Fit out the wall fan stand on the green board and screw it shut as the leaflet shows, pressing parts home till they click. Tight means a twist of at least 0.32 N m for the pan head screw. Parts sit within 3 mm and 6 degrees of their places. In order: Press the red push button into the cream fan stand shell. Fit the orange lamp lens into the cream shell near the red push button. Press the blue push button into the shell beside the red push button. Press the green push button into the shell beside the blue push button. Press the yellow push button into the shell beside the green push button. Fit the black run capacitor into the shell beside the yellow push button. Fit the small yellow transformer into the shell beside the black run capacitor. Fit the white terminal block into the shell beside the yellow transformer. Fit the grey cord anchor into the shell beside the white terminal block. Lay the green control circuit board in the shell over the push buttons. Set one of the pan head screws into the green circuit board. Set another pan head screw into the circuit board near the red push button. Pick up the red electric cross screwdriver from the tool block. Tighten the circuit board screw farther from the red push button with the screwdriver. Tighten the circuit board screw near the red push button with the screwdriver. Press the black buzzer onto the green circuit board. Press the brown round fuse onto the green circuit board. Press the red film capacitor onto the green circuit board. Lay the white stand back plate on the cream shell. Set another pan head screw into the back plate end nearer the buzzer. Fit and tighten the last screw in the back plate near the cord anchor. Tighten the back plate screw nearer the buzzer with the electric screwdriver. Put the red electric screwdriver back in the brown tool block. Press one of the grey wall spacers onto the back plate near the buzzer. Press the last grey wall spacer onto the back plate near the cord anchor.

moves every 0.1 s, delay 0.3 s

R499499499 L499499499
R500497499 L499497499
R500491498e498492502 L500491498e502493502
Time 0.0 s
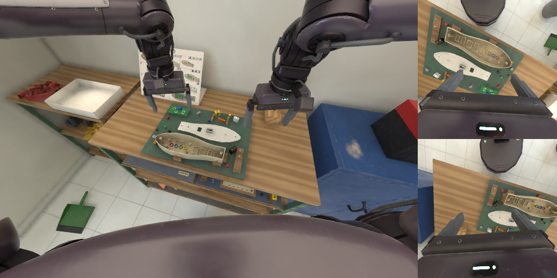C555 R545582324500600500400500491110e603499276 L469588346500600500400500491110e422506289

R499484498e498483503 L500484498e501484502
R499477498e498478502 L499478498e502479501
R499473498e497477500 L499474498e503479500
R499475499e497478501 L499475499e503480501
R499479499e498479503 L499478499e502481502
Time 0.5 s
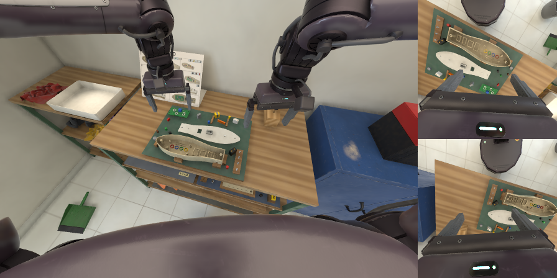C555 R545581323500600500400500491110e603500275 L469587346500600500400500491110e422507289

R500480499e498479503 L499480499e502481502
R500479499e498479502 L500480499e502480502
R499479498e498479502 L500479498e502480501
R499480498e498480503 L499479498e502481501
R499484498e499482504 L499484498e501483503
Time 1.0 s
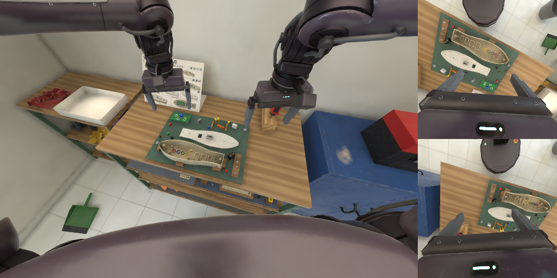C555 R545580324500600500400500491110e603500275 L469586346500600500400500491110e422506288

R499491499e499488505 L499492498e501489504
hold
R500500499
hold
hold
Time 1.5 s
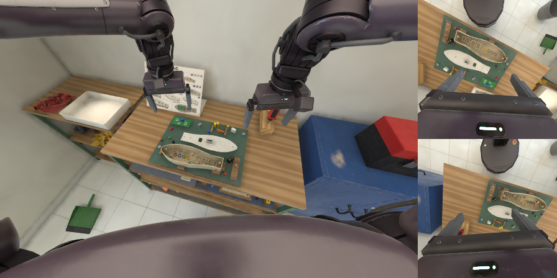C555 R545582324500600500400500491110e603499276 L469588346500600499400500491110e422506289

R507501502500497500460 L503506491500505500460
R516505508500493500460 L507517483500510500460
R525516514500487500460 L511533478501518500460
R531526519501481500500 L513545475501526500460
R534531521501476500500 L513548474500530500460e500513509
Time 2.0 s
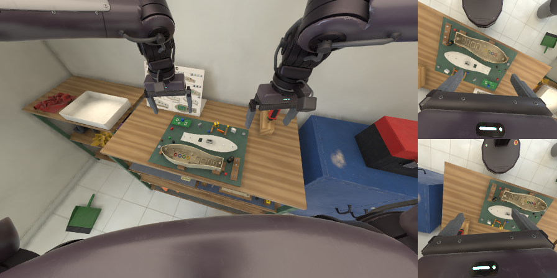C555 R548582325500600500401500487110e604500276 L471590344500600499400500496110e421506289

R536533521500474499460 L513546475500532500460e505512510
R536533520501473499460 L512543476500532500460e507513511
R535533519501472500460 L510542476500533500473e510513511
R533531519501475500500 L510541476500533499500e512514512
R530530518501479499500 L510542476500532499500e515515513
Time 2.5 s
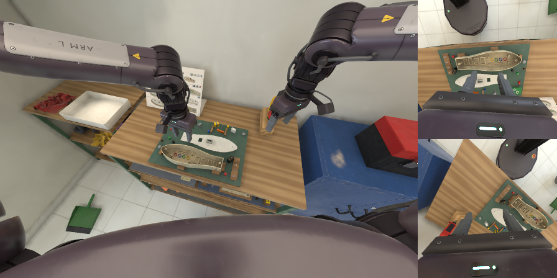C555 R565598336500600499414500449063e607505277 L478614331499600500412499547040e420513293

R523527514501484499500 L511544476500532500500
R516522509500489500500 L511545476501532500500
R508511504 L512546475501530500500
R501502500 L511544475500526500500
R499498498501500499500 L509537479500519499500e513531510
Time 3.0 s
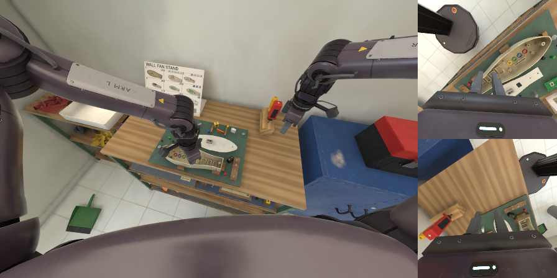C555 R581615346500600500440500420030e608511283 L484639319500600500456500590020e427521299

L506528484500513499500e503532508
L503514490e501520504
L500504497e501506501
Le501502500
hold
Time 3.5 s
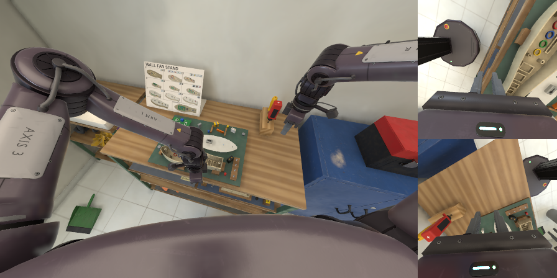C555 R583617347500600500443500418030e608512284 L489659308500600500493500600020e435537306

hold
hold
R498498498 L498498498
R497498497
hold
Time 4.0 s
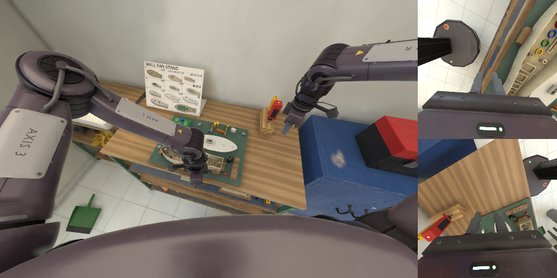C555 R583617347500600500443500418030e608512284 L489659308500600500493500600020e435538306

hold
hold
B500500498
B502502488
B506504473
B509505458
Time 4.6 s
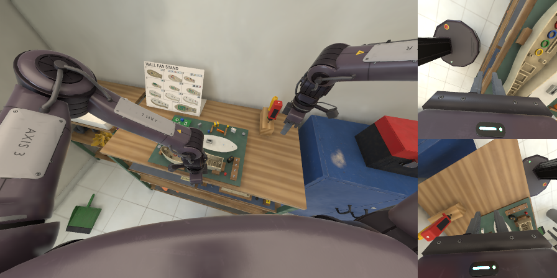C555 R582617346500600500443500418030e608512284 L489659308500600500492500600020e435537306

L499500500 B511507446
B513508437
B515509432
R499498498 B515508430
B514508432
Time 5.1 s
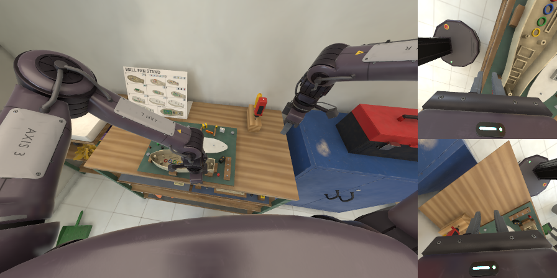C555 R583617347501600500443500418030e607512286 L489659308500600500492500600020e434537304

B512507439
B510507448
B508505460
B506503475
B502501490
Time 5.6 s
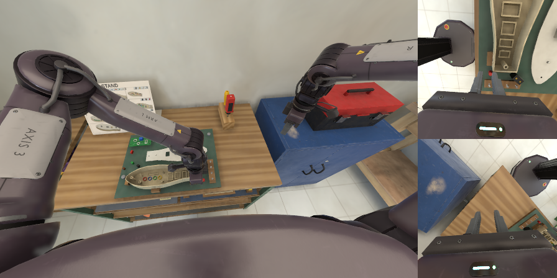C555 R582617346500600500443500418030e607512285 L489659308500600500492500600020e434537304

hold
hold
hold
hold
hold
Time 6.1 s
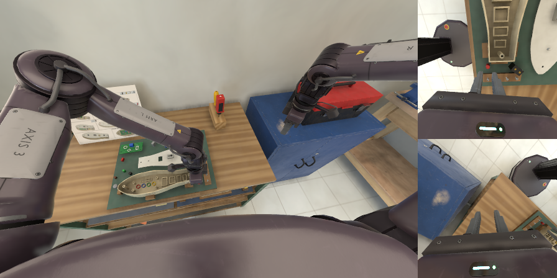C555 R582616346500600500443500418030e608512283 L489659308500600500492500600020e435537306

L501510500e500514502
L502520501500501500500e498527503
L501523500e497532502
Re498499503 L500520500e498527501
L500512499e497518500
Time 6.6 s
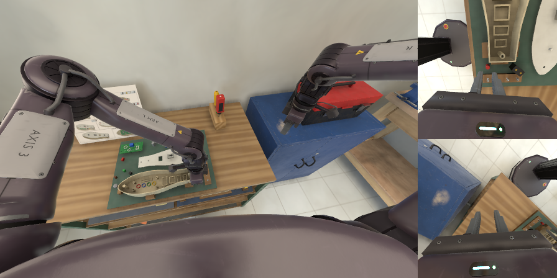C555 R582616346500600500443500418030e608512284 L490662308500600500493500600020e435539306

L500504499e496512499
hold
hold
hold
L499499499
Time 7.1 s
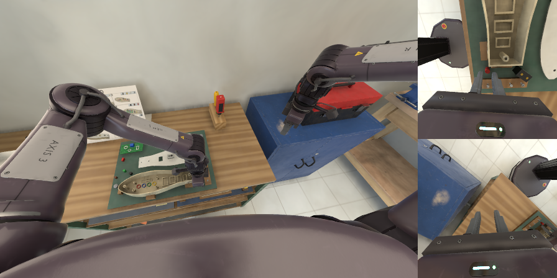C555 R582618346501600500443500418030e608512284 L490670309500600500493500600020e433553307

L499500499
L498505499e499510499
L498511499500501500500e496517498
L498513499e499517498
L499510499
L499506499
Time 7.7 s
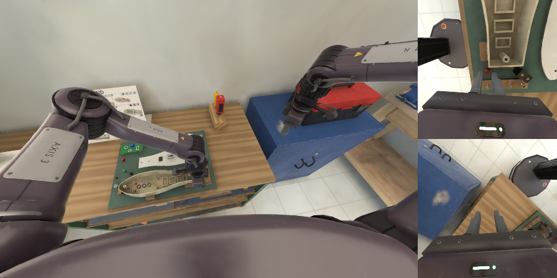C555 R582618346500600500443500418030e608512284 L490672309500600500494500600020e432555306

hold
hold
hold
L499499499501500500480
hold
L499499499500500500500
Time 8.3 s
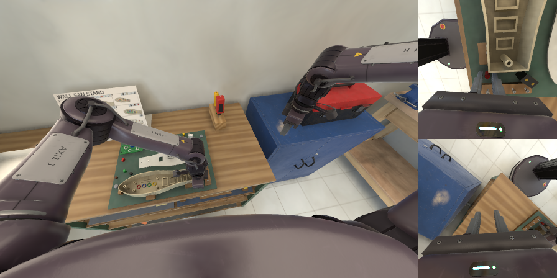C555 R582618346500600500443500418030e608512284 L490676309500600500494500600020e432560306

hold
hold
hold
L499493499
L499481499
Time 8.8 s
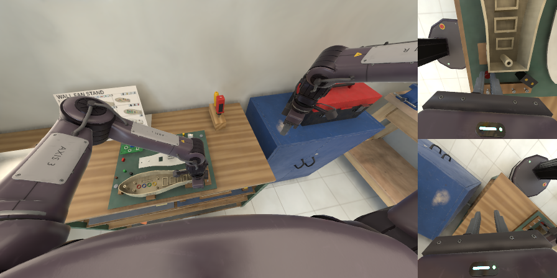C555 R582618346500600500443500418030e608512284 L490676309500600500494500600012e432560306

L494468498
L486458498
L471461497500499500500e470470492
L456474495500498500500
L445487494499497500500
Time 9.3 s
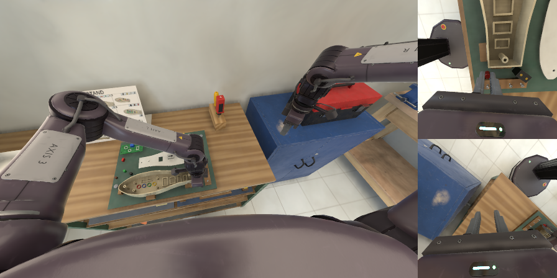C555 R582618346500600500443500418030e608512284 L489668309500600500494500600011e429555306

L442496495499497500500e448500472
L442500495500496500500e446507465
L442500495500496501500e450510461
L442499495500497501500e455507456
L442500494500497501500e459508451
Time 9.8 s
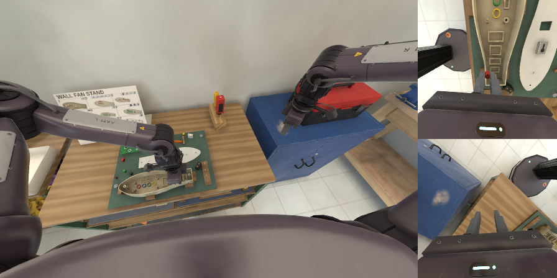C555 R582617346500600500443500418030e608512284 L466656307500600500490500600011e405545296

L443501494500496500500
Re497500504 L442504495500496500500e473507452
L449513495e483509462
L461525496500499501500
L477529498501499501500
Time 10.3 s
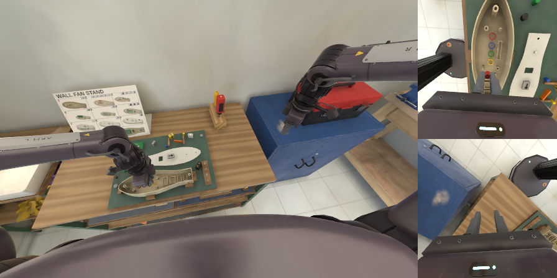C555 R583617346500600500442500418030e609512284 L434655304500600500483500599011e381548269

L490525499
L498517499
L501508499e503508504
Le500506499
hold
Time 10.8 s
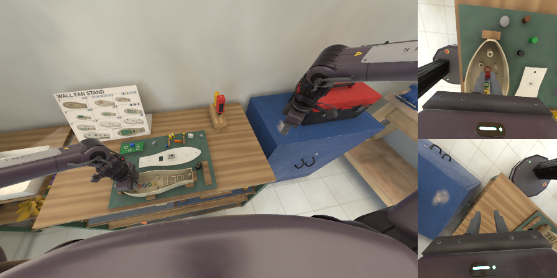C555 R583617347501600500443500418030e609512284 L417668303500600500481500598011e376554259

hold
L500500499
hold
hold
hold
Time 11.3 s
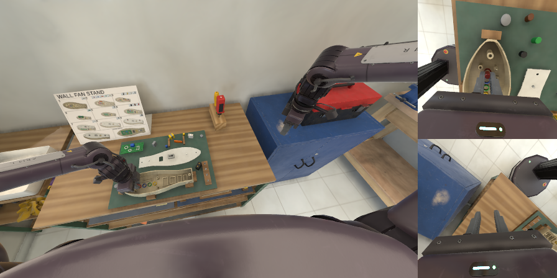C555 R583618347501600500443500418030e609512284 L417670303500600501481499598011e376556259

L501499499
hold
L501499499
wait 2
L500501499
L500503499
L500504499
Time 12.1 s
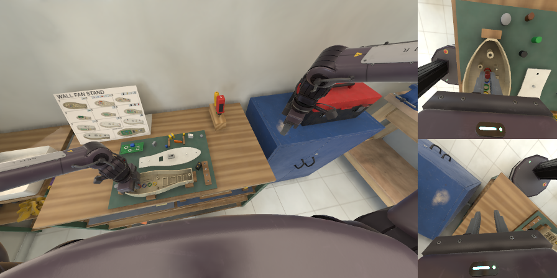C555 R583618347501600500443500418030e609512284 L417670303500600500481500598011e376556259

L500504500
L500504500
L500504499
L500505499
L500505499
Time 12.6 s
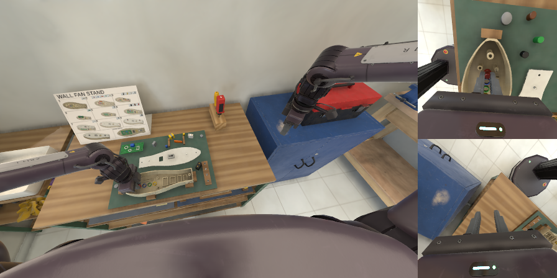C555 R583618347501600500443500418030e609512284 L417672303500600500481500598011e376557260

L500505499
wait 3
L500505499
L500507499
L500510499
L500511499
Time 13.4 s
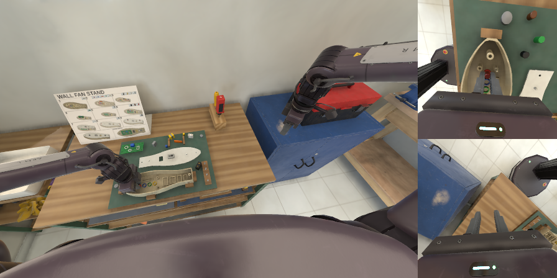C555 R583618347500600500443500418030e608512285 L417673304500600500481499598011e376557261

L500512499
L500510499
L500505499
L500500498
L500499499
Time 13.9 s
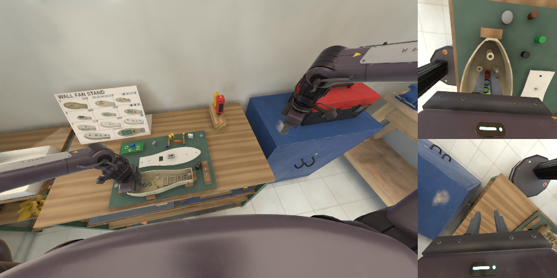C555 R583618347500600500443500418030e608512286 L416674304499600501481499598012e376558262

hold
L500499499
hold
L500499499500500500510
L500499499500500500505
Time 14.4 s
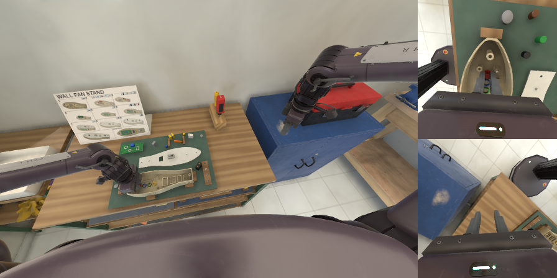C555 R583618347501600500443500418030e609512284 L417674303500600500481500598011e377558260

hold
hold
hold
hold
L500497499
L500485499
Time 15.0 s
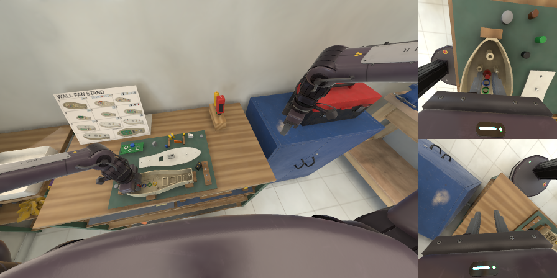C555 R583618347501600500443500418030e609512284 L417674303500600500481500598021e377558260

L502473502
L511472518500501500500
L522478535500503500500e515493536
L529488548500505500500
L531496554500506500500
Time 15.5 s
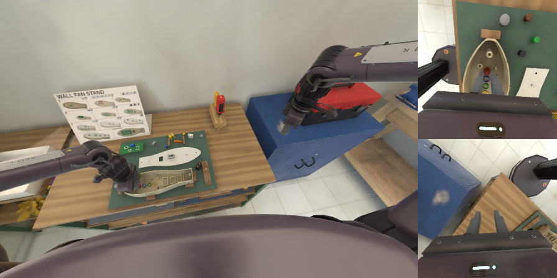C555 R583618346501600500443500418030e609512284 L417667304500600501481499598016e376556258

L533499555500507500500
L533499554500508500500
L532499552500508500500
L531499552500508500500e551504539
L531499553501507500500e557505537
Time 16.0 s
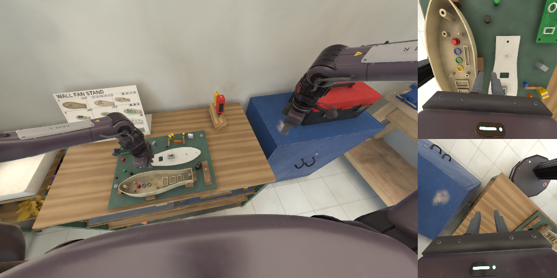C555 R583617346501600500443500418030e609512284 L431661329500600500490500600016e389555281

L531500553501506500500e564508533
L526506546500505500500e567514525
L522511538501503500500e568516518
L513516523
L504519509502501500500
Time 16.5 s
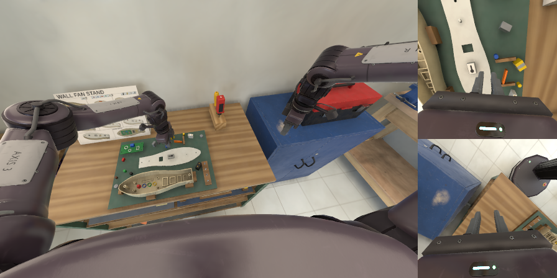C555 R583618346501600500443500418030e609512284 L449662359500600499504501600016e417558301

L497515499
L496506497
hold
hold
hold
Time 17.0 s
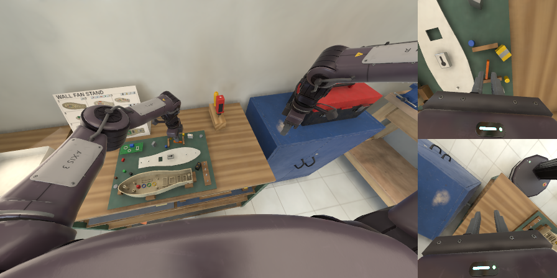C555 R582618346500600500442500418030e608512283 L455670371500600500508500600016e438566305

hold
hold
L497498495
hold
hold
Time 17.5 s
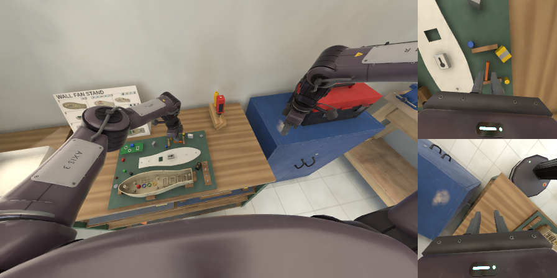C555 R583618346500600500443500418030e608512283 L455671371500600500508500600016e438566305

hold
hold
L499506498
L498511498500501500500
L499512498
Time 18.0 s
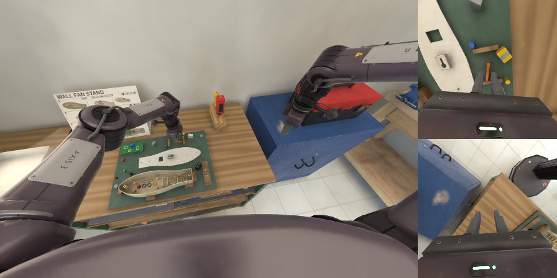C555 R583618346500600500443500418030e609512283 L455670371500600500508500600016e437566305

L499509498
L499505497
hold
L499499496
hold
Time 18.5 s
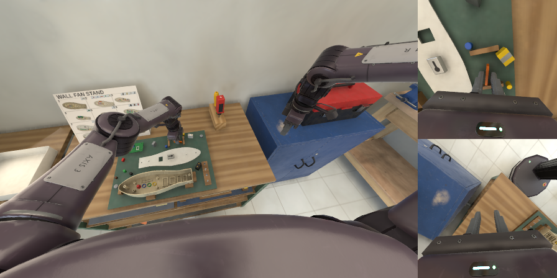C555 R583618346500600500443500418030e608512283 L455676371500600500509500600016e443571304

hold
hold
hold
L499498496
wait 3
L499498496500500500484
hold
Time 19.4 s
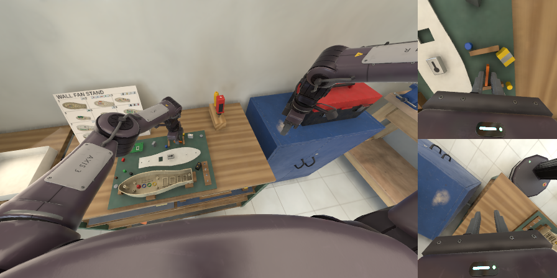C555 R583618346500600500443500418030e608512283 L455676371500600500509500600016e443571304

hold
L498499496
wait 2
L499491497
L499478497
L496465492
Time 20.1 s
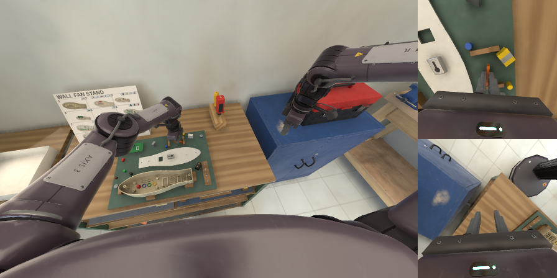C555 R583618346500600500443500418030e608512283 L455676371500600500509500600005e442571304

L491456483499499500500
L484463470499497500500
L478481456500495500500
L473496446500494499500
L472500442499492499500
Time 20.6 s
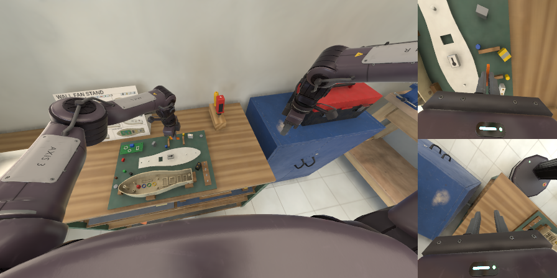C555 R582618346500600500443500418030e608512283 L452660367500600500507500600005e428560305

L472500442499491500500e452505465
L471500443499491500500e457504463
L471500443499492500500e461501460
L471500442499492500500e465497458
L474505448500493500500
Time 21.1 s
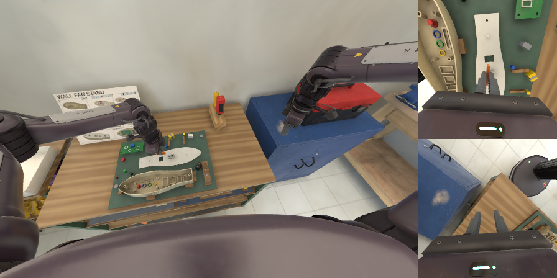C555 R583618346500600500443500418030e609512284 L438658338500600501493499600005e397556289

L480517459500496500500
L487525473499498500500
L494527488
L499521498
L501511500
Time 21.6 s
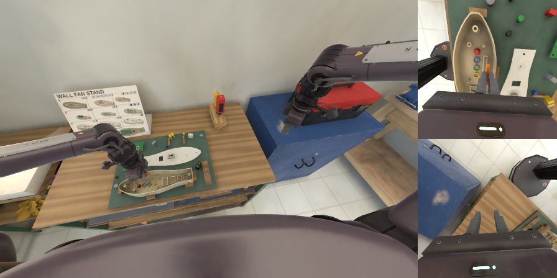C555 R583617347501600500443501418030e609512284 L425662312500600500481500598005e380556268

hold
hold
hold
hold
L501500500
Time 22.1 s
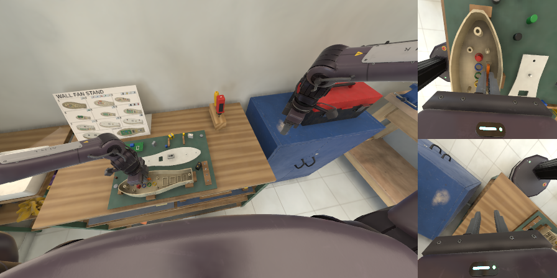C555 R583617346501600500443500418030e609512284 L424670310500600499481500598005e380559267

L501500502
L501500501
hold
hold
L500503499
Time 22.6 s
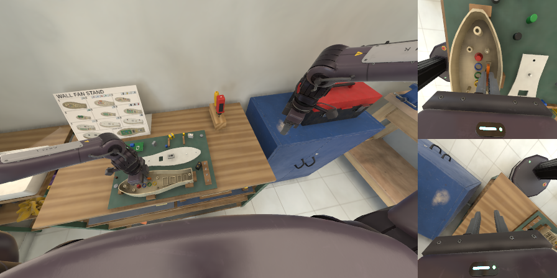C555 R583617347501600500443500418030e609512284 L424670311500600499481500598005e380559267

L500506499500501500500
L500506499
L500505499500501500500
L500503499
L500502499
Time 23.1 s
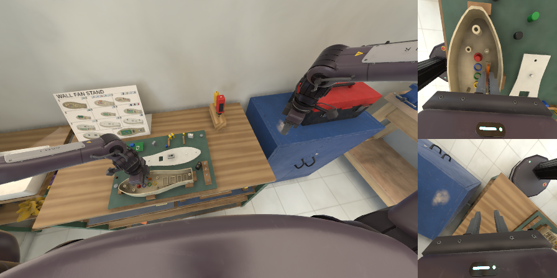C555 R583617346501600500443500418030e609512284 L425672311500600499482501598005e381560268

hold
hold
hold
L500500500
hold
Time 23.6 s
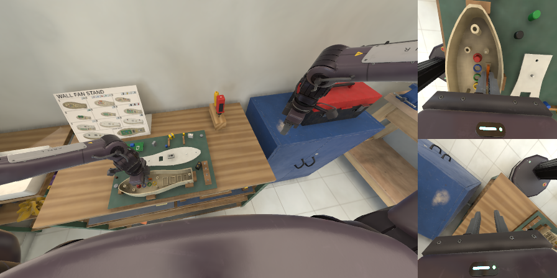C555 R583617347501600500443500418030e609512284 L424673311500600500482500598005e381561269

hold
hold
L500499499
hold
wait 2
L500499499500500500510
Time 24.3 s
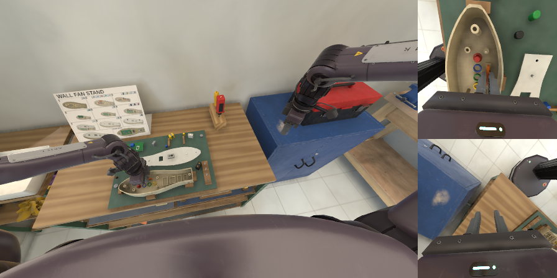C555 R583617347501600500443500418030e609512284 L425673311500600499482501598005e381560269

L500500499500500500507
hold
hold
L500499499
L500491499
L500477499
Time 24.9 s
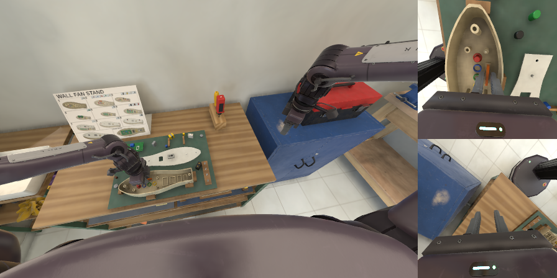C555 R583617346501600500443500418030e609512284 L425673311500600499482501598015e381560269

L502465505
L505458515500499500500
L509467531500495500500
L514485549500492500500e524495539
L517497560500490500500
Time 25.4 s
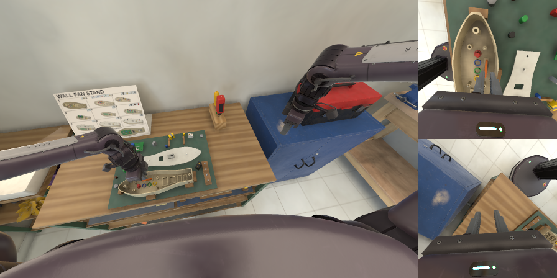C555 R583617346501600500443500418030e609512284 L425662313500600500482500598012e380557267

L519499563500489500500
L519500560500489500500
L517499559501490500500
L514509549501492500500
L510526533501495500500
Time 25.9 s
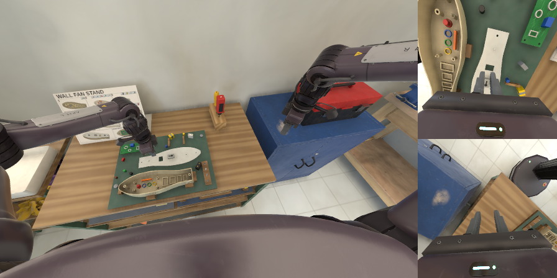C555 R583617346501600500443500418030e609512284 L433655342500600499466501594012e392556284

L504534517
L499531505
L497520499501500501500
hold
hold
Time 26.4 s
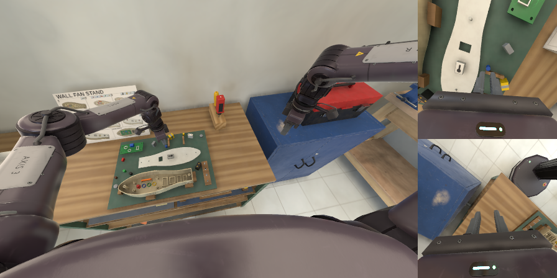C555 R583617346500600500443500418030e608512283 L439666362500600499456501590012e414563299

hold
L500500498500500500506
hold
hold
hold
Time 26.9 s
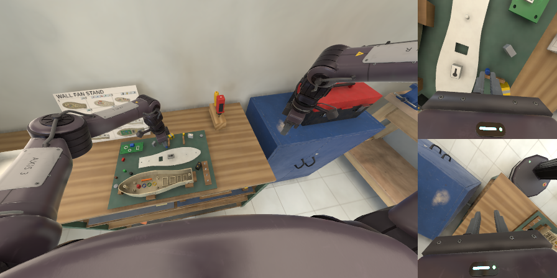C555 R583617346500600500443500418030e609512283 L439670362500600500456500590012e416566300

hold
L499503498
L499509499
L500512499
L500511499
L499508499
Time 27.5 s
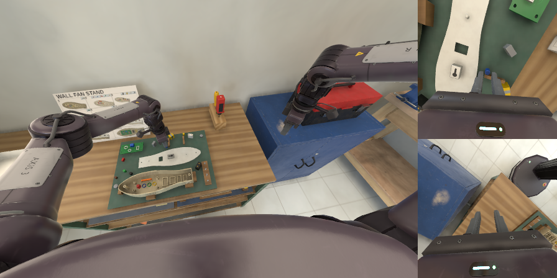C555 R583617346500600500443500418030e609512283 L439670362500600500456500590018e417567300

L499503498
hold
L499499498
hold
hold
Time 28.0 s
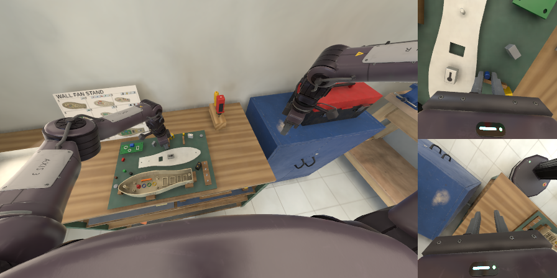C555 R583617346500600500443500418030e609512283 L439676362500600500456500590018e419570300

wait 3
L499499497
hold
hold
L499499499500500500482
hold
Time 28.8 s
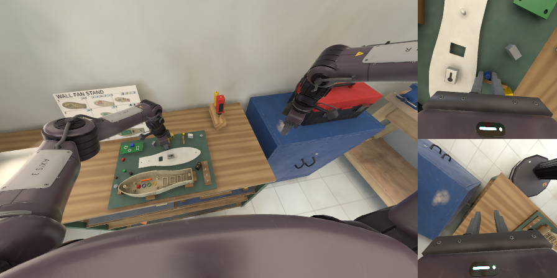C555 R583617346500600500443500418030e609512283 L439676362500600500456500590018e419570300

hold
hold
hold
hold
L499499498
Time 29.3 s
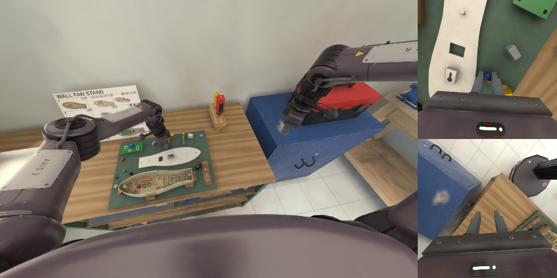C555 R583617346500600500443500418030e609512283 L439676362500600500456500590017e419570300

L499490497
L499477496e491485500
L495468485500501499500e475478494
L491464469500502499500
L487471456500504500500
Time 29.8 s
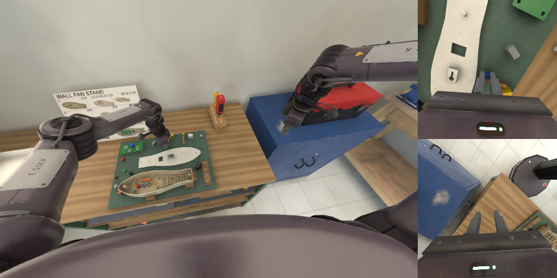C555 R583617346500600500443500418030e609512283 L439673362499600500456500590011e418569299

L484485446500507500500
L482496441499509500500
L482500440499509500500
L483501441499509499500e469494463
L484501441500509499500e472494460
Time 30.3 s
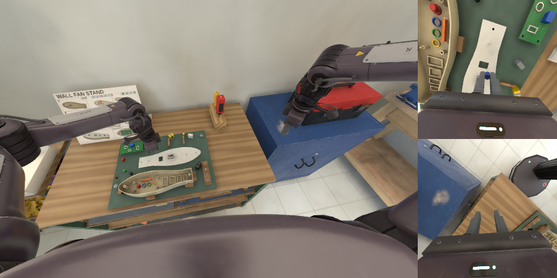C555 R583617346500600500443500418030e609512283 L433659341500600501463499593011e396559288

L485506445500508500500e478498463
L486514452499506500500
L490520467499503500500
L495522483500501500500
L499517494
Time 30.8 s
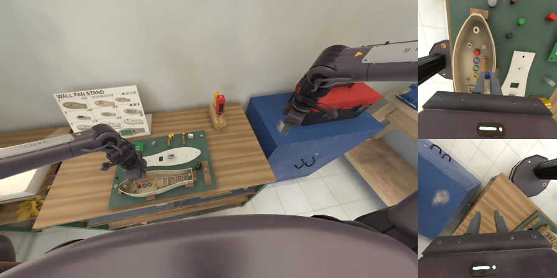C555 R583617346500600500443500418030e609512284 L424662311500600501479500598011e379556266

L500508499
hold
hold
hold
L500500499
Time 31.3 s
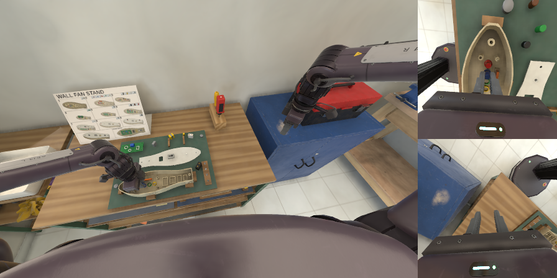C555 R583617347501600500443500418030e609512284 L422670304500600500481500598011e377559261

hold
L501501500
L501503499
L501504499
L500504499
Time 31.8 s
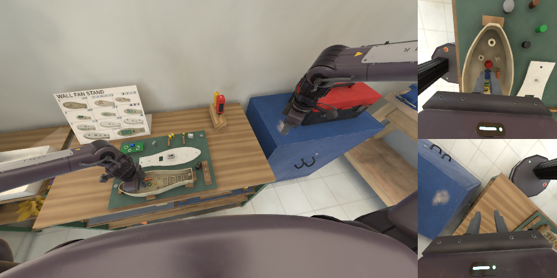C555 R583617347501600500443500418030e609512284 L422670304500600500481500598011e377559261

L500504499
L500504499
L500504498
L499505498
hold
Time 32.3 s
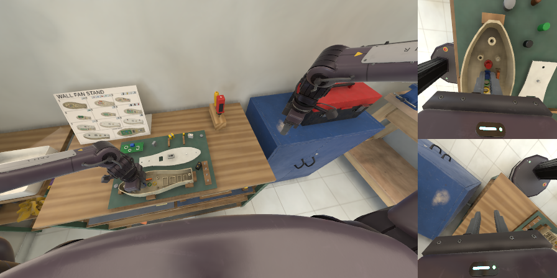C555 R583617347501600500443500418030e609512284 L422672305500600500481500598011e378560262

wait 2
L499504498
L499506498
L500509498
L500511498
L499512498
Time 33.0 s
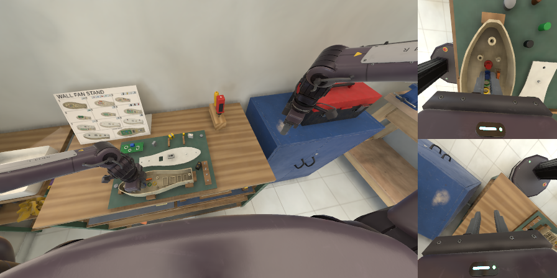C555 R583617347500600500443500418030e608512285 L422673305500600500481500598011e378560262

L499511498
L499505498
L499500498
hold
hold
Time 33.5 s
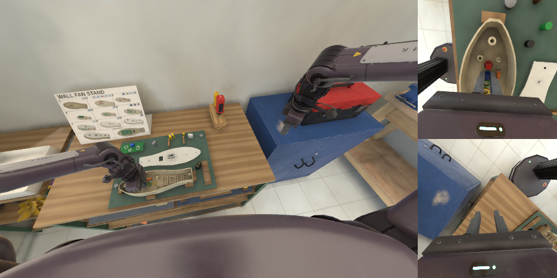C555 R583618347500600500443500418030e608512286 L422674305500600500481500598011e378561264

hold
hold
L499499498500500500510
L499499498500500500505
hold
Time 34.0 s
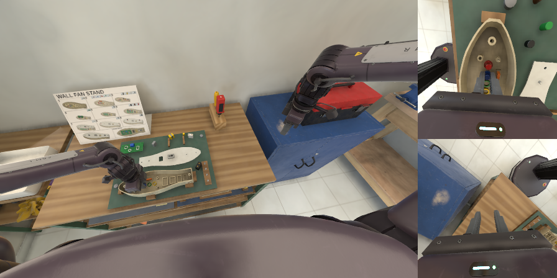C555 R583617347501600500443500418030e609512284 L422673304500600500481500598011e378561262

L500499499
hold
hold
hold
hold
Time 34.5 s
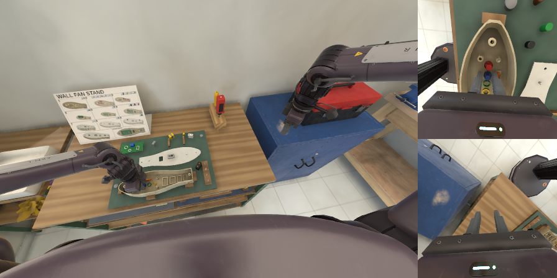C555 R583617346501600500443500418030e609512284 L422673304500600500481500598021e378561262

L500498499
L500488499
L498477500
L489469506
L478468512
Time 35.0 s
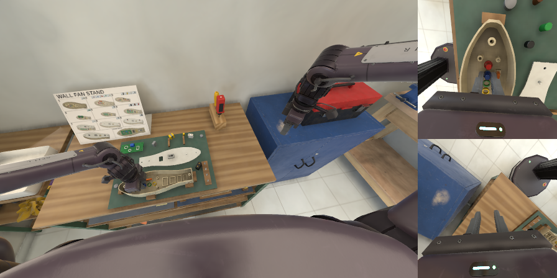C555 R583617347501600500443500418030e609512284 L422673304500600500481500598016e378561262

L466479520e497488495
L457493525
L453500528
L455503527
L464511522
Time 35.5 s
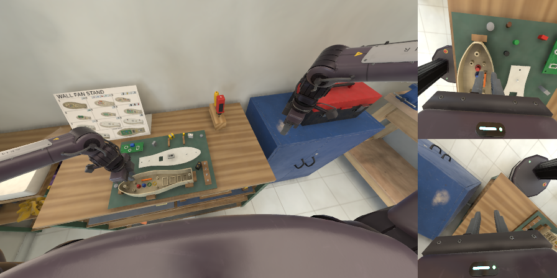C555 R583617347500600500443500418030e609512284 L410659311500600500481500598016e375555257

L474520514
L486523506
L496519502
L500511500
hold
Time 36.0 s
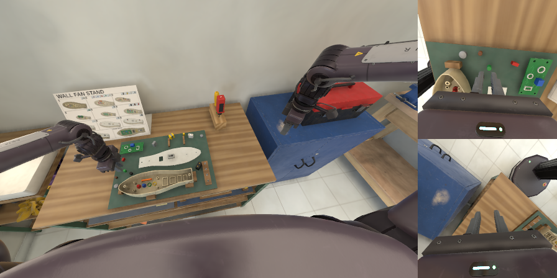C555 R583617346501600500443500418030e609512284 L391666323501600500481501598016e377556261

hold
hold
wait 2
L502499500
hold
hold
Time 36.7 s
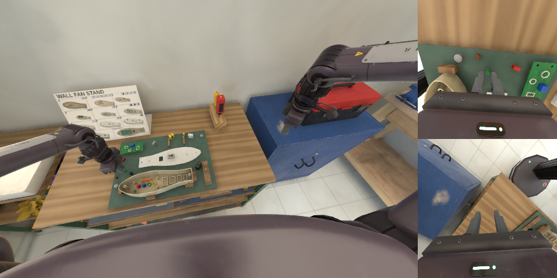C555 R583617346501600500443500418030e609512284 L390670323500600500481500598016e378558263

hold
L500499499500500500507
hold
hold
hold
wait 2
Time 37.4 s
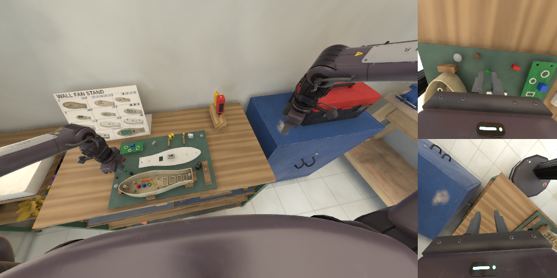C555 R583617346501600500443500418030e609512284 L391670324500600500481500598022e378558263

L501503499
L501509499
L501512499
L501511499
L500508499
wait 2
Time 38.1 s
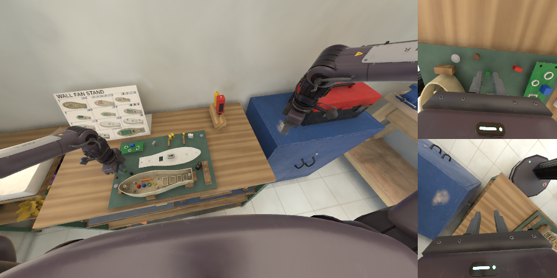C555 R583617346501600500443500418030e609512284 L391673324501600500481500598023e379560265

hold
L500499499500500501477
hold
hold
hold
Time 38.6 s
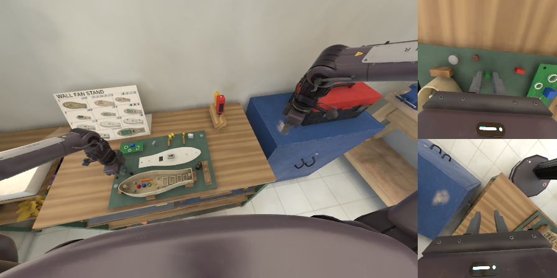C555 R583617346501600500443500418030e609512284 L391676324500600500481500598023e379561265

hold
hold
L501493499
L502481499e498490499
L510470495
L521464488
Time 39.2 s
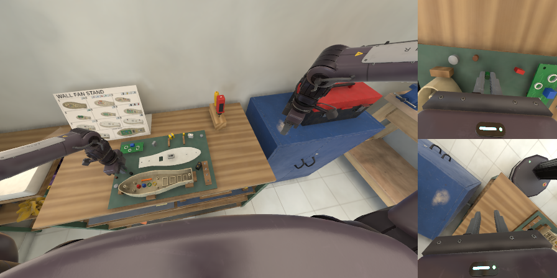C555 R583617346501600500443500418030e609512284 L391676324500600500481500598011e380561265

L534469482
L544482477
L550494475
L551501474
L547507477e506505514
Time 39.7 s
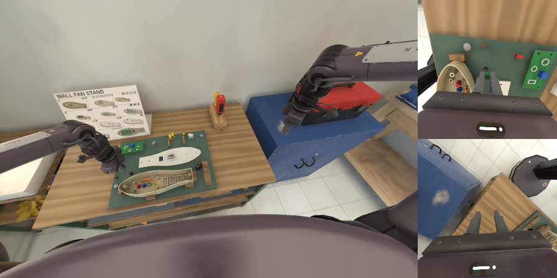C555 R583617346501600500443500418030e609512284 L400661320499600500481500598011e376555259

L539515480e508508517
L527520485e508509516
L514521491
L505516496
L501508499
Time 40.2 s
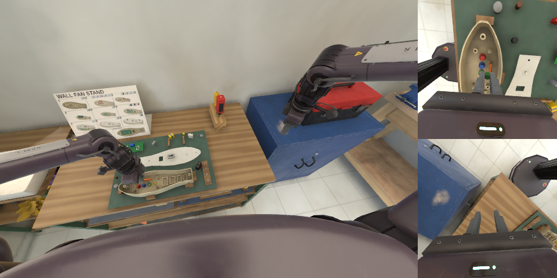C555 R583617347501600500443500418030e609512284 L425663308499600500481500598011e378557264

hold
hold
hold
L499500499
L499500498
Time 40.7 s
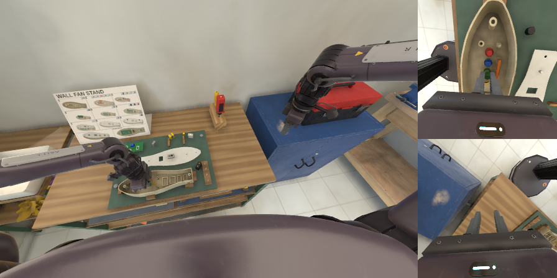C555 R583617346501600500443500418030e609512284 L429670305500600500481500598011e380560267

L499501498
hold
L500503499
L500504499
L500504499
L500504499
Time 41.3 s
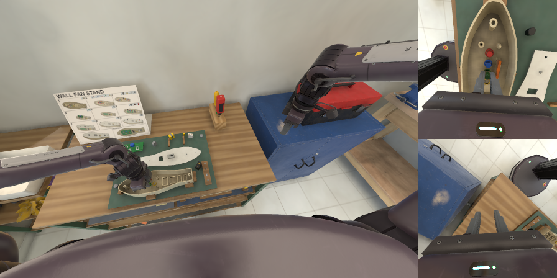C555 R583617347501600500443500418030e609512284 L428670305500600500481500598011e380560267

L500505499
L500506499
hold
hold
L500500499
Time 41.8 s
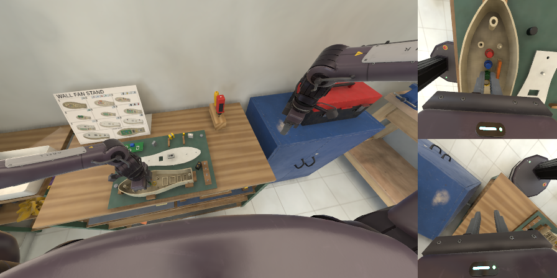C555 R583617347501600500443500418030e609512284 L428672306499600500481500598011e380561267

hold
hold
hold
L500499499
hold
hold
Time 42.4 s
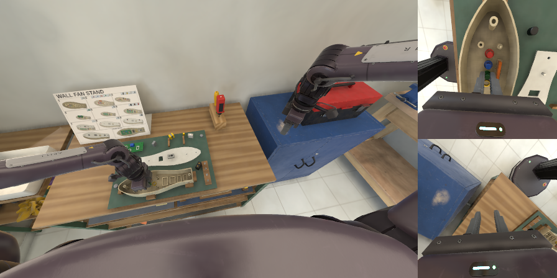C555 R583617347501600500443500418030e609512284 L428673305499600500481500598011e380561267

hold
L500499499500500500510
L500499499500500500505
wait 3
L500493499
L500482499
L502473509501497500500
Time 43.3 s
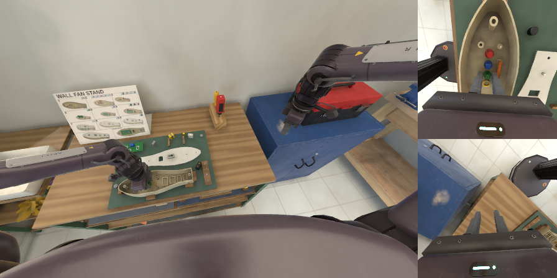C555 R583617346501600500443500418030e609512284 L428672305499600500481500598021e380561267

L506469524501491500500
L511476538500483500500
L513489548499475500500
L514498550499470500500e527505537
L513500547500468500500e527504533
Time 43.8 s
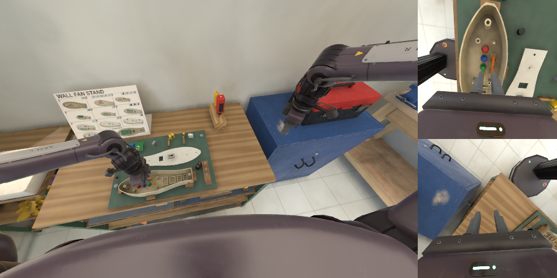C555 R583617347501600500443501418030e609512284 L430662311500600501475499597016e380558268

L511500543501468500500
L510499542501469500500
L511498542501469500500
L512499545501468500500
L512500547501470500500
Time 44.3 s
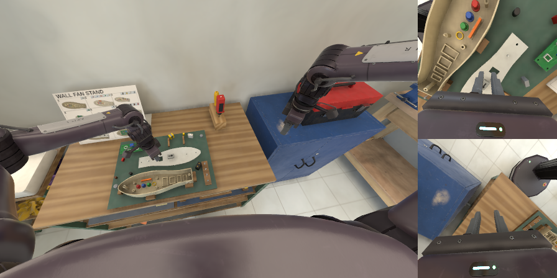C555 R583617346501600500443500418030e609512283 L436659336500600500427500569016e393560284

L512502547500473500500e555503529
L510507539500480500500e557502525
L506512527501488500500
L501512512502494500500
L498505503
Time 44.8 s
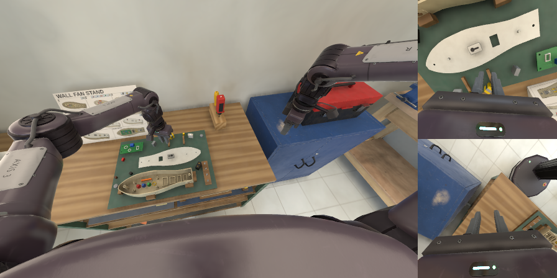C555 R583617346501600500443500418030e609512283 L443660362500600499402500518016e415564299

hold
L498500497
L499500497
hold
B501500498
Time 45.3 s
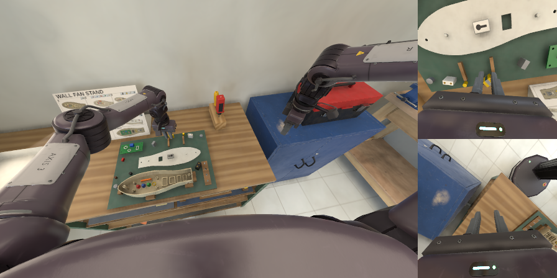C555 R583617346500600500443500418030e609512283 L444664370500600501400500507016e427566303

B505501487
B513502471
B518503458
B518504458
B513503470
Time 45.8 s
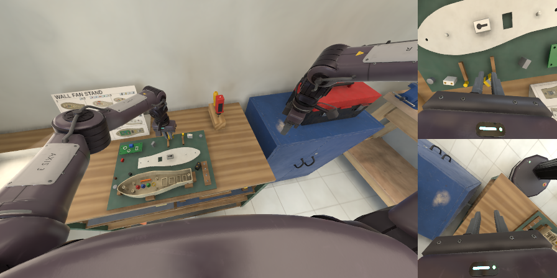C555 R583617346501600500443500418030e609512284 L444664370500600501400500507016e427566304

hold
L498496494500500500500
hold
hold
hold
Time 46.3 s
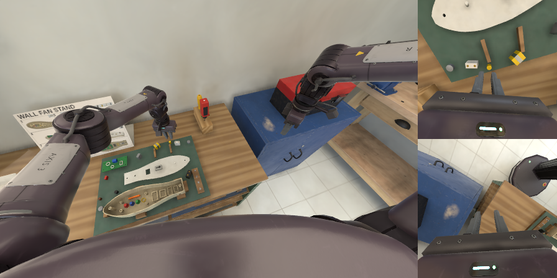C555 R583618345500600500443500418030e608512281 L445665369500600500400500507016e426566301

hold
L500501500
hold
hold
L498506495
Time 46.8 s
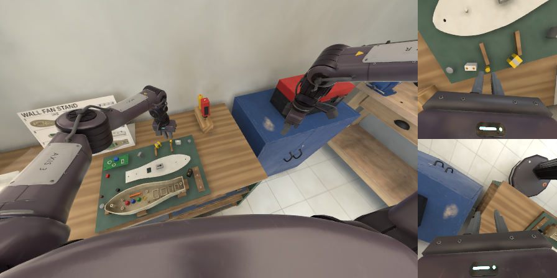C555 R583617346500600500443500418030e608512284 L445665371500600500400500507016e428567304

R499499498 L497514495
L498512496
L499504498
hold
hold
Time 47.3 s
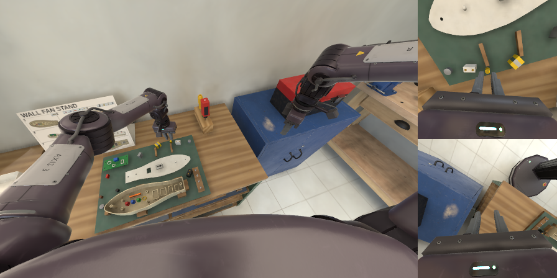C555 R583617346500600500442500418030e609512284 L444668370500600500400500507016e429568304

L499499496
hold
hold
hold
L499499497
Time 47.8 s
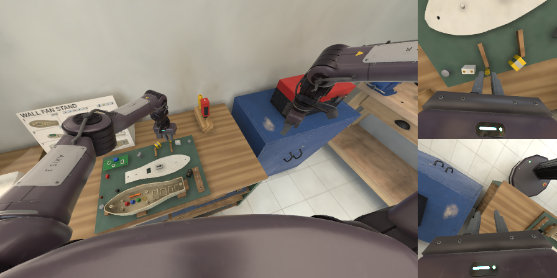C555 R583617346500600500443500418030e609512283 L444669370500600500400500507016e429569303

L498499496
hold
hold
hold
L499499497501500500503
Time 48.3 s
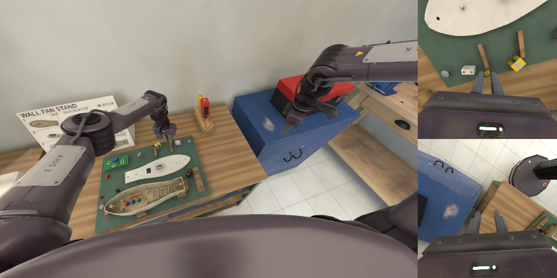C555 R583617346500600500443500418030e608512283 L444669369500600500400500507016e429569303

hold
hold
L500504498
L500511499
L500513499
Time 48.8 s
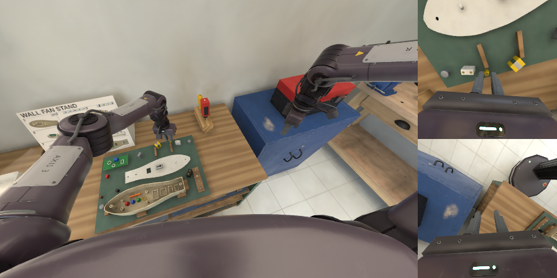C555 R583617346500600500443500418030e609512283 L444669369500600501400500507016e427569303

L500510499500500500500
L499506497
hold
hold
hold
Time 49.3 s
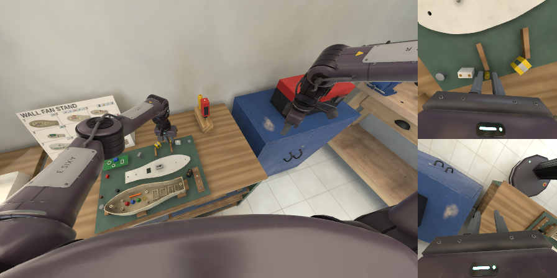C555 R583617346500600500443500418030e608512283 L444675370500600500400500507019e434573303

hold
hold
L500498496
hold
hold
L499498496500500500481
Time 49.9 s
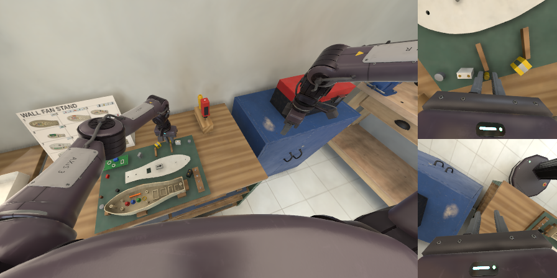C555 R583617346500600500443500418030e609512283 L444675370500600500400500507019e434573303

hold
hold
hold
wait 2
L499498497
L499487497
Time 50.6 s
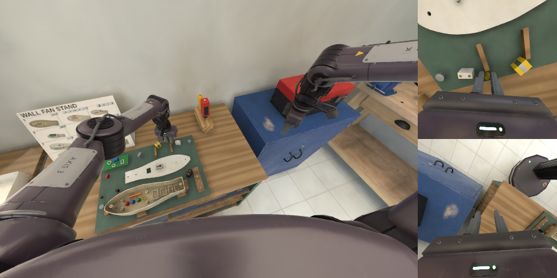C555 R583617346500600500443500418030e608512283 L444675370500600500400500507012e434573303

L499474495
L496467486500501499500
L494466475500503499500
L491473464500506500500
L489487452499511500500
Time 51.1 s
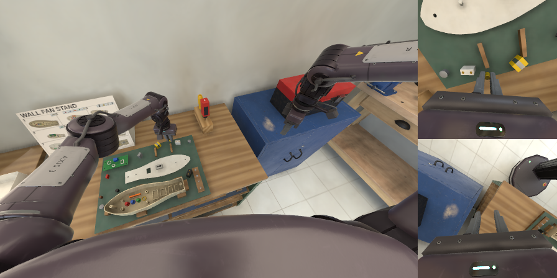C555 R583617346500600500443500418030e608512283 L444670370500600501400500507011e428570303

L488497444499515500500
L488500440499517500500
L488500440499519499500e463494468
L487501439499520499500e467493467
L487500439500521500500
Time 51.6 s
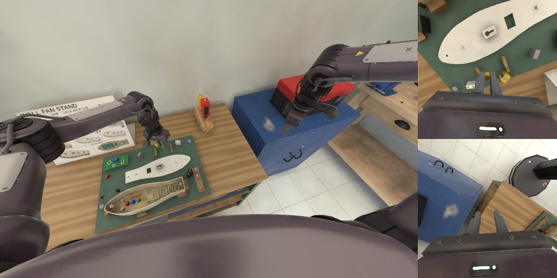C555 R583617346500600500443500418030e609512283 L439659349500600501403499523011e401563291

L487500440500520500500
L487500440499519500500
L487500441499517500500
L488504444500514500500
L490513452500511500500
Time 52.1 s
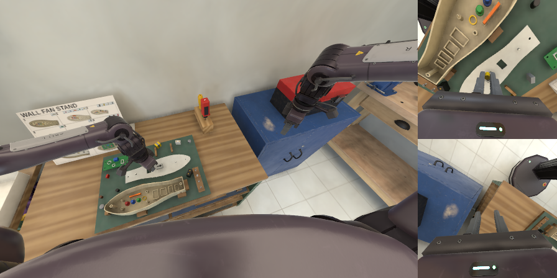C555 R583617346500600500443500418030e609512284 L432659316500600501418500557011e382560270

L493519465500507500500
L496522482
L498519494
L500510499
L500502500500500500500
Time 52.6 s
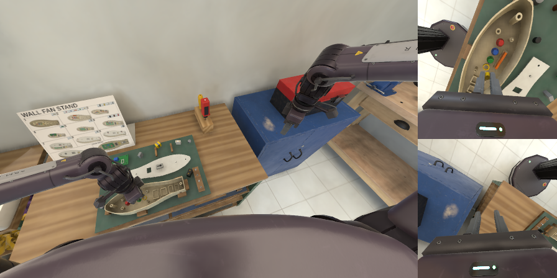C555 R583617347501600500443500418030e609512285 L427664290500600501434500575011e374559251

L500500499
hold
hold
hold
hold
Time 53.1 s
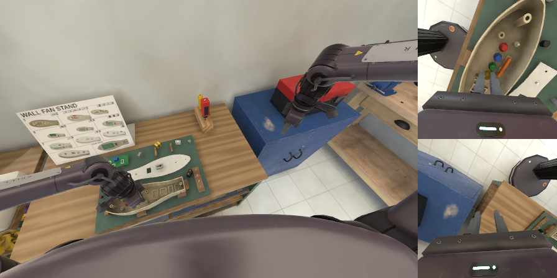C555 R583617347501600500443500418030e609512284 L426669288500600500434500575011e374561250

hold
L501500500
L501500501
L501500501
hold
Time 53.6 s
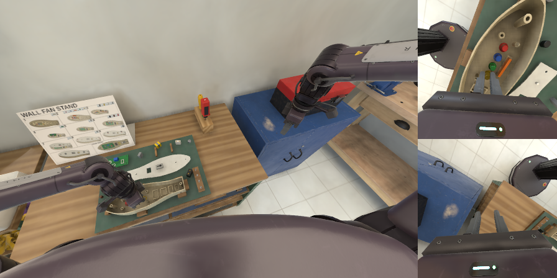C555 R583617347501600500443500418030e609512284 L426669288500600500434500575011e374561251

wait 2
L500500499
L500502499
L500504499
L500504499
L500504499
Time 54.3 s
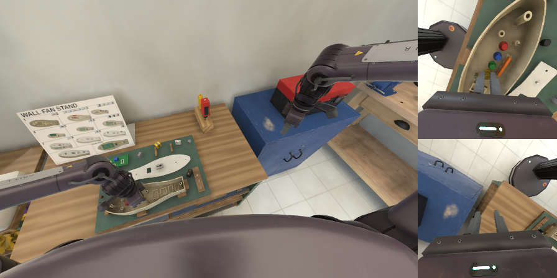C555 R583617347501600500443500418030e609512284 L426670289500600500434500575011e374561251

L500504499
L500505499
L500506499
hold
L500504499
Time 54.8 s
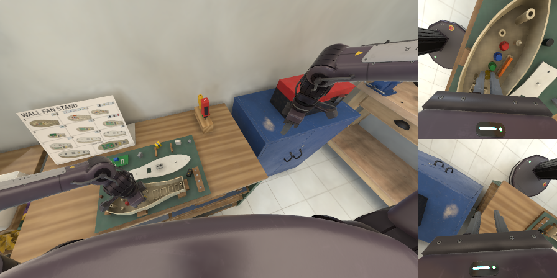C555 R583617347501600500443500418030e608512284 L426671289500600501434500575011e374562252

hold
hold
L500500499
hold
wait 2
L500499499
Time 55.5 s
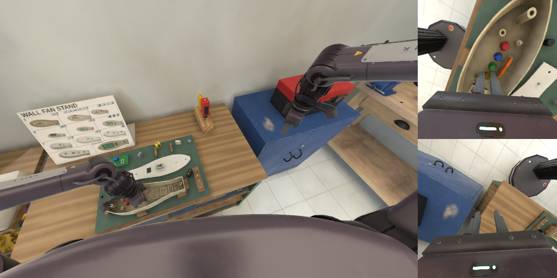C555 R583617347501600500443500418030e608512285 L427672289500600500434500575011e375562253

hold
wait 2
L500499499500500500510
L500499499500500500505
hold
hold
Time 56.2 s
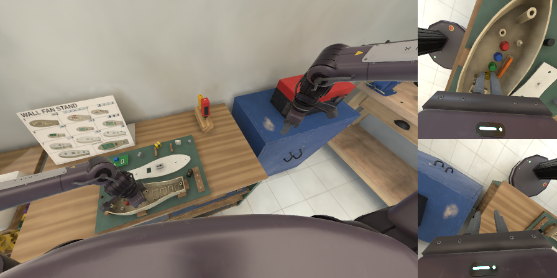C555 R583617347501600500443500418030e609512284 L427672289500600500434500575011e375562252

L500497499
L501488499
L505479502500502500500
L520476511500508500500
L535478520500515500500
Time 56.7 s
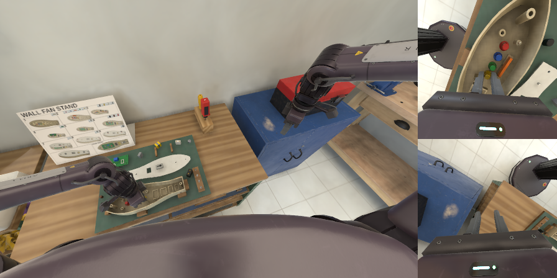C555 R583617347501600500443500418030e609512284 L427671289500600500434500575016e375562252

L545487526500523500500
L548496529500529501500e530508557
L547499527500532501500e535506554
L544499525500532500500e537505546
L545499525500531500500e539503542
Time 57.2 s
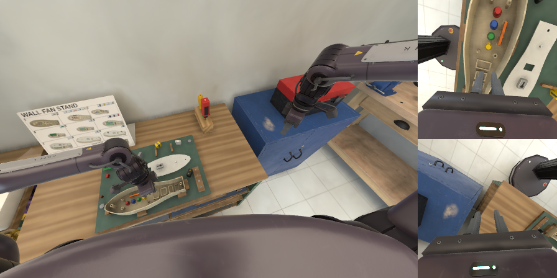C555 R583617347501600500443500418030e609512284 L443661299501600500458500591016e380563265

L545500525501530500500
L543502525501526500500
L538505523500521500500
L525511515500512499500
L512515507501505499500
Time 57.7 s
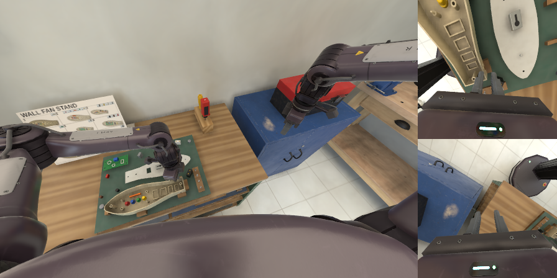C555 R583617346501600500443500418030e608512284 L467661314500600500515500599016e400565290

L503510501
hold
hold
L499499499500500500500
L499500499500500500528
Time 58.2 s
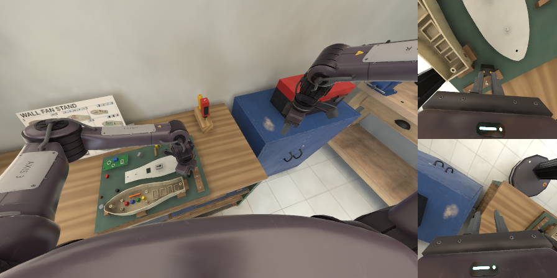C555 R582617346500600500443500418030e608512283 L477666320500600500532500595016e413568297

hold
hold
L499499499
hold
hold
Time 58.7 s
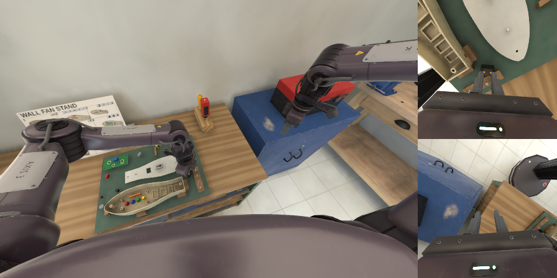C555 R583617346500600500443500418030e608512284 L477667320500600500531500595020e412568297

L499501499
L499507499
L499513499500501500500
L498513499
L498511499
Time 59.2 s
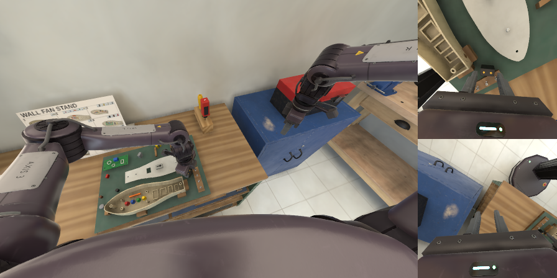C555 R583617346500600500443500418030e608512284 L477667320500600500531500595044e413568297

L499506499
hold
hold
hold
L499500499
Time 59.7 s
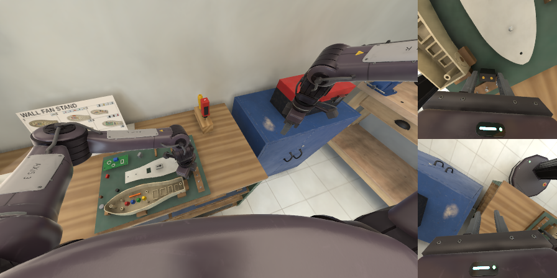C555 R583617346500600500443500418030e608512284 L477673320500600500532500595044e414571297

L499500499500500500460
L499500499500500500460
L499499499500500500460
hold
L500499499500500500460
hold
L499497499
L499487499
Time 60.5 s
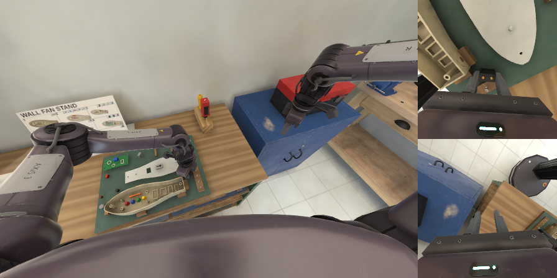C555 R583617346500600500443500418030e608512284 L477673320500600500532500595035e414571297

L498474498
L494462494500499500500e489476501
L486458489500496500500e484467499
L471472479500488500500e470476487
L459488471499480500500e461492475
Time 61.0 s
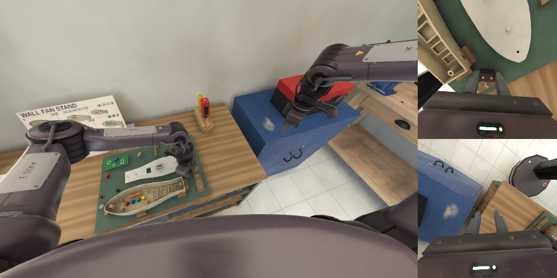C555 R583617346500600500443500418030e608512283 L477667320500600500532500595035e413569297

L454497467499475500500e458497468
L453500467500473500500
L454500467500474500500
L457503468500477500500
L465514474500484500500
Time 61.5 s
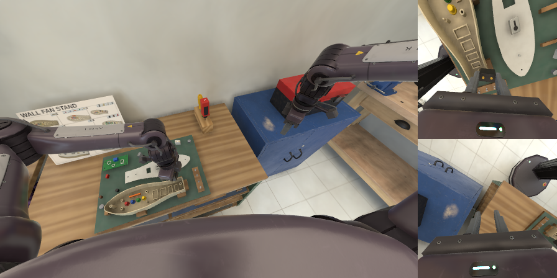C555 R582617346500600500443500418030e608512284 L460655308500600500505500600035e395559287

L476524482500491500500
L488525492500496501500
L496520498
L500511500500500500500
hold
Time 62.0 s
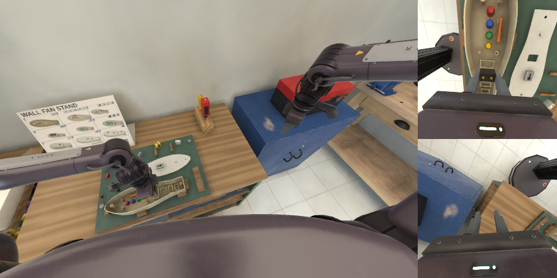C555 R583616347501600500443500418030e609512284 L441660294500600500469500595035e379560266

L500500498
hold
hold
hold
L500501500
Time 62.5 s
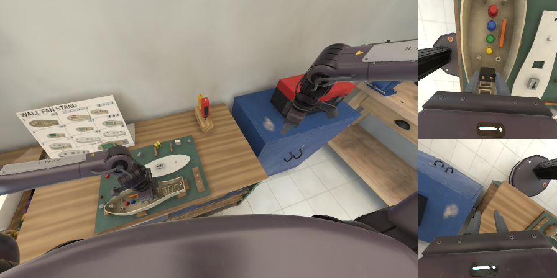C555 R583617347500600500443500418030e608512284 L439666293500600500468500595035e380562265

L500502500
L499504499
L499504498
L500503498
L500503499
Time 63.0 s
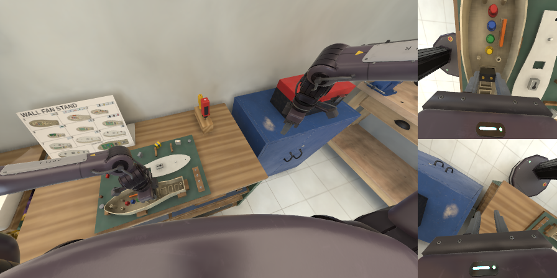C555 R583617347501600500443500418030e609512284 L439667294500600500468500595035e380563266

hold
hold
hold
L500501499
L500504499
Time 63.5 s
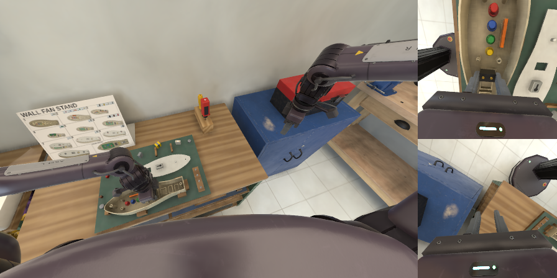C555 R583617347501600500443500418030e609512284 L439669294500600500468500595035e380563266

L500506499
L500505499
L500504499
L500502499
hold
hold
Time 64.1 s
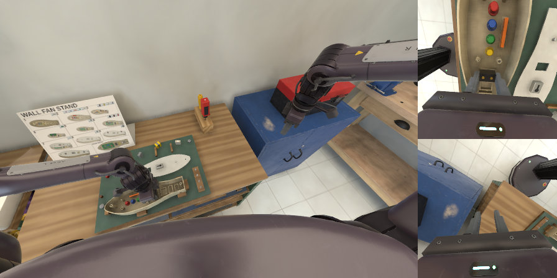C555 R583617347500600500443500418030e608512285 L439670294500600500468500595035e380564267

hold
L500499499
hold
hold
hold
L500500499500500500510
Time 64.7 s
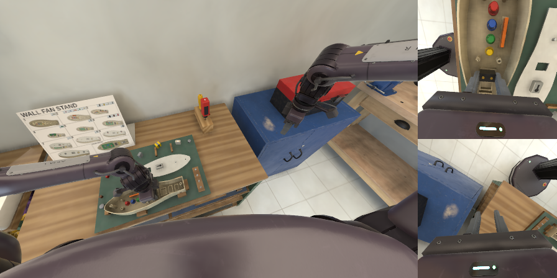C555 R583617347501600500443500418030e608512284 L439670294500600500468500595035e380564266

L500500499500500500509
hold
hold
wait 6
L500499499
L500489499
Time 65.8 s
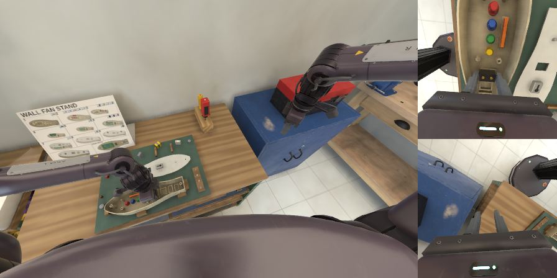C555 R583617347501600500443500418030e609512284 L439670294500600500468500595044e380564266

L499477500
L497471513500504500500
L494470530500509500500
L492479545500516500500
L490492554500522500500e514493525
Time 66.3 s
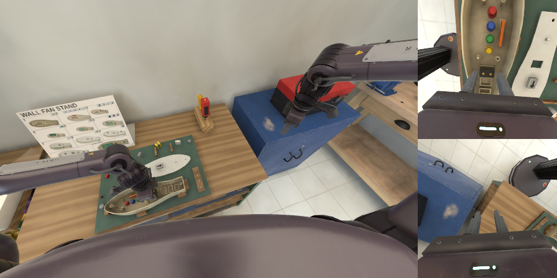C555 R583617347501600500443500418030e609512284 L439663294500600500469500595044e379562265

L489498558500527500500e518495529
L489499559500530500500e520494530
L490499558501531500500
L490499557501531500500
L489499557501529501500
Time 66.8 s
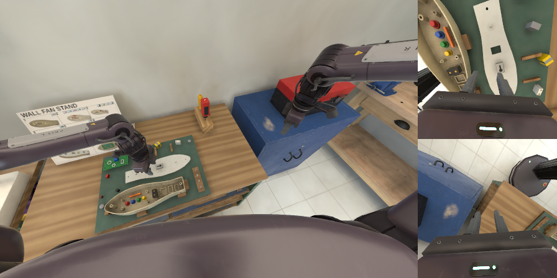C555 R583617347501600500443500418030e608512284 L434657322501600499507501600044e384557274

L489500557501527501500
L490508551501521500500
L492518540501514500500
L495523523501507500500
L497523508
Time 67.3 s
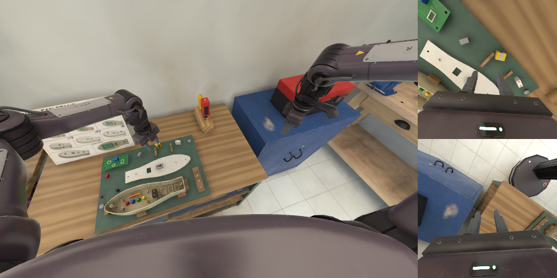C555 R583617346501600500443500418030e609512284 L428657354500600500558500582044e399556291

L498515499
L498505497500500501500
hold
hold
hold
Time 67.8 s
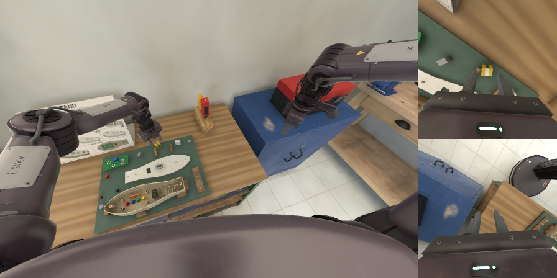C555 R583617346500600500443500418030e609512283 L427667363501600500565500576044e412562298

L500500498
L499500497
L499500496
hold
hold
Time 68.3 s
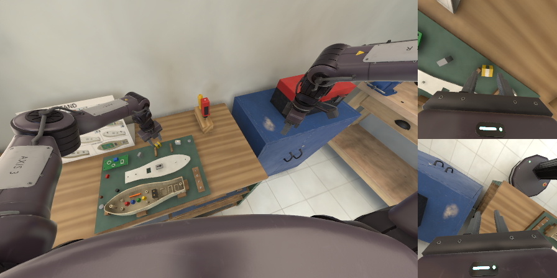C555 R583617346500600500443500418030e609512283 L427667363500600500565500576044e412562298

hold
L500506499500500500489
L500513499
L500514499
L499510499501499500500
L499506498
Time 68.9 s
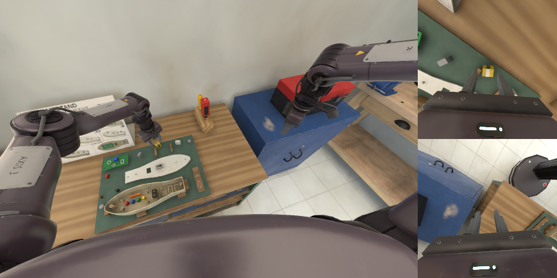C555 R583617346500600500443500418030e609512283 L426668363500600500565500576044e413563298

hold
hold
L500499498
hold
hold
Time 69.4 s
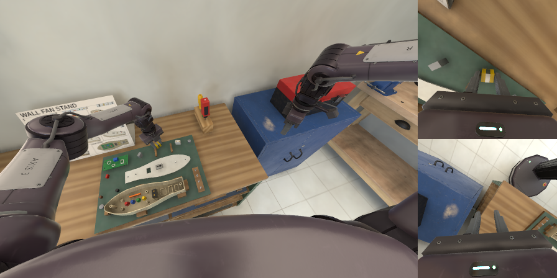C555 R583617346501600500443500418030e609512283 L426674363500600500565500576033e415566299

hold
hold
hold
L499498498
hold
hold
hold
L500499498500500500467
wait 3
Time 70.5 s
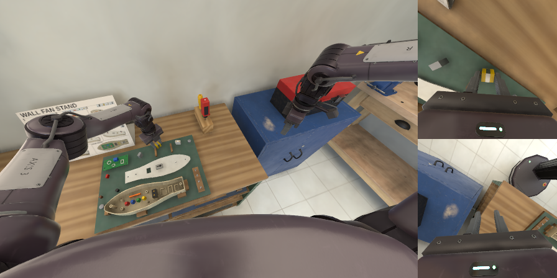C555 R583617346500600500443500418030e609512283 L426673363500600500565500576033e414566299

hold
hold
L499493498
L499481498
L500466496e489478499
L501454491
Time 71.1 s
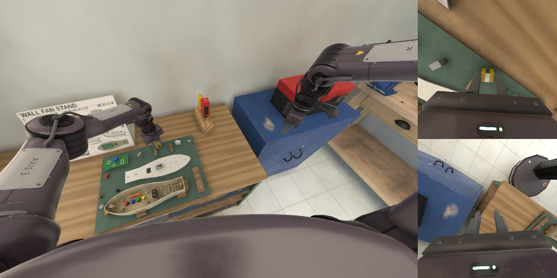C555 R583617346500600500443500418030e609512283 L426673363500600500565500576027e415566299

L506458478500495499500
L512474460499487499500
L515489448499480500500
L516496445500475500500
L517500444500472499500e479504480
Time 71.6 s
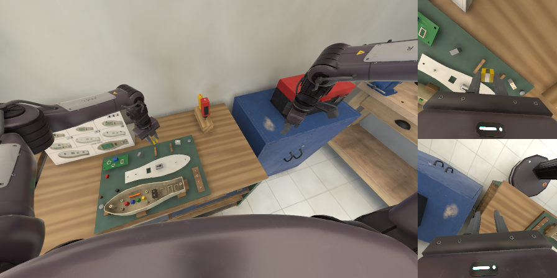C555 R583617346500600500443500418030e609512283 L428655356500600501560499580027e404555294

L518500444499471499500
L518499444499470500500
L517500444499470500500
L517501444500473499500
L517501444500476499500e492505487
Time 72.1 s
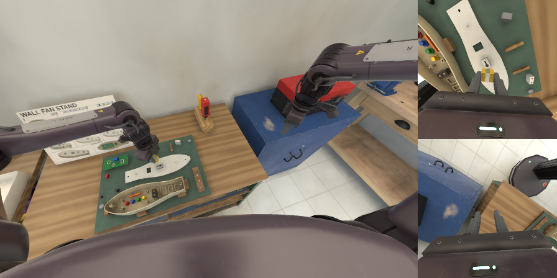C555 R583616346501600500443500418030e609512284 L438653327500600501514499599027e389555281

L514509452499481500500
L511523466499489500500
L507530480500495500500
L502527491500498500500
L500517498
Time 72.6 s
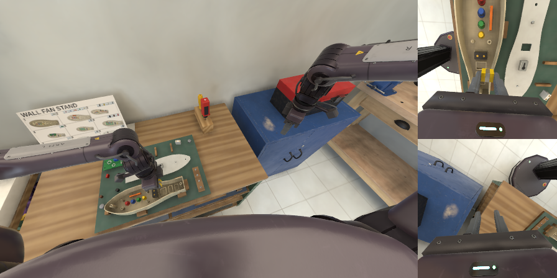C555 R583617347501600500443500418030e609512284 L447656300500600500471500596027e383559273

L499508499
hold
hold
L500499499
hold
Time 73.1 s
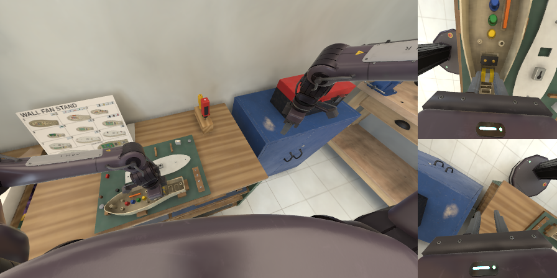C555 R583617347501600500443500418030e609512284 L448667296500600500468500595027e385566273

hold
hold
hold
L500499500
hold
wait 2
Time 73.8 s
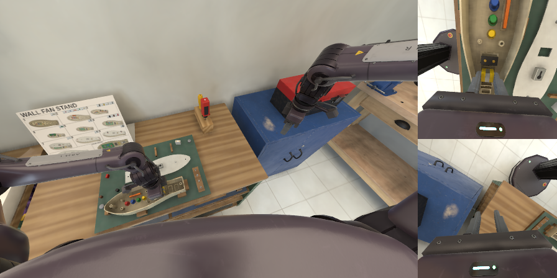C555 R583617347501600500443500418030e609512284 L448667296500600500468500595027e385566273

L500501499
L500503499
L500504499
L500504499
L500504499
L500503499
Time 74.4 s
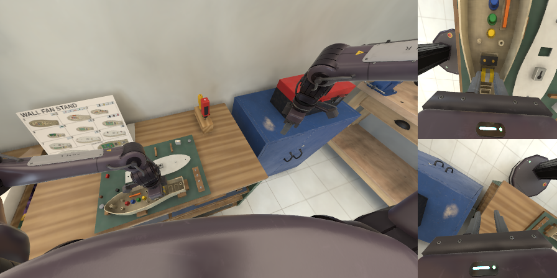C555 R583617347501600500443500418030e609512284 L448668297500600500468500595027e385566274

hold
hold
hold
L500501499
L500503499
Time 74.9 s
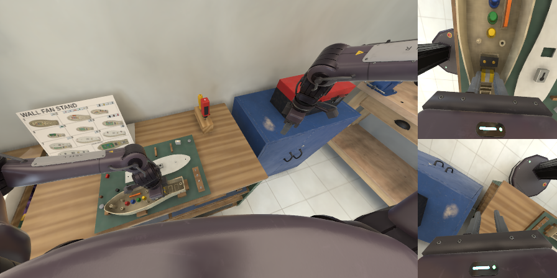C555 R583617347501600500443500418030e609512284 L448670297500600500468500595027e385567274

L500505499
L500505499
L499504499
L499502499
hold
hold
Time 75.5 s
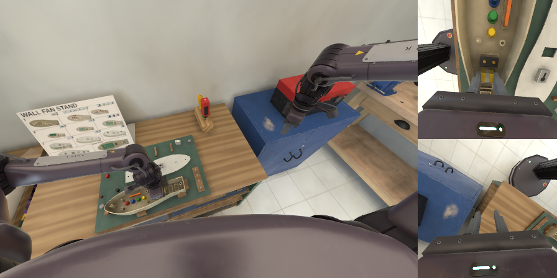C555 R583617347500600500443500418030e608512284 L448670297500600500468500595027e386568274

hold
L499499499500500500500
hold
hold
hold
L500500499500500500510
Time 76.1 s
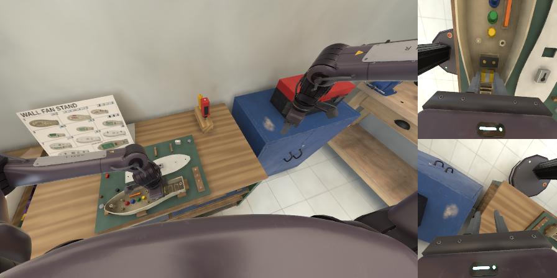C555 R583617347501600500443500418030e608512284 L448670297500600499468501595027e386567274

L500500499500500500505
hold
hold
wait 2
L500498499
L500489498501499500500
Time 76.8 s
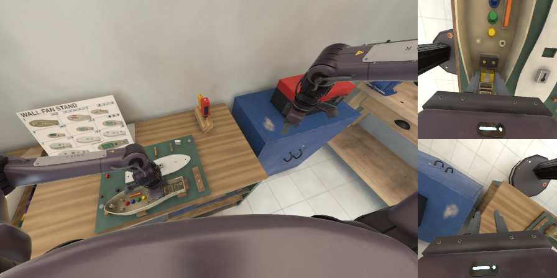C555 R583617347501600500443500418030e609512284 L448670297500600499468501595032e386567274

L500477500
L501470513501501500500
L503470528500503500500
L505480545500505500500
L506493556500506500500e523495529
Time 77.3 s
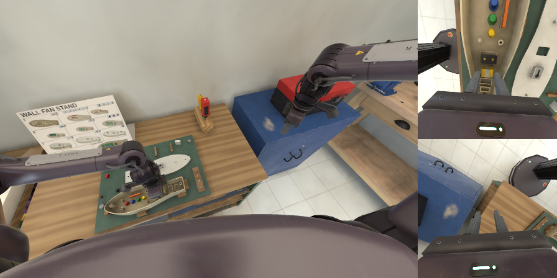C555 R583617347501600500443500418030e609512284 L448664297500600500468500595032e385566273

L507499561500508500500e527496531
L506499561500509500500e530497530
L506499560500509500500e533497529
L506499559501509500500
L506499560501509500500
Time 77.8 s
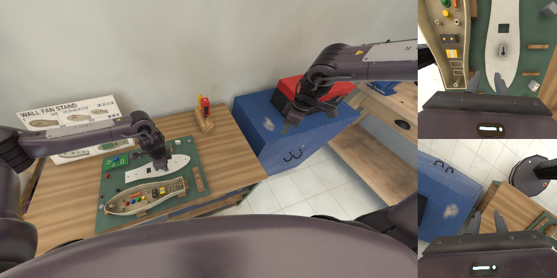C555 R583617347501600500443500418030e608512284 L451657325500600500479500598032e393561285

L506500560501508500500
L505506553501506500500
L504515543501504500500e558508520
L502521525e547510512
L500521509e529512504
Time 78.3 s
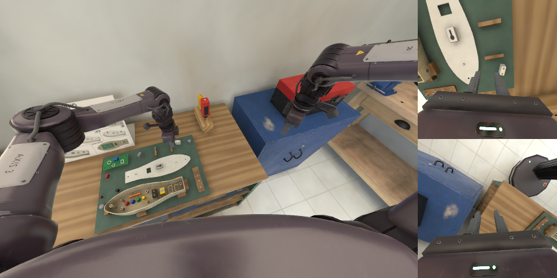C555 R583617346501600500443500418030e609512283 L455657359500600499495501600032e414561300

L497516499
L497506497501500500500
hold
hold
hold
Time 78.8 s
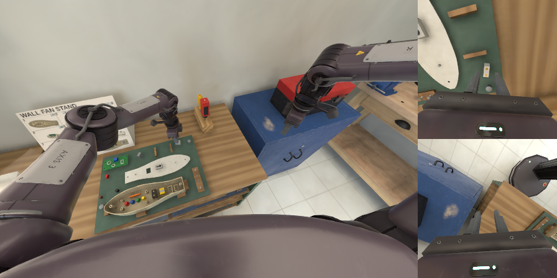C555 R582617346500600500443500418030e608512283 L455667369500600500498500600032e432565305

hold
L499499497
L498499496
hold
hold
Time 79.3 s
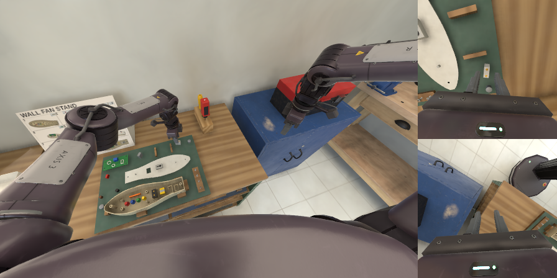C555 R583617346500600500443500418030e608512283 L456667369500600500498500600032e432565305

hold
hold
L500506497500501500492
L500513497
L500514497
L499510498
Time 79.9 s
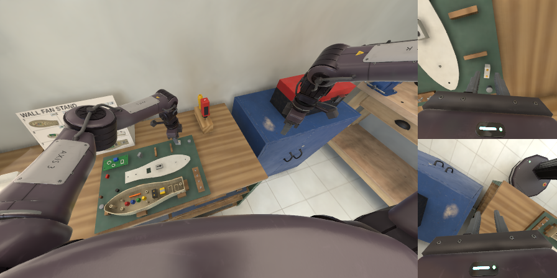C555 R583617346500600500443500418030e608512283 L455667368500600500498500600032e432565305

L499506497
hold
hold
hold
hold
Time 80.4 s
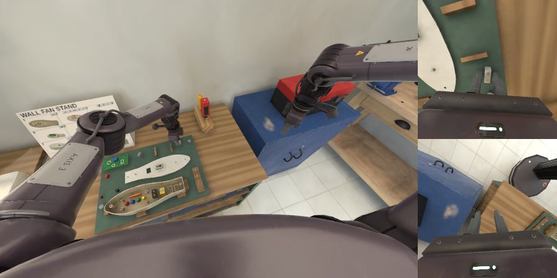C555 R583617346500600500443500418030e608512283 L456674368500600500499500600024e436569304

hold
L498499498
hold
L499499497
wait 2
L499498497500500500476
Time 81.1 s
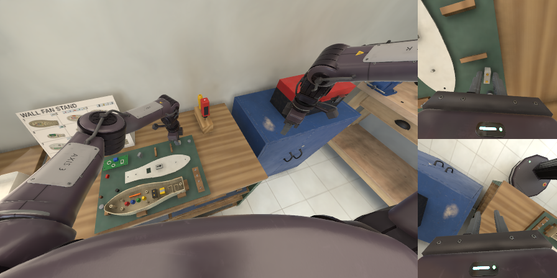C555 R583617346500600500443500418030e608512283 L456674368500600500499500600024e436569304

hold
hold
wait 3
L499497497
L499485497
L498471497
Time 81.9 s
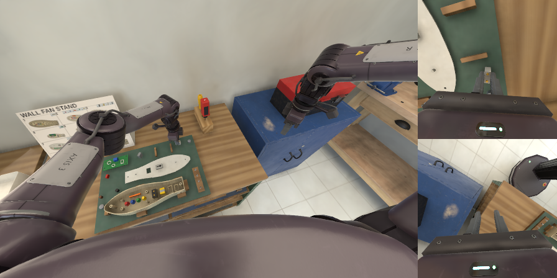C555 R583617346500600500443500418030e608512283 L456673368500600500499500600013e435569304

L498457493500501500500
L499452486500504500500
L499467469499511500500
L499487452499519500500
L499497445500525500500
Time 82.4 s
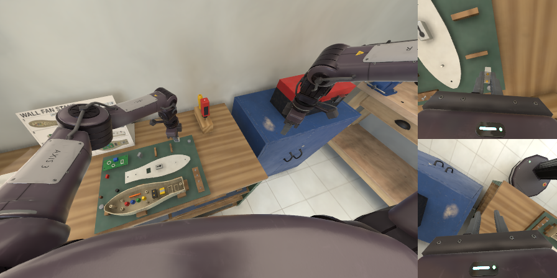C555 R583617346500600500443500418030e608512283 L455662367500600500499500600013e427562304

L499499444500530500500
L500501445499533500500
L500500447499533500500
L500499448499533500500
L500500446499533500500e483495487
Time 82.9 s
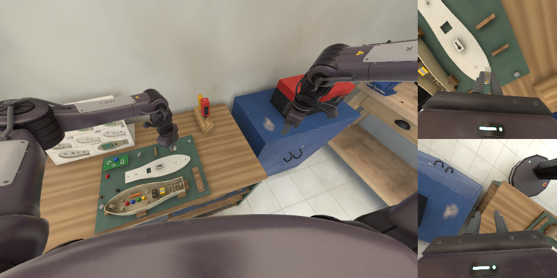C555 R583617346500600500443500418030e609512283 L455653344500600501537499593013e407554296

L500500443499532500500e483499486
L499500441500530500500e482503484
L499511450500522500500e488508489
L500525465500512500500e498513497
L500531481499506500500
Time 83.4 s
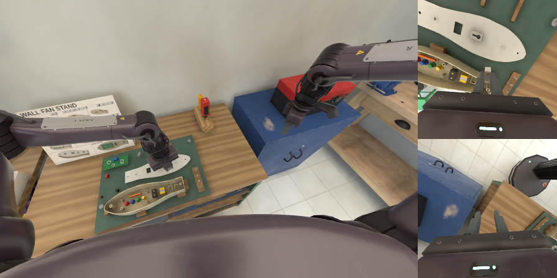C555 R583616346500600500443500418030e608512283 L456653315500600500585500553013e395552288

L499528494
L499518499
L500507499
hold
hold
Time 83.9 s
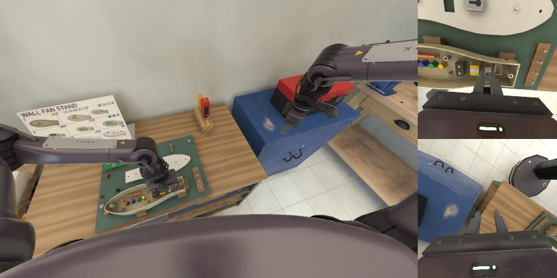C555 R583617347501600500443500418030e608512284 L456665299500600500595500531013e393559285

hold
hold
hold
hold
hold
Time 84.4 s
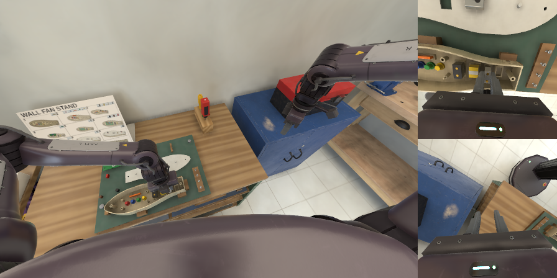C555 R583617347500600500443500418030e608512284 L456667299500600500595500532013e393560286

L500500500
hold
hold
L500501499
L500502499500499500500
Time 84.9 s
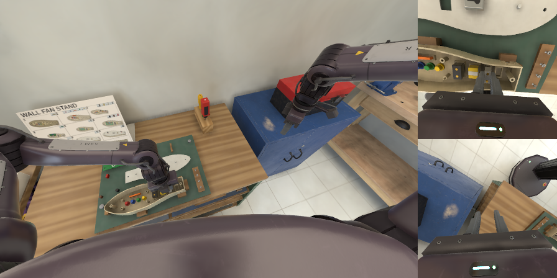C555 R583617347501600500443500418030e608512284 L456667299500600500595500532013e393560286

L499504498
L499504499
L500504499
hold
L500501499
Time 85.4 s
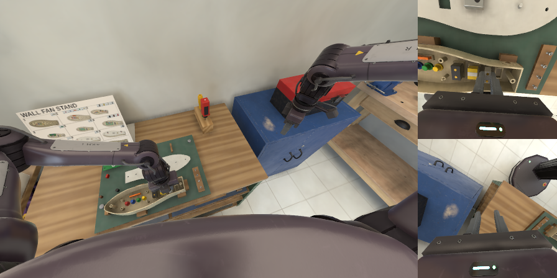C555 R583617347500600500443500418030e608512284 L456668299500600500595500533013e394561286

hold
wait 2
L500501499
L500504499
L500506499
L499506499
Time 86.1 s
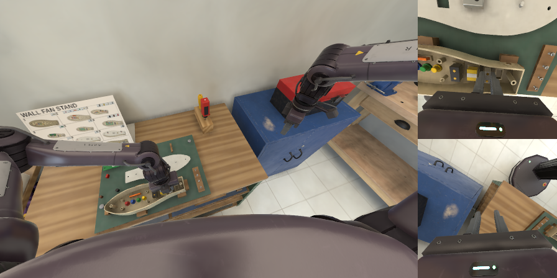C555 R583617347500600500443500418030e608512284 L456670299500600500595500533013e394561286

L499504499
L499503499
L499502499
hold
hold
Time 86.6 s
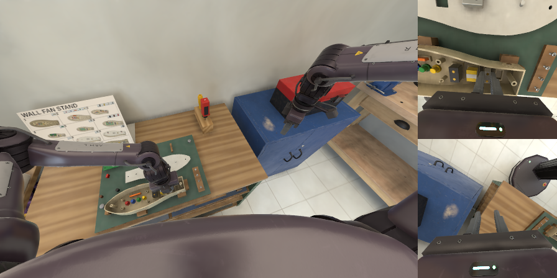C555 R583617347500600500443500418030e608512285 L456670300500600500595501532013e394562287

L499500499
hold
hold
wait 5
L500499499500500500510
L500499499500500500506
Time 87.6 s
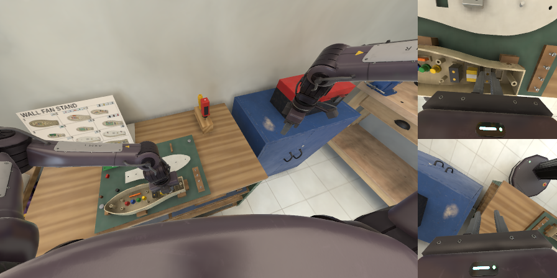C555 R583617347500600500443500418030e608512284 L456670299500600500595500533013e394562286

hold
L499500499
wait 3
L500493499
L499482499
L491475507500497500500
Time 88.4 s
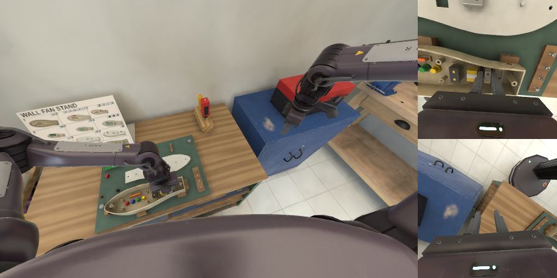C555 R583617347500600500443500418030e608512284 L456670299500600500595500533019e394562286

L478474518500492500500
L468481528500485500500
L461492534500479500500
L458499537500475500500
L458500538500472500500
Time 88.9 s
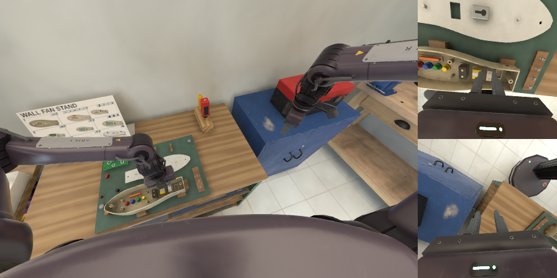C555 R583617347500600500443500418030e608512284 L451661303500600500593500538019e390556282

L459500537500471500500e499498499
L460499536501470500500e502498503
L460499537501471500500
L459499537501474500500
L462503533500478501500
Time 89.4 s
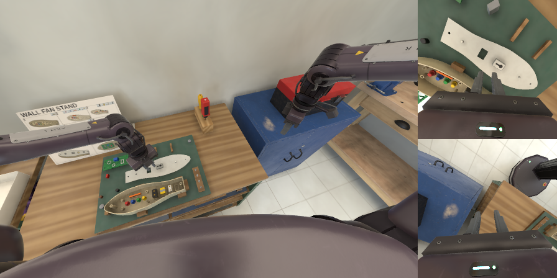C555 R583617347501600500443500418030e609512284 L430659323500600499564500577019e385554276

L467508530500483501500
L477514521500490500500
L489517510501496500500
L496513502
hold
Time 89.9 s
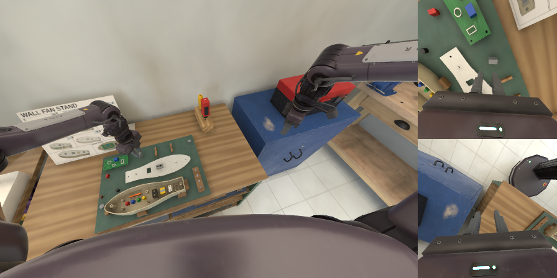C555 R583617346501600500443500418030e609512284 L409661343500600499523501597019e389556281

L500500498
hold
hold
hold
hold
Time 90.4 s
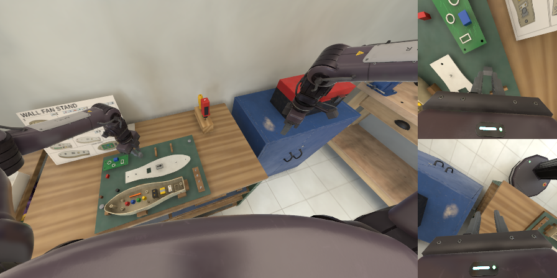C555 R583617346501600500443500418030e609512284 L405667346500600500520500598019e391559283

hold
L501499498
hold
hold
L500499499500500500515
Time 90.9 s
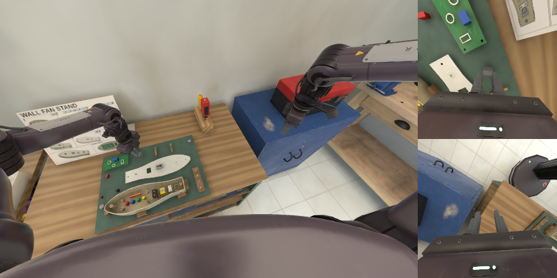C555 R583617346501600500443500418030e609512284 L405667346500600500520500598019e391560282

hold
hold
hold
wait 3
L500504499
L500510500500501500500
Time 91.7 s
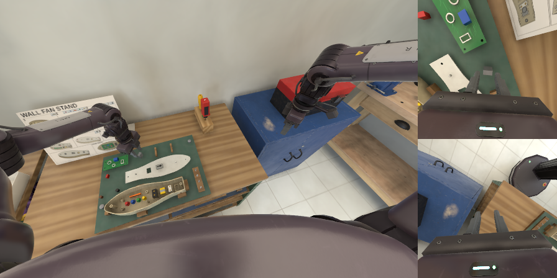C555 R583617346501600500443500418030e609512284 L406667346500600500520500598034e391560283

L500514499
L501513499500501500500
L500508499
L500503499
hold
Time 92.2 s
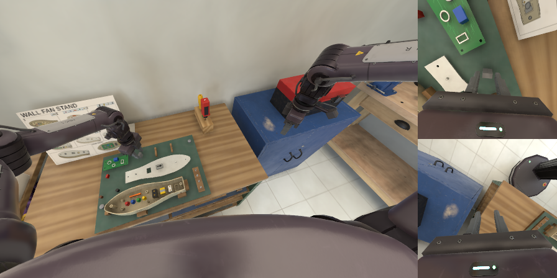C555 R583617346501600500443500418030e609512284 L406671346500600500521500598034e392562284

hold
L500499499500500500466
L500499499
hold
hold
hold
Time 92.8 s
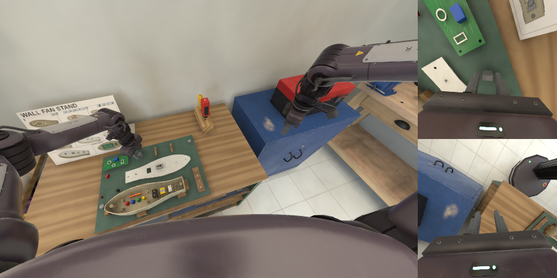C555 R583617346501600500443500418030e609512284 L406673346500600500521500598034e393563284

L500491499
L500479499
L500464498
L500452497e491475493
L509453492500498500500
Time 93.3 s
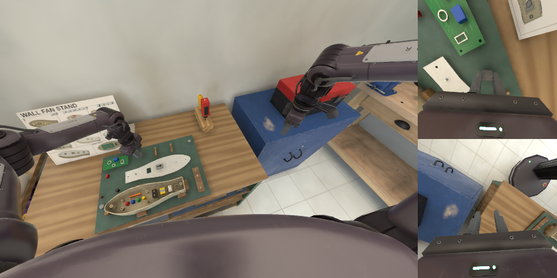C555 R583617346501600500443500418030e609512283 L406670346500600500521500598023e393562284

L523465481500496500500
L535481471500493500500
L542493466500490500500
L545499464499487500500
L546500463499486500500
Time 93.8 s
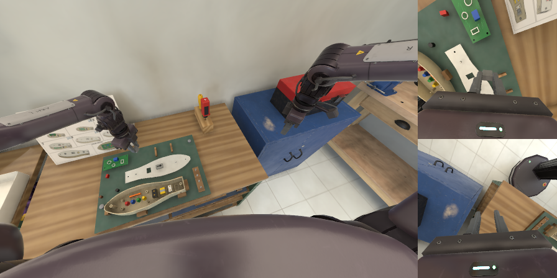C555 R583616346501600500443500418030e609512283 L412649341500600501517499599023e386552278

L546500463500485499500e504504505
L545500463500484499500e506503508
L545499463500485499500
L546500463499486500500e515504519
L545503465499488500500e521500525
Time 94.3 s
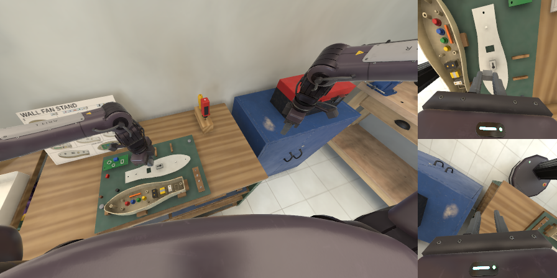C555 R583617346501600500443500418030e609512284 L437649322500600501491499600023e385553276

L543507466500490500500e524502526
L531519474500493499500e521510519
L514534487e514515511
L502537496e508518504
L498529499
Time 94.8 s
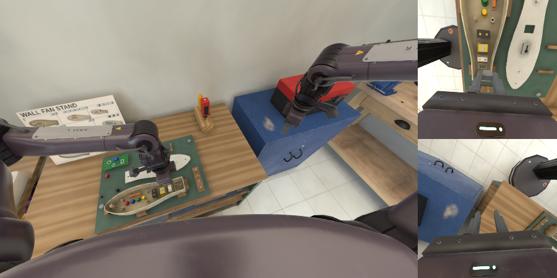C555 R583617347501600500443500418030e608512284 L461651303500600500470500595023e393555286

L498517499
L499507499
hold
hold
hold
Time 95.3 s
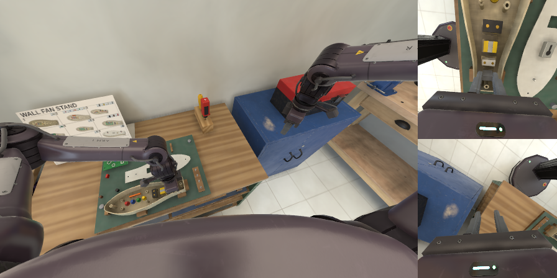C555 R583616347501600500443500418030e609512284 L463666301500600500468500595023e398563289

hold
hold
hold
L499500499
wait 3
L499501499
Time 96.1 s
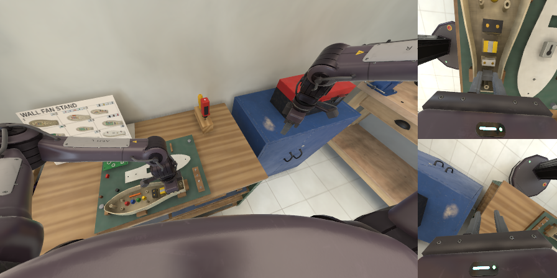C555 R583617347500600500443500418030e608512284 L463666301500600500468500595023e398563289

L498502499500499500500
L499503499
L499504499
L499504499
L499503499
hold
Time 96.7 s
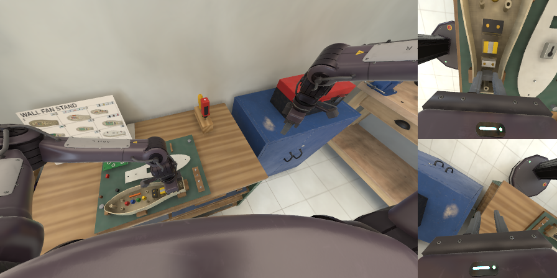C555 R583617347500600500443500418030e608512284 L463668301500600500467500595023e398563289

hold
hold
L500505499
L500510499
L499512498
L499515499
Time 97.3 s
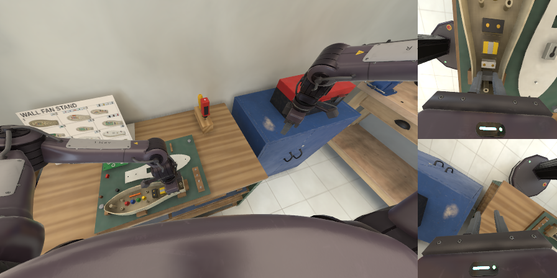C555 R583617347500600500443500418030e608512284 L462669302500600500467500595023e398564289

hold
hold
L499509499
L499503499
L499502499
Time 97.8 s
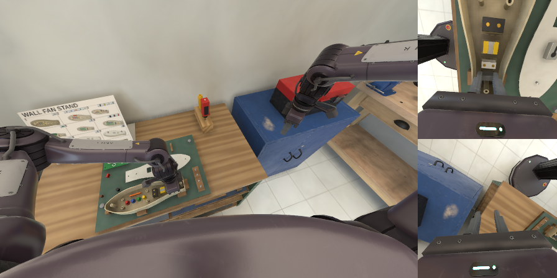C555 R583617347500600500442501418030e608512286 L462670303500600500468500595023e398565291

hold
hold
hold
L499500499
hold
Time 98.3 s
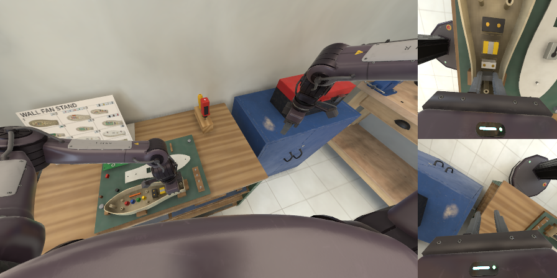C555 R583617347500600500443500418030e608512284 L463670302500600500468500595023e398565289

hold
hold
hold
hold
hold
hold
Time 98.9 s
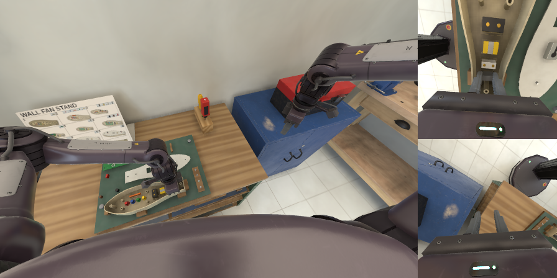C555 R583617347500600500443500418030e608512284 L463670301500600500468500595023e398565289

L499499499500500500510
L499499499500500500508
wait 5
L500492499
L500480499
L492469501
L481463506
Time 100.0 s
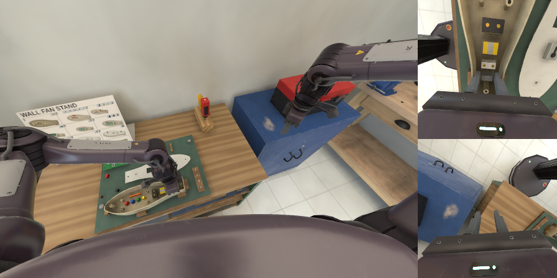C555 R583616347500600500443500418030e608512284 L463670302500600500468500595031e398565289

L466471513
L452487519
L444498522e476489471
L442500523e482489475
L443500524
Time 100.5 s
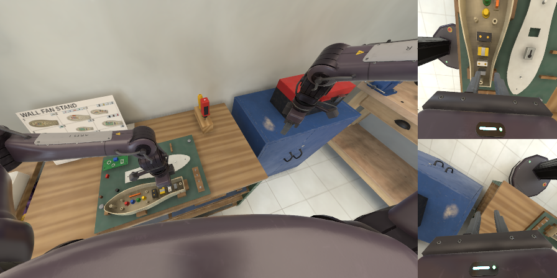C555 R583617347500600500443500418030e608512284 L454655305500600500468500595031e390557283

L443500523
L443499522
L444499523
L444499523
L444500523
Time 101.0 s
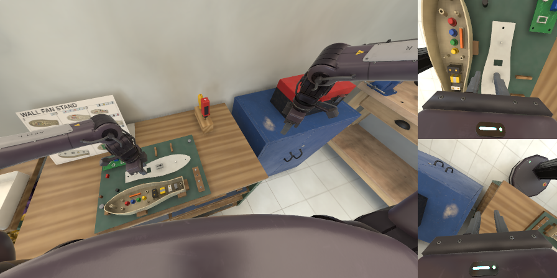C555 R583616347501600500443500418030e609512284 L424654318501600500468501595031e380552268

L444500523500501501500e505497511
L445499522
L451505520
L463518514
L478525508
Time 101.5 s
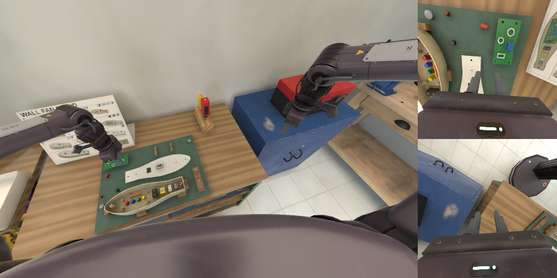C555 R583616347501600500443500418030e609512284 L393654331501600499468501595031e379551266

L492525502
L499517499
L501506499
L502500499
hold
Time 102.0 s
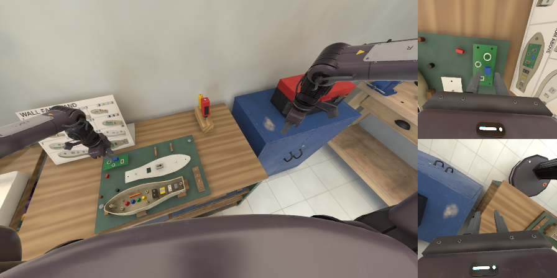C555 R583616346501600500443500418030e609512283 L375664338501600499469501595031e384556274

hold
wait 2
L502499499
hold
hold
L501500499500500500495
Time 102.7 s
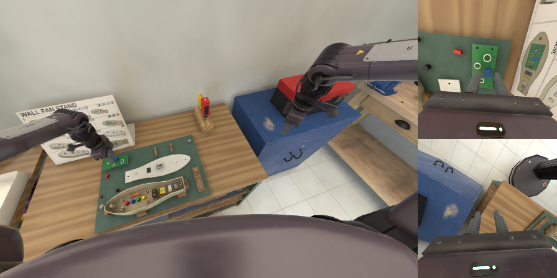C555 R583616346501600500443500418030e609512283 L375666338500600500468500595031e384557274

L501505499
L501511500
L500513499
L500511499
L501506499
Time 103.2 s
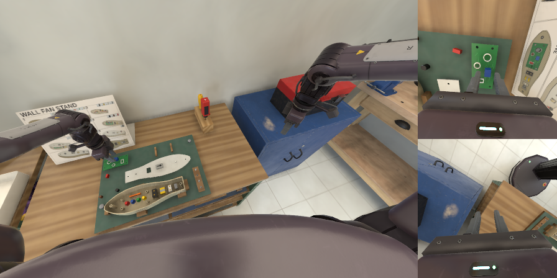C555 R583616346501600500443500418030e609512284 L376667338500600500468500595028e385558275

hold
hold
L500499498
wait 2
L500499498
hold
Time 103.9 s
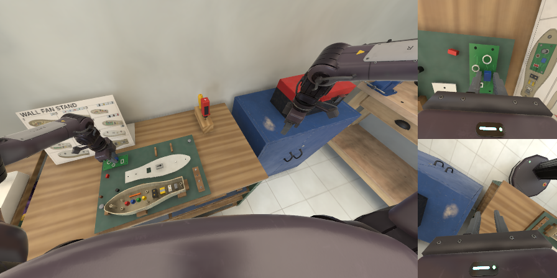C555 R583616346501600500443500418030e609512283 L376672338500600500468500595026e386560276

hold
hold
L501499499501500500474
hold
hold
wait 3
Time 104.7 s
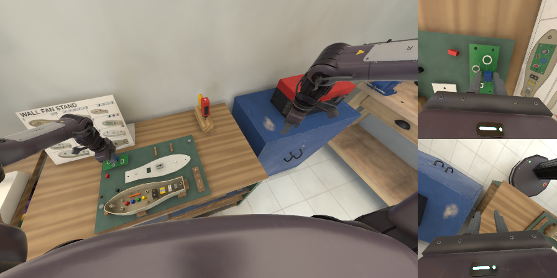C555 R583616346501600500443500418030e609512283 L376672338500600500468500595026e386560276

hold
hold
L500492498
L500480498
L501466499
L501453498e493476494
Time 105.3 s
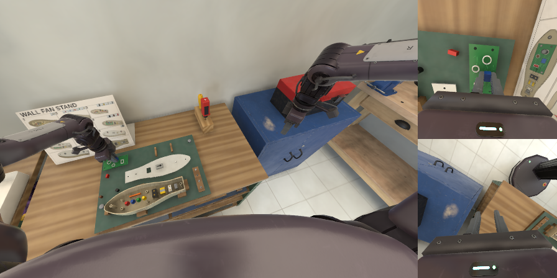C555 R583616346501600500443500418030e609512283 L376672338500600500468500595015e386560276

L509454489e489477485
L522469474e485486475
L531486461
L536494457
L538499455499500500500
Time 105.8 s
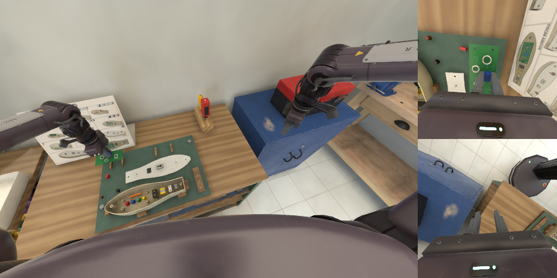C555 R583617346501600500443500418030e609512283 L377654337500600501468499595015e381551269

L538500456
L538500456
L538500456
L538500456
L538500455
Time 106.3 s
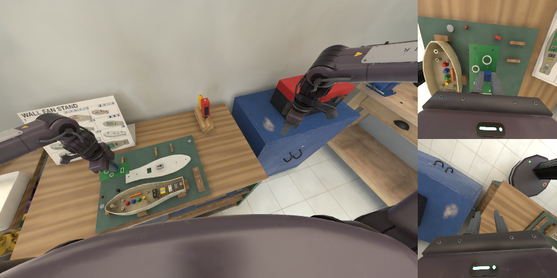C555 R583617347501600500443500418030e609512284 L396651315499600500468499595015e373551251

L531509463
L519525477
L509532489
L502528497
L500518499e501502511
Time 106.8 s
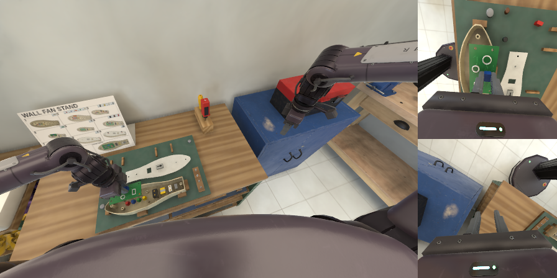C555 R583617347501600500443500418030e609512285 L415653292499600500468500595015e371553242

L500508499
hold
hold
hold
hold
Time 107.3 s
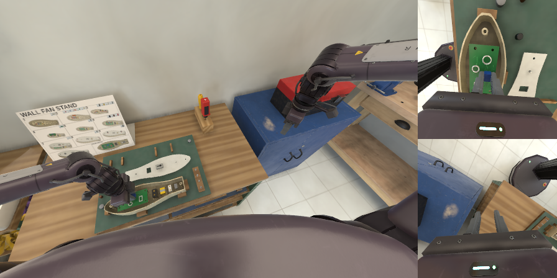C555 R583616347501600500443500418030e609512284 L418664289500600500468500595015e373554246

hold
hold
L501501499501499500500
L501503499
L501504499
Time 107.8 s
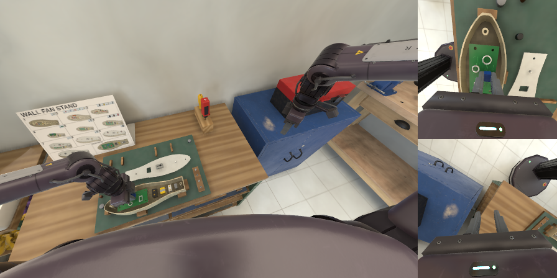C555 R583616347501600500443500418030e609512284 L418664289500600500468500595015e372554246

L500504499
L500505499
L500505499
L500504499
L500502499
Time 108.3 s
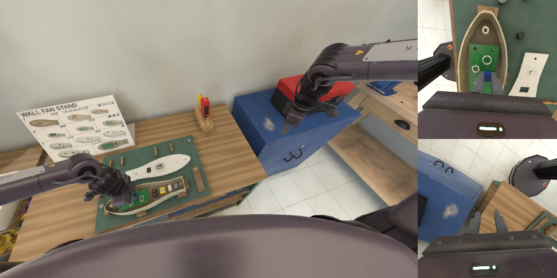C555 R583616347501600500443500418030e609512284 L418666290500600501468499595015e373554247

hold
hold
hold
L500500499
hold
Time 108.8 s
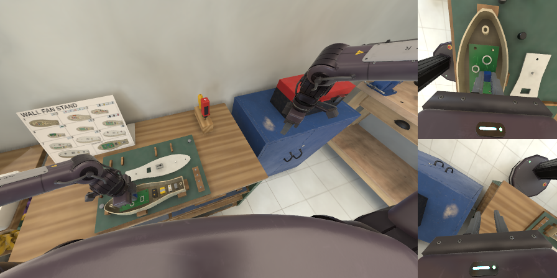C555 R583616347501600500443500418030e608512284 L418667290500600501468500595015e373555248

hold
hold
L500499499
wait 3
L500499499500500500510
L500500499500500500509
hold
hold
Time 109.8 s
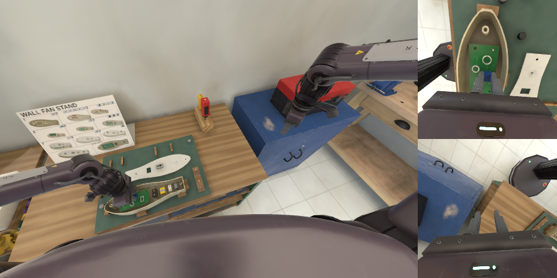C555 R583616347501600500443500418030e609512284 L418667290500600501467499595015e373555248

L501497499
L505488501
L512481505
L528484513
L543491521
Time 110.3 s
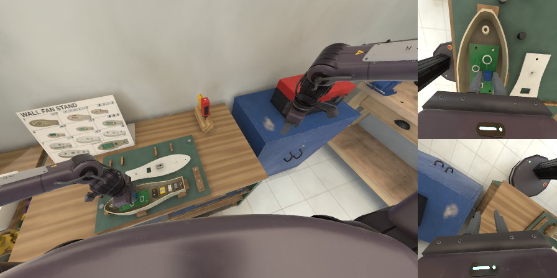C555 R583616347501600500443500418030e609512284 L418667290500600500467500595024e373555248

L550496526
L552498527e531503561
L552499526
L551499524
L552499524
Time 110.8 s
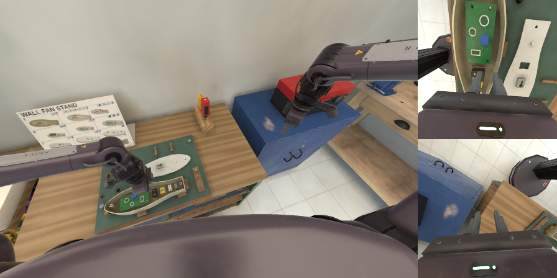C555 R583616347501600500443500418030e609512284 L438661300500600500467500595024e379556266

L551499525
L551500526e547506534
L550501525e548505529
L545506522e545507522
L535512517
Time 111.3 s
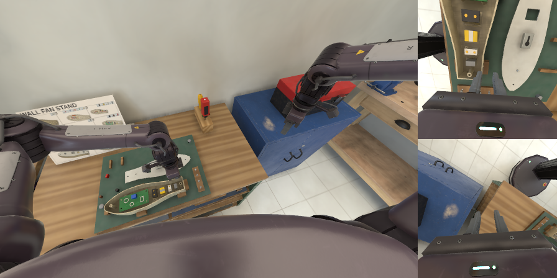C555 R583616346501600500443500418030e609512284 L466660315499600500467500595024e400559292

L519517510
L507518503
L500511500
hold
L499499499
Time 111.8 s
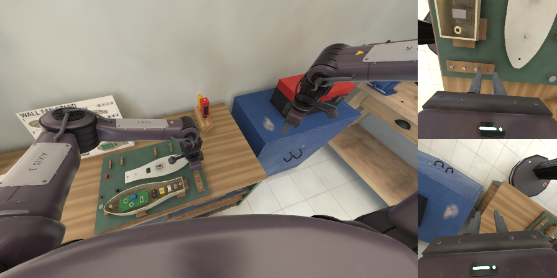C555 R582617346500600500443500418030e608512283 L484667324499600500467500595024e421564302

hold
hold
hold
L498499500
hold
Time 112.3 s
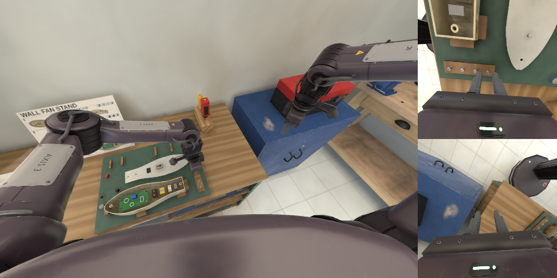C555 R583617346500600500443500418030e608512284 L485669325500600500467499595024e423566302

hold
hold
L499501499500501500495
L499509499
L498515499
L498511499
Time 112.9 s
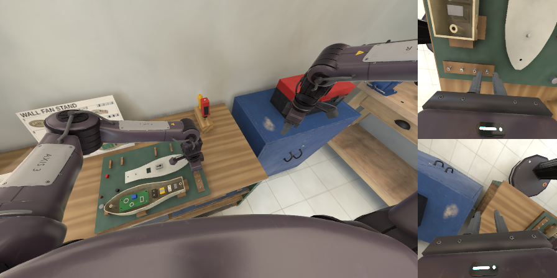C555 R583617346500600500443500418030e608512284 L485669325500600500467499595024e423566302

L499504499
hold
hold
hold
hold
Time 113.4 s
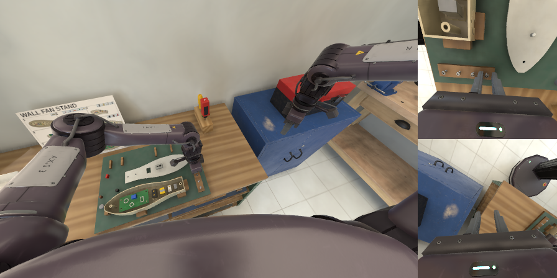C555 R583617346500600500443500418030e608512283 L484674325500600500468500595019e424569302

hold
L499499499500500500481
hold
hold
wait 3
L498493498
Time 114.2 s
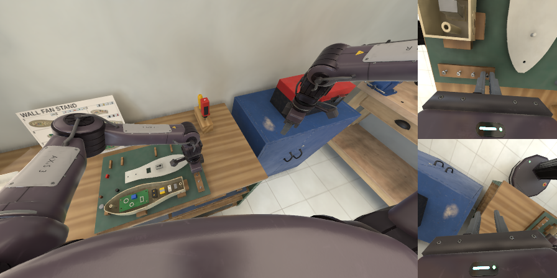C555 R583617346500600500443500418030e608512284 L484674325499600500468500595008e424568302

L497480498
L489469494
L475463486e470477493
L461469480e460478486
L451484475e453486477
L446496471e453494470
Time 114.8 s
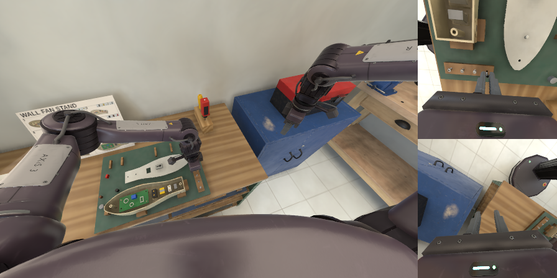C555 R582617346500600500443500418030e608512283 L482666324500600501468499595008e419565301

L445499471e455494465
L446500471e455493459
L446500471e460495454
L449502473e465495453
L453505475e473497454
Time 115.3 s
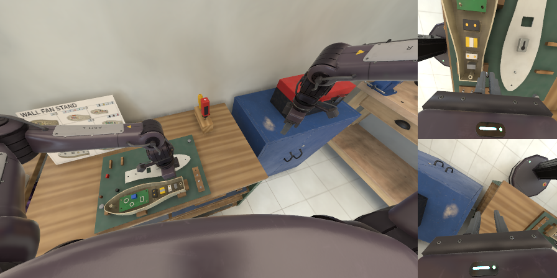C555 R583616346500600500443500418030e609512284 L457657311500600501468499595008e395557287

L463510480e482500464
L478516488
L490514495500499500500
L497507498
L500502499500500500500
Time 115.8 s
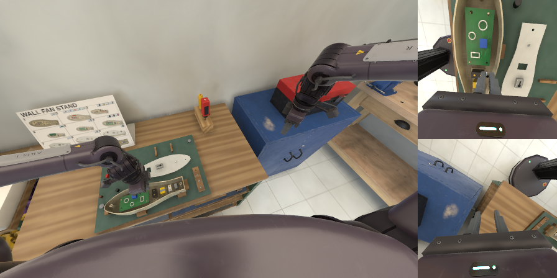C555 R583616347501600500443500418030e609512284 L432660298500600500468500595008e377555262

hold
hold
hold
hold
L500502500
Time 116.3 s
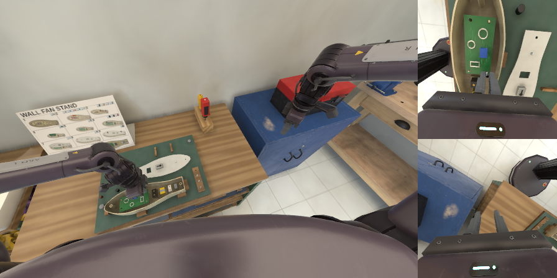C555 R583617347501600500443500418030e608512284 L429664296500600500468500595008e376556260

L500505500
L500506499
L500504499
L500502499
hold
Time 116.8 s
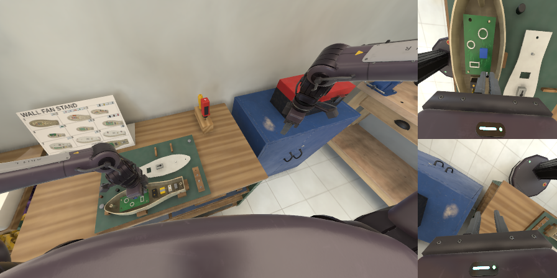C555 R583617347501600500443500418030e609512284 L429665297500600500468500595008e377556261

hold
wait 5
L501501499
L501502498
L500503498
L500502499
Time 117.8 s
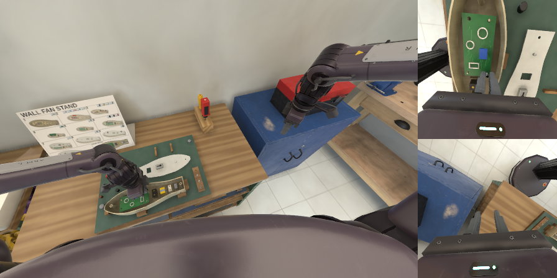C555 R583617347501600500443500418030e609512284 L429667297500600500468500595008e377557261

L500501499
hold
hold
L500501499500500500510
L500501499500500500508
hold
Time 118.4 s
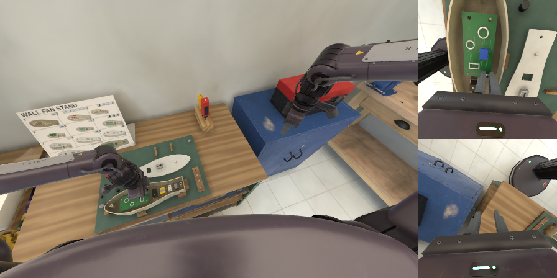C555 R583617347501600500443500418030e609512284 L429668296500600500468500595008e377557262

hold
L502493499
L505480500
L517475505500499500500
L535480511500496500500e516496534
L549488517500494500500e528500550
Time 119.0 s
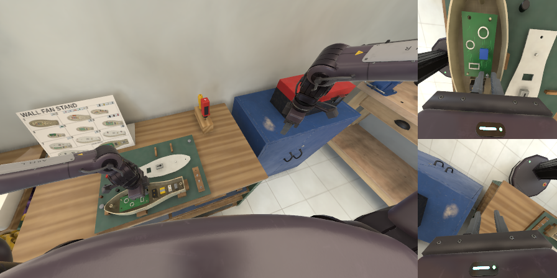C555 R583617347501600500443500418030e609512284 L429667296500600500468500595016e377557261

L555495520500493500500
L557499520500492500500
L556500518500491500500
L555499517500491500500e548508539
L555499517500492500500e550507534
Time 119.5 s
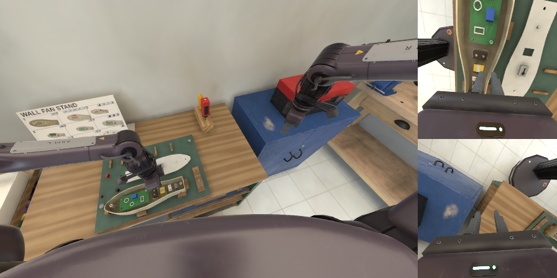C555 R583616347501600500443500418030e608512284 L449658304500600500460500592016e387556279

L551504517500493500500e549509527
L543514515500495499500
L529520510
L513522504501499500500
L502517500
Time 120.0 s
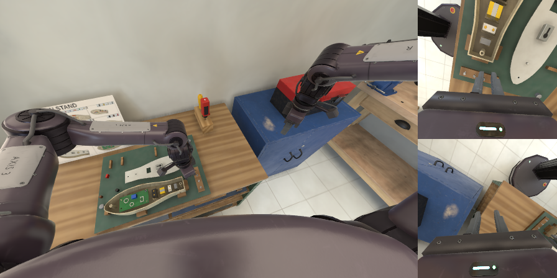C555 R583616346501600500443500418030e608512284 L479659314499600500446500584016e413562299

L498508498
hold
hold
hold
L499508500
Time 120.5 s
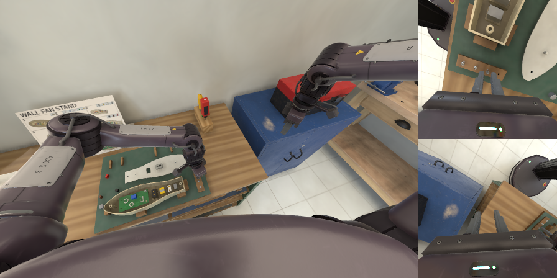C555 R582616346501600500443500418030e608512283 L487669317499600500444500583016e422568302

L499516500
L498512499
L498504499
L499500499
hold
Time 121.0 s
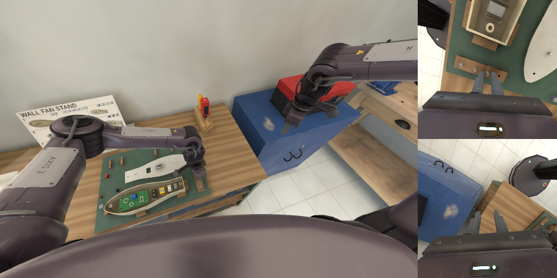C555 R583617346500600500443500418030e608512284 L487672317500600500444500583016e423570301

hold
hold
hold
L498499499
hold
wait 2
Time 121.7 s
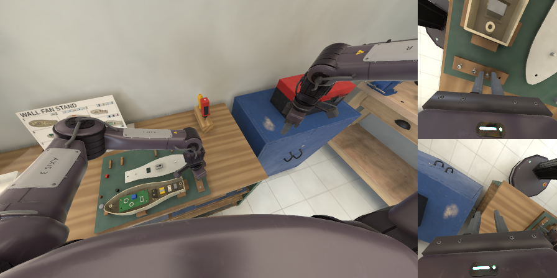C555 R583616346500600500443500418030e608512283 L487674317500600500444500583016e423571301

L499499499500500500484
hold
hold
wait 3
L495495499500497499500
L487486499500490499500
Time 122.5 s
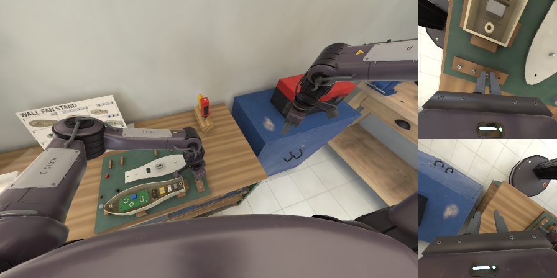C555 R583616346500600500443500418030e608512283 L487673317500600500444500583008e423570301

L477479500500481500500
L470477501500473500500e475489492
L467479501500469500500
L466480501500469500500
L468482500500472500500
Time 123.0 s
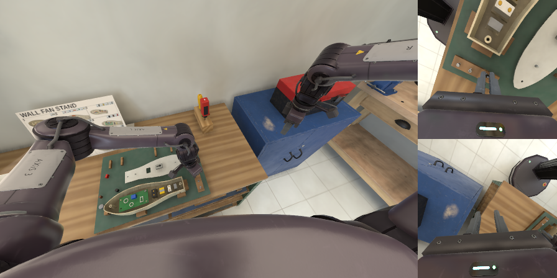C555 R582616346500600500443500418030e608512283 L480667318500600500428500570008e416568299

L472484501500478500500e479489488
L480488500500487500500e487487493
L491494499499495500500
L498499499
hold
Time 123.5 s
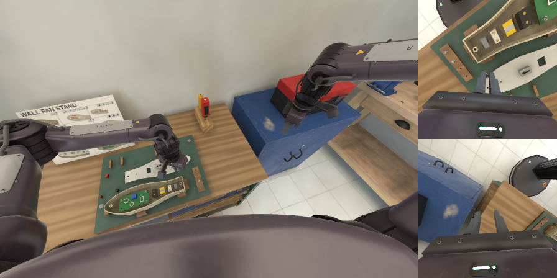C555 R583616346500600500443500418030e609512284 L464657319500600501404500527008e401563292

hold
hold
B500500501
B500501507
B500503519
B500504534
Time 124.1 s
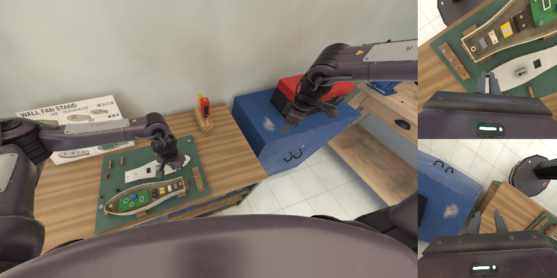C555 R583617346500600500443500418030e608512283 L463657319500600499403500525008e400561291

B500506547
B500507557
B501508564
B501509570
B500510573
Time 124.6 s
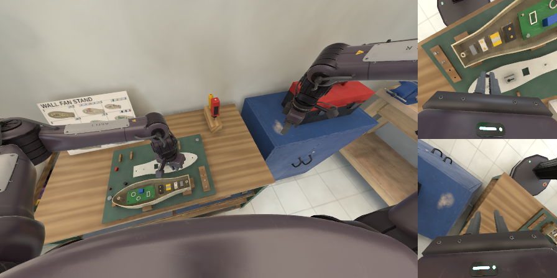C555 R582617347500600500443500418030e607512284 L462657319500600499403500525008e399561291

B499509572
B500508569
B500508563
L500499499 B500507555
B500506544
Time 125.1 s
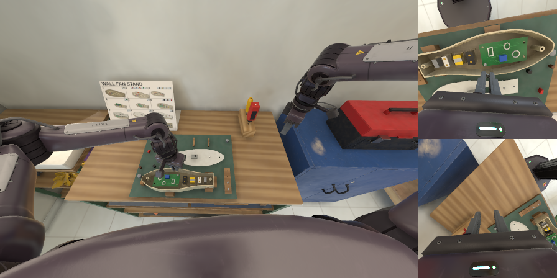C555 R583617346500600500443500418030e609512283 L463657318500600499403501525008e400561290

B500504532
B500502518
hold
hold
hold
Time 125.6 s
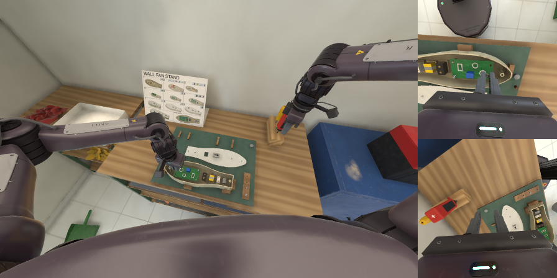C555 R583616346501600500443500418030e609512283 L463657319501600500403501525008e400561291

hold
hold
hold
L497507498
L497514497500499500500
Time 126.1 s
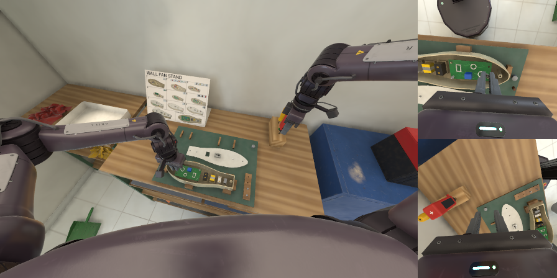C555 R583617346500600500443500418030e608512284 L462657319500600500403500525008e399561291

L497516497
L498514498501499500500
L498509499
hold
hold
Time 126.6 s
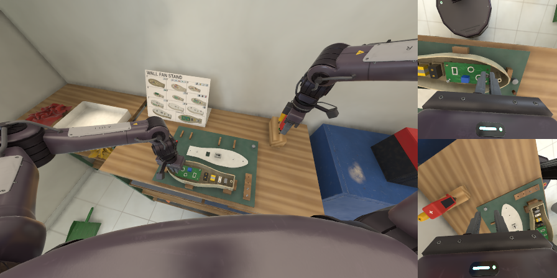C555 R583616346500600500443500418030e608512284 L462662318500600499403500524008e400564290

hold
L499501497
L499502496
hold
L499501498
L499502499
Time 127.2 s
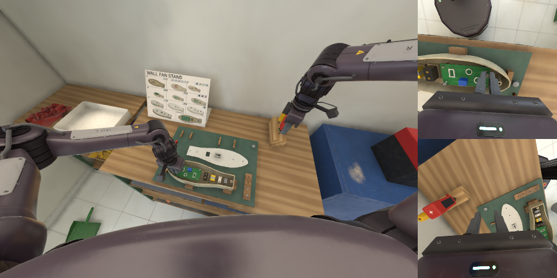C555 R583616346500600500443500418030e608512284 L461664318500600500403500523008e400565290

L499503499
L499504499
L499504499
hold
L500500498
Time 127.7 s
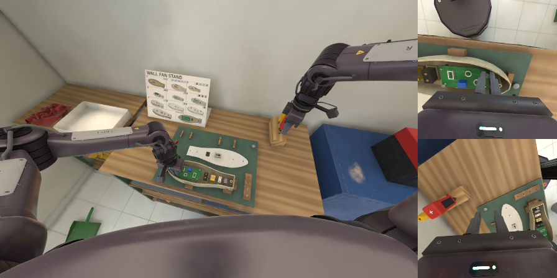C555 R583616346500600500443500418030e608512284 L461666317500600500403500523008e400566290

hold
hold
hold
hold
L499500499
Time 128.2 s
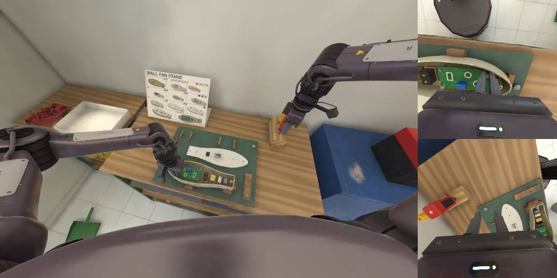C555 R583617346500600500443500418030e608512284 L461667317500600500403500523008e400566290

L500501500
L500502500
L501501500
L501501500
L501502501
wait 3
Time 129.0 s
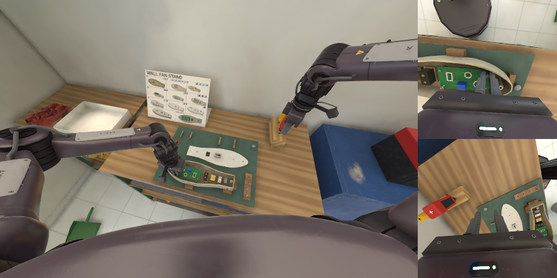C555 R583616347500600500443500418030e609512284 L462668318500600500403500523008e401567290

hold
hold
hold
L499500499
hold
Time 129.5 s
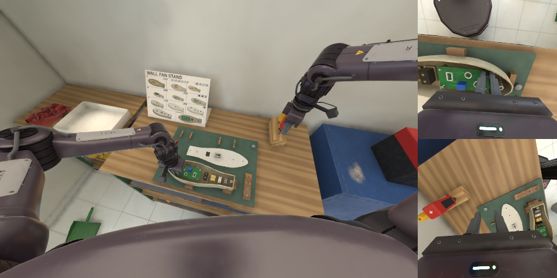C555 R583617347500600500443500418030e608512284 L462668318500600500403500523008e401567290

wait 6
R499499499500500500532 L499499499500500500510
L499499499500500500509
hold
hold
hold
hold
R501499498
R515494498502501500500 L498489499
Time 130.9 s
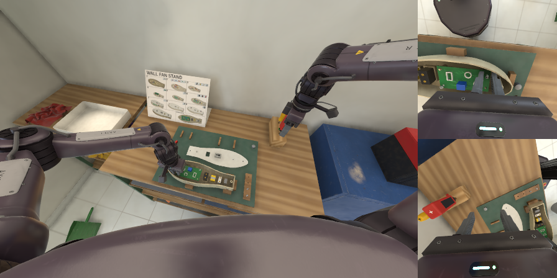C555 R583616347500600500443500418062e608512284 L462668318500600500403500523017e401567290

R533488497503503500500 L495476500
R552485492504504502500 L485463502500503500500
R564485486505505504500 L473455504500507500500e480471488
R561493479505504506500 L463457505500510500500e478464484
R550503474505501508500 L457464507500512500500e477467480
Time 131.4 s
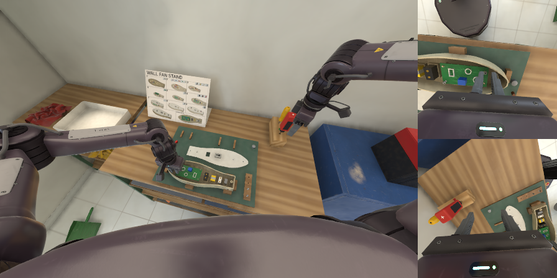C555 R593613346500600503440502420062e612512279 L460661318500600500403500524017e399565289

R534515474505498511500 L452467509500513500500e479469476
R515526477504494513500 L449467510500515500500e482470475
R495533483504490515500 L448466510500515500500e485471474
R477537489505485515500 L449467510500515501500e489475477
R469531496505484513500 L456470508500513501500e493481482
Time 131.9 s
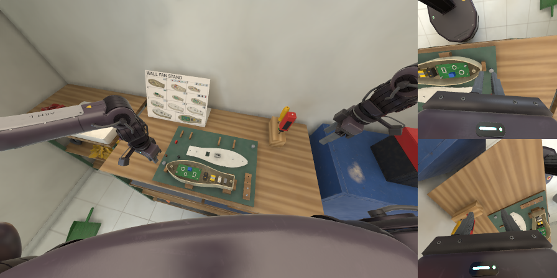C555 R619616336482598512439499421062e627526256 L438640323500600500410500544017e386548279

R467522501505485510500 L465477506499510500500
R468517504504486508500 L471482504500507500500
R469514505504486506500 L474483504500506501500e497493492
R466512504505484506500 L477486503500505501500e501489497
R458508506506480506500 L479489503500504501500e501491498
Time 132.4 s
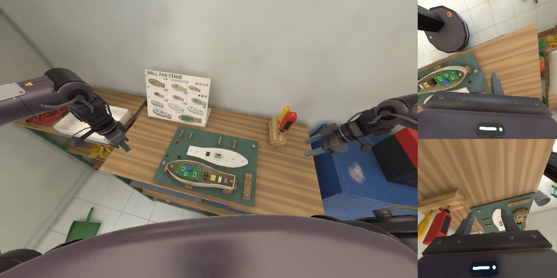C555 R606632333456589511464494407062e631538254 L415624328501600500423501564017e380536266

R456506509507479505500 L480492502500503500500e501495499
R454503512508476503500e485522532 L486495501e501498500
R455499513508474501500e486505537 L494498500
R459495514509474500500e486496539
R466491514510474498500e486489538
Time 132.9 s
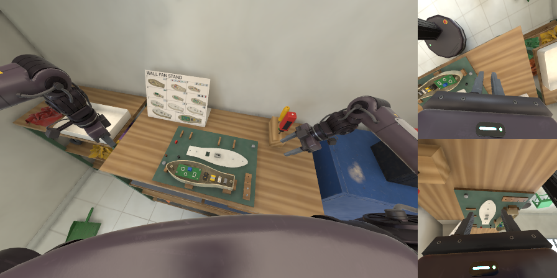C555 R585638338444583503498502400062e628571261 L403617330500600500429500570017e379532262

R473488514510473496500e485481538
R480486514510474494500e484477537 L500499498
R489482516510476492500e484471533
R496479516510477490500e484465529
R502475517510477489500e482462525
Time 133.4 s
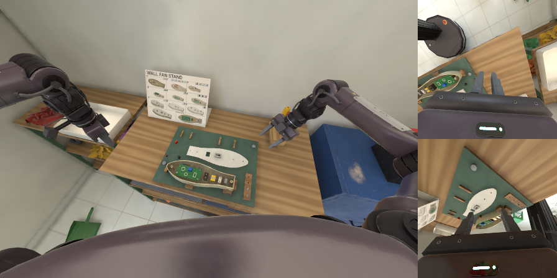C555 R566634346449585489548518414062e621567281 L403617330500600500429500570017e379532261

R511470519510478487500e482456522
R519465521511480485500e481452517
R526460521511482483500e480451512
R533451521510483481500e478447507
R536455520509487483500e479453503
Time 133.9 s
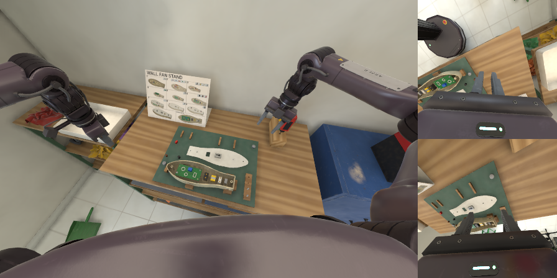C555 R567621356474596489583517447062e613547294 L403617330500600500428500570017e379532261

R532480515505493490500e485473502
R530506513e490495506
R537520516e491508511
R543525519
R541524518
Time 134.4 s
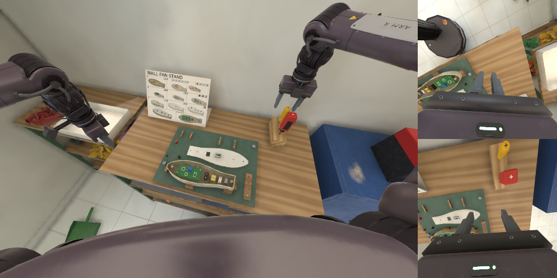C555 R584604367500600500595500470062e605524296 L403617330500600500428500570017e379532262

R534520514
R523516509
R513512504
R505506500
hold
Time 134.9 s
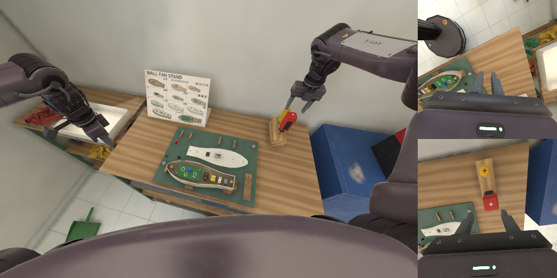C555 R604616377500600499595500469062e600530302 L403617329500600500429500570017e379532261

hold
R500499498
hold
L501500499
R501500498
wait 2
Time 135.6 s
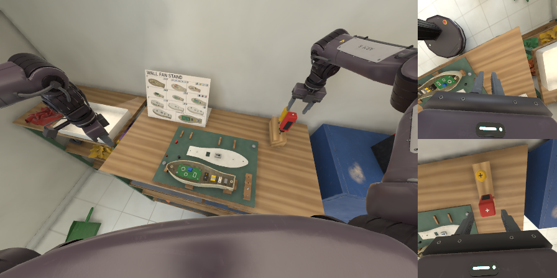C555 R607619378500600500595500470062e598533304 L403617330500600500428500570017e379532261

hold
R499512498500497500500
R499525498500494500500
R499533498500494500500
R500534498501495501500e496526506 L501499499
R500530498
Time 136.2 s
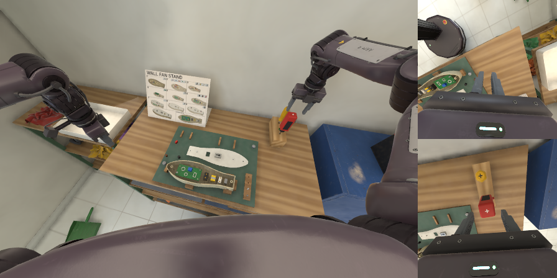C555 R607621378500600500596500471062e598534305 L403617330500600500429500570017e379532261

R501523497
R500512498
hold
R499499498
hold
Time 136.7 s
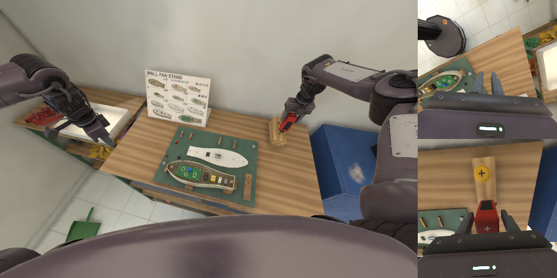C555 R607638378499600500598501478062e598544306 L403618330500600500429500570017e379532261

R500499498500500500460
R500499498500500500460
R500499497500500500460
hold
R500499498
R500499498500500500460
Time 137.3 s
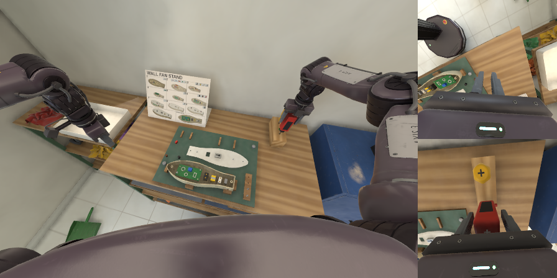C555 R607639378500600500598501478062e598545306 L403618330500600500428500570017e379532261

R500499498500500499460
R500499498500500499490
R500497498500500500490
R501485498500500500490
R500470498
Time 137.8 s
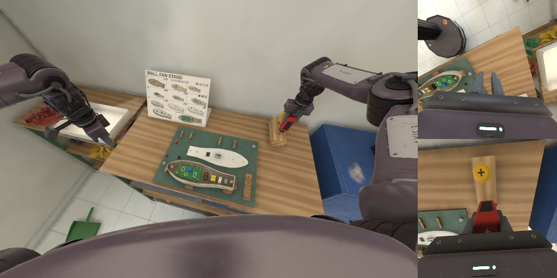C555 R607639378500600500598500478042e598545306 L403618330500600500429500570017e379532261

R499455498
R494450498
R477461502
R459479506
R449492506
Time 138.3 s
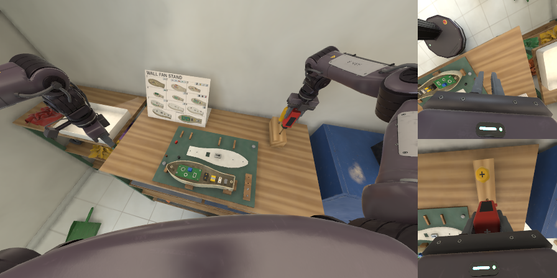C555 R607628378500600500598500478042e599539304 L403618329500600500429500570017e379532261

R447498502
R449500488
R453499475e506494495
R456498469e505490494
R456499467
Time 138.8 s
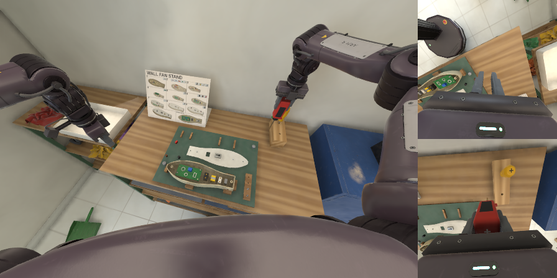C555 R586618381500600500598500478042e594534307 L403618330500600500428500570017e379532261

R455500469
R454501471e493496503
R455501471e488490504
R455500470
R456499469
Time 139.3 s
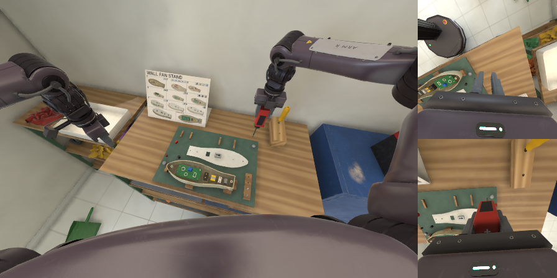C555 R560618366500600501598500478042e598530304 L403617330500600500428500570017e379532261

R456499469
R456499470e476491509
R456500470e472488509
R456500470
R455500470
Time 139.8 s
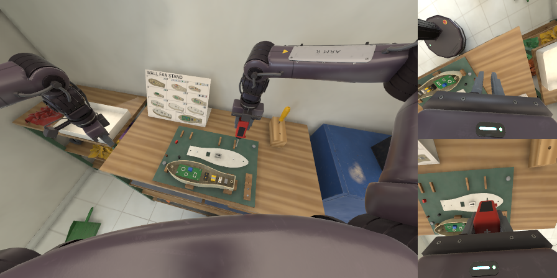C555 R536619350500600500598500478042e592528306 L403617330500600500429500570017e379532261

R456500470
R457500470
R458500471
R461500473e463501506
R470503479
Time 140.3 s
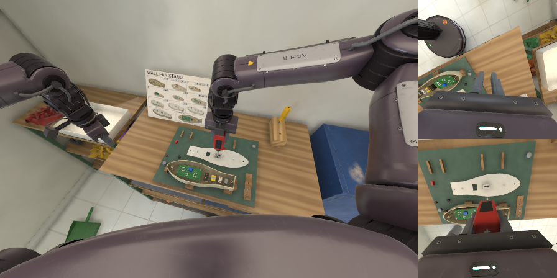C555 R511619334500600500598500478042e577525311 L403617330500600500428500570017e379532261

R481506486
R492505493
hold
R502499499
hold
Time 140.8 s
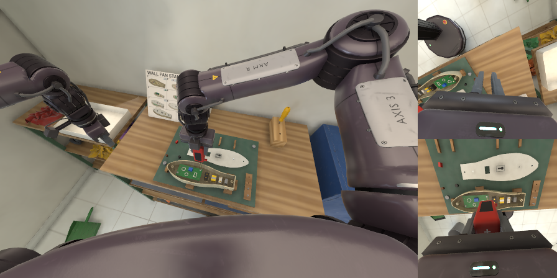C555 R492622322500600500598500478042e562527315 L403618330500600500428500570017e380532262

R501499498
hold
hold
hold
R503498500
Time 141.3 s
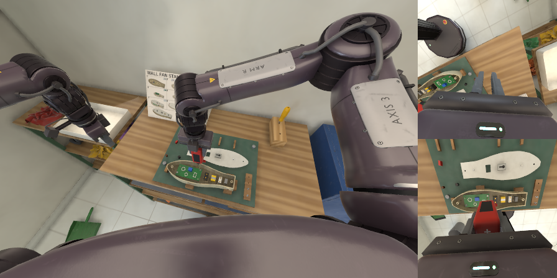C555 R491623321500600500598500478042e561528315 L403618330500600500429500570017e380532261

hold
hold
hold
R502501500
R503504501
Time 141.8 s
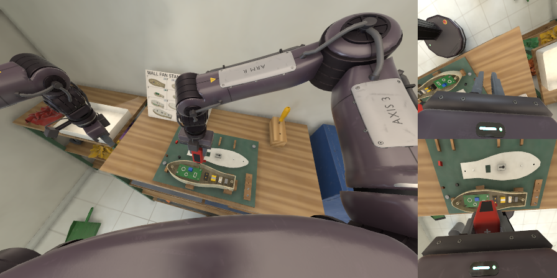C555 R492623322500600500598500478042e561528315 L403618330500600500428500570017e380532261

R502505501
R501503500
R501502499
R501502498
R501502498
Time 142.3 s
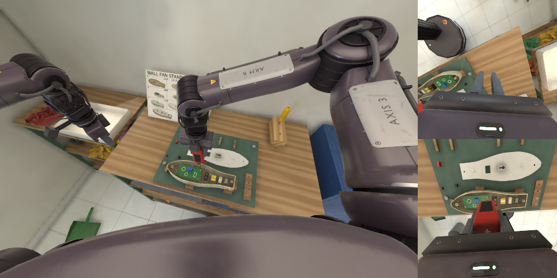C555 R492625322500600500598500478042e561529315 L403618330500600500428500570017e380532261

R502502499
hold
hold
hold
R501502499
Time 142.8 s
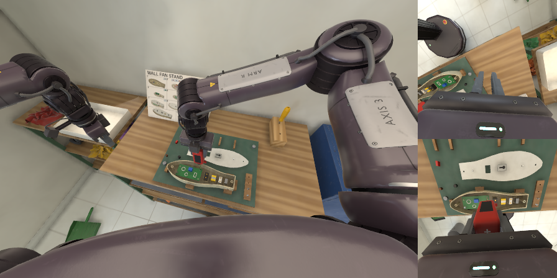C555 R492627323500600500598500478042e561530315 L403618330500600500429500570017e380532261

R501504498
R501505498
R502506499
hold
R502507499
hold
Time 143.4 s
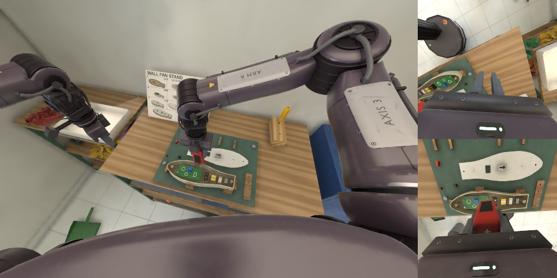C555 R492627323500600500598500479042e560530316 L403618330500600500428500570017e380532262

hold
hold
R502508499
hold
hold
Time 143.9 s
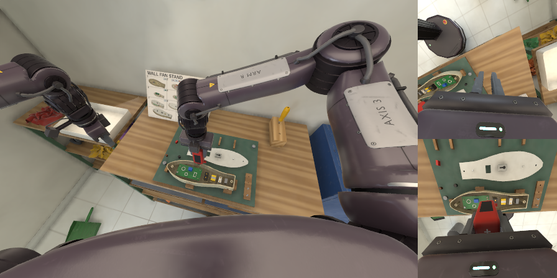C555 R492627323500600500598500479042e560530316 L403618330500600500428500570017e380532262

hold
hold
R502508499
hold
hold
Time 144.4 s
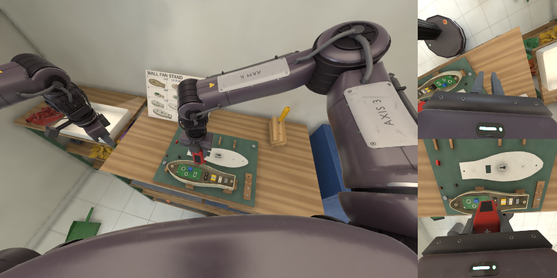C555 R492627323500600500598500480042e560530316 L403618330500600500428500570017e380532263

R501508500
hold
R502508499
R502508499
hold
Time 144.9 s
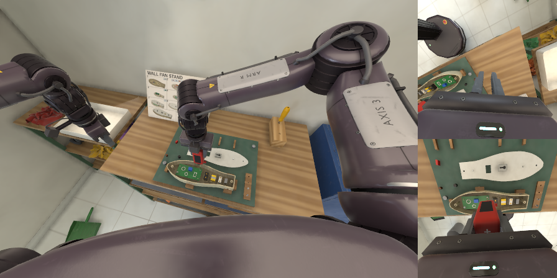C555 R492628323500600500598500480042e560531316 L403618330500600500429500570017e380532263

hold
R502508499
hold
hold
R502507499
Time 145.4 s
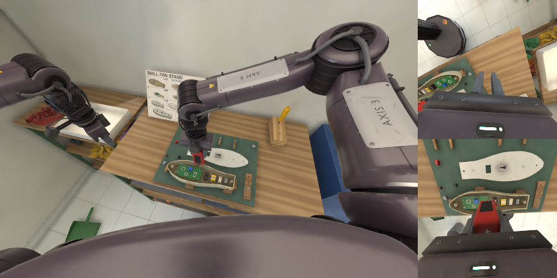C555 R492628323500600500598500479042e560531316 L403618330500600500428500570017e380532263

hold
hold
hold
hold
hold
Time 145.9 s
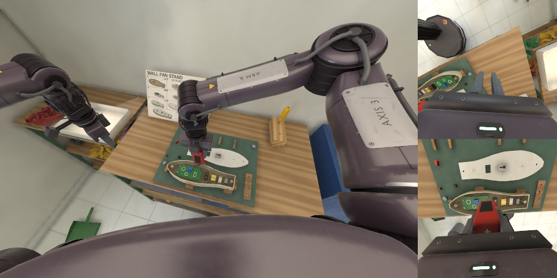C555 R492628323500600500598500478042e560531316 L403618330500600500428500570017e380532262

hold
hold
hold
hold
hold
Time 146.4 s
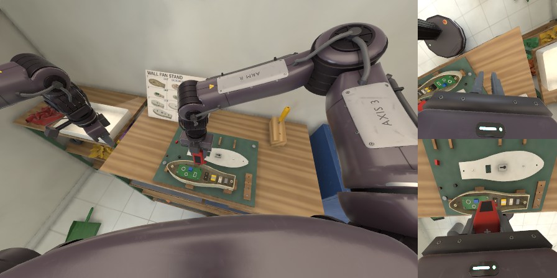C555 R492628323500600500598500479042e560531316 L403618330500600500428500570017e380532262

hold
hold
R502504499500498500500
R502502499500494500500
R502500499500494500500
R502498499500496500500
R502494498501498500500
R501491498501499500500
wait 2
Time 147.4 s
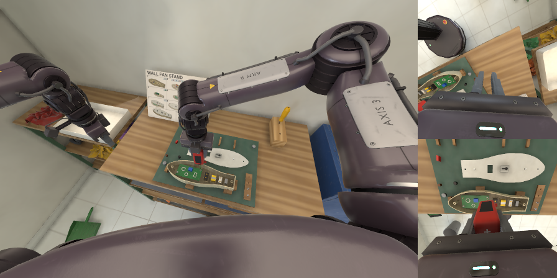C555 R492628323500600500599500487042e561530315 L403618330500600500429500570017e380532262

hold
hold
R493492498
R482486497
R468487495
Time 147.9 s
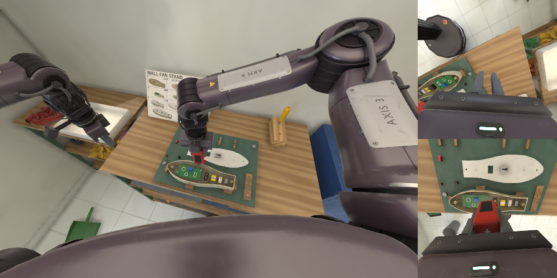C555 R492626322500600500599500487042e561529315 L403618330500600500428500570017e380532261

R458492494e458497495
R456496494
R459497494
R469499495
R480501497
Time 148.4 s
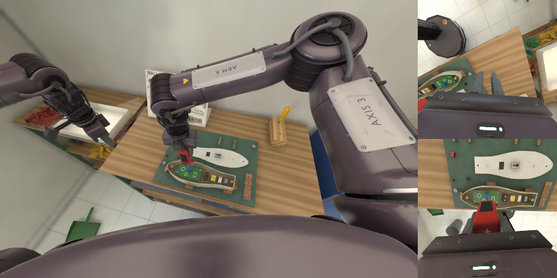C555 R476622321500600500599500488042e548527314 L403617330500600500428500570017e380532261

R492501498
R499500498
hold
hold
R501499499
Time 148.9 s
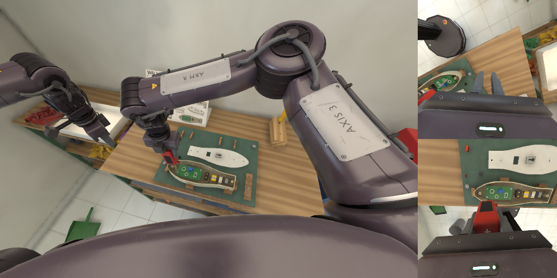C555 R464622319500600500599500487042e534529311 L404617330500600500429500570017e380532262

hold
hold
R501501498
R501504498
R501505498
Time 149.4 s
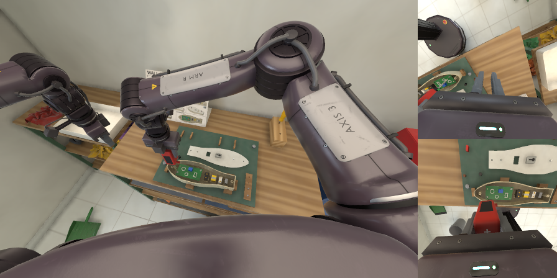C555 R463623319500600500599500487042e534529311 L404617330500600500429500570017e380532262

R501503499
R502502499
R502502499
R502502499
R501502499
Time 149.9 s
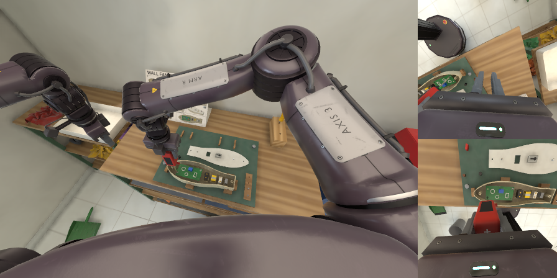C555 R463625319500600500599500487042e533531311 L404617330500600500429500570017e380532261

hold
R501500499500500500500
hold
hold
R502503498
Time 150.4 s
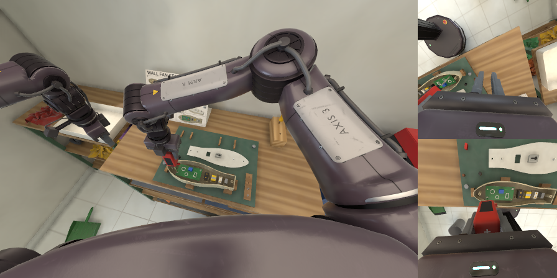C555 R463626319500600500599500487042e533532311 L404617330500600500429500570017e380532262

R502505498
R502506499
R501507499
hold
R501507499
hold
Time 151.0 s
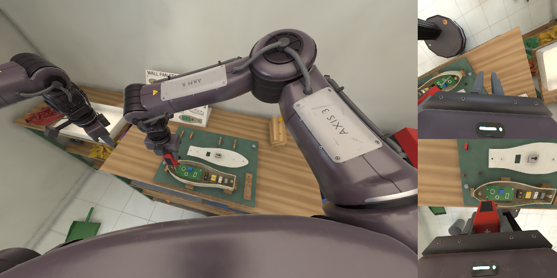C555 R463626320500600500599500488042e533532312 L403617330500600500428500570017e380532262

hold
R502508499
hold
hold
hold
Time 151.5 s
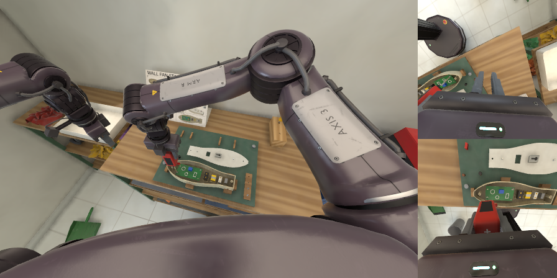C555 R463627320500600500599500488042e532532312 L403617330500600500428500570017e380532263

R501508498
hold
R501509499
hold
hold
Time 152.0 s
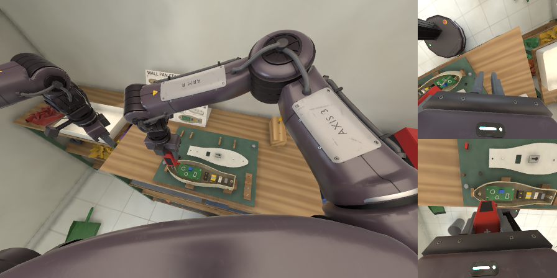C555 R463627320500600500599500489042e532532312 L403617330500600500428500570017e380532263

hold
hold
R502509498
hold
hold
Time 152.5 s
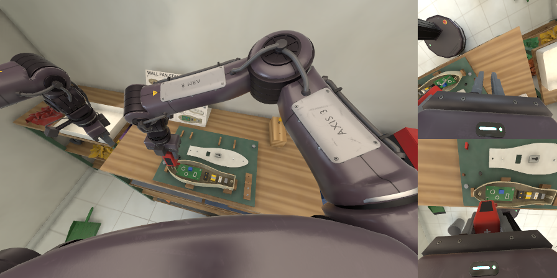C555 R463627320500600500599500489042e532532312 L403617330500600500428500570017e380532263

R501509499
hold
hold
hold
hold
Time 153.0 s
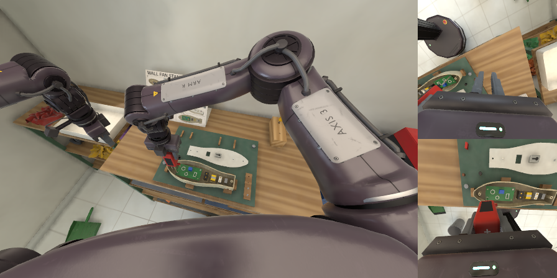C555 R463628320500600500599500489042e532533312 L403617330500600500428500570017e380532263

hold
hold
hold
hold
hold
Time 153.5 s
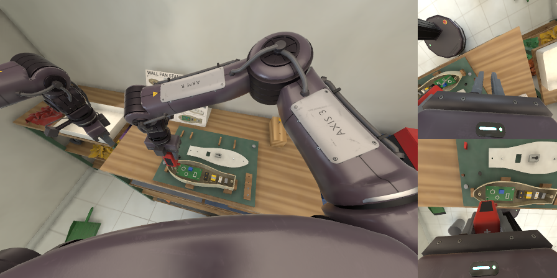C555 R463628320500600500599500487042e532533312 L403617330500600500429500570017e380532262

hold
hold
hold
hold
hold
hold
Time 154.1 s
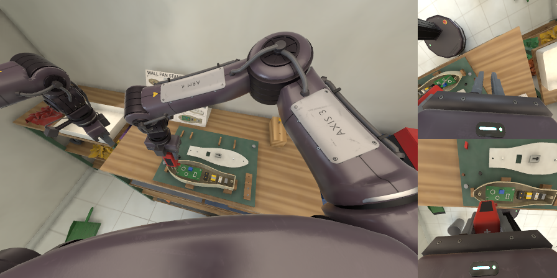C555 R463628320500600500599500489042e532533312 L403617330500600500428500570017e380532262

hold
R502505498500498500500
R502503498500494500500
R502500498500494500500
R502498499500495500500
R502494499
R502492498
R502493498
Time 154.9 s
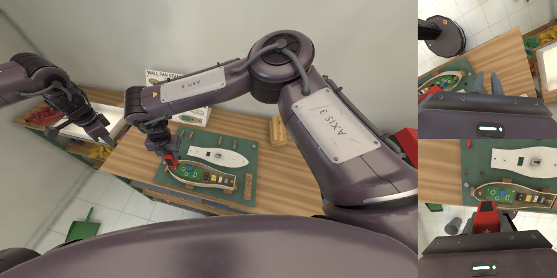C555 R463628319500600500600500496042e532532311 L404617330500600500429500570017e380532262

hold
hold
hold
R513493502 L512505501500503500508
R527487505 L525512504500506500500
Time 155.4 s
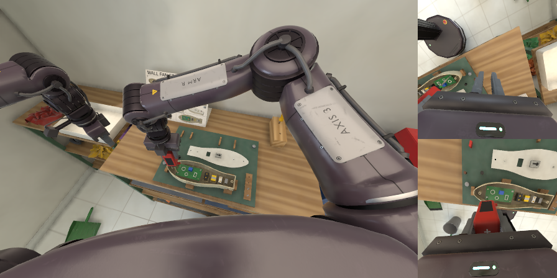C555 R463626319501600500600499497042e533531311 L404617330500600500429500570017e380532262

R541487508500500501500 L537523508500510501500
R551490510e544489506 L545534510500514501500
R555493511e546490503 L547540510500518500500
R554493511e545493500 L546541510501520500500
R553494510e545494497 L544542510501521500500
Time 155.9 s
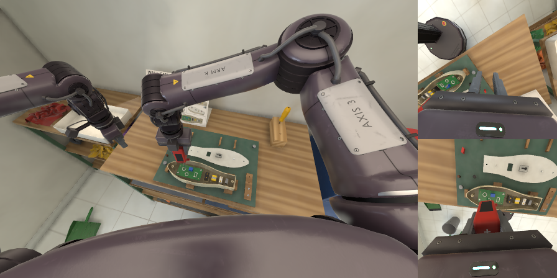C555 R476622323500600500600500497042e544528313 L415625333500600500437500578025e384533268

R553494510e544493493 L545542509501522499500
R553493511 L546541509501521499500
R554493511 L545540510500519500500
R554494511 L543538510500517500500
R554494511 L538536508501514500500e539523523
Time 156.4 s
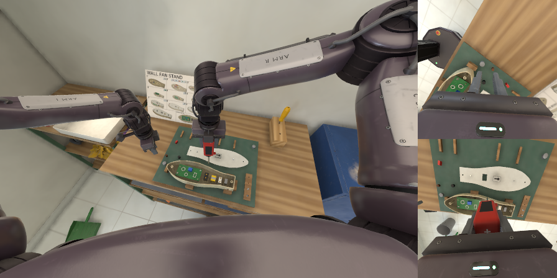C555 R505619329500600500600500497042e570523312 L440649339500600500472500596025e397539288

R553494510 L528529505501509500500e533518516
R552493510 L517520503501505500500
R552493510 L507510501
R551493511
R551493511e522502480 L498499499
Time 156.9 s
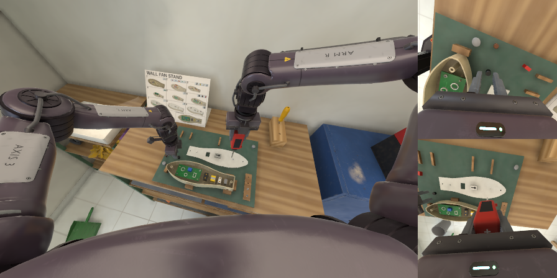C555 R534617336499600500600501497042e593523303 L459669343500600499497501600025e416552301

R552493511e519502481
R551493511e517504483
R550495511e514504486
R544498509
R534501507
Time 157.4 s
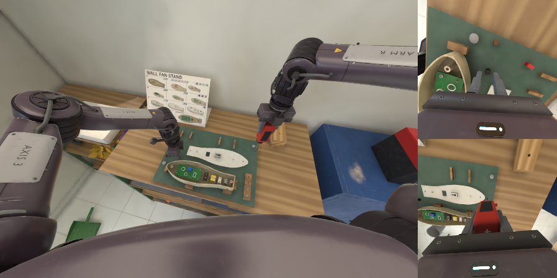C555 R563613343499600500600501497042e610524290 L460670344500600500498500600025e418554302

R518501503
R504499500
hold
hold
hold
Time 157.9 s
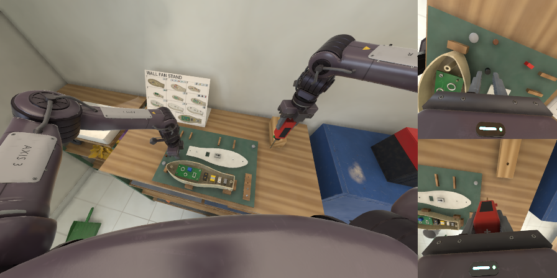C555 R581614347500600500600500497042e616527284 L459670344500600500498500600025e418554302

hold
R498498498
R497498498
hold
hold
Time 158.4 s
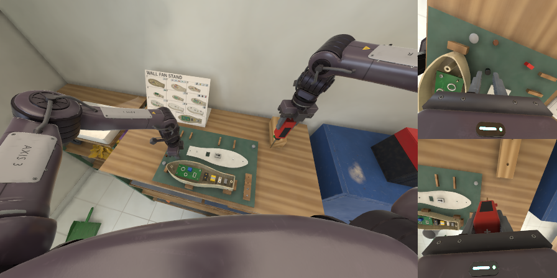C555 R581614347500600500600500497042e616527284 L460670344500600500498500600025e418554302

hold
hold
L500505499
L500511499
L499512499
L499509499
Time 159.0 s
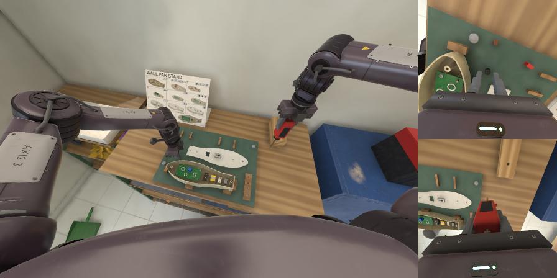C555 R580614347500600500600500497042e616527284 L460670344500600500498500600025e418554302

L499505499
L499502498
hold
hold
hold
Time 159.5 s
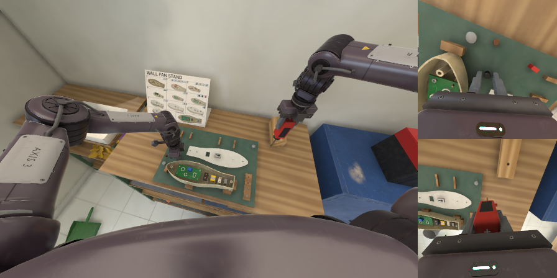C555 R580614347500600500600500497042e616527284 L460675344500600500498500600025e420557302

hold
L498499498
hold
hold
hold
L499499499500500500475
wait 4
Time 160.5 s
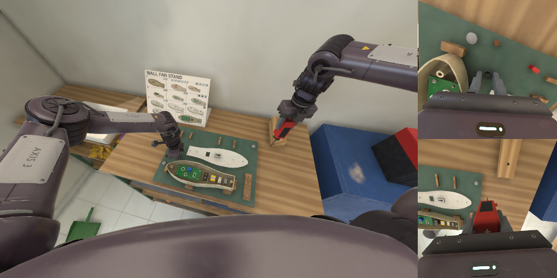C555 R581614347500600500600500497042e616527284 L459675344500600500498500600025e420557302

hold
L499492498
L499477497
L503464490500503500500
L509457477500507500500e488470496
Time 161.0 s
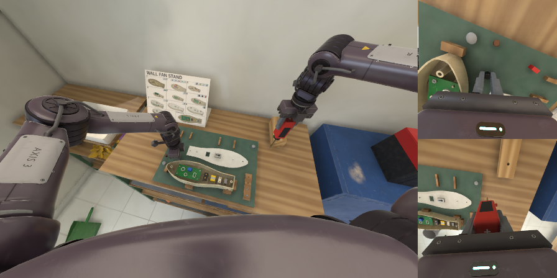C555 R580614347500600500600500497042e616527284 L459675344500600500498500600013e420557302

L514467464500512500500e492475496
L518488455500517500500e497489498
R499498498 L516508460499516500500e501505501
L510518476499509500500e501518502
L504517490500504499500e501519501
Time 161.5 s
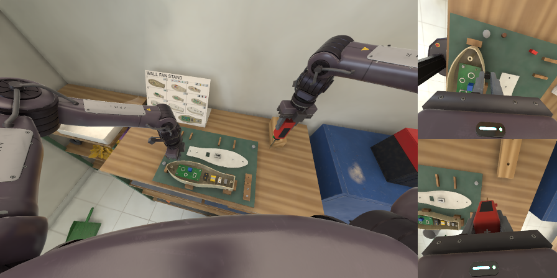C555 R581614347500600500600500497042e616527284 L465658333500600501512499599013e414545300

L500509497e501510501
L499502498e502503502
Le502502501
L499499498
hold
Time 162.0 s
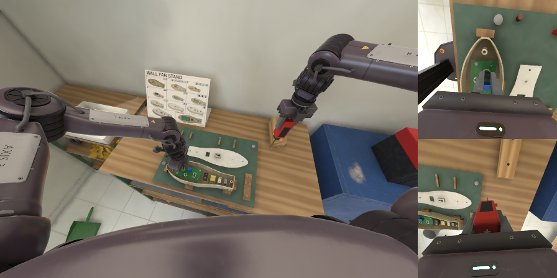C555 R580614347500600500600500497042e616526284 L469665324500600500524500597013e413550300

hold
hold
hold
L499499500
hold
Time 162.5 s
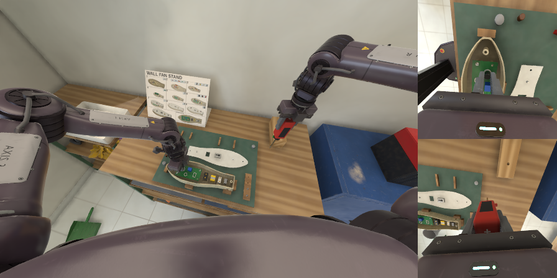C555 R580614347500600500600500497042e616527284 L468665324500600500524500597013e413551300

hold
hold
L500500498
L500501497
L500501497
L499501498
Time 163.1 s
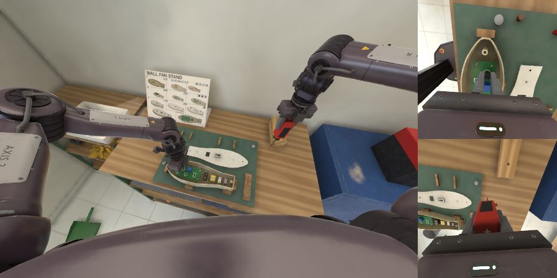C555 R580614347500600500600500497042e616527284 L468665324500600500524500597013e413551300

L499503499
L499504499
L499503499
hold
L499501499
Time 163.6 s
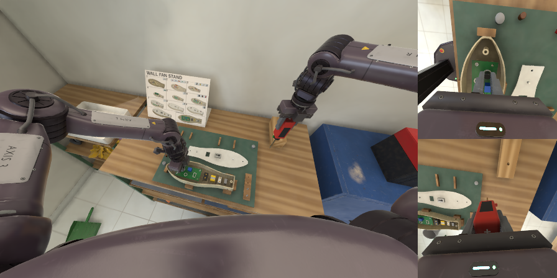C555 R580614347500600500600500497042e616527284 L469666323500600500524500597013e414551300

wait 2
L499504499
L499508499
L499512499
L499515498
L498515498
L498511499
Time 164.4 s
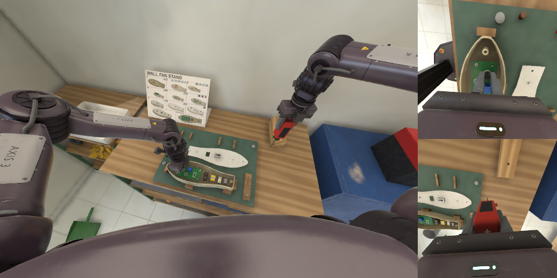C555 R580614348500600500600500497042e616527285 L469667324500600500524500597013e414552301

L498505499
L498500499
L498499499
hold
hold
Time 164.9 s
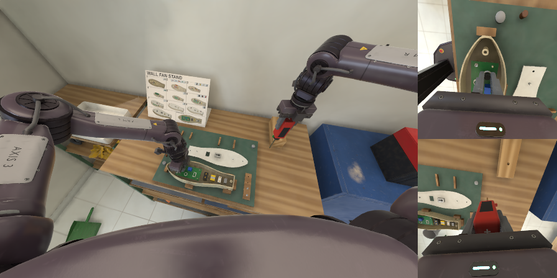C555 R580614348500600500600500497042e615527286 L469668324500600500524500597013e414553302

hold
L499499499500500501510
hold
hold
hold
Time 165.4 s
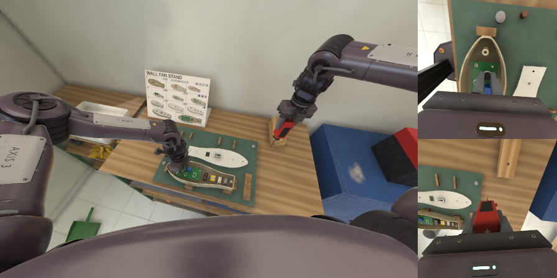C555 R580614347500600500600500497042e616527284 L469668324501600500524500597013e414553300

hold
L499499498
L499497498
L498486499
L496476502500502499500
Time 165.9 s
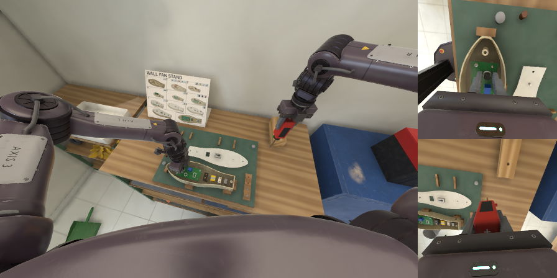C555 R580614347500600500600500497042e616527284 L469668324500600500524500597023e414553301

L483477513500511500500
L469484523500521500500
L465492527500528500500
L466498527500531500500e493495496
L466500527500532500500e495503497
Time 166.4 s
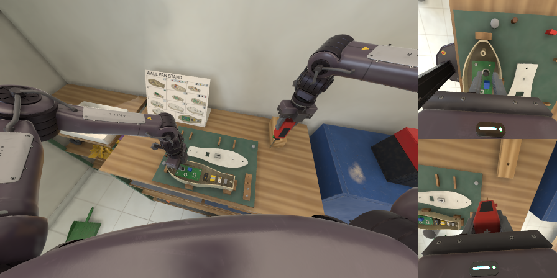C555 R580614347500600500600500497042e616527284 L466660326500600500532500595023e411547299

L466502526500531500500e496507498
L471512522501524500500e497515500
L478523516501515500500e503522503
L487528507500507500500
L495523501
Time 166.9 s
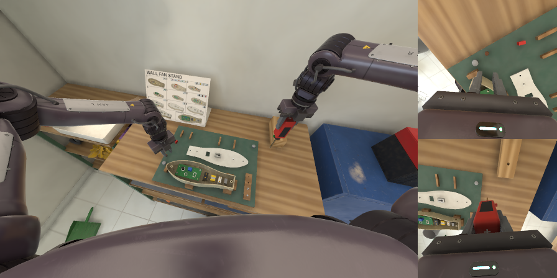C555 R581613347500600500600500497042e616526284 L447658342500600499577500563023e406545296

L500512499
hold
hold
hold
L499500499
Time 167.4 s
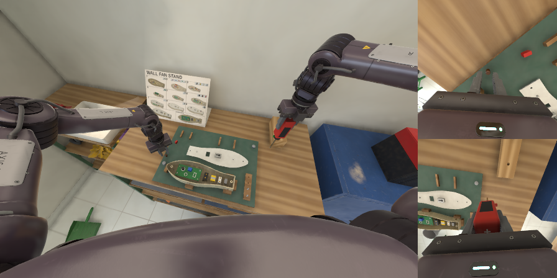C555 R581614347500600500600500497042e616527284 L441670346500600499586500552023e408553297

L499500499
L499503499
L500508499
L500511498
L500511498
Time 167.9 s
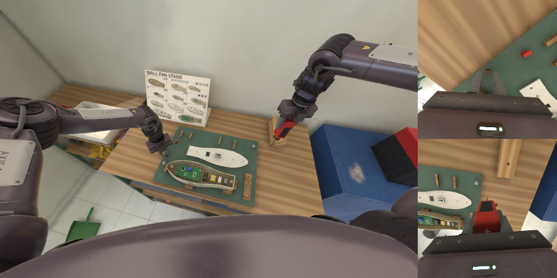C555 R581614347500600500600500497042e616527284 L441670346500600500585500552023e408553297

L500507499
L499503499
hold
hold
hold
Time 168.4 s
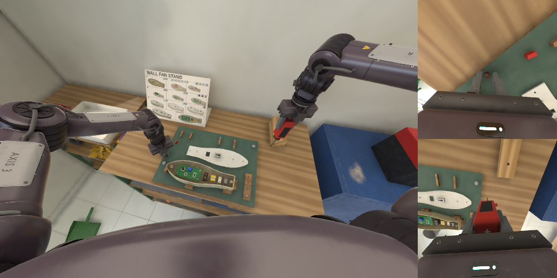C555 R581614347500600500600500497042e616527284 L442675347500600500585500552023e410557298

hold
hold
L499499498
hold
hold
hold
L499500498500501500477
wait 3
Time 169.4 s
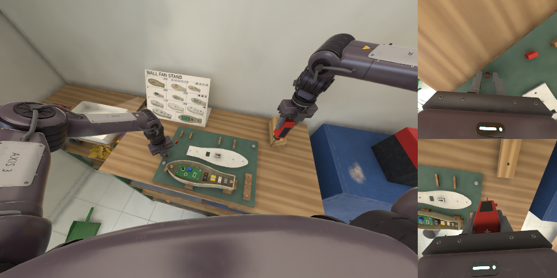C555 R581614347500600500600500497042e616527284 L442675346500600500586500552023e410557298

hold
hold
hold
hold
L500492499
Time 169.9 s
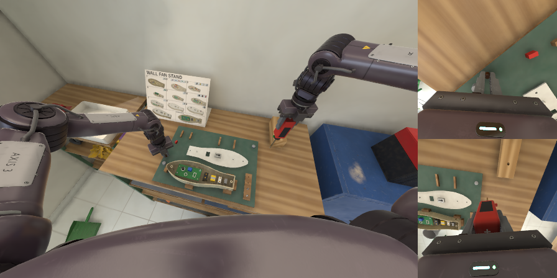C555 R581614347500600500600500497042e616527284 L441675346500600500586500551010e410557298

L500479498
L505467493501502500500
L515459483500506500500
L525464473500514500500
L533480465500524500500e505483502
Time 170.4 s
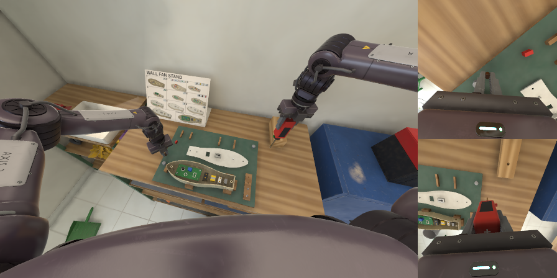C555 R581614347500600500600500497042e616527284 L442669346500600500586500551010e408554297

L538493462499531500500
L537498463499532500500
L535502464500530500500e513507508
L533507465500527500500e515514509
L526513471500520500500e516513509
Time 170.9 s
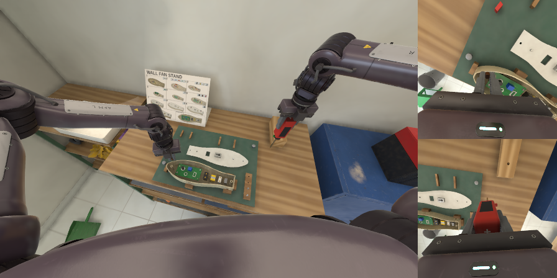C555 R581613347500600500600500497042e616526284 L458656330500600500599500513010e407543297

L516517482500511499500e516512508
L507515492500504499500e509509505
L501508497e504505502
Le501502501
L499500499500500500500
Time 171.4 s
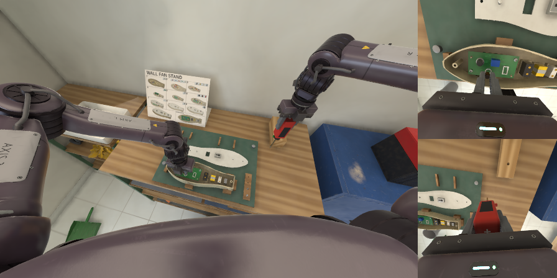C555 R580614347500600500600500497042e616527284 L472663316500600500597500476010e414549301

L499499499
hold
hold
L499501499
L499503499
L499504498
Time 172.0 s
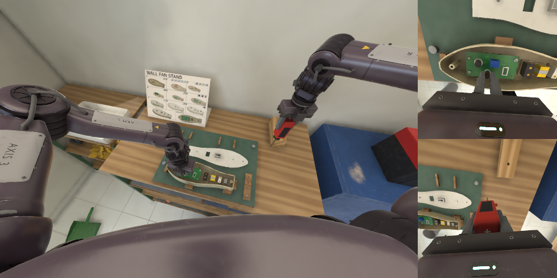C555 R580614347500600500600500497042e616527284 L473665316500600500597500476010e416550301

L498504499
L498503499
hold
hold
L499504499
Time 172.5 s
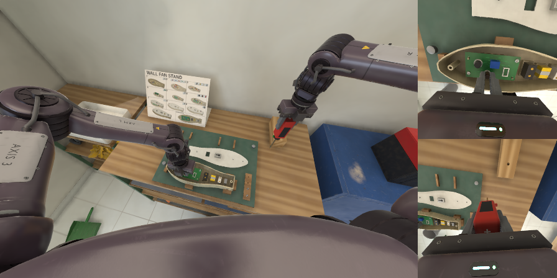C555 R580614347500600500600500497042e616527284 L473666316500600500597500476010e416551301

L499507499
L499511499
L499515499e502515500
L499514498e500516499
L499511498
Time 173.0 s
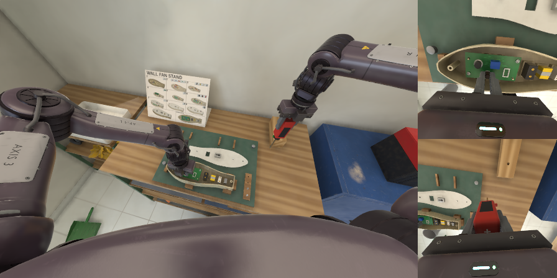C555 R580614348500600500600500497042e616527285 L473667317500600500597500476010e416551302

L499505498e500510499
L499500498
L499499498
L499498498
hold
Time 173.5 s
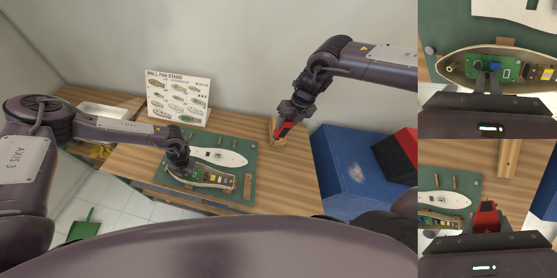C555 R580614348500600500600500497042e616527285 L473668317500600500597500476010e415554301

hold
L499498498500500500510
hold
hold
hold
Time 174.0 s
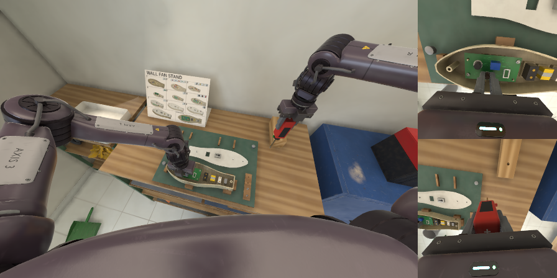C555 R580614347500600500600500497042e616527284 L473668316500600500597500476010e414555300

L499498499
L499487499
L498476503500501500500
L491477520500502500500
L484483538500504500500
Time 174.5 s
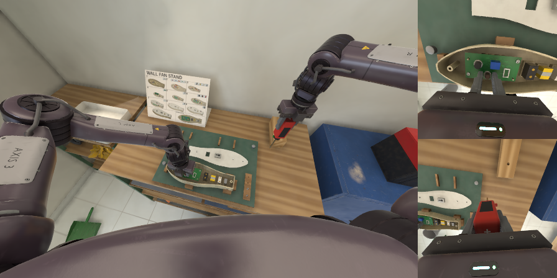C555 R580614347500600500600500497042e616527284 L473666316500600500597500476020e414554301

L479491550500506500500
L478497554500507500500
L478499555500508500500
L478499554501509500500
L478499553501508500500e527503510
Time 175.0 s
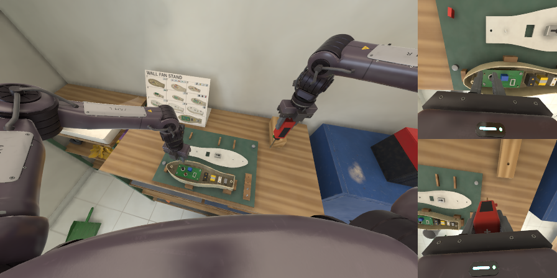C555 R580614347500600500600500497042e616527285 L466658334500600500595500469020e413548300

L479501551501507500500e532510511
L483512541501504500500e532525508
L488524527501502500500e531535506
L493527512e525535503
L497523501
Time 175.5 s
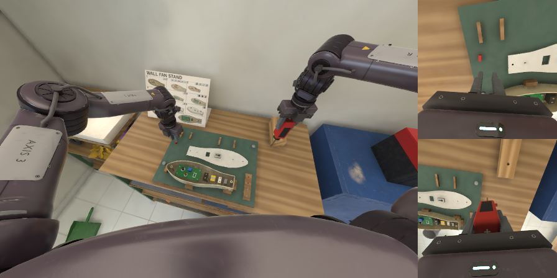C555 R580614347500600500600500497042e616527284 L454658364500600500590500455020e424550304

L498513497
L499504497
hold
hold
L499504498
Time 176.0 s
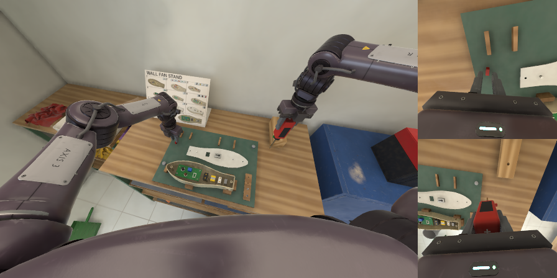C555 R580614347500600500600500497042e616527284 L452670369500600500589500454020e433563305

L499510498500501500500
L500512498
L499509498
L499504497
L498501497
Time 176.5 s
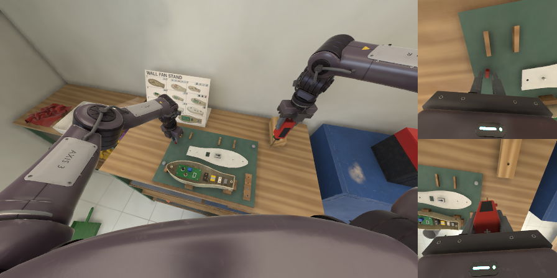C555 R580614347500600500600500497042e616527284 L453673369500600500589500454020e435565305

hold
L499499497
hold
hold
hold
hold
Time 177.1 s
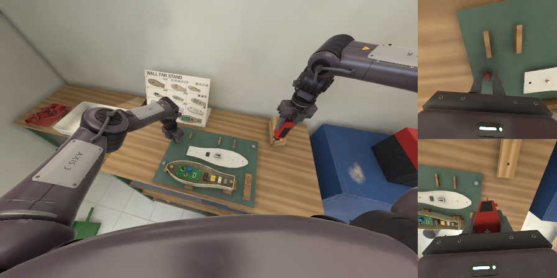C555 R580614347500600500600500497042e616527284 L453675370500600500589500454020e437567305

hold
L498498496
hold
hold
hold
L499499497500500500480
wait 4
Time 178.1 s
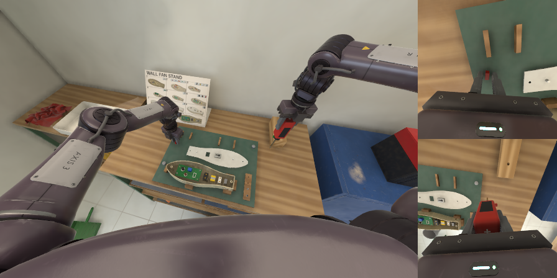C555 R580614347500600500600500497042e616527284 L453675369500600500589500454020e436567305

hold
L499497497
L499486496
L501474493
L508466481500498500500
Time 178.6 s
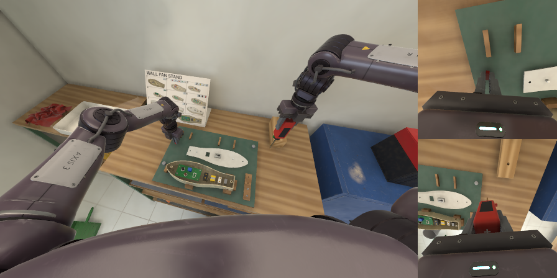C555 R580614347500600500600500497042e616527284 L453675369500600500589500454008e436567305

L516464467499497500500
L523475456500496500500
L527489449500495500500
L529498447499493500500
L530500447499492499500
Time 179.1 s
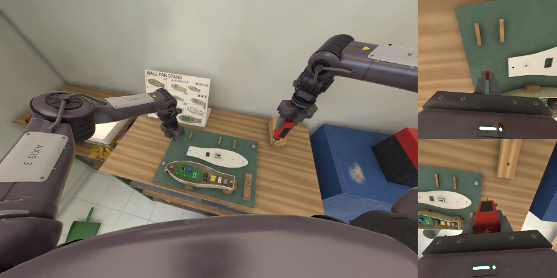C555 R580614347500600500600500497042e616527284 L458660360500600501590501457008e424555304

L530501447499493499500
L528500448500493500500
L526502451500494500500
L523505457500495500500
L515510469499497500500
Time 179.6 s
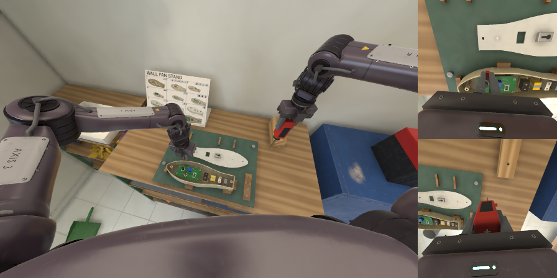C555 R580614347500600500600500497042e616527284 L474659332500600500595500469008e416555301

L509513482
L504510492500499499500
hold
L498500499
hold
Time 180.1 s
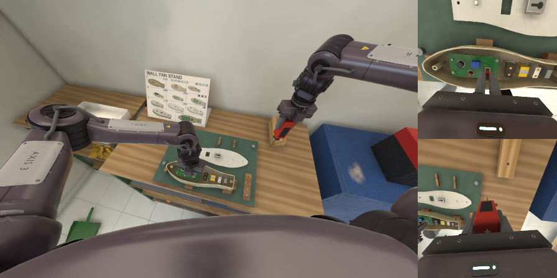C555 R580614347500600500600500497042e616527285 L484664315500600500597500475008e419561302

hold
hold
hold
hold
L499500500
hold
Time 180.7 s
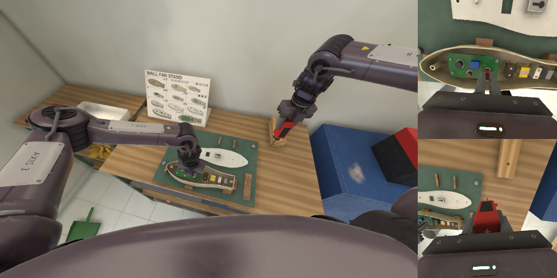C555 R580614347500600500600500497042e616527284 L484664315500600500597500475008e419562302

L499500499
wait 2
L499504499
L499507499
L499505498
L499502498
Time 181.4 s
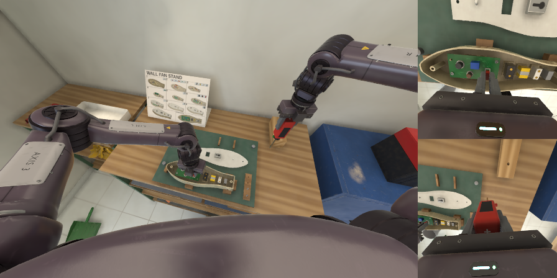C555 R580614347500600500600500497042e616527284 L484664315500600500597500475008e419562302

hold
hold
L499505499
L499508499
L499512498
L499515498
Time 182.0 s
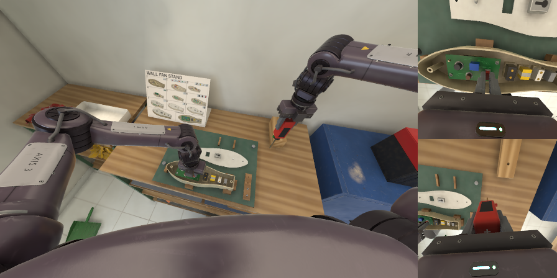C555 R580614347500600500600500497042e616527285 L484666316500600500597500475008e419563302

hold
L499514498499500500500
L499508498
L499503498
L499502498
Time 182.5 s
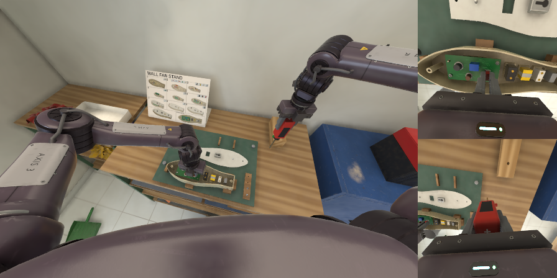C555 R580614348500600500600500497042e616527286 L484667317500600501597500475008e420564303

L499501498
hold
hold
L499499498
hold
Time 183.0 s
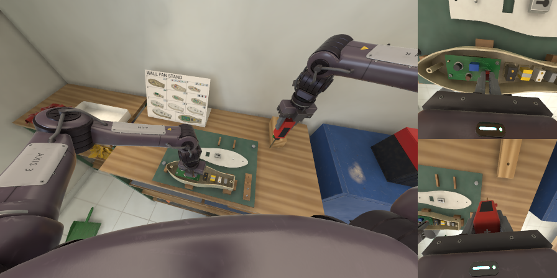C555 R580614347500600500600500497042e616527285 L484667315500600500597500475008e420564302

hold
hold
L499499499500500500510
L499499499500500500506
hold
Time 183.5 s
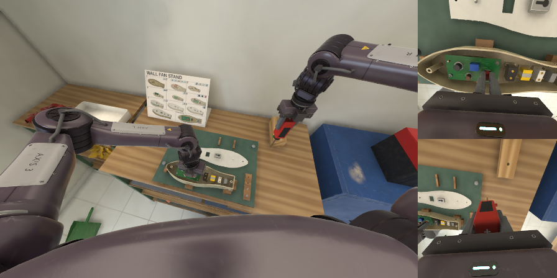C555 R580614347500600500600500497042e616527284 L484667315500600500597500475008e419564301

hold
hold
hold
L499499498
L499489499
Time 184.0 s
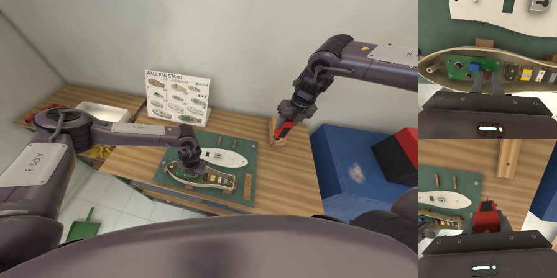C555 R580614347500600500600500497042e616527284 L484667315500600500597500475015e419564302

L498476501500501500500
L496476513500510500500
L493484527500522500500
L492491533499530500500
L492497531500534500500
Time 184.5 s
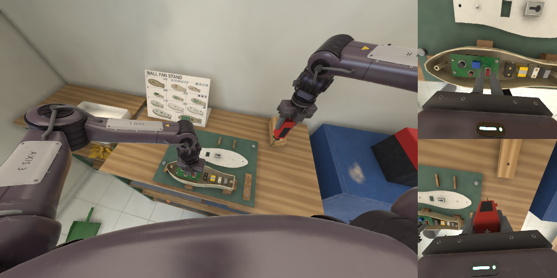C555 R580614347500600500600500497042e616527284 L483660317500600500596500473014e418561302

L492499528500534500500
L493499526500534500500
L493499526501534500500
L493499526501534500500
L492500530500534500500
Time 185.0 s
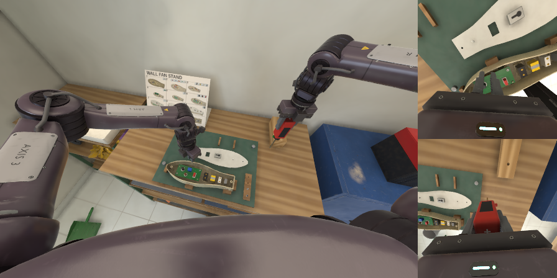C555 R580614347500600500600500497042e616527284 L480657334500600499565500424014e421554303

L492501533500534500500
L493509527500525500500
L495519516500513500500
L497517507501505500500
L497506501501502500500
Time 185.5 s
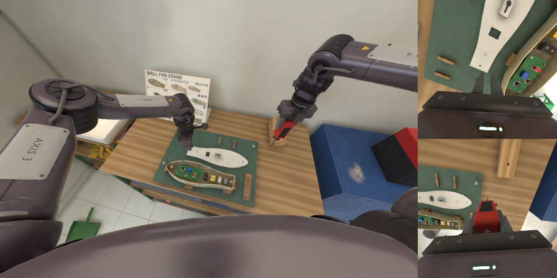C555 R580614347500600500600500497042e616527284 L476658351500600500508500400014e429549306

hold
hold
hold
hold
B499499497
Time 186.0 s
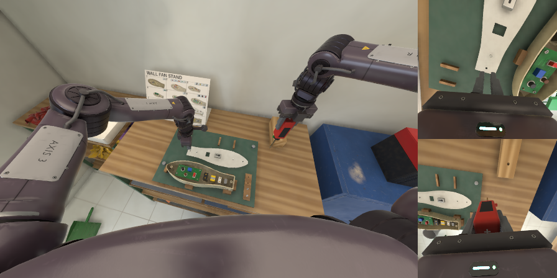C555 R580614347500600500600500497042e616527284 L475664354500600500499500400014e433553306

B495496485
B488492467
B483488451
B480485444
B480485446
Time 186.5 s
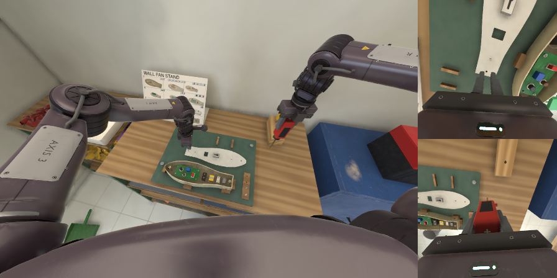C555 R581614347500600500600500497042e616526285 L476664353500600500500500400014e433553305

B484488456
B490493472
B497498490
hold
hold
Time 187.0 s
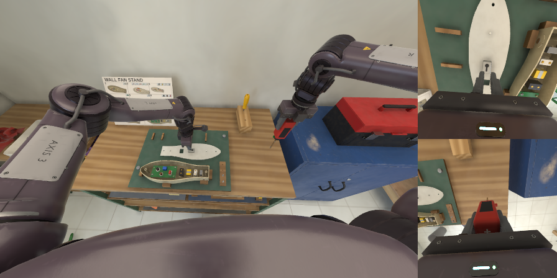C555 R579614347499600500600501497042e612527287 L474663354499600500499500400014e429553307

hold
hold
hold
L501498497
hold
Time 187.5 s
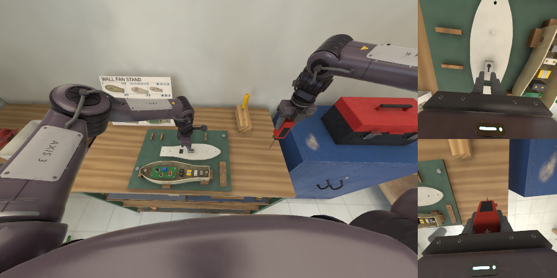C555 R581614347500600500600500497042e617526283 L476664354500600500500500400014e435553305

hold
hold
L498508498
L498515497500500499500
L498512498
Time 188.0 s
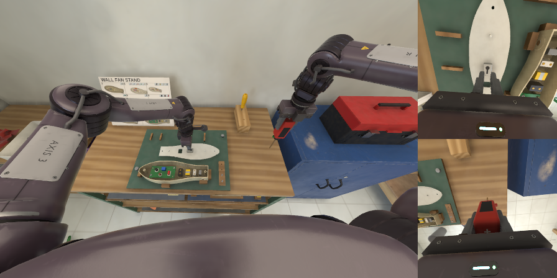C555 R580614347500600500600500497042e616527284 L475664354500600500500500400014e433553306

L498504499
hold
hold
hold
L499499498
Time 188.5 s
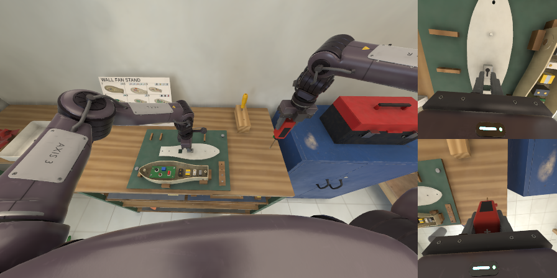C555 R580614347500600500600500497042e616527284 L474669354500600500500500400014e434556306

hold
hold
L499499498500499500520
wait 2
R499498498
hold
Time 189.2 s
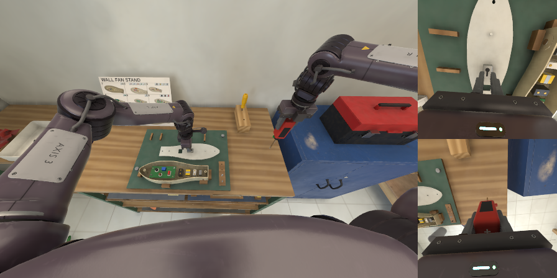C555 R580614347500600500600500497042e616527284 L474669354500600500500500400014e434556306

hold
L499500498
L500505498
L500511499
L500512499
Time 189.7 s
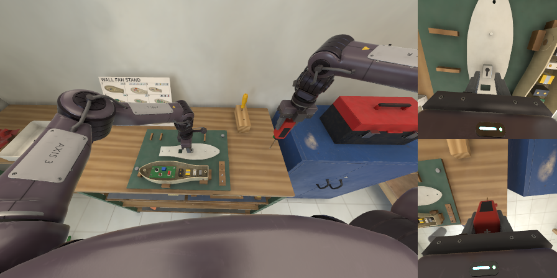C555 R580614347500600500600500497042e616527284 L474669354500600500501500400034e434556306

L500510498
L500506498
L499502498
hold
hold
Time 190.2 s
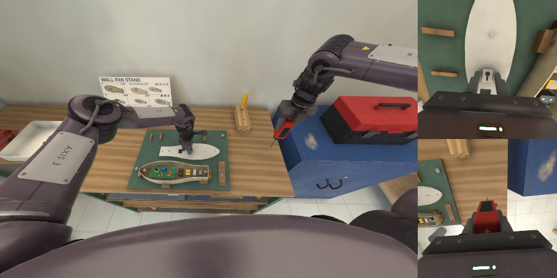C555 R580614347500600500600500497042e616527284 L475674354500600500501500400034e436560306

L499499499501500500466
hold
L499499498500500500500
hold
hold
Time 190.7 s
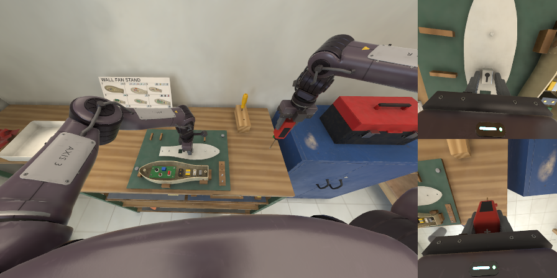C555 R580614347500600500600500497042e616527284 L475675354500600500500500400034e436560306

hold
L499491498
L499477498
L498467498
L497465496500498500500
L495472492500491500500
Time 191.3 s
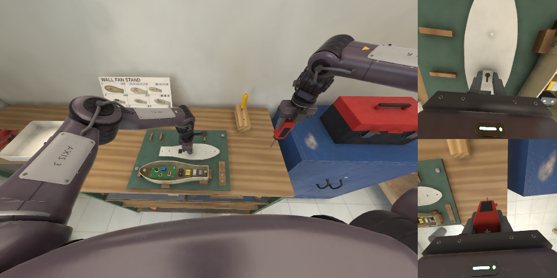C555 R580614347500600500600500497042e616527284 L475673353500600500500500400023e435559306

L493483488500482500500
L492493487500475500500
L492497487500473500500
L493499488500473500500
L494499489500473499500
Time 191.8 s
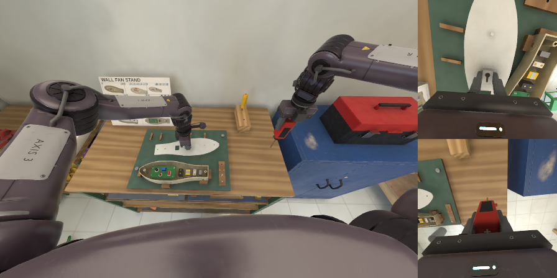C555 R580614347500600500600500497042e616527284 L473659351500600500515500401023e427550305

L494499488499473499500
L494499489500473500500
L495499490500473500500
L495499490500473500500
L494499491500473500500
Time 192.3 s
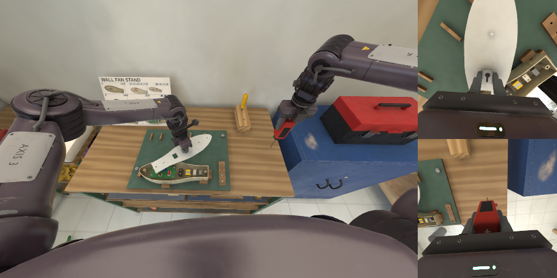C555 R580614347500600500600500497042e616527284 L470658345501600500562500422023e419553303

L494499491500473500500
L494498491500473500500
L495499490500473500500
L495499490500473500500
L495499491500474500500
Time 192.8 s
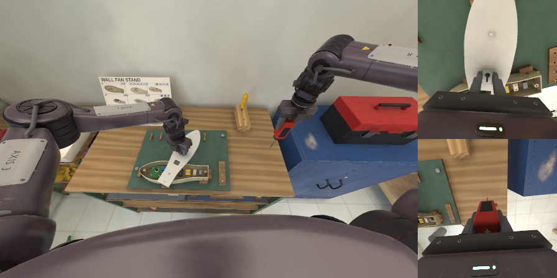C555 R580614347500600500600500497042e616527284 L468658341500600500593500463023e414557300

L495499491500473500500e495502497
L495499491500473500500
L495498491500473500500
L494499491500473500500
L494499491500473500500
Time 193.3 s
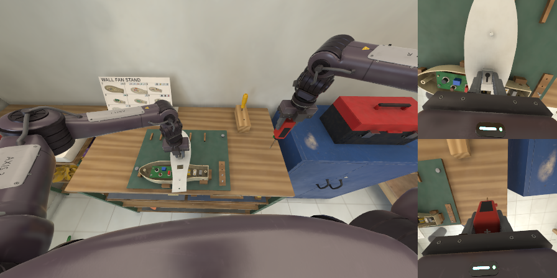C555 R581614347500600500600500497042e616527284 L465658336500600500599500514023e409560297

L495499490500473499500
L495499490500473500500
L494499490500473500500e495502496
L494499490500473500500e494495497
L494499490500473500500e494495497
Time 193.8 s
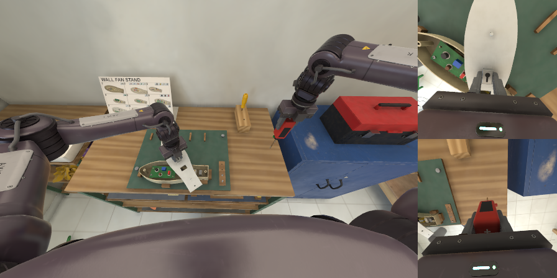C555 R581614347500600500600500497042e616527284 L463657332500600500579500562023e405563294

L494499488500473500500e493500495
L493499487500473500500e493498495
L492501487500474500500e494497496
L493504488500476500500e493500495
L495506490500483500500e496504496
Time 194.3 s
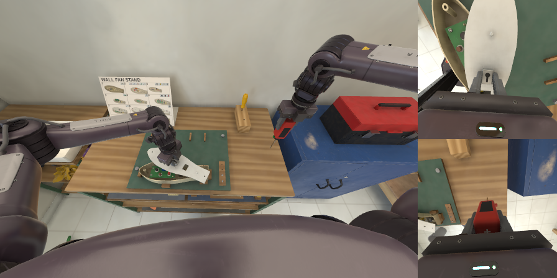C555 R581614347500600500600500497042e616527284 L460658327500600500537500593023e401563291

L497503495500492500500e498503498
L499501498e501500501
Le501500501
hold
L499499499
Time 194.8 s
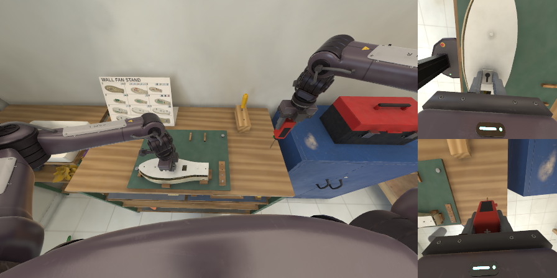C555 R581614347500600500600500497042e616527284 L458660322500600500502500600023e398563289

hold
L499499497
L499499493499500500500
L499500492
L499500493
L499500495
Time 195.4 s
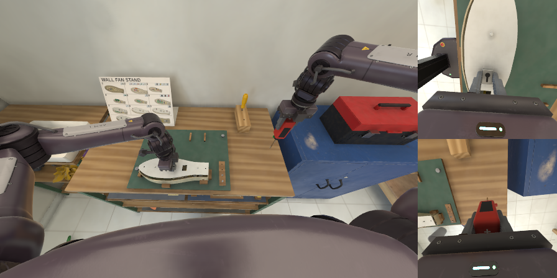C555 R581614347500600500600500497042e616527284 L458660322500600500502500600023e398563289

L499501497
L499502499
L499503499
L499504499
L499504498
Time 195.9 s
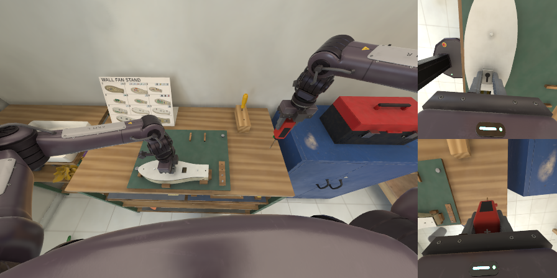C555 R581614347500600500600500497042e616527284 L457660319499600499502501600023e397563288

hold
hold
L499501499
hold
hold
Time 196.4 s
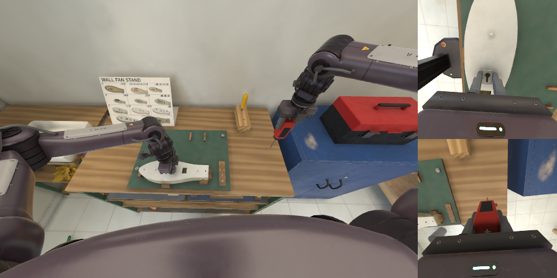C555 R581614347500600500600500497042e616527285 L457662320500600499502501600023e397564288

L499505498
L499509498
L499513498
L499516499
L499518499
hold
L499517499
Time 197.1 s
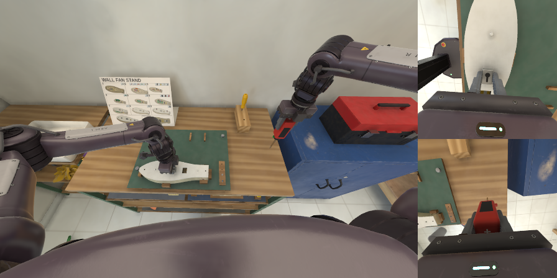C555 R580614348500600500600500497042e616527286 L457663321500600499502501600023e398565289

L499513499
L499507499
L499501499
L499500499
hold
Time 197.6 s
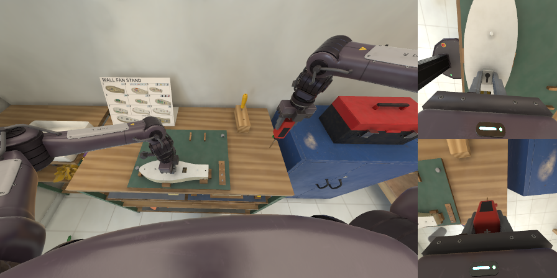C555 R580614349500600500600500497042e615527287 L457663321499600499502501600023e398565290

hold
hold
L499499499500500500500
hold
hold
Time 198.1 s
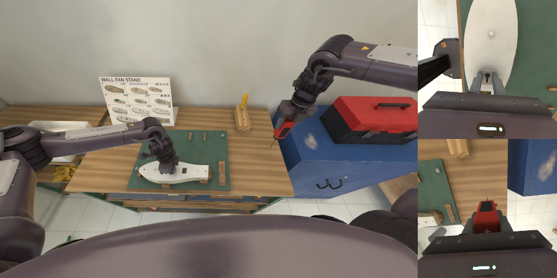C555 R581614347500600500600500497042e616527285 L457663320499600499502501600023e398565288

hold
hold
hold
hold
hold
L499499498500500500510
L499499498500500500509
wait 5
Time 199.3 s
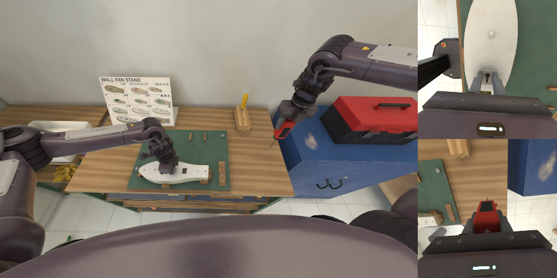C555 R581614347500600500600500497042e616527284 L457663319499600499502501600023e398565288

hold
hold
L504495499
L511486499e507492508
L527484498500499499500e518487517
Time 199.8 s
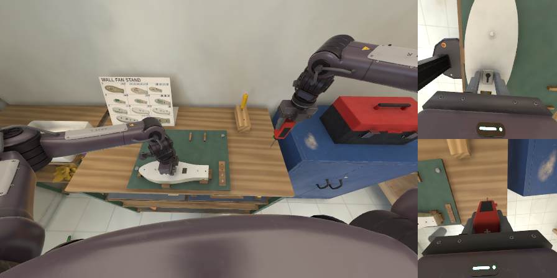C555 R581614347500600500600500497042e616527284 L457663319499600499502501600032e398565288

L543489497e532494524
L553494497500500500500e544495528
L557497497e551495527
L557499496e551502521
L557500496e551504516
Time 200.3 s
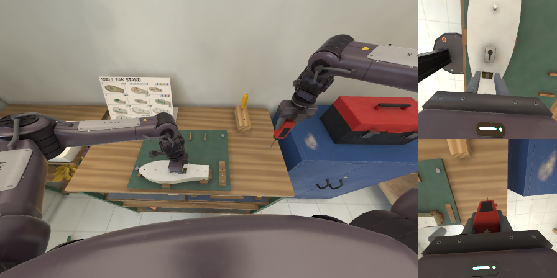C555 R581614347500600500600500497042e616527284 L472657319500600499501501600032e405561295

L556500496501500499500e554498513
L555501496e557497509
L549509497
L539520497
L524525498
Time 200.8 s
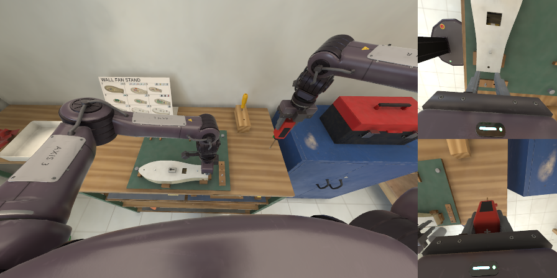C555 R580614347500600500600500497042e616527284 L504657318500600500501500600032e433561306

L510523498
L502516499
L499506499
hold
hold
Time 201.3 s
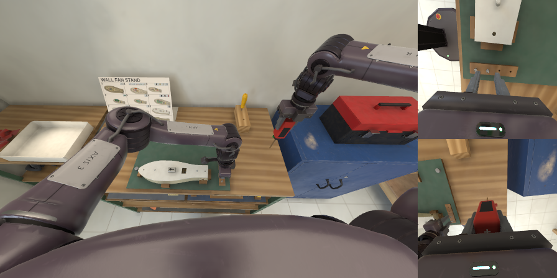C555 R580614347500600500600500497042e615527284 L519668317500600500502500600032e452567305

L499499498501500500487
hold
hold
hold
L499499499
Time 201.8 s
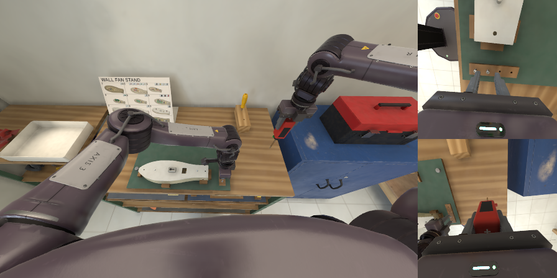C555 R580614347500600500600500497042e615527284 L519669317500600500502500600032e453568305

hold
hold
L499505499
L499514500
L498514499
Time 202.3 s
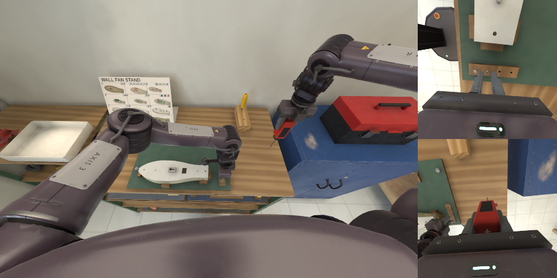C555 R580614347500600500600500497042e615527284 L519669317500600500502500600019e453568305

L498506499
hold
L499499499
hold
hold
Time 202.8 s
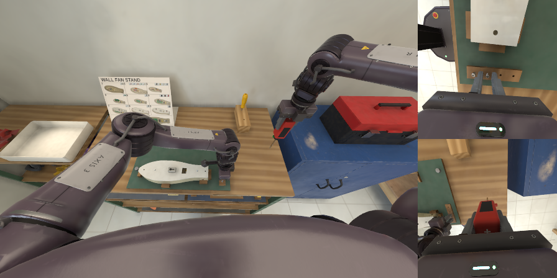C555 R580614347500600500600500497042e615527284 L519673318500600500502500600019e454570304

L499499499500500500481
hold
hold
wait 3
L499497498
L499485498
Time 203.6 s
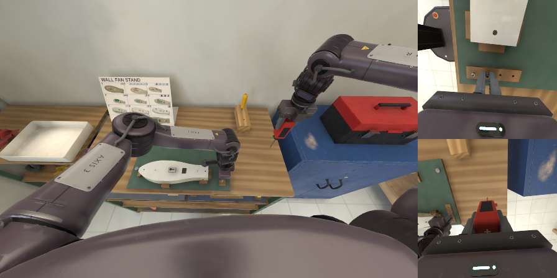C555 R580614347500600500600500497042e615527284 L519673318500600500502500600008e454570304

L496472499
L487460499
L476456499e475470507
L459468500e462472504
L446484500e452480499
L440495500
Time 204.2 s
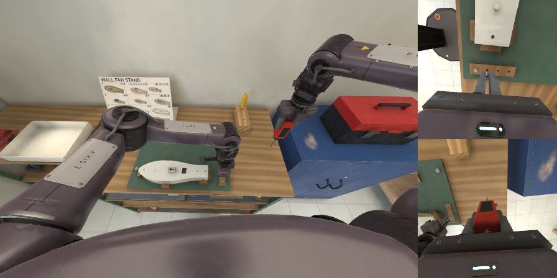C555 R580614347500600500600500497042e615527284 L517662318500600501501499600008e449565306

L439498501
L440499501
L441500500
L441500500e455491478
L441500500e457494474
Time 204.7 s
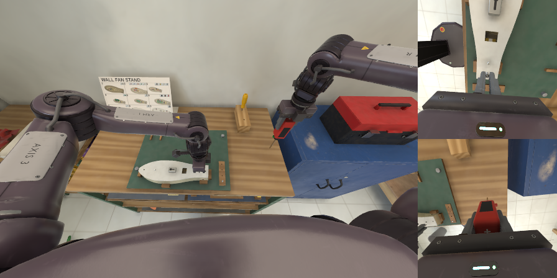C555 R580614347500600500600500497042e616527284 L489653318500600501502499600008e423555304

L440499501e458497470
L440500500
L440500501
L441500501
L446501500
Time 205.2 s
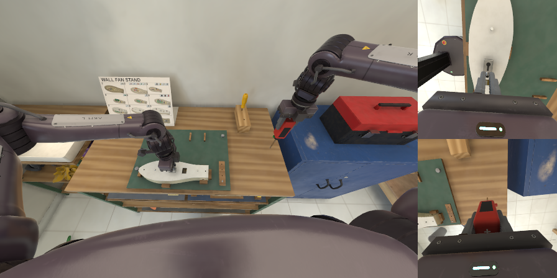C555 R580614347500600500600500497042e616527284 L457653319500600500502500600008e397551290

L454504500
L467509500e493499490
L480511499e499500498
L492507500e501502501
L498503499
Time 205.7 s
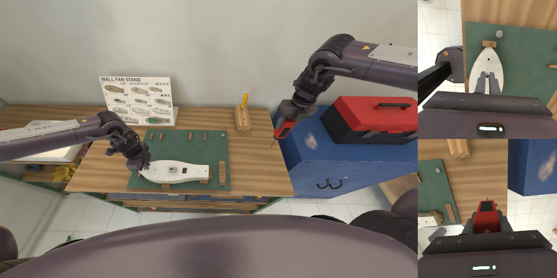C555 R581614347500600500600500497042e616527284 L428654320501600500502500600008e382550272

hold
hold
hold
L500499499
hold
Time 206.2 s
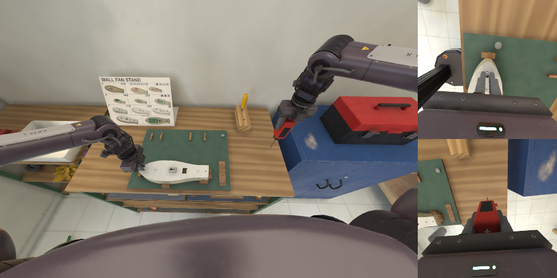C555 R581614347500600500600500497042e616527284 L422658320500600500502500600008e381551270

hold
L501500500
hold
hold
hold
L499500499
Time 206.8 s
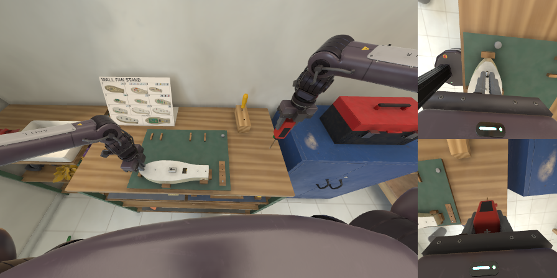C555 R581614347500600500600500497042e616527284 L422658320500600500502500600008e381551271

L499502499
L500503499
L500503499
L499503499
L499503499
L500502499
hold
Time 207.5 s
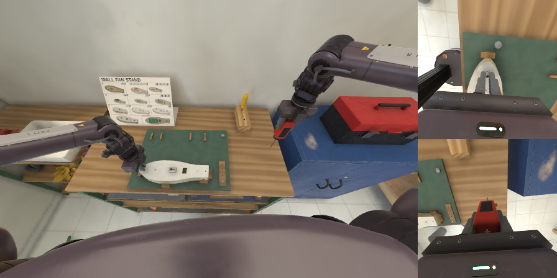C555 R581614347500600500600500497042e616527284 L422660320500600500502500600008e382551271

hold
hold
L500501498
L500502498
L499502498
L499502499
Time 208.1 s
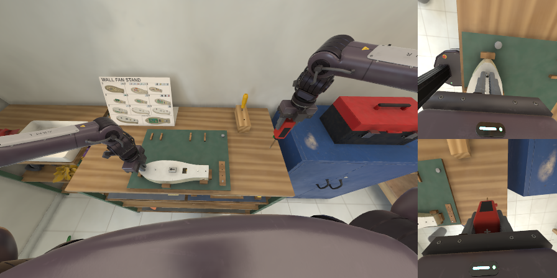C555 R581614347500600500600500497042e616527284 L422661321500600500501500600008e382552272

hold
L500500499
hold
hold
hold
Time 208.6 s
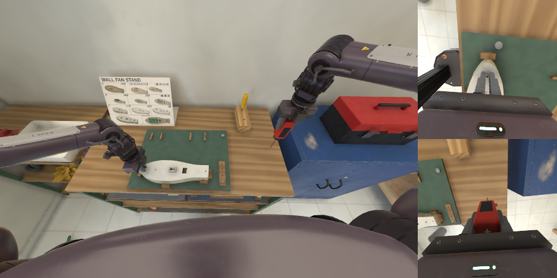C555 R581614347500600500600500497042e616527285 L422662320500600500501500600008e382552272

L500500499500500500510
L500500499500500500509
hold
hold
hold
hold
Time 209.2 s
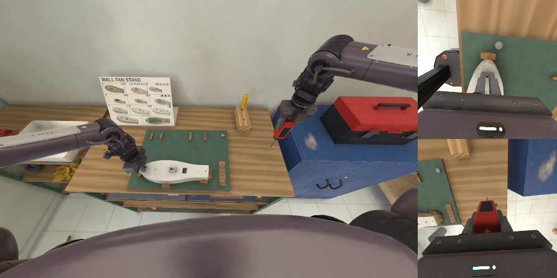C555 R581614347500600500600500497042e616527285 L422662321500600500501500600008e382552272

L502494498
L508484497
L522480496
L539484494
L552491493e520498529
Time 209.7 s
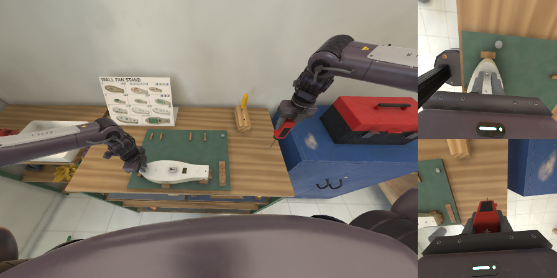C555 R581614347500600500600500497042e616527284 L423660320500600500502500600017e382552272

L557496493
L558499493
L557500492
L556499491
L556499492e542506530
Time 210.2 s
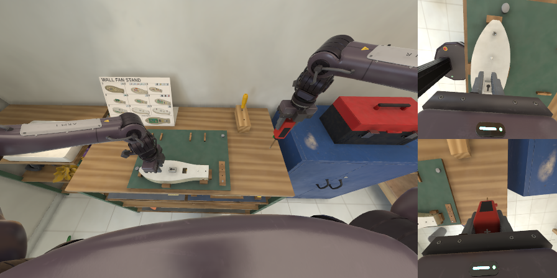C555 R581614347500600500600500497042e616527285 L448655318500600500501500600017e389551282

L557500492e546505528
L557499492
L556499492
L556499492
L555501492
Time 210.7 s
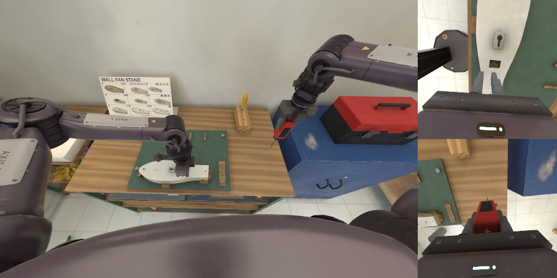C555 R581614347500600500600500497042e616527284 L480655314500600500501500600017e411555299

L555504492
L549512493e550511502
L537523494e541514498
L522528496e528515496
L508526498
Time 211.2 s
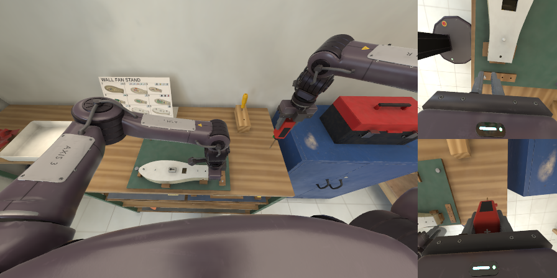C555 R580614347500600500600500497042e616527284 L510656311500600500502500600017e439561307

L500517499
L498507499
hold
hold
hold
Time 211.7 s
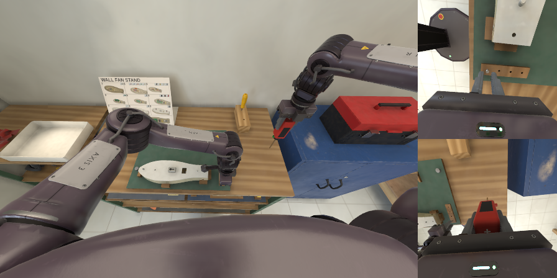C555 R580614347500600500600500497042e615527284 L519668309500600500501500600017e452567305

hold
hold
L498499499
L498499498
hold
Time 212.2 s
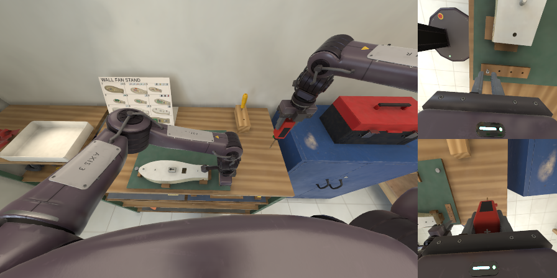C555 R580614347500600500600500497042e615527284 L519669310500600500502500600017e452568305

hold
hold
L498508499
L498516500
L498512500
L499504499
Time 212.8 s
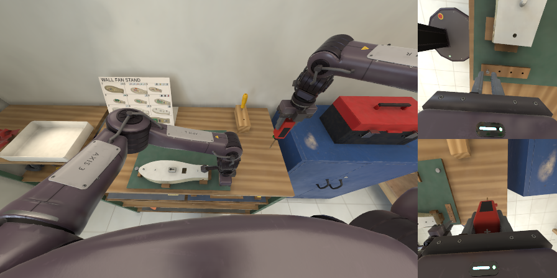C555 R580614347500600500600500497042e615527284 L519668309500600500501500600017e452568305

hold
hold
L499499498500500500483
hold
L499499499
hold
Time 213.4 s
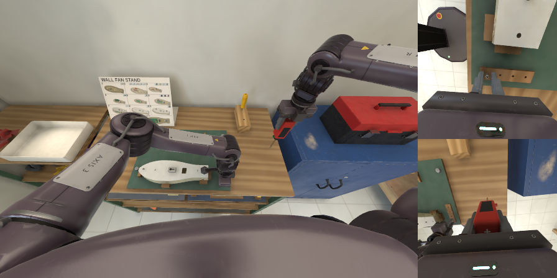C555 R580614347500600500600500497042e615527284 L519673310500600500502500600017e453570304

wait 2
L498498499
L494489501
L487479504
L476470509
L468466512
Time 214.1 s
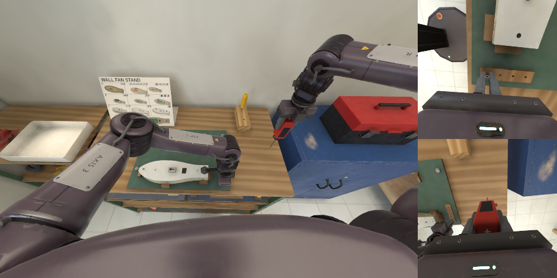C555 R580614347500600500600500497042e615527284 L518673310500600500502500600008e453570304

L465470514
L466478513
L474492510e480488499
L483503506e490495499
L491505502e496502499
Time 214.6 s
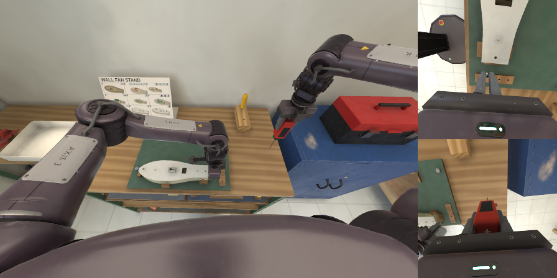C555 R580614347500600500600500497042e616527284 L506659315500600500501500600008e438561306

hold
L499501499
hold
hold
L499499498
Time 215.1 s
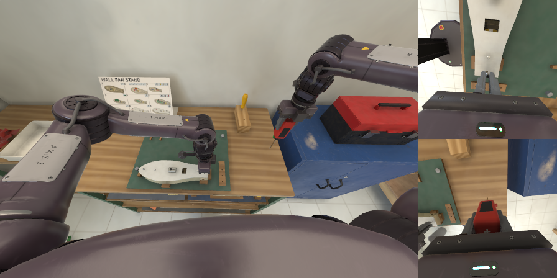C555 R580614347500600500600500497042e616527284 L498658319500600500502500600008e431559306

hold
L498500498
L497501498
L497501498
L498501498
L499502498
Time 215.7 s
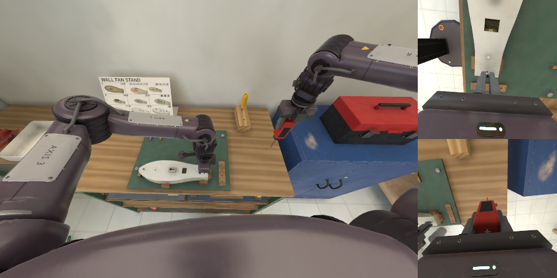C555 R580614347500600500600500497042e616527284 L497658319500600500501500600008e431559306

L499503499
L499503499
L499503499
L499502499
hold
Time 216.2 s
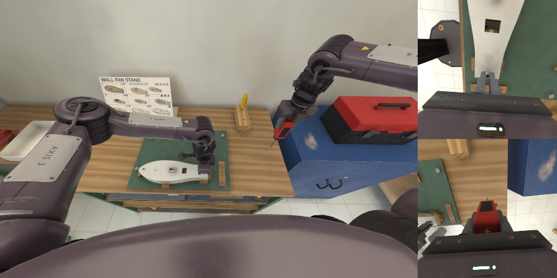C555 R580614347500600500600500497042e616527284 L497660319500600500501500600008e431560306

hold
L499500498
L500501498
L500501499
L500501499
L500502498
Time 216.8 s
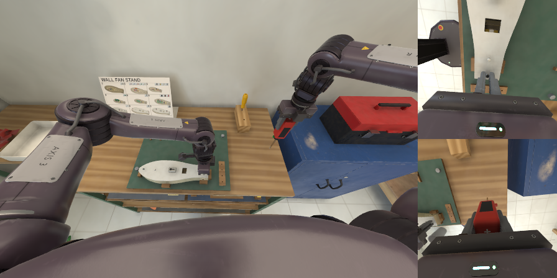C555 R580614347500600500600500497042e616527284 L497661318500600500501500600008e431560305

hold
hold
L500501498500500500522
hold
hold
hold
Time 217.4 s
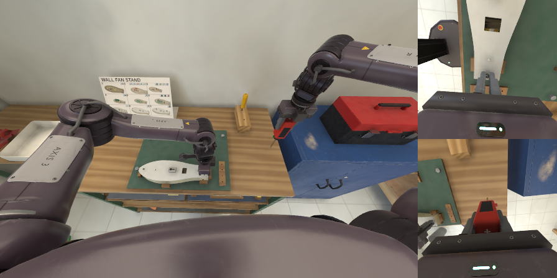C555 R580614347500600500600500497042e616527284 L497662319500600500501500600008e432561306

hold
hold
hold
hold
R492497496 L494494500
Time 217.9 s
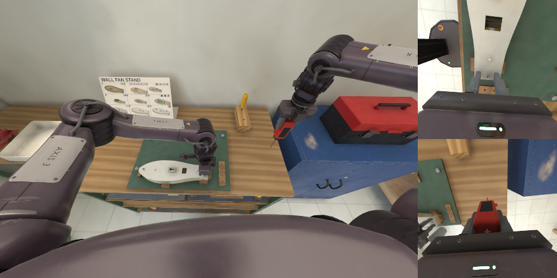C555 R580614347500600500600500497042e616527284 L498662318499600500502500600030e432561306

R482496492 L486485501
R469496488 L472478503
R458497485 L457475504
R452498483 L447474505e456479486
R450499482e482493517 L445474506e455478481
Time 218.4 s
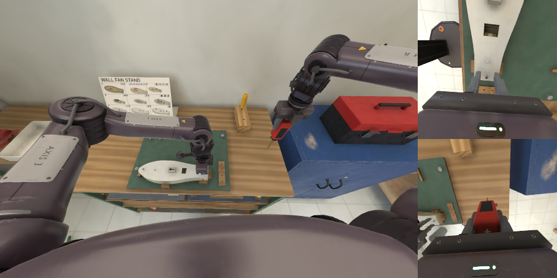C555 R575614345500600500600500497042e615526285 L493658319500600500502500600030e429559305

R452500482e479492519 L445475506e457481477
R453500482e477494520 L446475506e460483474
R453500483e474495521 L446475506e464481472
R453500483e471495521 L446474506e469476471
R453499483e468496521 L446474506e473478470
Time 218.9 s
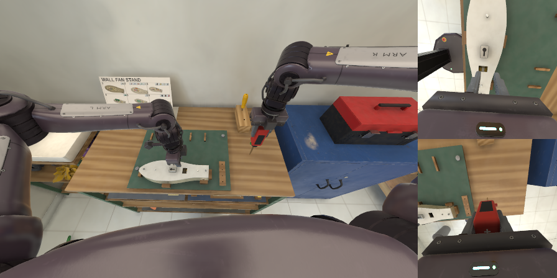C555 R550614337500600500600500497042e608523292 L466644323500600500501500600030e406549296

R453500482e466497521 L446475506e476485469
R452500483e463498520 L445475506e480483471
R453500484e461499518 L445475506e484485473
R455500484e460500515 L447474506e487491476
R457500484e461501513 L449475506e490495479
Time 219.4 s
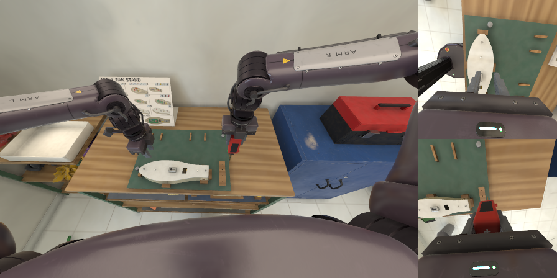C555 R524615328500600500600500497042e592521303 L436630327500600500501500600030e388538278

R463500486e465502510 L455480505
R474502489e473504507 L463487504
R485503493e483503504 L476493502
hold
R502499499 L501498499
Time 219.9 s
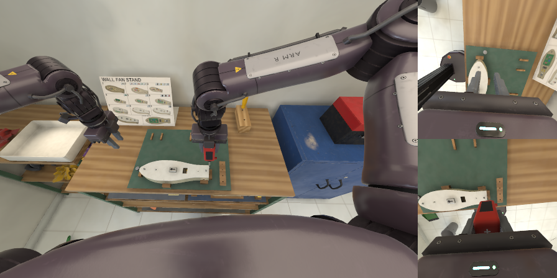C555 R501616320500600500600500497042e572521311 L409619330501600500501500600030e381533264

R503499499
hold
hold
hold
hold
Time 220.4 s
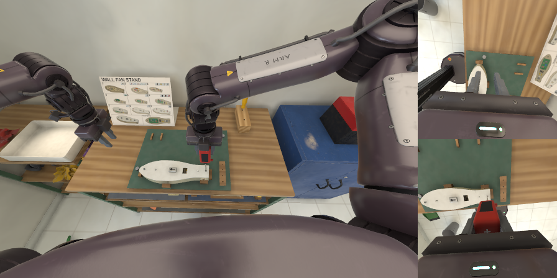C555 R499617319500600500600500497042e568521312 L404617331500600500502500600030e380533263

L502499499
R504499499 L504499499
R504499499 L504499499
hold
R501498499
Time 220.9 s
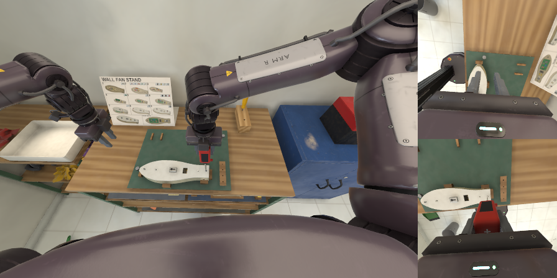C555 R499617319500600500600500497042e568521312 L404618331500600500501500600030e380533263

R501498499
hold
R501501499
R501504500
R501504500
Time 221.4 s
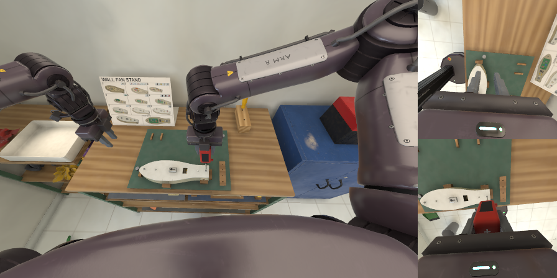C555 R499617319500600500600500497042e569522312 L405618331500600500501500600030e380533263

R501503499
R501503498
R501502498
R501501499
R501502499
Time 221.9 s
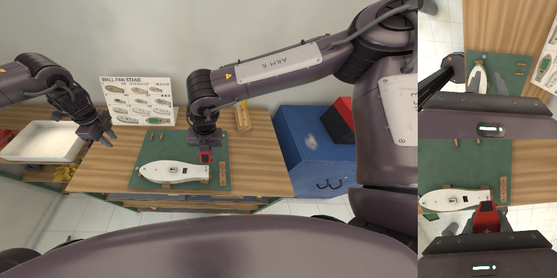C555 R499620319500600500600500497042e568523312 L405618331500600500501500600030e380533263

hold
hold
R501503499
R501506499
R502507499
hold
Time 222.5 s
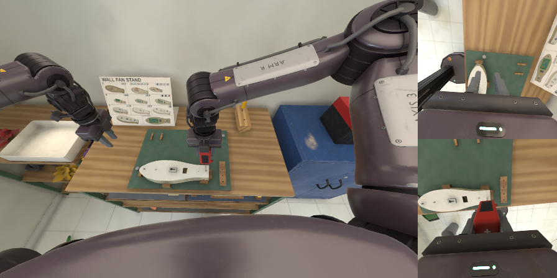C555 R499621320500600500600500497042e568524313 L405618331500600500501500600030e380533263

R502508499
hold
hold
hold
R502508499
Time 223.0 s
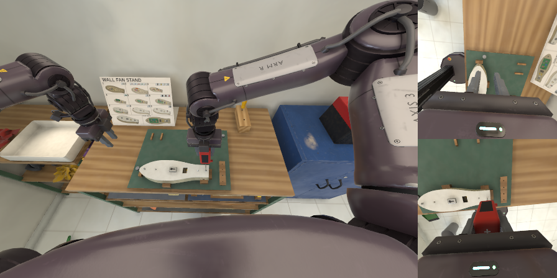C555 R499621320500600500600500497042e567524314 L404618331500600500501500600030e380533264

hold
hold
R502508498
hold
hold
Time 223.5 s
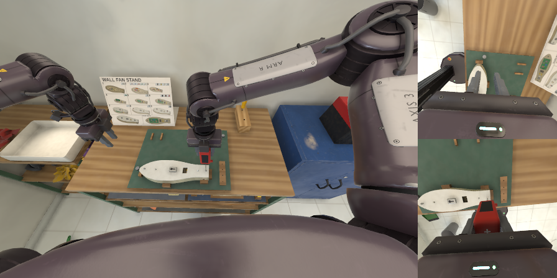C555 R499621320500600500600500497042e567524314 L404618331500600500501500600030e380533264

R501508499
hold
hold
hold
R502507498
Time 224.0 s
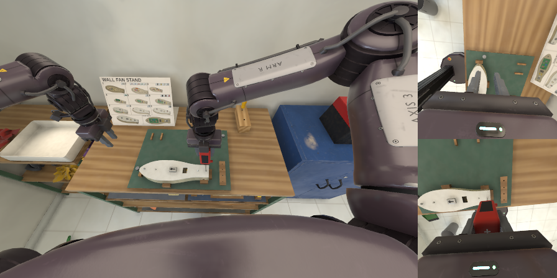C555 R498622320500600500600500497042e567524314 L404618331500600500501500600030e380533264

hold
R502507499
hold
hold
R501507498
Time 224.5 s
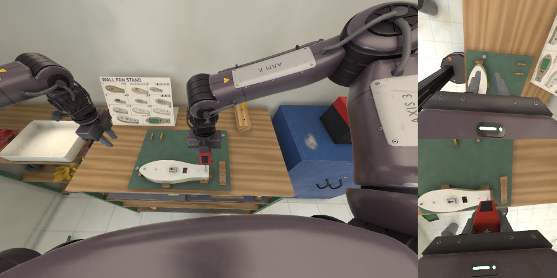C555 R499622320500600500600500497042e567525314 L404618331500600500501500600030e380533264

hold
hold
R502507499
hold
hold
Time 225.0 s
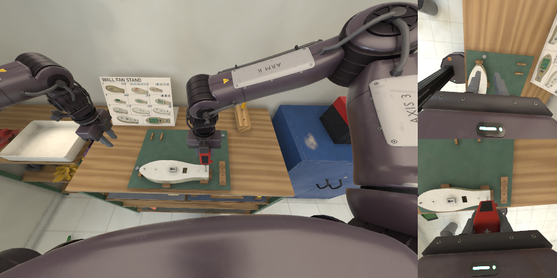C555 R498622320500600500600500499042e567525314 L404618331500600500501500600030e380533264

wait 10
R502505499500499500500
R502503499500496500500
R502501499500495500500
R502498498501495500500
R502495498
R501492498
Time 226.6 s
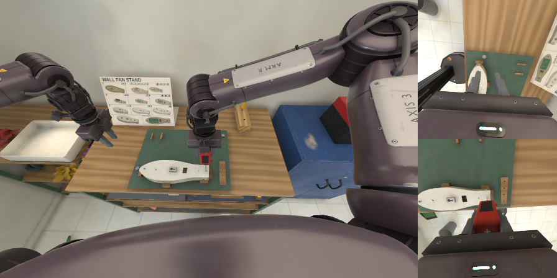C555 R499622320500600500600500502042e567524314 L404618331500600500501500600030e380533264

R501493498
hold
hold
R501499500
R500497500
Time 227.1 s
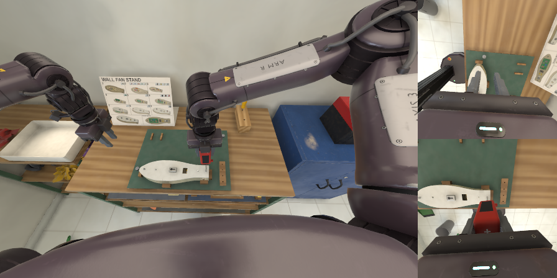C555 R499621319500600500600500507042e567523313 L405618331500600500501500600030e380533263

R491489503
R481480507
R475479509
R474483509
R485490506
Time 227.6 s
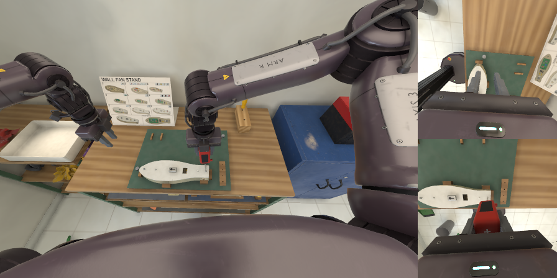C555 R497619320500600500600500506042e566522312 L404618331500600500501500600030e380533263

R497496502500500501500
hold
hold
hold
hold
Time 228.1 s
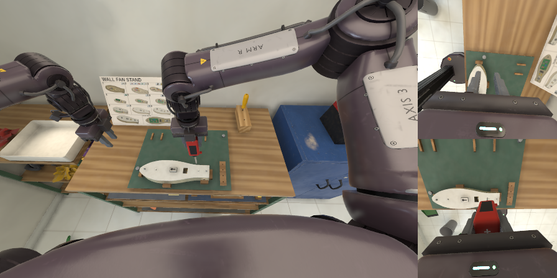C555 R487612324500600500600500507042e558520312 L405618331500600500501500600030e381533263

R499499498
hold
R501499499
hold
hold
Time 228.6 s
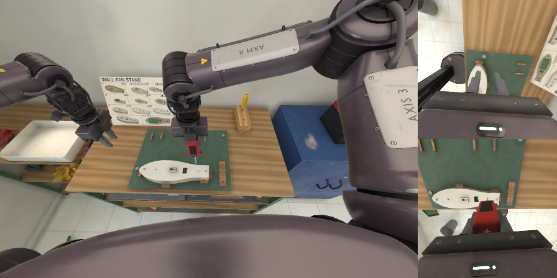C555 R487612324500600500600500507042e557520312 L405618331500600500501500600030e380533263

hold
B501502504
B505509516
B511519533
B516528549
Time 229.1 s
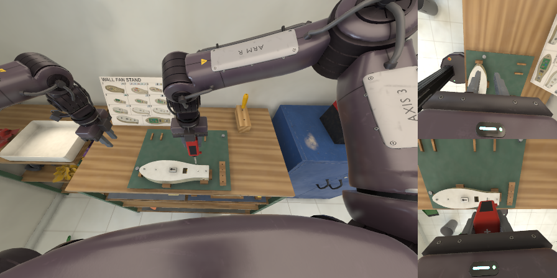C555 R487612324500600500600500507042e557520312 L405618331500600500501500600030e380533263

B518534559
B519537564
B519537564
B517533558
B514526547
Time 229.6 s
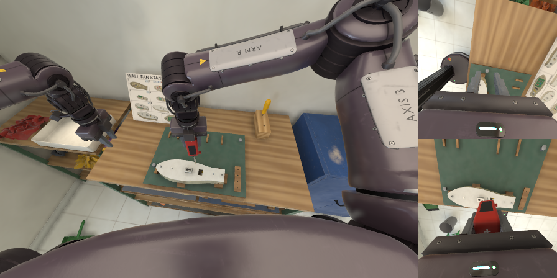C555 R486612325499600500600501507042e555520312 L403618331499600500501500600030e378533263

B509517532
B504508514
hold
hold
hold
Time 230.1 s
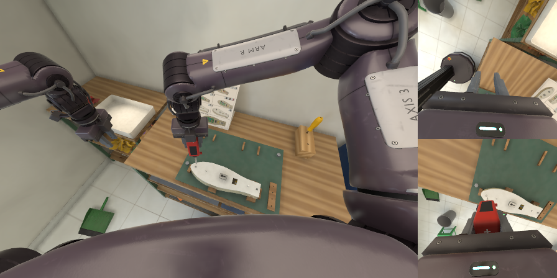C555 R488612324500600500600500507042e561520312 L406618330500600500501500600030e383533262

hold
hold
hold
hold
hold
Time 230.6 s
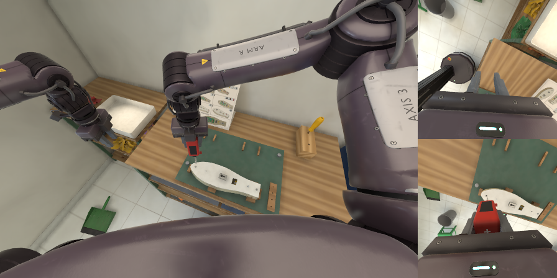C555 R487612324499600500600501507042e556520312 L404617331500600500501500600030e379533263

hold
R503507498
R502514498
R501511499500499500500
R500504499
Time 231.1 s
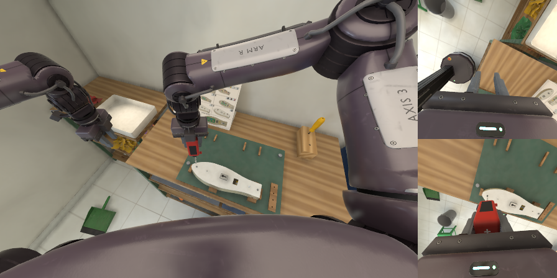C555 R487612324500600500600500507042e558520312 L405618331500600500501500600030e380533263

hold
hold
hold
R502498499
hold
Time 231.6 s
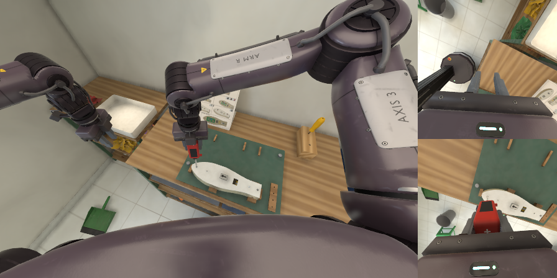C555 R487617324500600500600500507042e557523313 L405618331500600500501500600030e380533263

hold
R501501499
R500504499
R501505499
R501504499
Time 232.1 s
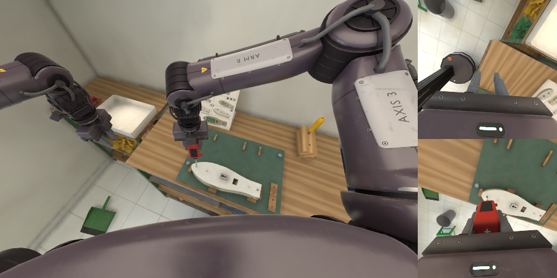C555 R487617324500600500600500507042e557523313 L405618331500600500501500600030e380533263

R502502499
R502501499
R502502498
R501502498
R501501499
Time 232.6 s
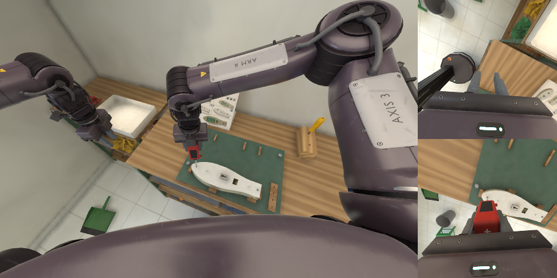C555 R487620324500600500600500507042e557524313 L405618331500600500501500600030e380533263

hold
hold
R502503499
R502506499
R502507499
hold
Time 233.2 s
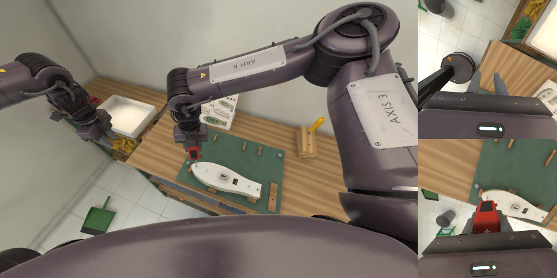C555 R487621325500600500600500507042e556525314 L405618331500600500501500600030e380533263

R501508499
hold
R502508499
hold
R502508499
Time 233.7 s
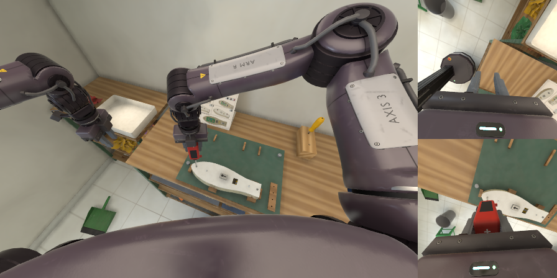C555 R487621325500600500600500507042e556525315 L405618331500600500501500600030e380533264

hold
R502508499
hold
R502508499
hold
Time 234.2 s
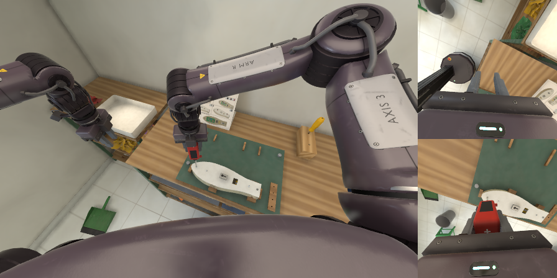C555 R487621325500600500600500507042e556525315 L405618331500600500501500600030e380533264

hold
R502508499
hold
hold
hold
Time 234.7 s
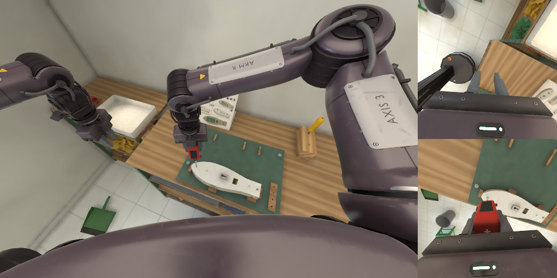C555 R487622325500600500600500507042e556526315 L405618331500600500501500600030e380533264

R502507499
hold
hold
R502507499
hold
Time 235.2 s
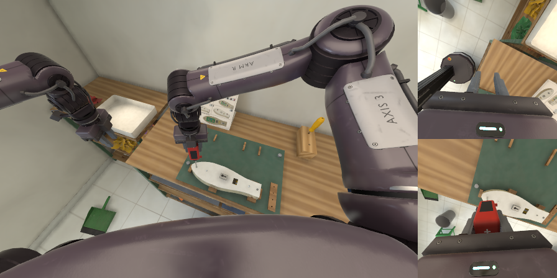C555 R487622325500600500600500507042e556526315 L405618331500600500501500600030e380533264

R502507499
hold
hold
hold
hold
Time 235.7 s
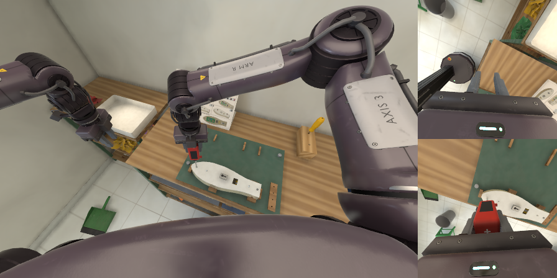C555 R487622325500600500600500507042e556526315 L405618331500600500501500600030e380533264

hold
hold
hold
hold
hold
hold
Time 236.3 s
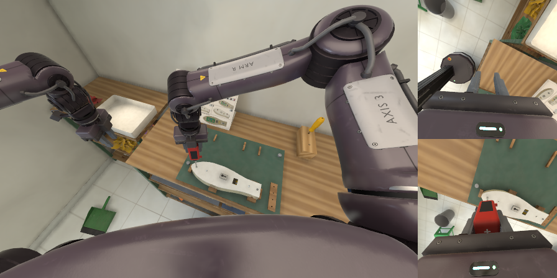C555 R487622325500600500600500509042e556526315 L405618331500600500501500600030e380533264

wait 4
R502505499500498500500
R502503499500495500500
R502501499500495500500
R501498498500496500500 L501499499
R501495498501497500500
R501492498
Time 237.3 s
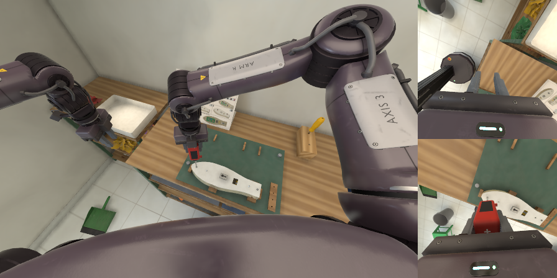C555 R487622325500600500599500514042e556525314 L405618331500600500501500600030e380533264

R502493498
hold
R501498499
hold
hold
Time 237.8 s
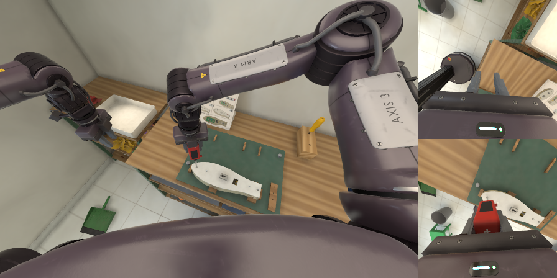C555 R487620324500600500599500517042e556524314 L405618331500600500501500600030e380533263

hold
R514495502500501500500
R528492506500502500500
R541494510500503500500e532495496
R549497513500503500500e537496494
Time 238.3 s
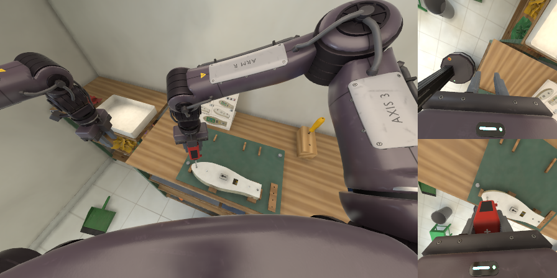C555 R488620324500600500599500517042e556524313 L405618331500600500501500600030e380533263

R552498514500503500500e540498492
R551498514500504500500e539499490
R550499514500504500500e536502489
R551499513500505500500e535503487
R552499513500505499500e533502485
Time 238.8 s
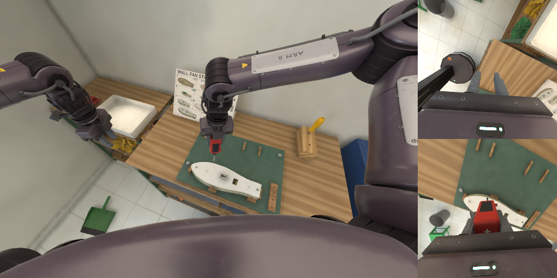C555 R511618332500600500599500511042e575522311 L404617331500600500501500600030e380533263

R552498514500505500500e530502484
R551498514500506500500e527503484
R551498514500506500500e525504484
R551499513500505499500e522505485
R551499514500505499500e519504486
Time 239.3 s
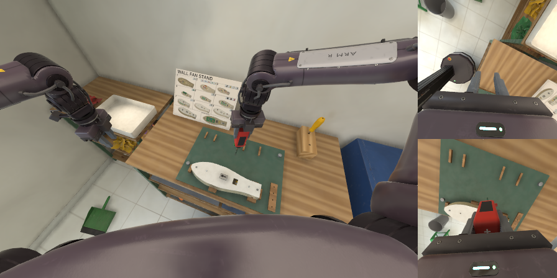C555 R539618340499600500600501502042e596523302 L404618331500600500501500600030e380533263

R551499514500506500500e516504487
R551498514500506500500e514504488
R551498514501506499500e511505491
R550498513501506499500e508504493
R550498513500506500500e505503496
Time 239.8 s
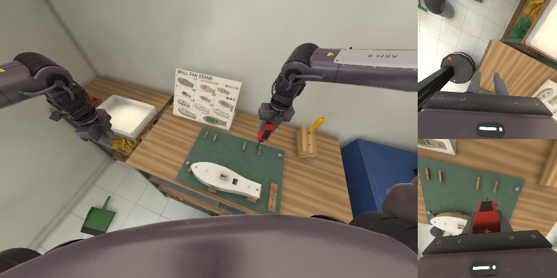C555 R567618349499600500600501491042e609525293 L404617331500600500501500600030e379533263

R550498514500505500500e501502500
R550499514500505499500
R550498514501505499500
R550498513501505500500e498510507
R550498511500505500500
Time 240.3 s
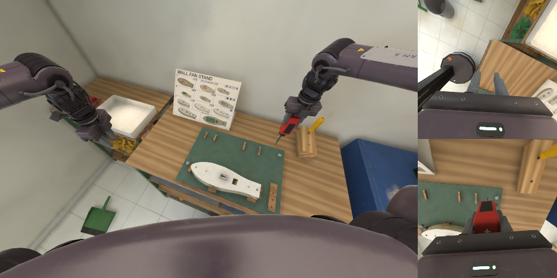C555 R595619357500600500598500480042e614527288 L404618331500600500501500600030e379533263

R551499506500505499500
R551499501500504499500
R549500494500503500500
R545500488501503500500
R535500487501503499500
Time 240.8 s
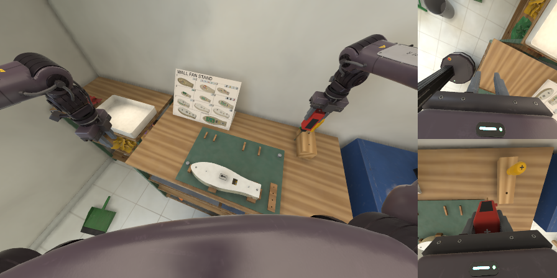C555 R623619363500600499596500471042e613531291 L404618331500600500501500600030e379533262

R524500489
R511499494
R502498497
hold
hold
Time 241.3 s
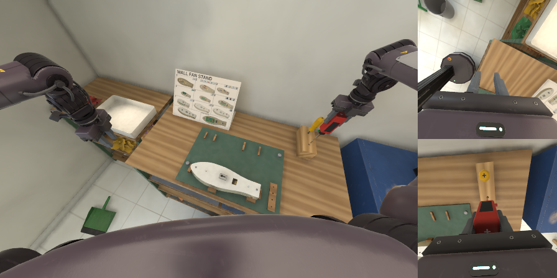C555 R643620359500600500594500467042e613535291 L404617331500600500501500600030e379533263

hold
hold
R498498497
R497497497
hold
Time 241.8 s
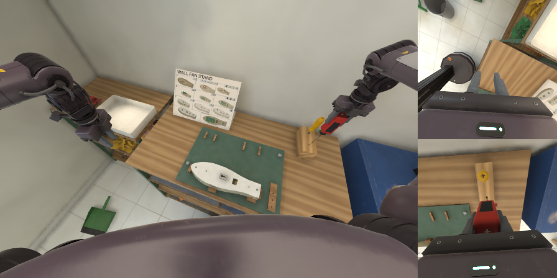C555 R643620359500600500594500467042e614535291 L404618331500600500501500600030e379533263

hold
hold
R498502497e500508502
R497508496501500500500
R498516496
R499521497
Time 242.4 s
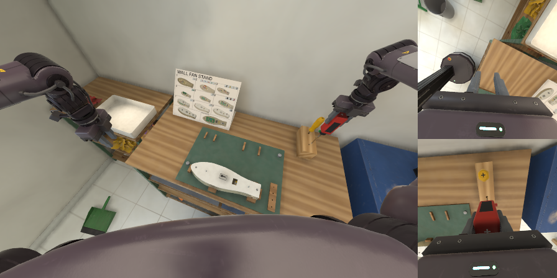C555 R643620359500600500594500467042e614535291 L404618331500600500501500600030e379533263

R498525498
R498528498e498521507
R499524498e496519508
R499518497
R498508498
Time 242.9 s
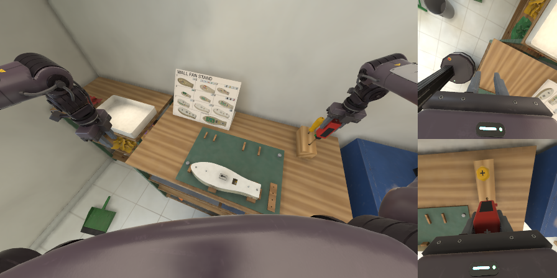C555 R642630359500600501594500467042e616540290 L404618331500600500501500600030e379533263

hold
hold
hold
R499498497
hold
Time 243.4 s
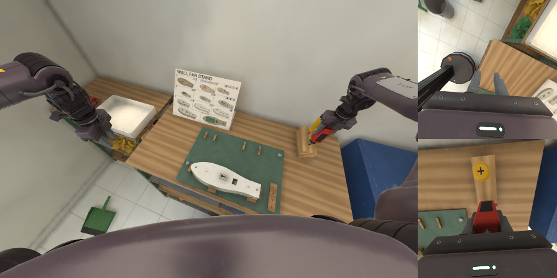C555 R642639359500600501594500467042e615546291 L404617331500600500501500600030e379533263

R499499498500500500516
hold
hold
hold
hold
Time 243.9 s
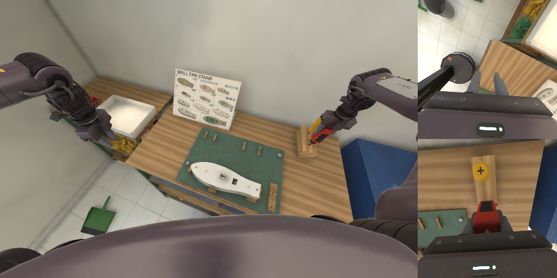C555 R642639359500600501594500467042e615546291 L404617331500600500501500600030e379533263

hold
hold
hold
R499491498
R499478498
R499463498
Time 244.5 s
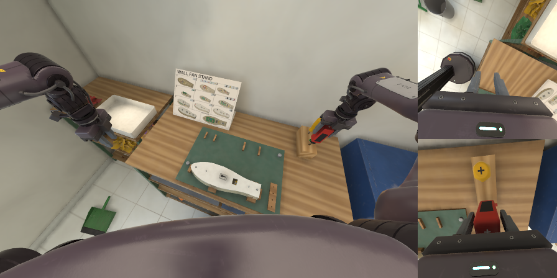C555 R642639359500600501594500467058e615546291 L404618331500600500501500600030e379533263

R499450497
R490448496
R474458494500498500500
R459473493500496500500
R447488491499495500500e505492489
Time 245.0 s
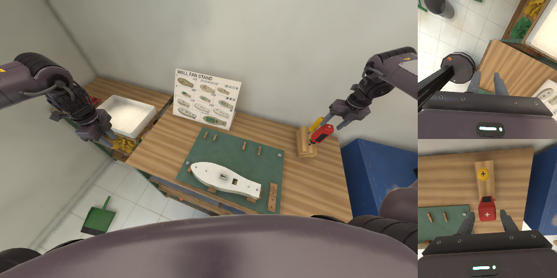C555 R642622359500600501594500467058e616540289 L404618331500600500501500600030e379533263

R441497491499494500500e502493494
R439500491500493500500e500495498
R439500490500493500500
R439500490500492501500
R440505491499491501500
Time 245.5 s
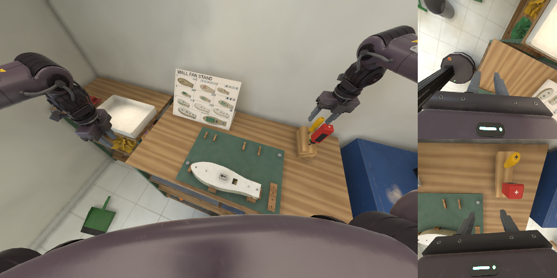C555 R616612355501600501597500476058e620534282 L404618331500600500501500600030e379533263

R442513491499491501500
R444520491500491501500
R446523491500490501500e483499522
R446524492500490501500
R446525492500490500500
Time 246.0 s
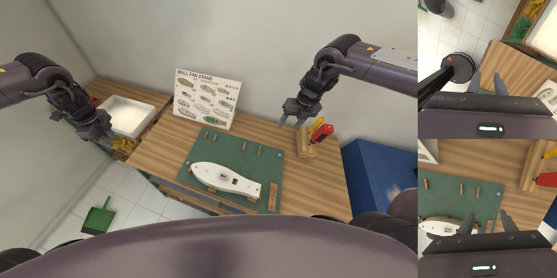C555 R584616350500600501600500492058e618533285 L404618331500600500501500600030e379533263

R446526491500489500500
R446525491500489501500
R446524492500490501500
R447524492500490500500e461508528
R447525491500490500500e458509526
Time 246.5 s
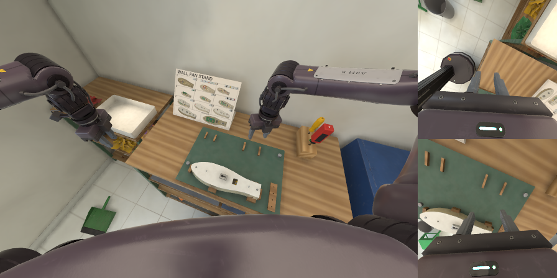C555 R554630346501600500599499512058e607534298 L404618331500600500501500600030e380533263

R447525491500490501500e457514523
R447525492500490501500e455515520
R448525492501490500500
R447524492501491500500
R447524492500492501500
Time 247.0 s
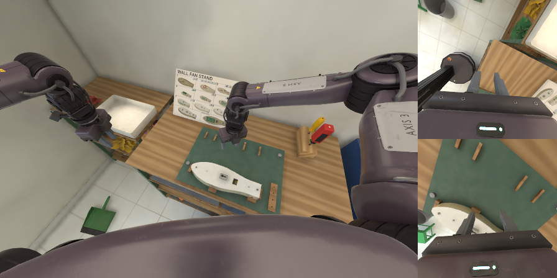C555 R524644342500600500595500530058e586540312 L404618331500600500501500600030e380533263

R447525492500492501500
R448525491500493500500
R451523492501494500500
R454521492501495501500
R463519493500496501500
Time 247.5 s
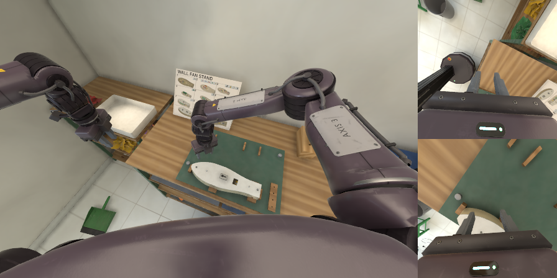C555 R494659338500600499589500546058e559550318 L404618331500600500501500600030e380533263

R476517496500497500500
R488511498
R497504498501499501500
hold
hold
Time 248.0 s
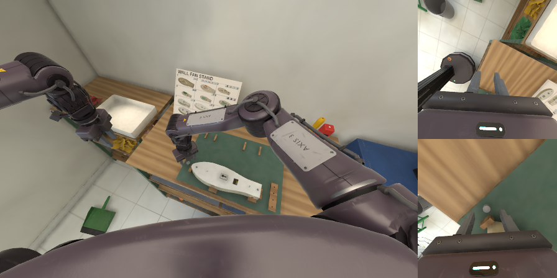C555 R474670335501600499585500553058e535561313 L405618331500600500501500600030e381533263

R501499499
R501503500500500500472
R501509500
R501512501
R501511500
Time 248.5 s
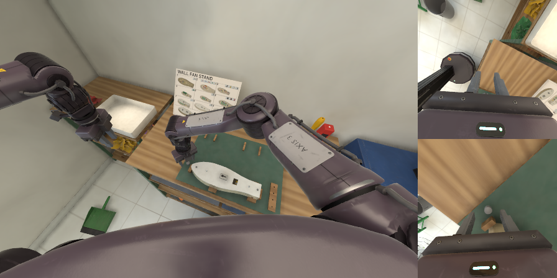C555 R474671335500600500585500553058e534562313 L405618331500600500501500600030e380533263

R502508499
hold
hold
hold
hold
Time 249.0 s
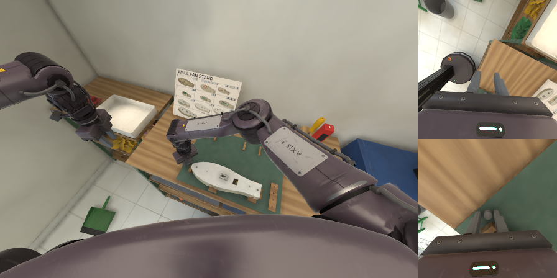C555 R474676335500600500585500553030e532566311 L405618331500600500501500600030e380533263

hold
R503500500
hold
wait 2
R502499499500500500470
hold
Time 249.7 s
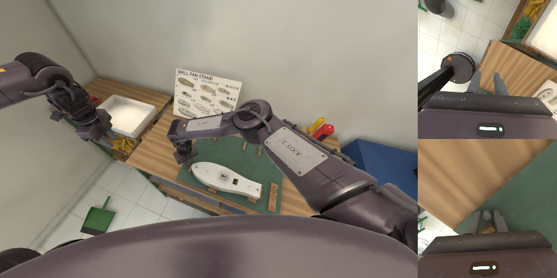C555 R474677336500600500585500553030e532566311 L405618331500600500501500600030e380533263

hold
hold
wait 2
R501495498
R501482498
R505469497500499500500
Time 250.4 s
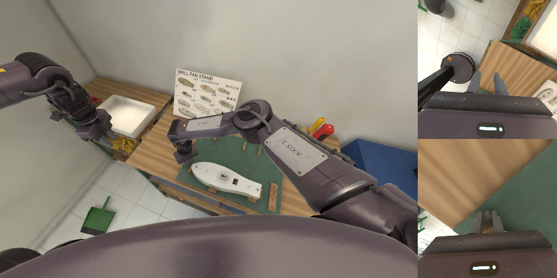C555 R474677336500600500585500553019e532566311 L405618331500600500501500600030e380533263

R514458492500496500500e520468511
R524457485500489500500
R532470479500479500500
R538487475499471500500
R539497474499468500500
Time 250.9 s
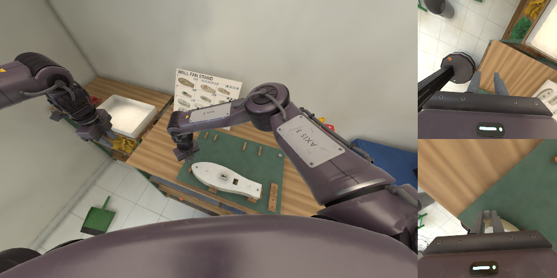C555 R478662333500600501582500557019e539557315 L405618331500600500501500600030e381533263

R535501477500471500500
R527505482500479500500
R518507487499488500500
R509505493499495499500
R504502498
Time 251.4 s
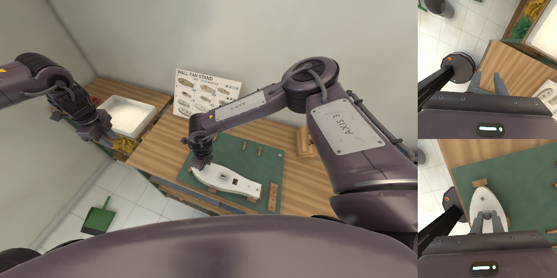C555 R496657321499600501543500590019e556545318 L404618331500600500501500600030e380533263

hold
hold
hold
R501501499
R500502499
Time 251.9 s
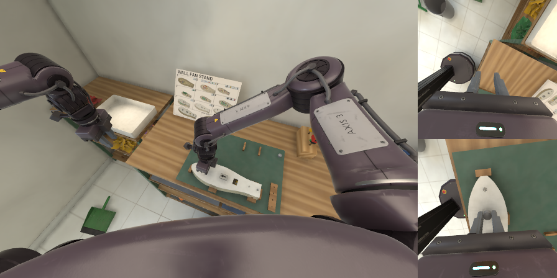C555 R500659319501600499536500593019e559545318 L404618331500600500501500600030e380533263

R500503499
R501504499
R501504499
R501503499
hold
hold
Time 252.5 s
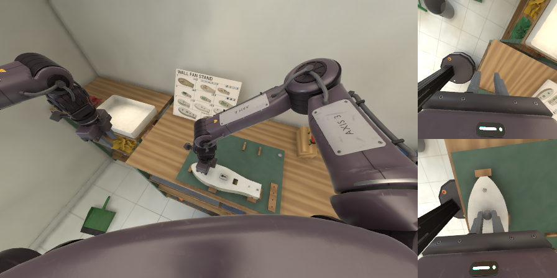C555 R500661319500600499536500593019e558546318 L404618331500600500501500600030e380533263

hold
R501503499
R501507499
R501510499
R501513499
R501514499
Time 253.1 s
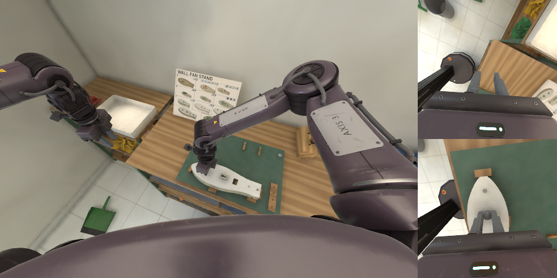C555 R500662319500600499536500593019e558547318 L404618331500600500501500600030e380533263

R501512499
R502504499
R502499499
R502498499
hold
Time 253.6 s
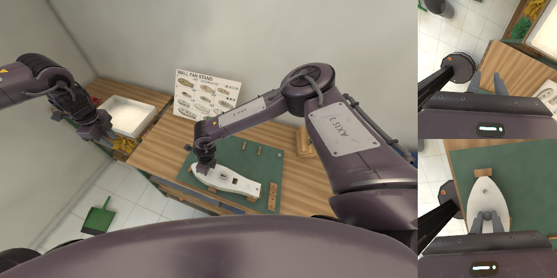C555 R499663320500600500536500593019e557548319 L404618332500600500501500600030e380533265

hold
hold
R501499499
hold
hold
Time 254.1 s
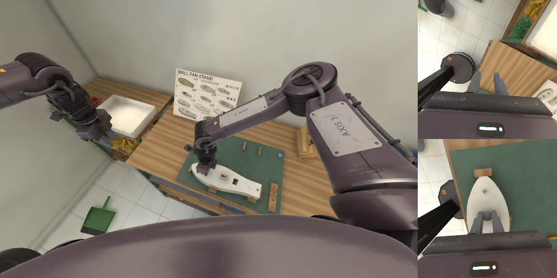C555 R500663319500600500536500593019e558547318 L405618331500600500501500600030e380533263

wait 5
R501499499500500500510
R501499499500500500506
hold
hold
hold
R502491499
R503477499
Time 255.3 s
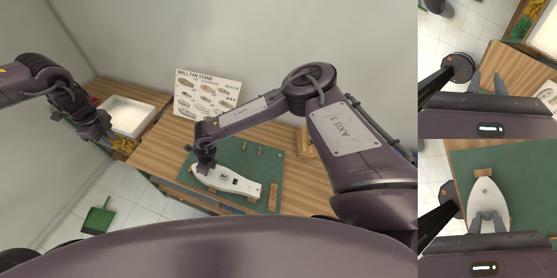C555 R499663319500600500536500593025e558547318 L404618331500600500501500600030e380533263

R516473503
R537480508
R553489513
R560495515
R560499515e553504485
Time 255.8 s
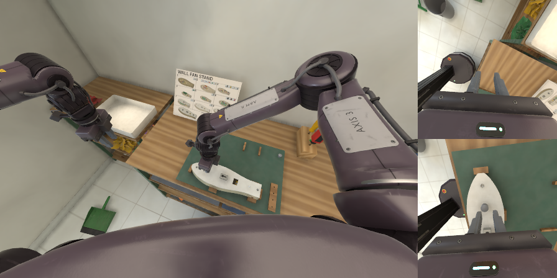C555 R505655321500600500536500593025e563542318 L405618331500600500501500600030e381533263

R559500515e557520480
R560500514e555518475
R560500515e547511473
R560500515500499500500e538509473
R560500515e531505474
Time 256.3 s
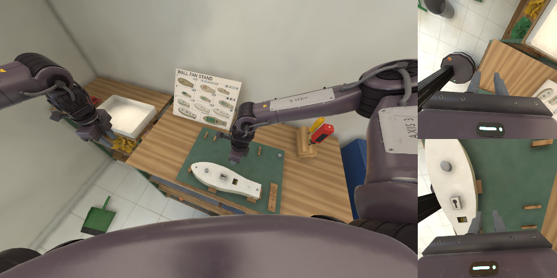C555 R536653329500600500536500593025e591542310 L404618331500600500501500600030e380533263

R559500515e528508474
R559499516
R560500515
R559499515
R558501515
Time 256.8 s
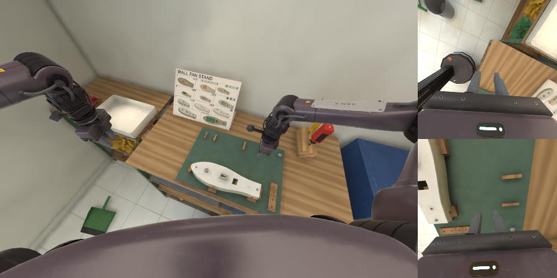C555 R568653339500600500535501594025e613546294 L404617331500600500501500600030e379533263

R558504514
R543518510
R521536505501500500500
R505540501
R499532499
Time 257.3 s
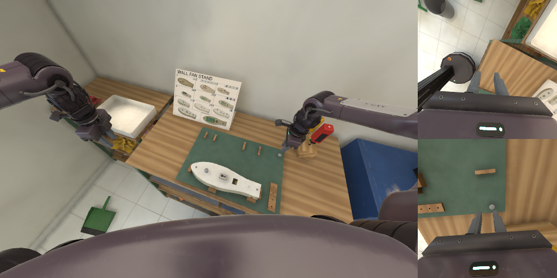C555 R600655347500600500535501593025e620548286 L404618331500600500501500600030e379533263

R498518499
R498506498
R499500499
hold
hold
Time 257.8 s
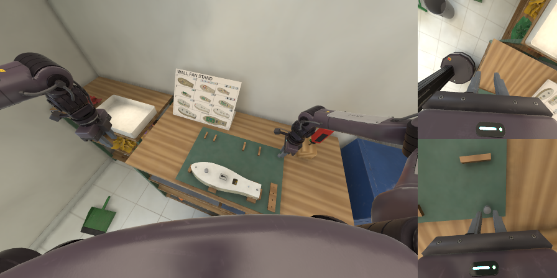C555 R603671348500600500535500594025e617555290 L404618331500600500501500600030e379533263

hold
R499499499
R498499499
hold
hold
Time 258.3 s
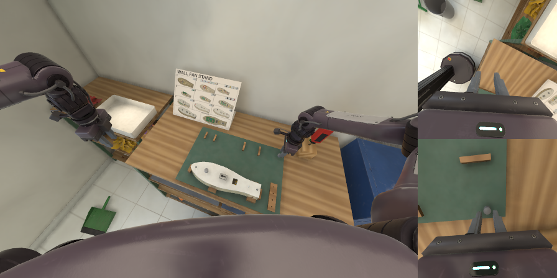C555 R603671348500600500535500594025e616555290 L404618331500600500501500600030e379533263

R500500499
R500506499
R500511499
R500512499
R500510499
R499506499
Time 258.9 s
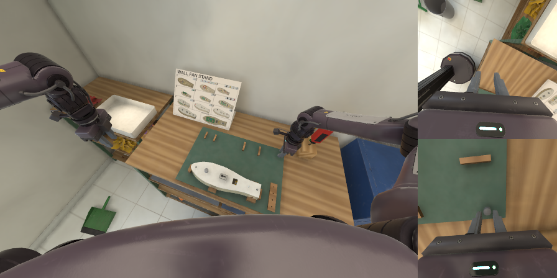C555 R603672348500600500535500594025e616555291 L404618331500600500501500600030e379533263

hold
hold
hold
hold
hold
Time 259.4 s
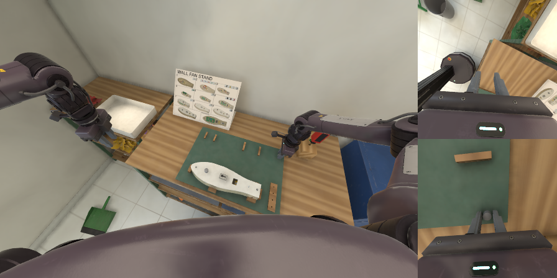C555 R603677349500600500535500594025e614558292 L404618331500600500501500600030e379533263

R501499498
hold
hold
hold
R500499499500500500475
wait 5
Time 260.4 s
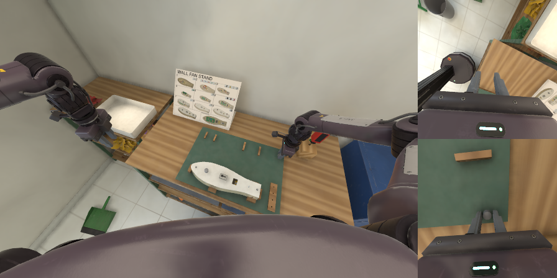C555 R603677348500600500535500594021e614558292 L404618331500600500501500600030e379533263

R496495495
R488487489
R477480480
R466479469
R459479463
R456480461
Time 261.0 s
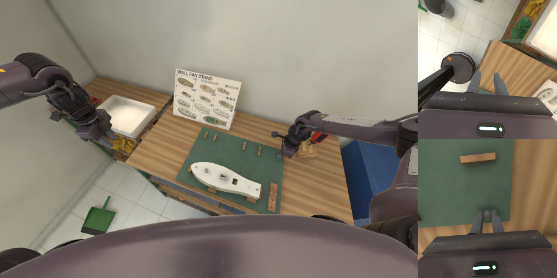C555 R600674346500600500535500594018e616556290 L404618331500600500501500600030e379533263

R456481461
R456481461
R455483461
R455487460
R457491461
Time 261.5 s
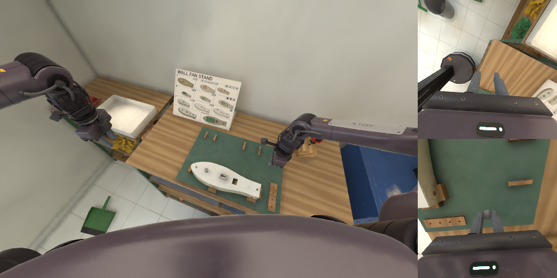C555 R579663328500600501535500594018e622553282 L404618331500600500501500600030e379533263

R460496463
R466501469e481504524
R476505478500501500500
R487506487
R495504494
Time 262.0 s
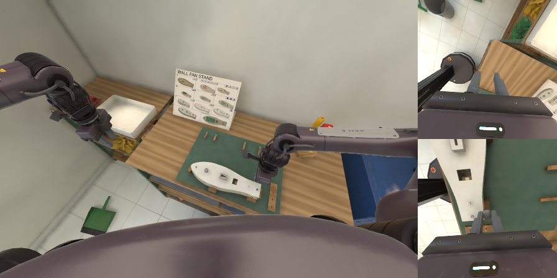C555 R555657307500600500535500594018e619554288 L404618331500600500501500600030e380533263

R500501498
hold
hold
hold
hold
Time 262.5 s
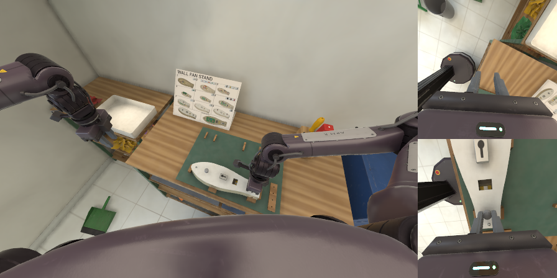C555 R548660300500600500536500593018e614556293 L404618331500600500501500600030e380533263

hold
hold
R501500500
hold
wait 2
R500501499
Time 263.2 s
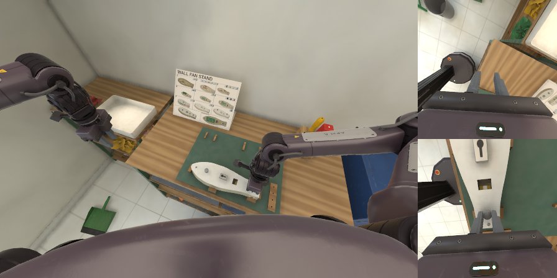C555 R548660301500600500536500593018e614556293 L404618331500600500501500600030e380533263

R500503498
R501504498
R501504499
R500504500
R500503499
hold
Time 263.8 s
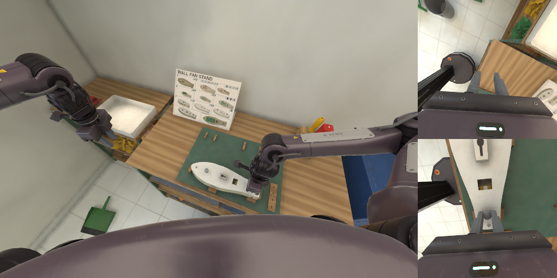C555 R549661300500600500536500593018e614557294 L404618331500600500501500600030e380533263

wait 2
R501504499
R501508499
R501512499
R501515499
R501514499
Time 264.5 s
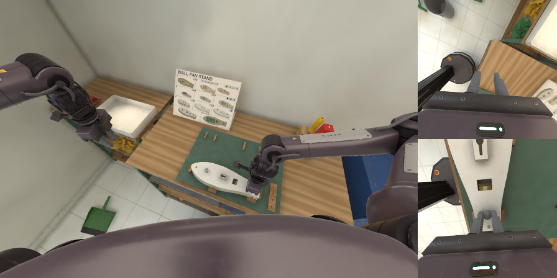C555 R548662301500600500536500593018e613557294 L404618331500600500501500600030e380533263

R501511499
R501506499
R501500499
R501499499
hold
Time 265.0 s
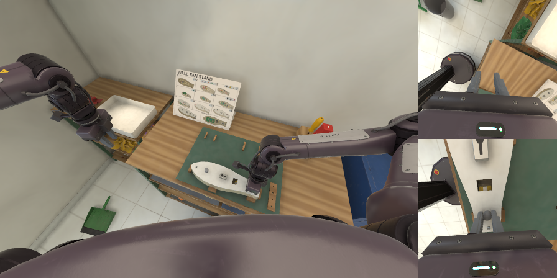C555 R548664302500600500535500593018e613558295 L404618332500600500501500600030e380533265

hold
hold
R501499499500500500510
R501499499500500500507
hold
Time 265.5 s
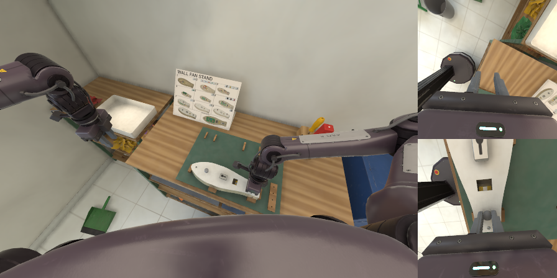C555 R548663301500600500536500593018e613558294 L404618331500600500501500600030e380533263

hold
R500497499
R500487499
R500475499
R501462499
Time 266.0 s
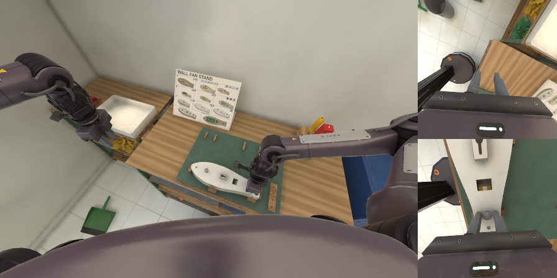C555 R549663301500600500536500593025e613558294 L404618331500600500501500600030e380533263

R501454498
R501457498e503480497
R501466499e501481498
R501481499e500490499
Re500498500
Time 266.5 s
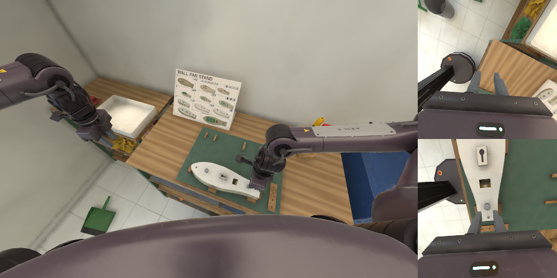C555 R548647301500600500536500593025e617551291 L404618331500600500501500600030e380533263

hold
hold
hold
R500500499
hold
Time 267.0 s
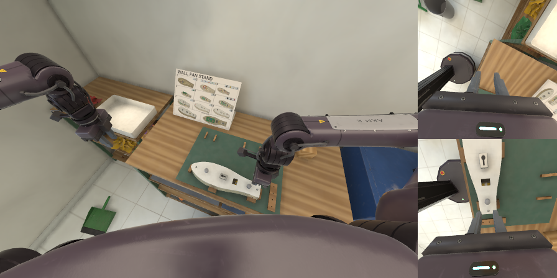C555 R549638300500600500536500593025e617546290 L404618331500600500501500600030e380533263

hold
hold
hold
hold
hold
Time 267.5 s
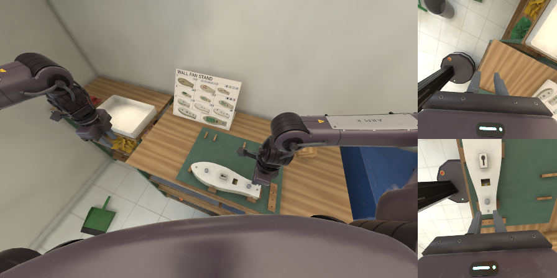C555 R548638301500600500536500593025e617546290 L404618331500600500501500600030e380533263

hold
hold
hold
hold
hold
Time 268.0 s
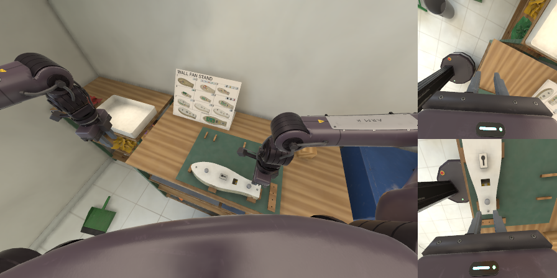C555 R548638301500600500536500593025e617546290 L404618331500600500501500600030e380533263

done
